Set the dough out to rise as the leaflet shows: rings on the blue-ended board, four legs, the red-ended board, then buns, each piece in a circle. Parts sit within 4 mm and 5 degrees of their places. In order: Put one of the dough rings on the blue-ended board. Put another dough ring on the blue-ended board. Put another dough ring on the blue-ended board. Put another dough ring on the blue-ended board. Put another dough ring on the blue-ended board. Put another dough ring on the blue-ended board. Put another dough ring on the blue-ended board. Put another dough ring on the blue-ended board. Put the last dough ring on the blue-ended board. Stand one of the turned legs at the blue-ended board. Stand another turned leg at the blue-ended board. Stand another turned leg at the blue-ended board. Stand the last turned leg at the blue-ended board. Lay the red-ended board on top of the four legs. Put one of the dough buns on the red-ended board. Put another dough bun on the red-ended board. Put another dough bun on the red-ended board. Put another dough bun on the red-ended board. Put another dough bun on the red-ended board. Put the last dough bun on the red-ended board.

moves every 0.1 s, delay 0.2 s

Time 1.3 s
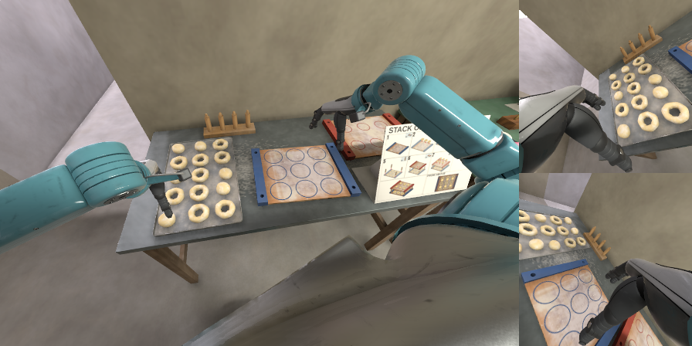C550 R547588358500600500450500586096t515488623i521606624m504606625e611564292 L437596310500600500550500413096t515512623i521394624m504394625e390557246 E470550

hold
R500498500
R500495500
R500492500
R500492500
R500494500
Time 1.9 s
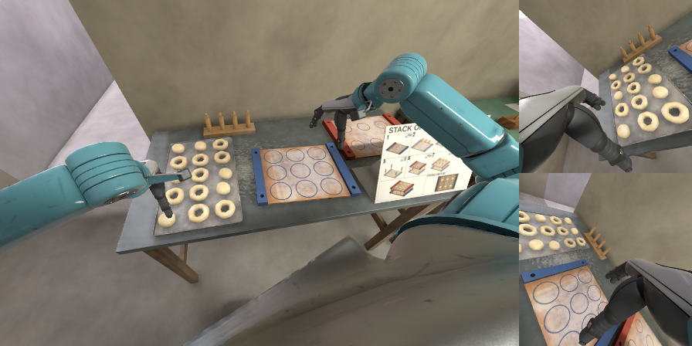C550 R547586358500600500450500586096t515488623i521606624m504606625e611563293 L437596310500600500550500413096t515512623i521394624m504394625e390557246 E470550

R500497500
hold
hold
B501500499
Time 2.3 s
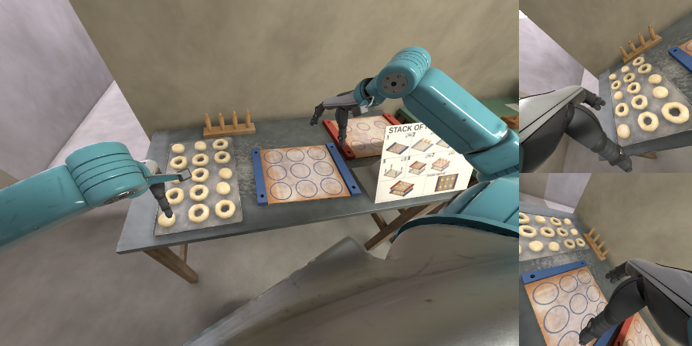C550 R547585358500600500450500586096t515488623i521606624m504606625e611563293 L437596310500600500550500414096t515512623i521394624m504394625e390557246 E470550

B504497493
B510491482
B518484469
B525478457
B530473447
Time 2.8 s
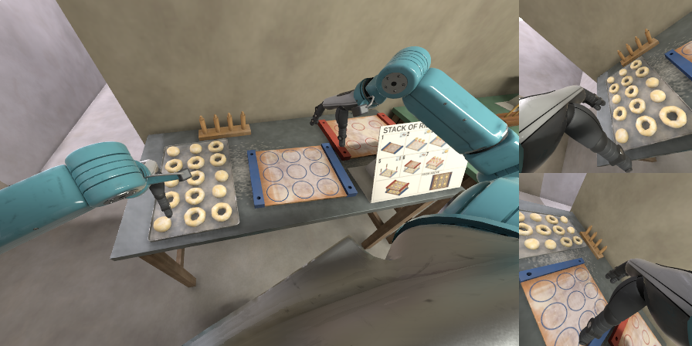C550 R547584358500600500450500586096t515488623i521606624m504606625e611563294 L437596310500600500550500414096t515512623i521394624m504394625e390557247 E470550

B534469439
B538466433
B540464429
B541462426
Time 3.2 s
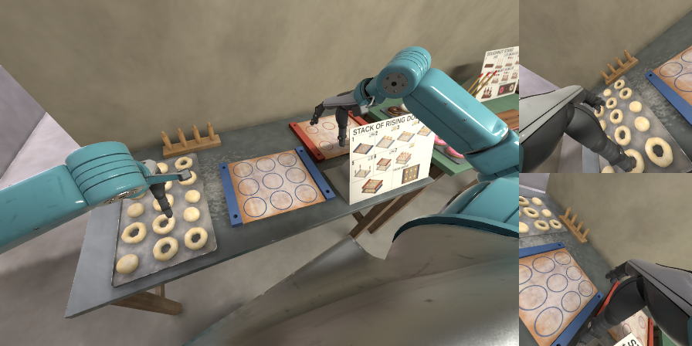C550 R547584358500600500450500586096t515488623i521606624m504606625e611563294 L437596310500600500550500413096t515512623i521394624m504394625e390557246 E470550

B541461425
B541462426
B539464430
B535467436
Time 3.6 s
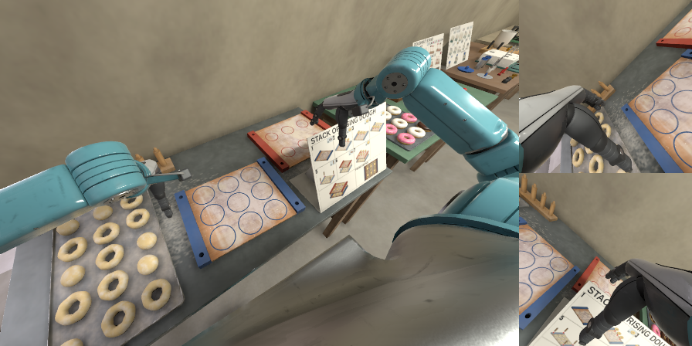C550 R547585358500600500450500586096t515488623i521606624m504606625e611563293 L437596310500600500550500413096t515512623i521394624m504394625e390557246 E470550

B531471443
B527476452
B521482463
B515488474
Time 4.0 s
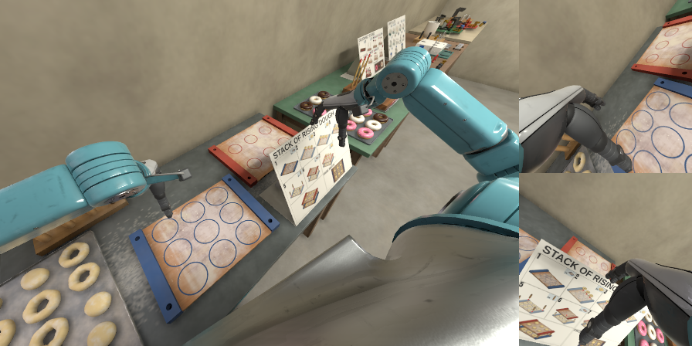C550 R546585358500600500450500586096t515488623i521606624m504606625e610563293 L437596310500600500550500414096t515512623i521394624m504394625e390557246 E470550

B508494486
hold
hold
hold
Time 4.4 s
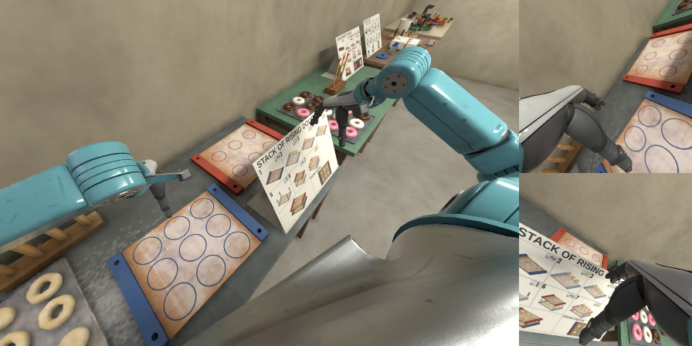C550 R547585358500600500450500586096t515488623i521606624m504606625e610563293 L437596310500600500550500414096t515512623i521394624m504394625e390557246 E470550

hold
hold
hold
hold
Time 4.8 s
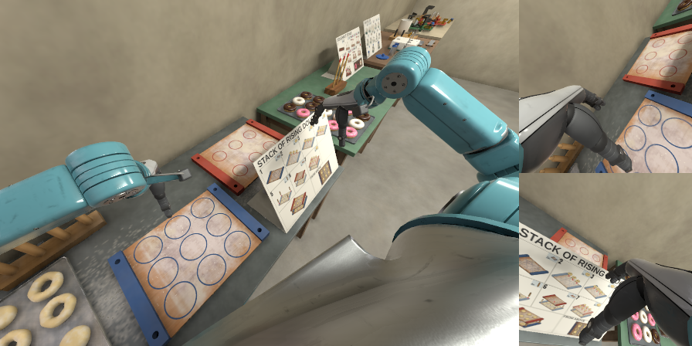C550 R547585358500600500450500586096t515488623i521606624m504606625e611563293 L437596310500600500550500413096t515512623i521394624m504394625e390557246 E470550

E502500
E518501
E547502
E582503
E609504
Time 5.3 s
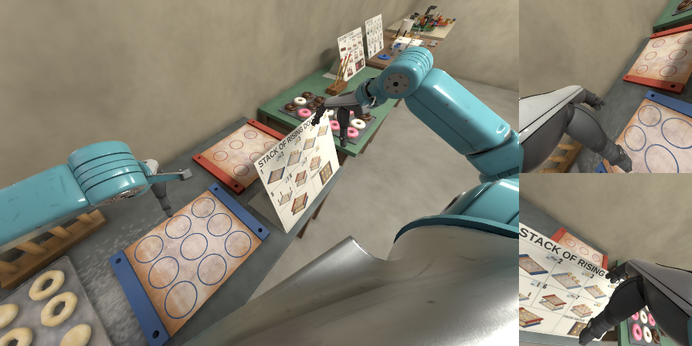C550 R552585356500600500453500588096t515488623i521606624m504606625e613563289 L440596312500600500547500412096t515512623i521394624m504394625e391557250 E472550

E621505
E616505
E594504
E559503
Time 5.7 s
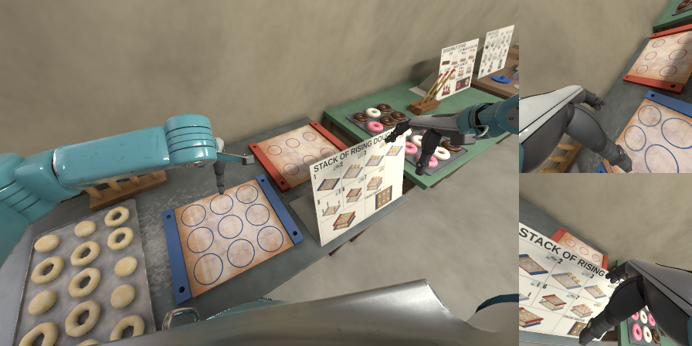C551 R603584318500600500497500600096t515488623i521606624m504606625e629562231 L484596328500600500503500400096t515512623i521394624m504394625e412557295 E499551

hold
hold
hold
hold
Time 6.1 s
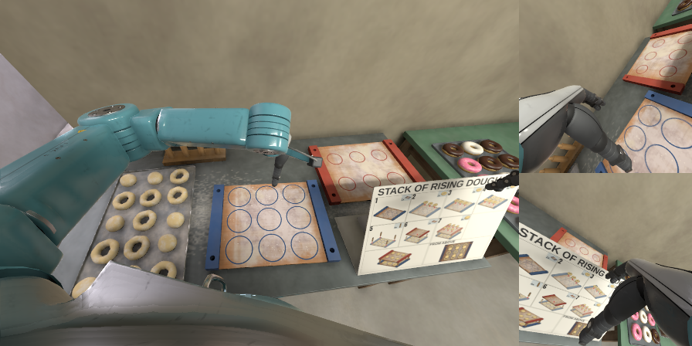C552 R624584288500600500523500597096t515488623i521606624m504606625e625562197 L511595328500600500476500403096t515512623i521394624m504394625e433557315 E514552

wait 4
Li501500500m501500500
Li502500500
Lm502500500
Li502500500
hold
hold
hold
L491503504500497500500t500499500m500501500
L480506508500493500500
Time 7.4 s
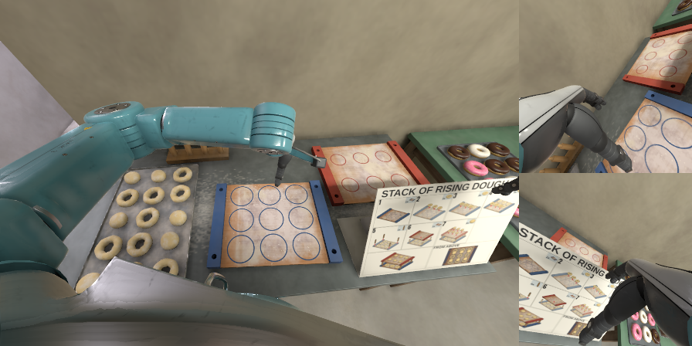C552 R624584287500600500524500597096t515488623i521606624m504606625e625562196 L512595328500600500476500403096t515512623i524395624m506394625e434557316 E514552

L467510513500488500500
L457514517500484500500
L453519519500482500500e466506491
L453523518500482500500e467506489
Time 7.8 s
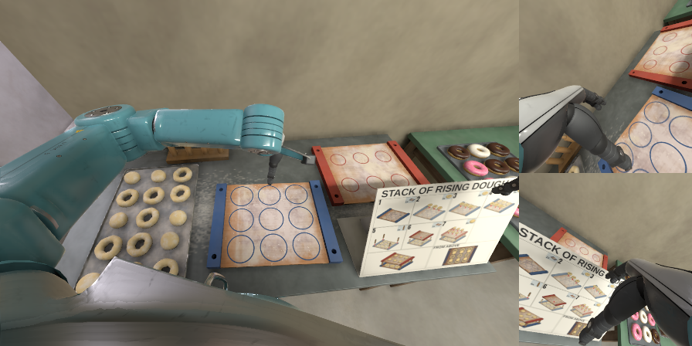C552 R624584287500600500524500597096t515488623i521606624m504606625e625562196 L502598332500600500488500401096t515511623i524395624m506395625e424559314 E514552

L454526519500482500500e469507488
L454527519500482500500e471507487
L454527519500483501500
L453526518500483501500
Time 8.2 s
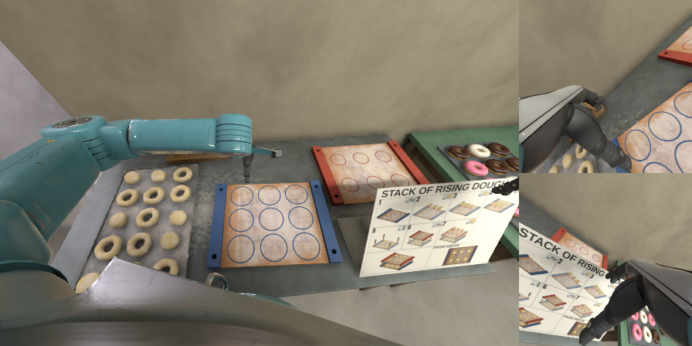C552 R624584287500600500524500597096t515488623i521606624m504606625e625562196 L482608340501600500515500401096t515511623i524395624m506395625e410562308 E514552

L454526518500483500500
L454526518500482500500
L454526519501482500500e484502489
L454526519501483500500e487501490
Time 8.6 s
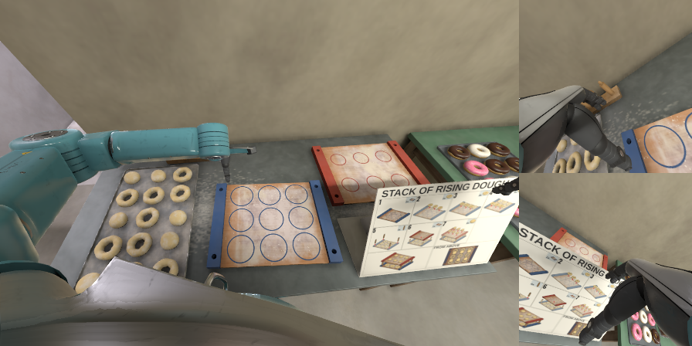C552 R624584287500600500524500597096t515488623i521606624m504606625e625562196 L462619348500600499539499408096t515511623i524395624m506395625e401564302 E514552

L454526519500483500500e490502491
L453526518500483500500e493504493
L454526518500483501500
L454526518500482501500
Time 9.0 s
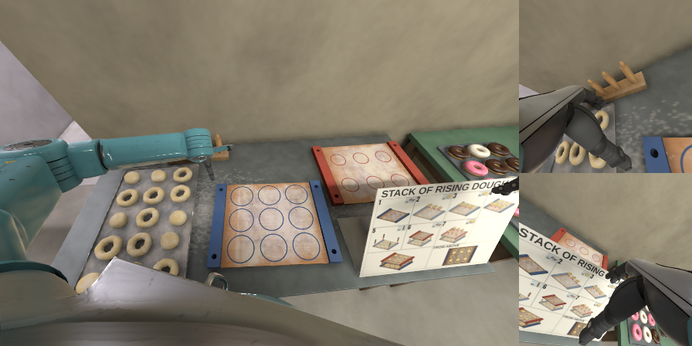C552 R624584287500600500524500597096t515488623i521606624m504606625e625562196 L443631356500600499561499421096t515511623i524395624m506395625e396565299 E514552

L455526519501483500500
L457525517501484500500
L466519514501487500500
L477513509501491500500
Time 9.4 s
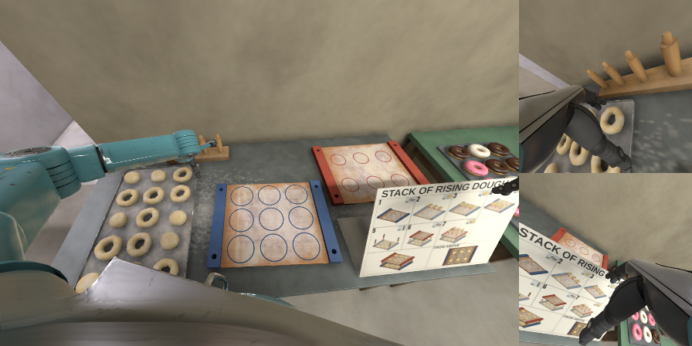C552 R624584287500600500524500597096t515488623i521606624m504606625e625562196 L423642364500600499579499439096t515511623i524395624m506395625e397568297 E514552

L489506505
L496502502500499501500
hold
L500500500500500500500
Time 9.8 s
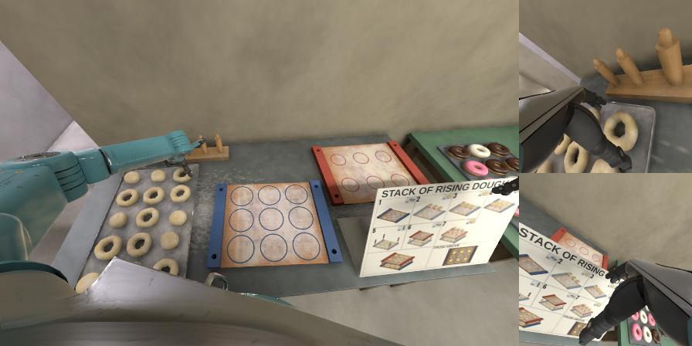C552 R624584287500600500524500597096t515488623i521606624m504606625e625562196 L414647367500600500586500448096t515511623i524395624m506395625e398570298 E514552

hold
hold
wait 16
L500513500t500493501i500506501m500503500
L500524500t500487501i500511501m500508500e510508502
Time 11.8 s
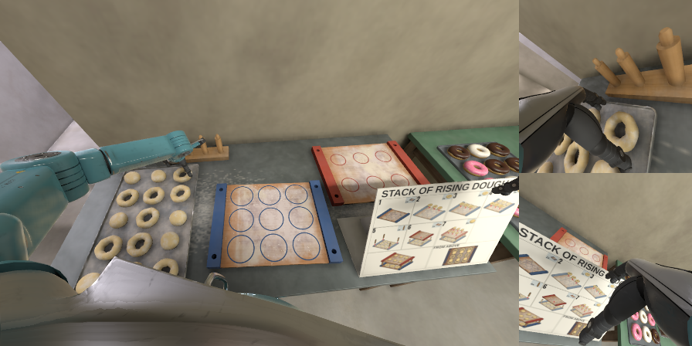C552 R624584287500600500524500597096t515488623i521606624m504606625e625562196 L414647367500600500586500448096t515511623i524395624m506395625e398570298 E514552

L501524499t500484501i500514501m500512500
L500514500t500487500i500512500m500512500
L500507500t500494500i500511500m500512500
Lt500499500i500499500m500512500
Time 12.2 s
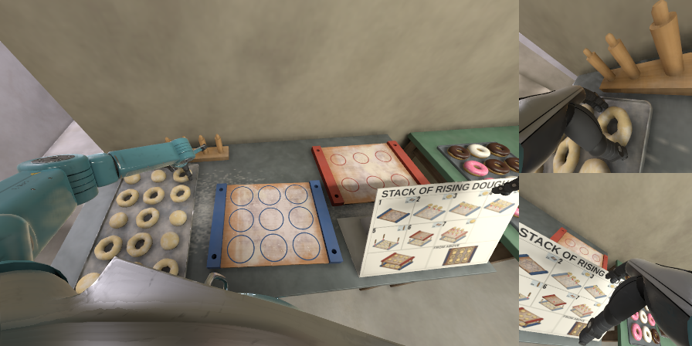C552 R624584287500600500524500597096t515488623i521606624m504606625e625562196 L414655367500600500586500448074t515496624i524409626m506406625e402573298 E514552

L500502500t500492500i500499500m501500500
Lt500486500i500501500m500499500
Lt500482500i499505500m500501500
Lt501486500m500504500
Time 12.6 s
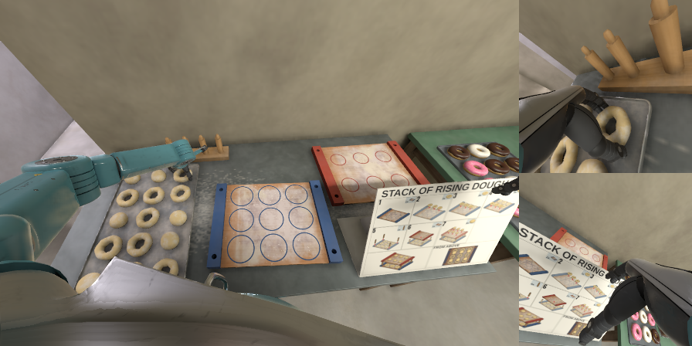C552 R624584287500600500524500597096t515488623i521606624m504606625e625562196 L414656367500600500586500448072t515495624i524409625m506408625e402573298 E514552

Lm500506500
L499496500t501490500
L498486500t501491500i500504500m500505500
L509479499500503500500t500492500m500504500
L529479495500508500500t500493500
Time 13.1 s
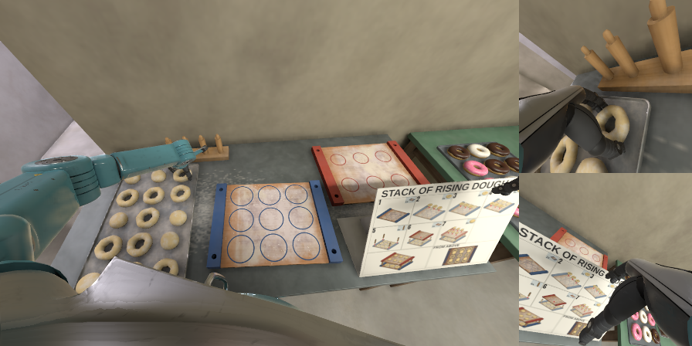C552 R624584287500600500524500597096t515488623i521606624m504606625e625562196 L414654367500600500586500448069t515492624i523410625m506408625e401572298 E514552

L546486491500512500500i500503501
L554493489500514500500m500503500e510501506
L556498488500515500500t500494500e515503508
L556499489500516500500e519505508
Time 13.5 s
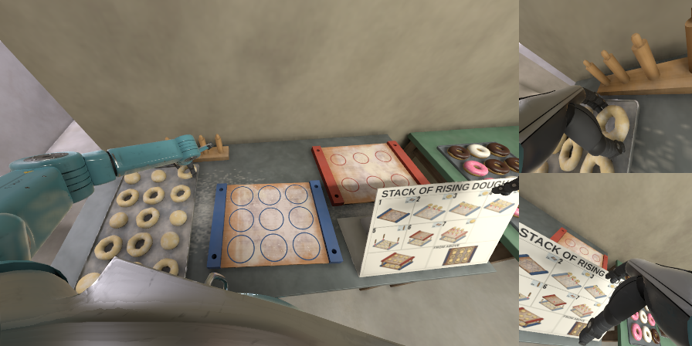C552 R624584287500600500524500597096t515488623i521606624m504606625e625562196 L428647365500600500578500438068t515492624i524410626m506408625e402571299 E514552

L557500489499516500500i500502500e522507507
L557499489500516500500e524507508
L557499488500515500500e525507508
L556499488500515499500e527506507
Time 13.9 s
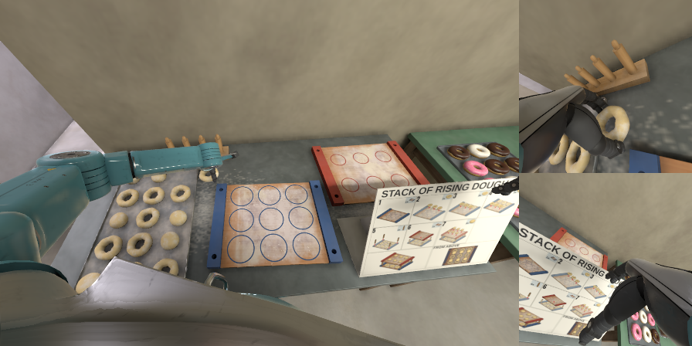C552 R624584287500600500524500597096t515488623i521606624m504606625e625562196 L452647360500600500562500422068t515492624i524411626m506408625e411574303 E514552

L556499489500516499500e529506506
L556499489500516500500e532505506
L557500488500515500500e534505506
L557499489500515500500e535503504
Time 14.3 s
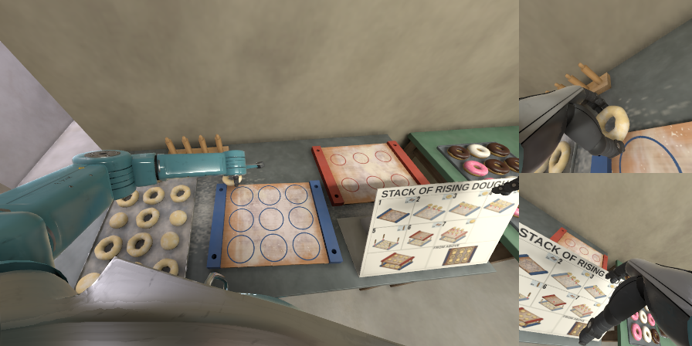C552 R624584287500600500524500597096t515488623i521606624m504606625e625562196 L476647355500600500542500409067t516491624i524411626m506408625e423577305 E514552

L556499489500515500500e536502502
L556498489500516500500e537501501
L556499488500516499500e537501499
L556499489500515499500e539500497
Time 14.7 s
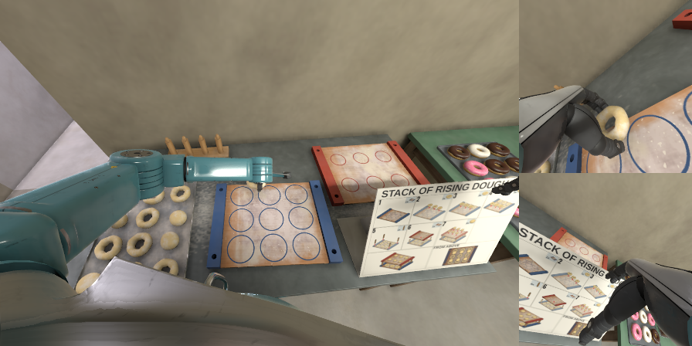C552 R624584287500600500524500597096t515488623i521606624m504606625e625562196 L500646350499600500521500402067t516491624i524411626m506408625e439578307 E514552

L556500489500515500500e541499495
L555501488500515500500e541499492
L544506491500512499500e534500490
L525514495500507499500
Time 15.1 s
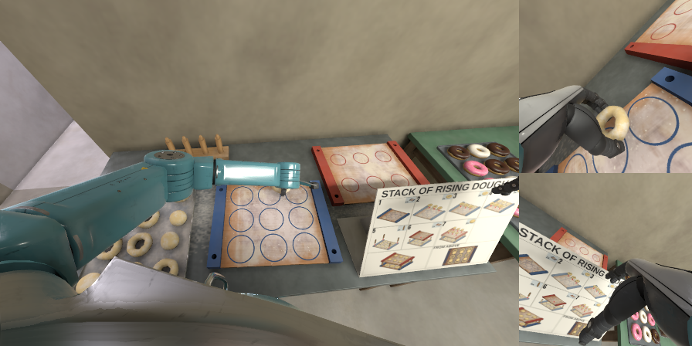C552 R624584287500600500524500597096t515488623i521606624m504606625e625562196 L523646346499600500499500400067t516491624i524411626m506408625e456577304 E514552

L509516498500503499500
hold
L500502500
hold
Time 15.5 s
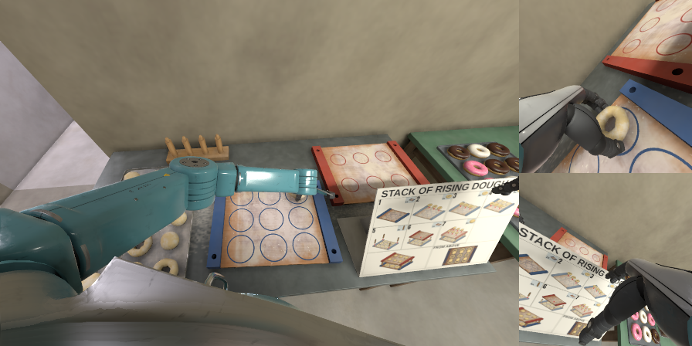C552 R624584287500600500524500597096t515488623i521606624m504606625e625562196 L533651344500600499489499401067t516491624i524411626m506408625e463579301 E514552

hold
L500504499
L500508498
L500507497
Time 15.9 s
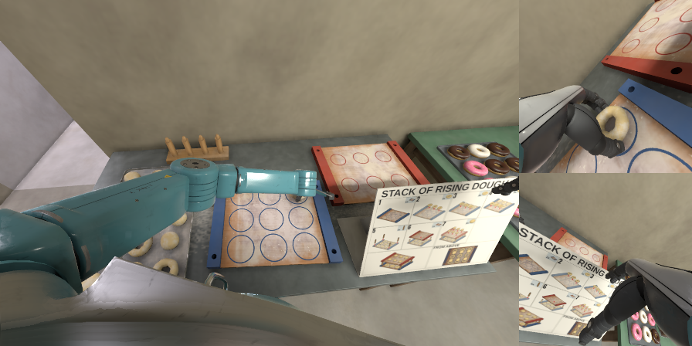C552 R624584287500600500524500597096t515488623i521606624m504606625e625562196 L533652344500600500490500401067t516491624i524411626m506408625e463579301 E514552

hold
hold
hold
L500500500500500501500t500498500m500502500
Lt500501500i500501500m500501500
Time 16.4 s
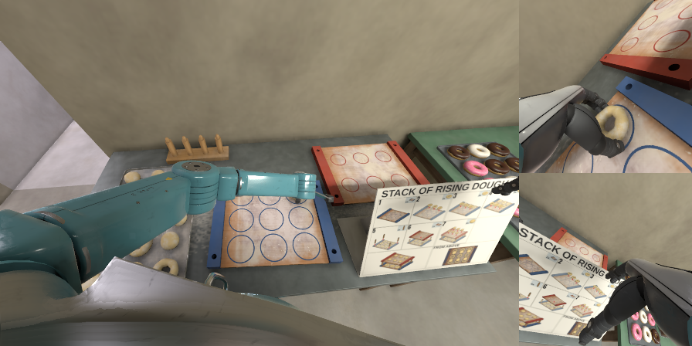C552 R624584287500600500524500597096t515488623i521606624m504606625e625562196 L533653343501600500490500401066t515490624i524411626m506408625e463580300 E514552

Li500499500m500499500
Lt500502500i500498500m500498500
Lt500502500i500497500m500497500
L499498500t500503500i500497500m500497500
L498491500t500512500i500491500m500492500
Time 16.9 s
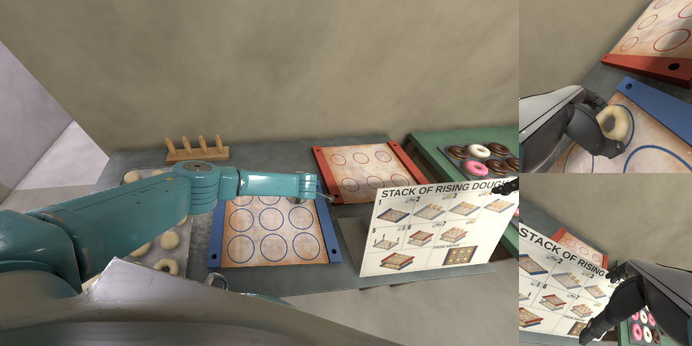C552 R624584287500600500524500597096t515488623i521606624m504606625e625562196 L533653343500600500489500401070t515492624i524409626m506406625e464580300 E514552

L492484501500499500500t500517500i500490500m500489500
L474485500500496500500t500516499
L455491500500493500500i500494499e456499513
L444497500500491500500i500497499m500499500e450499510
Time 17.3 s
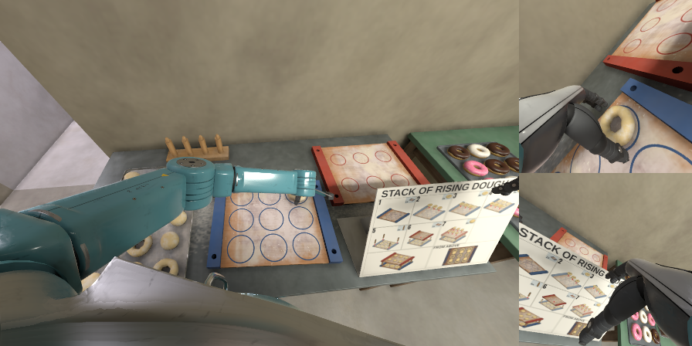C552 R624584287500600500524500597096t515488623i521606624m504606625e625562196 L528648343500600500492500400096t515509624i524398625m506395625e457579303 E514552

L442499500500490500500e450499506
L442500499499490500500e450500502
L442501499499491500500e451499499
L442501499500491501500e453496496
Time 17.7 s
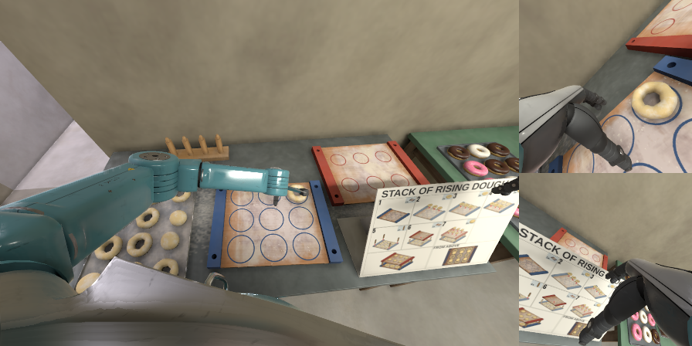C552 R624584287500600500524500597096t515488623i521606624m504606625e625562196 L505647343501600500505500400096t515511623i524395624m506394625e436578306 E514552

L442500499500491501500e455494493
L442500499499490501500e456493491
L442500500499490500500e457491489
L442500500500491500500e458489487
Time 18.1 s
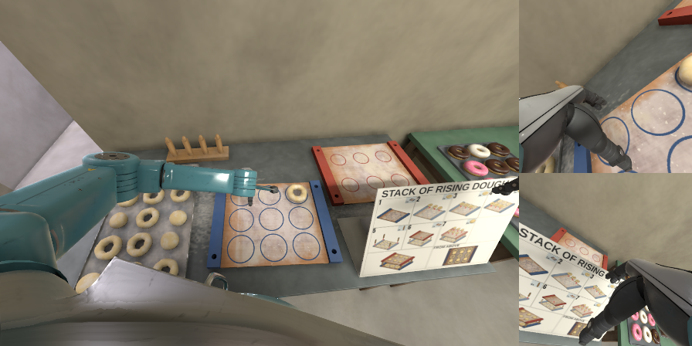C552 R624584287500600500524500597096t515488623i521606624m504606625e625562196 L480647342500600500519500402096t515512623i524395624m506394625e416576303 E514552

L442500500500491500500
L442501499500491500500
L443500500500491500500
L443500499500490501500
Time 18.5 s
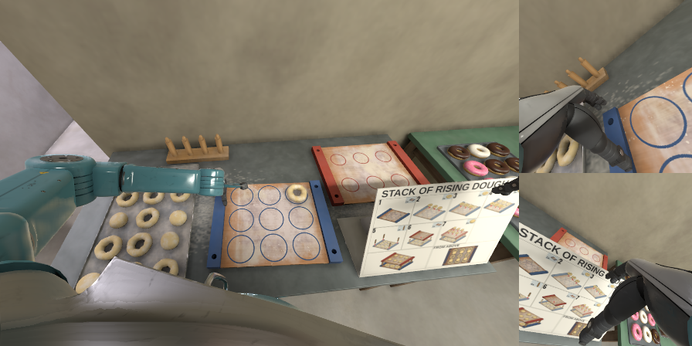C552 R624584287500600500524500597096t515488623i521606624m504606625e625562196 L455647342501600500532500405096t515512623i524395624m506394625e398572296 E514552

L443500500500490501500e469481482
L442500499499491500500e472479482
L442499500500491500500e474480481
L442500499500491500500
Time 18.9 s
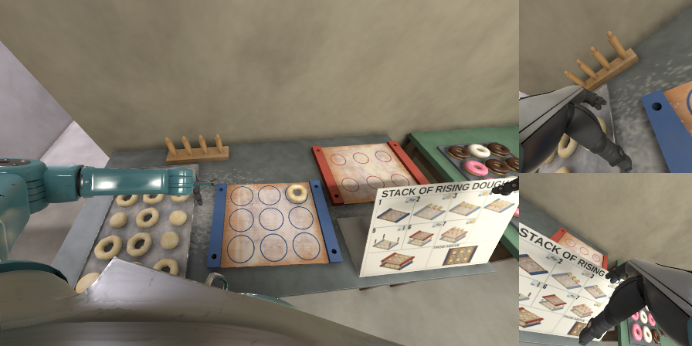C552 R624584287500600500524500597096t515488623i521606624m504606625e625562196 L431647342500600500545500411096t515512623i524395624m506394625e385564288 E514552

L443500499500490500500
L443499500500490500500
L445500500500491501500
L456500499500493500500
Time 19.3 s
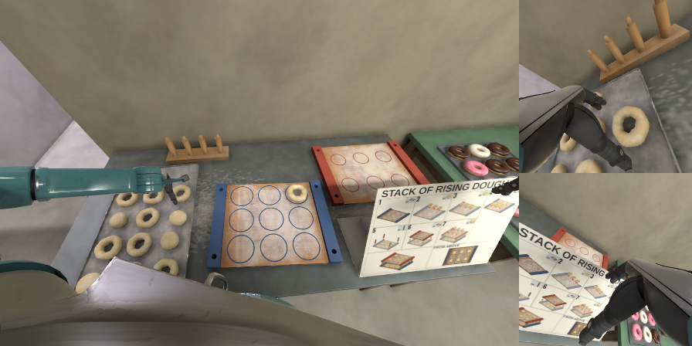C552 R624584287500600500524500597096t515488623i521606624m504606625e625562196 L407647341500600500557500418096t515512623i524395624m506394625e376557280 E514552

L470500499500495500500
L485500500
hold
hold
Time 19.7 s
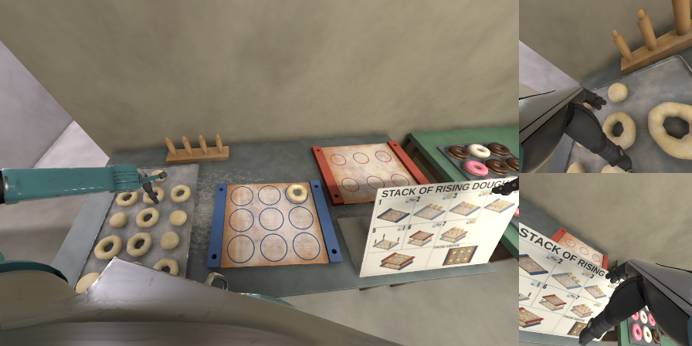C552 R624584287500600500524500597096t515488623i521606624m504606625e625562196 L393647341500600500563500422096t515512623i524395624m506394625e373553276 E514552

hold
L500512501t500491501i500505501m500505500
L500523501t500485501i500511501m500511500
L500522500t500485501i500512501m500512500
L500515500t500488500i500511500m500512500
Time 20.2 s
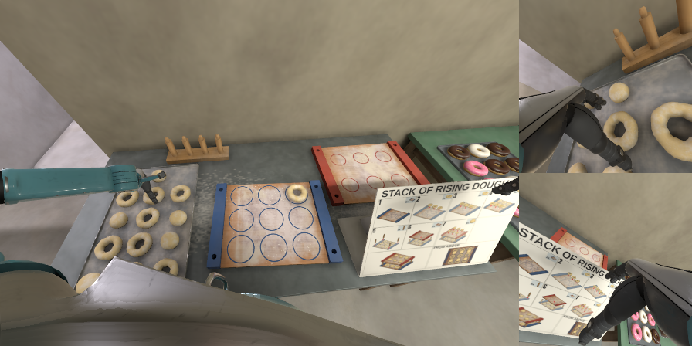C552 R624584287500600500524500597096t515488623i521606624m504606625e625562196 L393650341500600500563500422095t515507624i524398625m506397625e374556277 E514552

L500507500t500495500i500510500m500512500
Lt500498500i500499500m500503500
Lt500493500i499500500m500499500
Lt500488500i499501500m500499499
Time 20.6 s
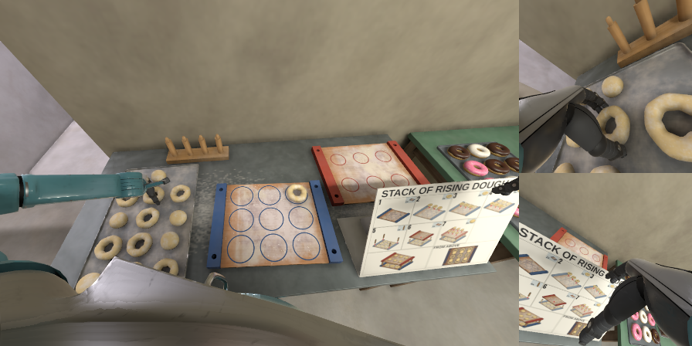C552 R624584287500600500524500597096t515488623i521606624m504606625e625562196 L393655342500600500563500422073t515497624i524409625m506410626e375558278 E514552

Lt500486500i499504500m500502499
Lt500489501i500505501m500504500
Lt501489500i500508501m500506500
L499496500t501491500
L499488500i500506500m500504500
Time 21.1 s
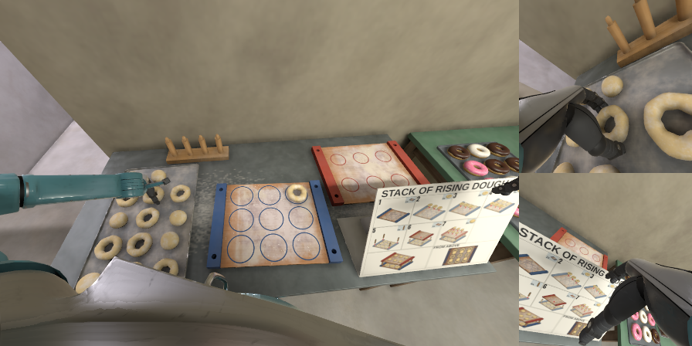C552 R624584287500600500524500597096t515488623i521606624m504606625e625562196 L393655341500600500563500422071t515493625i524407626m506409625e375558278 E514552

L509481501t500492500
L526478501t500493500i499504500
L542482501m500502500e508502512
L551491501e515510519
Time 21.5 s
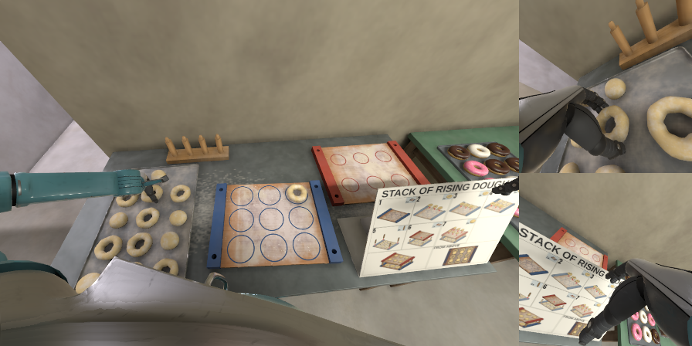C552 R624584287500600500524500597096t515488623i521606624m504606625e625562196 L395650341500600500563500422069t515493625i524408625m506410625e375556278 E514552

L554497501t501494500e520516522
L555500500
L555499501
L555500500
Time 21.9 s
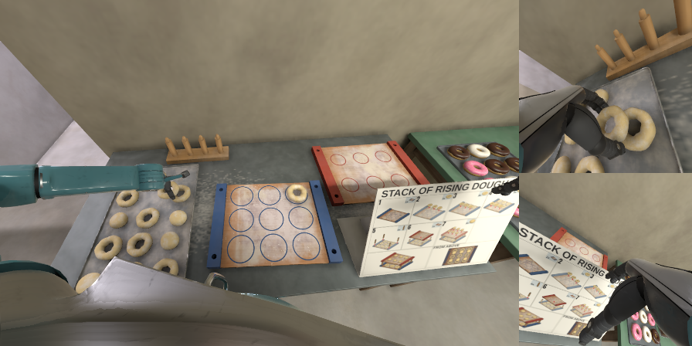C552 R624584287500600500524500597096t515488623i521606624m504606625e625562196 L416646342500600500563500422069t515493625i523408625m506410625e382562286 E514552

L555500500
L554499501e536517522
L554499501e539515521
L555499501e542515519
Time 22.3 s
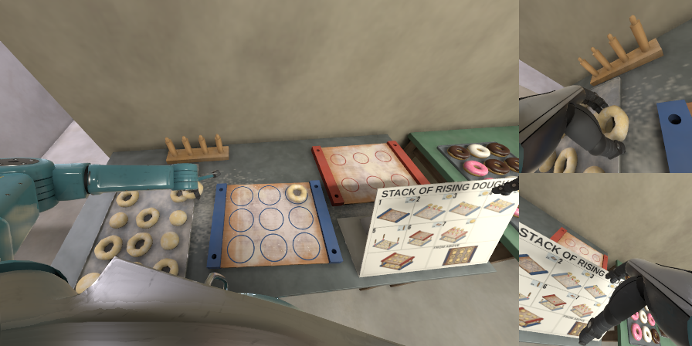C552 R624584287500600500524500597096t515488623i521606624m504606625e625562196 L440646342500600500563500422069t515493625i523408625m506410625e396571295 E514552

L555500500e544515516
L555499500e546513514
L555499501e548511511
L555499501e549509508
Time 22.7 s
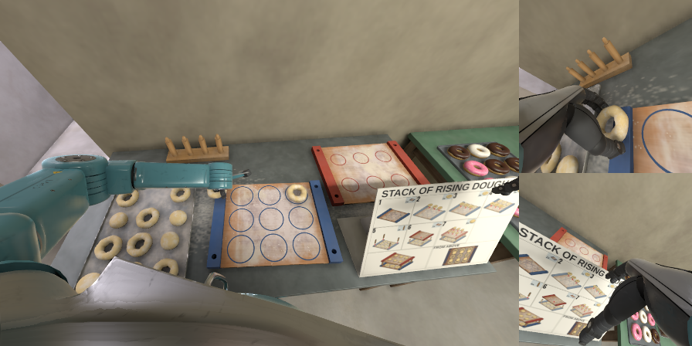C552 R624584287500600500524500597096t515488623i521606624m504606625e625562196 L463646342500600500563500422068t515493625i523408625m506411625e415577302 E514552

L554500500e551507505
L554499500e552505503
L554500500e553503500
L553502500e553501496
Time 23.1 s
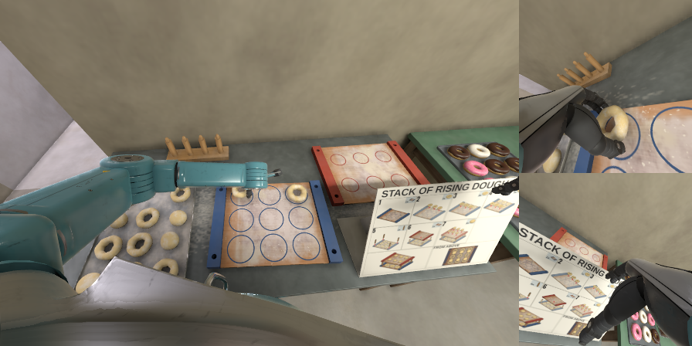C552 R624584287500600500524500597096t515488623i521606624m504606625e625562196 L486646343500600500563500422068t515492625i523408625m506411625e436580305 E514552

L541508500
L523514500
L508515500
L501508500
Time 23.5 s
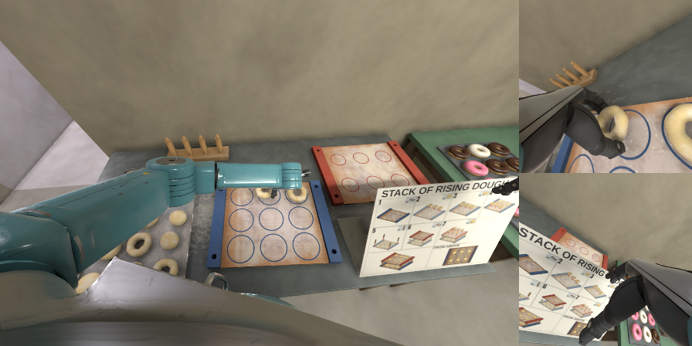C552 R624584287500600500524500597096t515488623i521606624m504606625e625562196 L505648343500600500563500422068t515492625i523409625m506411625e454581303 E514552

Lt500494500i501504500m499502500
hold
hold
L501504499
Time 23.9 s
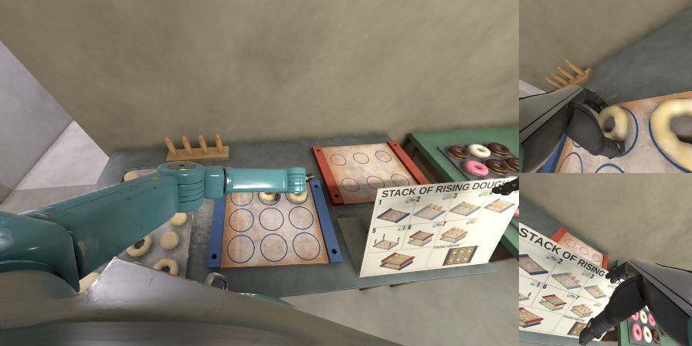C552 R624584287500600500524500597096t515488623i521606624m504606625e625562196 L506651343500600500563500422067t515492625i524409625m506411625e455582302 E514552

L502508498
L502507498
hold
hold
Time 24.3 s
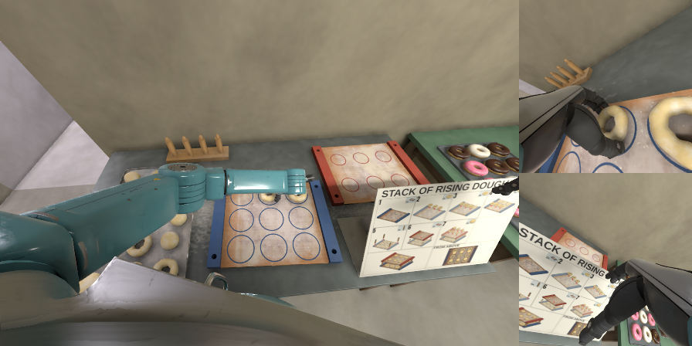C552 R624584287500600500524500597096t515488623i521606624m504606625e625562196 L507653342500600500563500422067t515492625i525409625m506411625e457582301 E514552

Lt501496500
L500500500t500499500i500501500m500501500
Lt500501500i500499500m500499500
Lt500502500i500499500m500498500
Lt500502500i500498500m500497500
L499498500t500503500i500497500m500497500
L498490500t500507500i500494500m500494500
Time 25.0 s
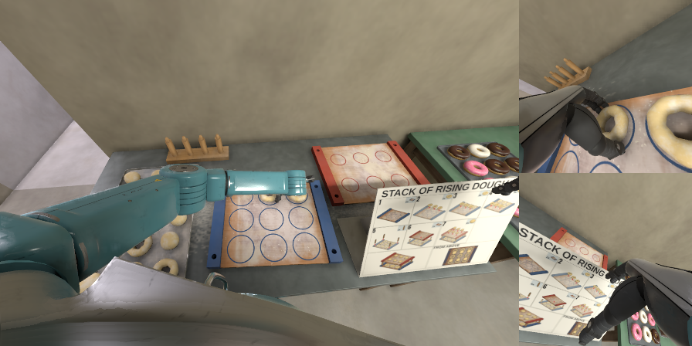C552 R624584287500600500524500597096t515488623i521606624m504606625e625562196 L507653342500600500563500422070t515494624i525407625m506409625e457582301 E514552

L493483500t500513500i499494501m500490500
L476485500t500515499i499490499m501487500
L456491500m501491500e453497509
L445496499i500496499e444496507
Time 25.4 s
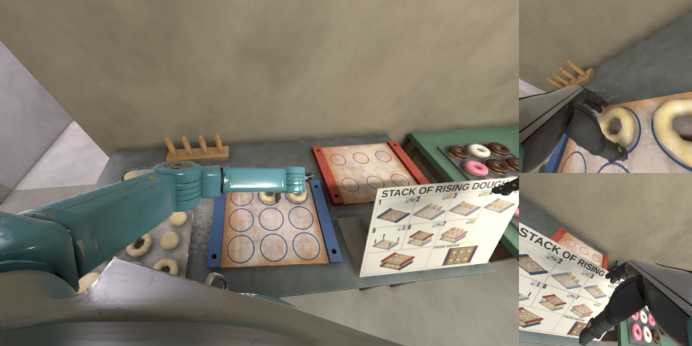C552 R624584287500600500524500597096t515488623i521606624m504606625e625562196 L502648342500600500563500422092t515506625i524399626m506399626e450581303 E514552

L443498498i500499500e444495502
L443500498e445495497
L443500499e447492494
L443501499e449490491
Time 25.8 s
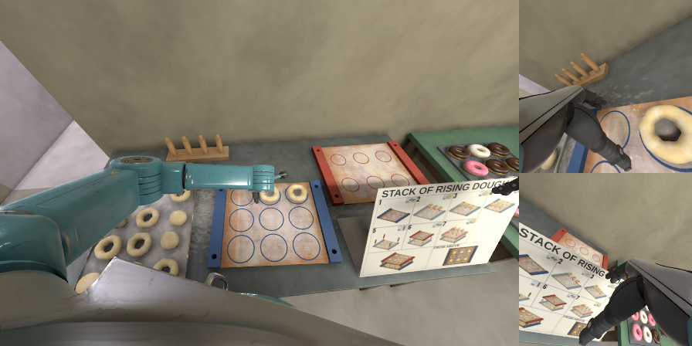C552 R624584287500600500524500597096t515488623i521606624m504606625e625562196 L479647341500600500563500422096t515511623i524395624m507395625e426580304 E514552

L443501499e451487488
L443500498e452485485
L443500498e454484483
L443501498e457482481
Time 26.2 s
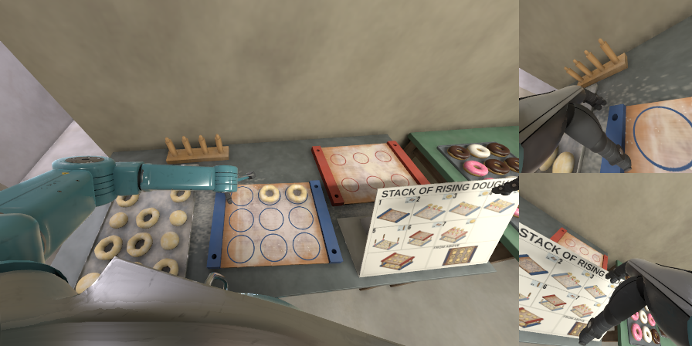C552 R624584287500600500524500597096t515488623i521606624m504606625e625562196 L455647341500600500563500422096t515511623i524395625m507395625e405574299 E514552

L443500499
L442499499
L442500499
L443500498
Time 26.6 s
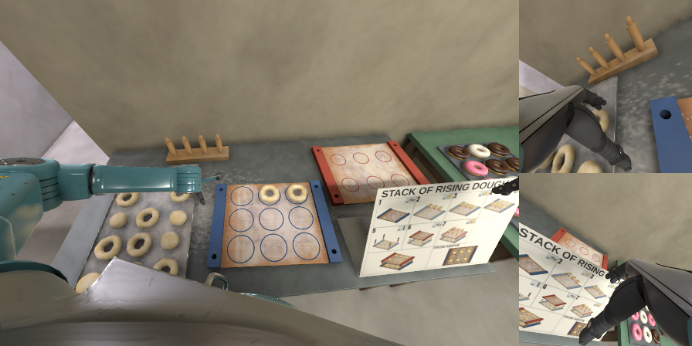C552 R624584287500600500524500597096t515488623i521606624m504606625e625562196 L430647340500600500563500422096t515511623i524395625m507395625e388566290 E514552

L443500499
L443500499
L443500499
L443500498
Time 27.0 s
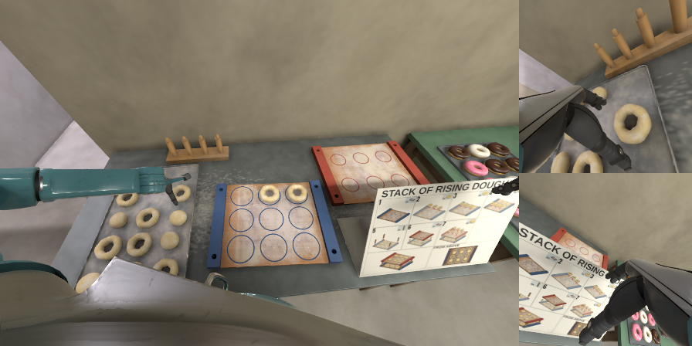C552 R624584287500600500524500597096t515488623i521606624m504606625e625562196 L406647339500600500563500422096t515511623i524395625m507395625e376558280 E514552

L443500499
L443500499
L446499499
L457499498
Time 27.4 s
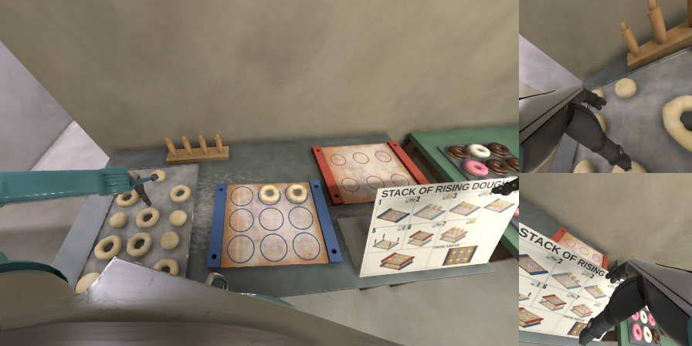C552 R624584287500600500524500597096t515488623i521606624m504606625e625562196 L382647339500600500563500422096t515511623i524395625m507395625e370550272 E514552

L470500499
L485500499
L495500500
hold
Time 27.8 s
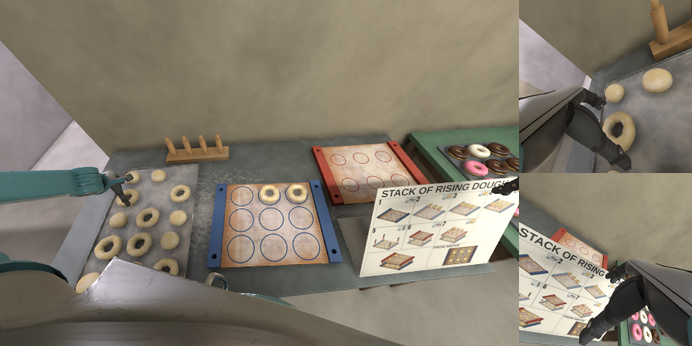C552 R624584287500600500524500597096t515488623i521606624m504606625e625562196 L368647338500600500563500422096t515511623i524395625m507395625e369547269 E514552

hold
hold
L501512500t500492501i500505501m500505500
L501523501t500486501i500511501m500511500
L501523501t500486501i500512501m500512500
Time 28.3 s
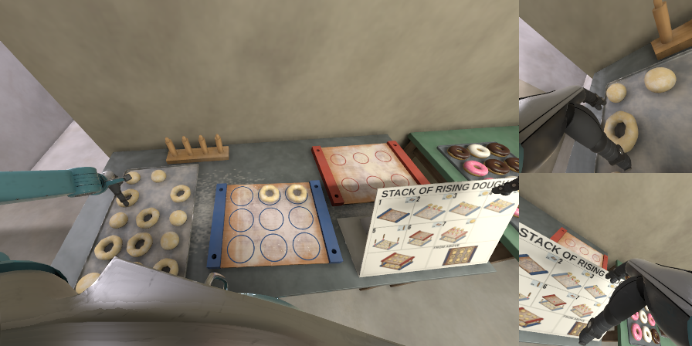C552 R624584287500600500524500597096t515488623i521606624m504606625e625562196 L368649338500600500563500422096t515509624i524396625m507396625e369549270 E514552

L500515500t500489500i500511500m500512500e505508508
L500507500t500490500i500510500m500512500
Lt500501500i500500499m500502500
Lt501496500i500498500
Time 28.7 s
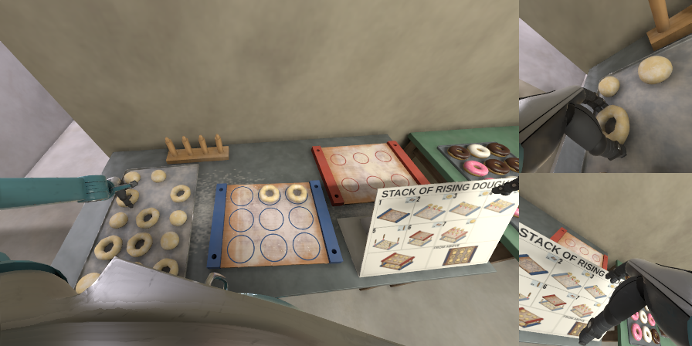C552 R624584287500600500524500597096t515488623i521606624m504606625e625562196 L368655339500600500563500422072t515496625i524410626m506409626e371553273 E514552

Lt501491500i500499500m500501499
L500501499t501487500i500502501m500503500
Lt500490501m500504500
Lt500490500i500506500m500507500
L499496501t500492500i500505500
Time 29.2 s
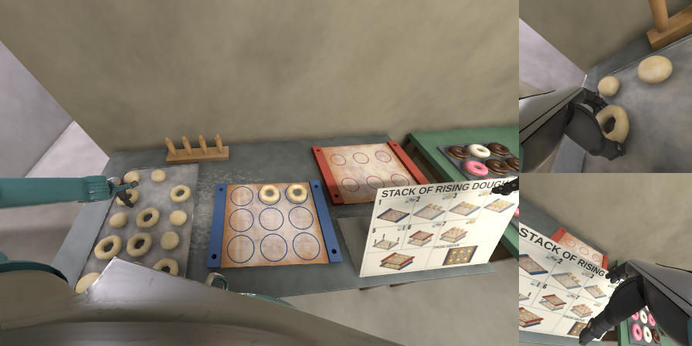C552 R624584287500600500524500597096t515488623i521606624m504606625e625562196 L368656338500600500563500422071t516494625i524408626m507408625e371553273 E514552

L498487501t500493500m500506500
L508480501500501500500t499494500i500502500
L525478501500502500500m500504500
L540483501500503500500
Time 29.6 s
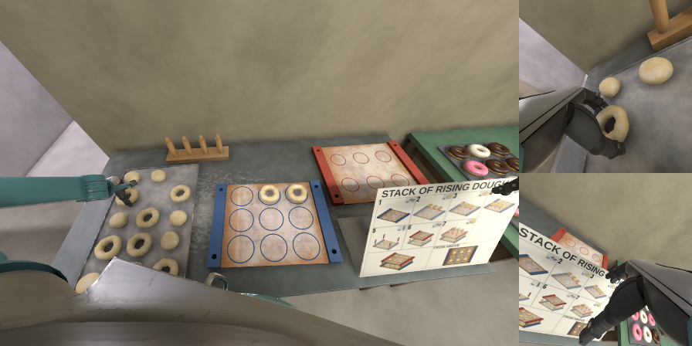C552 R624584287500600500524500597096t515488623i521606624m504606625e625562196 L368652338500600500563500422069t515493625i524410626m507409625e370550271 E514552

L549492501500505500500t500495500
L553498502500505500500
L554499502500505500500
L554499502500505500500
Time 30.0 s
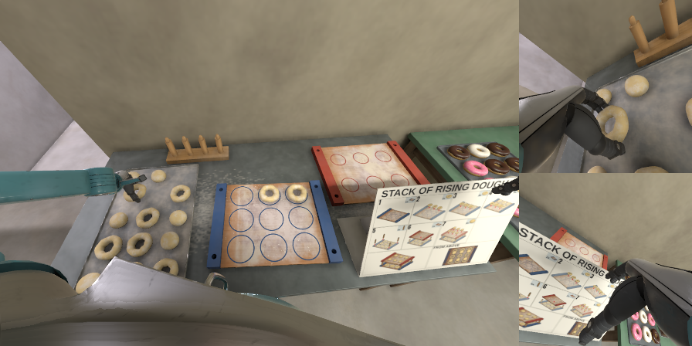C552 R624584287500600500524500597096t515488623i521606624m504606625e625562196 L385647339500600500558500419068t515493625i524410626m507410625e371551273 E514552

L554500501500505500500
L554500501500505499500e516515520
L554499501499505499500
L554499502499505500500
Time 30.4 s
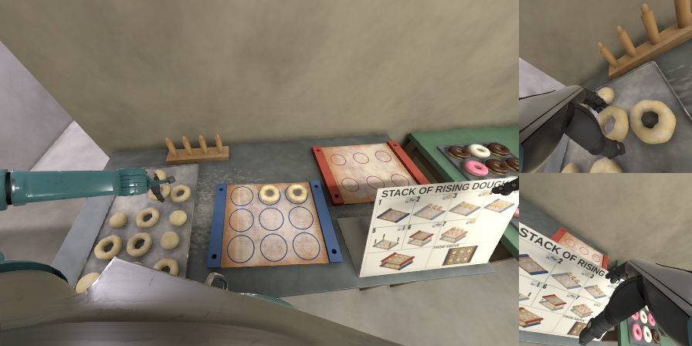C552 R624584287500600500524500597096t515488623i521606624m504606625e625562196 L408647340500600500553500415068t515493625i524410626m507410626e376557280 E514552

L554500501500505500500
L554499501500505500500
L553499501500505500500e529517522
L553499502500505500500e532516522
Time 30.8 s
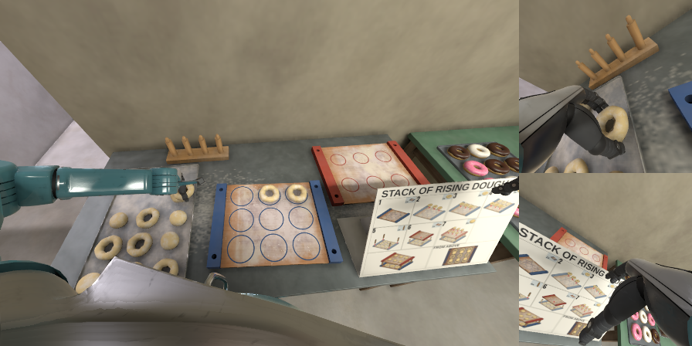C552 R624584287500600500524500597096t515488623i521606624m504606625e625562196 L431646340500600500546500411068t515493625i524410626m507410626e386566289 E514552

L554500501500505500500e534516520
L554499501500505500500e537516518
L553499501500505500500e538514517
L552500502500505499500e540513515
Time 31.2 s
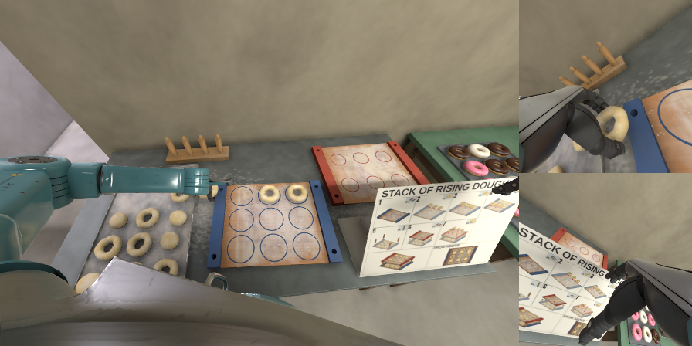C552 R624584287500600500524500597096t515488623i521606624m504606625e625562196 L454646341500600500540500408067t515493625i524411626m507410626e401572298 E514552

L552503501500504499500e541512512
L541508500500503500500
L522514500500502500500
L507514500
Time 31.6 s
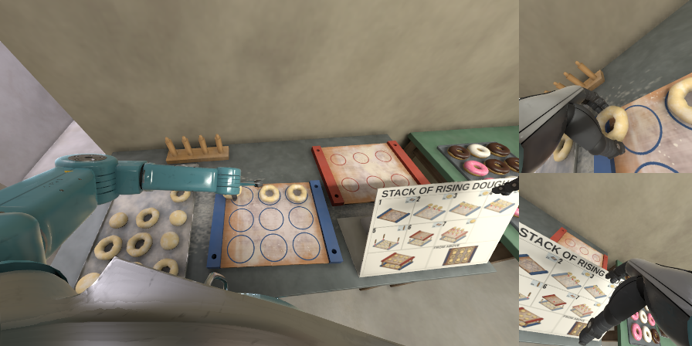C552 R624584287500600500524500597096t515488623i521606624m504606625e625562196 L476647342500600500534500406067t515492625i524411626m507410626e417577303 E514552

L501508500
hold
hold
hold
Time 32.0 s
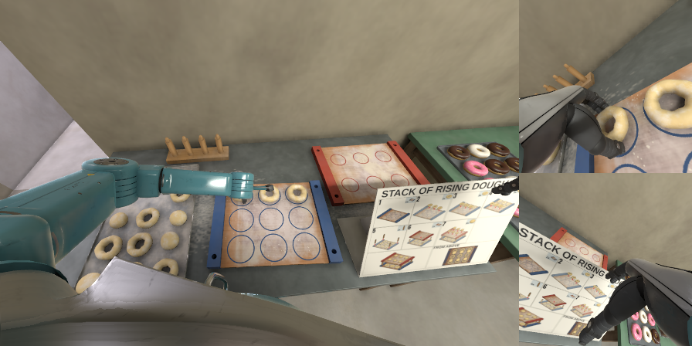C552 R624584287500600500524500597096t515488623i521606624m504606625e625562196 L479651342500600499533499406067t515492625i524411626m507410626e420580302 E514552

L500504499t501495500i499502500m500504500
L500508497
hold
L500502499
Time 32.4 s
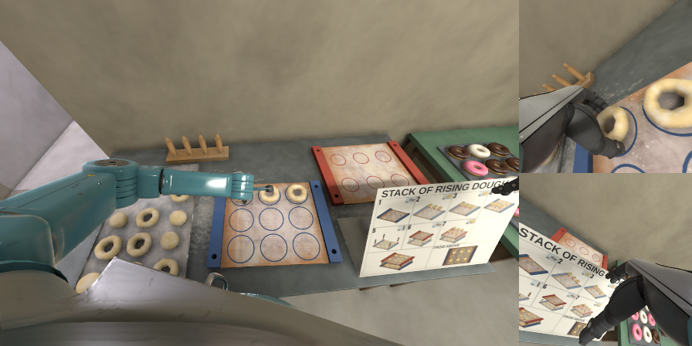C552 R624584287500600500524500597096t515488623i521606624m504606625e625562196 L479653341500600500533500405067t516492625i524411626m507411626e420580302 E514552

hold
hold
Lt500497500i500501500m500502500
Lt499500500i500499500m500499500
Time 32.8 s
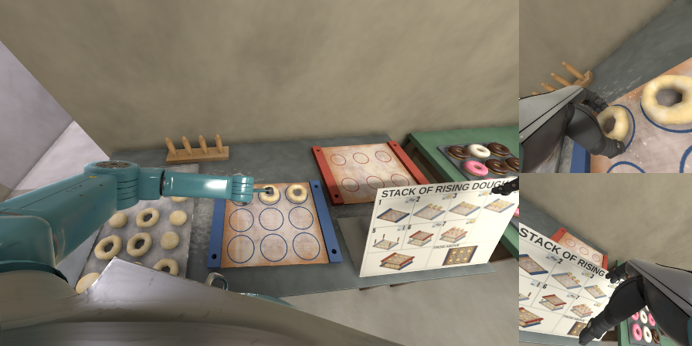C552 R624584287500600500524500597096t515488623i521606624m504606625e625562196 L479653341500600500533500405068t515493625i523410626m507410626e420581302 E514552

L500499500t500501500
Lt500502500i500498500m500498500
Lt500503500i500497500m500498500
L500499500t500503500i500497500m500497500
L499492500t500510500i500492500m500492500
L494485501500501500500t500515499i500490500m500487500
L478485501500505500500t500514499i500491500
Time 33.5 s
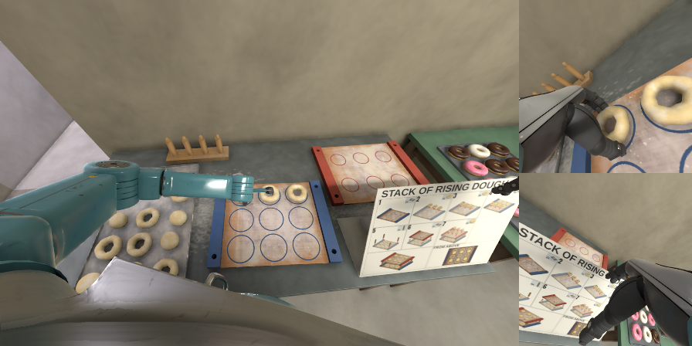C552 R624584287500600500524500597096t515488623i521606624m504606625e625562196 L479652341500600500533500406076t515497625i523406626m507406626e419580302 E514552

L460490502500509500500i500494499e457481494
L449495503500510500500e450477489
L446498503500511500500e451476484
L446500502500511500500e453477479
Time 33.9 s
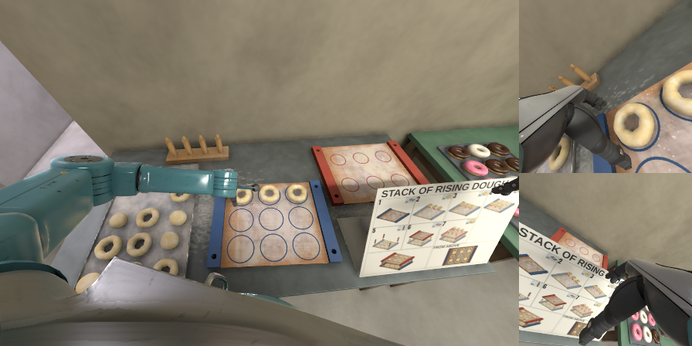C552 R624584287500600500524500597096t515488623i521606624m504606625e625562196 L465647342500600500523500403096t515511623i524396625m507395626e404573300 E514552

L446500502500511500500e457476477
L446500502500511500500
L446499503500511500500
L447499503500511500500
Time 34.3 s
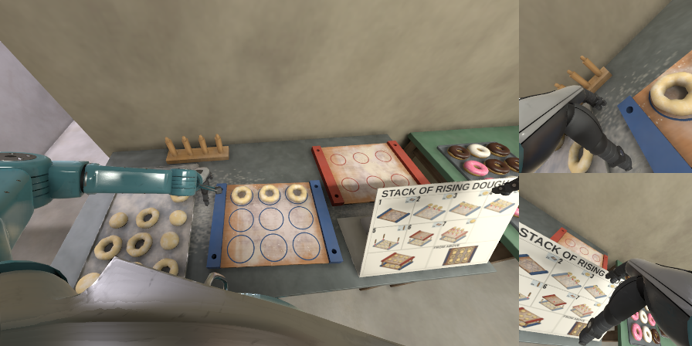C552 R624584287500600500524500597096t515488623i521606624m504606625e625562196 L442647343500600500506500400096t516511623i524396625m507395626e386563290 E514552

L450500502500510500500
L461500501500508500500
L473500501500505500500
L486500501
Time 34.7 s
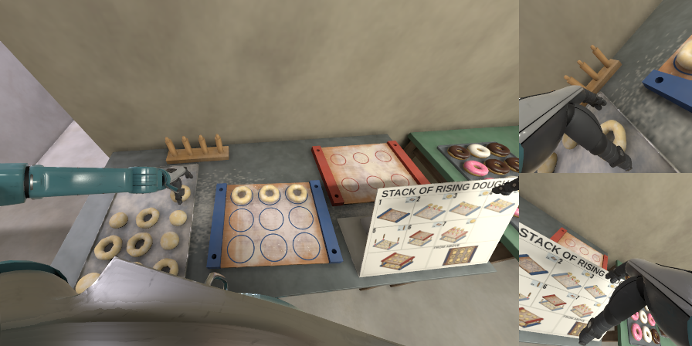C552 R624584287500600500524500597096t515488623i521606624m504606625e625562196 L422647343500600500492500400096t516511623i524396625m507395626e376555280 E514552

hold
hold
hold
L500512501t500490501i500506500m500504499
L499524501t500485501i500511500m500510499
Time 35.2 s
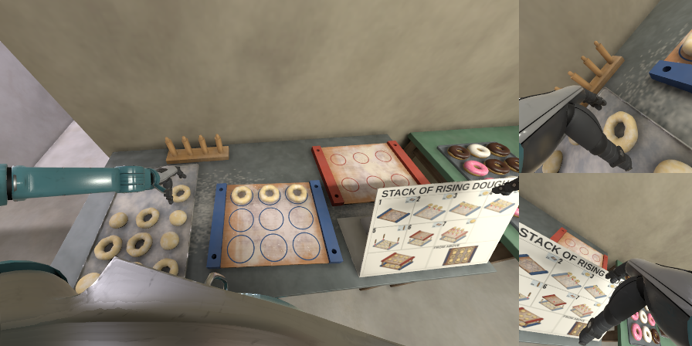C552 R624584287500600500524500597096t515488623i521606624m504606625e625562196 L418647344500600500490500401096t516511623i524396625m507395626e374554279 E514552

L499523501t499485501i500512500m500511500
L500515500500501500500t499488500i500512500m500513500
L500507500t500499500i500511500m500513500
Lt500497500i500502500m500499500
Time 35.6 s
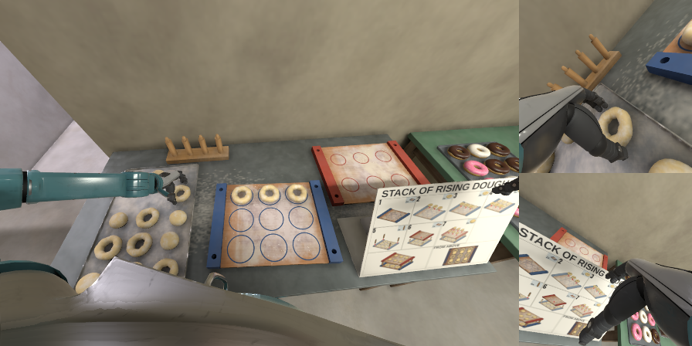C552 R624584287500600500524500597096t515488623i521606624m504606625e625562196 L418654344500600500490500401076t515497624i523407625m507405625e377558281 E514552

Lt501491500i500502500m500499500
Lt501485501i500502501m500499500
L500501499t501485500i500505501m500504500
hold
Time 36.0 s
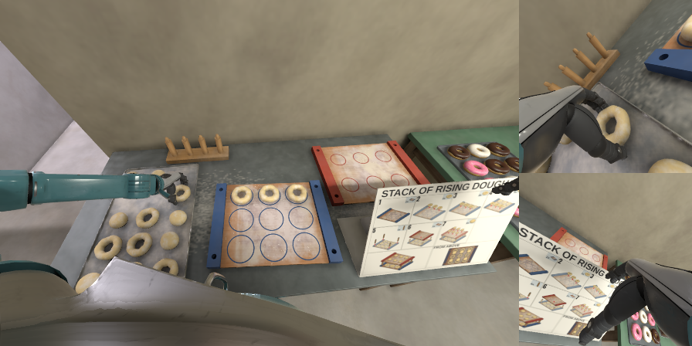C552 R624584287500600500524500597096t515488623i521606624m504606625e625562196 L418655344500600500489500401074t515497624i524409625m507408625e377558281 E514552

Li499508500m500506500
L500496500t501490500i499507500m500505500
L500487500t501491500i499506500m500504500
L510480499500501500500i500505500
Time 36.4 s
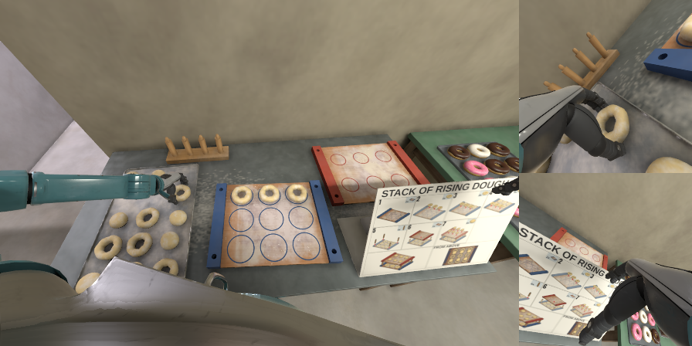C552 R624584287500600500524500597096t515488623i521606624m504606625e625562196 L418655344500600500489500401071t515495624i524409625m507409625e377558281 E514552

L528478495500503500500t500492500m500502499e501492505
L544483491500505500500i500504501m500502500
L552490489500507500500
L555495488499508500500t501493500
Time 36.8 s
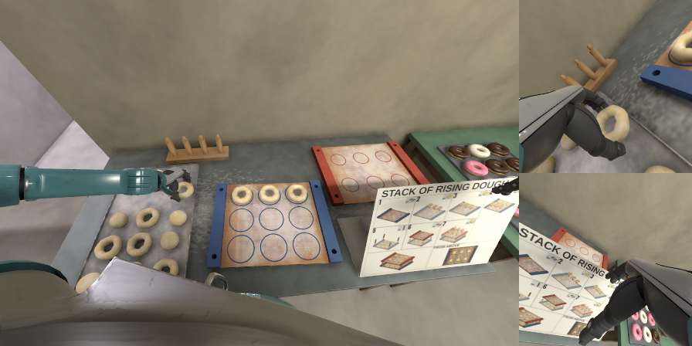C552 R624584287500600500524500597096t515488623i521606624m504606625e625562196 L428647342500600500485500401070t515494624i524410625m507409625e377556282 E514552

L556496488500507500500t501494500
L556496488500507500500e523515521
L556497487500507499500e526514522
L556497488500507499500
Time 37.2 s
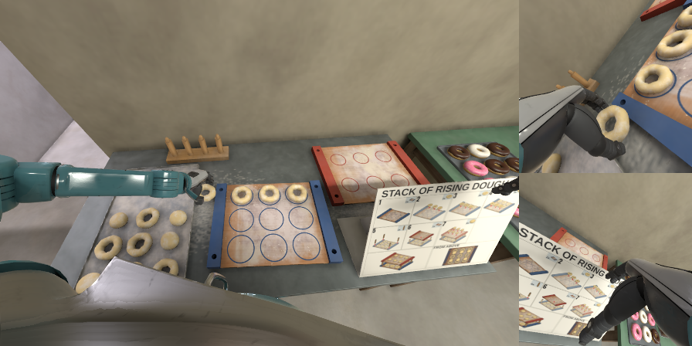C552 R624584287500600500524500597096t515488623i521606624m504606625e625562196 L452645337500600500475500403070t515494624i524410626m507409625e385562290 E514552

L555498488500508500500
L555499488500508500500
L555499488500507500500e539515518
L556500488500507500500e542513517
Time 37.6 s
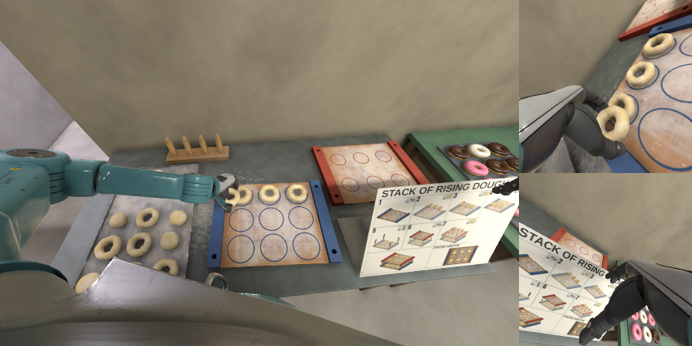C552 R624584287500600500524500597096t515488623i521606624m504606625e625562196 L475644332500600500464500407069t515494624i524410626m507409625e398569298 E514552

L556500488500507500500e544513515
L555501487500507500500e545513512
L555501488500507500500e546511509
L555501488500508499500e547509506
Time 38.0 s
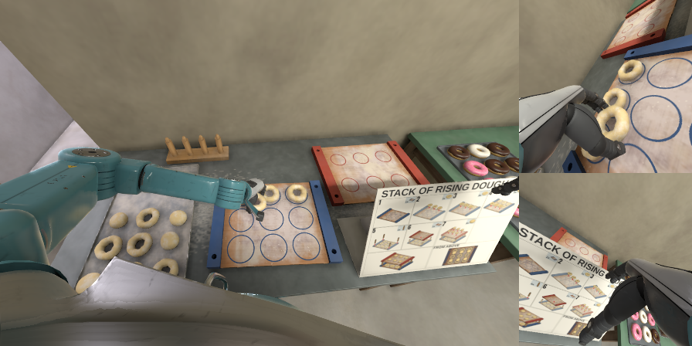C552 R624584287500600500524500597096t515488623i521606624m504606625e625562196 L499645327500600500455500411069t516493624i524410626m507409626e417575305 E514552

L556501488500508499500e548508503
L555503488500507500500e549507500
L554504489500507500500e549506496
L542508491500506499500e539506493
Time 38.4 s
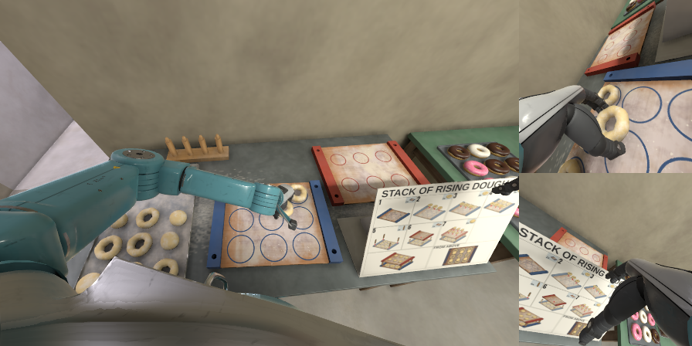C552 R624584287500600500524500597096t515488623i521606624m504606625e625562196 L522646322500600500446499416069t516493624i524410626m507409626e438578306 E514552

L524515494e523507492
L508516497
hold
hold
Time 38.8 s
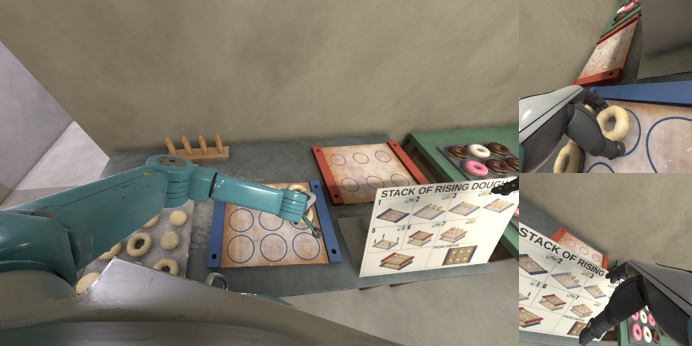C552 R624584287500600500524500597096t515488623i521606624m504606625e625562196 L534651319500600499441499419069t516493624i524410626m507409626e449581304 E514552

hold
hold
L500504500
L499508499
L499507498
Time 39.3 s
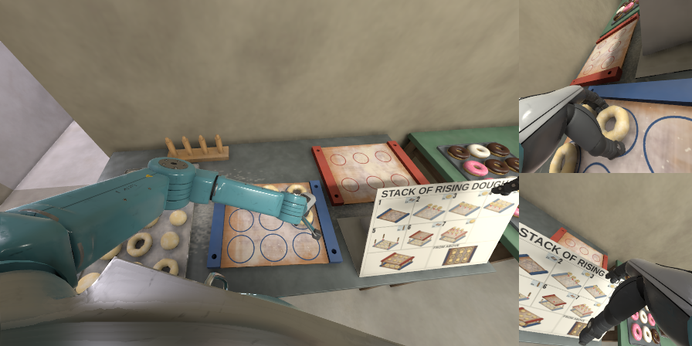C552 R624584287500600500524500597096t515488623i521606624m504606625e625562196 L534652319501600500441500419069t516493624i524410626m507409626e449582303 E514552

hold
Lt499494501i499504500m500503500
hold
hold
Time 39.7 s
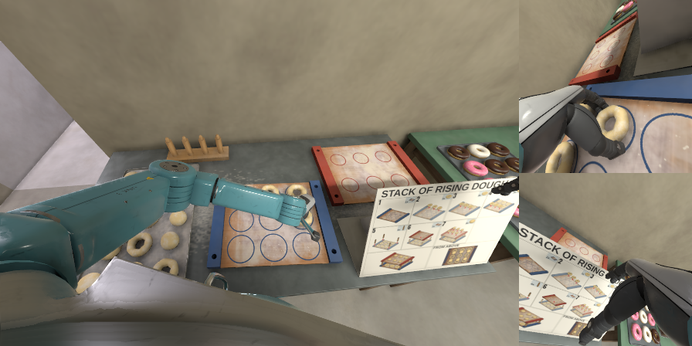C552 R624584287500600500524500597096t515488623i521606624m504606625e625562196 L534653319501600500441500419068t515493624i524410626m507409625e449582303 E514552

L500500500500500501500t500497500i500502500m500501500
Lt501500499i501500500m500499500
Lt501501499i500499500
Lt501502500i500498500m500498500
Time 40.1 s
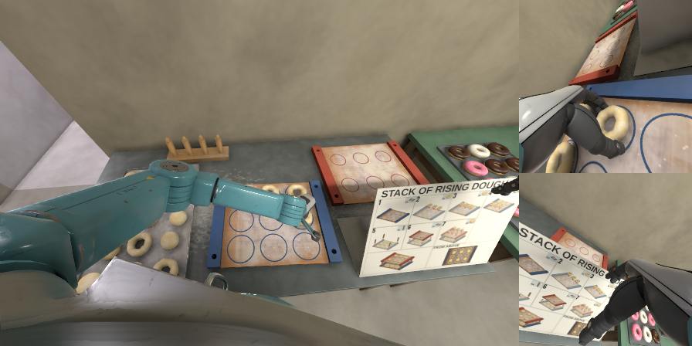C552 R624584287500600500524500597096t515488623i521606624m504606625e625562196 L534653319500600500441500419069t515493625i524410626m507409626e450582303 E514552

Lt500502500i500497500m500497500
L499498501t500503500i500497500m500496500
L499490500t500510500i500491500m500492500
L496482499t500515499i500489499m500488500
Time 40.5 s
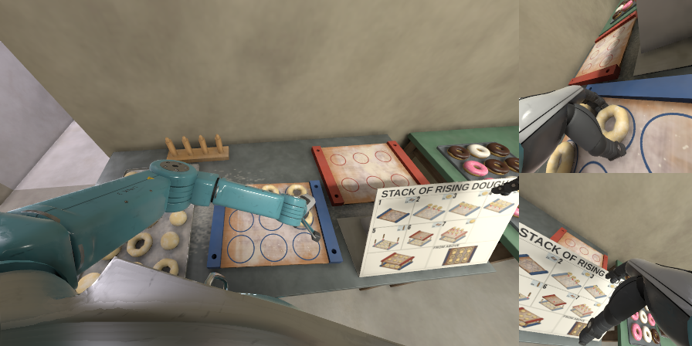C552 R624584287500600500524500597096t515488623i521606624m504606625e625562196 L534653319500600500441500419074t515495624i524407626m507406626e449582303 E514552

L479481496t500514499i500491499
L459485494500499500500i500495499e459492508
L447492492e450493505
L444497490500499500500e447495499
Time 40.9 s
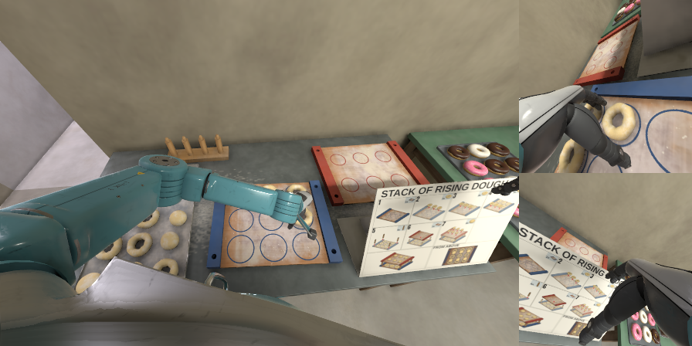C552 R624584287500600500524500597096t515488623i521606624m504606625e625562196 L525646317500600500442500419096t515511623i524395625m507395626e439580305 E514552

L443500489e446495494
L443501489500499500500e447492491
L443501490
L443500490499499501500
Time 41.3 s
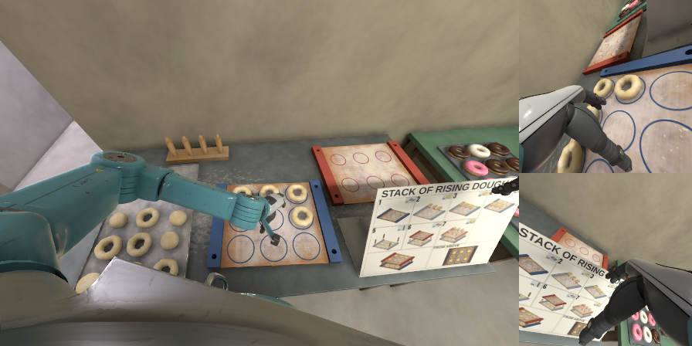C552 R624584287500600500524500597096t515488623i521606624m504606625e625562196 L501645313501600501443501418096t515512623i524395624m507394626e417577303 E514552

L443500490499499501500
L443500490e451480476
L443501490500499500500e453477473
L443500490500498500500e456475470
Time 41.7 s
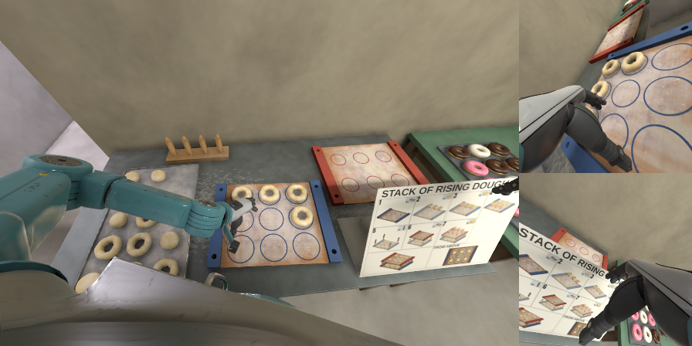C552 R624584287500600500524500597096t515488623i521606624m504606625e625562196 L477645308500600500444500417096t515512623i524395624m507394626e395570294 E514552

L443500490
L443500490
L443501490500499500500
L444500490500498500500
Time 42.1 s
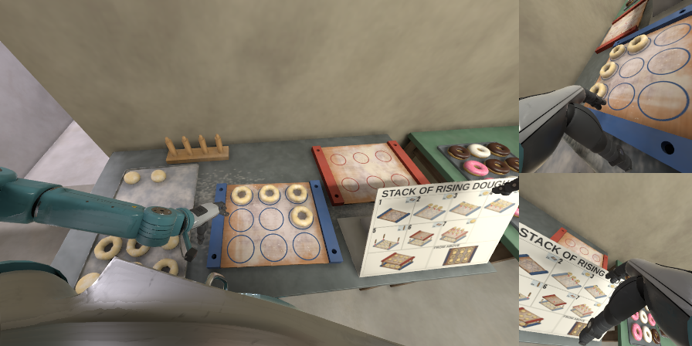C552 R624584287500600500524500597096t515488623i521606624m504606625e625562196 L453645304500600500445500417096t515512623i524395624m507394626e377558280 E514552

L443500490
L443500490
L443501491500499500500
L444502491
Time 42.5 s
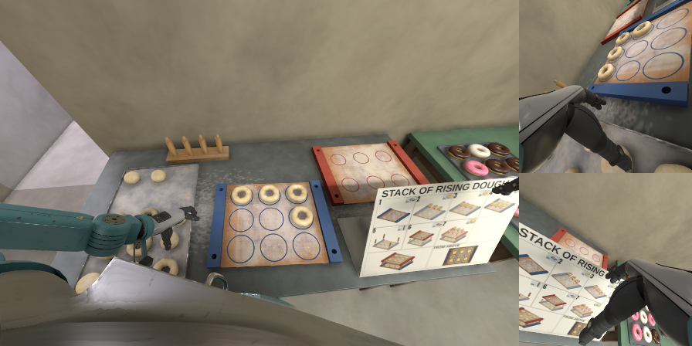C552 R624584287500600500524500597096t515488623i521606624m504606625e625562196 L429645300500600501446501416096t515512623i524395624m507394626e367545265 E514552

L445503491500499501500
L448504491499499501500e495487475
L458505492499499500500e496494476
L469504494500499500500e498499483
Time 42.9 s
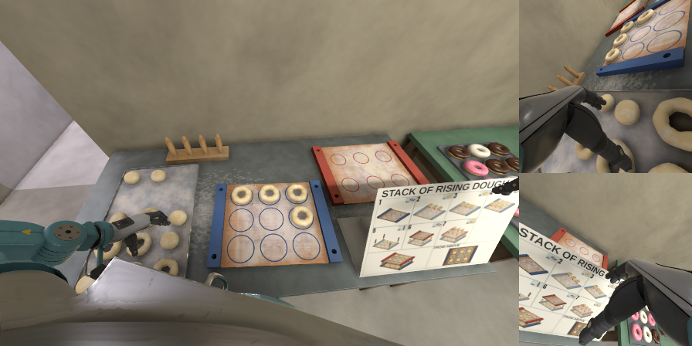C552 R624584287500600500524500597096t515488623i521606624m504606625e625562196 L406646296500600500447500415096t515512623i524395624m507394626e364536254 E514552

L483503496
L494501499
hold
hold
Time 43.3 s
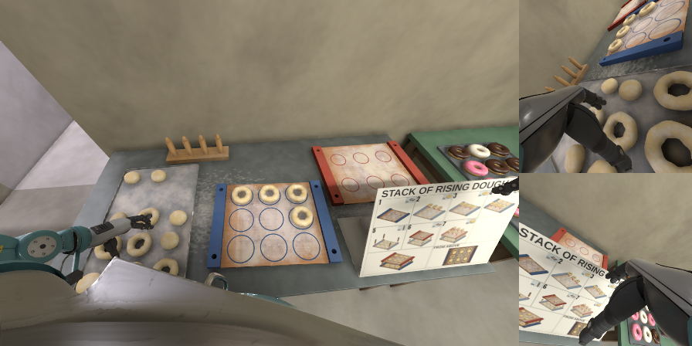C552 R624584287500600500524500597096t515488623i521606624m504606625e625562196 L398647294500600500448500414096t515512623i524395624m507394626e364535249 E514552

L500511501t500498501i500502501m500502500
L500522502t500493501i500508501m500507500
L500522502t500489501i500511501m500511500
L499515501t500487501i500512500m500511500
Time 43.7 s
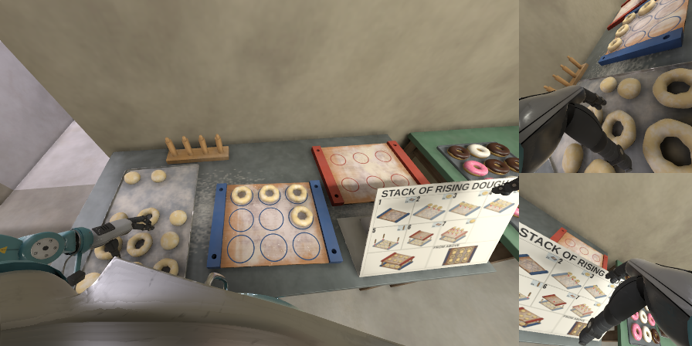C552 R624584287500600500524500597096t515488623i521606624m504606625e625562196 L398651294500600500448500414096t515510624i524398625m507397626e364538253 E514552

L499508500i500510500m500511500
L500503499t500496500i500511500m500512500
Lt500508499i500501500m500500499
Lt500502501m500498500
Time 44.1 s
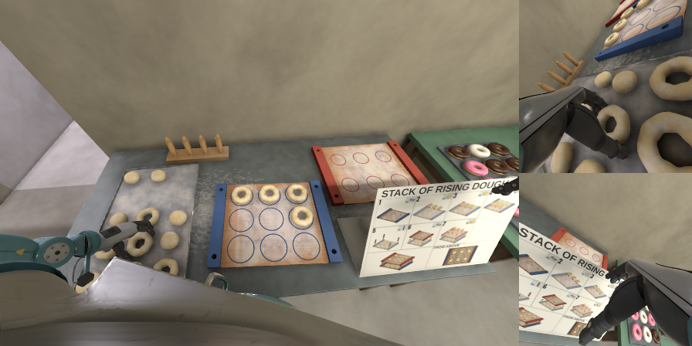C552 R624584287500600500524500597096t515488623i521606624m504606625e625562196 L397656295500600500448500414075t515500625i524410625m507410626e365541258 E514552

Lt500494502i499500500m500498500
Lt500488501i499506500m500505500
Li500506500
Lt500495500
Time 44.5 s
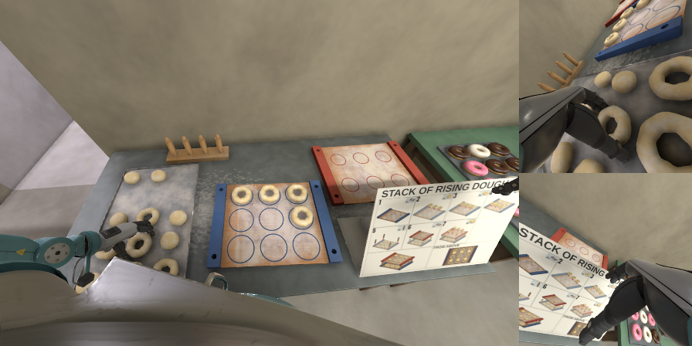C552 R624584287500600500524500597096t515488623i521606624m504606625e625562196 L397656294500600500448500414075t515500626i523410625m507410625e365541258 E514552

Lt500496500m500503500
Lt500497500i500503500m500502500e500499503
Lt501496500i500503500
hold
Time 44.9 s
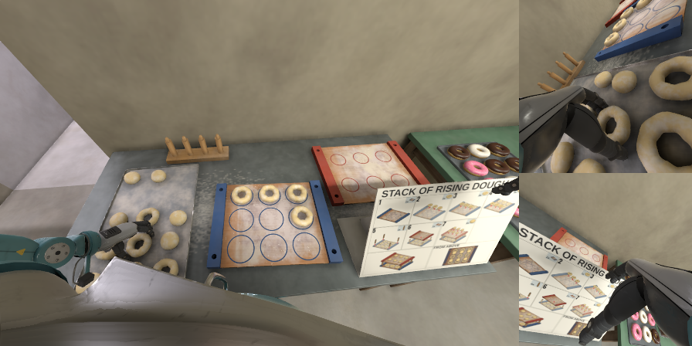C552 R624584287500600500524500597096t515488623i521606624m504606625e625562196 L398656295500600500448500414073t515500625i524412625m507412625e365541258 E514552

hold
Li499504500m500502500
L500498500t500496500
L500490500
L503481500t500495500
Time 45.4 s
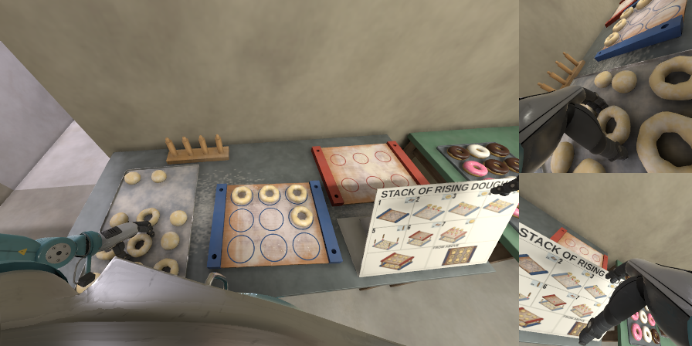C552 R624584287500600500524500597096t515488623i521606624m504606625e625562196 L398656295500600500448500414072t516500625i524413625m507412625e365541258 E514552

L514475502i500504500m500502499
L529473506
L543480510500501499500
L550490511500502500500
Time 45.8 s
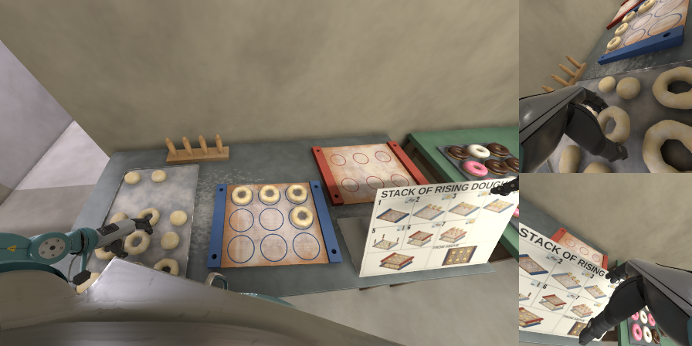C552 R624584287500600500524500597096t515488623i521606624m504606625e625562196 L401648296500600500448500414071t515499625i523413625m507413625e364536253 E514552

L553497511t500494500i500504500m500502500
L553499510500501500500
L554500510
L554500511500502500500
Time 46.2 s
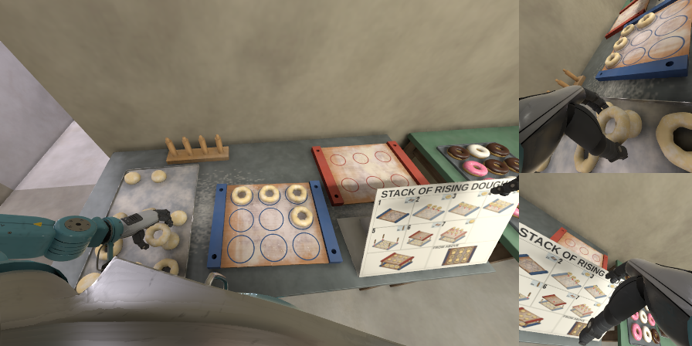C552 R624584287500600500524500597096t515488623i521606624m504606625e625562196 L422644300500600500447500415070t515499625i524414625m507413625e366542263 E514552

L554501511
L553501511500501500500e521536529
L553501511500501500500
L553501511
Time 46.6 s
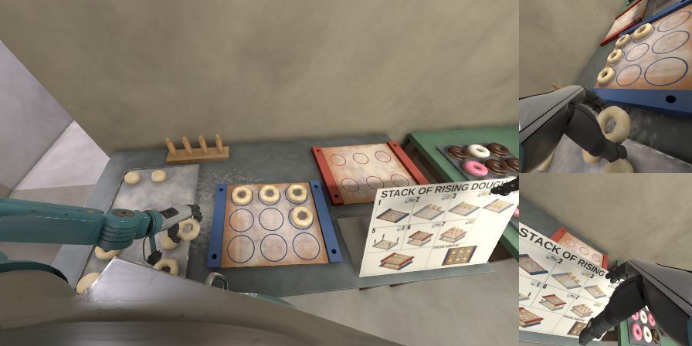C552 R624584287500600500524500597096t515488623i521606624m504606625e625562196 L445644305500600500445500416070t515498624i524414625m507414625e373557275 E514552

L554501512500502499500
L554501512
L553501511500501500500e543524529
L553500511500501500500t500494501i500505500m500504500e546521528
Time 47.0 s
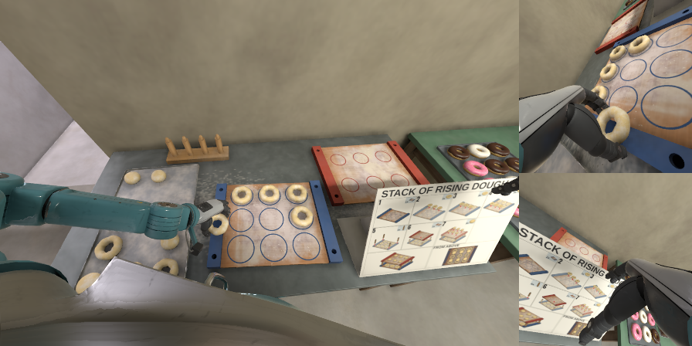C552 R624584287500600500524500597096t515488623i521606624m504606625e625562196 L468645309500600500444500417069t515498624i524414625m507414625e388570288 E514552

L554500511501501500500e547519524
L553501511501501500500e548517519
L552503511500502500500e548514516
L548506510e545512511
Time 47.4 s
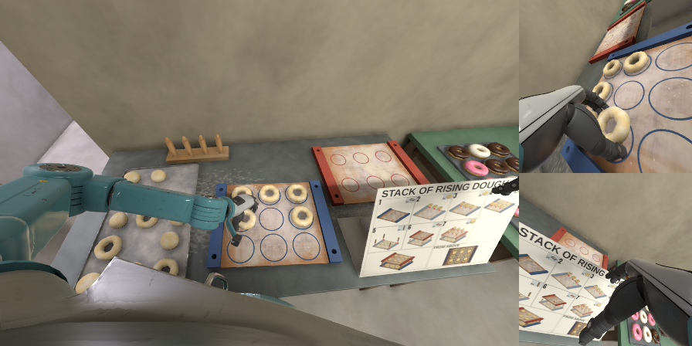C552 R624584287500600500524500597096t515488623i521606624m504606625e625562196 L490645314500600500442500418069t515498625i524415625m507415625e408578298 E514552

L532512506e531510504
L514515503501500499500e515508499
L503512500
hold
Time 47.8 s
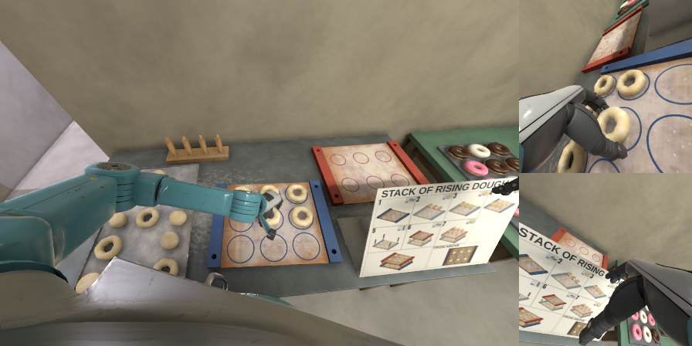C552 R624584287500600500524500597096t515488623i521606624m504606625e625562196 L507649318499600499441499419068t515498625i524415625m507415625e421583301 E514552

hold
hold
L500505501
L500509501
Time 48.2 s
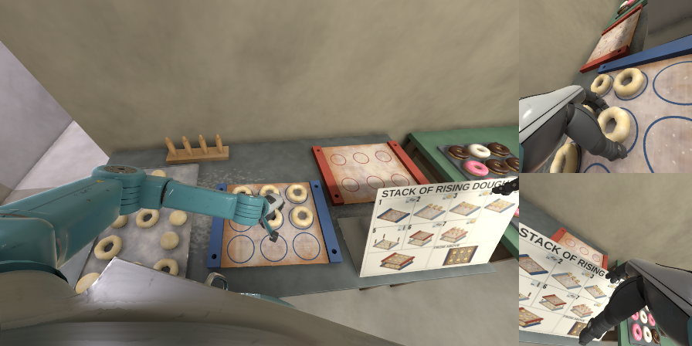C552 R624584287500600500524500597096t515488623i521606624m504606625e625562196 L507651318500600500441500419068t515498625i524415625m507415625e422583300 E514552

L500507501
hold
L500500500
hold
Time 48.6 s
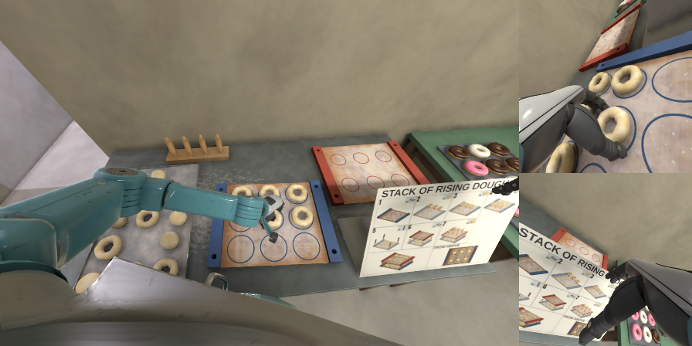C552 R624584287500600500524500597096t515488623i521606624m504606625e625562196 L507653318500600500441500419067t515498625i524415625m507415625e422584300 E514552

hold
Lt500497500i500502500m500501500
L500499500t500501500i500499500m500500501
Lm500499500
Lt500502500i500498500m500498500
Lt500502500i500498500m500497499
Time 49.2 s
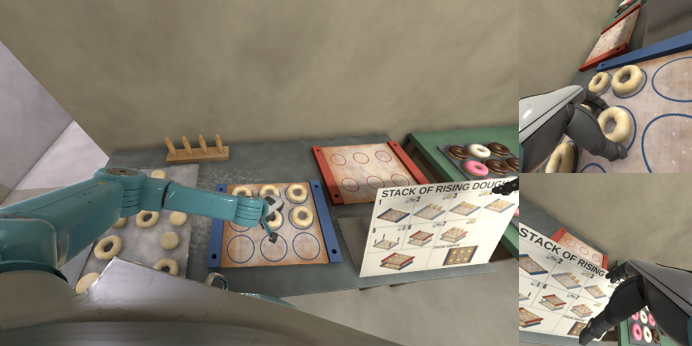C552 R624584287500600500524500597096t515488623i521606624m504606625e625562196 L507653318500600500441500419070t515499625i524415625m507415626e422584300 E514552

L500498500t500503500i500497500m500497500
L500490500t500508499i500488500m500488500
L495483500t500510498i500486500m500483500
L478483500500497500500m500485500
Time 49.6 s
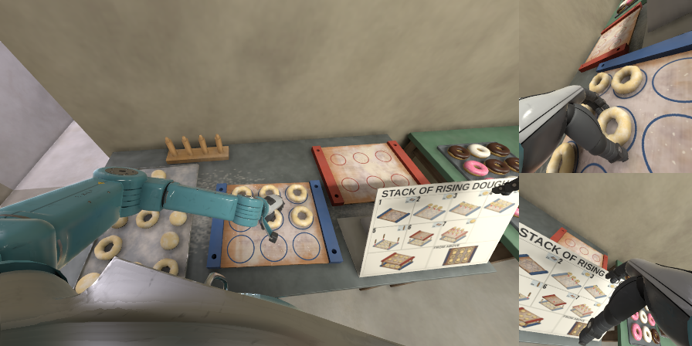C552 R624584287500600500524500597096t515488623i521606624m504606625e625562196 L507651318500600500441500419079t515503625i524410626m507410625e422584300 E514552

L459487500500494500500t500505499i499495500
L447492500499493500500i500496499e455485490
L444496500499493500500i500497499e454482487
L444499501500492501500e455482482
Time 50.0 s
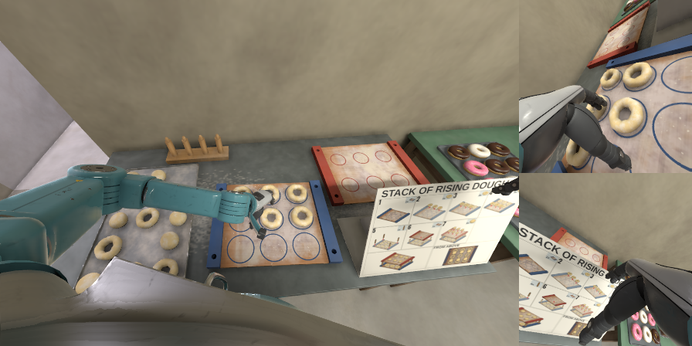C552 R624584287500600500524500597096t515488623i521606624m504606625e625562196 L493646318500600500447500415096t515512623i524397625m507395625e408579298 E514552

L443499500500492501500e457481479
L443499500500492500500e458478477
L443500500500492500500e461476475
L444500500500493500500e465474474
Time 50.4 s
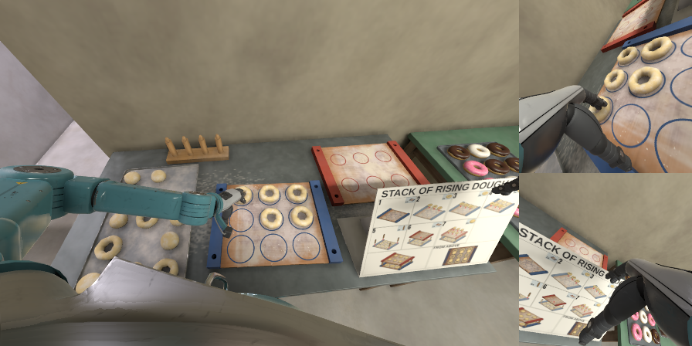C552 R624584287500600500524500597096t515488623i521606624m504606625e625562196 L469645318500600500457500410096t515512623i524399626m507395625e389570289 E514552

L444500500500493500500
L443500500499492500500
L444500500500492500500
L444500500500492501500
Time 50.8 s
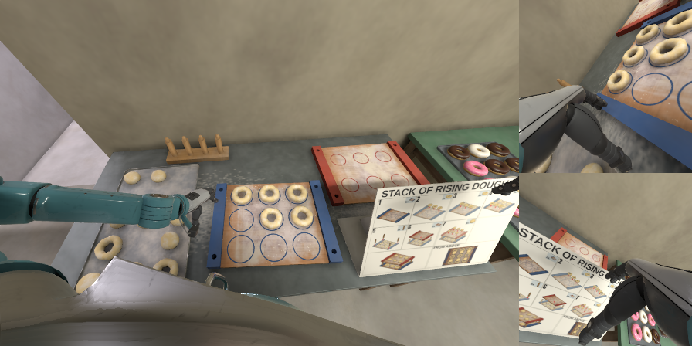C552 R624584287500600500524500597096t515488623i521606624m504606625e625562196 L445645318501600500467500406096t515512623i524399626m507395625e376559278 E514552

L443501500500492501500
L443501501500492500500
L444503500500493500500
L445503500500493500500
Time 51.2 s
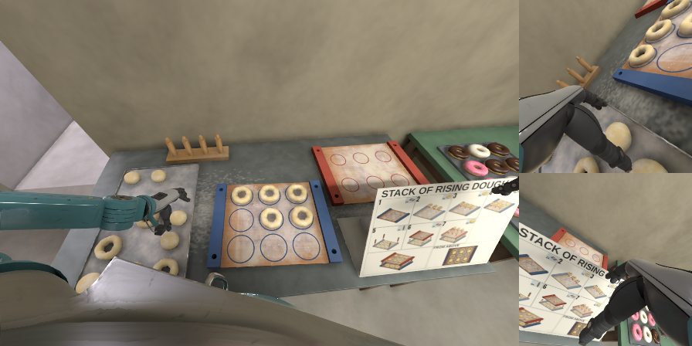C552 R624584287500600500524500597096t515488623i521606624m504606625e625562196 L421645318500600500478500402096t515512623i524399626m507395625e368548268 E514552

L447504500500493500500
L457503500500494500500
L470502500500496500500
L485501500
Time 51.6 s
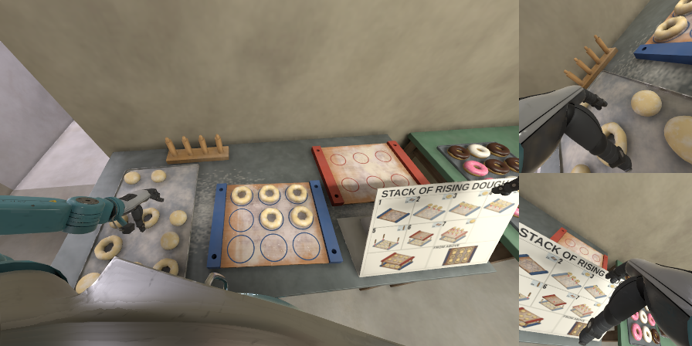C552 R624584287500600500524500597096t515488623i521606624m504606625e625562196 L399647318500600500487500401096t515512623i524399626m507395625e366540262 E514552

L495501500500499501500
hold
hold
hold
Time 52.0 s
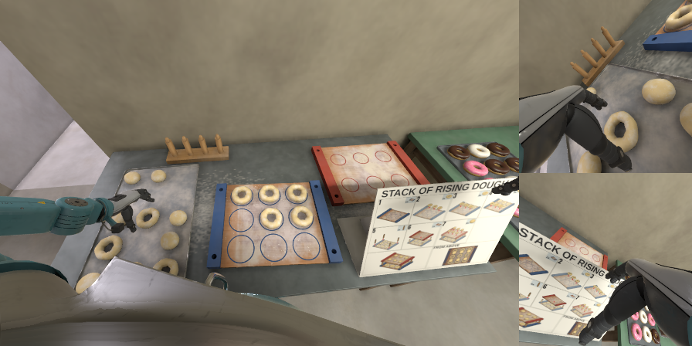C552 R624584287500600500524500597096t515488623i521606624m504606625e625562196 L395647318500600500489500401096t515512623i524399626m507395625e366540262 E514552

L501512500t500490502i500502500m499505500
L501523500t500484502i500508500m499511500
L500523500t500485501m500512500
L500515500500500500500t500489500m500512500
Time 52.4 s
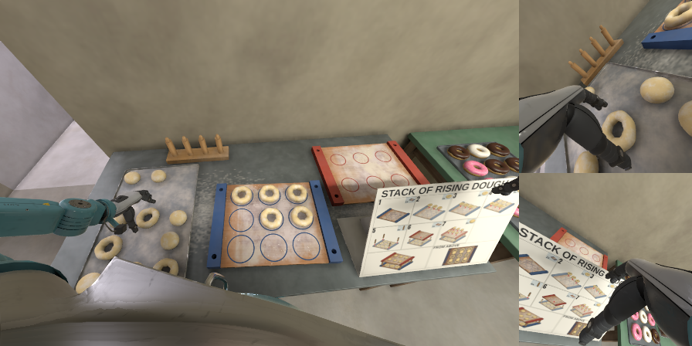C552 R624584287500600500524500597096t515488623i521606624m504606625e625562196 L396652318500600500489500401088t515504625i524403627m506400625e366543264 E514552

L500507500t500498500i500505499m500512500
L500503500t500504500i500508499m500499500
L500502499i500509499
Lt500494500i500496500m500501500
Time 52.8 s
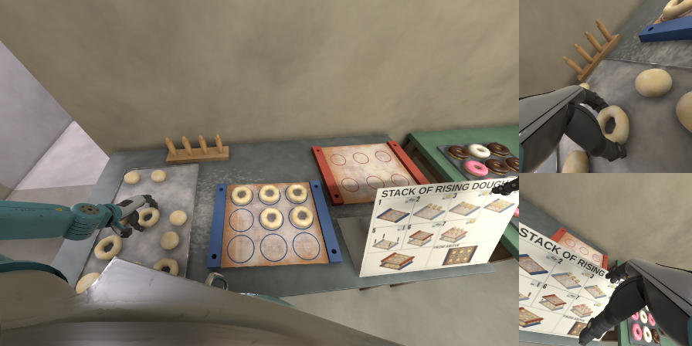C552 R624584287500600500524500597096t515488623i521606624m504606625e625562196 L396655318500600500489500401075t515499624i524411626m506409625e367546265 E514552

Lt501487501i500495501m500504500
Lt501482500i500497500m500507499
Lt500488500i500503500m500506500
L499495501t500492500
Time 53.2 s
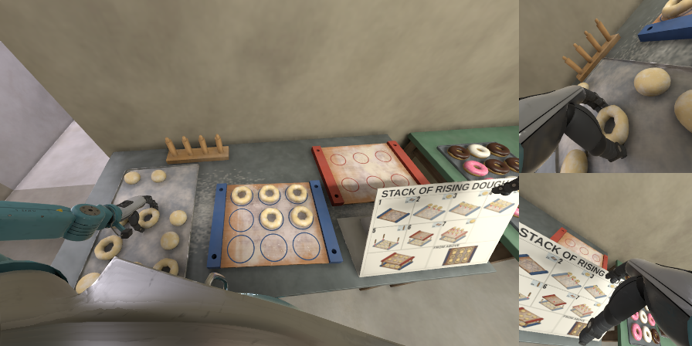C552 R624584287500600500524500597096t515488623i521606624m504606625e625562196 L396656318500600500489500401073t515496625i524408626m506407625e367546265 E514552

L499487501t499495500i500503500m500506500
L507479501500501500500i500502500
L522474501500504500500i500501500
L536477500500507500500t500496500
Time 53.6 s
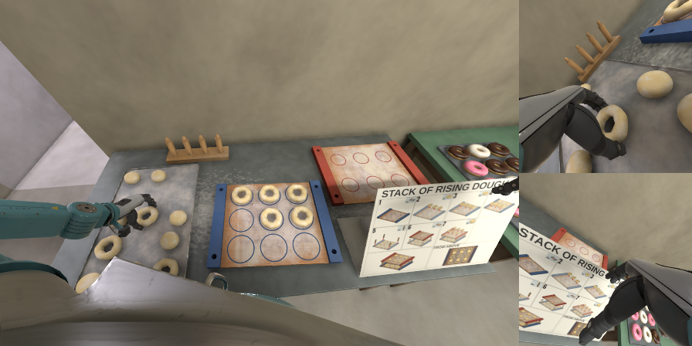C552 R624584287500600500524500597096t515488623i521606624m504606625e625562196 L397651318500600500489500401071t515495625i524410626m506408625e367543264 E514552

L546484499500508500500
L551492499500509500500t500494500i500501500m500506500
L552496499500509500500
L552499499500509499500
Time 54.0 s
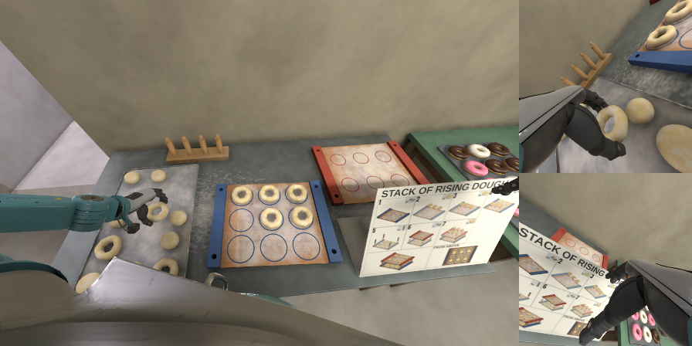C552 R624584287500600500524500597096t515488623i521606624m504606625e625562196 L414644318500600500478500402071t515495625i524410626m506408625e367544265 E514552

L553500499500510499500i500501500e512523521
L552501499500510500500
L552501500500510500500
L552502499500509500500
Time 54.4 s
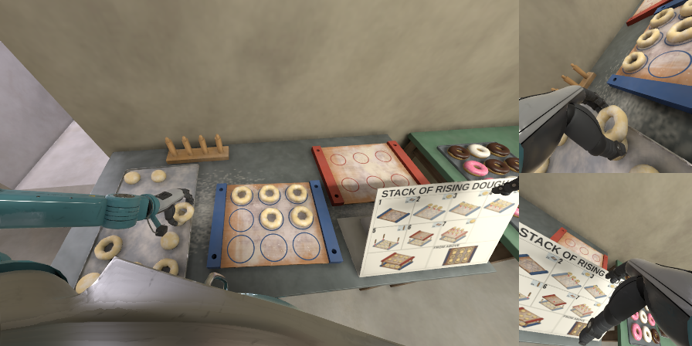C552 R624584287500600500524500597096t515488623i521606624m504606625e625562196 L437644317500600500464500407070t515494625i524411625m506409625e372553273 E514552

L553501499500509500500
L553502499500509499500
L552502499500509499500e530523525
L551503499500509500500e533521525
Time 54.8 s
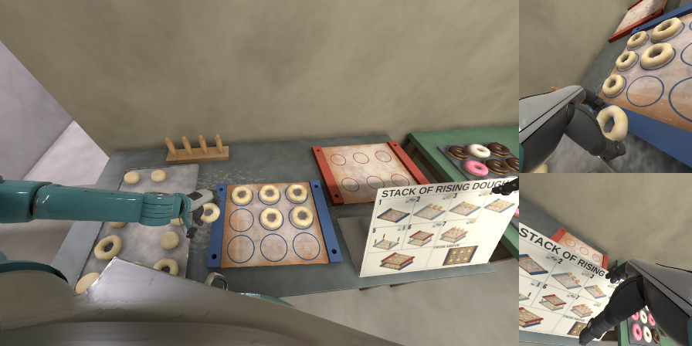C552 R624584287500600500524500597096t515488623i521606624m504606625e625562196 L459645317500600500452500412069t515494625i524411625m506409625e381565283 E514552

L549505499500509500500e535520523
L538510499500507500500
L521515500
L507514499
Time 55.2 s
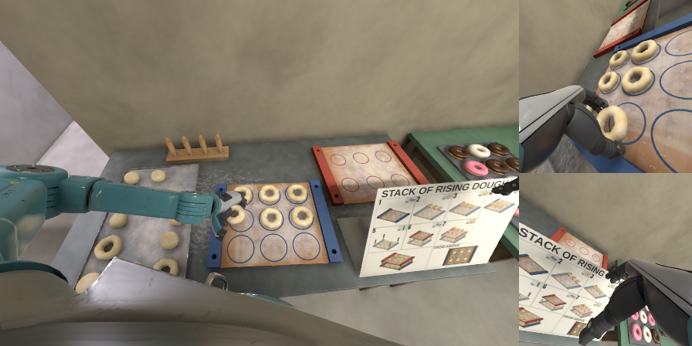C552 R624584287500600500524500597096t515488623i521606624m504606625e625562196 L478647317500600500442500419069t515494625i524411625m506409626e395573293 E514552

L501507499
hold
hold
L499505499
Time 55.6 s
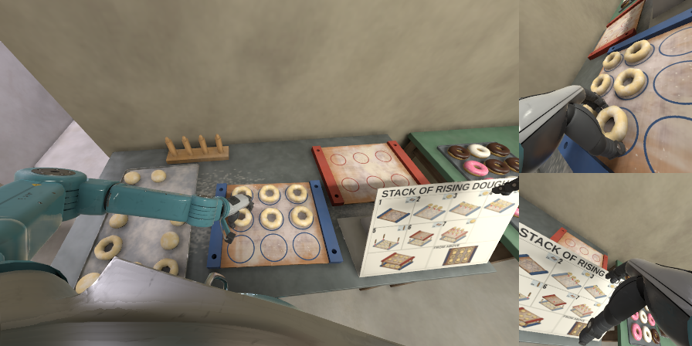C552 R624584287500600500524500597096t515488623i521606624m504606625e625562196 L480651317500600500441500419069t515494625i524411625m506409626e397576293 E514552

L499509497
L500507497
hold
L500500500
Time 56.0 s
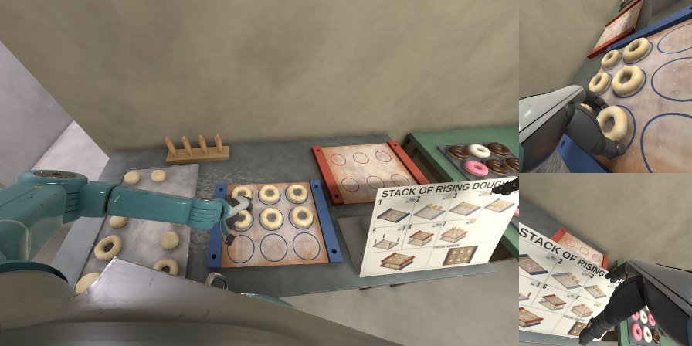C552 R624584287500600500524500597096t515488623i521606624m504606625e625562196 L480653316500600500441500419068t515493625i524411625m506410626e398577292 E514552

Lt499495500i500501500m500505499
hold
Lt499497500m500502500
Lt501500500i500499500m500500501
L500499500t500501500i500498500m500499500
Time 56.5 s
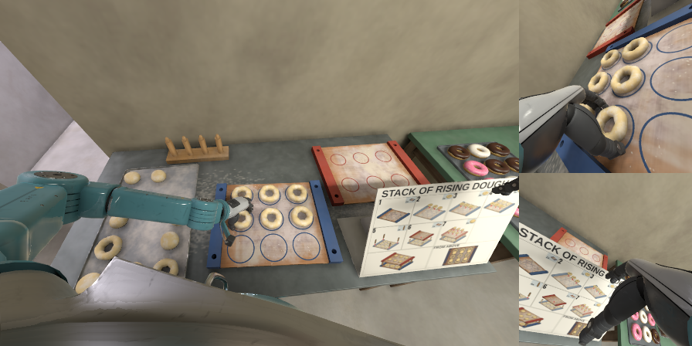C552 R624584287500600500524500597096t515488623i521606624m504606625e625562196 L480653316500600500441500419068t515493625i524412625m506410625e398577292 E514552

Lt500502500i500497500m500498500
Lt500503500i500497500m500498500
Lt500503500i500497500m500497500
L500495500t500509500i500492500m500492500
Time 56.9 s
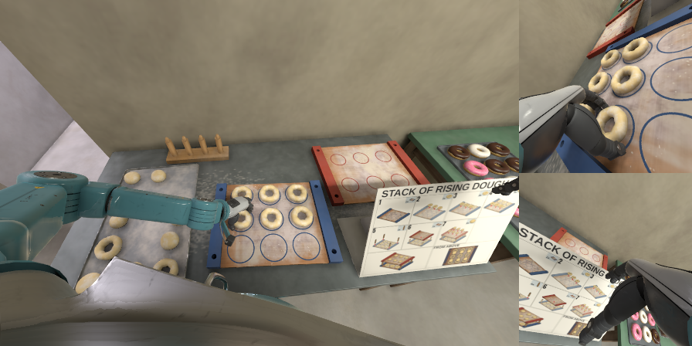C552 R624584287500600500524500597096t515488623i521606624m504606625e625562196 L480653316500600500441500419072t515495625i524409626m506408625e397577292 E514552

L500488500t500514499i500490500m500487500
L493482495t500513499
L479481485i500494499m500495500
L467486475500499500500
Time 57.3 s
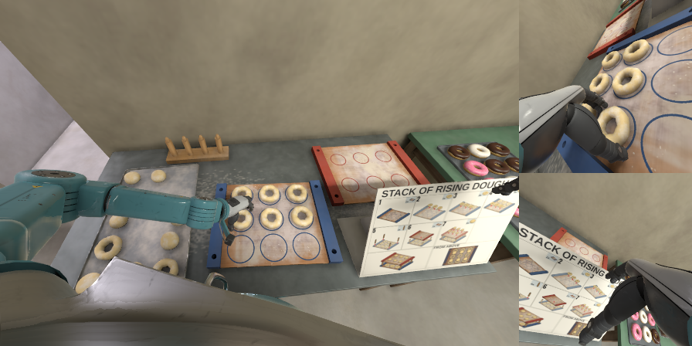C552 R624584287500600500524500597096t515488623i521606624m504606625e625562196 L480650316500600500441500419093t515506624i524399626m506397626e395575292 E514552

L461494470500498500500
L459499468500498500500e468480474
L458501468500498500500
L458502468499498500500
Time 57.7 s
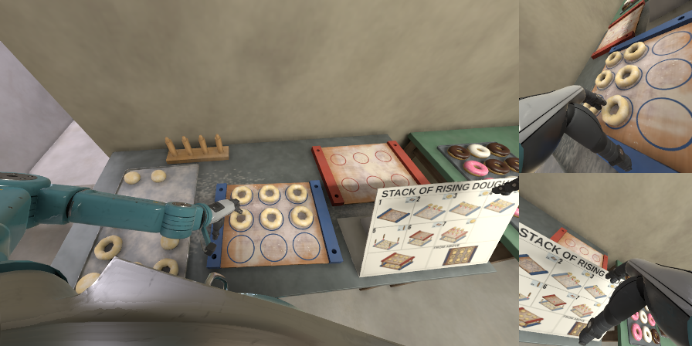C552 R624584287500600500524500597096t515488623i521606624m504606625e625562196 L466645305500600500443500418096t515511623i524396625m506395626e382568282 E514552

L457503467499498500500
L457503468
L458502468500498500500
L459502468
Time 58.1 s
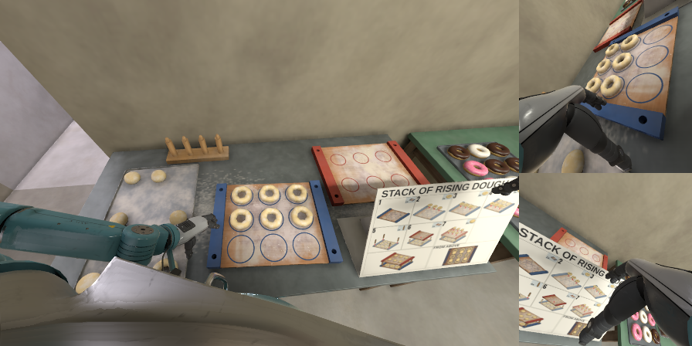C552 R624584287500600500524500597096t515488623i521606624m504606625e625562196 L448646291501600500445500416096t515511623i524395625m506395626e371557270 E514552

L460502469500498501500
L464502473
L474501480499499500500
L484501489
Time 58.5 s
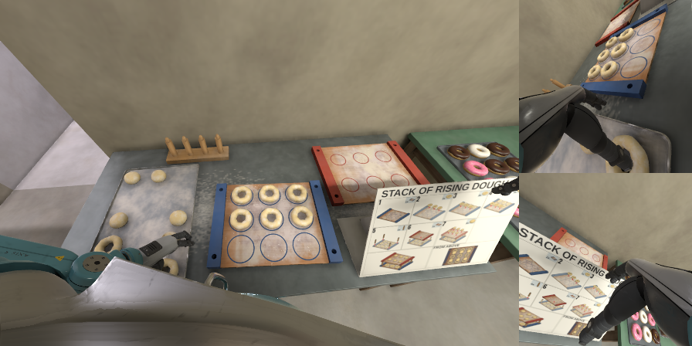C552 R624584287500600500524500597096t515488623i521606624m504606625e625562196 L431646278500600500447500415096t515511623i524395625m506395626e366546262 E514552

L494501495
hold
L500500500
hold
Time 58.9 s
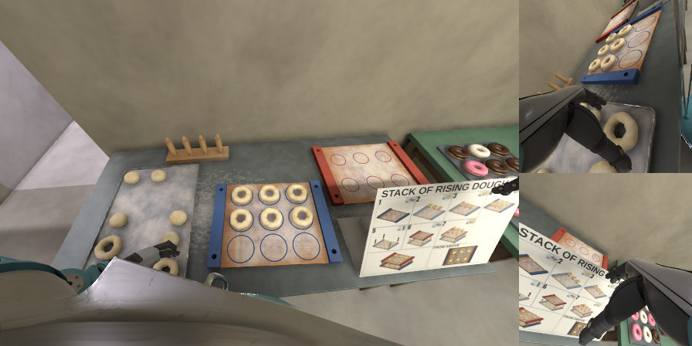C552 R624584287500600500524500597096t515488623i521606624m504606625e625562196 L425647274500600500448500415096t515511623i524395625m506395626e366543261 E514552

L500502501t500494501i500504501m500502500
L500513501t500488501i500509501m500507500
L499523502t500485501i500513501m500511500
L500522501t500488500i500511500m500511500
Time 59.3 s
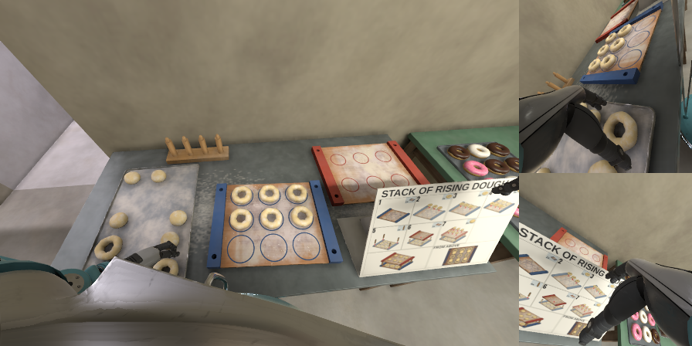C552 R624584287500600500524500597096t515488623i521606624m504606625e625562196 L425649274500600500448500415092t515506624i524400626m506397626e366545261 E514552

L500515500t500489500i500509500m500511500
L500507500t500501500i500499500m500511500
Lt500496500i500499500m500499500
Lt500492500i499502500m500498499
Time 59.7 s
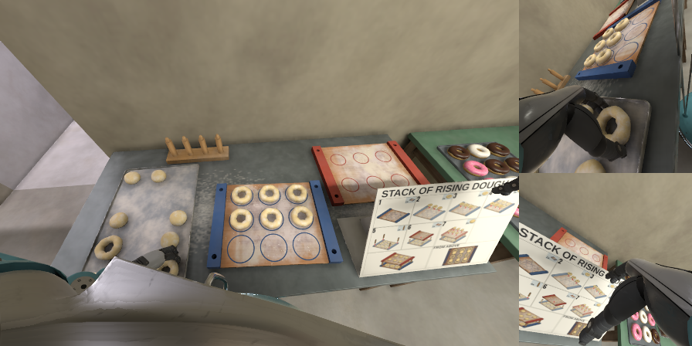C552 R624584287500600500524500597096t515488623i521606624m504606625e625562196 L425655274500600499448500415074t515498624i524408626m506410626e367551263 E514552

Lt500486500i499504500m500500499
Lt500487500i499506500m500503499
Lt500488500i500507500m500505500
Li500508500m500505500
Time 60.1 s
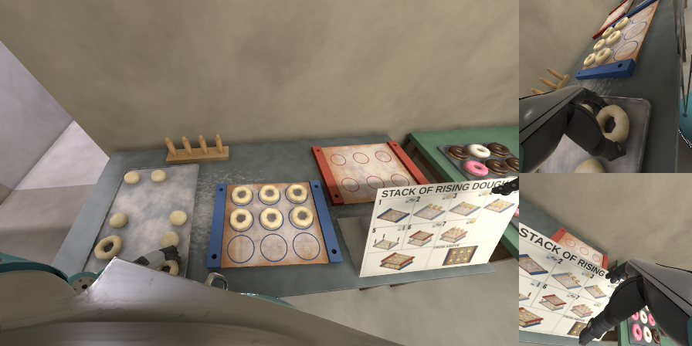C552 R624584287500600500524500597096t515488623i521606624m504606625e625562196 L425656274500600499448499415071t515494624i524407625m506409625e367551263 E514552

L500495500t500490500i500506500m500504500
L501486500t500491500m500503500
L509480506t500492500m500502500
L524479516
L536484524t501493500m500501500
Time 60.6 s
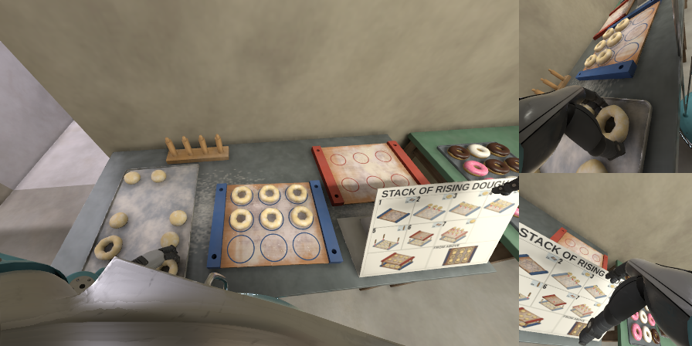C552 R624584287500600500524500597096t515488623i521606624m504606625e625562196 L425652274500600500448500415070t515494624i524408625m506410625e366547262 E514552

L544491528500501500500
L547496529501502500500t501494500e516533523
L549497527
L551497524500501500500i500504501
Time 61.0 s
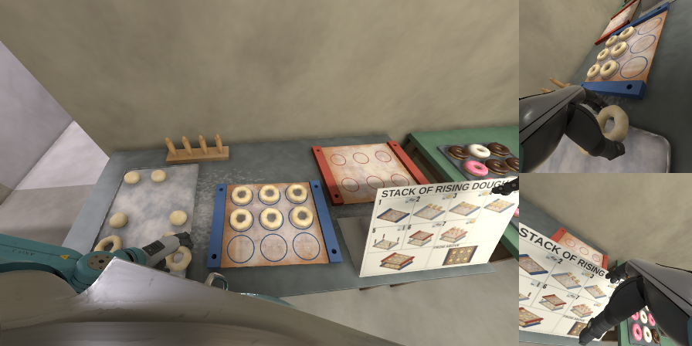C552 R624584287500600500524500597096t515488623i521606624m504606625e625562196 L441647285500600500447500415069t515493624i524409625m506410625e370556268 E514552

L552497521500501500500
L553497519500501500500t501493500i499506501m500503500
L553497516500501500500e540531530
L554498513500502499500e544528528
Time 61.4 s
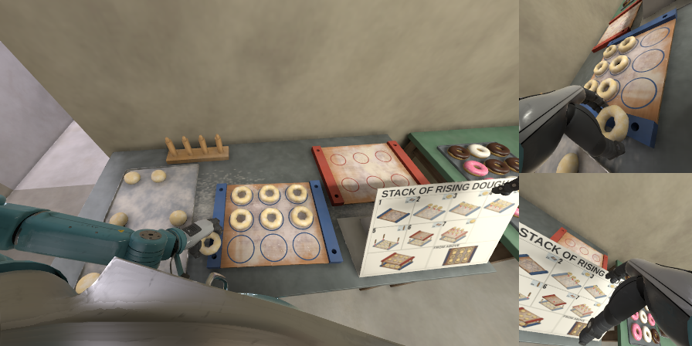C552 R624584287500600500524500597096t515488623i521606624m504606625e625562196 L462646294500600500446500416069t515493624i524409626m506410625e383572280 E514552

L555498510e547526524
L556499506e551525520
L556499503501501500500e553522517
L556500500
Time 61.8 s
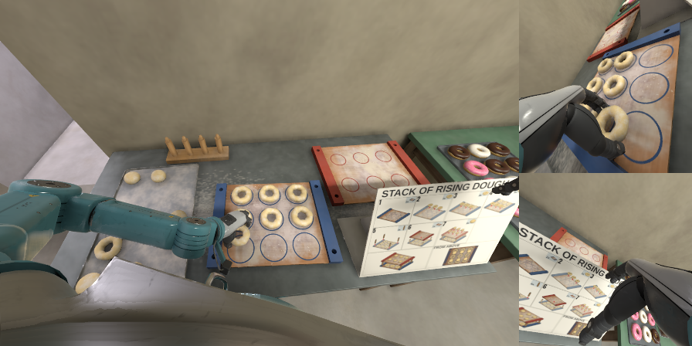C552 R624584287500600500524500597096t515488623i521606624m504606625e625562196 L486645300500600499444500417068t515493624i524410626m506412625e403583291 E514552

L556500498500502500500
L555500494
L555501491e554511501
L554502489501501499500e554508498
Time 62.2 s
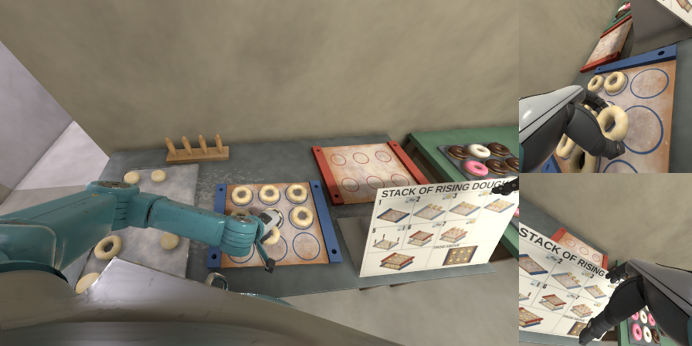C552 R624584287500600500524500597096t515488623i521606624m504606625e625562196 L509645300499600500443499418067t515493624i524410626m506412625e426591294 E514552

L553503488501502499500e552506494
L541508489
L523515493
L508515497
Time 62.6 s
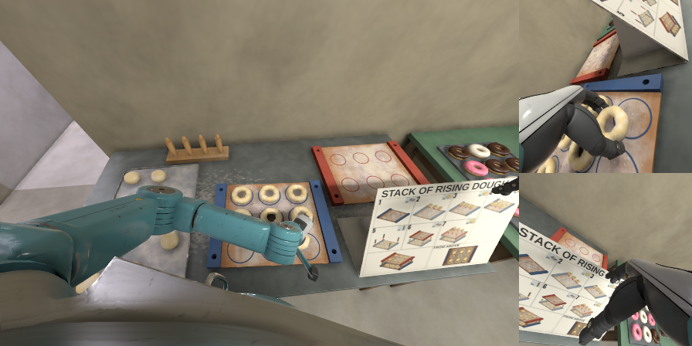C552 R624584287500600500524500597096t515488623i521606624m504606625e625562196 L532646295500600500441500419067t515493624i524410626m506412625e447594292 E514552

L501508500
hold
hold
hold
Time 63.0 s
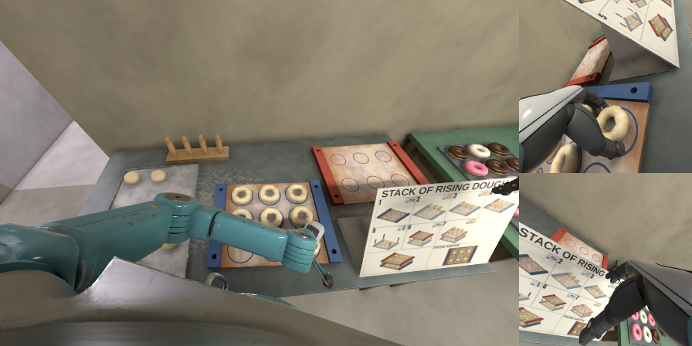C552 R624584287500600500524500597096t515488623i521606624m504606625e625562196 L536651294500600500441500419067t515492624i524410626m506412625e449595290 E514552

L499505499
L499509498
L499507498
hold
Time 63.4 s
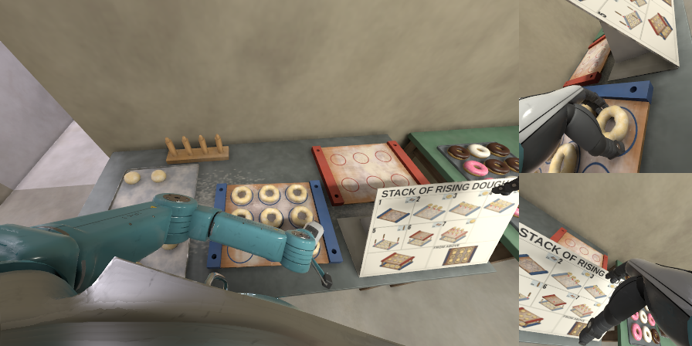C552 R624584287500600500524500597096t515488623i521606624m504606625e625562196 L535653294500600500441500419067t515492624i524410626m506412625e449596290 E514552

hold
L500500500t501497500i500502500m499500500
L500499500t500501500i500501500m500501500
Li500499500m500499500
Lt500502500i500498500m500498500
Lt500502500i500497500m500497500
L500498500t500503500i500497500m500496500
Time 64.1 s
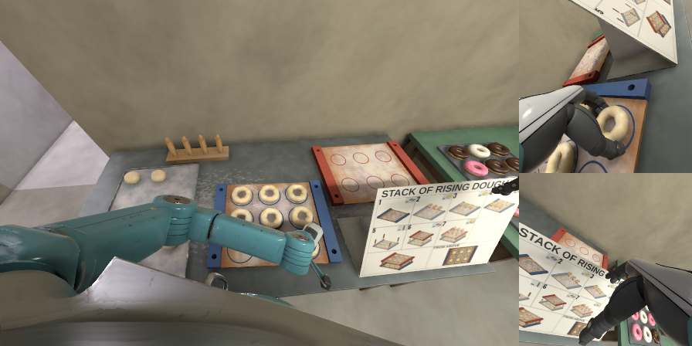C552 R624584287500600500524500597096t515488623i521606624m504606625e625562196 L535653293500600500441500419069t515494624i524409626m506412625e449596289 E514552

L500491500t500510500i500492500m500492500
L496484501500501500500t500514500i500489499m500487500
L481483505500504500500t500514499i500491499m500488500e480491514
L464486508500507501500i500495499m500492500e461487517
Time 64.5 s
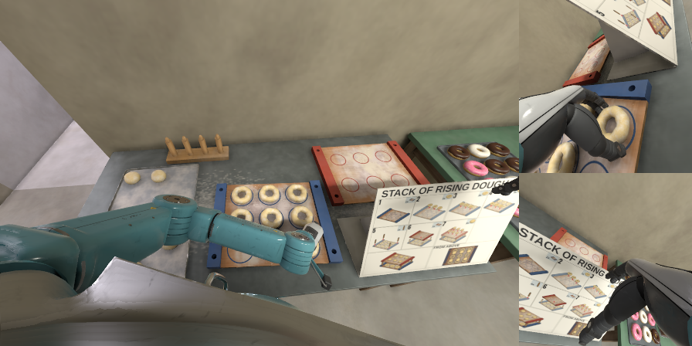C552 R624584287500600500524500597096t515488623i521606624m504606625e625562196 L535651293500600500441500419082t515500624i524402626m506405625e448595291 E514552

L452491510500509501500e448485515
L448496509499510500500e442483511
L446499508499511500500e440480507
L446499506500511500500e441477501
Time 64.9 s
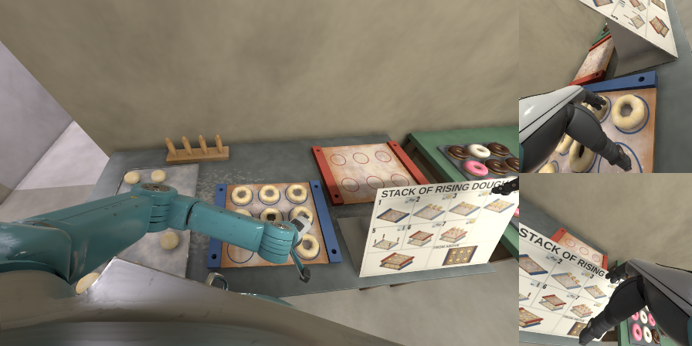C552 R624584287500600500524500597096t515488623i521606624m504606625e625562196 L519646297500600501433501426096t515511623i524395624m506395625e428589297 E514552

L446499505500511500500e443474496
L446501502499510500500e445472492
L446501500499510501500e448470488
L446501499500511501500e451468483
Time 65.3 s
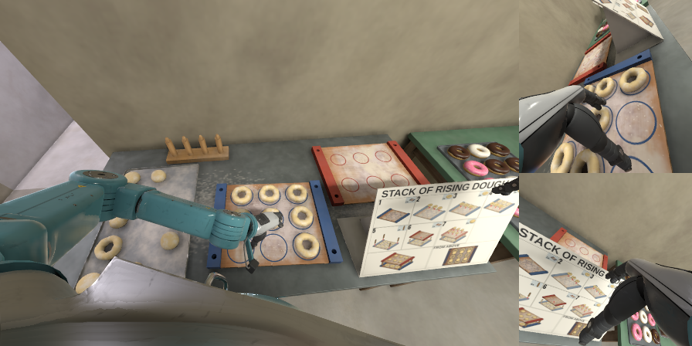C552 R624584287500600500524500597096t515488623i521606624m504606625e625562196 L496645299500600500422501438096t515511623i524395624m506395625e403578295 E514552

L446501497500511500500e455466479
L446501495500510500500
L447501493499510500500
L447502491499511500500
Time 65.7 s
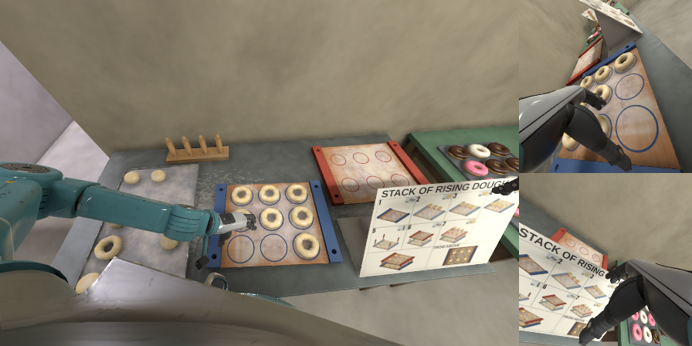C552 R624584287500600500524500597096t515488623i521606624m504606625e625562196 L473646298500600500413500451096t515511623i524395624m506395625e384565287 E514552

L447502489500511500500
L450501487500510501500
L461501489499508501500
L473501492499506500500
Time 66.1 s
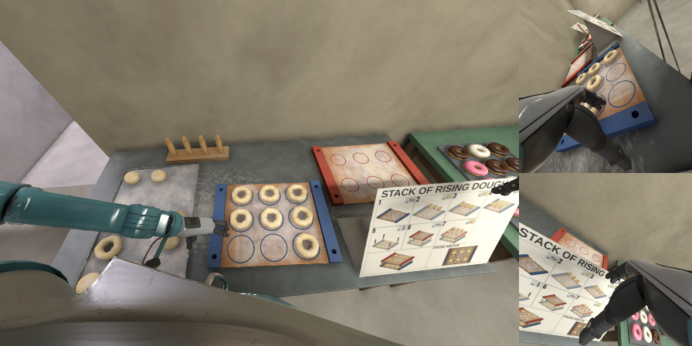C552 R624584287500600500524500597096t515488623i521606624m504606625e625562196 L451646294500600500406501465096t515511623i524395624m506395625e372551275 E514552

L479501493500504500500
L479501493500504501500
L479501492500505501500
L480501493500505500500
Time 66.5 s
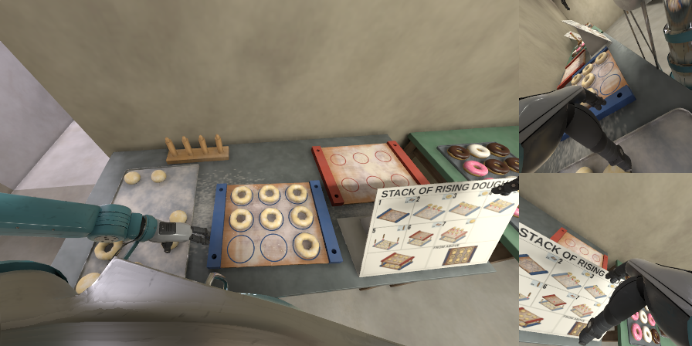C552 R624584287500600500524500597096t515488623i521606624m504606625e625562196 L439646290500600500404500473096t515511623i524395624m506395625e368546269 E514552

L480501492500504500500
L480500492500504500500
L480500491500505500500
L477500490500506500500
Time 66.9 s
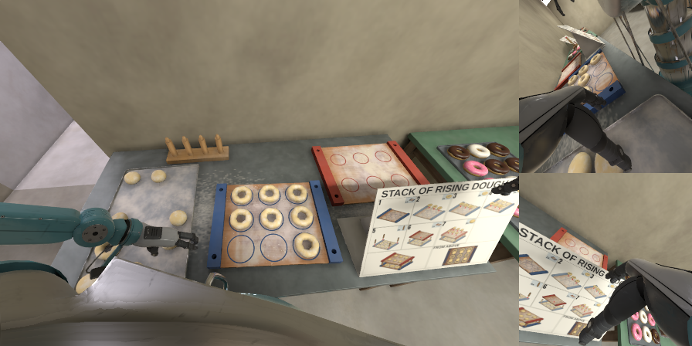C552 R624584287500600500524500597096t515488623i521606624m504606625e625562196 L430646287500600500402500479096t515511623i524395624m506395625e366543262 E514552

L467501484500508500500e494493477
L458501478500509500500e494490474
L455501475500510500500e497488474
L457501476500510500500e498491478
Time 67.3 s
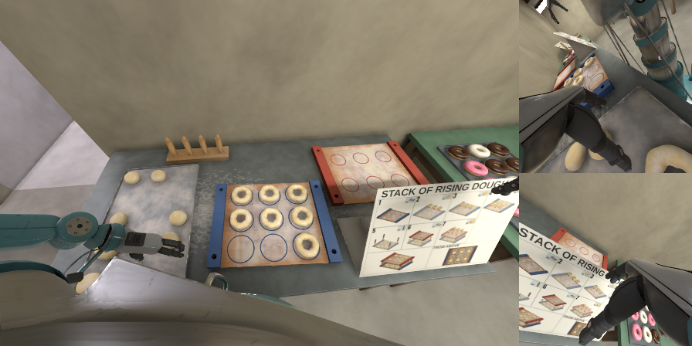C552 R624584287500600500524500597096t515488623i521606624m504606625e625562196 L418647281500600500401500488096t515511623i524395624m506395625e364540251 E514552

L466501482500508500500
L477501487500505501500
L489501494500503501500
hold
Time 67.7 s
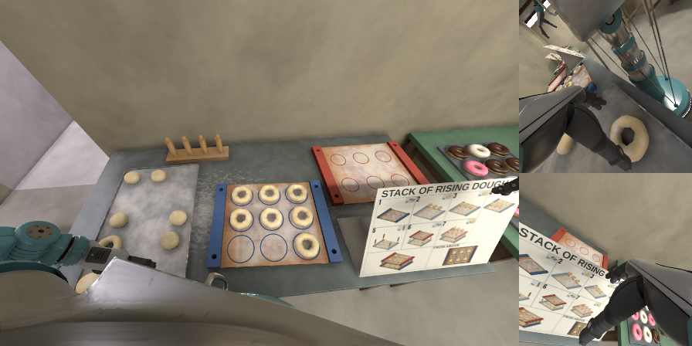C552 R624584287500600500524500597096t515488623i521606624m504606625e625562196 L403647272501600500400501500096t515511623i524395624m506395625e363537244 E514552

hold
L500502500i500501500
L500513500t500495501i500506501m500506500
L500523501t500490501i500511501m500511500
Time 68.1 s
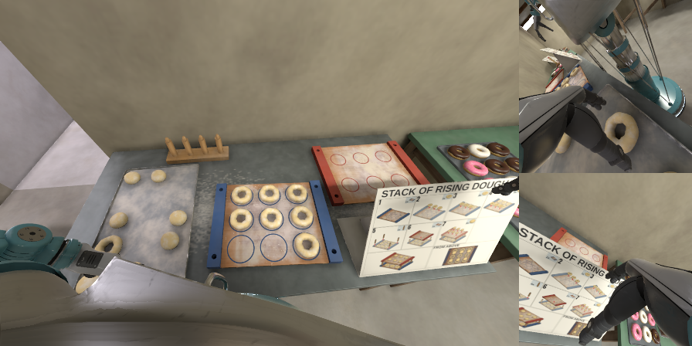C552 R624584287500600500524500597096t515488623i521606624m504606625e625562196 L401647271500600500400500502096t515511623i524395624m506395625e363537244 E514552

L499522501t500488501i500513501m500511500
L499515501t500488500i500511500m500512500
L500507500t500489500i500510500m500512500
L500503499t500496500i500498500m500507500
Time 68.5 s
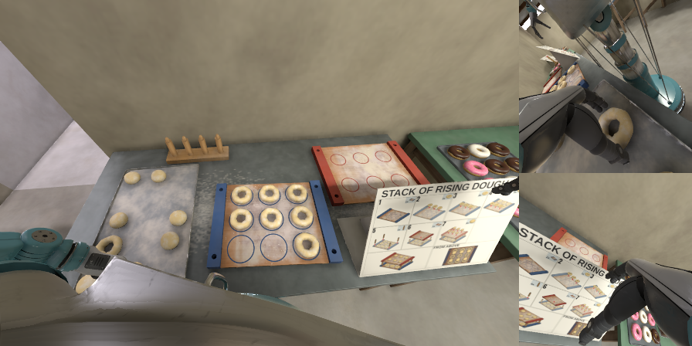C552 R624584287500600500524500597096t515488623i521606624m504606625e625562196 L401655271500600500400500502079t515501625i524408626m506406625e364542251 E514552

Li500499500m500499500
Lt501491501i500501500m500500499
Lt501488501i500504500m500502500
Lt501490501m500504500
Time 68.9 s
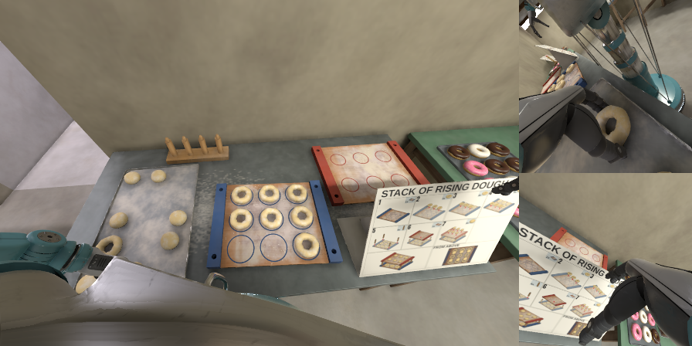C552 R624584287500600500524500597096t515488623i521606624m504606625e625562196 L401656271500600500400500502075t515498624i524409626m506409625e364542253 E514552

Lt501489500i499505500m500507500
L501495500t501492500m500506500
L501486500t501493500i500504500m500505500
L509480501500501500500i500503500
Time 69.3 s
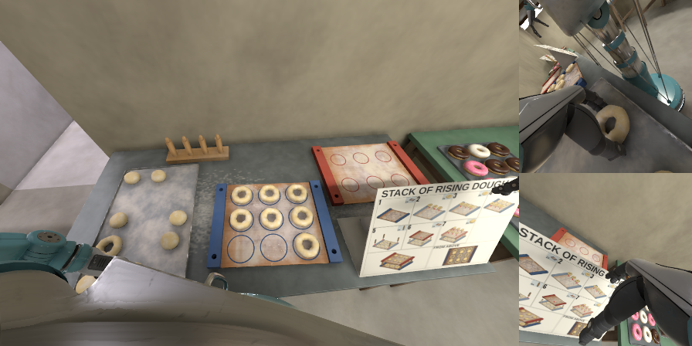C552 R624584287500600500524500597096t515488623i521606624m504606625e625562196 L401655271500600500400500502071t515496625i524410625m506409625e364541252 E514552

L524479504500503500500t500494500
L539483508500504500500i500502500m500503499
L548491510500505500500t500495500
L551497511500506499500m500503500
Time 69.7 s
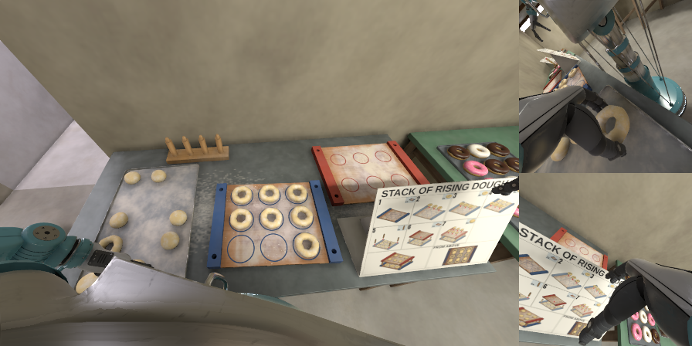C552 R624584287500600500524500597096t515488623i521606624m504606625e625562196 L410647273500600500400500506070t515496624i524411625m506410625e364538250 E514552

L552499510500506499500
L553499510500506500500t499494500i500503500m500504500
L553499510500506500500
L552499511500506500500
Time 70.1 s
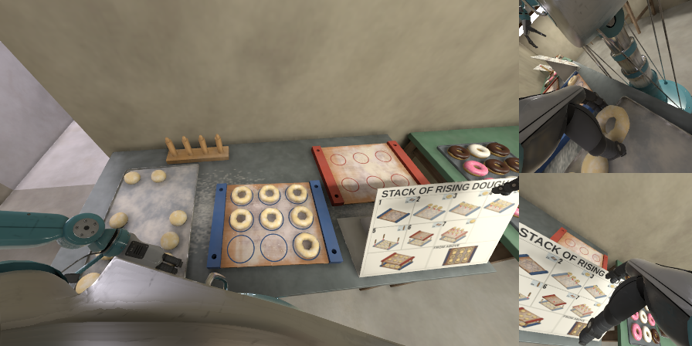C552 R624584287500600500524500597096t515488623i521606624m504606625e625562196 L432647277500600500401500515070t515495624i524411625m506410625e367544264 E514552

L552499510500506500500
L552498510500505500500
L552498510500505499500e532521540
L552499510500506499500e536520539
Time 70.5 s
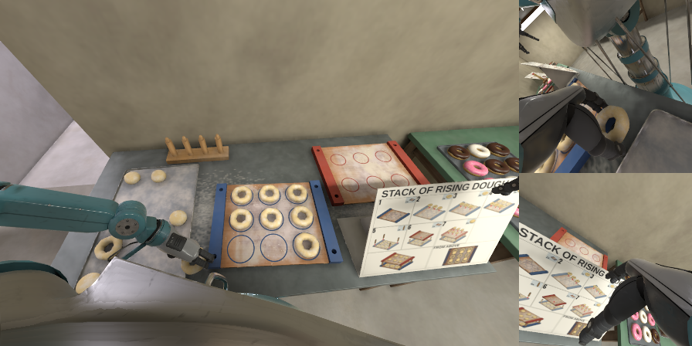C552 R624584287500600500524500597096t515488623i521606624m504606625e625562196 L454646282500600500403500524069t515495624i524412625m506410625e376554281 E514552

L552499510500506500500
L552499510500505500500
L552499510500506500500
L552499510500506499500
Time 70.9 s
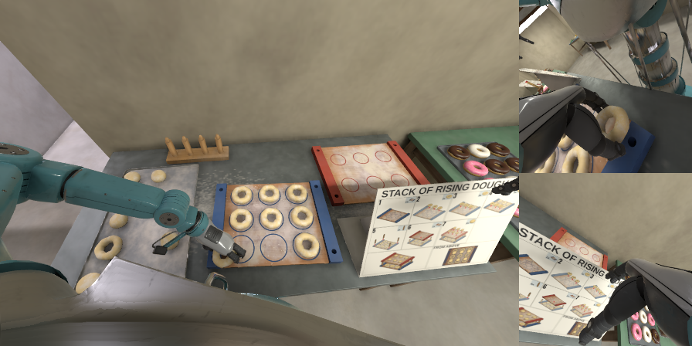C552 R624584287500600500524500597096t515488623i521606624m504606625e625562196 L476646286500600500405500532069t515495624i524412625m506411625e392562296 E514552

L552499510500506499500t501494500i500503500m500505500
L551500510500506500500
L550502510500506500500
L539507508500504500500
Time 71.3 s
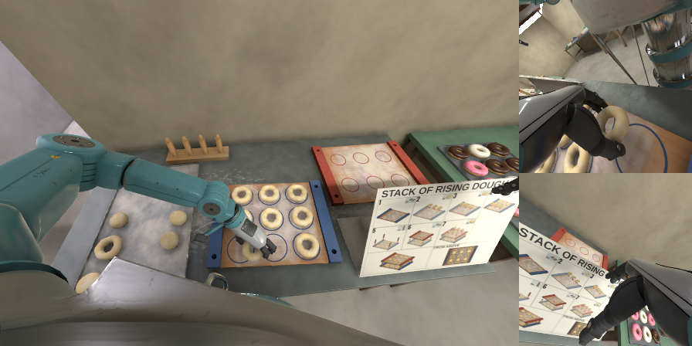C552 R624584287500600500524500597096t515488623i521606624m504606625e625562196 L498646290500600500408500540068t515495624i524413625m506411625e412568307 E514552

L521513504501502499500e524507503
L506514501
L500508500
hold
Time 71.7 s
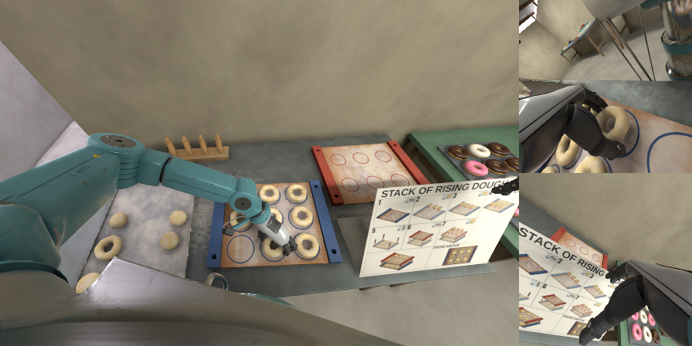C552 R624584287500600500524500597096t515488623i521606624m504606625e625562196 L509650292500600500410500544067t515494624i524413625m506412625e424571309 E514552

hold
hold
L499504501
L499509502t499494500
hold
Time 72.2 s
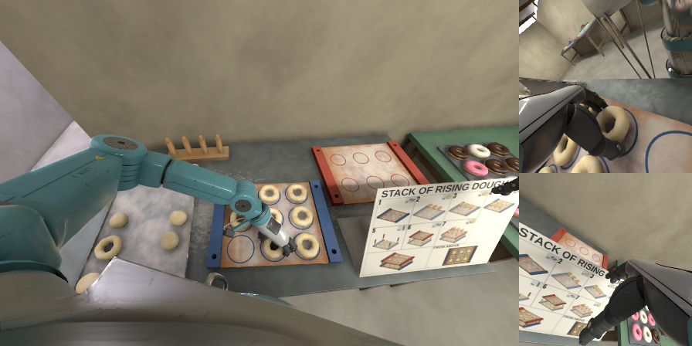C552 R624584287500600500524500597096t515488623i521606624m504606625e625562196 L509651292500600500410500544067t515494624i524413625m506412625e424571309 E514552

hold
L500500500
hold
hold
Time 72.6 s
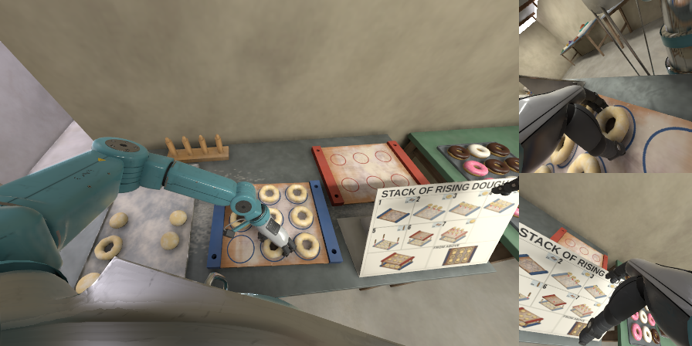C552 R624584287500600500524500597096t515488623i521606624m504606625e625562196 L508654293500600500410500544067t515494624i524413625m506412625e424572308 E514552

Lt500497500i500501500m500502500
L500499500t500501500i500499500m500501500
Lm500499500
Lt500502500i500498500m500498500
Lt500502500i500497500m500497500
L500498500t500503500i500497500m500497500
L499491500t500508500i500491500m500492500
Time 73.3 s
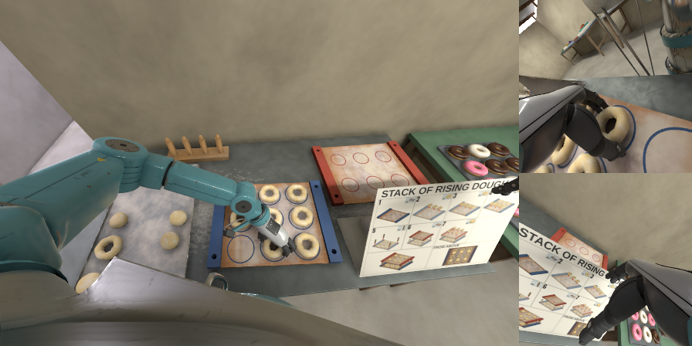C552 R624584287500600500524500597096t515488623i521606624m504606625e625562196 L508653293500600500410500544071t515496624i524411625m506410625e424572308 E514552

L496483500t500512500i500490501m500487500
L480481500500501500500t501512499i500489500m500488500
L461484500
L449491499499502500500i500496499
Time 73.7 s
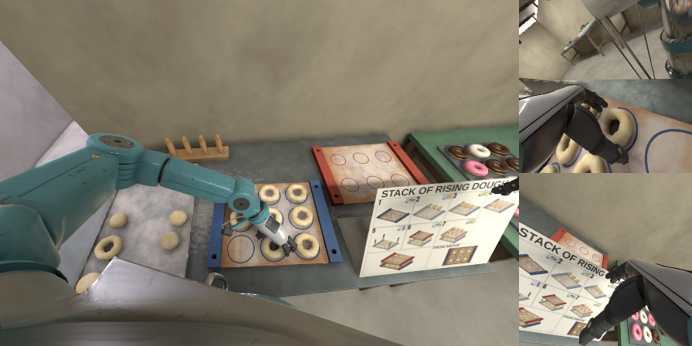C552 R624584287500600500524500597096t515488623i521606624m504606625e625562196 L505648293500600500410500544095t515508624i524399626m506398626e420569309 E514552

L445496500500503500500
L444499500e455484482
L444500499499502501500e457483479
L444500499499502501500e460485475
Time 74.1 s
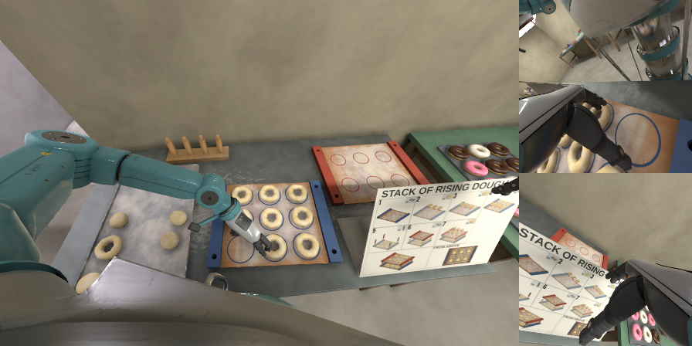C552 R624584287500600500524500597096t515488623i521606624m504606625e625562196 L482645293501600501412500547096t515511623i524396625m506395625e400562302 E514552

L443500500500502501500e462486471
L443501500500502500500e465485470
L444501500500503500500
L444500500
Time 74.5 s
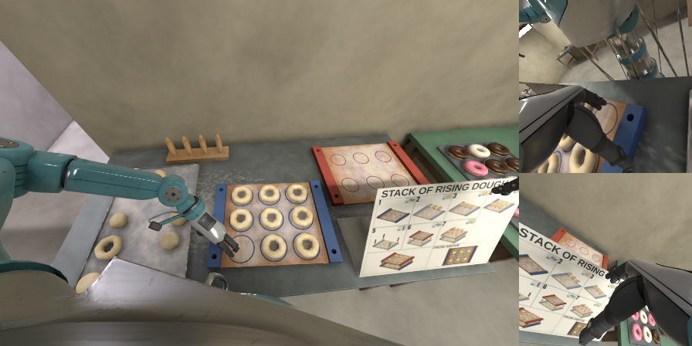C552 R624584287500600500524500597096t515488623i521606624m504606625e625562196 L458645292500600500413500549096t515511623i524396625m506395625e383556290 E514552

L443500500500502501500
L443500500500503501500
L444501500
L444502500499502500500
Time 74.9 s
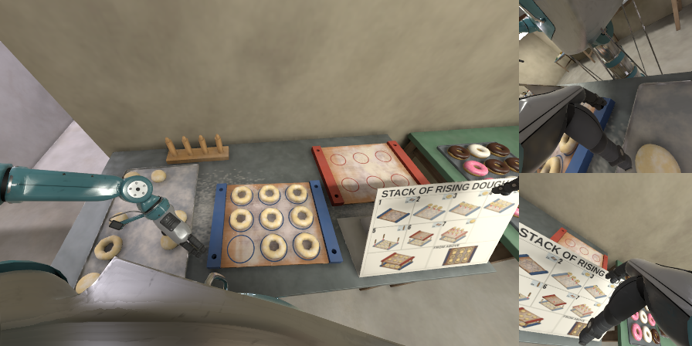C552 R624584287500600500524500597096t515488623i521606624m504606625e625562196 L434645292500600500415500552096t515511623i524396625m506395625e373549277 E514552

L444502500500503500500
L444502500500503501500
L444503500500502501500
L444503500500502501500
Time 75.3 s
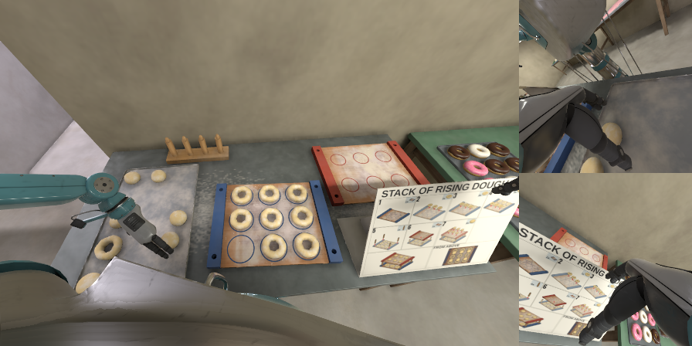C552 R624584287500600500524500597096t515488623i521606624m504606625e625562196 L411645292500600500417500555096t515511623i524396625m506395625e368545268 E514552

L444502500500502500500
L444502500500503500500
L447503500
L458502499500502501500
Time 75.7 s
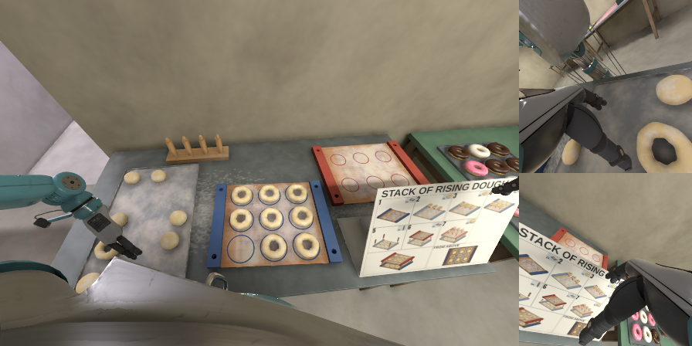C552 R624584287500600500524500597096t515488623i521606624m504606625e625562196 L387646292501600500418501558096t515511623i524396625m506395625e367544266 E514552

L471501500
L485501500
hold
hold
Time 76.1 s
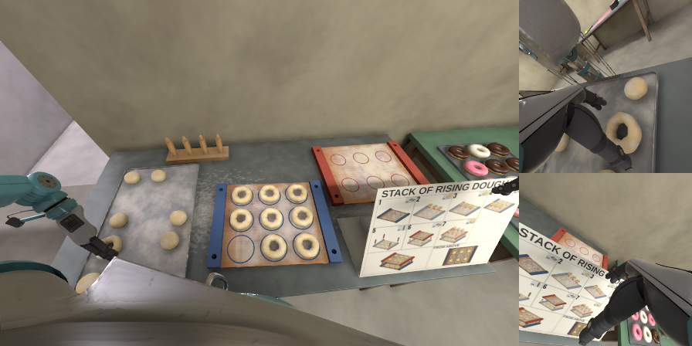C552 R624584287500600500524500597096t515488623i521606624m504606625e625562196 L373647292501600500419501559096t515511623i524396625m506395625e368545267 E514552

hold
L500512501t500491501i500506501m500505500
L500524501t500485501i500511501m500511500
L500524500t500486501i500511500m500512500
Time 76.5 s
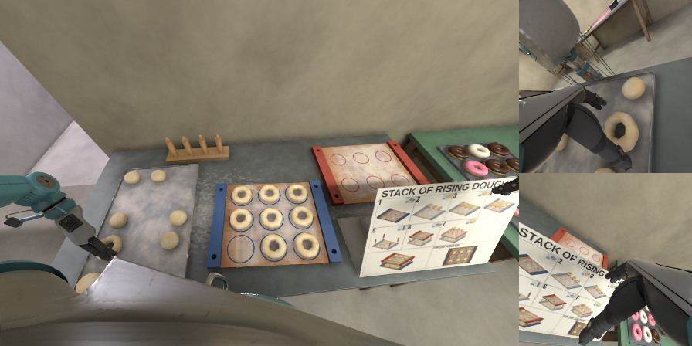C552 R624584287500600500524500597096t515488623i521606624m504606625e625562196 L373649292500600500419500559096t516509624i524397625m506396625e368546268 E514552

L500515500t499488500m500512500
L500507500t499490500i500506499m500512500e503504506
Lt499498500i500499500m500499500e502499504
L501501500t501495501i500501501m500499500
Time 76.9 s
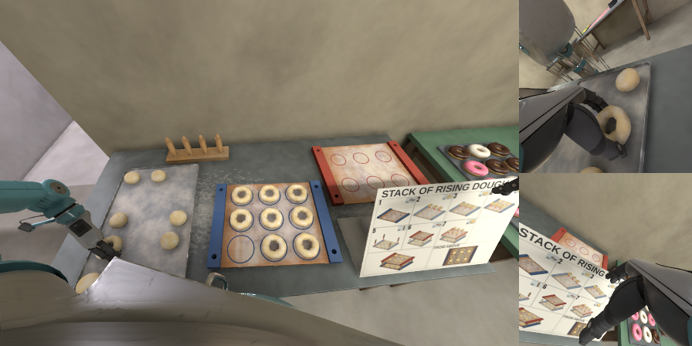C552 R624584287500600500524500597096t515488623i521606624m504606625e625562196 L373656292500600500419500559073t515496624i524407625m506410625e370551272 E514552

Lt501490501i499503501m500501500
Lt501489500i499505500m500504499
Lm500504500
Li500505501m500504500
L500495500t500493500i500505501m500503500
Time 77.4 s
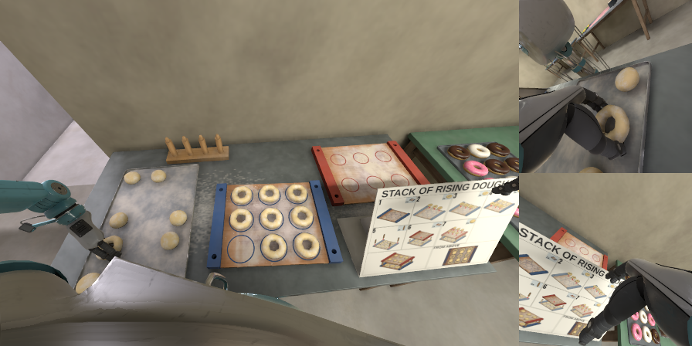C552 R624584287500600500524500597096t515488623i521606624m504606625e625562196 L373656292500600500419500559071t516494625i524407625m506409625e371550272 E514552

L500485500t500494500
L511478500t500495500i500504500m500502500
L530477499t500496500
L545482499
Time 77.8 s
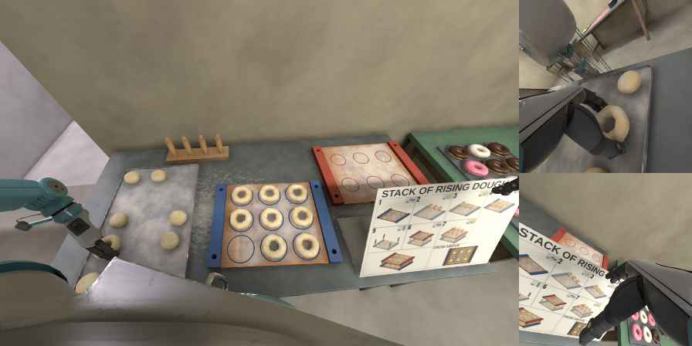C552 R624584287500600500524500597096t515488623i521606624m504606625e625562196 L375651292500600500419500559070t516494625i524408626m506410625e369547269 E514552

L553488500t500494500i499504500m500503500
L556493500
L557495500
L558496500i500504500
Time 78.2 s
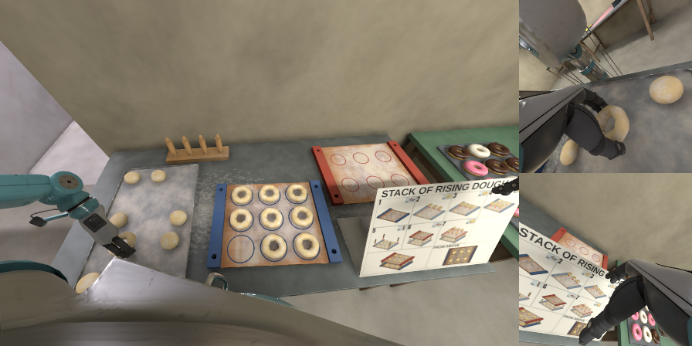C552 R624584287500600500524500597096t515488623i521606624m504606625e625562196 L396645292499600500419499559069t515494625i524408626m506411625e367543266 E514552

L558496500
L557498499
L557499499
L557500499e516513528
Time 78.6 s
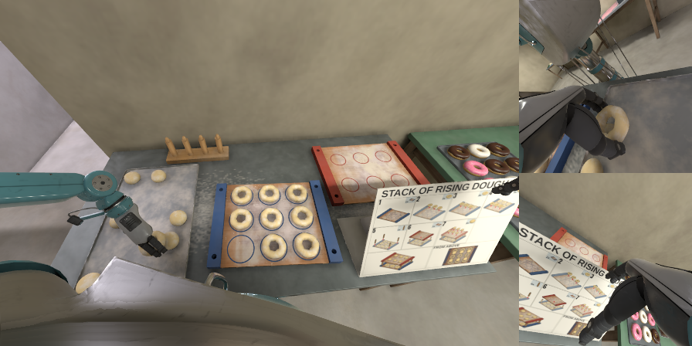C552 R624584287500600500524500597096t515488623i521606624m504606625e625562196 L420644292500600500419500559069t515493625i524409625m506411625e369546271 E514552

L558501500
L557501500
L557501499
L557501499
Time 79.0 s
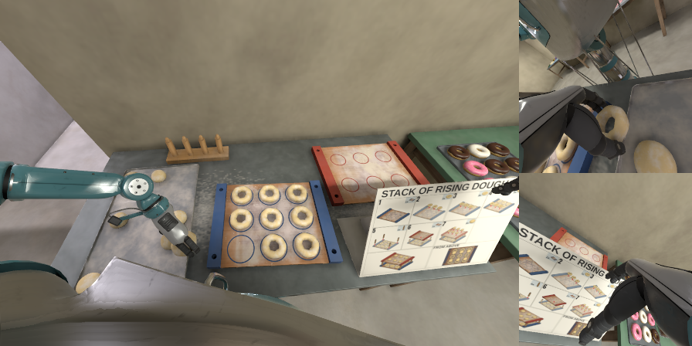C552 R624584287500600500524500597096t515488623i521606624m504606625e625562196 L445644292500600500419500559068t515493625i524409625m506411625e377553284 E514552

L558502500e536515534
L557503500e540514533
L555504500e542514529
L544509499
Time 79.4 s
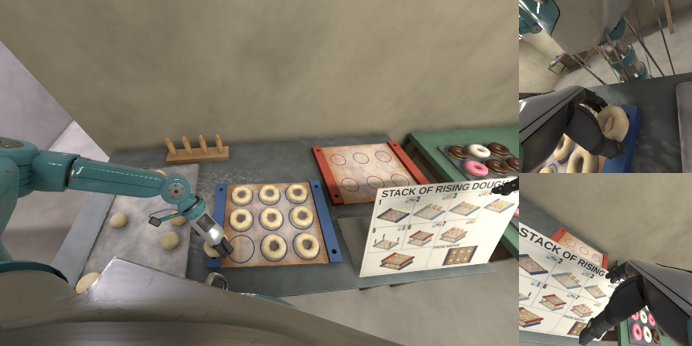C552 R624584287500600500524500597096t515488623i521606624m504606625e625562196 L469645291500600500419500559068t515493625i524409625m506411625e392559298 E514552

L525515499
L509515499t501494500i500505501m500502500
L502508500
hold
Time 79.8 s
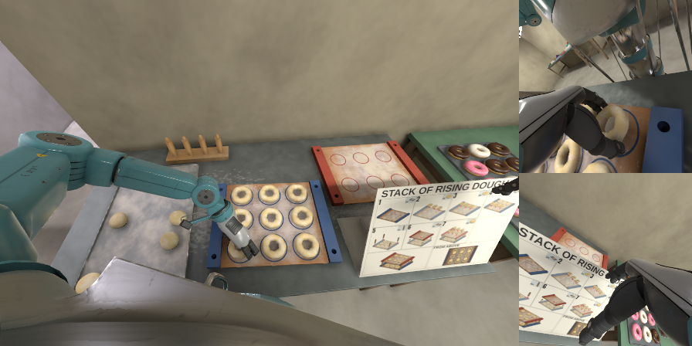C552 R624584287500600500524500597096t515488623i521606624m504606625e625562196 L482650291500600500419500559067t515493625i524409625m506412625e403565303 E514552

L500500500
hold
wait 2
L498504501
L497508501
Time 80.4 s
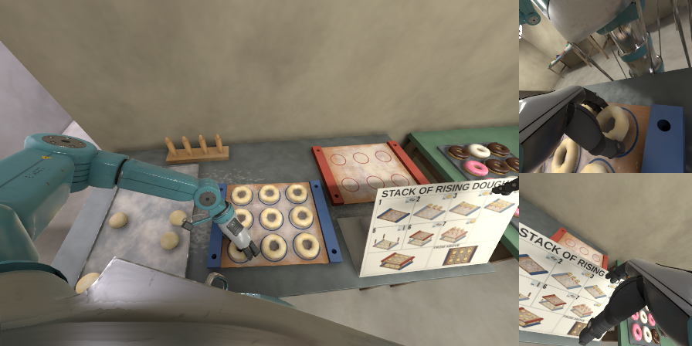C552 R624584287500600500524500597096t515488623i521606624m504606625e625562196 L482651291500600500419500559067t516492625i524410626m506412626e404566303 E514552

L498507501
hold
hold
hold
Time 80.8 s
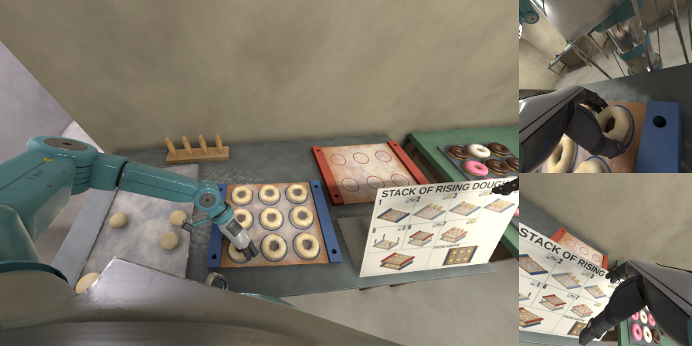C552 R624584287500600500524500597096t515488623i521606624m504606625e625562196 L481653292500600500419500559066t516492625i524410626m506412626e404567303 E514552

Lt501497500i500502500
L500499500t500501500i500499500m500499500
hold
Lt500502500i500498500m500498500
Lt500502500i500498500m500497500
L500499500t500503500i500497500m500497500
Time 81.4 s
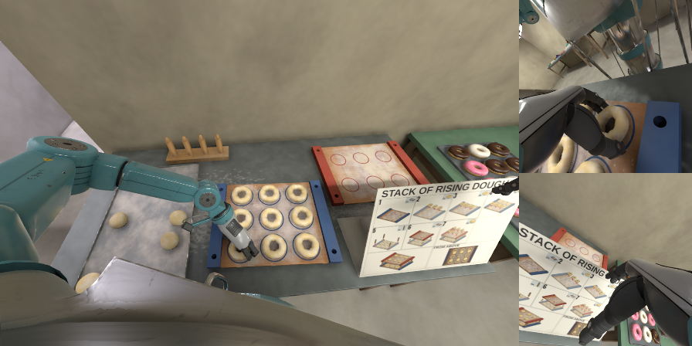C552 R624584287500600500524500597096t515488623i521606624m504606625e625562196 L481653292500600500419500559069t516493625i524409626m506411626e404567303 E514552

L500494500t500510500i500495501m500491500
L500489500t500515499i500489499m500487500
L500487500t500514499i500490498m500487500
L500487500
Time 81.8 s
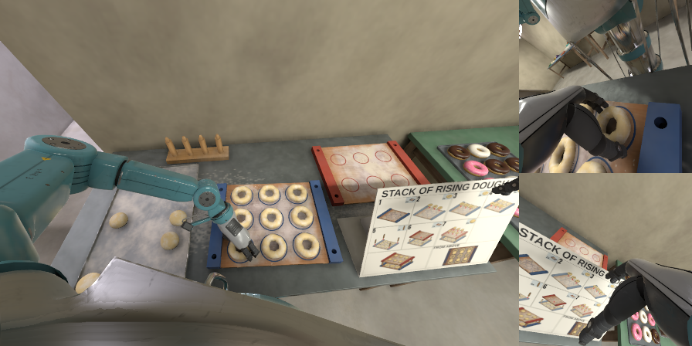C552 R624584287500600500524500597096t515488623i521606624m504606625e625562196 L481651292500600500419500559087t516503625i524401626m506402626e403565303 E514552

L500491500
hold
hold
hold
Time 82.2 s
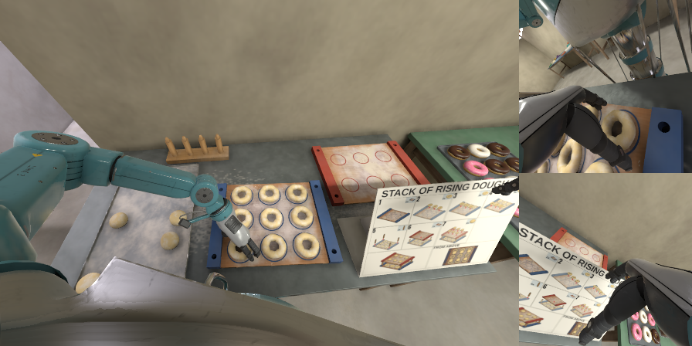C552 R624584287500600500524500597096t515488623i521606624m504606625e625562196 L481647292500600500419500559096t516511623i524397625m506395626e402564303 E514552

L498496505500498500500t499491501i500504500m500505499
L495491511500494500500t499485501i500510500m500510499
L491490520500489500500t500485501i500509500m500511500
L487492528500485500500t500488500i500506499m500513501
L485493533500482500500t500489500i500507499m500513501e485489493
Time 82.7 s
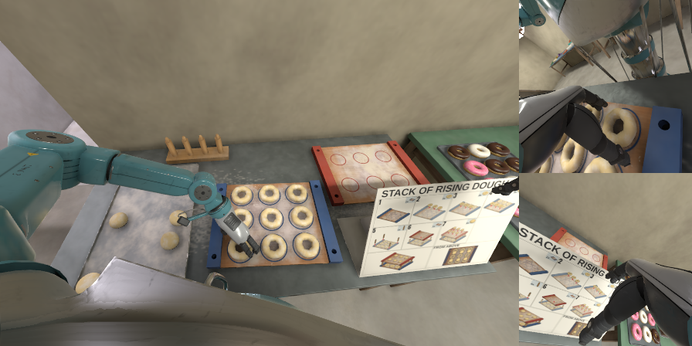C552 R624584287500600500524500597096t515488623i521606624m504606625e625562196 L480645295500600500416500554083t515501625i524405627m506402625e398561302 E514552

L485492535500481500500t500495500i500510500m500512500
L485492535500481500500t500495500i500510500m500505500
L485493535500482500500t500497500i500504500m500505500
L485493535500482500500t500501500i500499500m500501500
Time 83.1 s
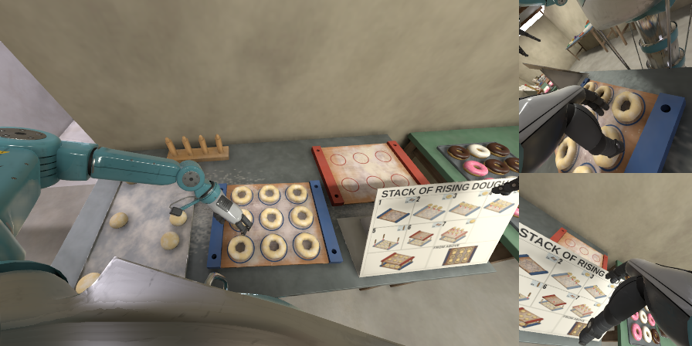C552 R624584287500600500524500597096t515488623i521606624m504606625e625562196 L474641309500600500405500531059t515490625i524415626m506416626e392557299 E514552

L485493535500481500500t500497499i500501499m500504499
L485493534500481500500t500499500i500502500m500501500
L485492534500481500500t500497500i500501500m500502500
L485492535500481500500t500499500i500501500m500499500e496491499
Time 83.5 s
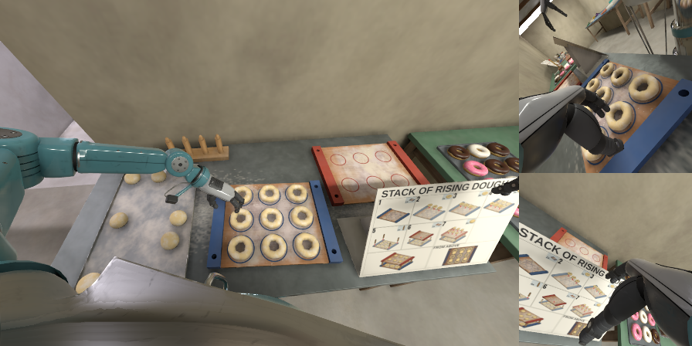C552 R624584287500600500524500597096t515488623i521606624m504606625e625562196 L467639323500600500400500504054t515488624i524418625m506420625e389555296 E514552

L484492535501482500500i500501500m500500499
L485493535501482500500m500499500
L485493535500481500500t500501500
L485493535500481500500
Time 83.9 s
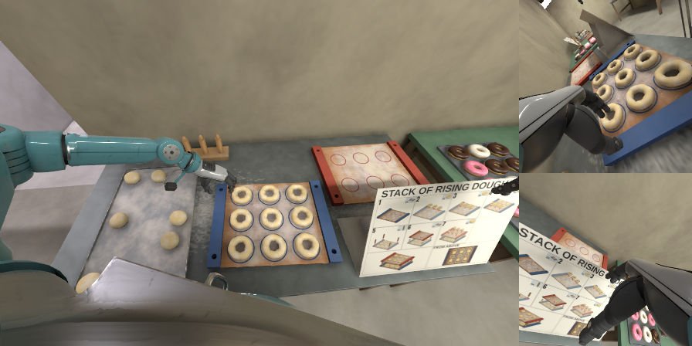C552 R624584287500600500524500597096t515488623i521606624m504606625e625562196 L460635338500600500403500477052t515486624i524419625m506420625e387552296 E514552

L485492535500482501500
L485492534500482501500m500501500
L485493534501481500500
L485493535501481500500
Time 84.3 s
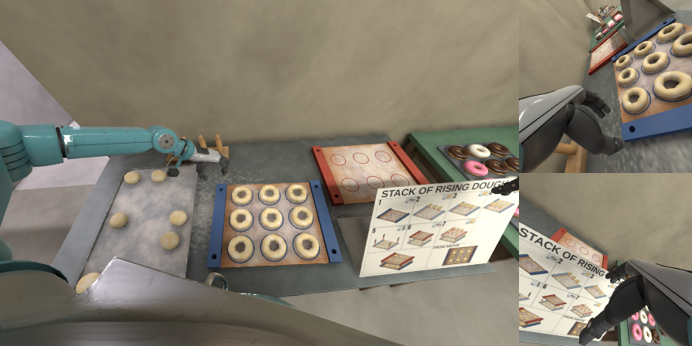C552 R624584287500600500524500597096t515488623i521606624m504606625e625562196 L454632353500600499413500451053t515487624i524419625m506419625e389551297 E514552

L485492535500482500500e508494508
L485492535500482500500
L485492535501481501500
L485493534501481501500
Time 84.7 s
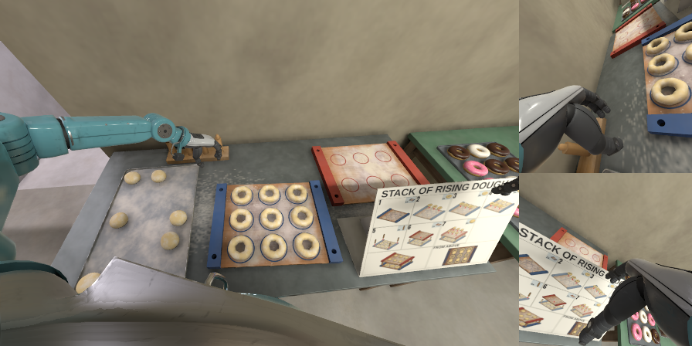C552 R624584287500600500524500597096t515488623i521606624m504606625e625562196 L448629367501600499429500429052t515487624i524420625m506420625e392549300 E514552

L484493534500481500500
L485494535500481500500
L485495535501482501500
L485495534501482501500
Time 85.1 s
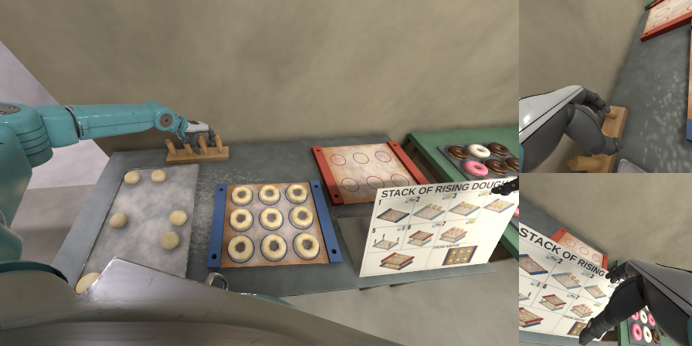C552 R624584287500600500524500597096t515488623i521606624m504606625e625562196 L441626382501600499452500413052t515487624i524420625m506420625e397549305 E514552

L486497532501483500500
L490500525501487500500
L493504516500491501500
L497504508
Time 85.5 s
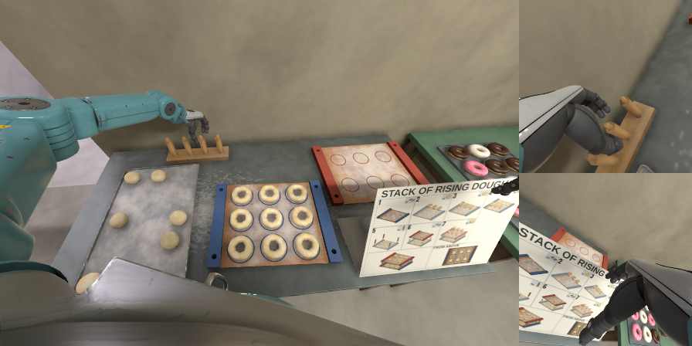C552 R624584287500600500524500597096t515488623i521606624m504606625e625562196 L435624396501600500475500403052t515487624i524420625m506420625e406551309 E514552

L499502503
hold
hold
L500508500t500497500i500503500m500503500
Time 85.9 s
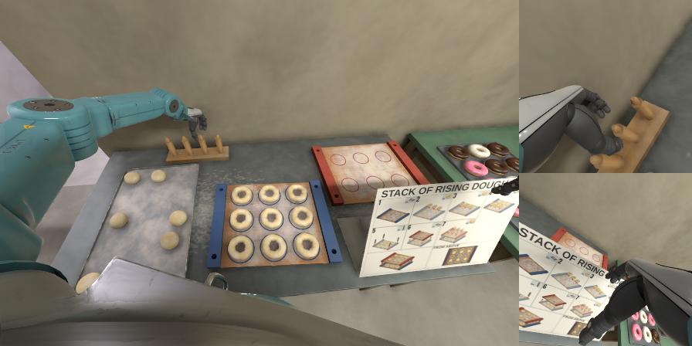C552 R624584287500600500524500597096t515488623i521606624m504606625e625562196 L434625399500600500480500402052t515487624i524420625m506420625e409552311 E514552

L499517500t500492500i500508500m500509500
L499524500t500488500i500512500m500512500
L499526500t500489500i500512500m500512500
L500521500t500490500i500512500m500511500
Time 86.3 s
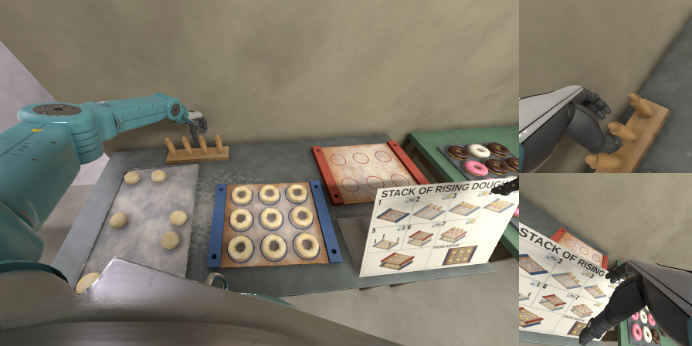C552 R624584287500600500524500597096t515488623i521606624m504606625e625562196 L434631399500600500480500402039t515480624i524426626m506427626e412556311 E514552

L500514500t500492500i500506500m500506500
L500507500t500497500i500505500m500504500
Lt500497499i500503499m500503499
Lt501485495i499509497m500508496
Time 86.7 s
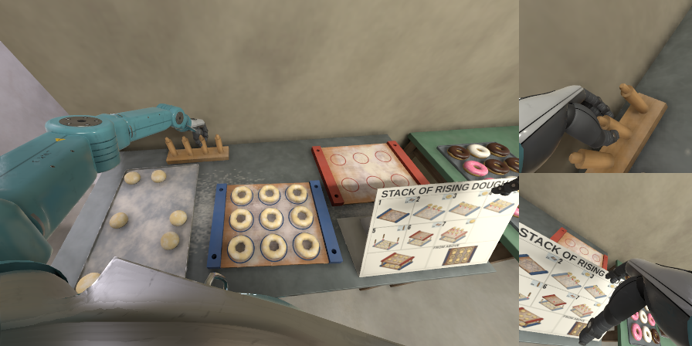C552 R624584287500600500524500597096t515488623i521606624m504606625e625562196 L433638399500600500480500402021t515472625i524436626m506436626e416561311 E514552

Lt502475491i498513495m499512494
hold
hold
L500491500t503478493m500511496e494489502
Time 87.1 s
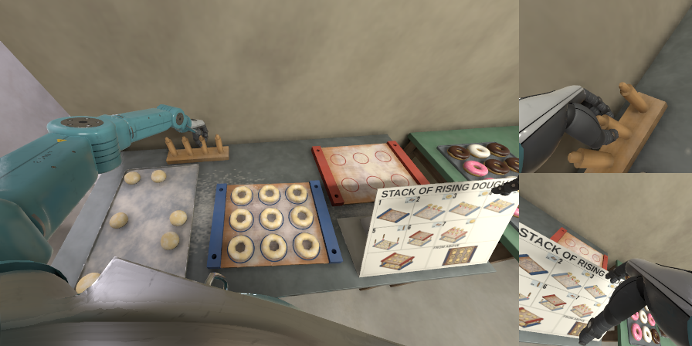C552 R624584287500600500524500597096t515488623i521606624m504606625e625562196 L433638399500600500480500402017t515470624i524438625m506438625e416561311 E514552

L501480500t502479493i498511496
L502468496t502481494i498511497m500510497
L506463488t502482494i498510497m500509496
L512472474t502484495i498509498m500508497
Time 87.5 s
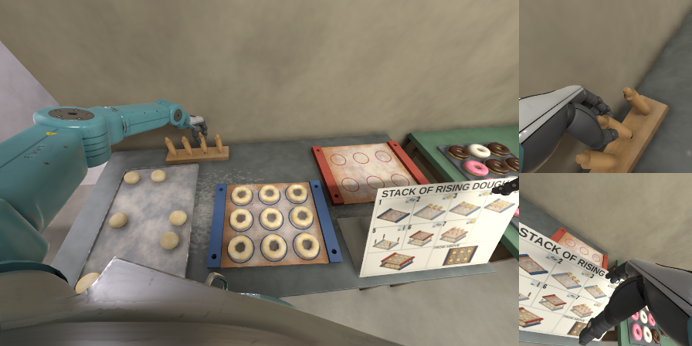C552 R624584287500600500524500597096t515488623i521606624m504606625e625562196 L434630398500600500480500402017t515470624i525438625m506439625e411554311 E514552

L518488460t502486496i498508498m500507497
L522498453t501487497i498507498m500506498
L523501453t501489497
L523503453t501490497i499506498m500505498
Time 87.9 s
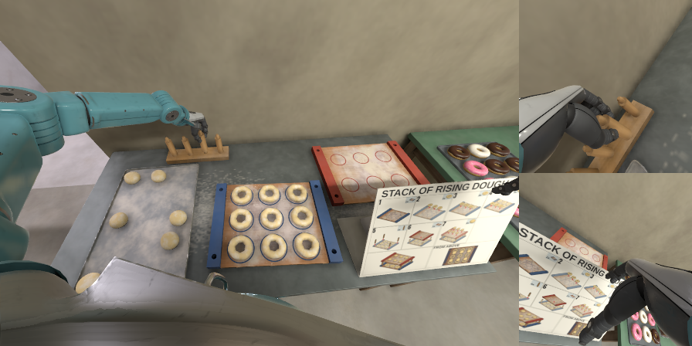C552 R624584287500600500524500597096t515488623i521606624m504606625e625562196 L441623384499600500480500402018t516471624i524438626m506439625e398545306 E514552

L523504453t501491497i499505498m500504498
L523503453
L522504453t501490497
L522505455t501485496i498507498m500506498e497503497
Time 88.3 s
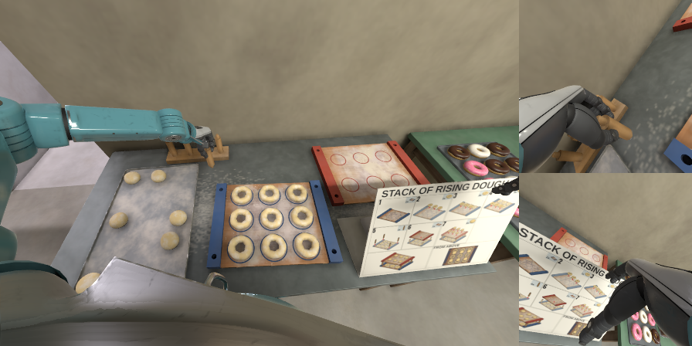C552 R624584287500600500524500597096t515488623i521606624m504606625e625562196 L450624364500600500480500402018t516472624i524438625m507439625e391546301 E514552

L520508459t502481495i498510497m499508497
L514512473t502480494m499509496
L506516487
L501511496t501483495
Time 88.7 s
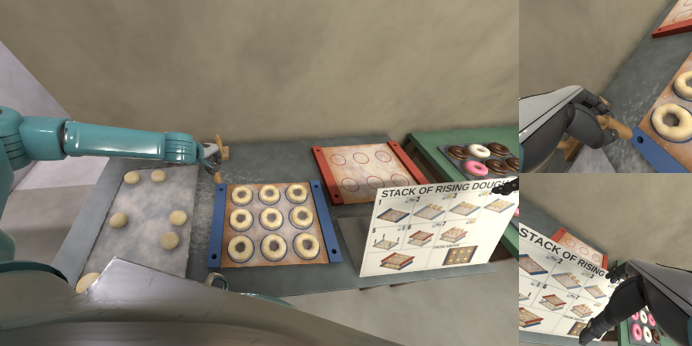C552 R624584287500600500524500597096t515488623i521606624m504606625e625562196 L458627348500600500480500402017t516470624i524438625m506438625e391548300 E514552

Lt501484495i498510497m500508497
Lt501485496i499509497m500507497
L500500500t501486496
Lt501487496i499508497
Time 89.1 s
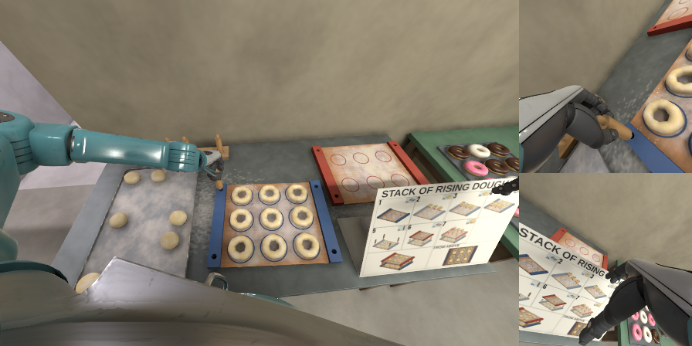C552 R624584287500600500524500597096t515488623i521606624m504606625e625562196 L458630347500600500480500402018t516471624i524438625m506439625e391550300 E514552

L500501501i498507498m500506498
L501503501t501488497
L501505501t501486496
L500506501i499508497
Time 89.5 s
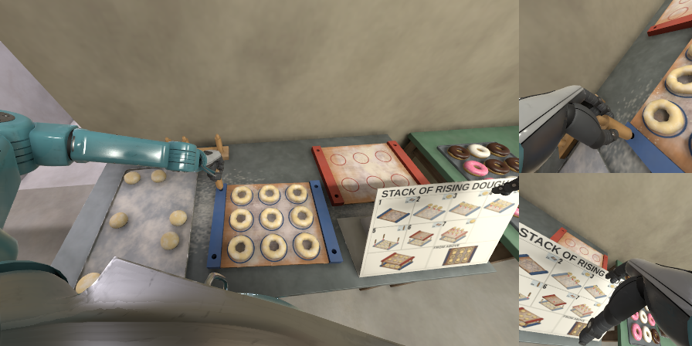C552 R624584287500600500524500597096t515488623i521606624m504606625e625562196 L459631347500600500480500402018t516471624i524438625m506439625e392550300 E514552

L499506500
L500505500
L500505500i498508498
L500505500
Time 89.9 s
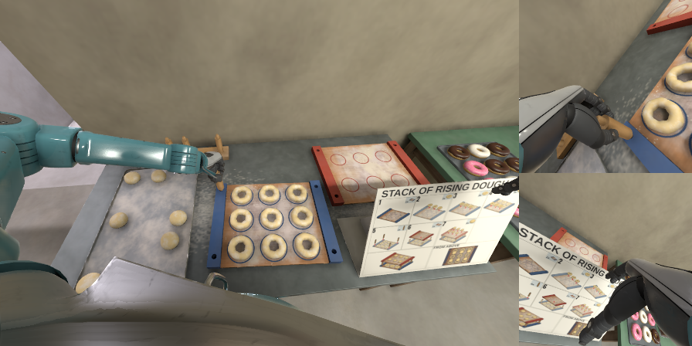C552 R624584287500600500524500597096t515488623i521606624m504606625e625562196 L459633347500600500480500402018t516471624i524438625m506439625e392551300 E514552

L500505500
L500505500
L500506500
L500506500
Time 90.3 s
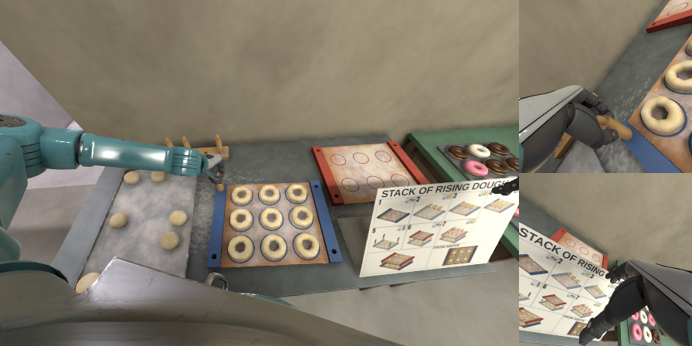C552 R624584287500600500524500597096t515488623i521606624m504606625e625562196 L459635347500600500480500402018t515471624i524438626m506439625e393553300 E514552

L500504500t500487497
Lt500488497i499507498
hold
Lt501488497m500505498
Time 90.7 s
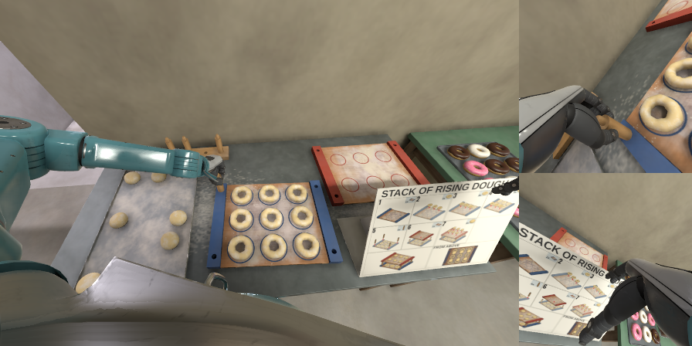C552 R624584287500600500524500597096t515488623i521606624m504606625e625562196 L459637347500600500480500402018t515471624i524438625m506439625e393553301 E514552

hold
Lt501491498i499505499m500504499
Lt500497500i500502500m500501500
L500501500t500501500i500499500m500499500
Lt500501500m500499500
L500499500t500501500i500498500m500498500
L500492500t500502500i500497500m500497500
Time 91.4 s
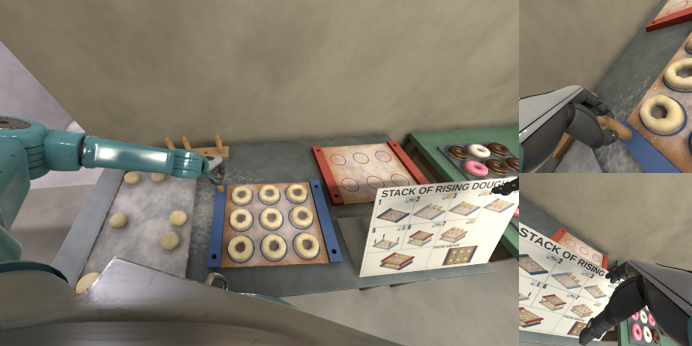C552 R624584287500600500524500597096t515488623i521606624m504606625e625562196 L459637347500600500480500402021t515473625i524438626m506438626e393554301 E514552

L499482501t500505500i500492500m500492500
L492472506500499500500t500510500i500488500m500488500e490483496
L483468513500498500500t500513500i500485500m500485500e487480493
L473478522500496500500t500509500e486483491
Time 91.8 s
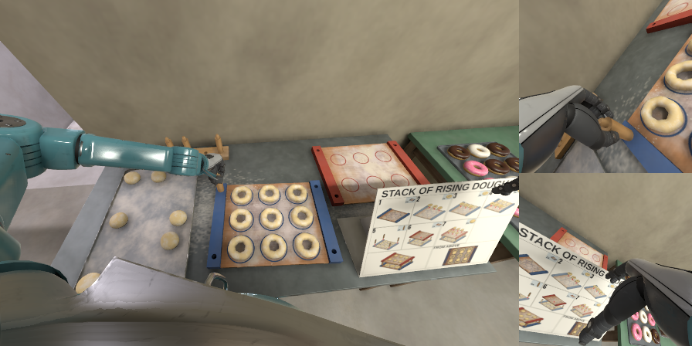C552 R624584287500600500524500597096t515488623i521606624m504606625e625562196 L458632348500600500480500402029t515477625i524432626m506432626e391550300 E514552

L464491530500495500500
L459499533500495500500
L458500534500495500500
L458500534500495500500
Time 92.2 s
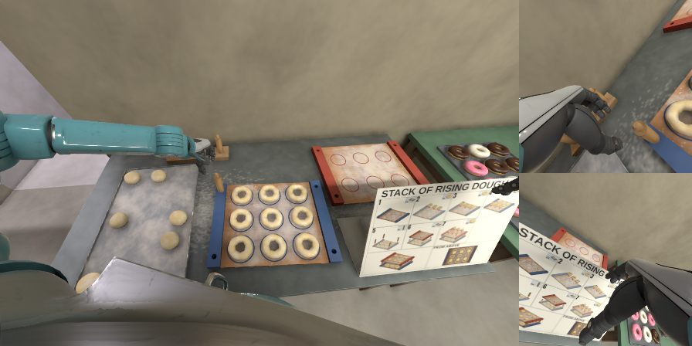C552 R624584287500600500524500597096t515488623i521606624m504606625e625562196 L446624358500600500486500401052t515487625i524420626m506420626e386545296 E514552

L458499534500494500500
L459499533501494500500e503496504
L459500533501495500500
L459500533500495500500
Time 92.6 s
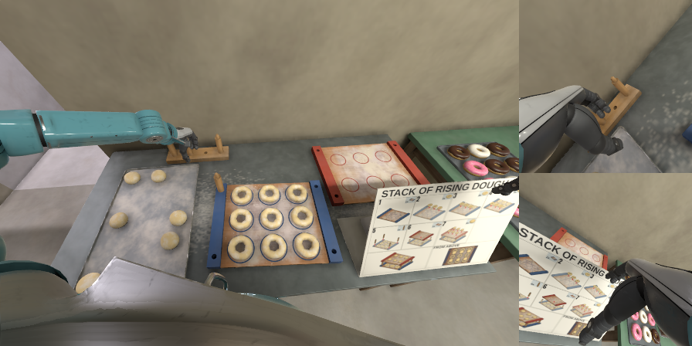C552 R624584287500600500524500597096t515488623i521606624m504606625e625562196 L428624372500600499494499400053t515487625i524419626m506419626e386544296 E514552

L459500533500495500500
L459500533501495501500
L462501531501495501500
L471503524501496500500
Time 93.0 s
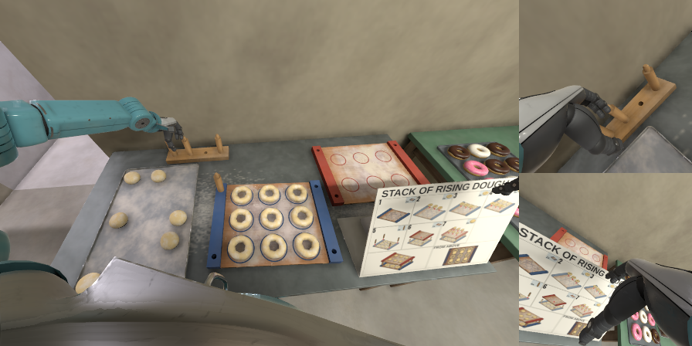C552 R624584287500600500524500597096t515488623i521606624m504606625e625562196 L410624386501600499501499400053t515487625i524419626m506419626e390545300 E514552

L481504516501497500500
L490503507
L497501502
hold
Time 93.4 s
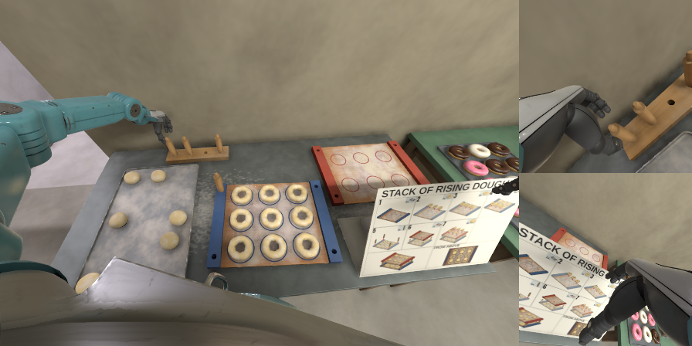C552 R624584287500600500524500597096t515488623i521606624m504606625e625562196 L399625394501600500507500400053t515487625i524419626m506419626e396550304 E514552

hold
L498508501t500493500i500506500m500506500
L497517502t500487500i500512500m500512500
L499524502t500486500i500513500m500512500
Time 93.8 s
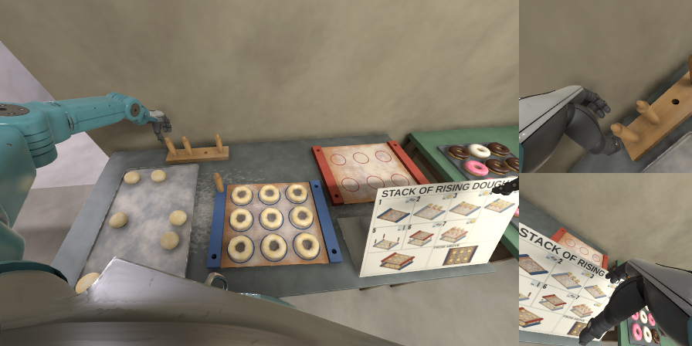C552 R624584287500600500524500597096t515488623i521606624m504606625e625562196 L399625395500600500507500400053t515487625i524419626m506419626e397551304 E514552

L500525501t500488500i500513500m500513500
L500520500t500496500i500507500m500506500
L500514500t500496500i499505500m500506500
Lt501495499i499504499m500503499
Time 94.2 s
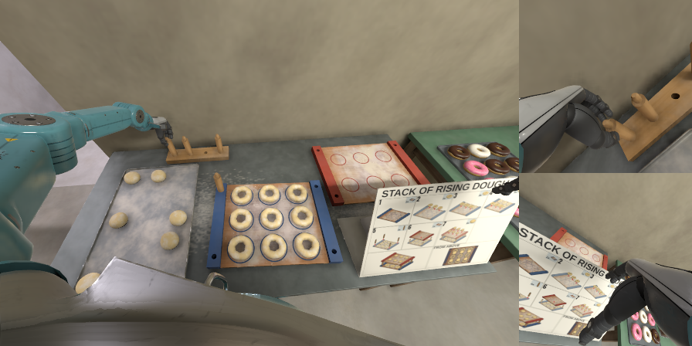C552 R624584287500600500524500597096t515488623i521606624m504606625e625562196 L398635395500600500507500400023t515472625i524434626m506434626e402558305 E514552

L500503500t502483495i498509497m500507497
Lt503474490i498513495m500511494
Lt502479492i498511496m500509496
Lt502480493i498512496
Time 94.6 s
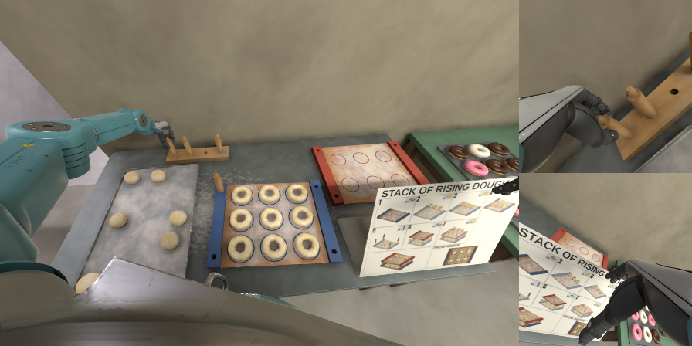C552 R624584287500600500524500597096t515488623i521606624m504606625e625562196 L399638395500600500506500400019t515470624i524437626m506438625e404560306 E514552

Lt502484495i499511497m499507497
Lt501487497i499509498m500506499
L500494500
L500484500m500505499
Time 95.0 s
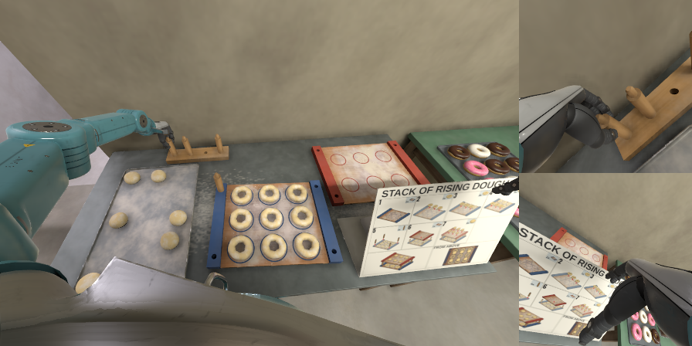C552 R624584287500600500524500597096t515488623i521606624m504606625e625562196 L398638395500600500507500400018t515470624i524437626m506438625e404560306 E514552

L503472496500502500500t502488497i498508498m500504498e479473495
L507463488499506500500t502490497i498507498m500503498
L512467476499511500500t501492498i499506498
L518482466500516500500
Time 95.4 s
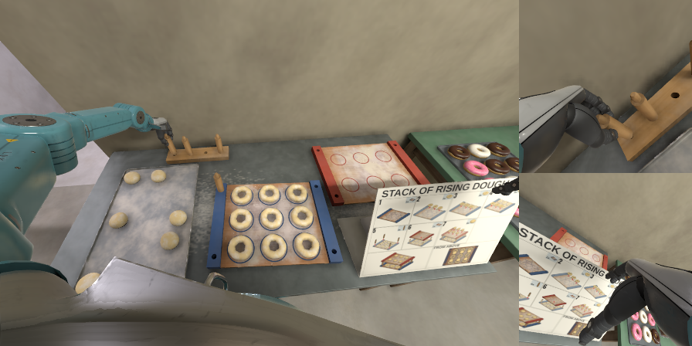C552 R624584287500600500524500597096t515488623i521606624m504606625e625562196 L399629394500600500504500400018t515470624i524437626m506438625e395550303 E514552

L522495460500519500500t501490498i499507498
L524500457499520499500t502488497i498508498m500504499
L524501457499520499500t502487497
L524501458499520500500
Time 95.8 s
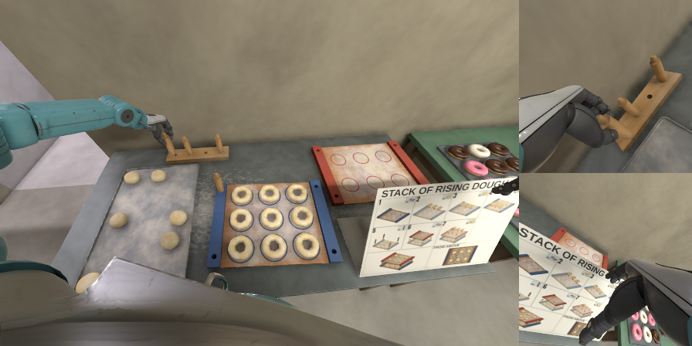C552 R624584287500600500524500597096t515488623i521606624m504606625e625562196 L407623380499600501481500402019t515471624i525437626m506438625e382544292 E514552

L524502458499520500500t502489497
L524502458500520499500t502490498i499507498m500503499
L524502458500521499500t501491498
L524501458499521500500t501492498i499506498m500502499
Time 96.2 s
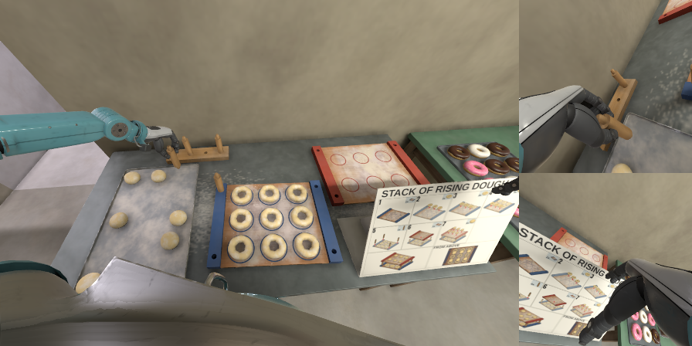C552 R624584287500600500524500597096t515488623i521606624m504606625e625562196 L417623362499600500455500411018t515470624i524436626m506438625e375543283 E514552

L524501458499520500500t501493498
L524501458499520500500t501494498
L524502458499520500500t501493498
L524501458500520499500t502490497m500503499
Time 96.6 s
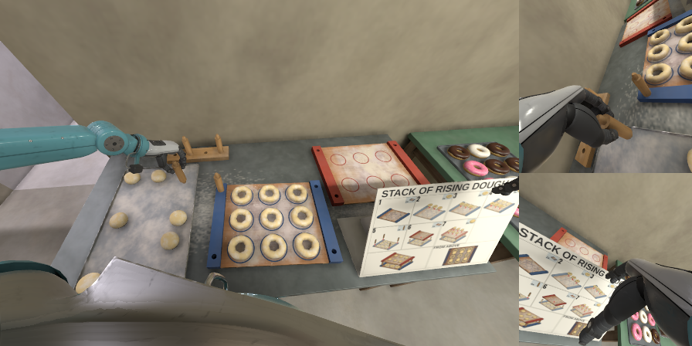C552 R624584287500600500524500597096t515488623i521606624m504606625e625562196 L427624345500600500431500428019t515471625i525437626m506438625e371542276 E514552

L523501458500520499500t502486497i498508498m500504499
L523501458499520500500t502485496m500505498
L524502458499520500500t502485496i498509497
L524502458499520500500t502488496m499504498
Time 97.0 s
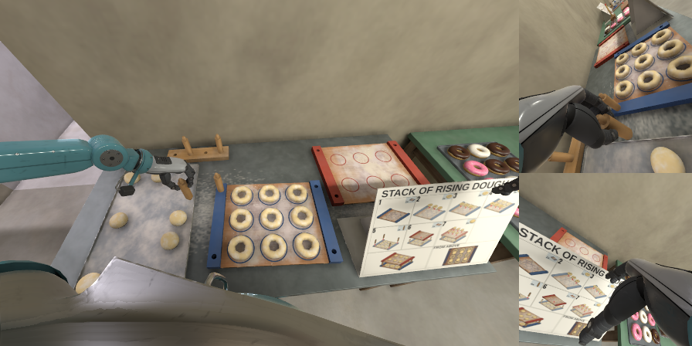C552 R624584287500600500524500597096t515488623i521606624m504606625e625562196 L437624327500600501413500451018t515470624i524436626m506438625e370542272 E514552

L523501458499520500500t502491498i499508498m500503499
L523501458500520500500i499507498m500502499
L523501459500520500500e504501509
L524501459499520500500e506501513
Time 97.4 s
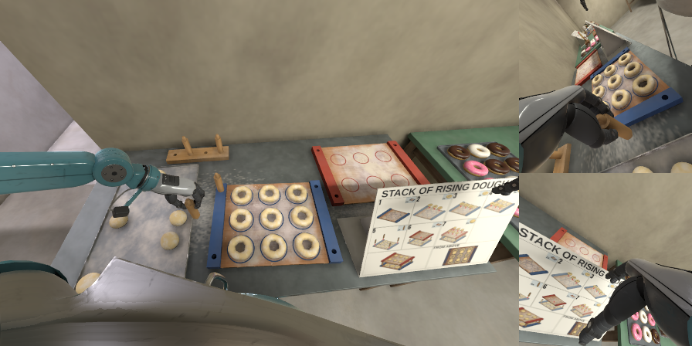C552 R624584287500600500524500597096t515488623i521606624m504606625e625562196 L447624309500600500402500478018t515471624i525437626m506438625e370543272 E514552

L524501460499520499500e507503515
L523503459499519499500
L518507467500515500500
L511514479500509500500t501491498
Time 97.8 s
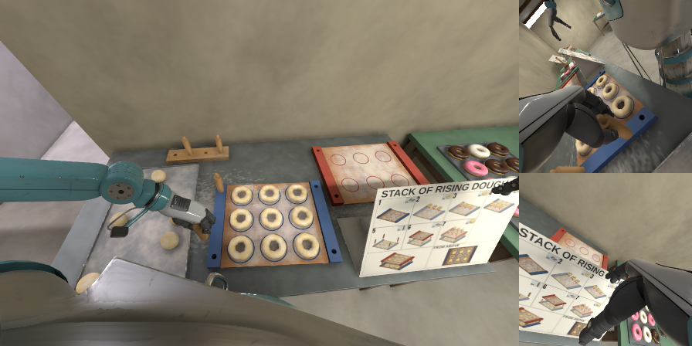C552 R624584287500600500524500597096t515488623i521606624m504606625e625562196 L457625292500600500400500507019t515471624i525437626m506438625e373545279 E514552

L505515490499505500500
hold
L501502500500500500500
hold
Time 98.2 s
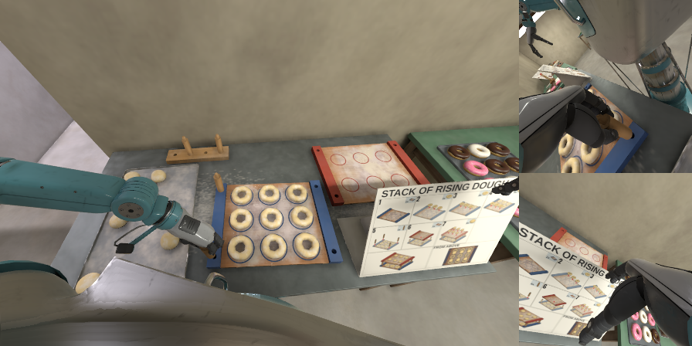C552 R624584287500600500524500597096t515488623i521606624m504606625e625562196 L461630284500600500402500520019t515471624i525437626m506438625e376547283 E514552

hold
hold
L500502501
L501504502
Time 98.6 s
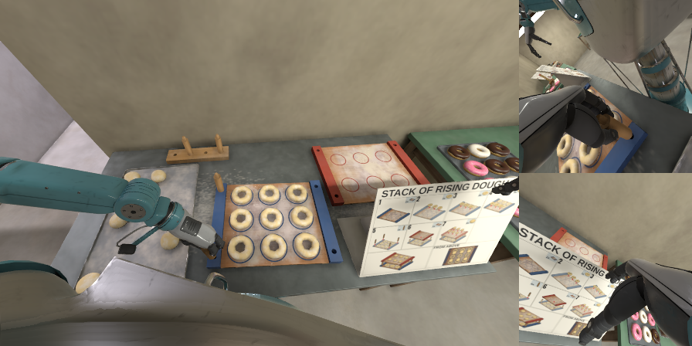C552 R624584287500600500524500597096t515488623i521606624m504606625e625562196 L461630284500600500402500520019t515471624i525437626m506438625e376548283 E514552

L501505502
L501505501
L500505500
L500505500
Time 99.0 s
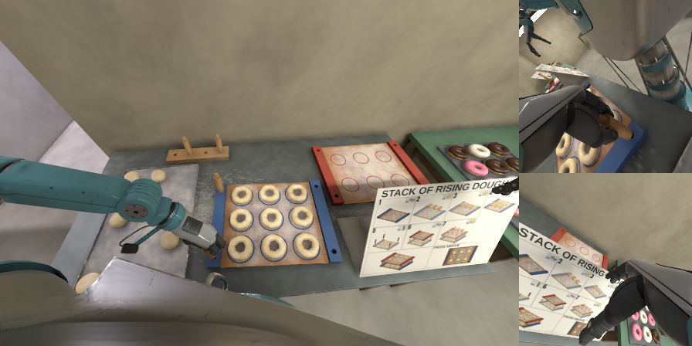C552 R624584287500600500524500597096t515488623i521606624m504606625e625562196 L461632285500600500402500519019t515471624i525437626m506438625e377548284 E514552

L500505500
L500505500
L500505500
L500505500
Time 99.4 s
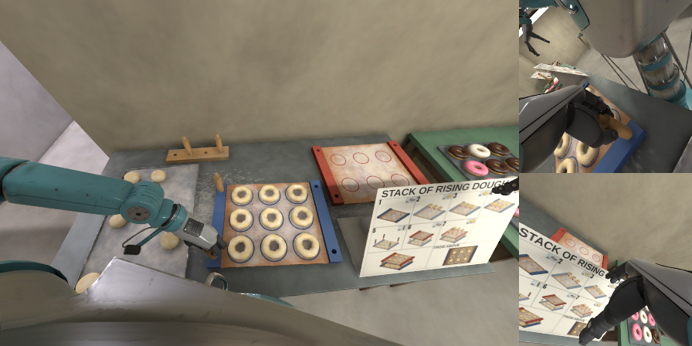C552 R624584287500600500524500597096t515488623i521606624m504606625e625562196 L461634285500600500402500519019t515471624i525437626m506438625e377549285 E514552

L500506500
L500505500
L500503500t502491498m500501500
hold
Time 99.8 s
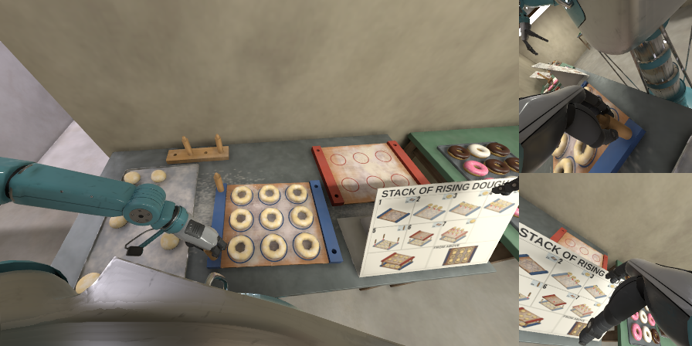C552 R624584287500600500524500597096t515488623i521606624m504606625e625562196 L462637285500600500402500519019t515471624i525437626m506438625e378550286 E514552

hold
Lt501495499i499503499
L500500500t500499500i500501500m500501500
Lt500501500i500499500m500499500
L500498500t500502500i500499500m500498500
L500491500t500502500i500498500m500497500
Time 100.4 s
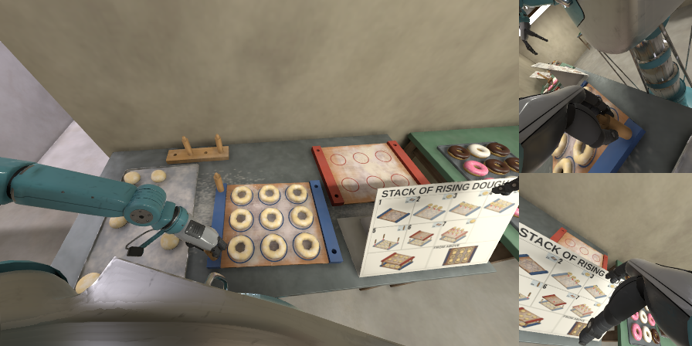C552 R624584287500600500524500597096t515488623i521606624m504606625e625562196 L462637285500600500402500519021t514472625i525436626m506438625e378550286 E514552

L499482502500499500500t500503500i500497500m500497500
L496472511500496500500t500507500i500492500m500492500
L492469521500491500500t501512500i499487500m500487500
L487479532500486500500t501511500i499487500m500487500
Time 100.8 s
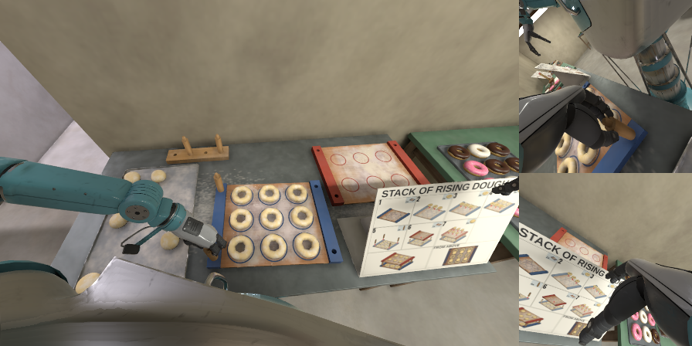C552 R624584287500600500524500597096t515488623i521606624m504606625e625562196 L461629287500600500401500517028t514476625i525432626m506433625e375547283 E514552

L484492540500483500500m500491500
L482499545500482500500
L482500545500481500500
L482499545500481500500
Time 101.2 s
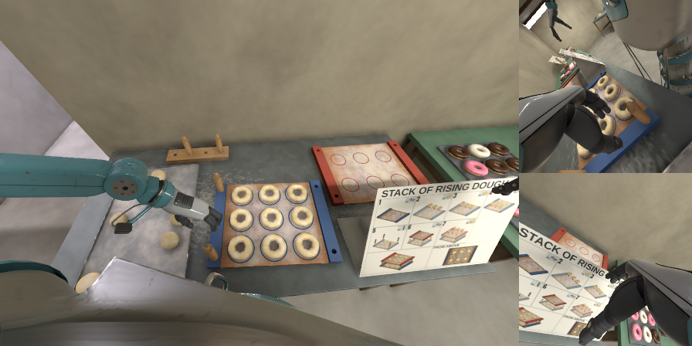C552 R624584287500600500524500597096t515488623i521606624m504606625e625562196 L454624302500600500400500494051t515486625i524420626m506420625e372544277 E514552

L482499545500481500500
L482500545501481500500
L482500545501481500500e503495507
L482500544500481500500e505497509
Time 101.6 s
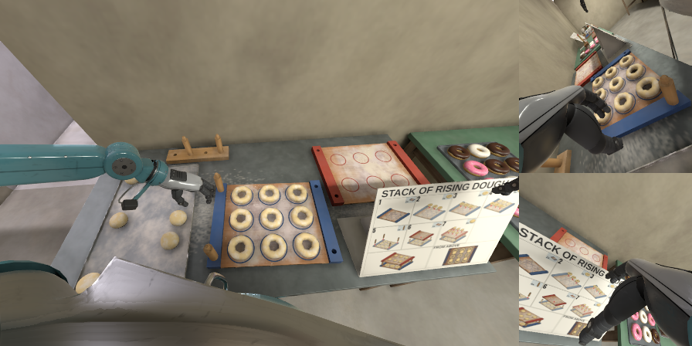C552 R624584287500600500524500597096t515488623i521606624m504606625e625562196 L447624321500600499406500467052t515486625i524419626m506420625e372543278 E514552

L482499545500481501500e506498511
L482500544500481501500
L482500545501481500500
L483500545501481500500
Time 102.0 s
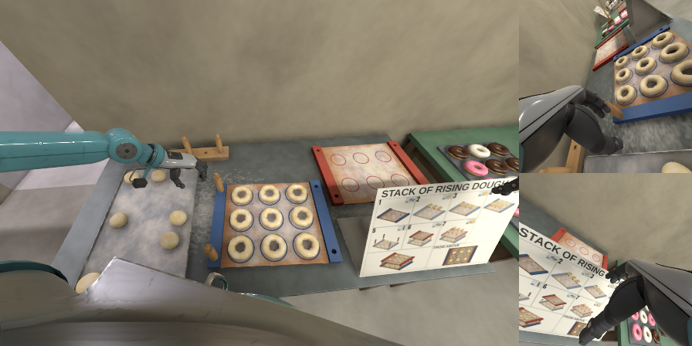C552 R624584287500600500524500597096t515488623i521606624m504606625e625562196 L439624340500600499419499442052t515486625i524419626m506420625e375542282 E514552

L482500544501481501500
L482499544501481501500
L482499545501481500500
L482500545500481500500
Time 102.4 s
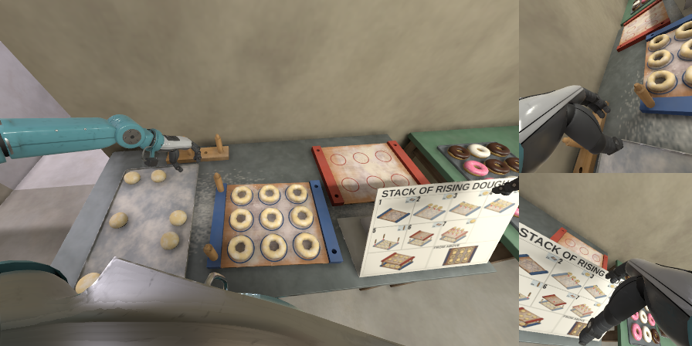C552 R624584287500600500524500597096t515488623i521606624m504606625e625562196 L432623359500600500438500422052t515486625i524419626m506420625e379543288 E514552

L482500545500481500500
L482500544501481501500
L482500544501481501500e524503522
L483500544501481501500e529504524
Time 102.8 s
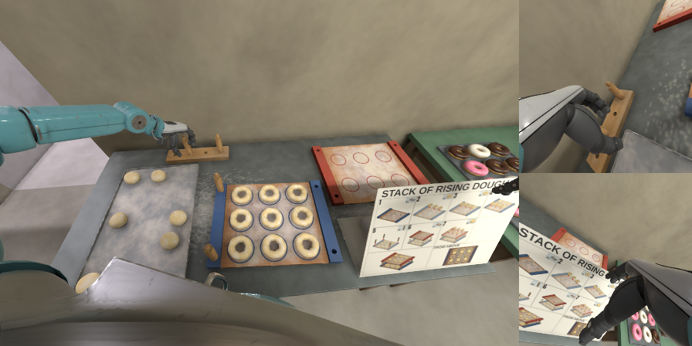C552 R624584287500600500524500597096t515488623i521606624m504606625e625562196 L424623378501600499462500408052t515486625i524419626m506420625e387545297 E514552

L484501542501482501500e532507524
L487505532500487501500
L492507520500492500500
L496505509501496500500
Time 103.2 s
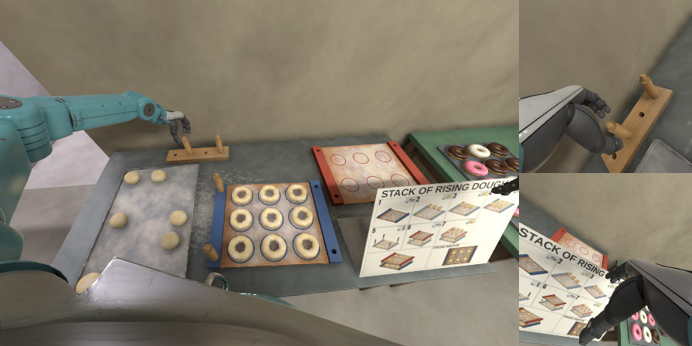C552 R624584287500600500524500597096t515488623i521606624m504606625e625562196 L417624394500600499486499401052t515486625i524419626m506420625e399548306 E514552

L498502503
hold
hold
L500509501t500496500i500503500m500503500
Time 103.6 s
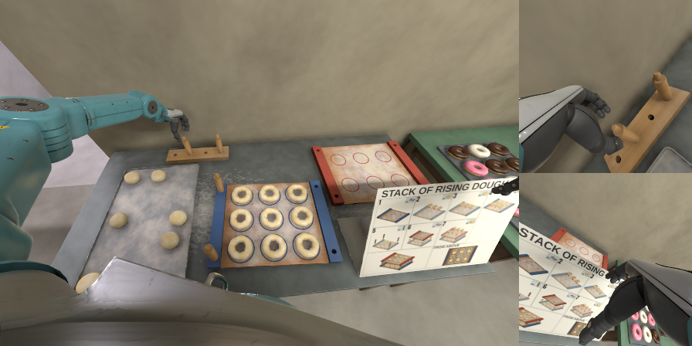C552 R624584287500600500524500597096t515488623i521606624m504606625e625562196 L416625397501600500489500401052t515486625i524419626m506420625e401550307 E514552

L499518501t500490500i500508500m500509500
L499525501t500487500i500513500m500512500
L499525500t500488500i500513500m500512500
L500520500t500495500i500507500m500505500
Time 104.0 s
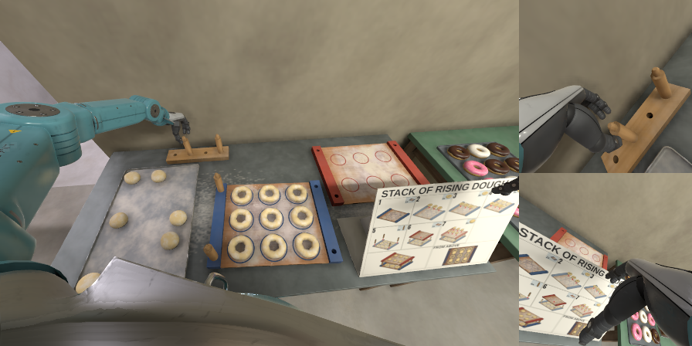C552 R624584287500600500524500597096t515488623i521606624m504606625e625562196 L416632397501600500489500401037t515479625i524426626m506427626e405554308 E514552

L500514500t500492498i499506499m500505499
L500507500t500499500i500504500m500502500
Lt500498499i500504499m500502499
Lt501487496i499508497m500506497
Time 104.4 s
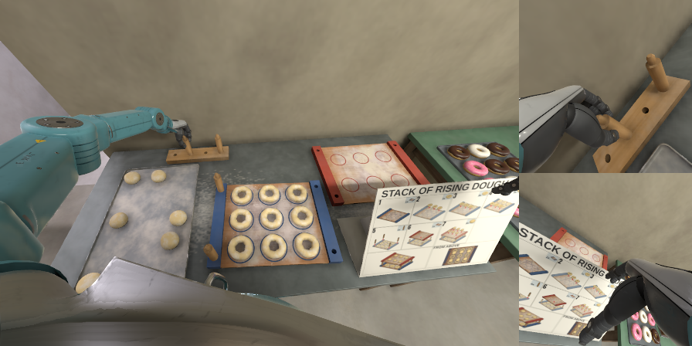C552 R624584287500600500524500597096t515488623i521606624m504606625e625562196 L416638397501600500489500401021t515471624i523435626m506434625e408559308 E514552

Lt503474490i498513495m499512495
Lt502477492i498510496m499509496
Lt502480493i499510497m500508497
Lm500509497
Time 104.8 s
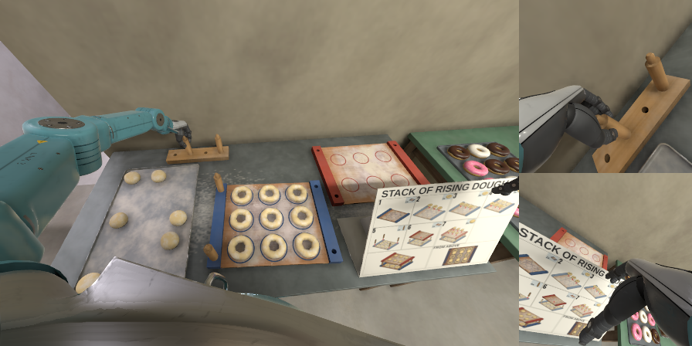C552 R624584287500600500524500597096t515488623i521606624m504606625e625562196 L416638397500600500489500401017t515469623i524437625m506436624e408559308 E514552

L500494500t502479493i498511497
L499484500
L503472497
L511462491500502500500
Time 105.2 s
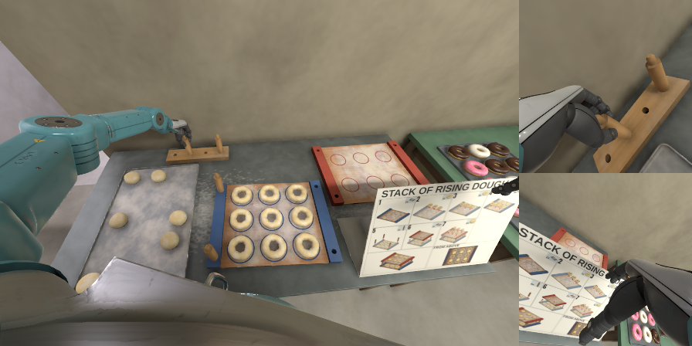C552 R624584287500600500524500597096t515488623i521606624m504606625e625562196 L416635397500600500489500401017t515469623i524437625m506436625e406557308 E514552

L523467482500504500500e476465493
L535483472499505500500t503478492i498513496m500511496e481473491
L544496466499506500500
L546500464499506500500
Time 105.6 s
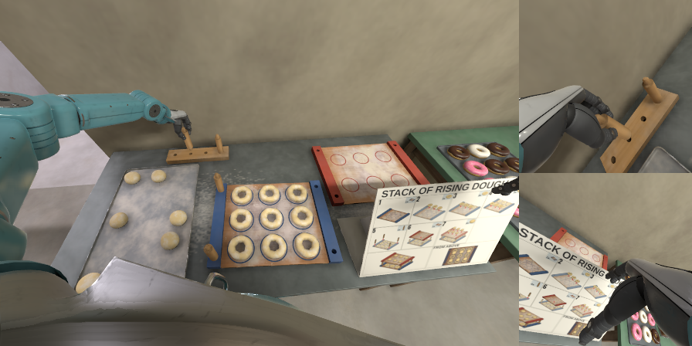C552 R624584287500600500524500597096t515488623i521606624m504606625e625562196 L425623390500600500484500401017t515468623i523437625m506436625e397544305 E514552

L546501464499506500500t502479493i499512496m499510496
L546501464500507499500
L546501464500507499500t502481493i498511496m500509496e501500501
L545501464499507500500
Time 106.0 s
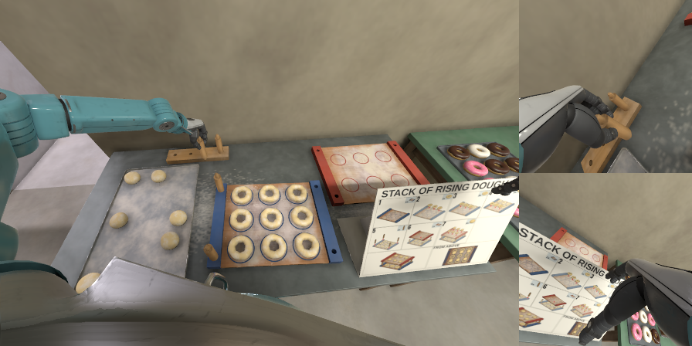C552 R624584287500600500524500597096t515488623i521606624m504606625e625562196 L444623375500600500475500403017t515469624i524437625m506436625e394543303 E514552

L546501465499507500500t502482494i498510497m500508497
L546501465499506500500
L545501464500506500500t502481494
L545501464500507500500e517504510
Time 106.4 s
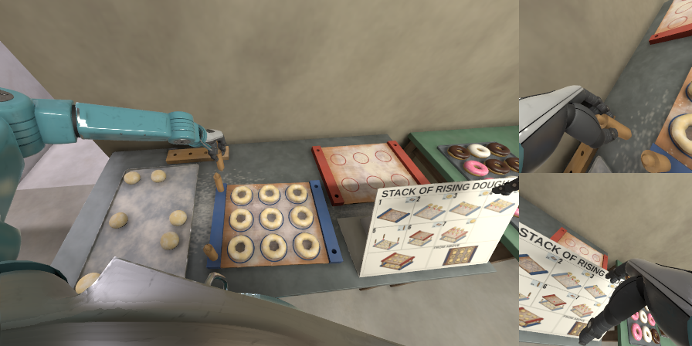C552 R624584287500600500524500597096t515488623i521606624m504606625e625562196 L464623360500600500466500406017t515469624i524437625m506436625e397544305 E514552

L545501465499507499500e522504512
L546501465499507500500e526506513
L545502464500507500500t501483494e528509512
L545501464500507500500e532509512
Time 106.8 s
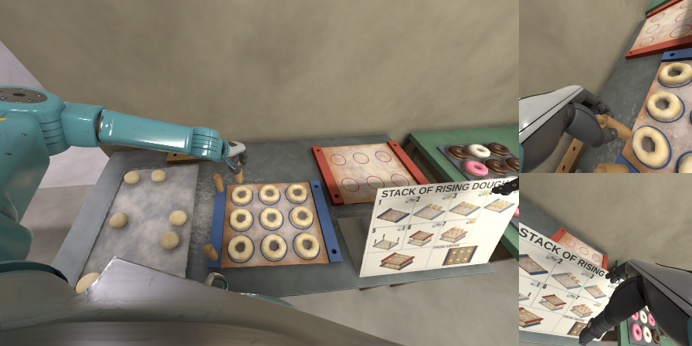C552 R624584287500600500524500597096t515488623i521606624m504606625e625562196 L483624345500600500457500410017t515469624i524437625m506436625e406547310 E514552

L545501464499506500500t501484495i498510497e535509511
L546501464499506500500e538510510
L546501465500507499500t502483495e541510508
L545501465500507499500e543511505
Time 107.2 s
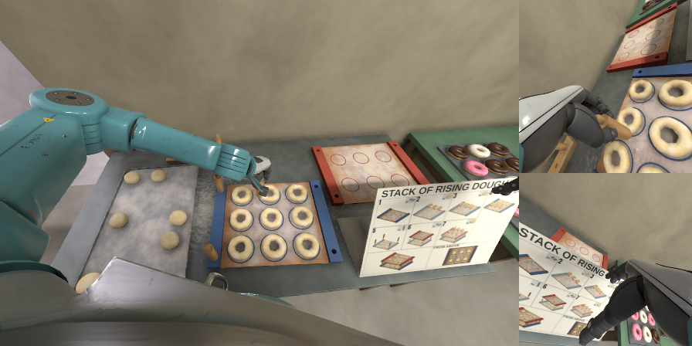C552 R624584287500600500524500597096t515488623i521606624m504606625e625562196 L502624330500600499449499414018t515469624i524437625m506436625e420551315 E514552

L545501465500507500500e545509503
L545500465500506500500e547509500
L545501464500506500500e548509497
L545501465500507500500e548510493
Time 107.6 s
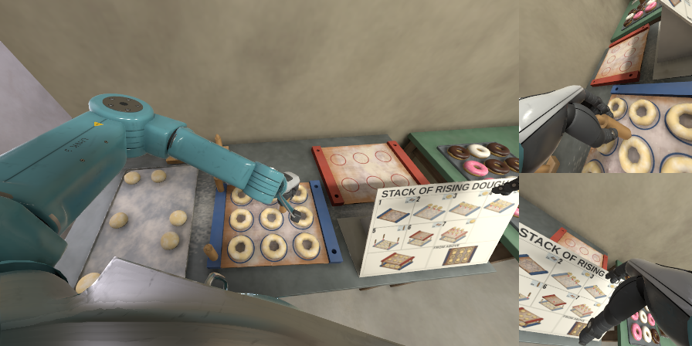C552 R624584287500600500524500597096t515488623i521606624m504606625e625562196 L521625315500600500441500419018t515469624i524437625m506436625e439555316 E514552

L545501465500507500500e547509490
L545500464500507499500t501484495i499509497m500507497e547507487
L545501464500507499500e544514482
L544502465500506499500e538527476
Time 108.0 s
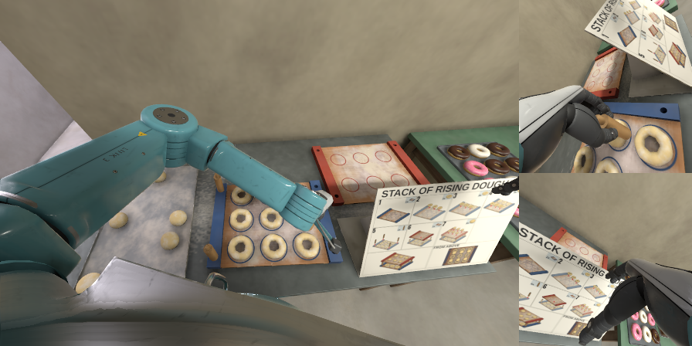C552 R624584287500600500524500597096t515488623i521606624m504606625e625562196 L541625300500600500433500426018t515469624i524437625m506436625e459559312 E514552

L535507472500505500500e527533474
L521514484e513531478
L508515494e503522486
L502508498500501499500
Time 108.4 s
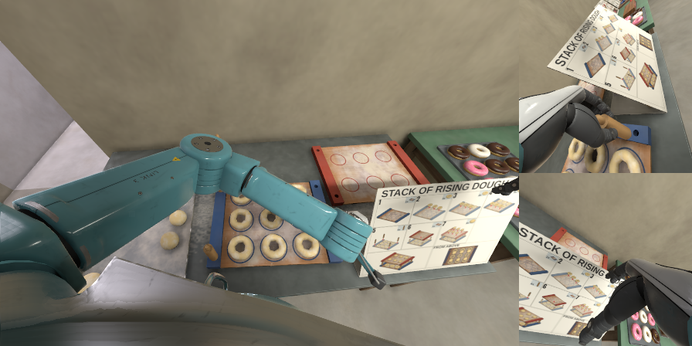C552 R624584287500600500524500597096t515488623i521606624m504606625e625562196 L555628289499600500428499430017t515469624i524437625m506436625e471570303 E514552

L500502500
hold
hold
hold
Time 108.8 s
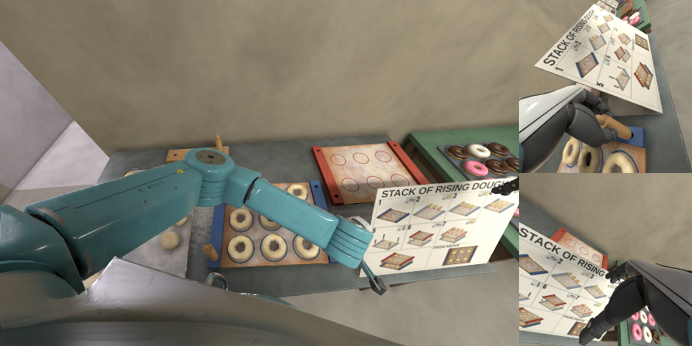C552 R624584287500600500524500597096t515488623i521606624m504606625e625562196 L556630288500600500428500431017t515469624i524437625m506436625e471573301 E514552

L501502500
L501504501e499508496
L501506500e498512494
L500506500e497511494
L500505500e498510494
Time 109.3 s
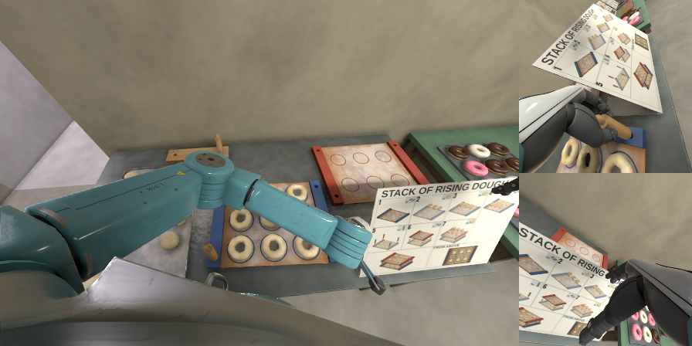C552 R624584287500600500524500597096t515488623i521606624m504606625e625562196 L556632288500600499428500431017t515469624i524437625m506436625e470575300 E514552

L500505500e498509495
L500505500e498509495
L500505500e498509494
L500505500e498509494
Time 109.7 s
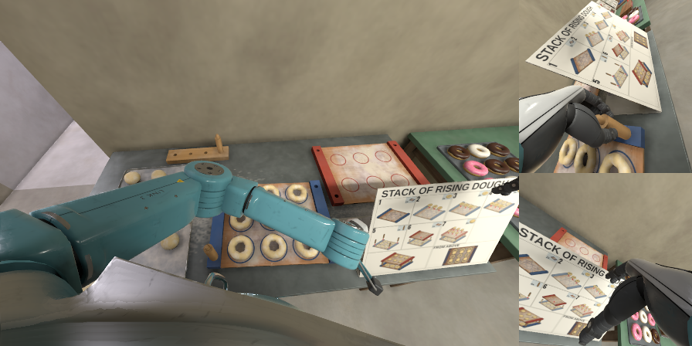C552 R624584287500600500524500597096t515488623i521606624m504606625e625562196 L556634288500600500428500431017t515469624i524437625m506436625e469579298 E514552

L500505500e498509494
L500506500e498509494
L500505500e498508494
L500503500
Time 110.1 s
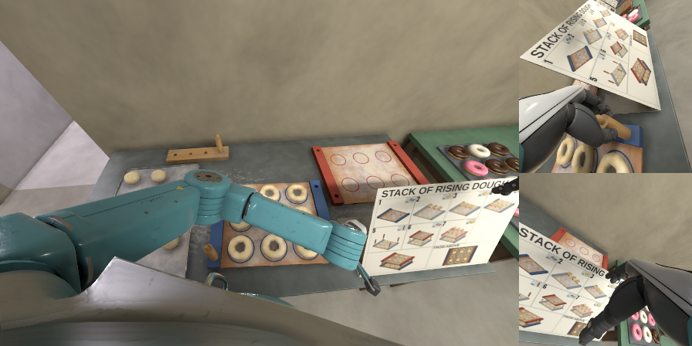C552 R624584287500600500524500597096t515488623i521606624m504606625e625562196 L556636288500600500428500431017t515469624i524437625m506436625e468583295 E514552

hold
Lt502483494i498509497
hold
hold
Lt501491498i499505499m500504499
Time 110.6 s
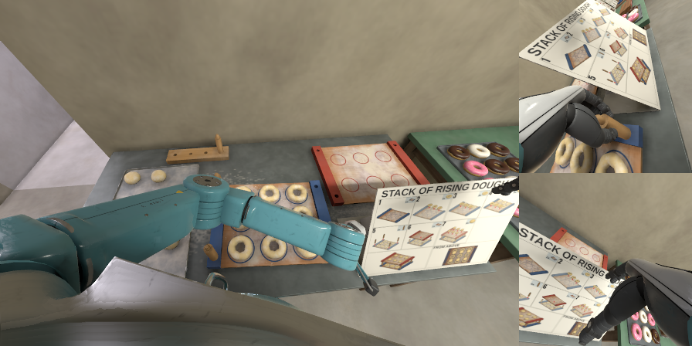C552 R624584287500600500524500597096t515488623i521606624m504606625e625562196 L556637288500600500428500431017t515469624i524437625m506436625e468584294 E514552

L500500500t500500501i501500500m500501500e499505496
Lt500501500i500499500m500499500e499506496
L499498500t500501500i500498500m500498500
L499490500t500501499i500498500m500497500
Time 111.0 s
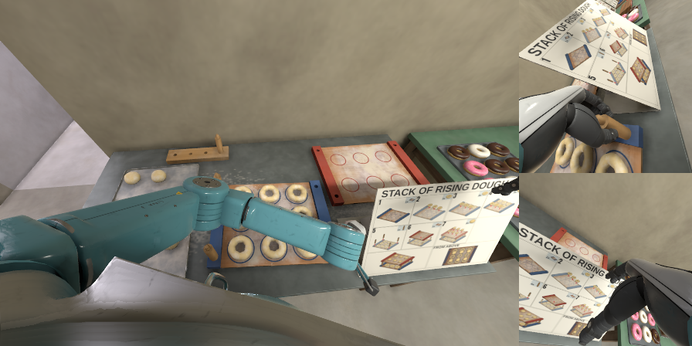C552 R624584287500600500524500597096t515488623i521606624m504606625e625562196 L556637288500600500428500431020t515471625i525436625m506436625e468586293 E514552

L500480500t500502500i500497500m500497500
L501465500t500509500i500491500m500492500
L499453501t500514500i499486500m500487500
L493451508500498500500t500513500i499488500
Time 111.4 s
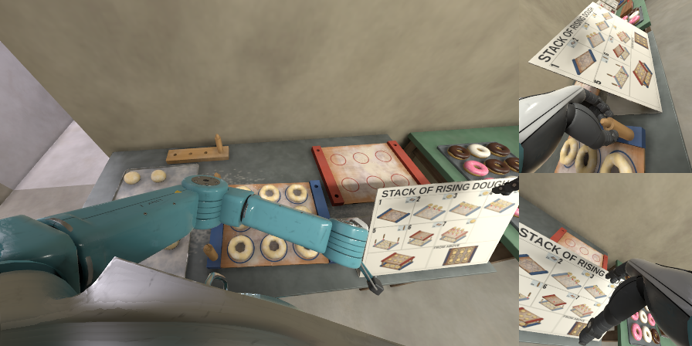C552 R624584287500600500524500597096t515488623i521606624m504606625e625562196 L556628288500600500428500431027t515474624i525432626m506431625e468583295 E514552

L484459517500496501500
L473477529500495501500i500497500
L465493537500494500500
L462503541500493500500
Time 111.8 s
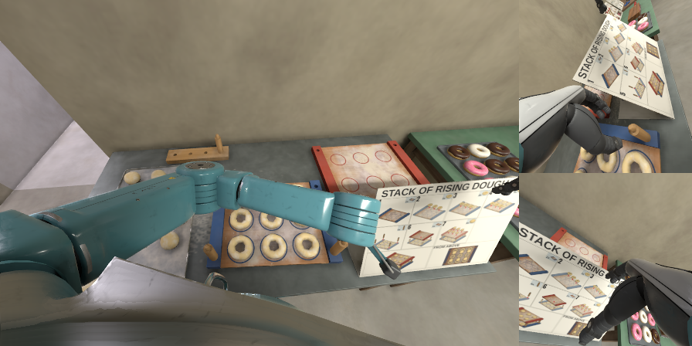C552 R624584287500600500524500597096t515488623i521606624m504606625e625562196 L550612295500600500431500428051t515486624i524420626m506420625e464578301 E514552

L462505542500492500500
L462505541500492500500
L461505541500493501500
L462506541500493501500
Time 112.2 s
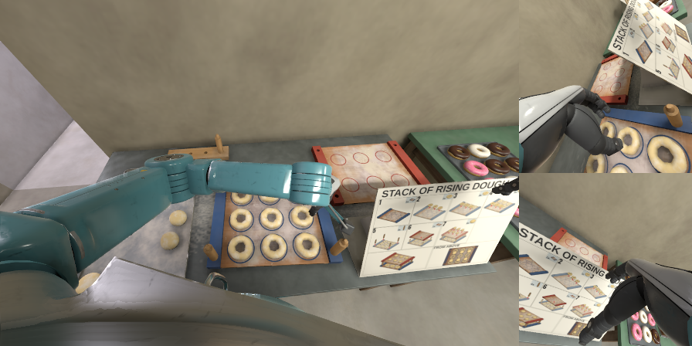C552 R624584287500600500524500597096t515488623i521606624m504606625e625562196 L533613313501600500439500421052t515487624i524420626m506420625e447579306 E514552

L462506542500492500500e463493504
L462505541500492500500
L461504541501493500500
L461505541501493500500
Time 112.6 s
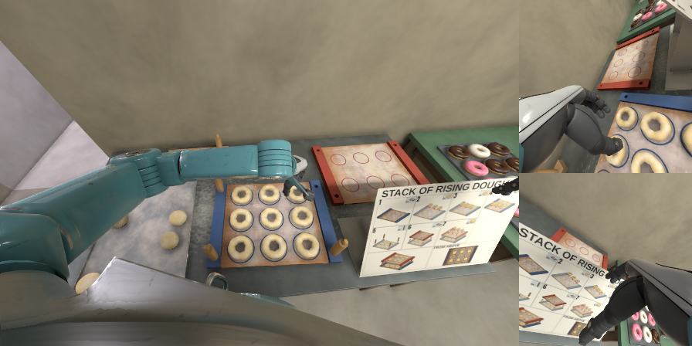C552 R624584287500600500524500597096t515488623i521606624m504606625e625562196 L517615330500600499448500414052t515487624i524420626m506420625e431576307 E514552

L462506541500493500500
L462506541500492500500
L462505541500492500500e479490498
L462505542500493500500e482490499
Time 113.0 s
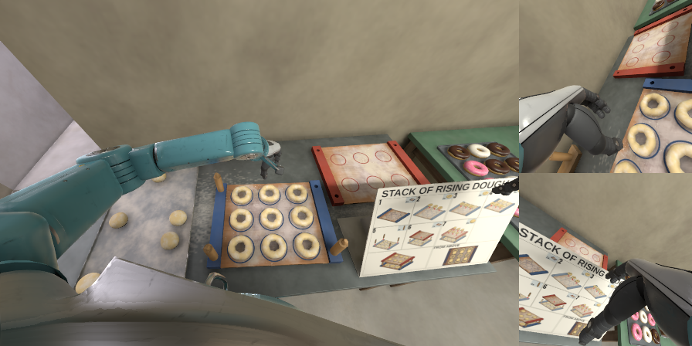C552 R624584287500600500524500597096t515488623i521606624m504606625e625562196 L501618347500600500457500409052t515487624i524420626m506420625e419574306 E514552

L461505542500493500500e485491499
L461505541500492500500
L462504541501492500500
L462505541501493500500
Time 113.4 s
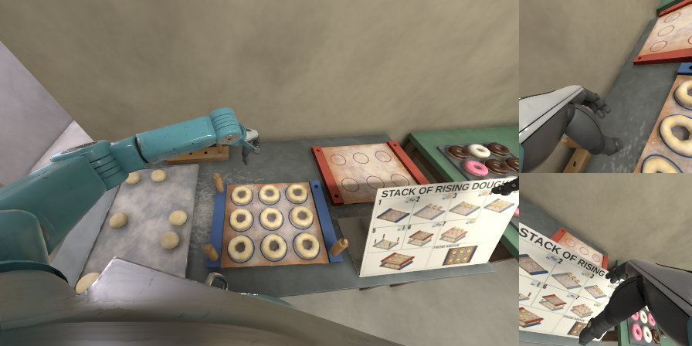C552 R624584287500600500524500597096t515488623i521606624m504606625e625562196 L484620365500600499468499405052t515487624i524420626m506420625e413570305 E514552

L462505541501493500500
L462505541500492500500
L462505541500492501500
L463504541501493501500
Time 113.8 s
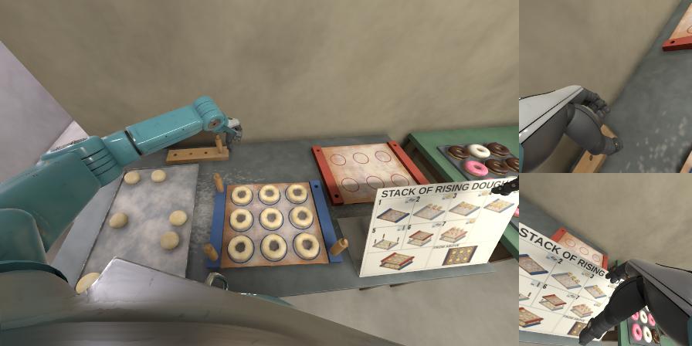C552 R624584287500600500524500597096t515488623i521606624m504606625e625562196 L468622382500600499478499402052t515487624i524420626m506420625e412569306 E514552

L465505538501493500500
L472505529501495500500
L481505520501496500500
L491503510
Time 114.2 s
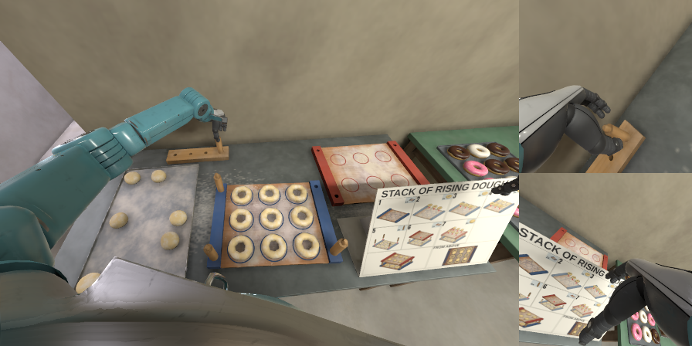C552 R624584287500600500524500597096t515488623i521606624m504606625e625562196 L453625398500600499487499401052t515487624i524420626m506420625e418566309 E514552

hold
hold
L500510501t500496500i500503500m500502500
L500519502t500491500i500509500m500508500
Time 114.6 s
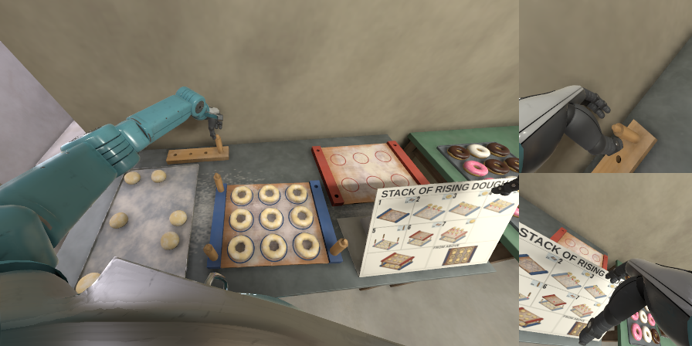C552 R624584287500600500524500597096t515488623i521606624m504606625e625562196 L451625400500600500489500401052t515487624i524420626m506420625e420566310 E514552

L500525501t500487500i500512500m500511500
L500524500t500489500i500513500m500511500
L500520500t500490500m500511500
L500514500t500497500i500506500m500504500
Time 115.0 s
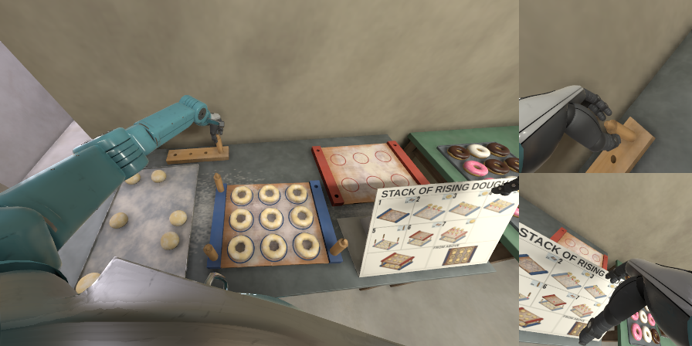C552 R624584287500600500524500597096t515488623i521606624m504606625e625562196 L451634401500600500489500401030t515476624i524431626m506430625e425569310 E514552

L500507500t500497500i500504500m500505500
Lt500496499i500503499m500502499
Lt502484495i499508497m500507497
Lt503473490i498513495m500511495
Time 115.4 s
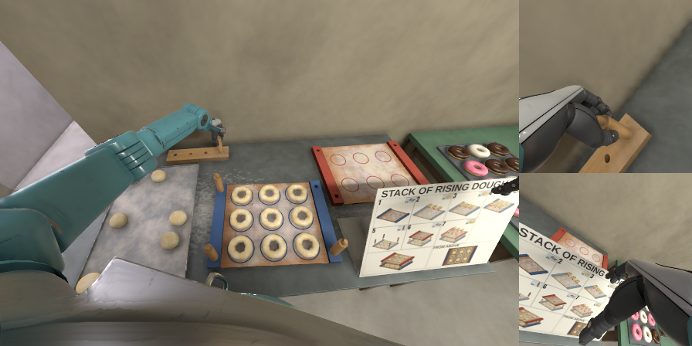C552 R624584287500600500524500597096t515488623i521606624m504606625e625562196 L451638401500600500489500401021t515472625i524437626m506436625e428570310 E514552

Lt503473489i498513495m500512495
Lt503474490i497514495m499513495
hold
L500494500t503476491m499512495
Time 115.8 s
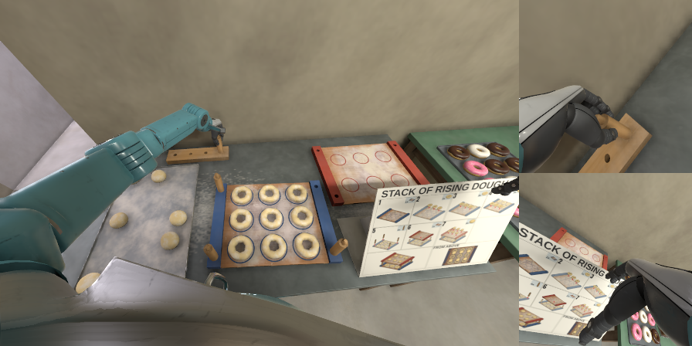C552 R624584287500600500524500597096t515488623i521606624m504606625e625562196 L451638401500600500489500401017t515469623i524437625m506437624e428570310 E514552

L500484500t502478492i498513496m500511496
L504472498500501500500t502479493i499512496m500510496e481489501
L512463494t502481493m500509496e478486501
L525467487499503500500t502482494i498510497
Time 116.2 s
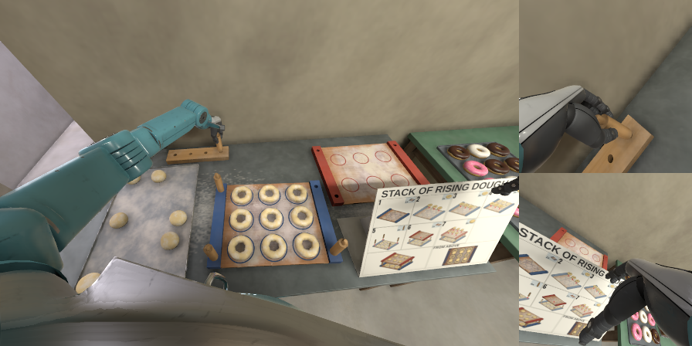C552 R624584287500600500524500597096t515488623i521606624m504606625e625562196 L452632400500600500489500401017t515469624i524437625m506437625e423568310 E514552

L539482481499505500500t501483495m500508497
L549495477500506500500t501484495i498509497
L552501475500506500500
L551502474500507500500m500507497
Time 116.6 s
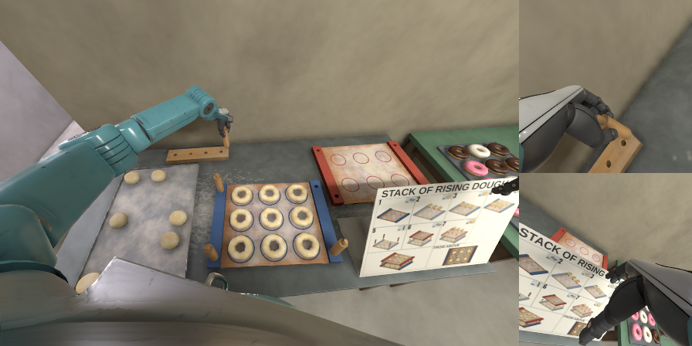C552 R624584287500600500524500597096t515488623i521606624m504606625e625562196 L466623393500600500483500401018t515470624i524438625m506437625e420566310 E514552

L551502475500507500500
L551501475499506500500t501483495m500508497e520504502
L551501475499506500500e523503502
L551501475500507499500t502482494i498510497e525504502
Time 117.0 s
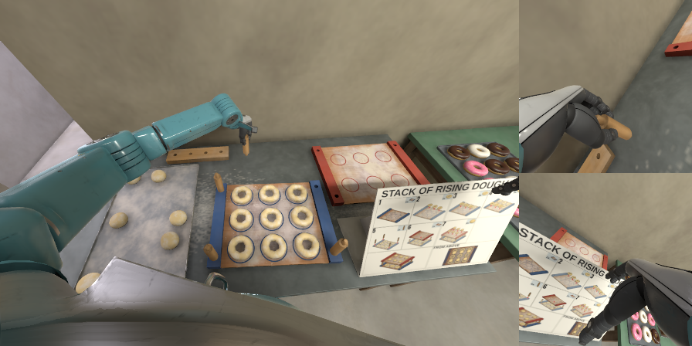C552 R624584287500600500524500597096t515488623i521606624m504606625e625562196 L488623383500600500474500403017t515470624i524438625m506437625e427569310 E514552

L551502475500507499500e528504501
L551502475500506500500
L551501475500506500500
L551501475500506500500
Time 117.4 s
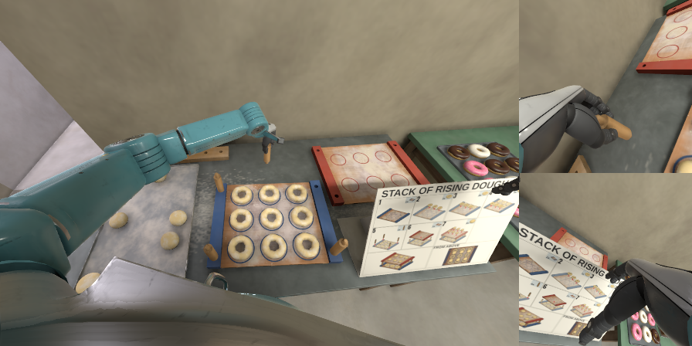C552 R624584287500600500524500597096t515488623i521606624m504606625e625562196 L510624372500600500465500406017t515470624i524438625m506437625e439571310 E514552

L551501475500506500500
L551501475500506500500
L550501475500507500500e539496493
L550502475500507500500e539490493
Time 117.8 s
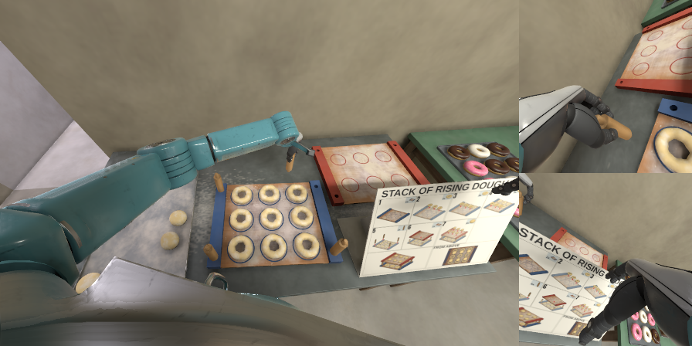C552 R624584287500600500524500597096t515488623i521606624m504606625e625562196 L531625362500600500457500410017t515470624i524438625m506437625e454572308 E514552

L550503476500506499500e541484492
L540507481500504499500e535487490
L523513489500503500500e524496490
L509515495t501483495i499509497
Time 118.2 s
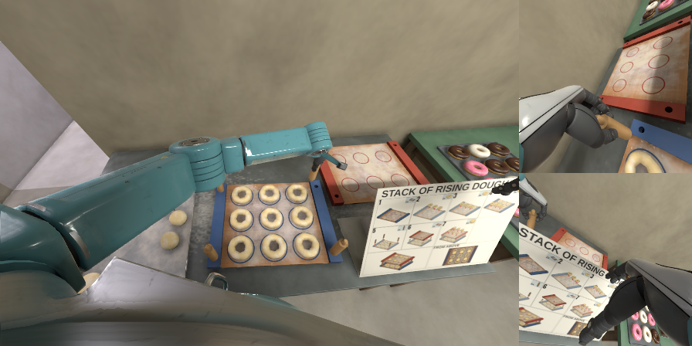C552 R624584287500600500524500597096t515488623i521606624m504606625e625562196 L551626352500600500449500414017t515470624i524438625m506437625e471567305 E514552

hold
hold
hold
L500501501
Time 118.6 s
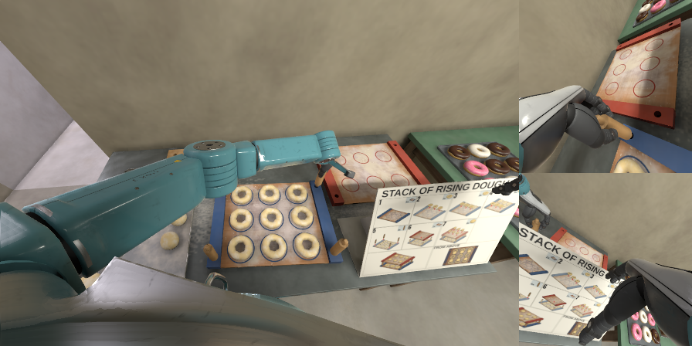C552 R624584287500600500524500597096t515488623i521606624m504606625e625562196 L553630351500600500448500415017t515470624i524438625m506437625e474567302 E514552

L500504501
L500505501
L500505501
L500505500
L500505500
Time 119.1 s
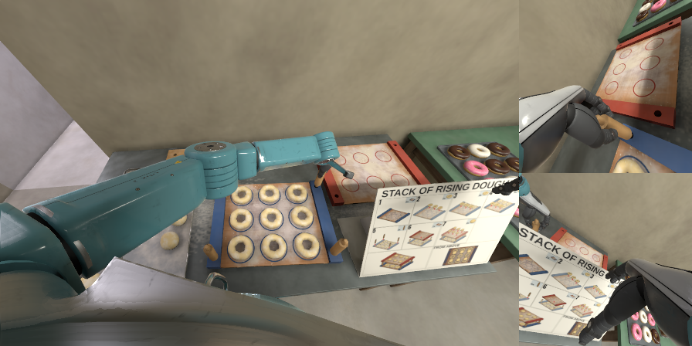C552 R624584287500600500524500597096t515488623i521606624m504606625e625562196 L553632351500600500448500415017t515470624i524438625m506437625e475568302 E514552

L500505500t502484495
L501505500
L500506500
L500506500
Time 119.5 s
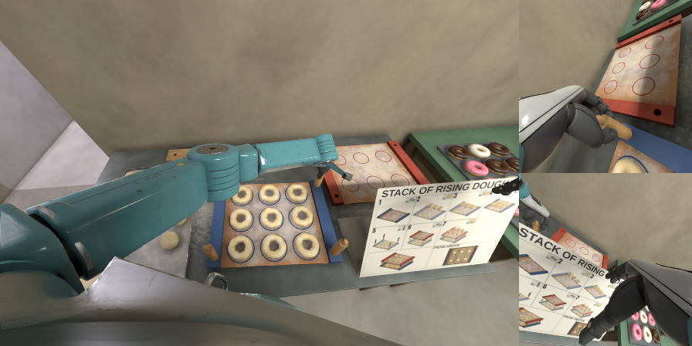C552 R624584287500600500524500597096t515488623i521606624m504606625e625562196 L553634351500600500448500415017t515470624i524438625m506437625e476569301 E514552

L500505500
L500505500
L500504500
hold
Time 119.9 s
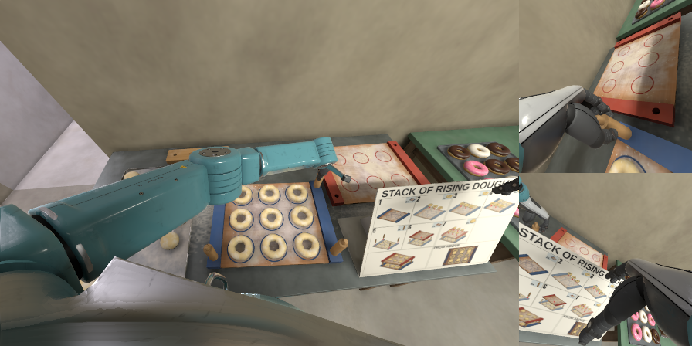C552 R624584287500600500524500597096t515488623i521606624m504606625e625562196 L553636351500600500448500415017t515470624i524438625m506437625e477569300 E514552

hold
hold
Re497510504
Re494520509
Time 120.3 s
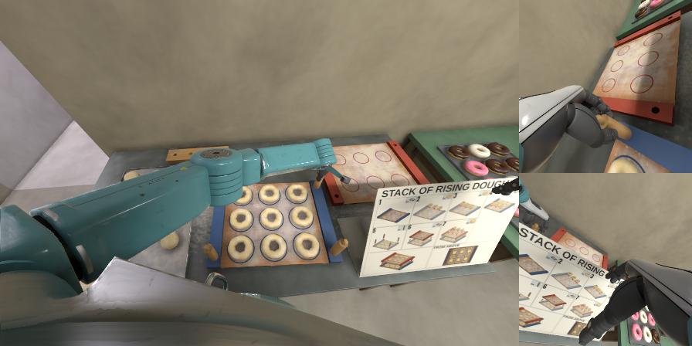C552 R624584287500600500524500597096t515488623i521606624m504606625e625562196 L554637351500600500448500415017t515470624i524438625m506437625e477570299 E514552

Re492525512
Re491525514
Re493519511
hold
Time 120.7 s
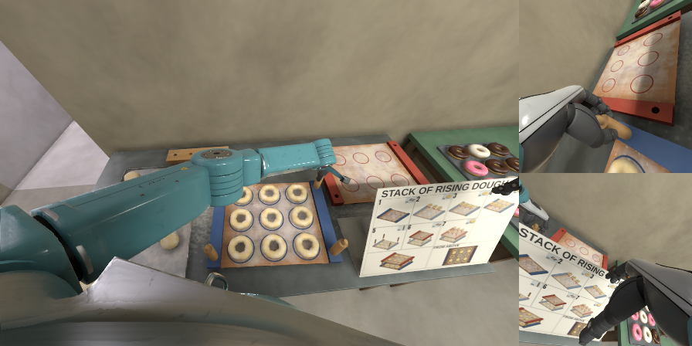C552 R624584287500600500524500597096t515488623i521606624m504606625e622571201 L554637351500600500448500415017t515470624i524438625m506437625e477570299 E514552

hold
hold
R495500508500503500500t500505501i500495501m500494500 Lt501492498i499504499m500504499
R490499517500506500500t500511501i500489501m500489500 L500499500t499500500i500501500m500501500
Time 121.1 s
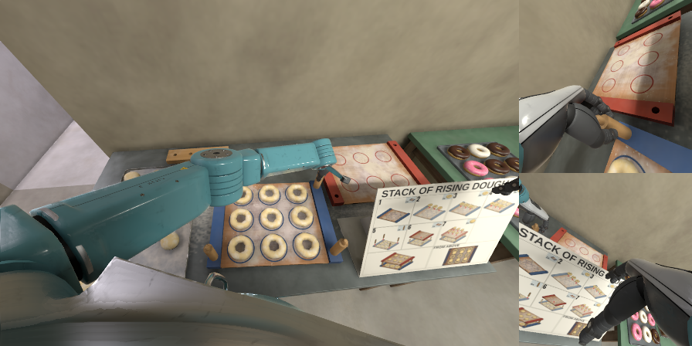C552 R624584287500600500524500597096t515488623i521606624m504606625e621573202 L553637351500600500448500415017t515470624i524438625m506437625e477570299 E514552

R487498524500508500500t500511501i500488501m500488500 Lt500501500i500499500m500499500
R485498527500509500500t500513500i500488500m500488500 L500498500t500501500i500498500m500498500
R485499528501509500500t500512500i500489500m500488500e502497533 L500491500t500501500i500497500m500497500
R484499528501509500500t500505500i500497500m500498500 L499481500t500502500i500497500m500497500
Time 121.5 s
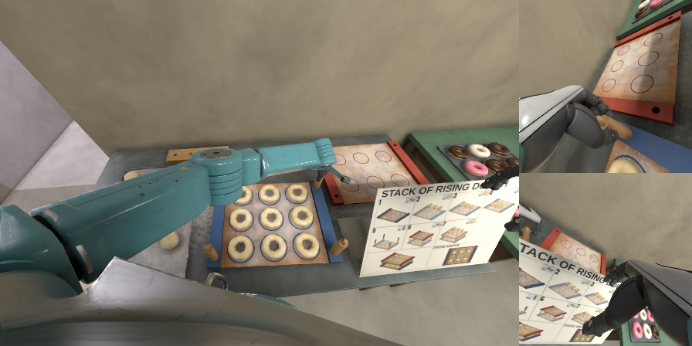C552 R619583296500600499534501594078t515500624i521592626m504594625e625568210 L553637351500600500448500415021t515472624i525436625m506436625e477570299 E514552

R483499529500509501500t501519499i500488499m500493499 L494469501500505500500t500508500i500491500m500492500e478488518
R483498529500510500500t500502500i500498500m500497500 L487464501500510500500t500513500i500486500m500487500e468485524
R483498529501510500500t500513500i500492500m500494500 L480469502500515500500t500516500i499483500m500483500e463487523
R483498528501509500500t499494500i500503500m500499500 L476479502500518500500
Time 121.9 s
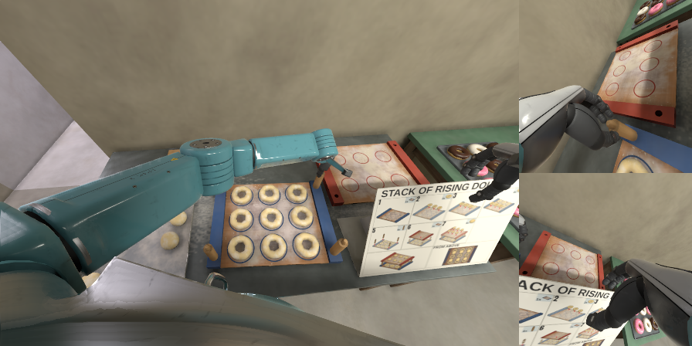C552 R612583308500600499547501588053t516515624i521581625m504585625e622571227 L551625351500600500442500418036t515479624i525428626m506428625e469565306 E514552

R484499528500509500500 L475485502499519500500
R484499528500510500500t500493500m500501500 L475488502499520500500
R484499529500510499500 L476488502499520500500
R484499528500509499500 L475488502500519500500
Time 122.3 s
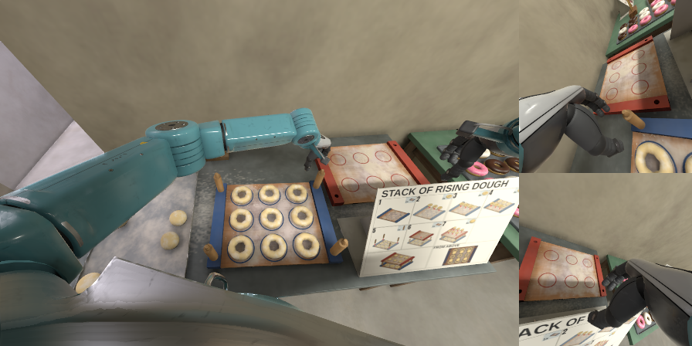C552 R605582320499600500559501580058t515510624i521584625m504584625e615573243 L541618352500600500423500437059t515490624i524416625m506416625e454563312 E514552

R486498525501508500500 L476487502500519500500
R488498520501507500500 L475488502499519500500
R493499511 L475488502499519500500
L475488502500520500500
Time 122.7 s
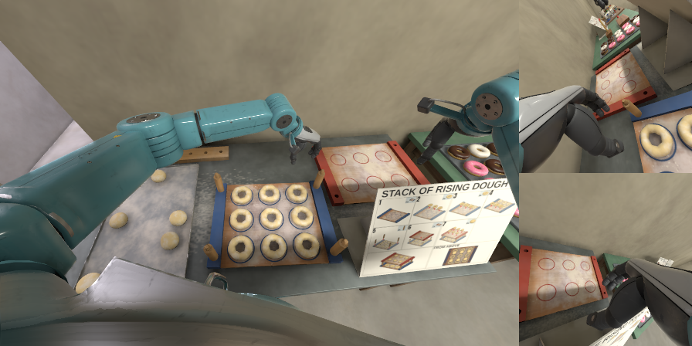C552 R599582330500600500569500573060t515510625i521584625m504584625e608572256 L531612353500600500408500461060t515490624i524416625m506416625e443560315 E514552

L476488502500520500500
L476488502499519501500
L476488502499519501500
L475488503500519500500
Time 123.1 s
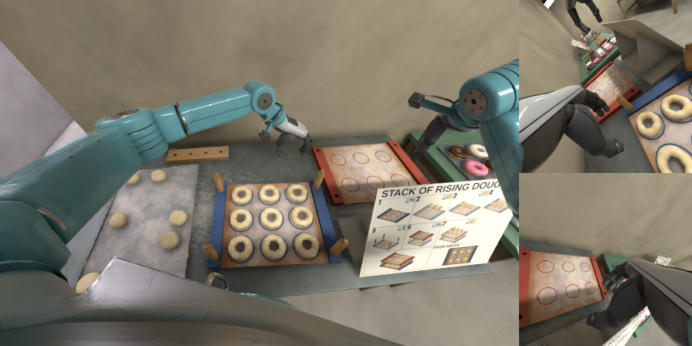C552 R599582331500600500569500572060t515510625i521584625m504584625e607572257 L520607354500600500401500488060t515490624i524416625m506416625e436559315 E514552

L476488502500519500500
R500500500 L477489502500518500500
L482491502500514500500
L488494501500510500500e499492502
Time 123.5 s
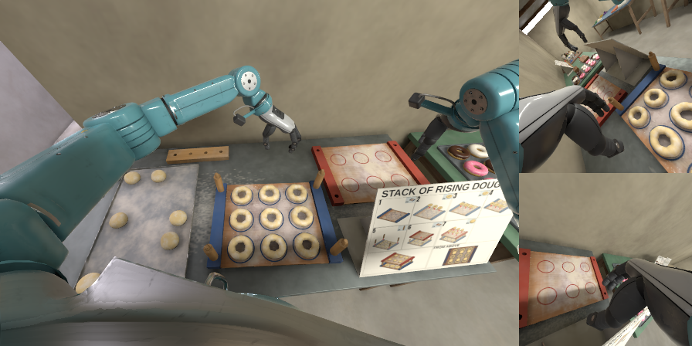C552 R599582331500600500569500572060t515510625i521584625m504584625e607572257 L510602355501600500401501516060t515490624i524416625m506416625e433557315 E514552

L494497500e500494502
L498499500500502501500
hold
hold
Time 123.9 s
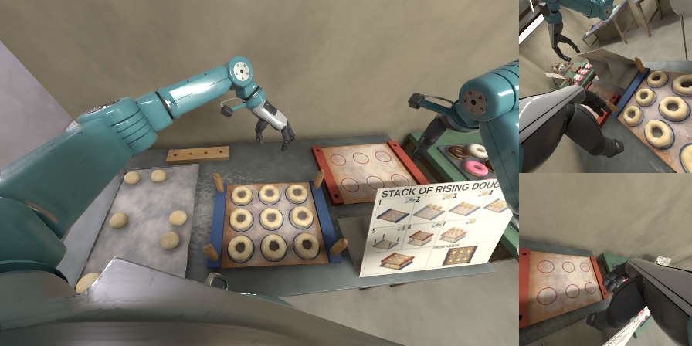C552 R599582331500600500569500572060t515510625i521584625m504584625e607572257 L507601355500600500403500525060t515490624i524416625m506416625e432555316 E514552

hold
R500500501e505494499
Re514483496
Re519475494
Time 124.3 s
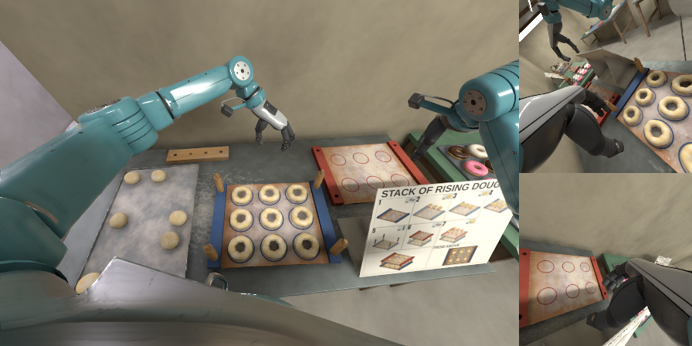C552 R599582331500600500569500572060t515510625i521584625m504584625e608571257 L507601355500600500403500525060t515490624i524416625m506416625e433555316 E514552

Re519471493
Re517470493
Re515470494
Re512470496
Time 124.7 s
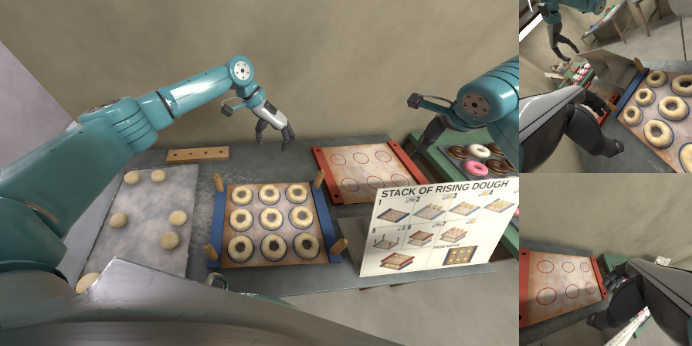C552 R599582332501600500569499572060t515510625i521584625m504584625e615560254 L507601355500600500403500525060t515490624i524416625m506416625e432555316 E514552

Re510471496
Re508471496
Re506470497
Re504471498
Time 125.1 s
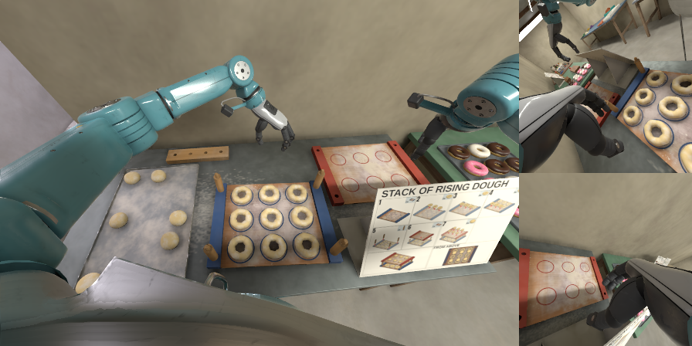C552 R599582331500600500570500572060t515510625i521584625m504584625e620547252 L507600355500600500403500525060t515490624i524416625m506416625e432555316 E514552

Re503472497
R500500500e501471498
Re500471498
Re499473500
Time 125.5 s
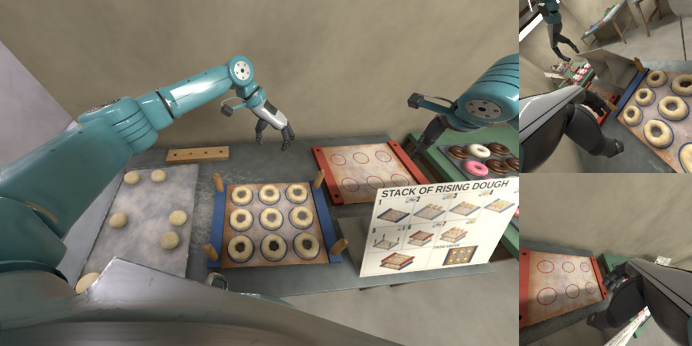C552 R599582332500600500569500572060t515510625i521584625m504584625e621535251 L507601355500600500403500525060t515490624i524416625m506416625e432555316 E514552

Re496472500 Le500502500
Re495472500
Re493470500
Re490469502
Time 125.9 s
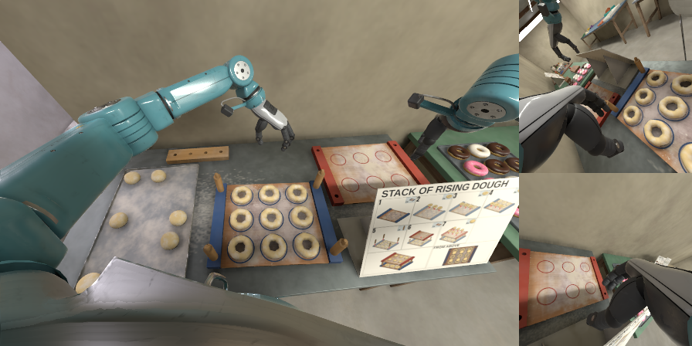C552 R599582331500600500569500572060t515510625i521584625m504584625e620523251 L507601355500600500403500525060t515490624i524416625m506416625e433555316 E514552

Re488469502
Re487471502
R500500499
hold
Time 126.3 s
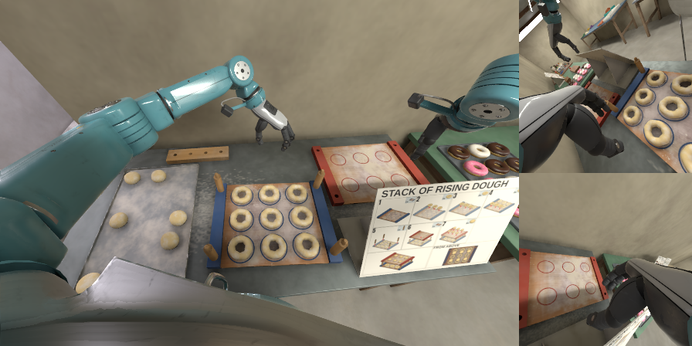C552 R599582331500600500569500572060t515510625i521584625m504584625e615510252 L507600355500600500403500525060t515490624i524416625m506416625e433555316 E514552

hold
hold
hold
hold
B500497502
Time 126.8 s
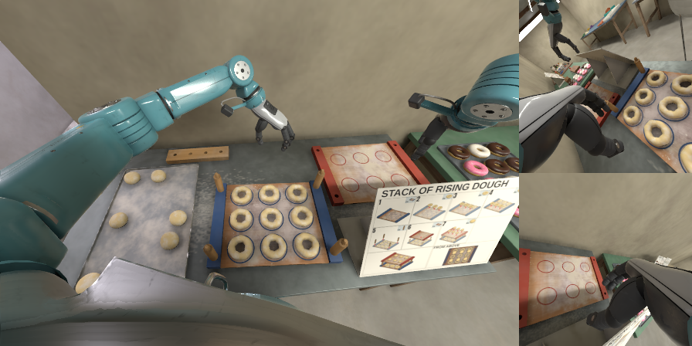C552 R599582331500600500569500572060t515510625i521584625m504584625e615509252 L507600355500600500403500525060t515490624i524416625m506416625e433555316 E514552

B502489505
B504480509
B506471512
B507463516
B509456519
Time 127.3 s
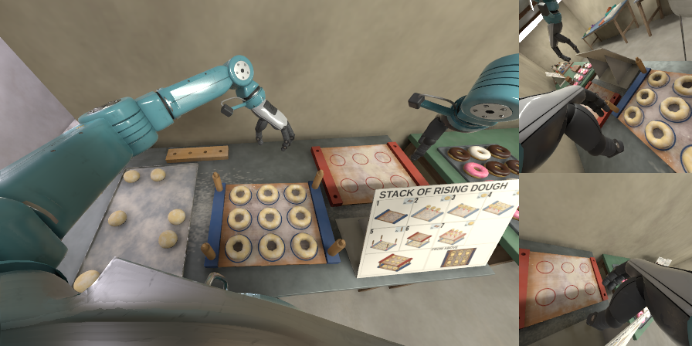C552 R599581331500600500569500572060t515510625i521584625m504584625e617509252 L507600355500600500403500525060t515490624i524416625m506416625e434555315 E514552

R501500500 B510450522
B511445524
B512440526
B514436528
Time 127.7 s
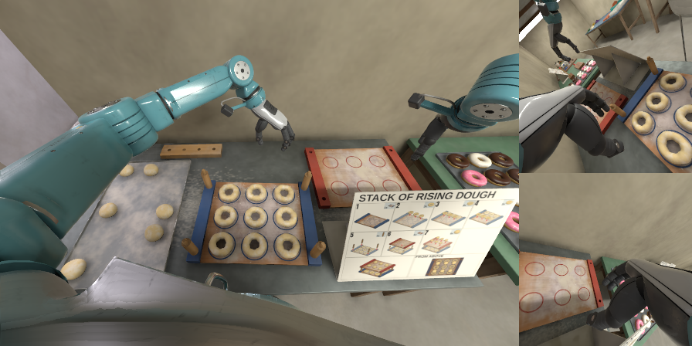C552 R599582331500600500569500572060t515510625i521584625m504584625e618509253 L507600355500600500403500525060t515490624i524416625m506416625e435555315 E514552

B514434529
B514434530
B514434529
B514436528
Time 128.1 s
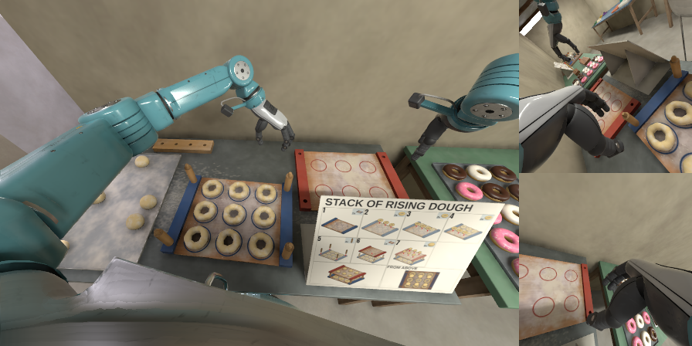C552 R599582331500600500569500572060t515510625i521584625m504584625e618509253 L507600355500600500403500525060t515490624i524416625m506416625e435555315 E514552

B513438527
B512442526
B511447524
B510452521
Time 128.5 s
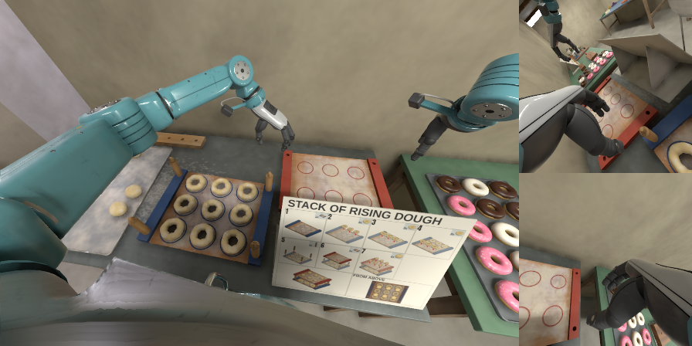C552 R599582331500600500569500572060t515510625i521584625m504584625e617509253 L507600355500600500403500525060t515490624i524416625m506416625e434555315 E514552

B508459518
B507467515
B505475511
B503483507
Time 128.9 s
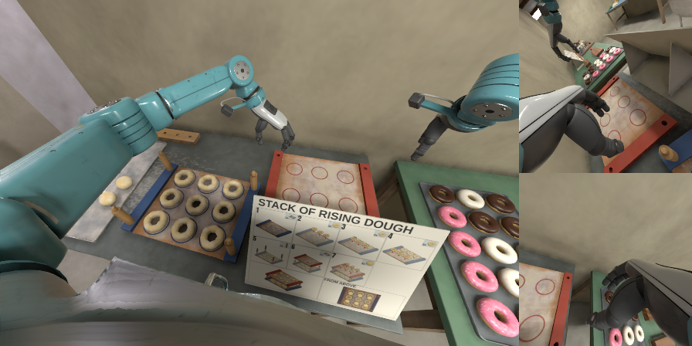C552 R599582331500600500569500572060t515510625i521584625m504584625e615509252 L506600355500600500403500525060t515490624i524416625m506416625e433555315 E514552

B501492504
hold
hold
hold
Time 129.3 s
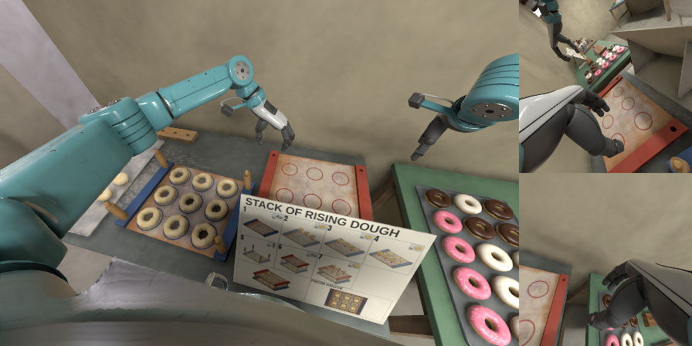C552 R599582331500600500569500572060t515510625i521584625m504584625e614509252 L506600355500600500403500525060t515490624i524416625m506416625e432555316 E514552

hold
hold
R500503500e505512500 L500503500e501508499
R499510501e511531499 L500510500e503521499
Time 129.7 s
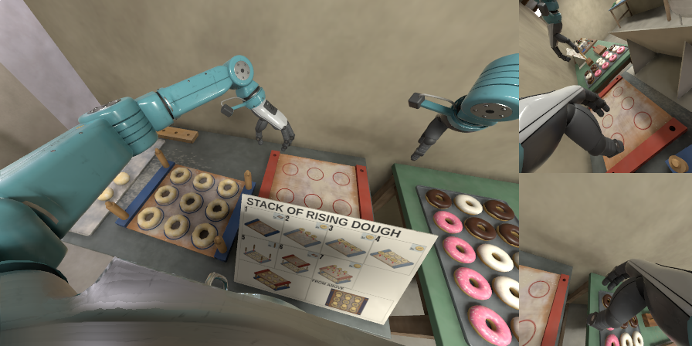C552 R599582331500600500569500572060t515510625i521584625m504584625e614509252 L507600355500600500403500525060t515490624i524416625m506416625e432555316 E514552

R500518501e514547499 L500518500e504533499
R501525501e514554500 L500525501e504538499
R501527500e511554501 L500527501e504538499
R500526500e508548501 L500526500e504535500
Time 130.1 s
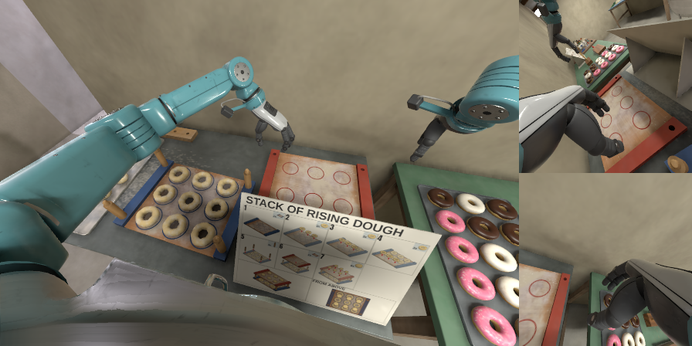C552 R598582330500600500569500572060t515510625i521584625m504584625e619522251 L506601354500600500403500525060t515490624i524416625m506416625e433563314 E514552

R500522500e506541502 L500522500e502530501
R500520500e505537502 L500520500e501527502
R500519500e504536502 L500519500e501527502
R500519500e504537502 L500519500e501528502
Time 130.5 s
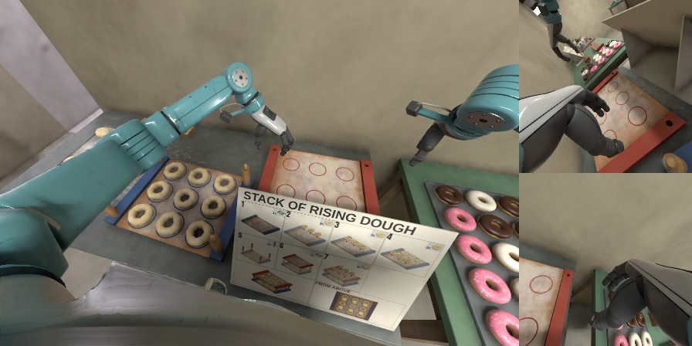C552 R598584328500600500570500572060t515510625i521584625m504584625e622531249 L506603351500600500403500525060t515490624i524416625m506416625e434567312 E514552

R500520500e504540503 L500519500e502529502
R500519500e503542503 L500518500e502529502
R500513500e502541504 L500513499e502527503
R500505499e500531503 Le502517502
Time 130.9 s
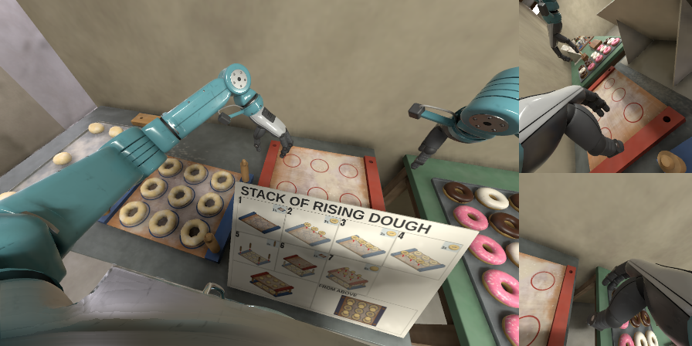C552 R597584325500600500569500572060t515510625i521584625m504584625e623539247 L505602349500600500403500525060t515490624i524416625m506416625e434571310 E514552

Re499516502
hold
hold
hold
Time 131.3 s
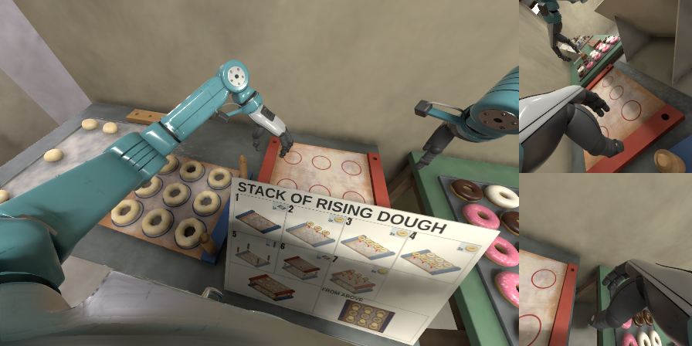C552 R597581324500600500569500572060t515510625i521584625m504584625e622543246 L505600347500600500403500525060t515490624i524416625m506416625e434570309 E514552

hold
Re501496499
Re502486498
Re502478498
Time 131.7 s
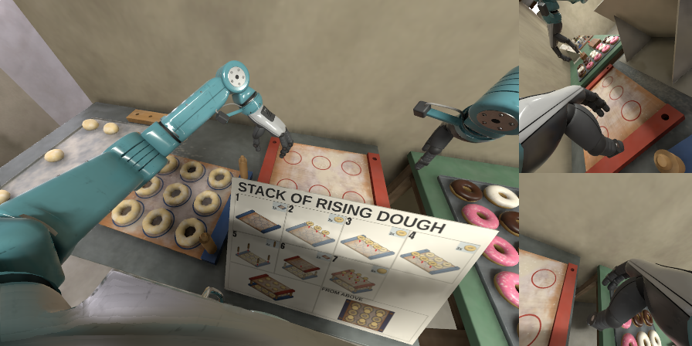C552 R597581324500600500569500572060t515510625i521584625m504584625e622543246 L505600347500600500403500525060t515490624i524416625m506416625e434570309 E514552

Re501475498
Re500475498
Re498476500
Re498475499
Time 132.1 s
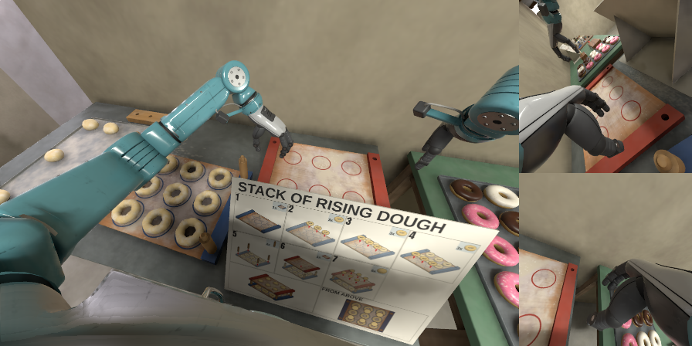C552 R597581324500600500569500572060t515510625i521584625m504584625e623533246 L505600347500600500403500525060t515490624i524416625m506416625e434570309 E514552

Re497475500
Re495475500 Le500500500
Re493473501
Re491473502
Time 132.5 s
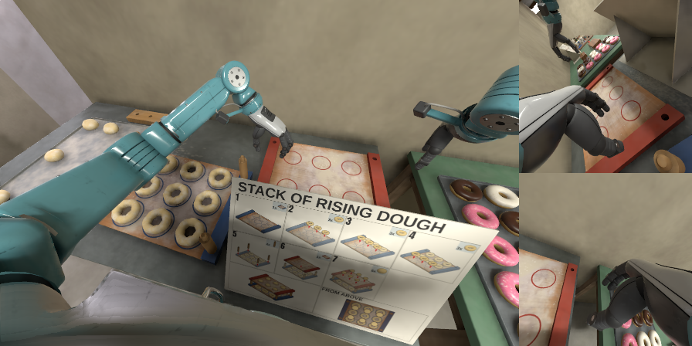C552 R597581324500600500569500572060t515510625i521584625m504584625e621522246 L505600347500600500403500525060t515490624i524416625m506416625e434570309 E514552

R499500500e491474501
R500500500e492480501
Re494488502
hold
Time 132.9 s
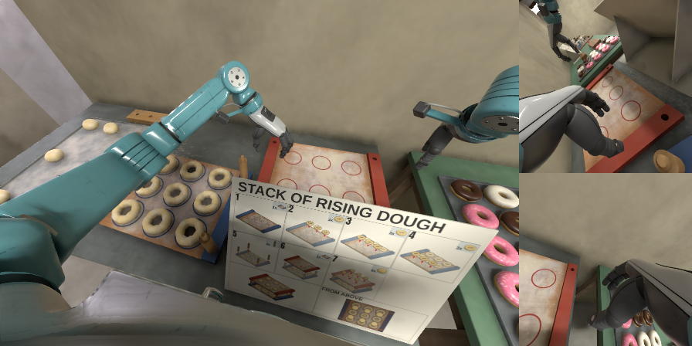C552 R597581324500600500569500572060t515510625i521584625m504584625e618512246 L505600347500600500403500525060t515490624i524416625m506416625e434570309 E514552

hold
L500500501
R500500501500503500500 L499500505
R500500502500506500500e499504505 L499500511
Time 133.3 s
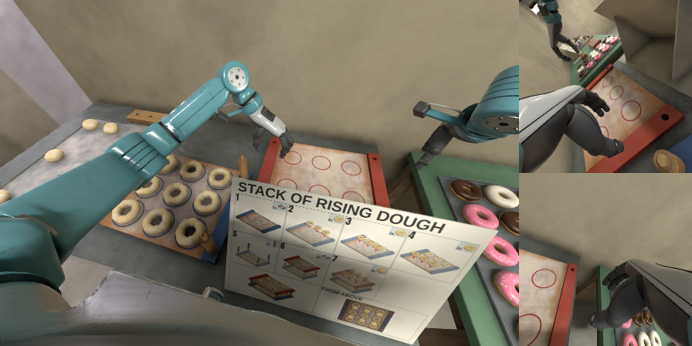C552 R597581324500600500569500572060t515510625i521584625m504584625e617511246 L505600347500600500403500525060t515490624i524416625m506416625e434570309 E514552

R500500504500511500500 L499501514500499500500
R500501505500515500500e492503515 L499502515
R499500506500517500500e489502518 L499505513
R499500506500518500500 L500509511
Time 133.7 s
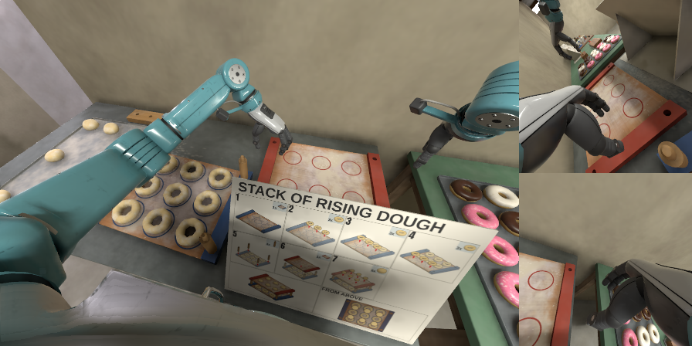C552 R597581325500600500578500563060t515510625i521584625m504584625e615512250 L504600351500600500403500524060t515490624i524416625m506416625e436568310 E514552

R500500506500519500500 L500513507
R500501506500518500500 L500515505
R499500506500518500500 L500516502
R500500506500518499500 L500515501
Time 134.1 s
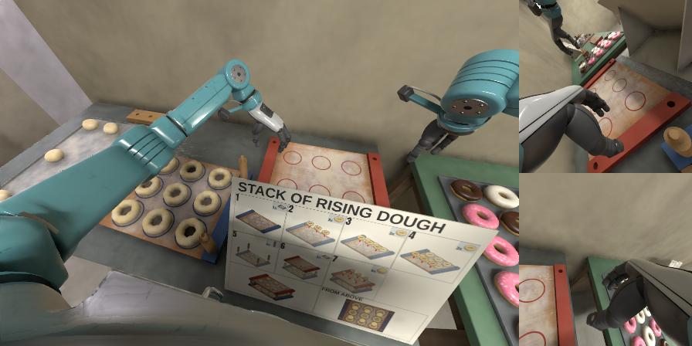C552 R597581327500600500592500540060t515510625i521584625m504584625e610513258 L504604356500600500403500524060t515490624i524416625m506416625e439568310 E514552

R500500506500519499500 L500515500
R500502506500518500500 L500515500
R500503506500518500500e484503516 L500516500
R500504506500518500500e483503516 L500516500
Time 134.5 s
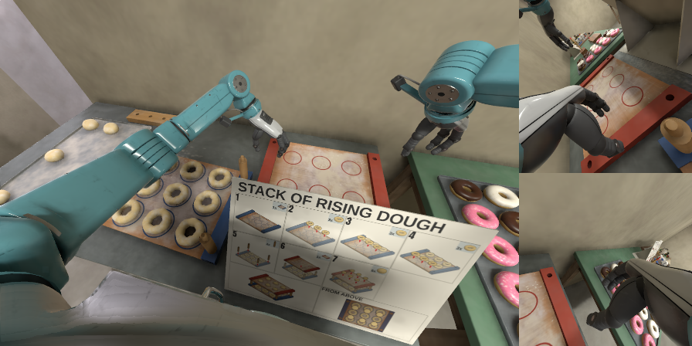C552 R597581330500600500599500514060t515510625i521584625m504584625e604514265 L504611356500600500403500524060t515490624i524416625m506416625e440570309 E514552

R499507506500518500500 L500516500
R500513506500517500500 L499515500
R500526504500514500500 L500514500
R500540503500509500500 L500513500
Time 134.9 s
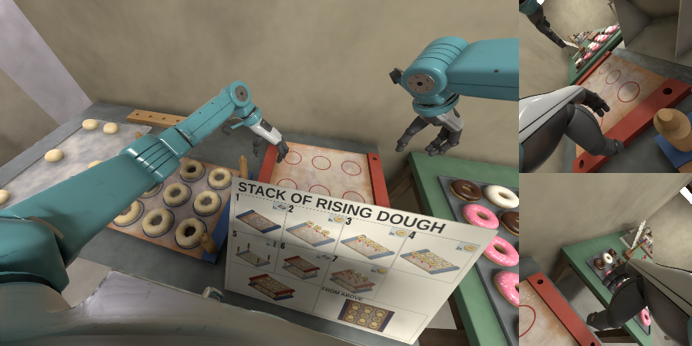C552 R596584332500600500599500488060t515510625i521584625m504584625e597517271 L504618356500600500403500524060t515490624i524416625m506416625e441572308 E514552

R500549501 L500509500
R500553501500501500500e493527509 L500503500
R500553500
R500549500
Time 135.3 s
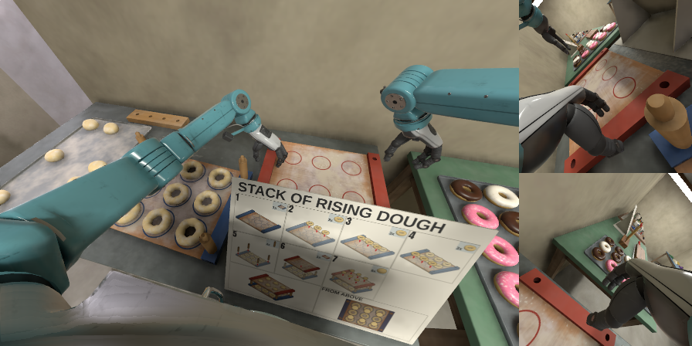C552 R596601333500600500597500477060t515510625i521584625m504584625e594529276 L504622356500600500403500524060t515490624i524416625m506416625e441573307 E514552

R500539500e497530502
R500527500e499523500
R500513499
R500504500
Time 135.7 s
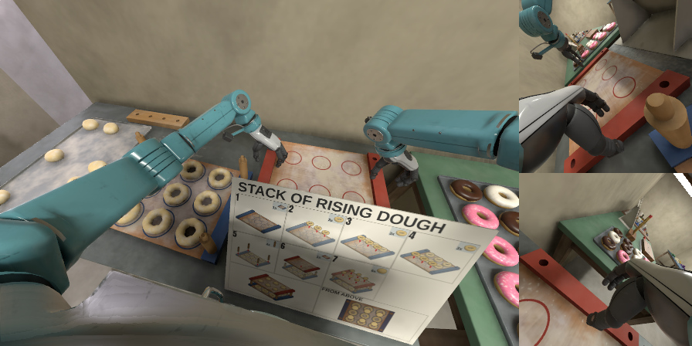C552 R596620333500600499597500476060t515510625i521584625m504584625e592541278 L504622356500600500403500524060t515490624i524416625m506416625e441573307 E514552

hold
R500500500
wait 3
R499500500
hold
hold
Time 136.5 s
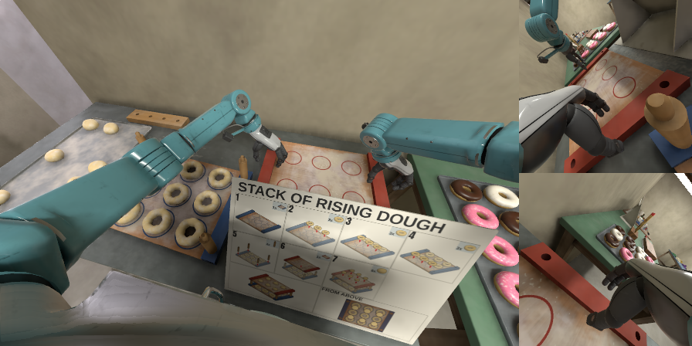C552 R596622333500600500597500476060t515510625i521584625m504584625e592541278 L504622356500600500403500524060t515490624i524416625m506416625e441573307 E514552

hold
R501506500t500506500i500494500m500495500 L501506500t500493500i500505500m501506500
R501512501t500512500i500489500m500489500 L501513500500499500500t500487500i500511500m501511500
R500514501t500512500i500488500m500488500 L501514500t500487500i500512500m500512500
R500511501t500511500i500488500m500488500 L500510500t500489500i500512500m500512500
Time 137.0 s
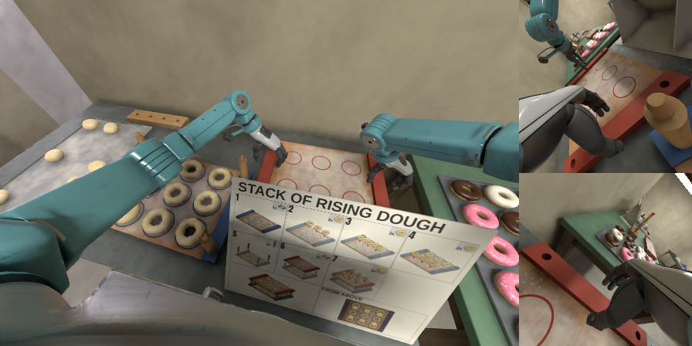C552 R596624333500600500597500476055t515512625i521581625m504582625e591543278 L504624356500600500403500524055t515487624i524418625m506418625e442574307 E514552

Rt500499500i500501500m500499500 L500506499t501498500i500501500m500501500
R499502500t501508498i500495499m500499499 Lt502486497i499505499m500505498
Rt502524493i499486496m500495497 Lt503471490i499512496m499511495
Rt504537486i499476492m500488496 L500501500t504462486i498517495m499516494
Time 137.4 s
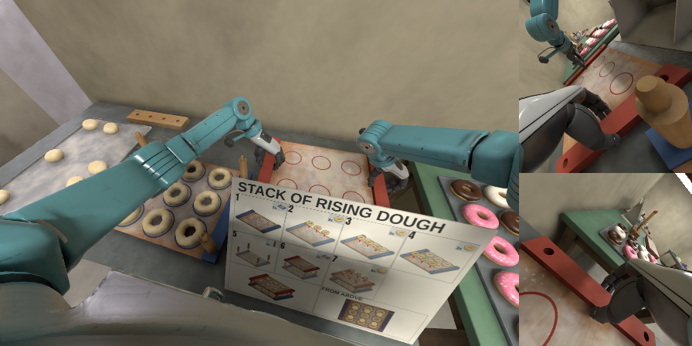C552 R597627334500600500597500476038t515520625i521574626m504573626e590545278 L504627356500600500403500523038t515480625i524427626m507427626e443575307 E514552

Rt503534487i499476492 Lt504464486m499516494
Rt504535487i499473492m501485496 Lt504462485i498520495m499519493
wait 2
Rt504536486
R500496500 L501496500
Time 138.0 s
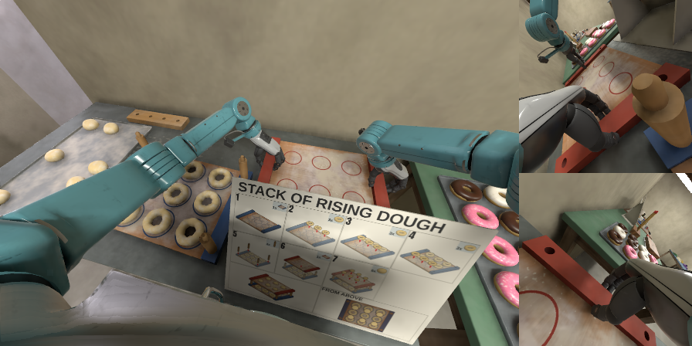C552 R597627334500600500597500477034t515524624i520572625m505573625e590545278 L504627356500600500403500523034t514477624i523429625m506428625e443575307 E514552

R500489500 L501489500
R500476500 L501476500t504463486i498519495m500518494
R500462500 L500462500
R499452500e508470496 L500451500t504465487i498518495m500517494
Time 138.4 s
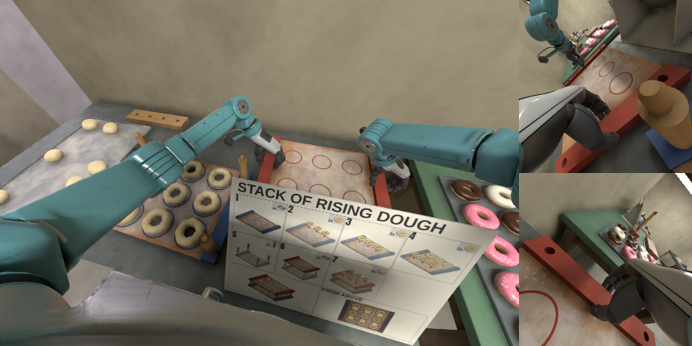C552 R597623333500600500597500477034t515524624i520572625m505573625e592542277 L504623356500600500403500523034t514477624i523429625m506429625e441574307 E514552

R500447500e507467495 L500447500t504466487i498517495m499516494
R500448500e506470494 L500448500t504467488i499516495
R500450500t503535486e504473494 L500450500t503468489i499516496m499515495
R500458500 L500458499
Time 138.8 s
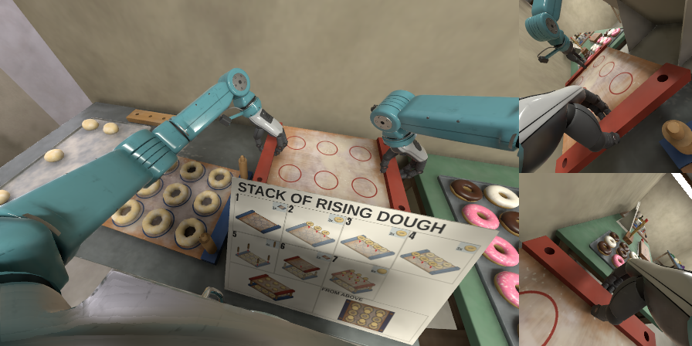C552 R597603333500600500597500477034t515523624i520572625m505572625e595530275 L504603356500600500403500523034t515477624i523429625m506428625e439567310 E514552

R500469500 L500470499
R499482500 L500482500t503469489
Li498515496
R500497500 L500497500
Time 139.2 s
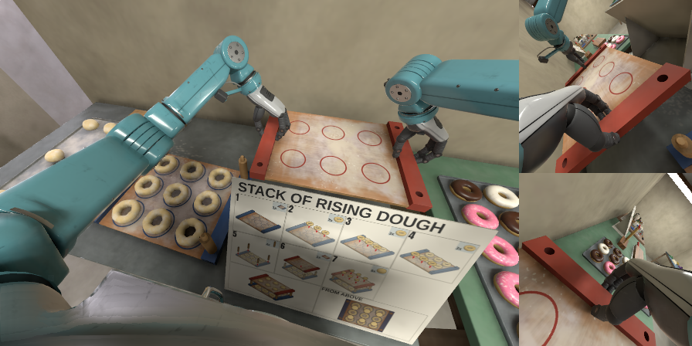C552 R597590334500600500597500476034t515523624i520572625m505572625e596523274 L504590356500600500403500523034t515477624i524429625m506428625e439562312 E514552

hold
Rt503534487i500475492m500487496
B500501500
B499505500
B498512499
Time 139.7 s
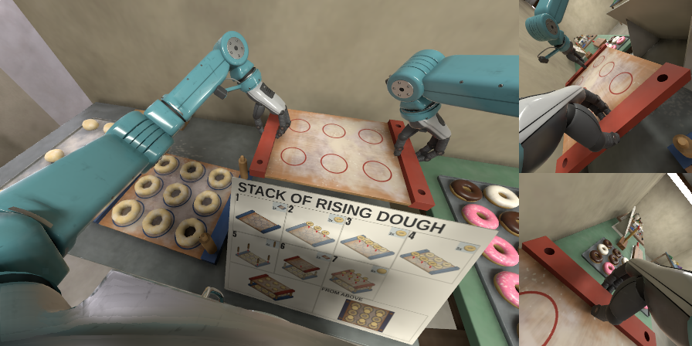C552 R597589334500600500597500476034t515523624i520572625m504572625e596523274 L504589356500600500403500523034t515477624i524428625m506428625e439561312 E514552

B497520499
B495528498
B494535498
L499498499 B493542497
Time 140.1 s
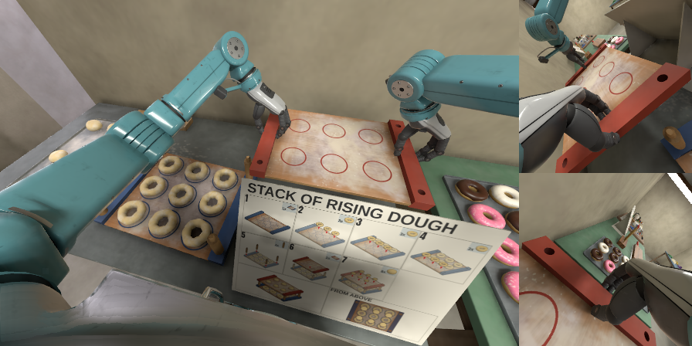C552 R597590334500600500597500476034t515523624i520572625m504572625e596523273 L504589356500600500403500523034t515477624i524428625m506428625e439561312 E514552

B492549497
B491554496
Rt503533488i500476492 B491559496
B490562496
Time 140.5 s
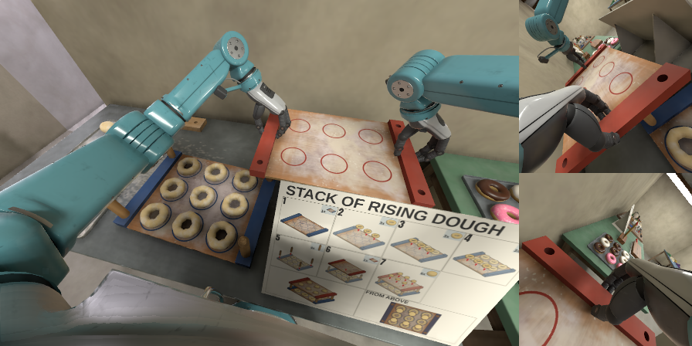C552 R597590334500600500597500476034t515523624i520572625m504572625e596523273 L504589356500600500403500523034t515477624i524428625m506428625e439561312 E514552

B489565496
B489567495
B489568495
B489568496
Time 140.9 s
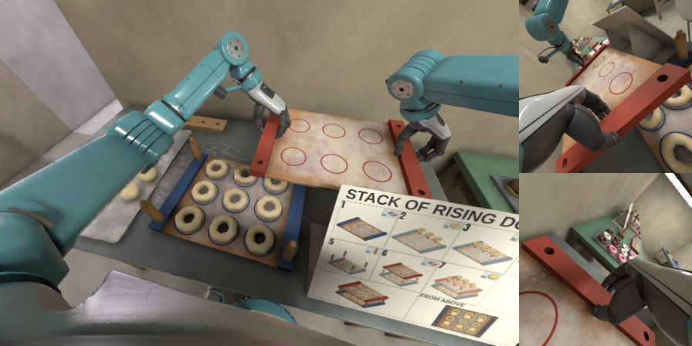C552 R597589334500600500597500476034t515523624i521572625m504572625e596523274 L504589356500600500403500523034t515477624i524428625m506428625e439561312 E514552

B489567496
B490565496
B490562496
B490558496
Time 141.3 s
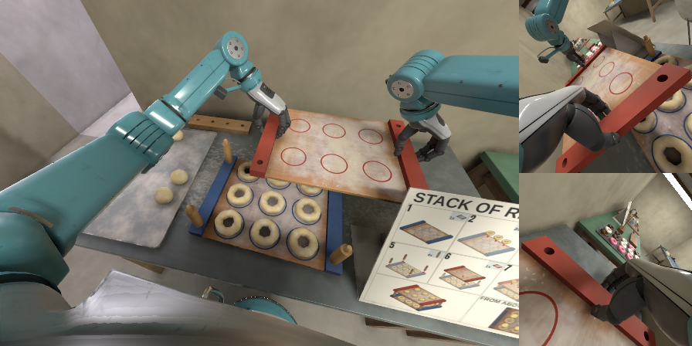C552 R597589334500600500597500476034t515523624i521572625m504572625e596523274 L504589356500600500403500523034t515477624i524428625m506428625e439561312 E514552

B491553496
R500498499 B493547497
B494540497
B494534498
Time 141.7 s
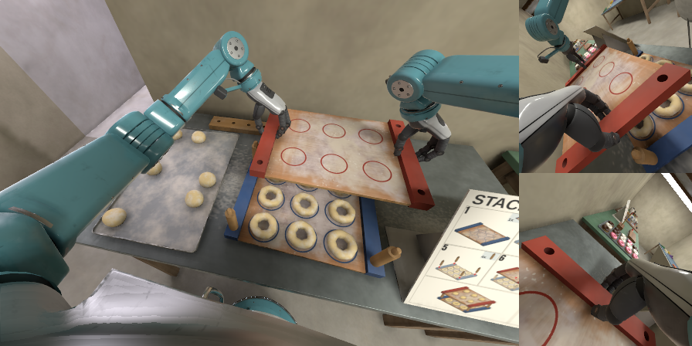C552 R597589334500600500597500476034t515523624i521572625m504572625e597523274 L504589356500600500403500523034t515477624i524429625m506428625e440561313 E514552

B495527498
B497519499
B499510499
hold
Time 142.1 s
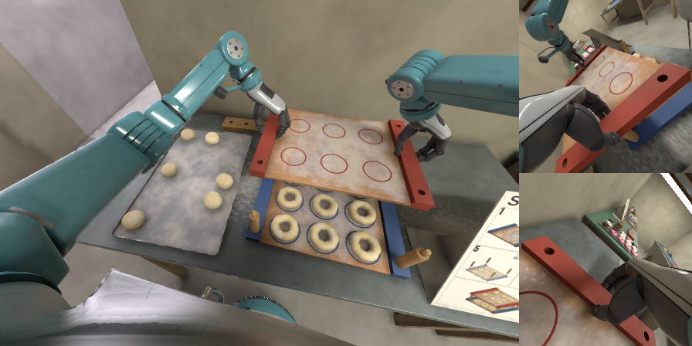C552 R597589334500600500597500476034t515523624i521572625m504572625e597523274 L504589356500600500403500523034t515477624i524429625m506428625e440561313 E514552

hold
hold
hold
hold
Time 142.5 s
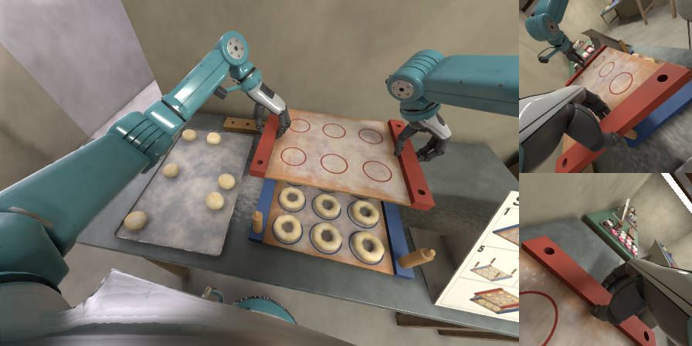C552 R597589334500600500597500476034t515523624i521572625m504572625e596523274 L504589356500600500403500523034t515477624i524429625m506428625e439561312 E514552

hold
hold
R499498493 L499498493
R499498486 L499498486
R499498476 L499498475
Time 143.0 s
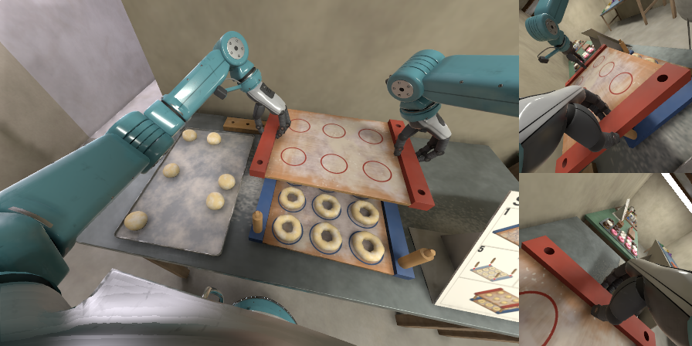C552 R597589333500600500597500476034t515523624i521572625m504572625e597523273 L504589356500600500403500523034t515477624i524429625m506428625e438562312 E514552

R498498467 L498499467
R498498460 L498499460
R498498457e523492476 L498499457e489510495
R498499458e520493477 L498500458e483516490
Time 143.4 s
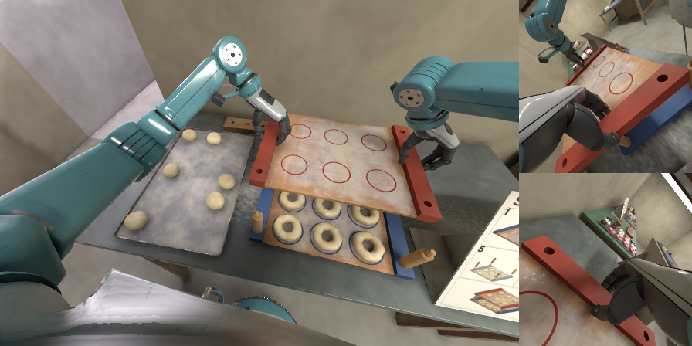C552 R596589322500600500597500477034t515523624i521572625m504572625e605521266 L504589345500600500403500523034t515477624i523429625m506428625e431569309 E514552

R498501463e516498481 L498502462
R499506476e511503488 L498506475
R499508488e504503496 L499507489
R500506496e501503500 L500506496
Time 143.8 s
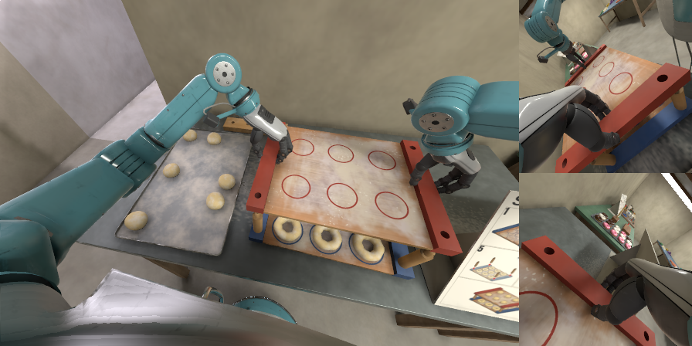C552 R595590306500600501597500477034t515523624i521572625m504572625e613520258 L503590328500600501403500523034t515477624i523428625m506428625e425575305 E514552

R500501499
hold
hold
hold
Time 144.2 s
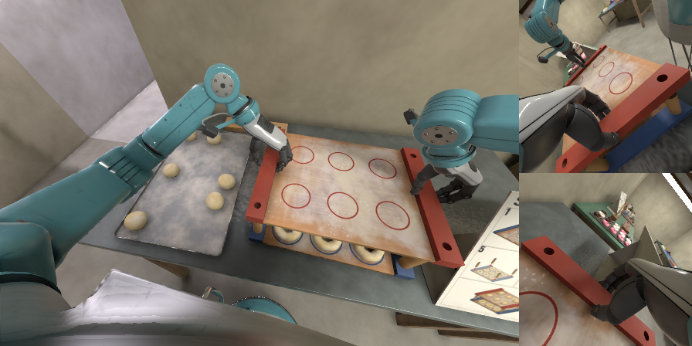C552 R595592304500600500597500476034t515523624i521572625m504572625e613521257 L503592326500600500403500523034t515477624i523428625m506428625e425576304 E514552

Lt503468489i498516496m500516494
hold
R501498500
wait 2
R500498499
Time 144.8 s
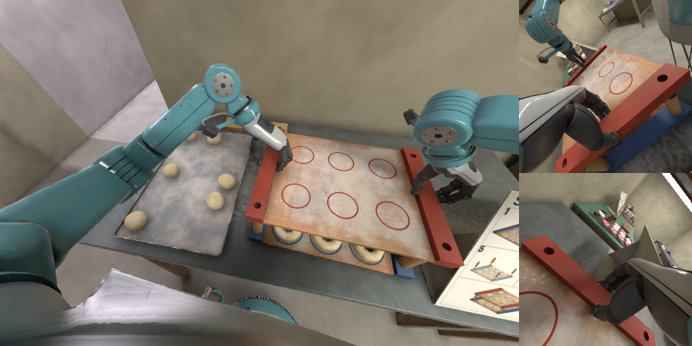C552 R596592305500600500597500476034t515523624i521572625m504572625e613521257 L503592326500600500403500523034t515477624i523428625m507428625e425576304 E514552

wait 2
R500500500 L500500500
R500502500 L499502500
R500504500 L499504500
R500504499 L499504500
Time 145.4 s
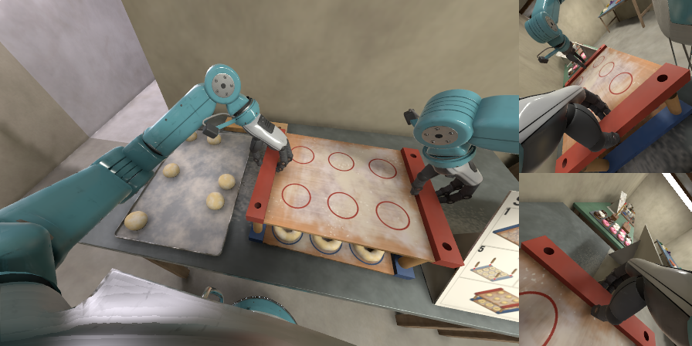C552 R596593305500600500597500476034t515523624i521572625m504572625e613521258 L503593327500600500403500523034t515477624i523428625m507428625e425576304 E514552

R500504499 L500504500
R500504499 L500504500
R500504500 L499505500
R500504500 L499505500
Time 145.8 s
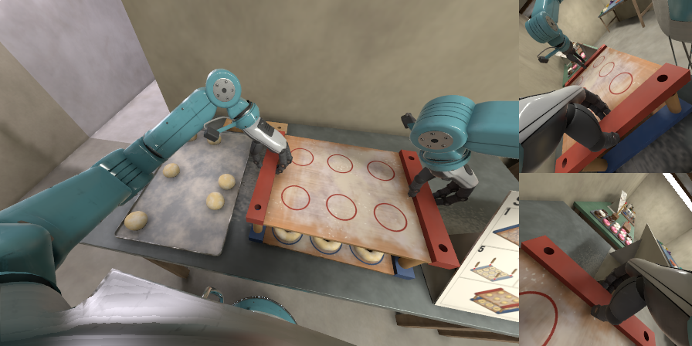C552 R596595304500600500597500476034t515523624i521572625m504572625e613522258 L503595327500600500403500523034t515477624i523428625m507428625e425577303 E514552

R500504500 L499504500
R500504499 L500504500
R500505499 L500504500
R500505499 L500504499
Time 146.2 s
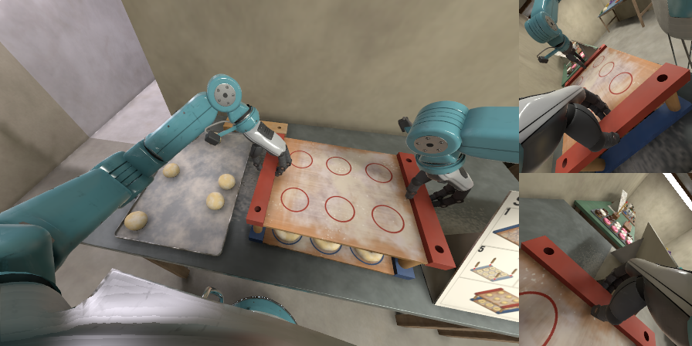C552 R595598305500600500597500476034t515523624i521571625m504572625e613523259 L503598327500600500403500523034t515477624i523428625m507428625e424578303 E514552

R500503500 L499503499
hold
hold
Rt502527492i500481495m500490497 L500500500t502474492i499513497m499513496
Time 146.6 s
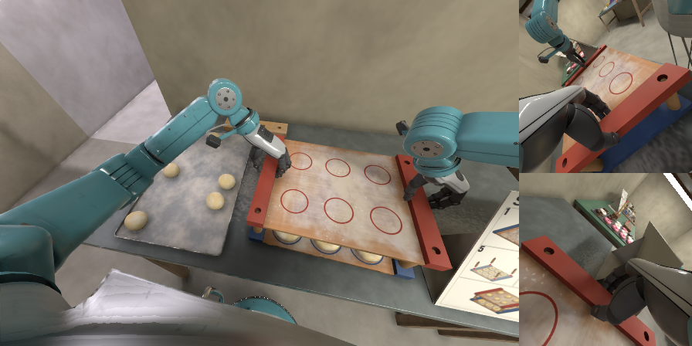C552 R595599305500600500597500476034t515523624i521572625m504572625e613524259 L503599327500600500403500523034t515477624i523428625m507428625e424579302 E514552

Rt501511498i500493499m500496499 L500501500t501490498i500505499m500505499
Rt500499500i500501500m500501500 Lt500501500i500499500m500499500
R500499500t500499500 L500499500t500501500
R500493500t500499500i500502500m500502500e499492499 L499493500t500501500i500498500m500498500
R500484501500499500500t500499500i500502500m500502500 L497485501500499500500t500502500i500498500m500498500
R503473510500498500500t500495500i500505500m500505500 L484480504500494500500t500505500i500495500m500495500
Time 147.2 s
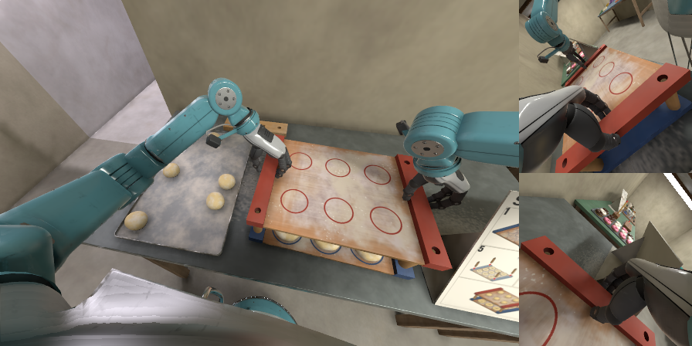C552 R596598305500600500597500476038t515520624i521574625m504574625e613523259 L503599327500600500403500523039t515479624i523426626m507426626e424579303 E514552

R507468520500498500500t500490500i500510500m500510500 L470481509500489500500t500510500i500490500m500490500
R512472532500498500500t500489500i500510500m500510500 L459488512500485500500t500514500i500486500m500486500
R518479538500497500500i500506500m500506500 L455494513500483500500t501516500i500483500m500484500
R530484532t500497500 L453497514500482500500t501514500i500487500m499487500
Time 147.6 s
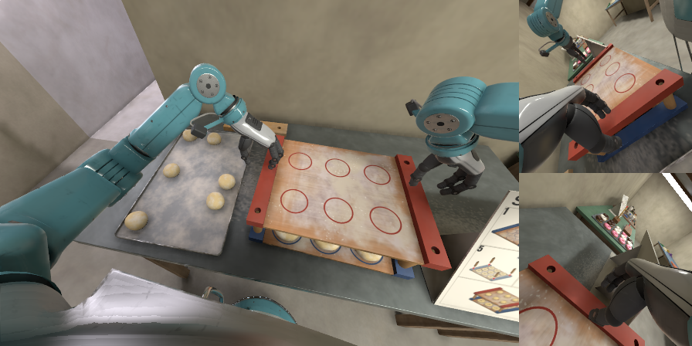C552 R599587313499600500598501479055t515512625i521582626m504583625e611519259 L492592330500600500400500509057t515488625i523417626m507417626e415576302 E514552

R540486521500498499500 L453497514500482500500i500494500m499493500
R547488509501497499500e508495489 L453497514500483500500t500504500
R550490502501497499500 L454498514499483500500
R550491499501498500500 L454498513500483501500
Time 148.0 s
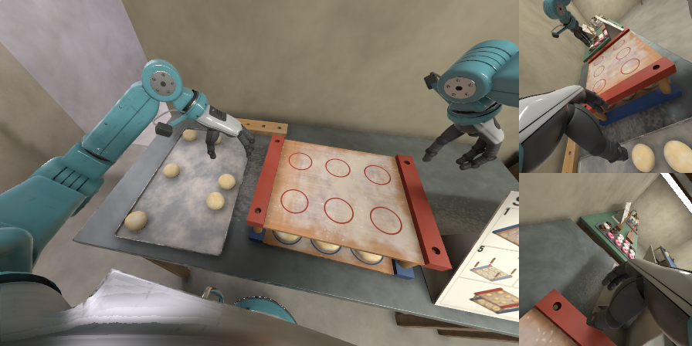C552 R614581322500600499598500483060t515509624i521584626m504585625e611518259 L472590336501600500401501483082t515502625i523405626m506405626e399574294 E514552

R547492498500498500500 L457498513500484501500
R537493499500498499500 L466498510500487500500
R525495499 L477499507500491500500
R512498499 L488499503
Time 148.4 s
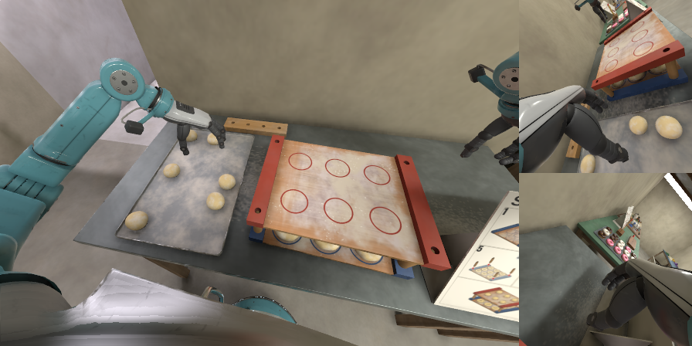C552 R633578322499600499599500486060t515509625i521584626m504585625e615519254 L454590341500600500408500461082t515502625i523405626m506405626e387570286 E514552

R504500500
L500500501
hold
hold
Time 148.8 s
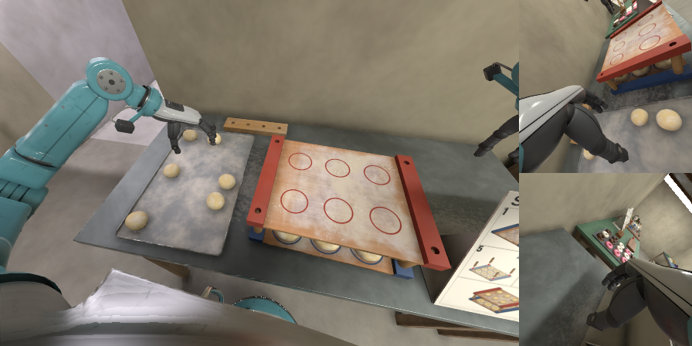C552 R636577322500600500599500486060t515509625i521584626m504585625e616519253 L451590342500600500409500458082t515502625i523405626m506405626e386569285 E514552

R500500500
B501499500
B508494500
B520486501
B530478501
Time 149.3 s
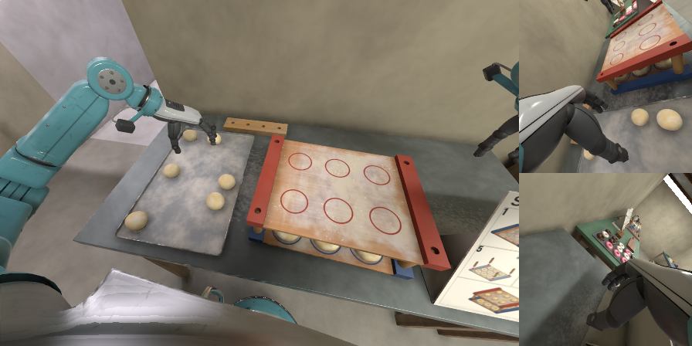C552 R636577322501600500599499486060t515509625i521584626m504585625e617519254 L452590342500600500409500458082t515502625i523405626m506405626e387569286 E514552

L503501502 B534475501
B530479500
B519487500
hold
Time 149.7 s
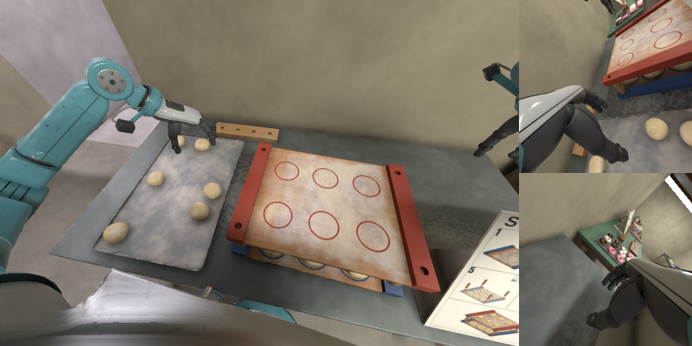C552 R636578322500600500599500486060t515509625i521584626m504585625e615519253 L451590342500600500409500458082t515502625i523405626m506405626e385569284 E514552

hold
hold
hold
hold
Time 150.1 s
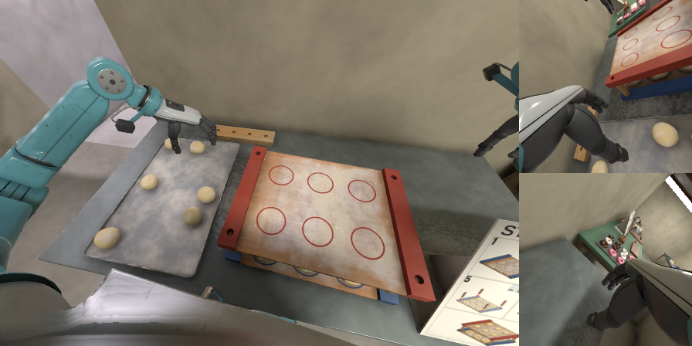C552 R636577322500600500599500486060t515509625i521584626m504585625e616519253 L452590342500600500409500458082t515502625i523405626m506405626e386569285 E514552

hold
hold
L497504507500498500500
L493508517500496500500
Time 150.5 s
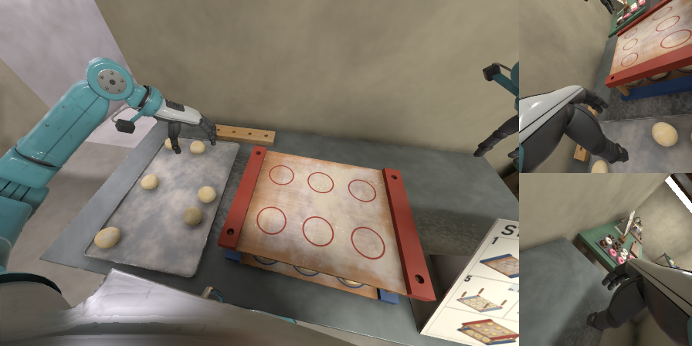C552 R636577322500600500599500486060t515509625i521584626m504585625e616519253 L452590342500600500409500458082t515502625i523405626m506405626e386569285 E514552

L488514528500493500500
L484520536500491500500
L483525540500490500500
L483529540501490500500
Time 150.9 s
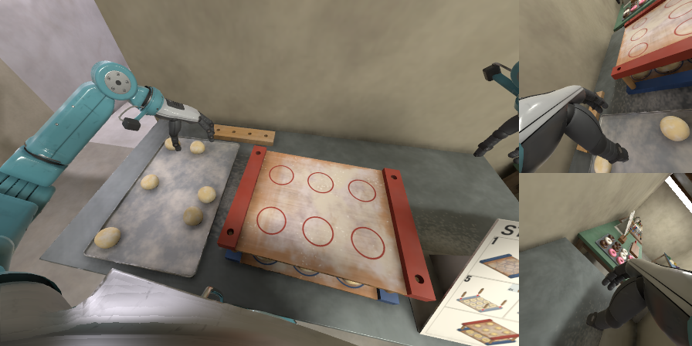C552 R636577322500600500599500486060t515509625i521584626m504585625e616519253 L447595353500600500413500450082t515502625i523405626m506405626e389571287 E514552

L483533538501491501500
L483534537501491501500
L485534536501491500500
L486533533501491500500
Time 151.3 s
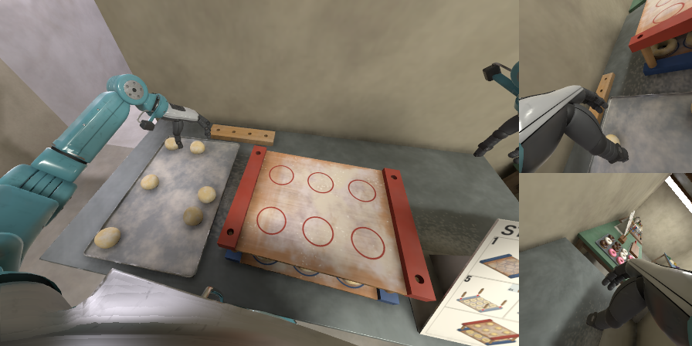C552 R636577322500600500599500486060t515509625i521584626m504585625e616519253 L440608369500600499421500439082t515502625i523405626m506405626e395574291 E514552

L489526526501493501500
L492518518501496501500
L496509509501498500500
L498503503
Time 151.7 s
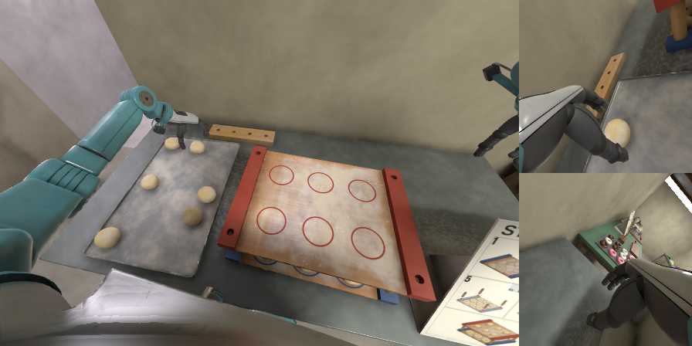C552 R636577322500600500599500486060t515509625i521584626m504585625e616519253 L435620380500600500427500432082t515502625i523405626m506405626e403575296 E514552

hold
hold
hold
L500512500t500495500i500504500m500505500
L500523500t500490500i500510500m500511500
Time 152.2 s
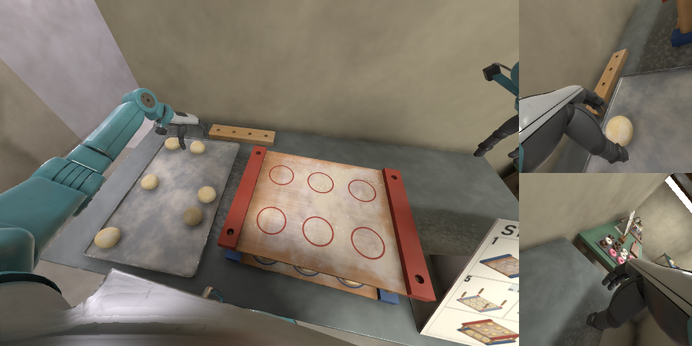C552 R636577322500600500599500486060t515509625i521584626m504585625e616519253 L434620381500600500428500431082t515502625i523405626m506405626e403575296 E514552

L501523500t500489500i500510500m500511500
L500515500t500490500i500510500m500512500
L500507500t500490500i500510500m500512500
L500502500t500490500i500511500m500512500
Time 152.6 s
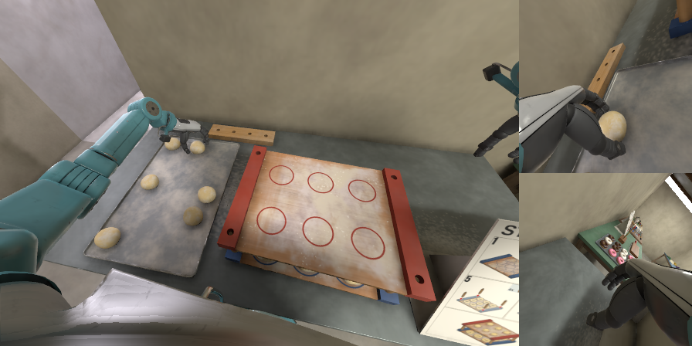C552 R636577322500600500599500486060t515509625i521584626m504585625e616519253 L434629381500600500428500431060t515491625i523416626m506416626e405578296 E514552

Lt500501500i500512500m500504500
Lt500498500i500499500m500501499
Lt500493499i500499499m500501498
Li500497499
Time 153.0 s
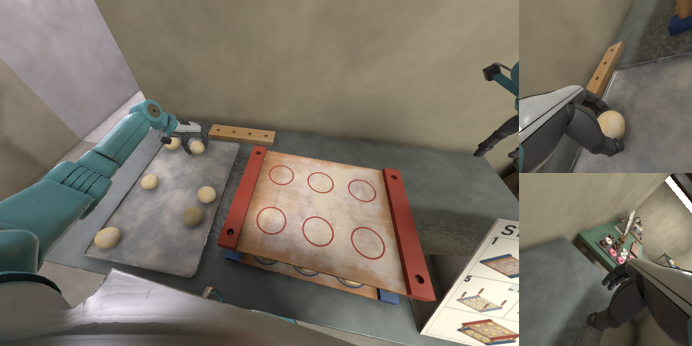C552 R636577322500600500599500486060t515509625i521584626m504585625e616519253 L435629381500600500428500431052t515491625i524424626m506424626e405578296 E514552

Lt501491499i500502499m500503499
L500495500t500494500i500504500m500505500
L500486500t500496500
L507475496
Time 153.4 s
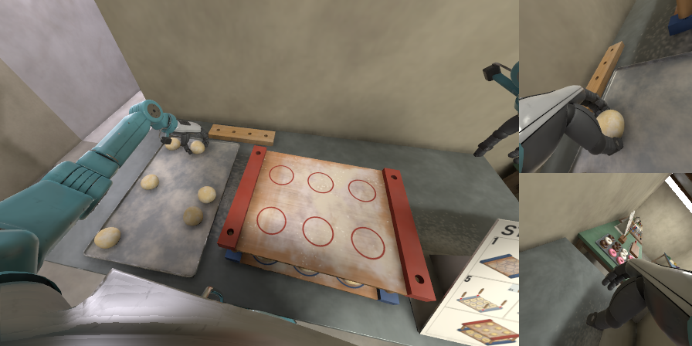C552 R636577322500600500599500486060t515509625i521584626m504585625e616519253 L435629381500600500428500431050t516486624i524421625m506422625e405578296 E514552

L521468489500502500500i500502500m500503500
L533468482499503500500
L541472479499504500500i500501500
L544475477500504500500m500502499
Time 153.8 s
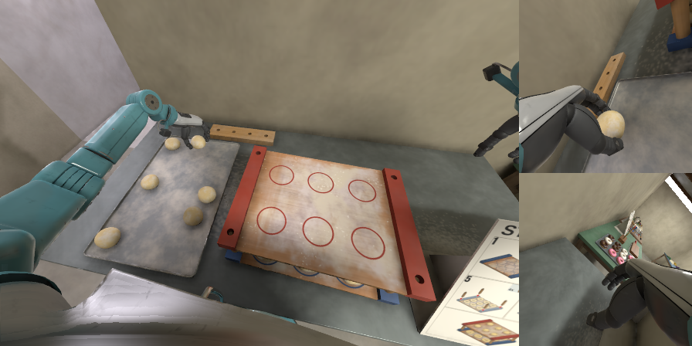C552 R636577322500600500599500486060t515509625i521584626m504585625e616519253 L442617377500600500426500433049t515487625i524423626m506424626e402576295 E514552

L545476477500505500500
L545476476500505500500
L546475477500505499500t500495499i500502499m500504499
L545476477499504499500
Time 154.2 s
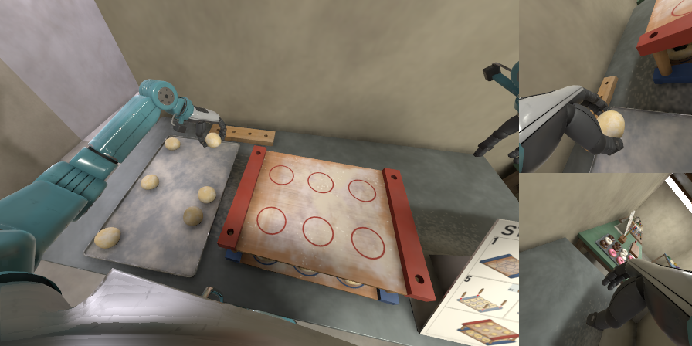C552 R636577322500600500599500486060t515509625i521584626m504585625e616519253 L461606367499600501422500438049t515487625i524422626m506424625e404577295 E514552

L545476477499504500500
L545478476500505500500
L547479476500505500500
L548485475500505500500
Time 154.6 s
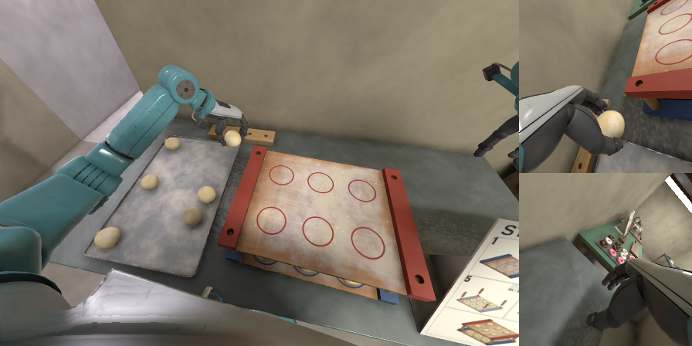C552 R636577322500600500599500486060t515509625i521584626m504585625e616519253 L480596357500600500418500443048t516486624i524423625m506424625e412577300 E514552

L549492475500505499500
L549497474499505499500
L550498474499505499500
L550499474500505500500
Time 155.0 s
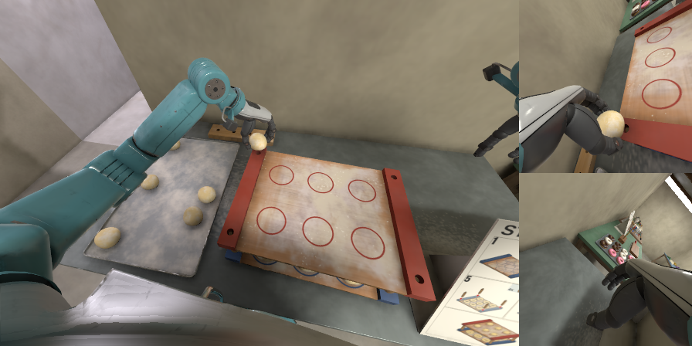C552 R636577322500600500599500486060t515509625i521584626m504585625e616519253 L501592346500600500414500449048t516486624i524423625m506424625e425578304 E514552

L550500474500505500500
L549499474500505500500
L549499474500505499500
L550499474500504499500
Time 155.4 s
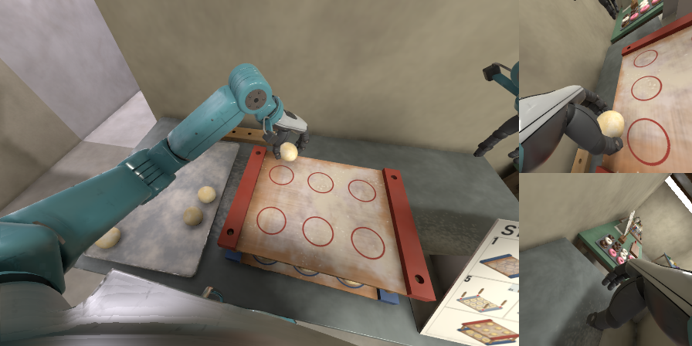C552 R636577322500600500599500486060t515509625i521584626m504585625e616519253 L522592335500600500411499455047t516486624i524423625m506425625e441578305 E514552

L550499474500504500500
L550499474500505500500
L550498474501505499500e536485497
L549500474500505499500e531476502
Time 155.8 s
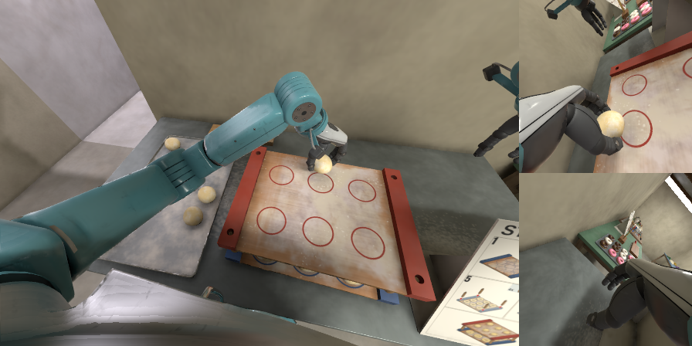C552 R636577322500600500599500486060t515509625i521584626m504585625e616519253 L543592324499600499408499461047t516486624i524423625m506425625e458575303 E514552

L548501475500505499500e529471503
L537507480500504499500e522476502
L521514489e510486501
L507515497e501495502
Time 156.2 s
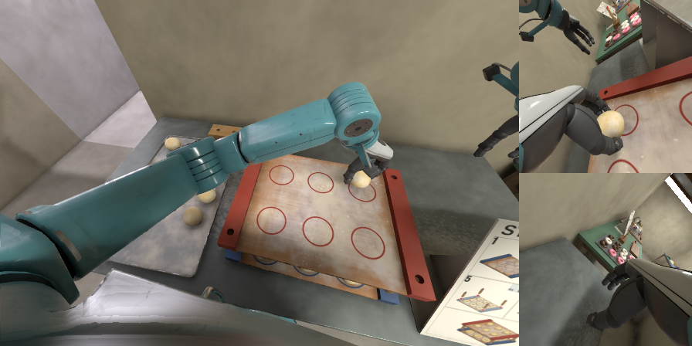C552 R636577322500600500599500486060t515509625i521584626m504585625e616519253 L563593314500600500405500467047t516486624i524423625m506425625e470565304 E514552

L501508500
hold
hold
hold
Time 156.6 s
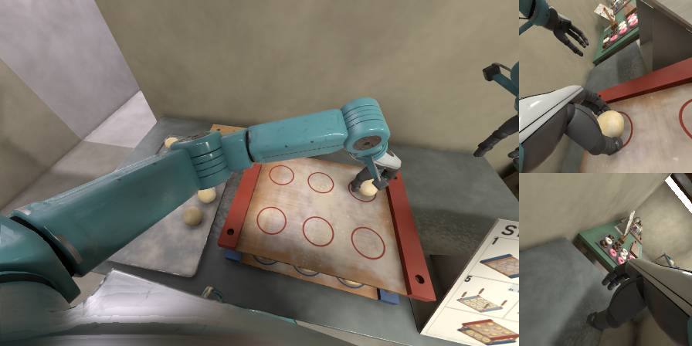C552 R636577322500600500599500486060t515509625i521584626m504585625e616519253 L565597313500600500405500468047t516486624i524423625m506425625e470564304 E514552

L500505500
L501509500e500499501
L501508500
hold
hold
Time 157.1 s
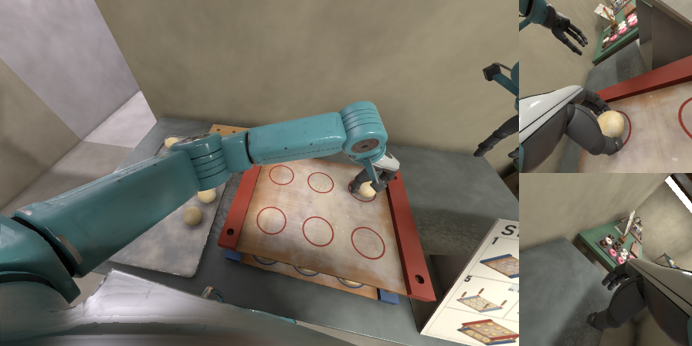C552 R636577322500600500599500486060t515509625i521584626m504585625e616519253 L565599313500600500405500468047t516486624i524423625m506425625e470564304 E514552

hold
L500500500500500501500t500498500m500501500
L500499500t499500500i500501500m500501500e500494502
Lt500501500i500499500m500499500e499494503
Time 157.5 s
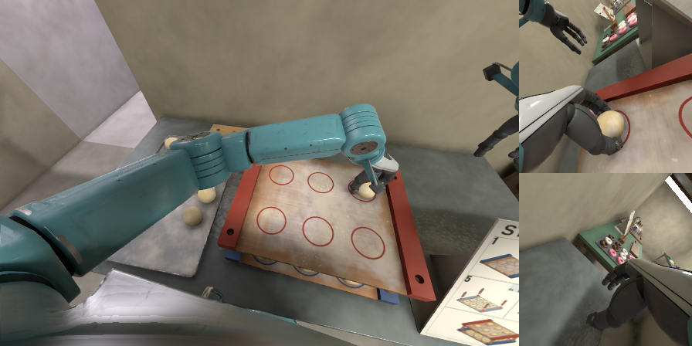C552 R636577322500600500599500486060t515509625i521584626m504585625e616519253 L565599313500600500405500468047t516486624i524423625m506425625e470564304 E514552

L500497500t500502500i500498500m500498500
L500490500t500502500i500497500m500497500e499490504
L498481500t500503500i500496500m500497500e496479508
L484476503t500508500i500491500m500490500
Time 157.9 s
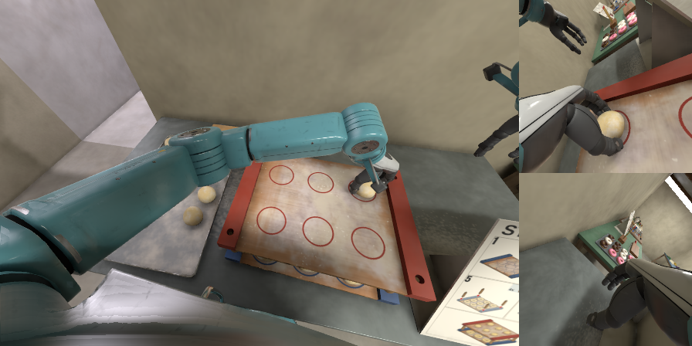C552 R636577322500600500599500486060t515509625i521584626m504585625e616519253 L565598313500600500405500468050t515488624i524422625m506423625e470560306 E514552

L468476506t500513500i500486500m500485500
L454485508i500487500m500485500
L446495508
L443502507t500503500
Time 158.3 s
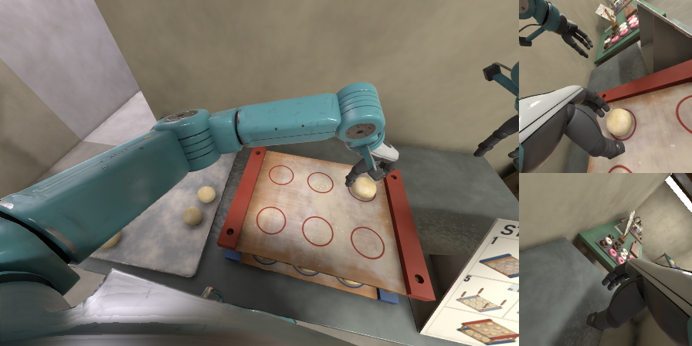C552 R636577322500600500599500486060t515509625i521584626m504585625e616519253 L556589315500600500405500468071t515497624i524411625m506411625e459556311 E514552

L443504506
L442505504
L442505503e442502496
L442505501
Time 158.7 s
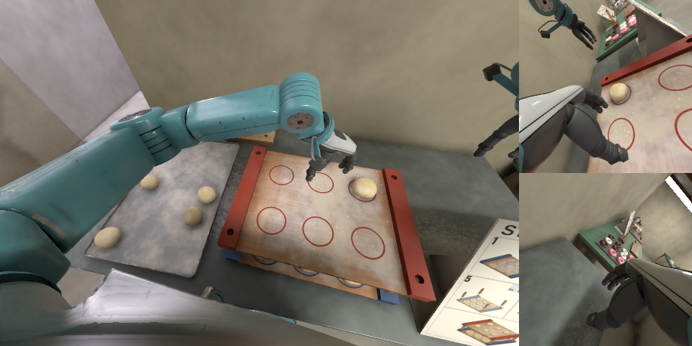C552 R636577322500600500599500486060t515509625i521584626m504585625e616519253 L532589318500600500405501468082t515502624i524405625m506405625e436560313 E514552

L442504500
L442505498
L443505497
L443505495
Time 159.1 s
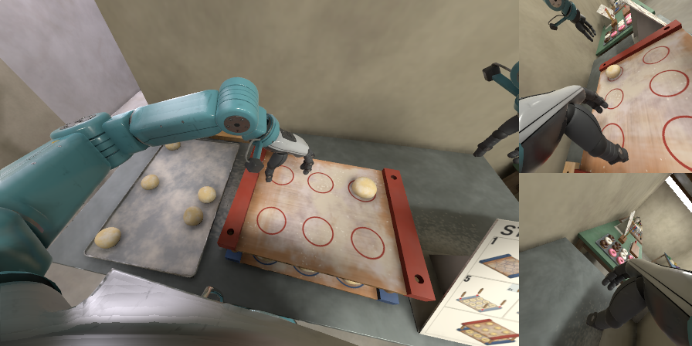C552 R636577322500600500599500486060t515509625i521584626m504585625e616519253 L508591318500600500405500468082t515502624i524405625m506405625e411560308 E514552

L443504494
L443504493
L444506492
L446513490
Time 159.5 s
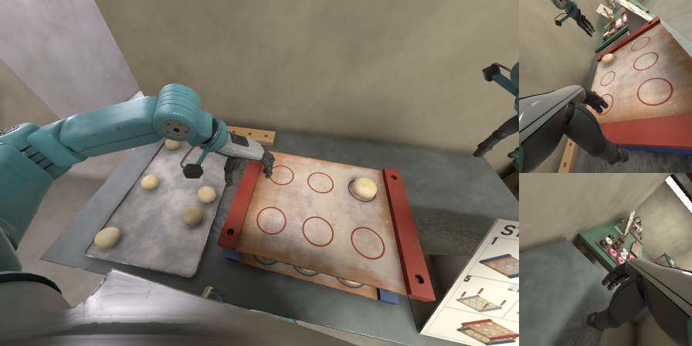C552 R636577322500600500599500486060t515509625i521584626m504585625e616519253 L484593316500600500405500468082t515502624i524405625m506405625e388556294 E514552

L449520489
L451526489
L454530489
L462537490
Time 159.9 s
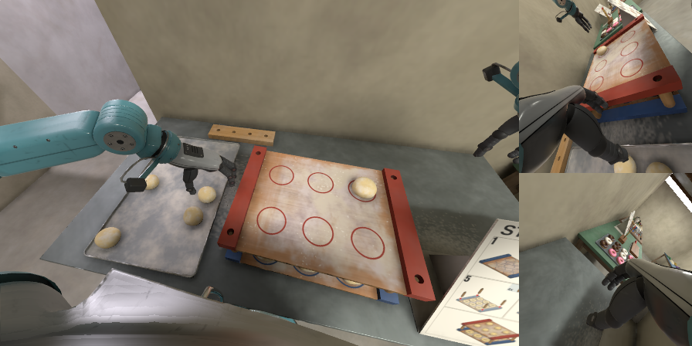C552 R636577322500600500599500486060t515509625i521584626m504585625e616519253 L462599311500600500405500468082t515502624i524405625m506405625e371546274 E514552

L472541493
L484537496
L494528499
L500515499
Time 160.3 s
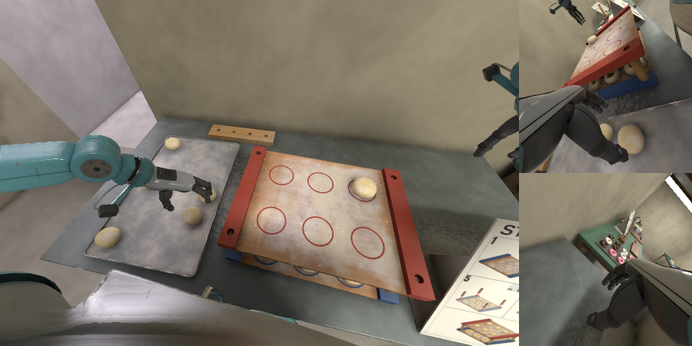C552 R636577322500600500599500486060t515509625i521584626m504585625e616519253 L447615308500600500405500468082t515502624i524405625m506405625e367542266 E514552

L501505500
hold
L500500500
hold
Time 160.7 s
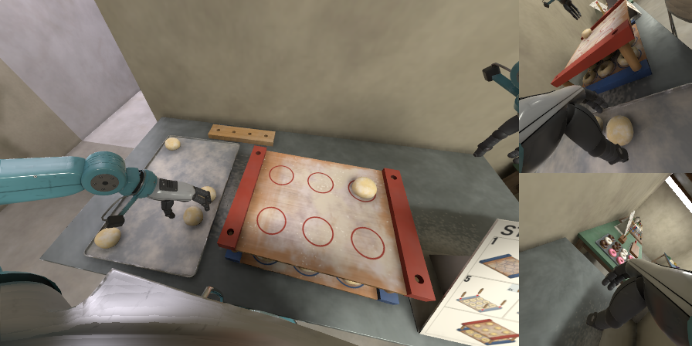C552 R636577322500600500599500486060t515509625i521584626m504585625e616519253 L447621307500600500405500468082t515502624i524405625m506405625e368544267 E514552

L500506500t500493500i500508500m500506500
L500518500t500487500i500513500m500511500
L500523500t500487500i500514500m500512500
L500519500t500487500i500514500m500512500
L500511500t500488500i500513500m500512500
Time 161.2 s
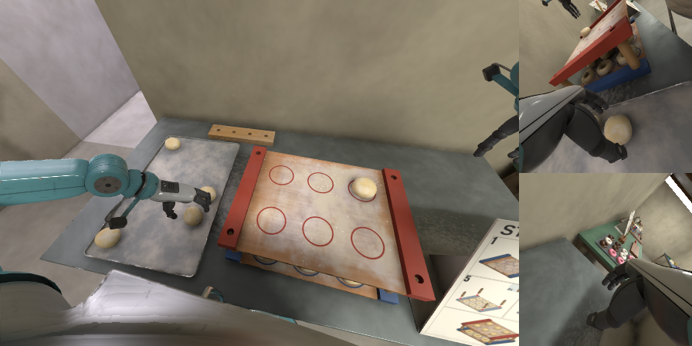C552 R636577322500600500599500486060t515509625i521584626m504585625e616519253 L447625307500600500405500468065t515494624i524415625m506412625e368547268 E514552

Lt500490500i500510500m500512500
Lt500499500i499500500m500499500
L499502500t501496500i499501500m500498499
Lt501494500m500498499
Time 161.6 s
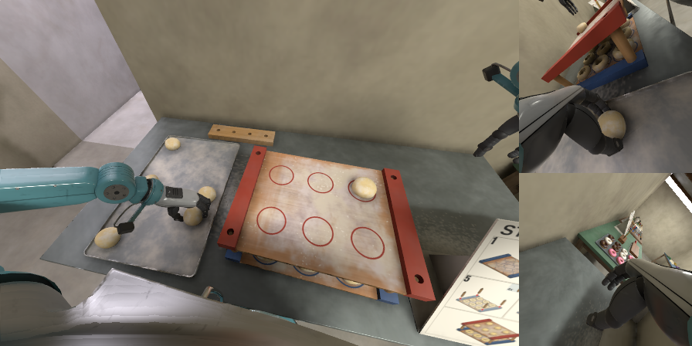C552 R636577322500600500599500486060t515509625i521584626m504585625e616519253 L447629307500600500405500468048t515487625i525424625m506424626e369548269 E514552

Lt501492499i500504499m500503499
Lt501493499
L500499500i500505500
L500491501t500495500
L501480501
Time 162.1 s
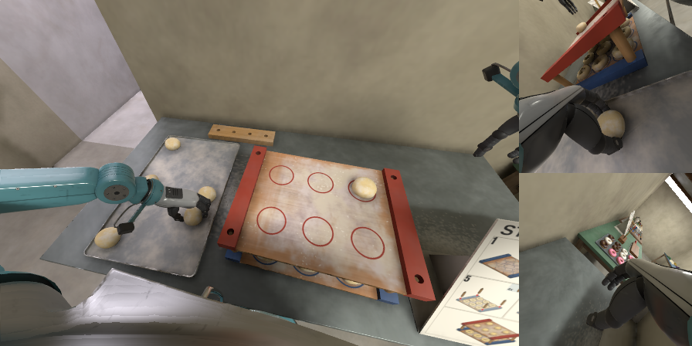C552 R636577322500600500599500486060t515509625i521584626m504585625e616519253 L447629307500600500405500468048t515485624i524423625m506423625e369548269 E514552

L510468502t500496500m500501500
L521459503i499503499
L531456504
L536457505t501496500e511509523
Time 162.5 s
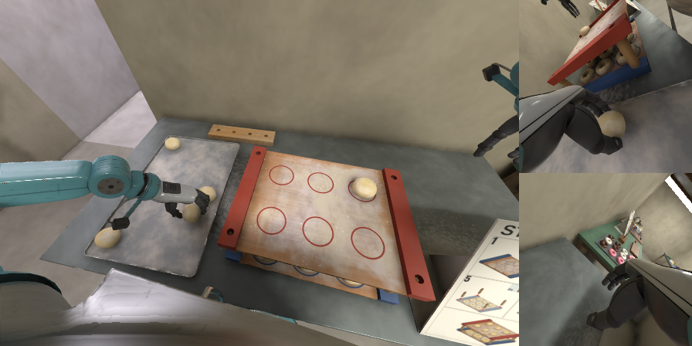C552 R636577322500600500599500486060t515509625i521584626m504585625e616519253 L449619308500600500405500468047t515485624i524424626m506423625e369545269 E514552

L538459505t501495500i500504500m500502500
L539460505
L543467505
L548476506
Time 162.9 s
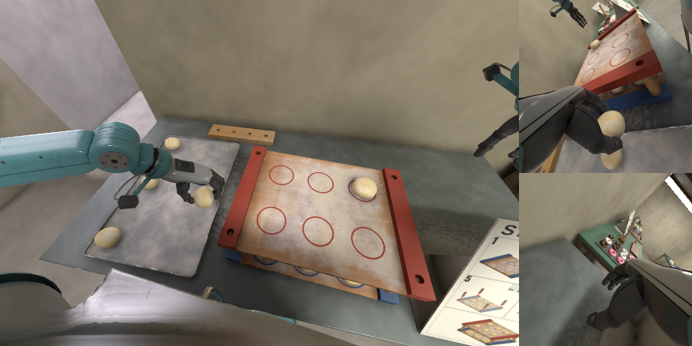C552 R636577322500600500599500486060t515509625i521584626m504585625e616519253 L464601310499600500405499468046t515485625i524424625m506424625e375550281 E514552

L553487508
L555494508
L556498507e553512535
L555498507e554508529
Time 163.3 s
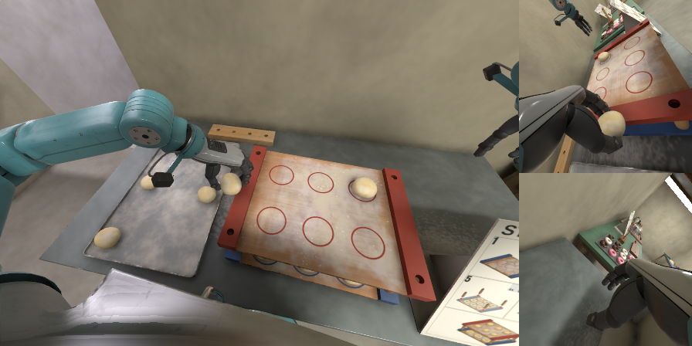C552 R636577322500600500599500486060t515509625i521584626m504585625e616519253 L485592313499600499405499468046t515485625i524425626m506424625e395558299 E514552

L555499507e554506524
L556499507e555504519
L556499507e554502515
L555499507
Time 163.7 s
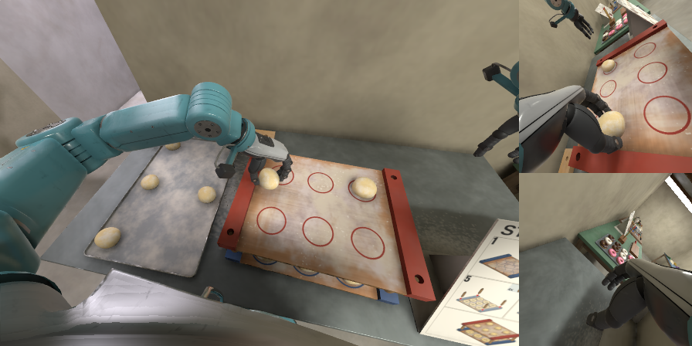C552 R636577322500600500599500486060t515509625i521584626m504585625e616519253 L509592316499600499405499468045t515485625i524425626m506424625e418560310 E514552

L554501508
L550504507
L534511505
L515516502
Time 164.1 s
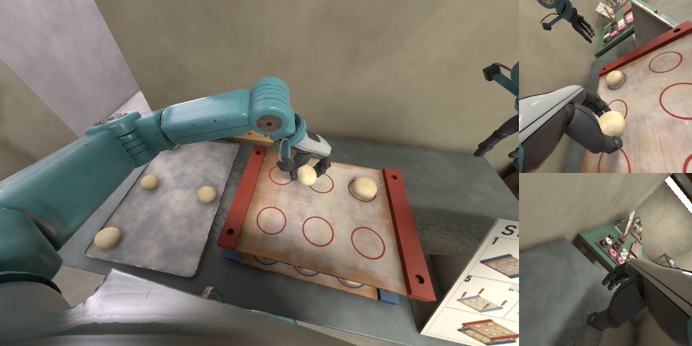C552 R636577322500600500599500486060t515509625i521584626m504585625e616519253 L532592319499600499405499468045t515485625i524425626m506424625e441560313 E514552

L503513501
L500505501
hold
hold
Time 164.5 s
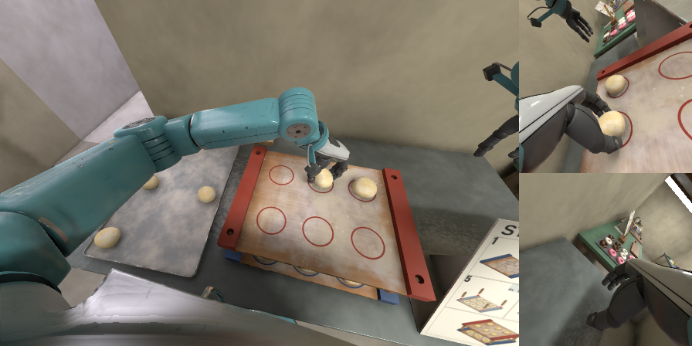C552 R636577322500600500599500486060t515509625i521584626m504585625e616519253 L538597320499600500405499468045t515485625i524425626m506424625e444562312 E514552

hold
L500505500
L501509501
L501507501
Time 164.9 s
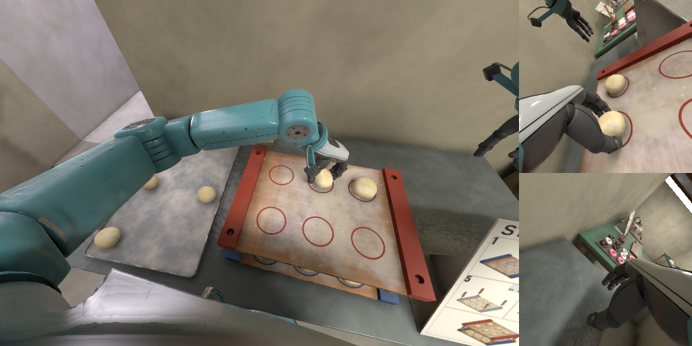C552 R636577322500600500599500486060t515509625i521584626m504585625e616519253 L538597320500600500405500468045t515485625i524425626m506424625e444563312 E514552

hold
hold
Lt500498500i500501500
L500500500t500501500i500501500m500501500
Li500499500m500499500
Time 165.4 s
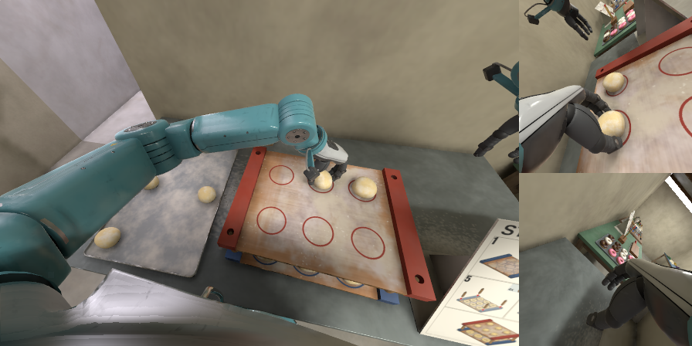C552 R636577322500600500599500486060t515509625i521584626m504585625e616519253 L539599320500600500405500468046t515485625i524425626m506425625e444563312 E514552

L500499500t500502500i500498500m500498500
L500492500t500502500i500497500m500497500
L498483501t500503500i500497500m500496500
L486478507500497500500t500508500i500490500m500491500
L472479514500493500500t500512500i500486500m500487500
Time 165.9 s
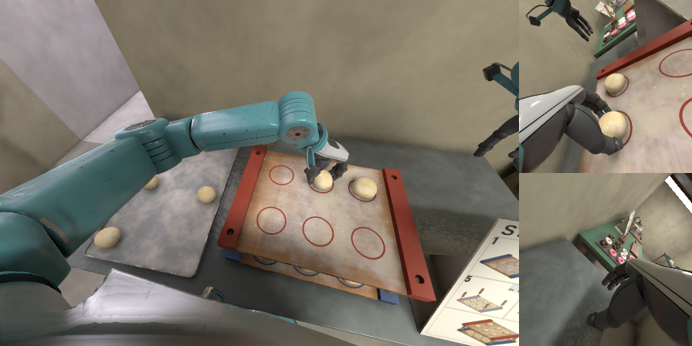C552 R636577322500600500599500486060t515509625i521584626m504585625e616519253 L538595320500600500405500468051t515487625i524422626m506422625e444562312 E514552

L460488520500491500500t500513500i499485500m500485500e464492502
L454498524500490500500
L452504525500489500500
L452505524500489500500
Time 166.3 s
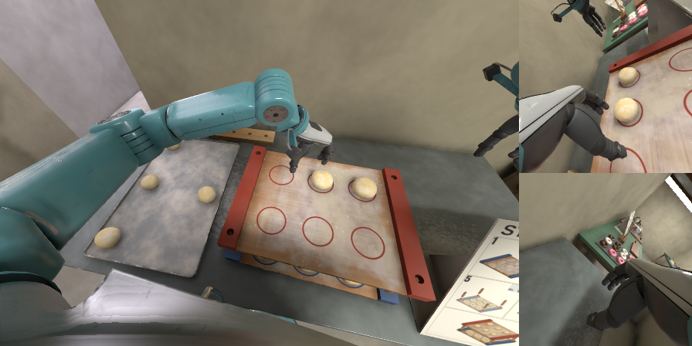C552 R636577322500600500599500486060t515509625i521584626m504585625e616519253 L523590328500600500410500457080t515501625i524406626m506406625e431559313 E514552

L453505524500489500500
L452506525500489500500
L452506525500489501500
L452506524499489501500
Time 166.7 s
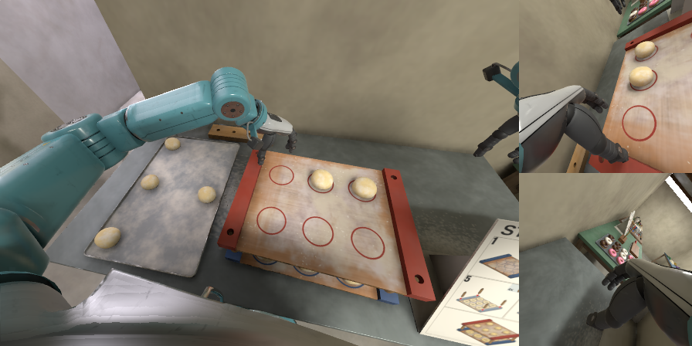C552 R636577322500600500599500486060t515509625i521584626m504585625e616519253 L503593338501600500418501442083t515502625i523405626m506405625e413560309 E514552

L453507524500489500500e468494486
L453509525500489500500
L453511525500489500500
L453514524500489500500
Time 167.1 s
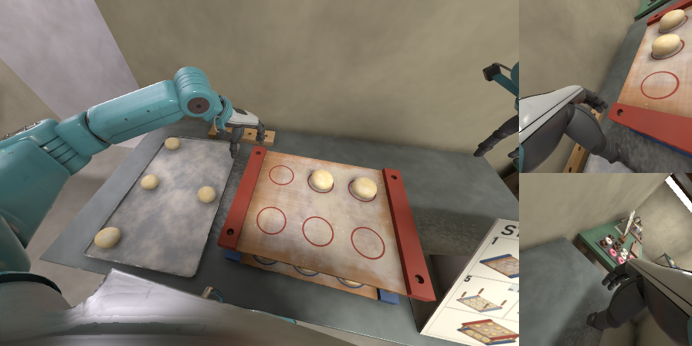C552 R636577322500600500599500486060t515509625i521584626m504585625e616519253 L483595348500600500429500430083t515502625i523405626m506405625e399558302 E514552

L454516523500489501500
L454517523500489501500
L454516524500489500500
L454516524500489500500
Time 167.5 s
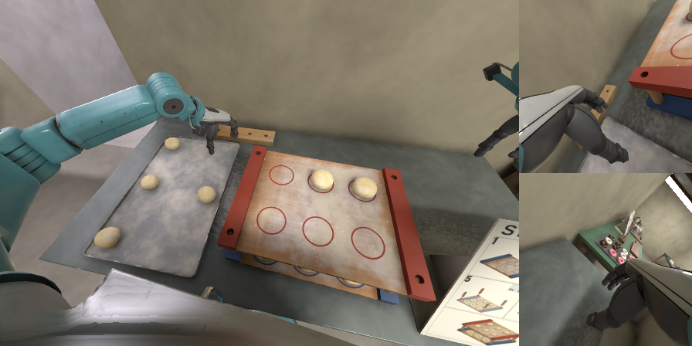C552 R636577322500600500599500486060t515509625i521584626m504585625e616519253 L463602358500600500441500419083t515502625i523405626m506405625e390558296 E514552

L454516523501490500500
L454517523501490500500
L454516524500489501500e494497495
L454516524500489501500
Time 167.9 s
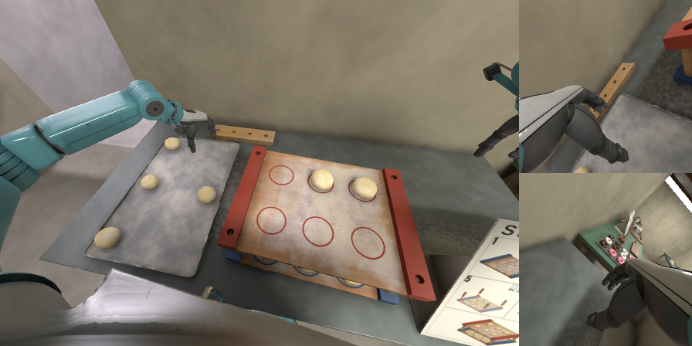C552 R636577322500600500599500486060t515509625i521584626m504585625e616519253 L443609368500600500454500411083t515502625i523405626m506405625e386558291 E514552

L454515524500489500500
L454516523500489500500
L455515523501489500500
L457515522501490501500
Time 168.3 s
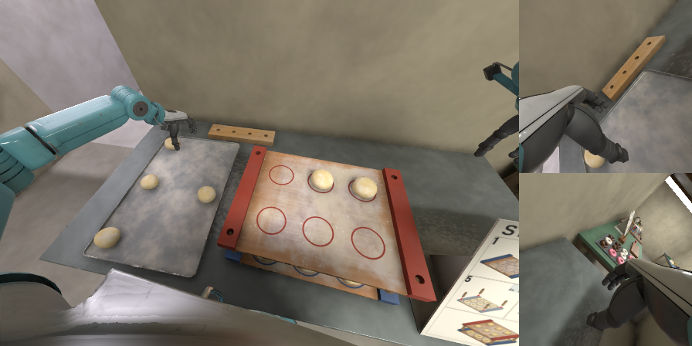C552 R636577322500600500599500486060t515509625i521584626m504585625e616519253 L424615378501600499469499405083t515502625i523405626m506405625e385558291 E514552

L467512517500492501500
L477508512500495500500
L489504506501497500500
hold
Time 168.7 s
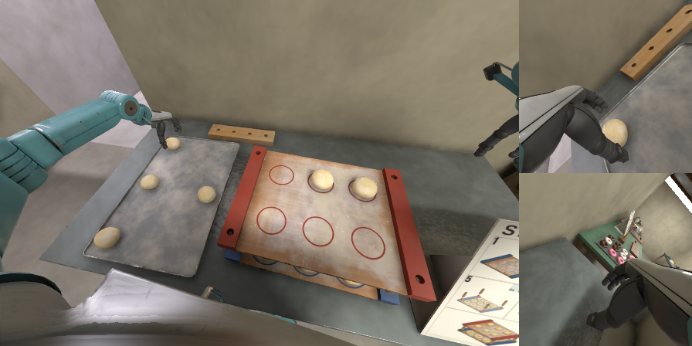C552 R636577322500600500599500486060t515509625i521584626m504585625e616519253 L409620385501600499480499402083t515502625i523405626m506405625e389560293 E514552

hold
hold
L499511499t500496500i500504500m500506500
L498521499t500490500i500509500m500511500
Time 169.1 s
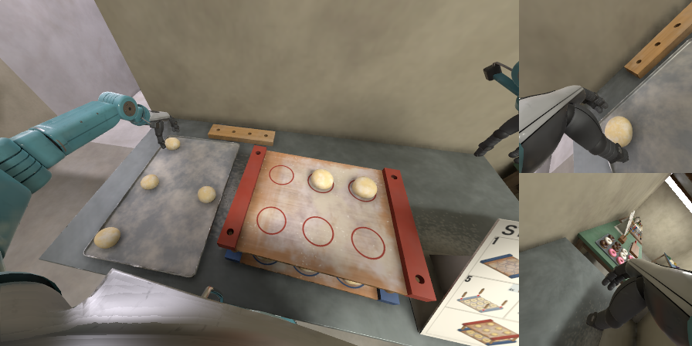C552 R636577322500600500599500486060t515509625i521584626m504585625e616519253 L408621386500600500481500402083t515502625i523405626m506405625e389560293 E514552

L499522499t500490500i500510500m500512500
L500515500t500491499i500510499m500512500
L500507500t500491500i500510500m500512500
L500502500t500490500i500511500m500512500
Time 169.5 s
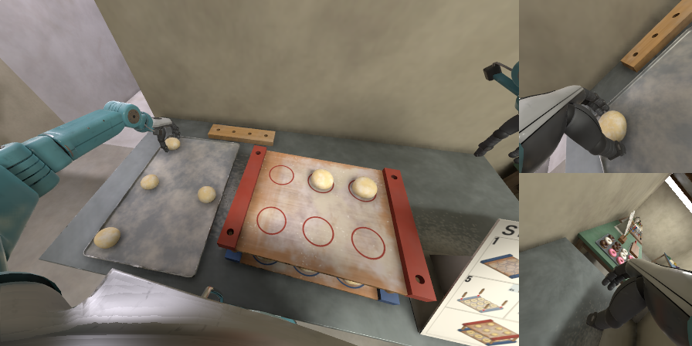C552 R636577322500600500599500486060t515509625i521584626m504585625e616519253 L408628386500600500481500402061t515492625i523416626m506417625e390563293 E514552

Lt500489500i500512500m500507500
Lt500498500i500499500m500500499
Lt501494500i500499500m500500499
Lt501494499i500499499
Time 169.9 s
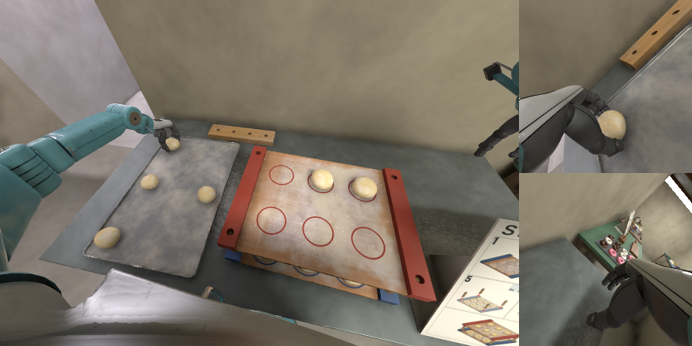C552 R636577322500600500599500486060t515509625i521584626m504585625e616519253 L408629386500600500481500402050t515489625i524423626m506424626e391564293 E514552

Lt501493499i500504499m500504499
L501495500t500494499m500505499
L501486501t500495500
L508477497m500504500
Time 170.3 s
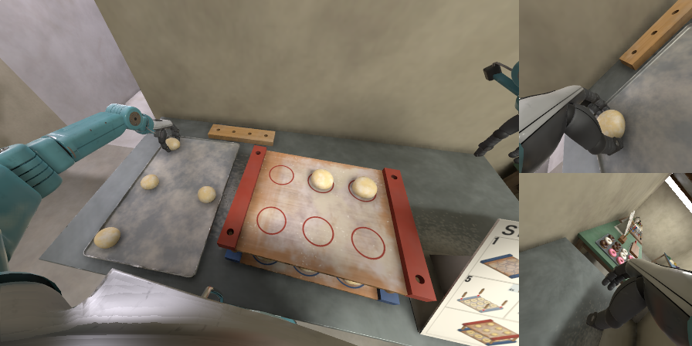C552 R636577322500600500599500486060t515509625i521584626m504585625e616519253 L408628386500600500481500402049t515487624i524422625m506424625e390563293 E514552

L520472488500501500500m500503500e486485493
L533473481t500495500i500502500
L540477477500501500500
L544482474499501500500
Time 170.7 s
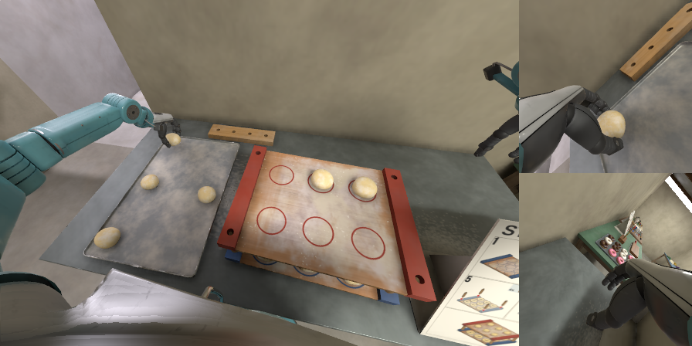C552 R636577322500600500599500486060t515509625i521584626m504585625e616519253 L416618382500600501480500402048t515487625i524423625m506425625e386558291 E514552

L545484474499501500500
L546484474t500496499
L545484474500502500500
L545483474
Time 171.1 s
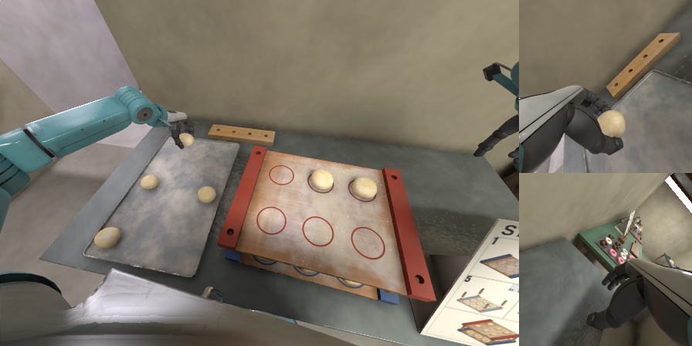C552 R636577322500600500599500486060t515509625i521584626m504585625e616519253 L434611371500600500479500402048t516486625i524423625m506425625e384557290 E514552

L545483474e510500510
L545483474499501499500e512500512
L545484474499502499500
L545484475
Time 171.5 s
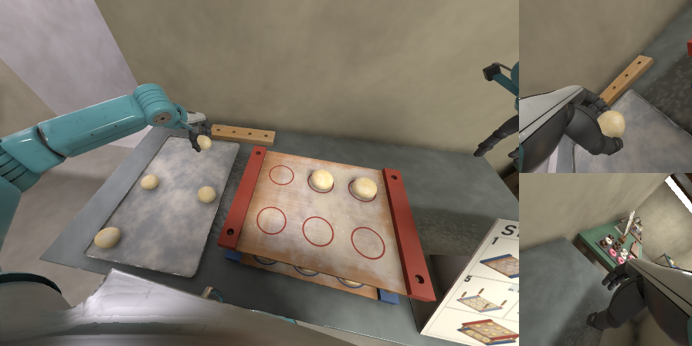C552 R636577322500600500599500486060t515509625i521584626m504585625e616519253 L454604360500600501477500403047t516486624i524423625m506425625e388558293 E514552

L545484475
L545484474500501500500
L545484474500502500500
L546486474e536501520
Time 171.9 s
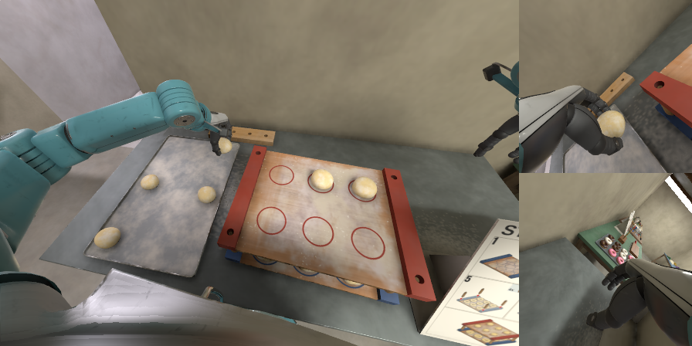C552 R636577322500600500599500486060t515509625i521584626m504585625e616519253 L473597349500600500476500403047t516486624i524423625m506425625e398560300 E514552

L546489474
L547492473499501500500
L547496473499502500500
L547498473t499495500i500503500m500503499
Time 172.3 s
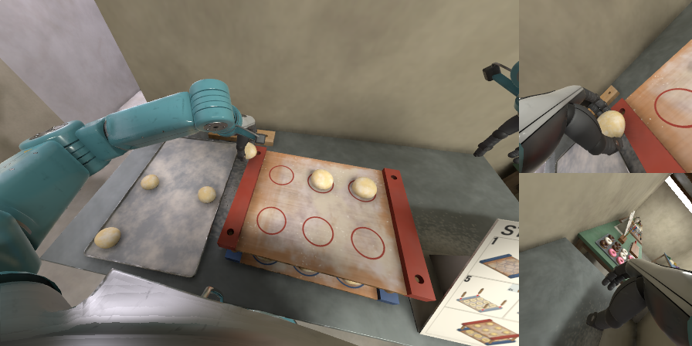C552 R636577322500600500599500486060t515509625i521584626m504585625e616519253 L492592338500600500474500403047t516486624i524423625m506425625e414562308 E514552

L546501473500501500500
L536506479500501500500e536503504
L519514489
L506514496500501500500
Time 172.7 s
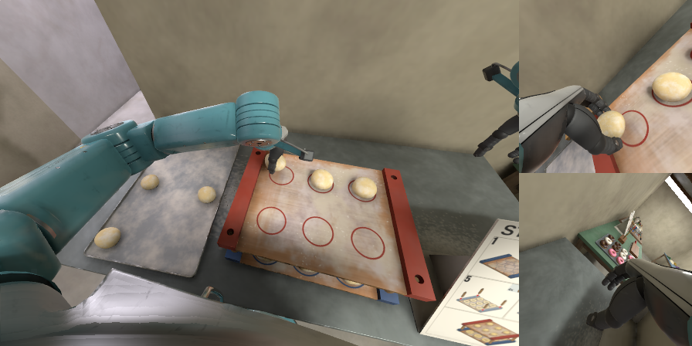C552 R636577322500600500599500486060t515509625i521584626m504585625e616519253 L510593327500600500473500404046t515486624i524424625m507425625e433564311 E514552

L501508499
hold
hold
L500500500t501495500
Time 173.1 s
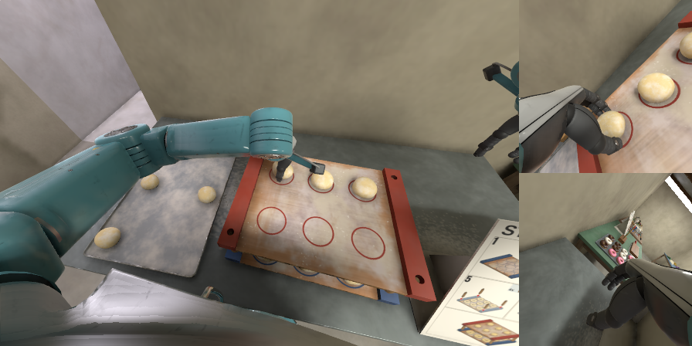C552 R636577322500600500599500486060t515509625i521584626m504585625e616519253 L512596326500600500472500404046t515486624i524424625m507425625e434566311 E514552

L500501500
L500505500
L500509501
L500508501
hold
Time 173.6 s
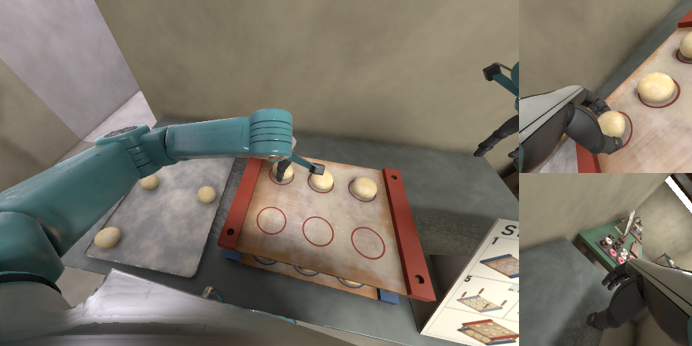C552 R636577322500600500599500486060t515509625i521584626m504585625e616519253 L512598326500600500472500404046t515485625i524424625m507425625e434567311 E514552

hold
L500500500t500497500i499501500m500502500
L500499500t500499500i500501500m500501500
Lt500501500i500499500m500499500
L500498500t500501500i500499500
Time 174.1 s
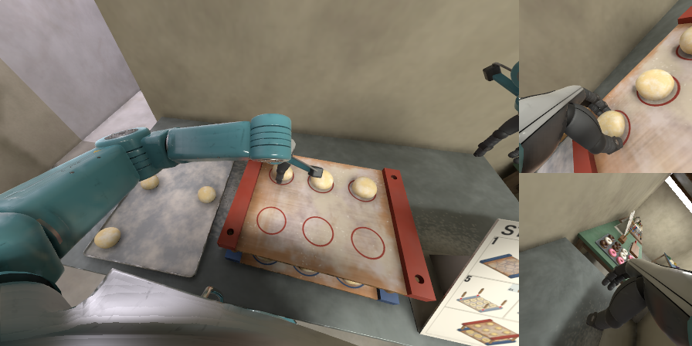C552 R636577322500600500599500486060t515509625i521584626m504585625e616519253 L512599327500600500472500404046t515486625i524424625m507425625e434567310 E514552

L500491500t500502500i500498500m500498500
L497484500t500503500i500497500m500497500
L484481500500503500500t500506500i500493500m500492500
L467484500500506500500t500510500i500489500m500488500
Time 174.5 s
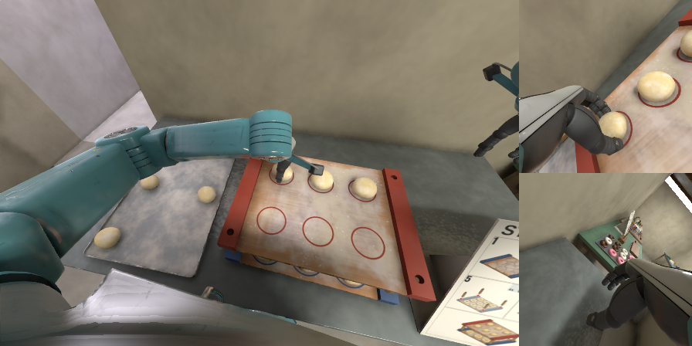C552 R636577322500600500599500486060t515509625i521584626m504585625e616519253 L512596326500600500472500404050t515488625i524422625m507423625e434565311 E514552

L454492500500508500500t500514500i500485500m500484500
L448501500500508500500t500510500i500488500e439494485
L447507500500509500500e435492478
L448510500500509500500m500497500
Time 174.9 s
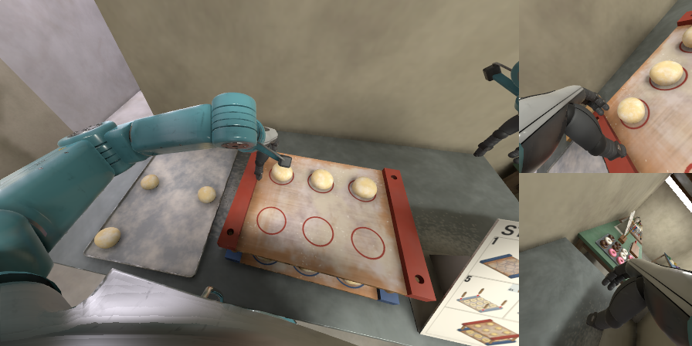C552 R636577322500600500599500486060t515509625i521584626m504585625e616519253 L495592326500600500462500407079t515501625i524407626m507407625e414563308 E514552

L452519500499508501500
L456528500499507500500
L460535500500507500500
L462537500500506500500
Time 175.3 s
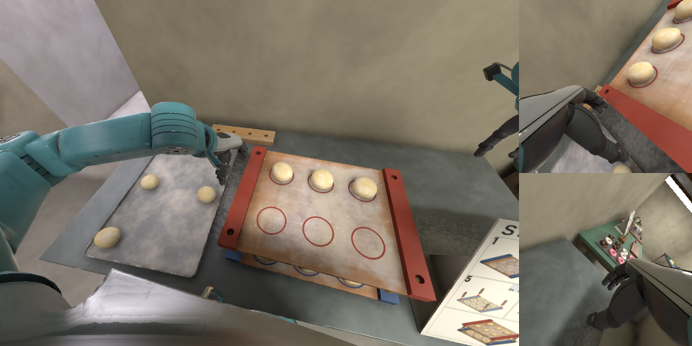C552 R636577322500600500599500486060t515509625i521584626m504585625e616519253 L474600326500600500451500413083t515502625i524405626m507405625e390560294 E514552

L464538500500506500500
L466536500500506500500
L473528499500505500500
L482519500500503500500
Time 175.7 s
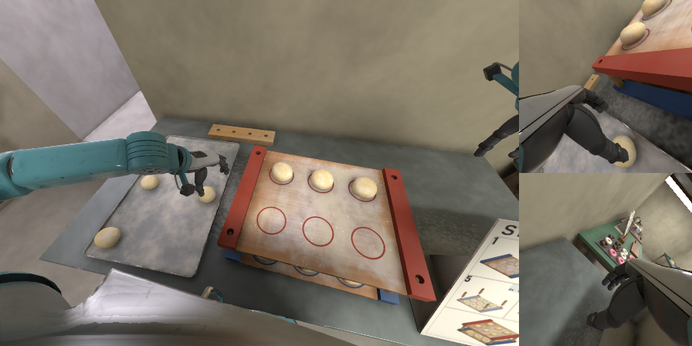C552 R636577322500600500599500486060t515509625i521584626m504585625e616519253 L459615326500600500443500418083t515502625i524405626m507405625e377557280 E514552

L491510500
L497504500
hold
hold
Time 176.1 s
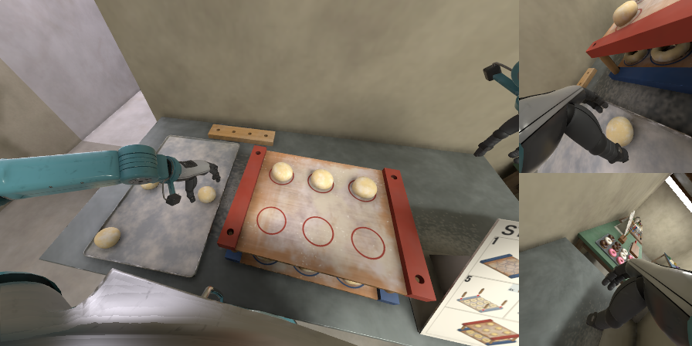C552 R636577322500600500599500486060t515509625i521584626m504585625e616519253 L454620326500600500441500419083t515502625i524405626m507405625e374555277 E514552

L500512500t500498500i500502500m500503500
L499522500t500493500i500507500m500508500
L499522500t500489500i500511500m500512500
L500514500t500490500i500511500m500512500
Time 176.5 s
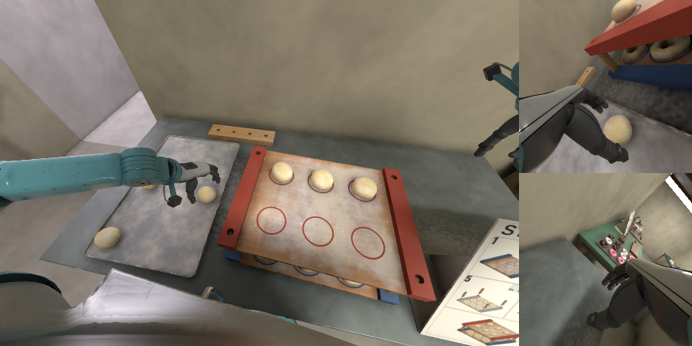C552 R636577322500600500599500486060t515509625i521584626m504585625e616519253 L453625326500600500441500419078t515500625i524407626m507408625e375557277 E514552

L500507500t500490500i500511500m500512500
Lt500491500i500511500m500512500
L500501500t500491500i500512500m500512500
Lt500500499i500499500m500501500
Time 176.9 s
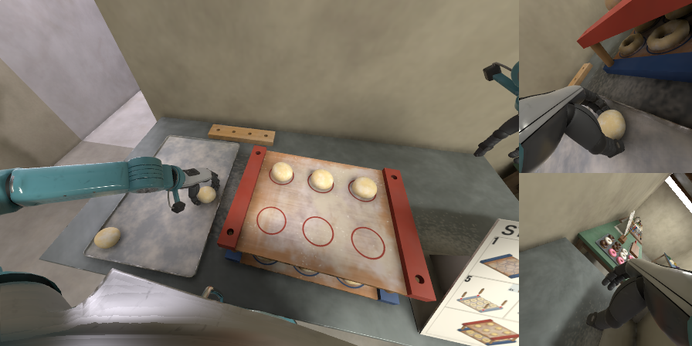C552 R636577322500600500599500486060t515509625i521584626m504585625e616519253 L453629326500600500441500419053t515489625i524421626m507421626e376559277 E514552

Lt500495500i500498500m500500499
Lt501494499i499498499
Lt501491499i499504499m500504498
L500494500t500494499m500505499
L500485500t500495500i500504500
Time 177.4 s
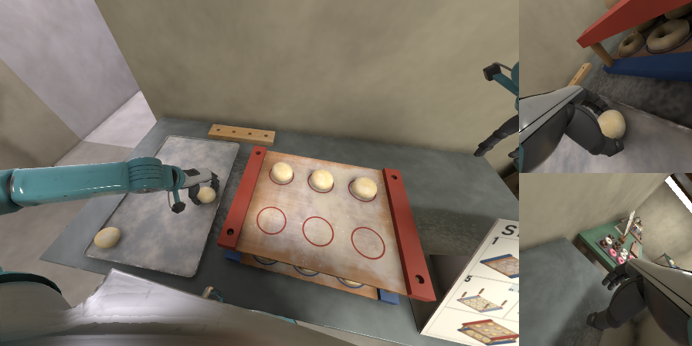C552 R636577322500600500599500486060t515509625i521584626m504585625e616519253 L453629326500600500441500419051t515488624i524421625m507422625e376559277 E514552

L501471500
L503456500t500496500i500502500
L512451497500502500500
L525455494500504500500m500502500e509494516
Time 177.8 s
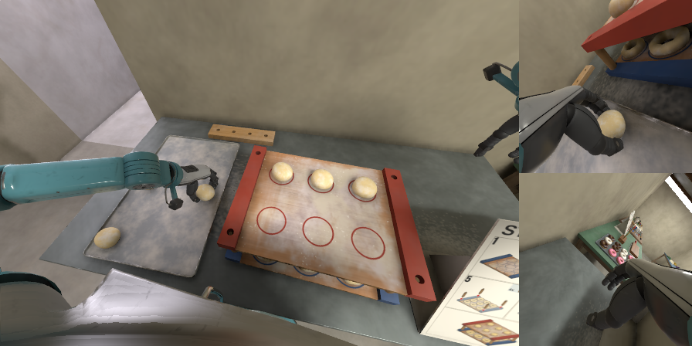C552 R636577322500600500599500486060t515509625i521584626m504585625e616519253 L454620326500600500441500419049t515488624i524423625m507424625e374554277 E514552

L537461492500505500500t500495500
L543465491499505500500
L546469489499506500500
L548473488500507500500t500496500
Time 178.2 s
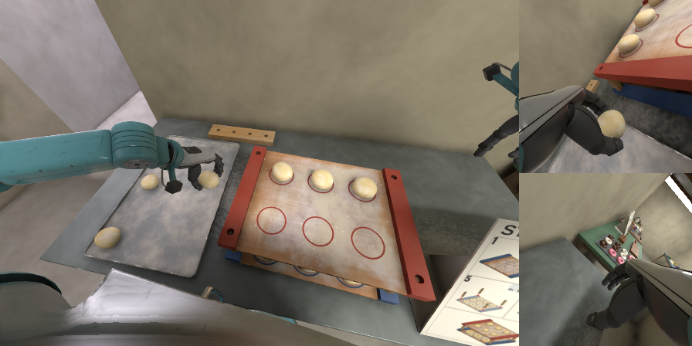C552 R636577322500600500599500486060t515509625i521584626m504585625e616519253 L465602323500600500437500423049t515487624i524424625m507424625e381555286 E514552

L550478486500507500500
L552484484500507500500e550506535
L552490482500508500500t500495500i500503500m499504500
L552493480500508500500
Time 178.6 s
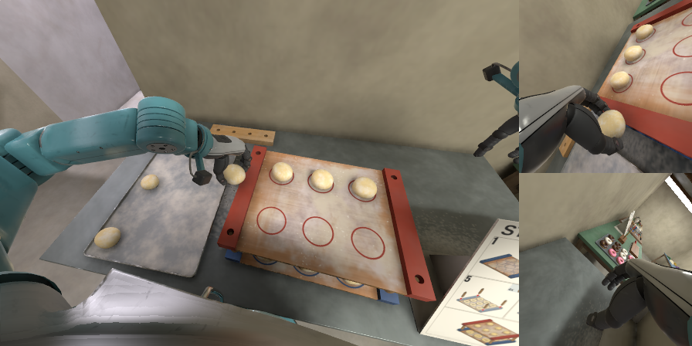C552 R636577322500600500599500486060t515509625i521584626m504585625e616519253 L486592318500600500429500429048t515487625i524423625m507424625e399559302 E514552

L552495478500507499500
L552498477500507499500
L551501475500507500500
L550502474500508500500
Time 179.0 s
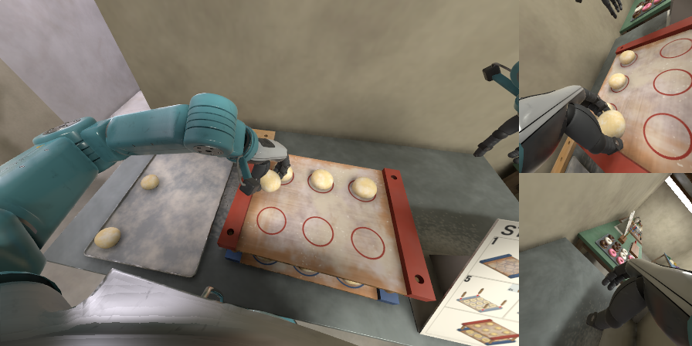C552 R636577322500600500599500486060t515509625i521584626m504585625e616519253 L508589310500600500422500437047t515487625i524424626m506426626e423562311 E514552

L549502472500508499500e552500502
L548502472501507499500
L547502470501507499500
L547502468500508499500
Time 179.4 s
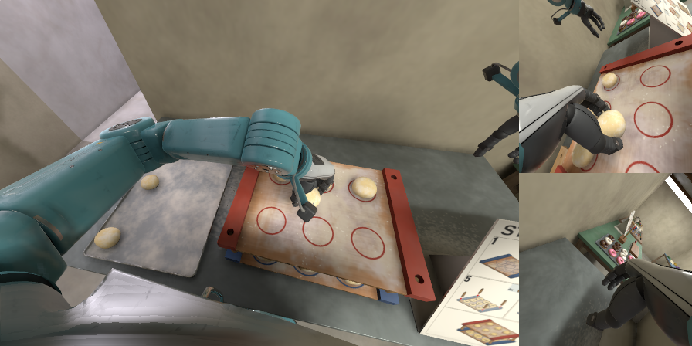C552 R636577322500600500599500486060t515509625i521584626m504585625e616519253 L529590298500600500416500446047t515486625i524424626m506426626e446562312 E514552

L545503467500508500500e547496488
L544504467500507500500e544483490
L535508474500506499500e532478494
L519515485e515488497
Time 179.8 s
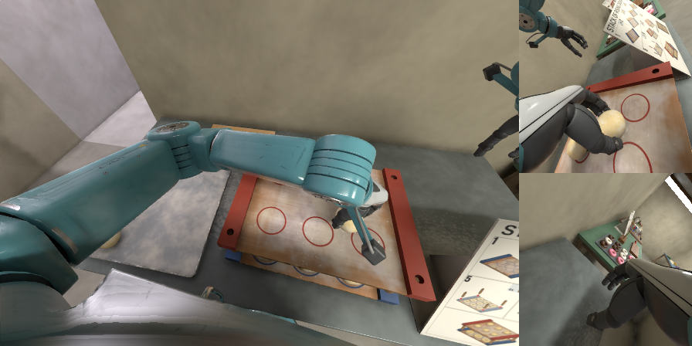C552 R636577322500600500599500486060t515509625i521584626m504585625e616519253 L549591285499600500410499456046t515486625i524424626m506426626e467559308 E514552

L506516495e503499499
hold
hold
hold
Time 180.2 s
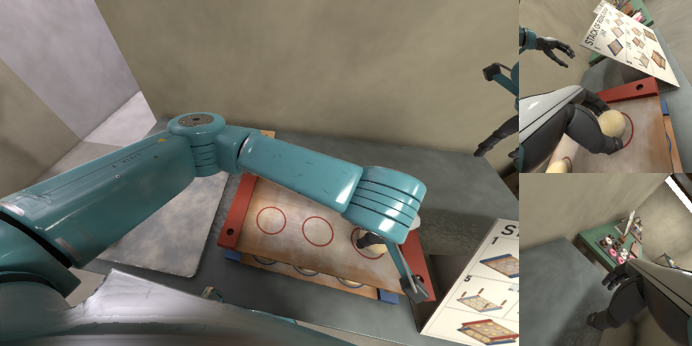C552 R636577322500600500599500486060t515509625i521584626m504585625e616519253 L556596279500600500409500459046t515486625i524424626m506426626e471556307 E514552

L501505501
L501509502
L501507502
L500503501
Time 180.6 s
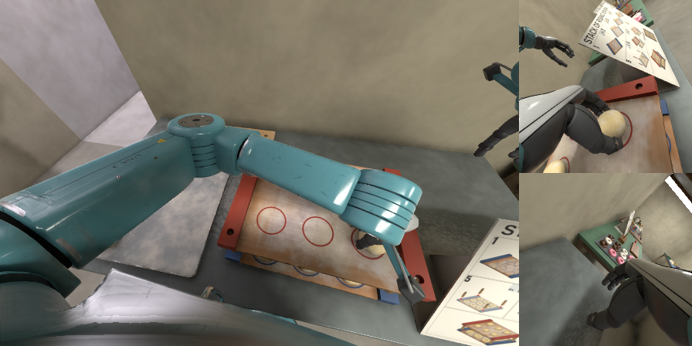C552 R636577322500600500599500486060t515509625i521584626m504585625e616519253 L557598279500600500409500460046t515486625i524424626m506426626e471558306 E514552

hold
hold
L500500500t500497499m501501499
L500499500t500499500i500501500m500501500
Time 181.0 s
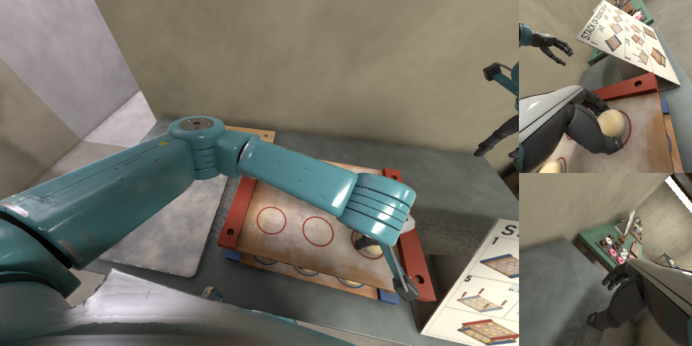C552 R636577322500600500599500486060t515509625i521584626m504585625e616519253 L557599280500600500409500460046t515486625i524425626m506426626e470558306 E514552

Lt500501500i500499500m500499500
L500498500t500502500i500498500m499498500
L500491500t500502500i500497500m500497500
L498483502t500503500i500497500m500497500e499482505
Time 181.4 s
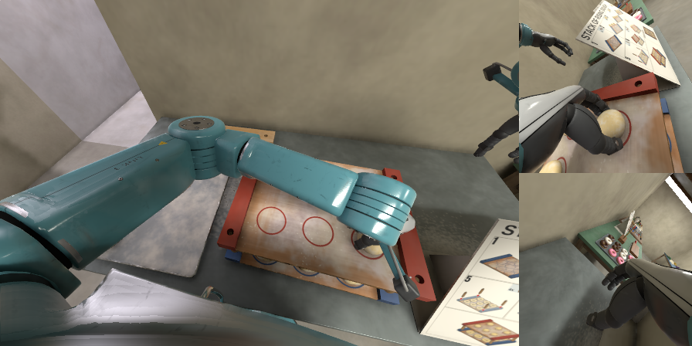C552 R636577322500600500599500486060t515509625i521584626m504585625e616519253 L557599280500600500409500459047t515487625i524424626m506426626e470558306 E514552

L486479512t500505500i500493500m500493500e486474512
L473481524500499500500t500510500i500489500m500487500e470479517
L463488532499498500500t500514500i500485500m500483500
L459495535499498500500t500510500i500488500
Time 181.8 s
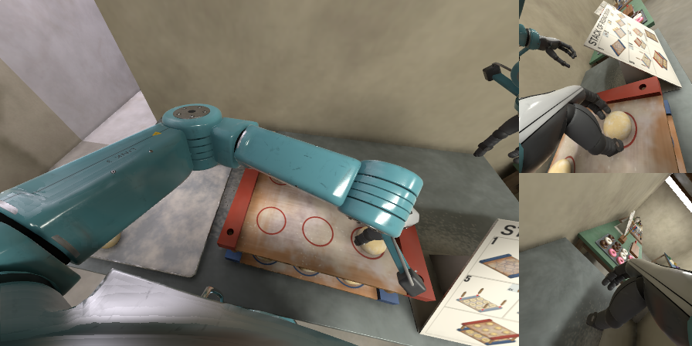C552 R636577322500600500599500486060t515509625i521584626m504585625e616519253 L553592283500600501409500459057t515491625i524419626m506420626e464550311 E514552

L457498534500498500500t500505500
L456498533500497501500e449504506
L455498531500497501500
L454499529500498501500
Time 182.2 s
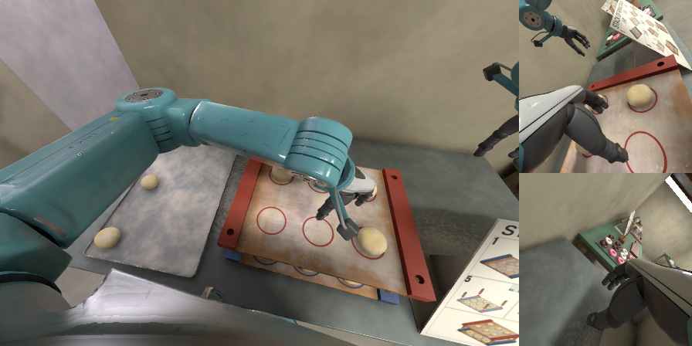C552 R636577322500600500599500486060t515509625i521584626m504585625e616519253 L535590297501600500410501456082t515502625i524405626m506405626e443550315 E514552

L452498527500498501500
L451498525500498501500
L450499522500498500500
L449500520500498500500e445493481
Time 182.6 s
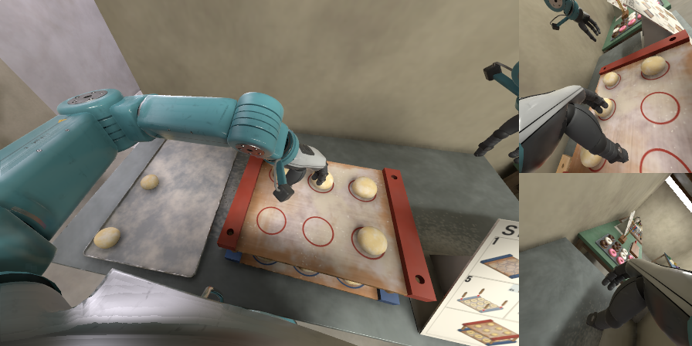C552 R636577322500600500599500486060t515509625i521584626m504585625e616519253 L515588309500600500412500453083t515502625i524405626m506405626e420550313 E514552

L448504517500497500500e447493476
L448507515500497501500
L447511511500498501500
L447512508500498500500
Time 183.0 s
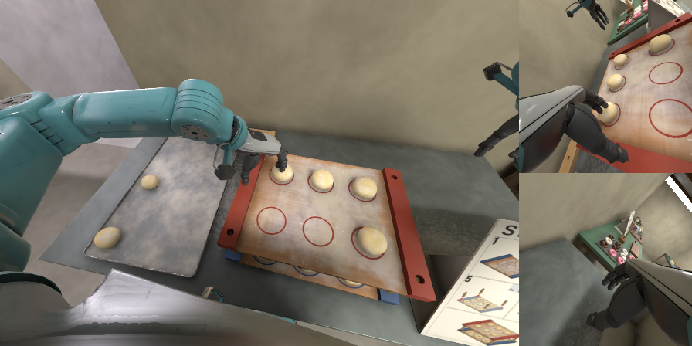C552 R636577322500600500599500486060t515509625i521584626m504585625e616519253 L494590317501600500413501450083t515502625i524405626m506405626e397548303 E514552

L447514505499498500500
L447515503499498501500
L448516499500498501500
L448516496500497500500
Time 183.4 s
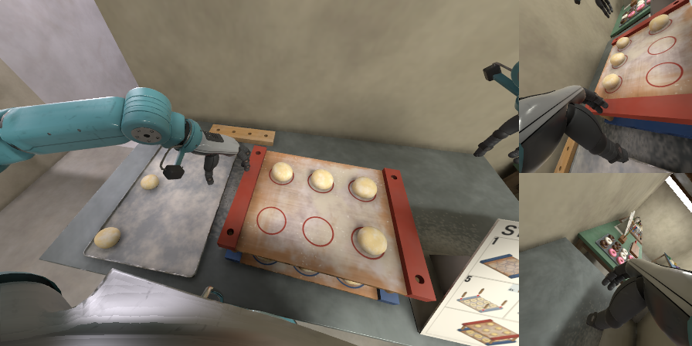C552 R636577322500600500599500486060t515509625i521584626m504585625e616519253 L471595320501600500415500448083t515502625i524405626m506405626e378546286 E514552

L447516493
L448515491500498500500
L449515489500498501500
L449515486500497501500
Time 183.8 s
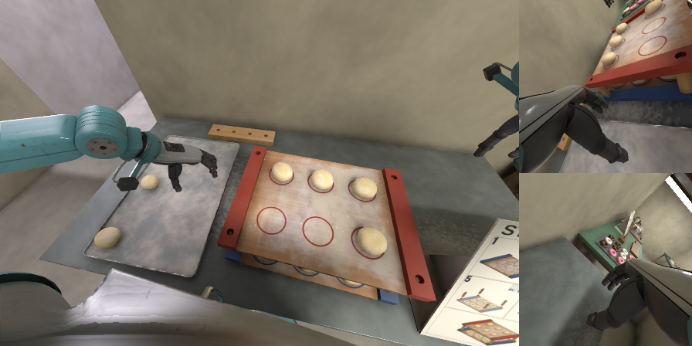C552 R636577322500600500599500486060t515509625i521584626m504585625e616519253 L449601318501600500416501445083t515502625i524405626m506405626e367539265 E514552

L449515483e493481458
L450515481499498500500e495483459
L452514479500498500500e498485461
L452514477500498501500
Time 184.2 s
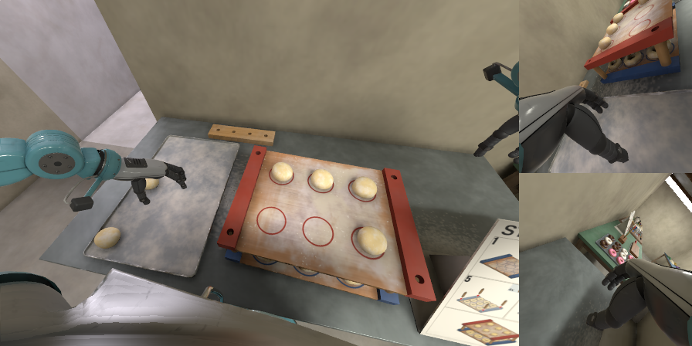C552 R636577322500600500599500486060t515509625i521584626m504585625e616519253 L427608312500600500418500442083t515502625i524405626m506405626e363531247 E514552

L453513475500498501500
L454513473499498500500
L455513472500498500500
L458514473
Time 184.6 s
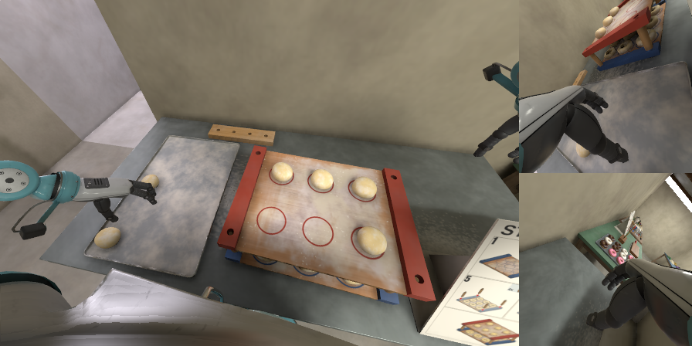C552 R636577322500600500599500486060t515509625i521584626m504585625e616519253 L407614301500600500421500439083t515502625i524405626m506405626e364527231 E514552

L469514480500499501500
L482512488
L492508495
hold
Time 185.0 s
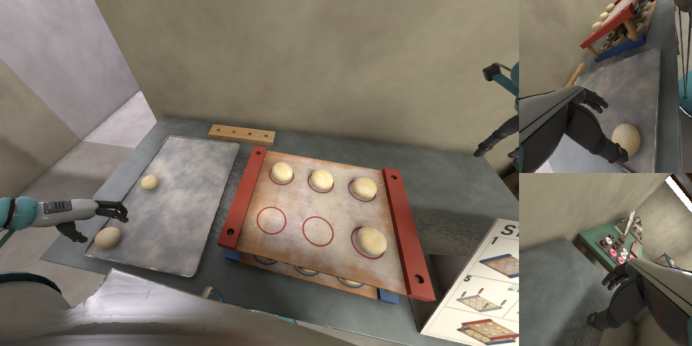C552 R636577322500600500599500486060t515509625i521584626m504585625e616519253 L392619292500600501422501437083t515502625i524405626m506405626e366530221 E514552

L500500500499500500500
hold
L500500500
L499507500t501496500i500504500m501505500
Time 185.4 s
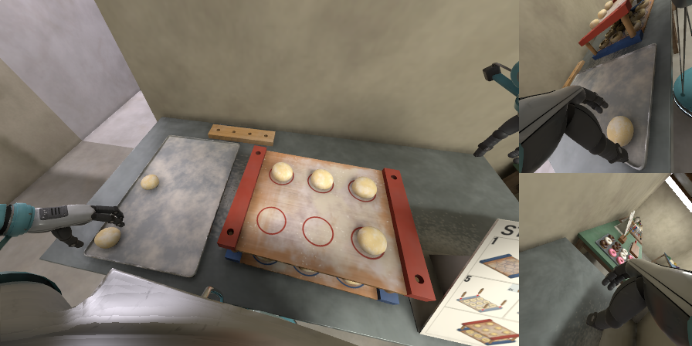C552 R636577322500600500599500486060t515509625i521584626m504585625e616519253 L391621291500600500422500437083t515502625i524405626m506405626e366530222 E514552

L499518499t501491500i500510500m501511500
L499522499t500490500i500510500m500511500
L500518500t500491500i500510500m500512500
L500510500t500491500i500510500m500512500
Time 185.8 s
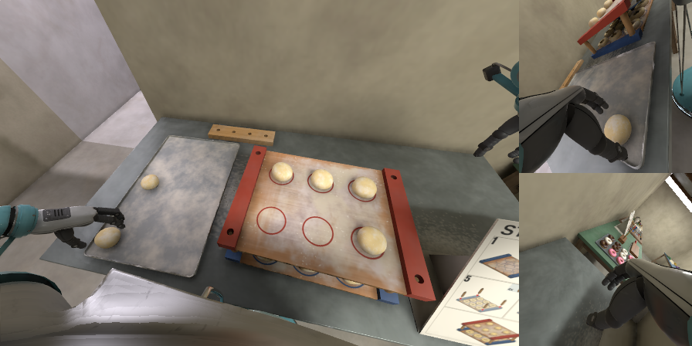C552 R636577322500600500599500486060t515509625i521584626m504585625e616519253 L391625291500600500422500437070t515496625i524411626m507412626e365533224 E514552

L500504500t500491500i500511500m500512500
Lt500491500i500512500m500504500
Lt500501499i500500499m500501499
Lt500496499i499500499m500502498
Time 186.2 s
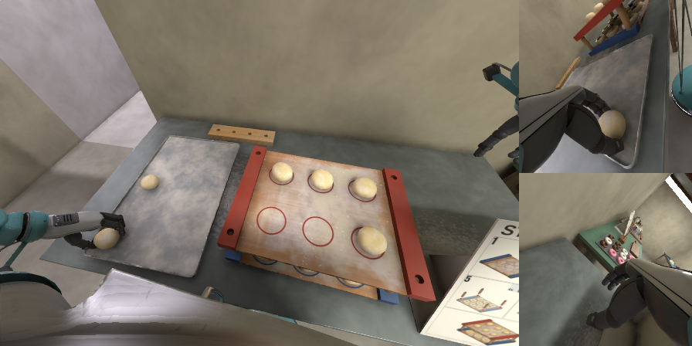C552 R636577322500600500599500486060t515509625i521584626m504585625e616519253 L391629291500600500422500437050t515488625i524423626m507424626e364534225 E514552

Lt501495499
Lt501492500i500503500m500504500
L500498500t500494500i500504500m500504500
L501490500
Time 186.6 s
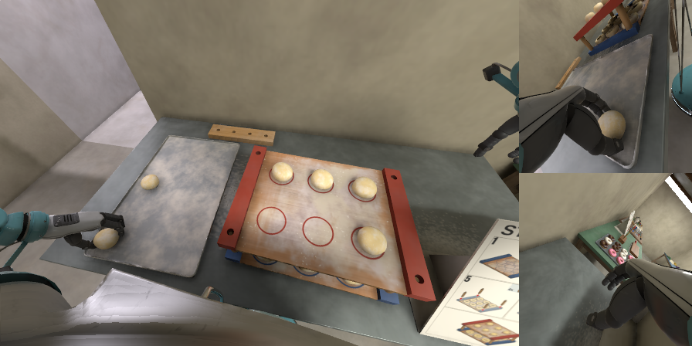C552 R636577322500600500599500486060t515509625i521584626m504585625e616519253 L391629291500600500422500437050t515488624i523423625m507424625e365534225 E514552

L503480501
L516474509500502500500t500496500i500502500
L530473517500504500500
L541477523500506500500
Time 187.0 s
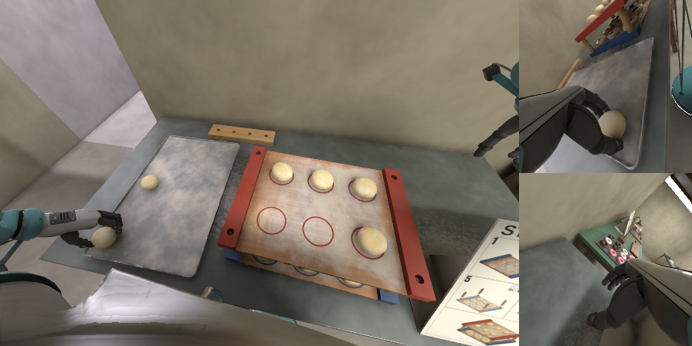C552 R636577322500600500599500486060t515509625i521584626m504585625e616519253 L392624291500600500422500437048t515487625i524424625m507425625e365531224 E514552

L546482526500506500500
L549484525500506499500
L550484523500506499500e498507536
L551483520500506500500e499514534
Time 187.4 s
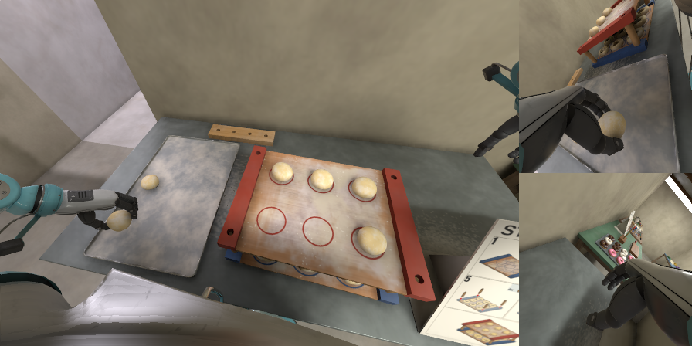C552 R636577322500600500599500486060t515509625i521584626m504585625e616519253 L409615301499600500417499444047t515487625i524424626m507426625e364527238 E514552

L552483517500506500500e500516535
L552483515501506499500
L552483512501506499500t500494500i500503500m500504500
L553483509500506499500
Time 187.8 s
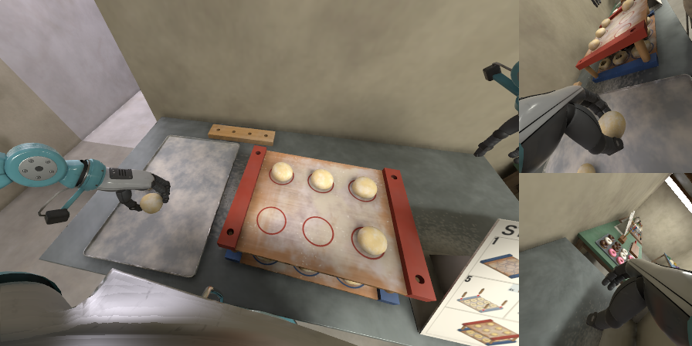C552 R636577322500600500599500486060t515509625i521584626m504585625e616519253 L431608309499600500412499452047t515487625i524424626m507426625e364534253 E514552

L554482506500506500500
L554482503500506500500t499495499
L554482500500506499500
L554482497500507499500
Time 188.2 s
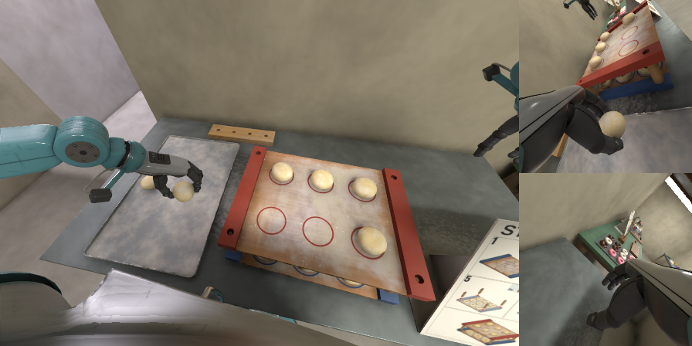C552 R636577322500600500599500486060t515509625i521584626m504585625e616519253 L453600313500600500408500461046t515487625i524425626m507427626e370542273 E514552

L554484494500507500500
L554488491500506500500e540509546
L554493488500506499500
L554497484501507499500
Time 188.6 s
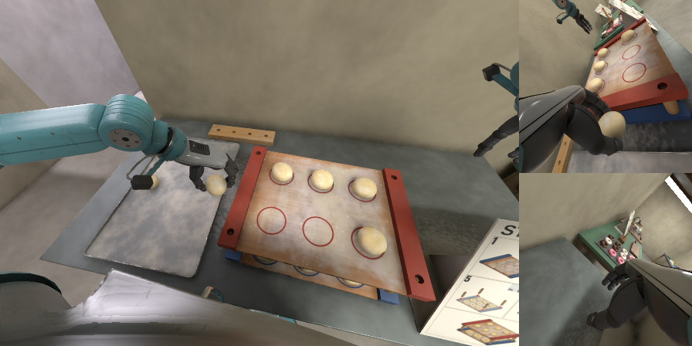C552 R636577322500600500599500486060t515509625i521584626m504585625e616519253 L476593311500600500405500470046t515487624i524426626m507427626e385548293 E514552

L553498480501507500500
L552498478500506500500
L551499476500506499500
L549499473500507499500e556503519
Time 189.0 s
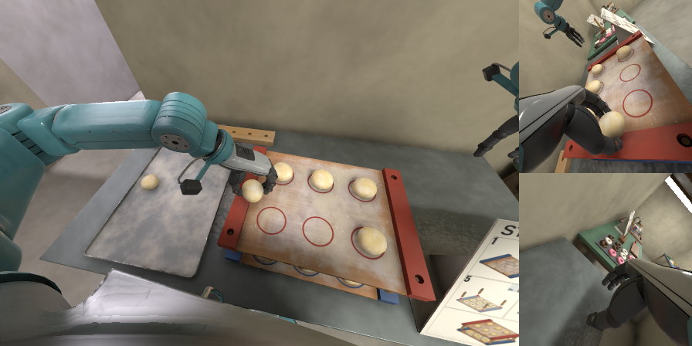C552 R636577322500600500599500486060t515509625i521584626m504585625e616519253 L499592304500600500402500479045t515486624i524426626m507427626e406552308 E514552

L548499471500507500500t501495500m500503499
L546500470500507500500
L543503470500506499500
L528510480500504499500
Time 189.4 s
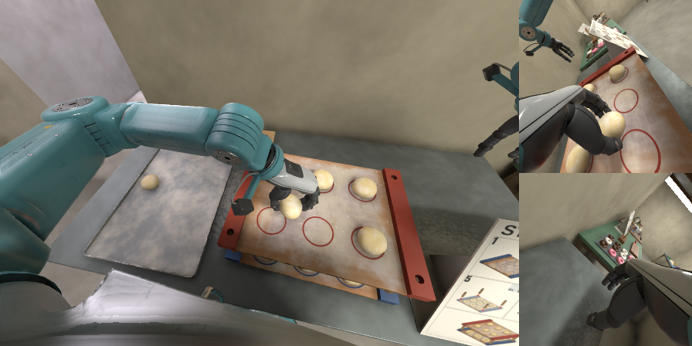C552 R636577322500600500599500486060t515509625i521584626m504585625e616519253 L520592293500600500401500488045t515486624i524426626m507427626e431553314 E514552

L513516490
L503512498
hold
L500501500
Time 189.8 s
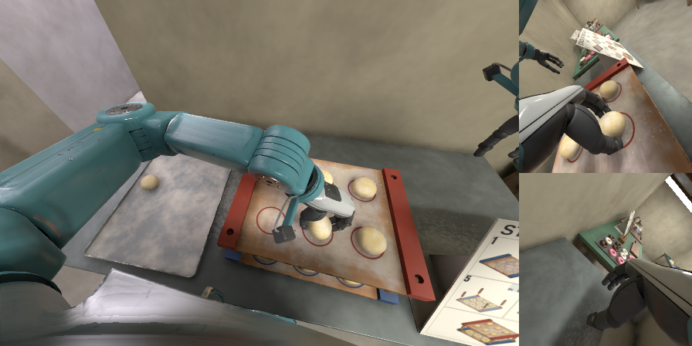C552 R636577322500600500599500486060t515509625i521584626m504585625e616519253 L530596286500600500400500493045t515486624i524426626m507427626e440557314 E514552

hold
hold
L501504501
L502508501
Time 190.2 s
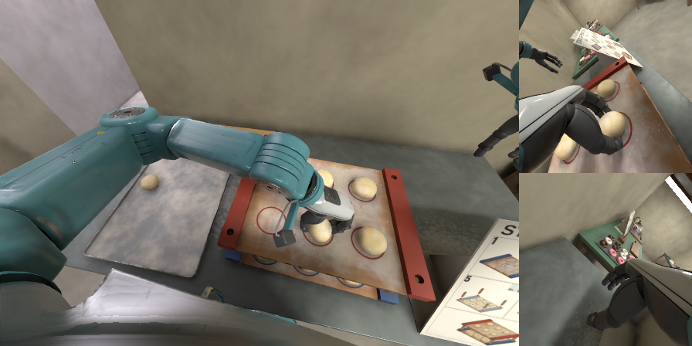C552 R636577322500600500599500486060t515509625i521584626m504585625e616519253 L530597286500600500400500493045t515486624i524426626m507427626e439558314 E514552

L502507500
hold
L500500500
hold
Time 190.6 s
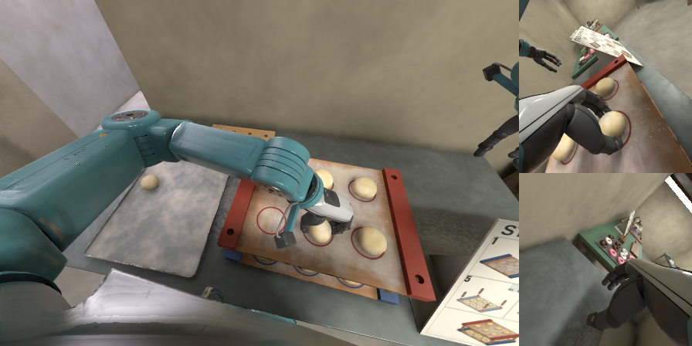C552 R636577322500600500599500486060t515509625i521584626m504585625e616519253 L531599286500600500400500493045t515486624i524426626m507427626e440559313 E514552

hold
Lt500498500i500501500m500501500
L500499500t499500500i500501500m500501500
Lt500501500i500499500m500499500
L500498500t500502500i500498500m500498500
L500490500t500502500i500497500m500497500
L497481501500501500500t500503500i500496500m500497500
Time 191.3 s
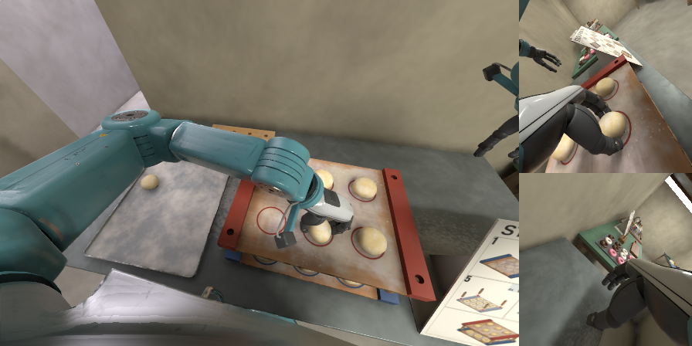C552 R636577322500600500599500486060t515509625i521584626m504585625e616519253 L531599286500600500400500493047t515488625i524425626m507426626e440559313 E514552

L485476506500502501500t500507500i500490500m500489500
L471476512500504501500t500512500i500486500m500484500
L458485518500506500500t500514500i500484500m500483500
L451497521500507500500t500509499m500489499e441492492
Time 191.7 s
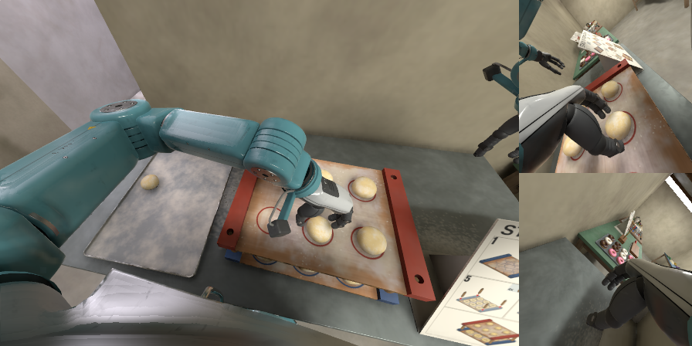C552 R636577322500600500599500486060t515509625i521584626m504585625e616519253 L525590288500600500400500496064t515494625i524415626m507416626e434553315 E514552

L448504522500507500500t500503499e439495485
L448505521500507500500t500499500e441496480
L449506521499507501500e445495477
L449507522499507501500
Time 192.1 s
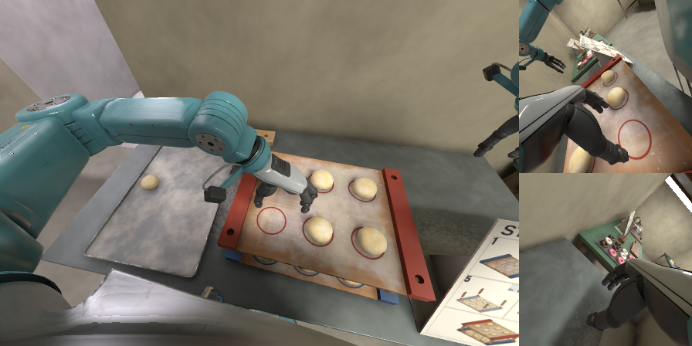C552 R636577322500600500599500486060t515509625i521584626m504585625e616519253 L503590297501600501400501506082t515502624i524405626m507405625e408551309 E514552

L448507522500507501500
L448507522500507500500
L449507522500507500500
L449509522500507501500
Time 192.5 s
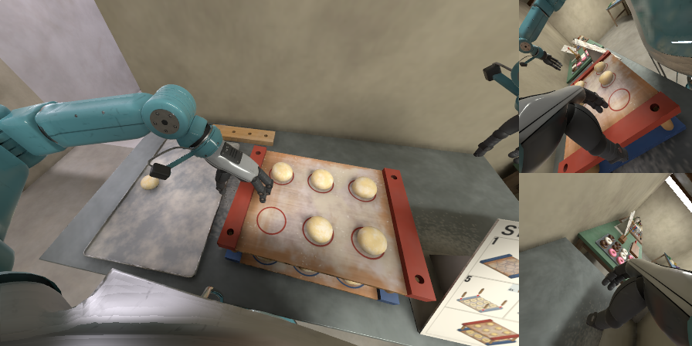C552 R636577322500600500599500486060t515509625i521584626m504585625e616519253 L481592306501600500401501517082t515501625i524405626m507405625e388549296 E514552

L449512521500508501500
L450515521500508501500
L451517521500507501500
L451518521501507501500
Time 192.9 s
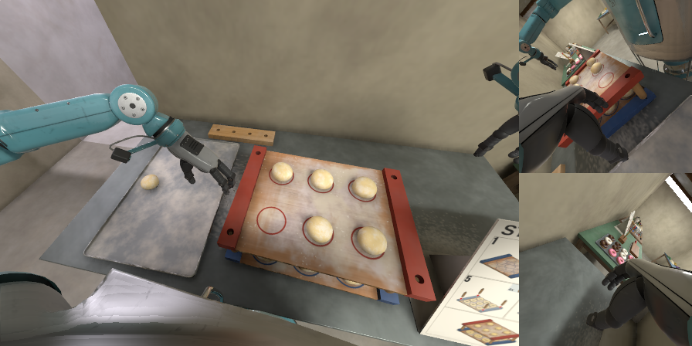C552 R636577322500600500599500486060t515509625i521584626m504585625e616519253 L460597315501600500404501527082t515501625i524405626m507405625e378547286 E514552

L451519520501507501500
L451518520500507501500
L450518521500507501500e498499497
L451518521500507500500e501500501
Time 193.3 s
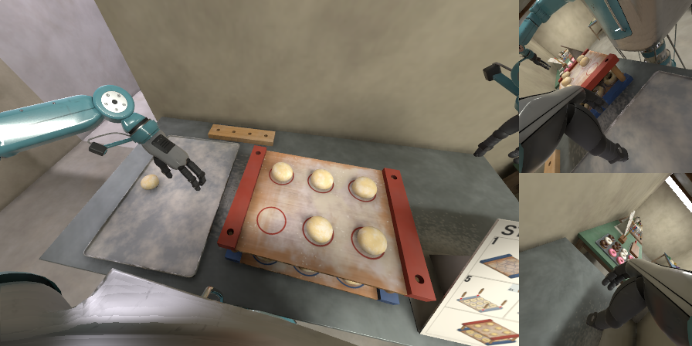C552 R636577322500600500599500486060t515509625i521584626m504585625e616519253 L439605324500600500407500536082t515501625i524405626m507405625e375547281 E514552

L451518521500507501500
L452519520500507501500
L452519520501507501500
L455519519501506501500
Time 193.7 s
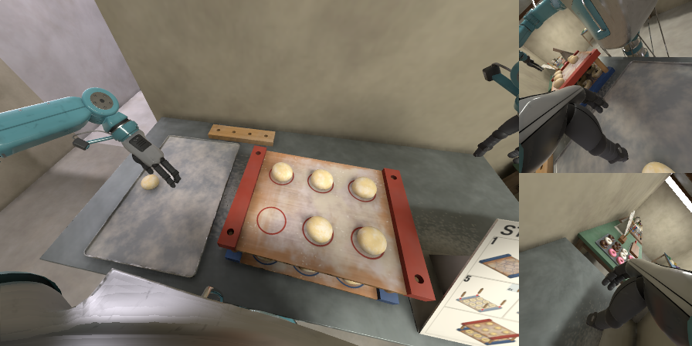C552 R636577322500600500599500486060t515509625i521584626m504585625e616519253 L418613332501600499411501545082t515501625i524405626m507405625e376549283 E514552

L466517515501505501500
L480515509
L491509504
hold
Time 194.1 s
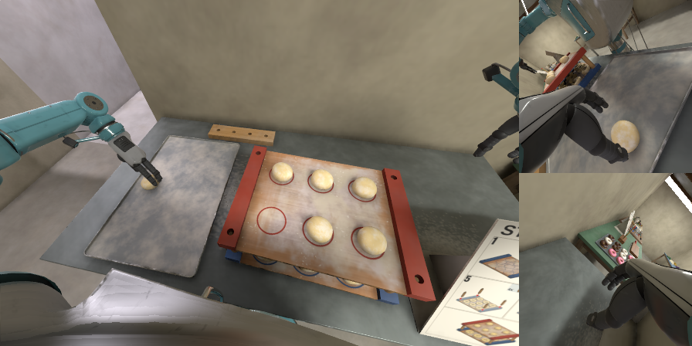C552 R636577322500600500599500486060t515509625i521584626m504585625e616519253 L403620338501600500414501551082t515501625i524405626m507405625e381553287 E514552

L500500501500501501500
hold
hold
L500513500t500495500i500504499m499506500
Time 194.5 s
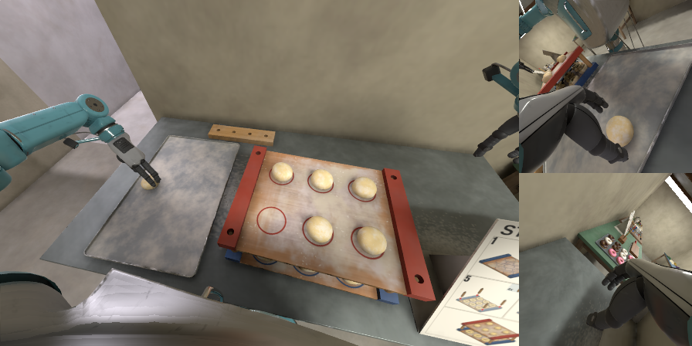C552 R636577322500600500599500486060t515509625i521584626m504585625e616519253 L403621339500600500415500552082t515501625i524405626m507405625e381553288 E514552

L501524500t500489500i500509499m499511500
L501523500t500489500i500510500m500512500
L500515500t500489500i500512500m500512500
L500507500t500490500i500513500m500512500
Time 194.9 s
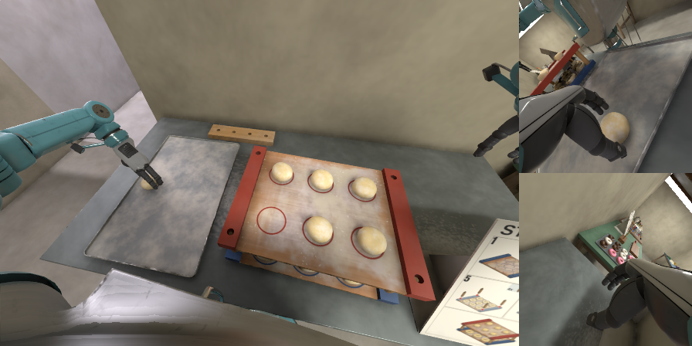C552 R636577322500600500599500486060t515509625i521584626m504585625e616519253 L403628338500600500415500552065t515493625i524412625m506414625e384557289 E514552

Lt500490500i500512500m500512500
Lt500502500i500501500m501500500
Lt500496500m500499500
Lt500493499i499500499m500500499
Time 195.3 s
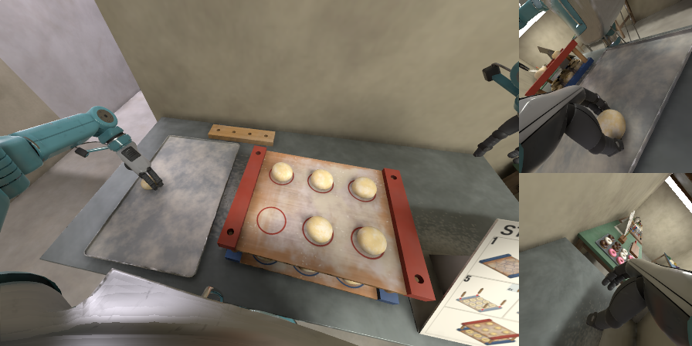C552 R636577322500600500599500486060t515509625i521584626m504585625e616519253 L403629339500600500415500552053t515489625i524422626m507422626e384557290 E514552

hold
Lt501493499i499504500m500505499
L500495500t501495500i500505500
L499485500t500496500
L507476496i500503500e489485493
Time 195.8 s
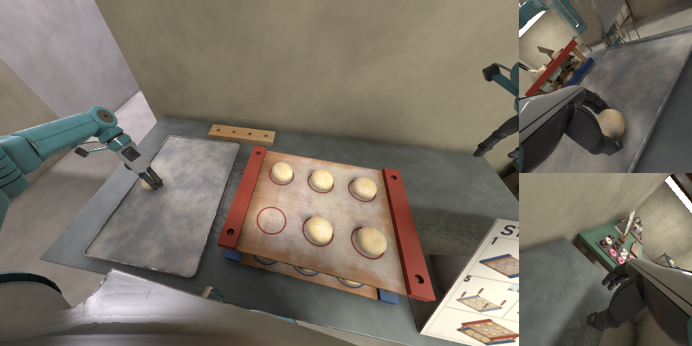C552 R636577322500600500599500486060t515509625i521584626m504585625e616519253 L403629339500600500415500552050t515486624i524421625m507422625e384557289 E514552

L522471490m500502500
L536471483
L543476480
L547480478
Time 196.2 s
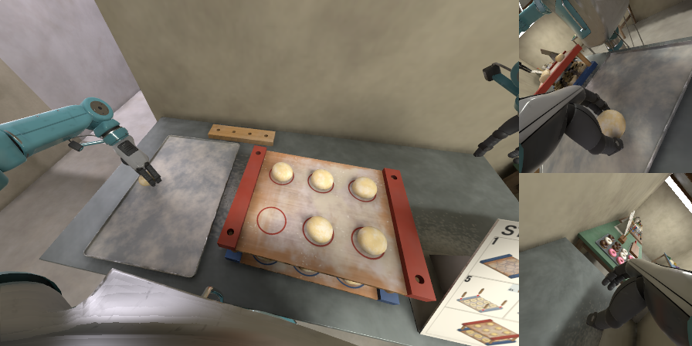C552 R636577322500600500599500486060t515509625i521584626m504585625e616519253 L409619336500600500415500552049t515487625i524423625m507423625e378551285 E514552

L548481478
L548481478
L548481478
L549482478e504496507
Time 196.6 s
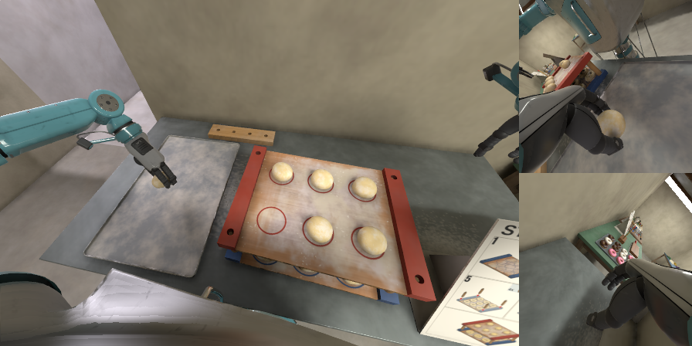C552 R636577322500600500599500486060t515509625i521584626m504585625e616519253 L428610327499600500415499552049t515486625i524423625m507423626e376549282 E514552

L549482478
L548481478
L548481478
L548481478t500495500i500503500m500504500
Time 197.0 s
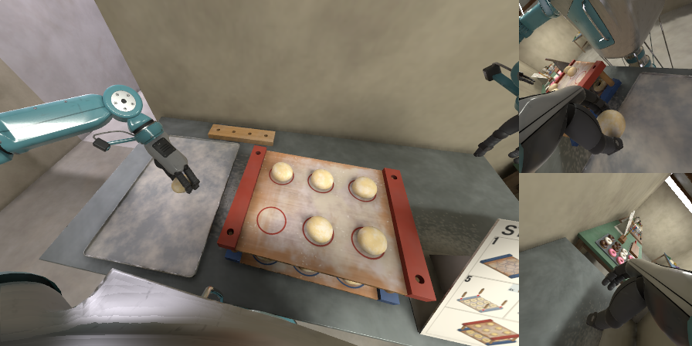C552 R636577322500600500599500486060t515509625i521584626m504585625e616519253 L449602317499600500415499552048t515486625i524423625m507423626e379548286 E514552

L548482478
L548484478
L549488478
L550492477e533502526
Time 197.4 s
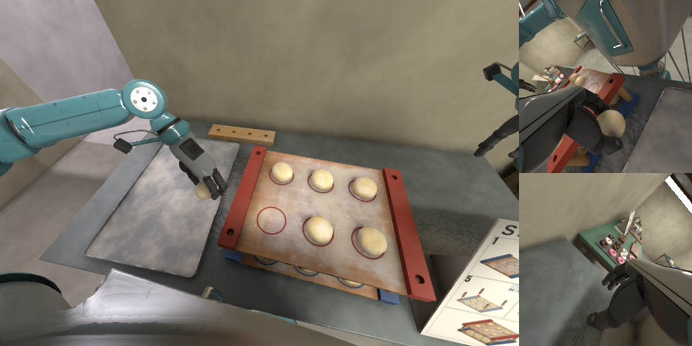C552 R636577322500600500599500486060t515509625i521584626m504585625e616519253 L469595308499600500415499552048t515486625i524423626m507424626e387549295 E514552

L551495477e538501526
L550498477
L549500477
L539506482
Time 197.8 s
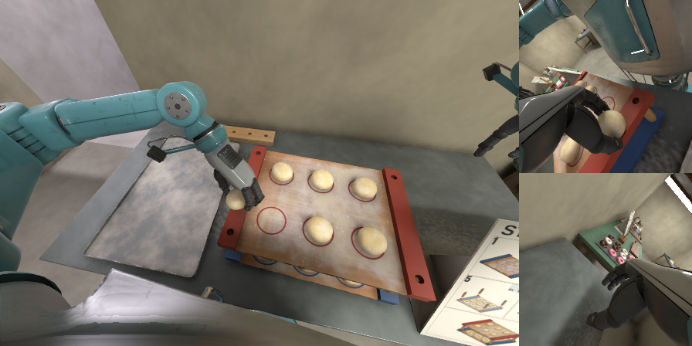C552 R636577322500600500599500486060t515509625i521584626m504585625e616519253 L490592299499600500415499552047t515486625i524424626m507425626e404551307 E514552

L521514490
L507515496
L501508499
hold
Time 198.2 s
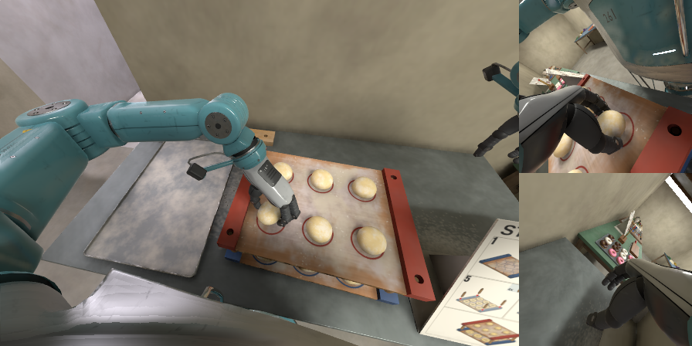C552 R636577322500600500599500486060t515509625i521584626m504585625e616519253 L503596292499600500415500552047t515486625i524424626m507425626e414555310 E514552

hold
L500500500
L500501500
L500505500
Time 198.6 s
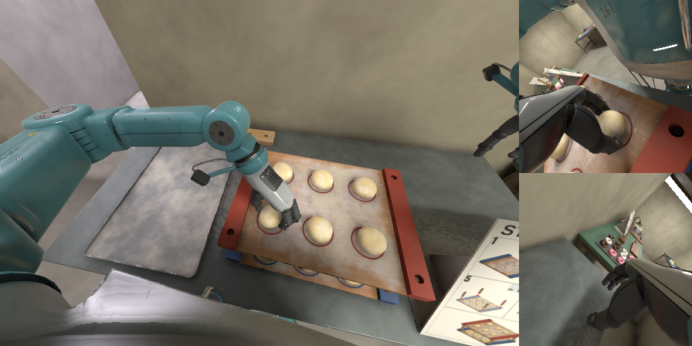C552 R636577322500600500599500486060t515509625i521584626m504585625e616519253 L504597292500600500415500552047t515486625i524424626m507425626e414555310 E514552

L501508500
L501506500
hold
hold
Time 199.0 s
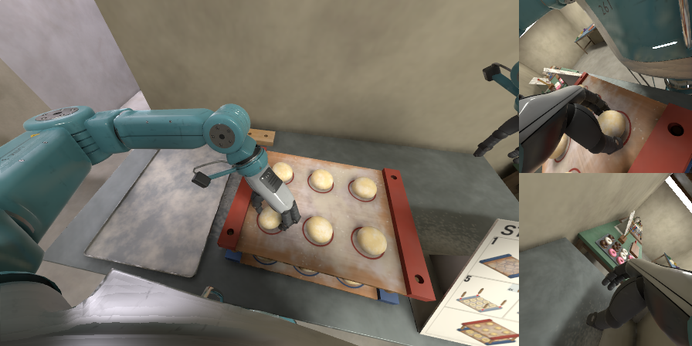C552 R636577322500600500599500486060t515509625i521584626m504585625e616519253 L504599292500600500415500552047t515486625i524424626m507425626e414556310 E514552

Lt499497500i500501500m500501499
L500499501t500499500m500501500
Lt500501500i500499500m500499500
L500498500t500501500i500498500m500499500
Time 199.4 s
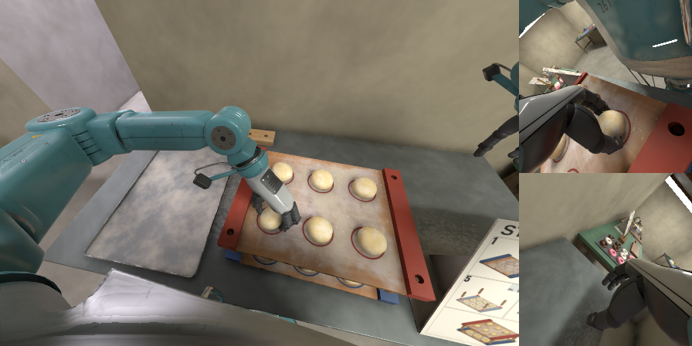C552 R636577322500600500599500486060t515509625i521584626m504585625e616519253 L504599292500600500415500552047t515486625i524424626m507425626e414556310 E514552

L500491500t500502500i500497500m500498500
L498482501500499500500t500503500i500497500m500497500
L487474505500495500500t500506500i500494500m500493500
L473471511500491500500t500510500i500489500m500488500e470480492
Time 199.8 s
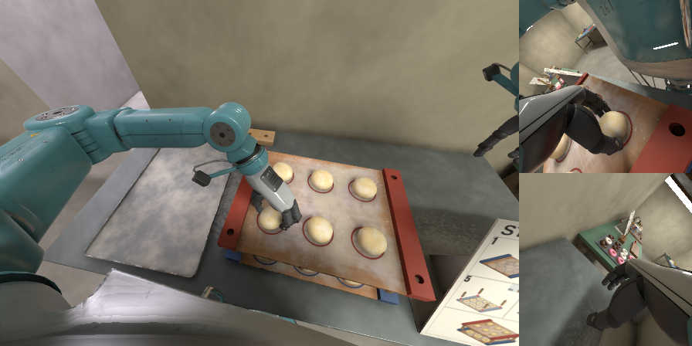C552 R636577322500600500599500486060t515509625i521584626m504585625e616519253 L504595293500600500414500552051t515488625i524421626m507422626e414554310 E514552

L460478517500487500500t500514500i500485500m500484500e457480483
L453487521500485500500t500510499m500488499
L450492522499484500500t500505499
L449493521499483501500
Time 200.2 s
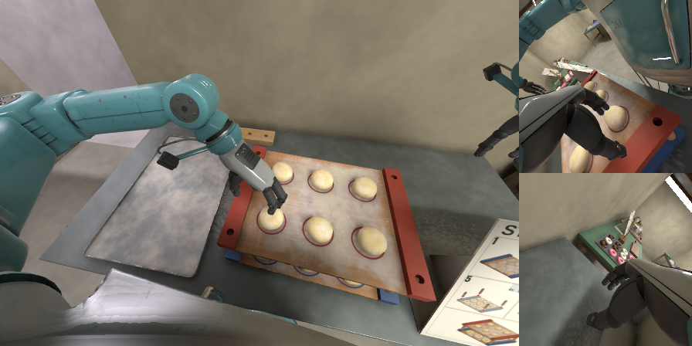C552 R636577322500600500599500486060t515509625i521584626m504585625e616519253 L489586299501600501407500536079t515501625i524406626m507407626e397547303 E514552

L450492522500483501500
L450492522500483501500
L450493522500483500500
L449493522500483500500
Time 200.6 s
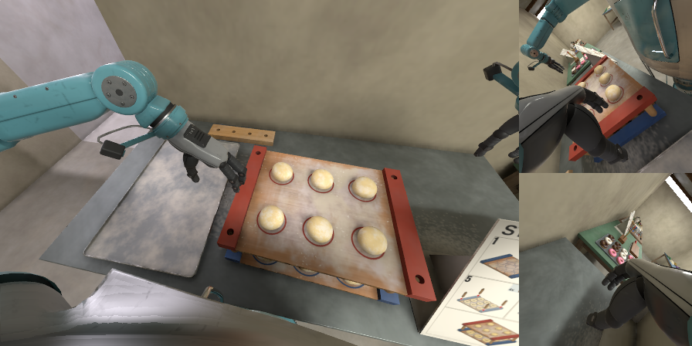C552 R636577322500600500599500486060t515509625i521584626m504585625e616519253 L467582308500600500401500512082t515502624i524405626m507405625e378543287 E514552

L449492522500484501500
L450492522500484501500
L451493522500483501500
L453493521500484500500
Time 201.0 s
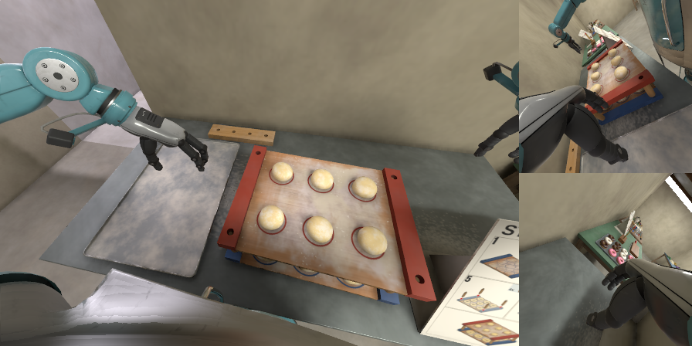C552 R636577322500600500599500486060t515509625i521584626m504585625e616519253 L446579317500600500401500488082t515502624i524405626m507405625e369538270 E514552

L463494517500488500500
L474496512500492501500
L487499506500495501500
hold
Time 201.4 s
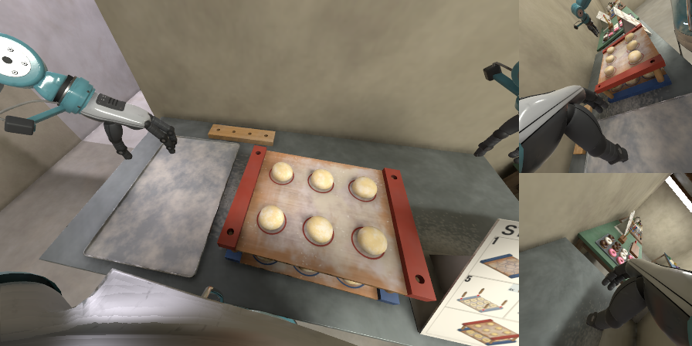C552 R636577322500600500599500486060t515509625i521584626m504585625e616519253 L430577324500600500405500470082t515502624i524405626m507405625e366535262 E514552

L500500500
hold
hold
hold
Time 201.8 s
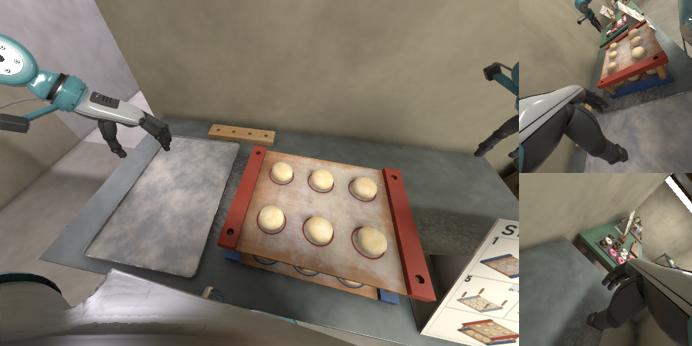C552 R636577322500600500599500486060t515509625i521584626m504585625e616519253 L429577325500600500405500468082t515502624i524405626m507405625e366535261 E514552

hold
hold
hold
hold
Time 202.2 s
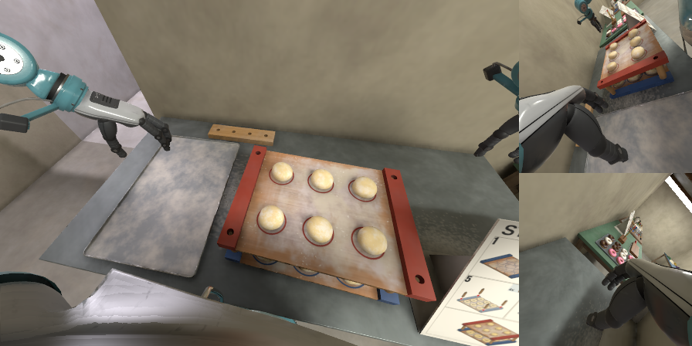C552 R636577322500600500599500486060t515509625i521584626m504585625e616519253 L429577325500600500405500468082t515502624i524405626m507405625e366535261 E514552

hold
hold
hold
hold
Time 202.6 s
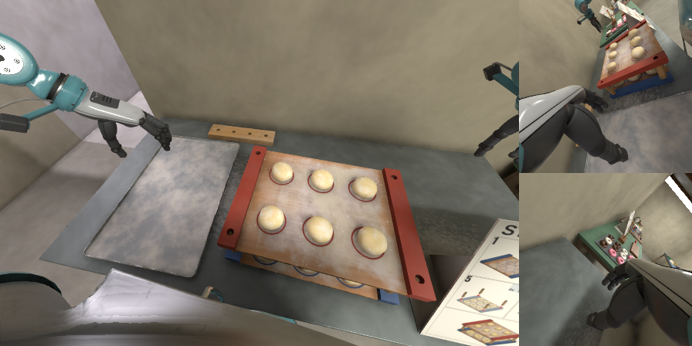C552 R636577322500600500599500486060t515509625i521584626m504585625e616519253 L429577325500600500405500468082t515502624i524405626m507405625e366535261 E514552

done
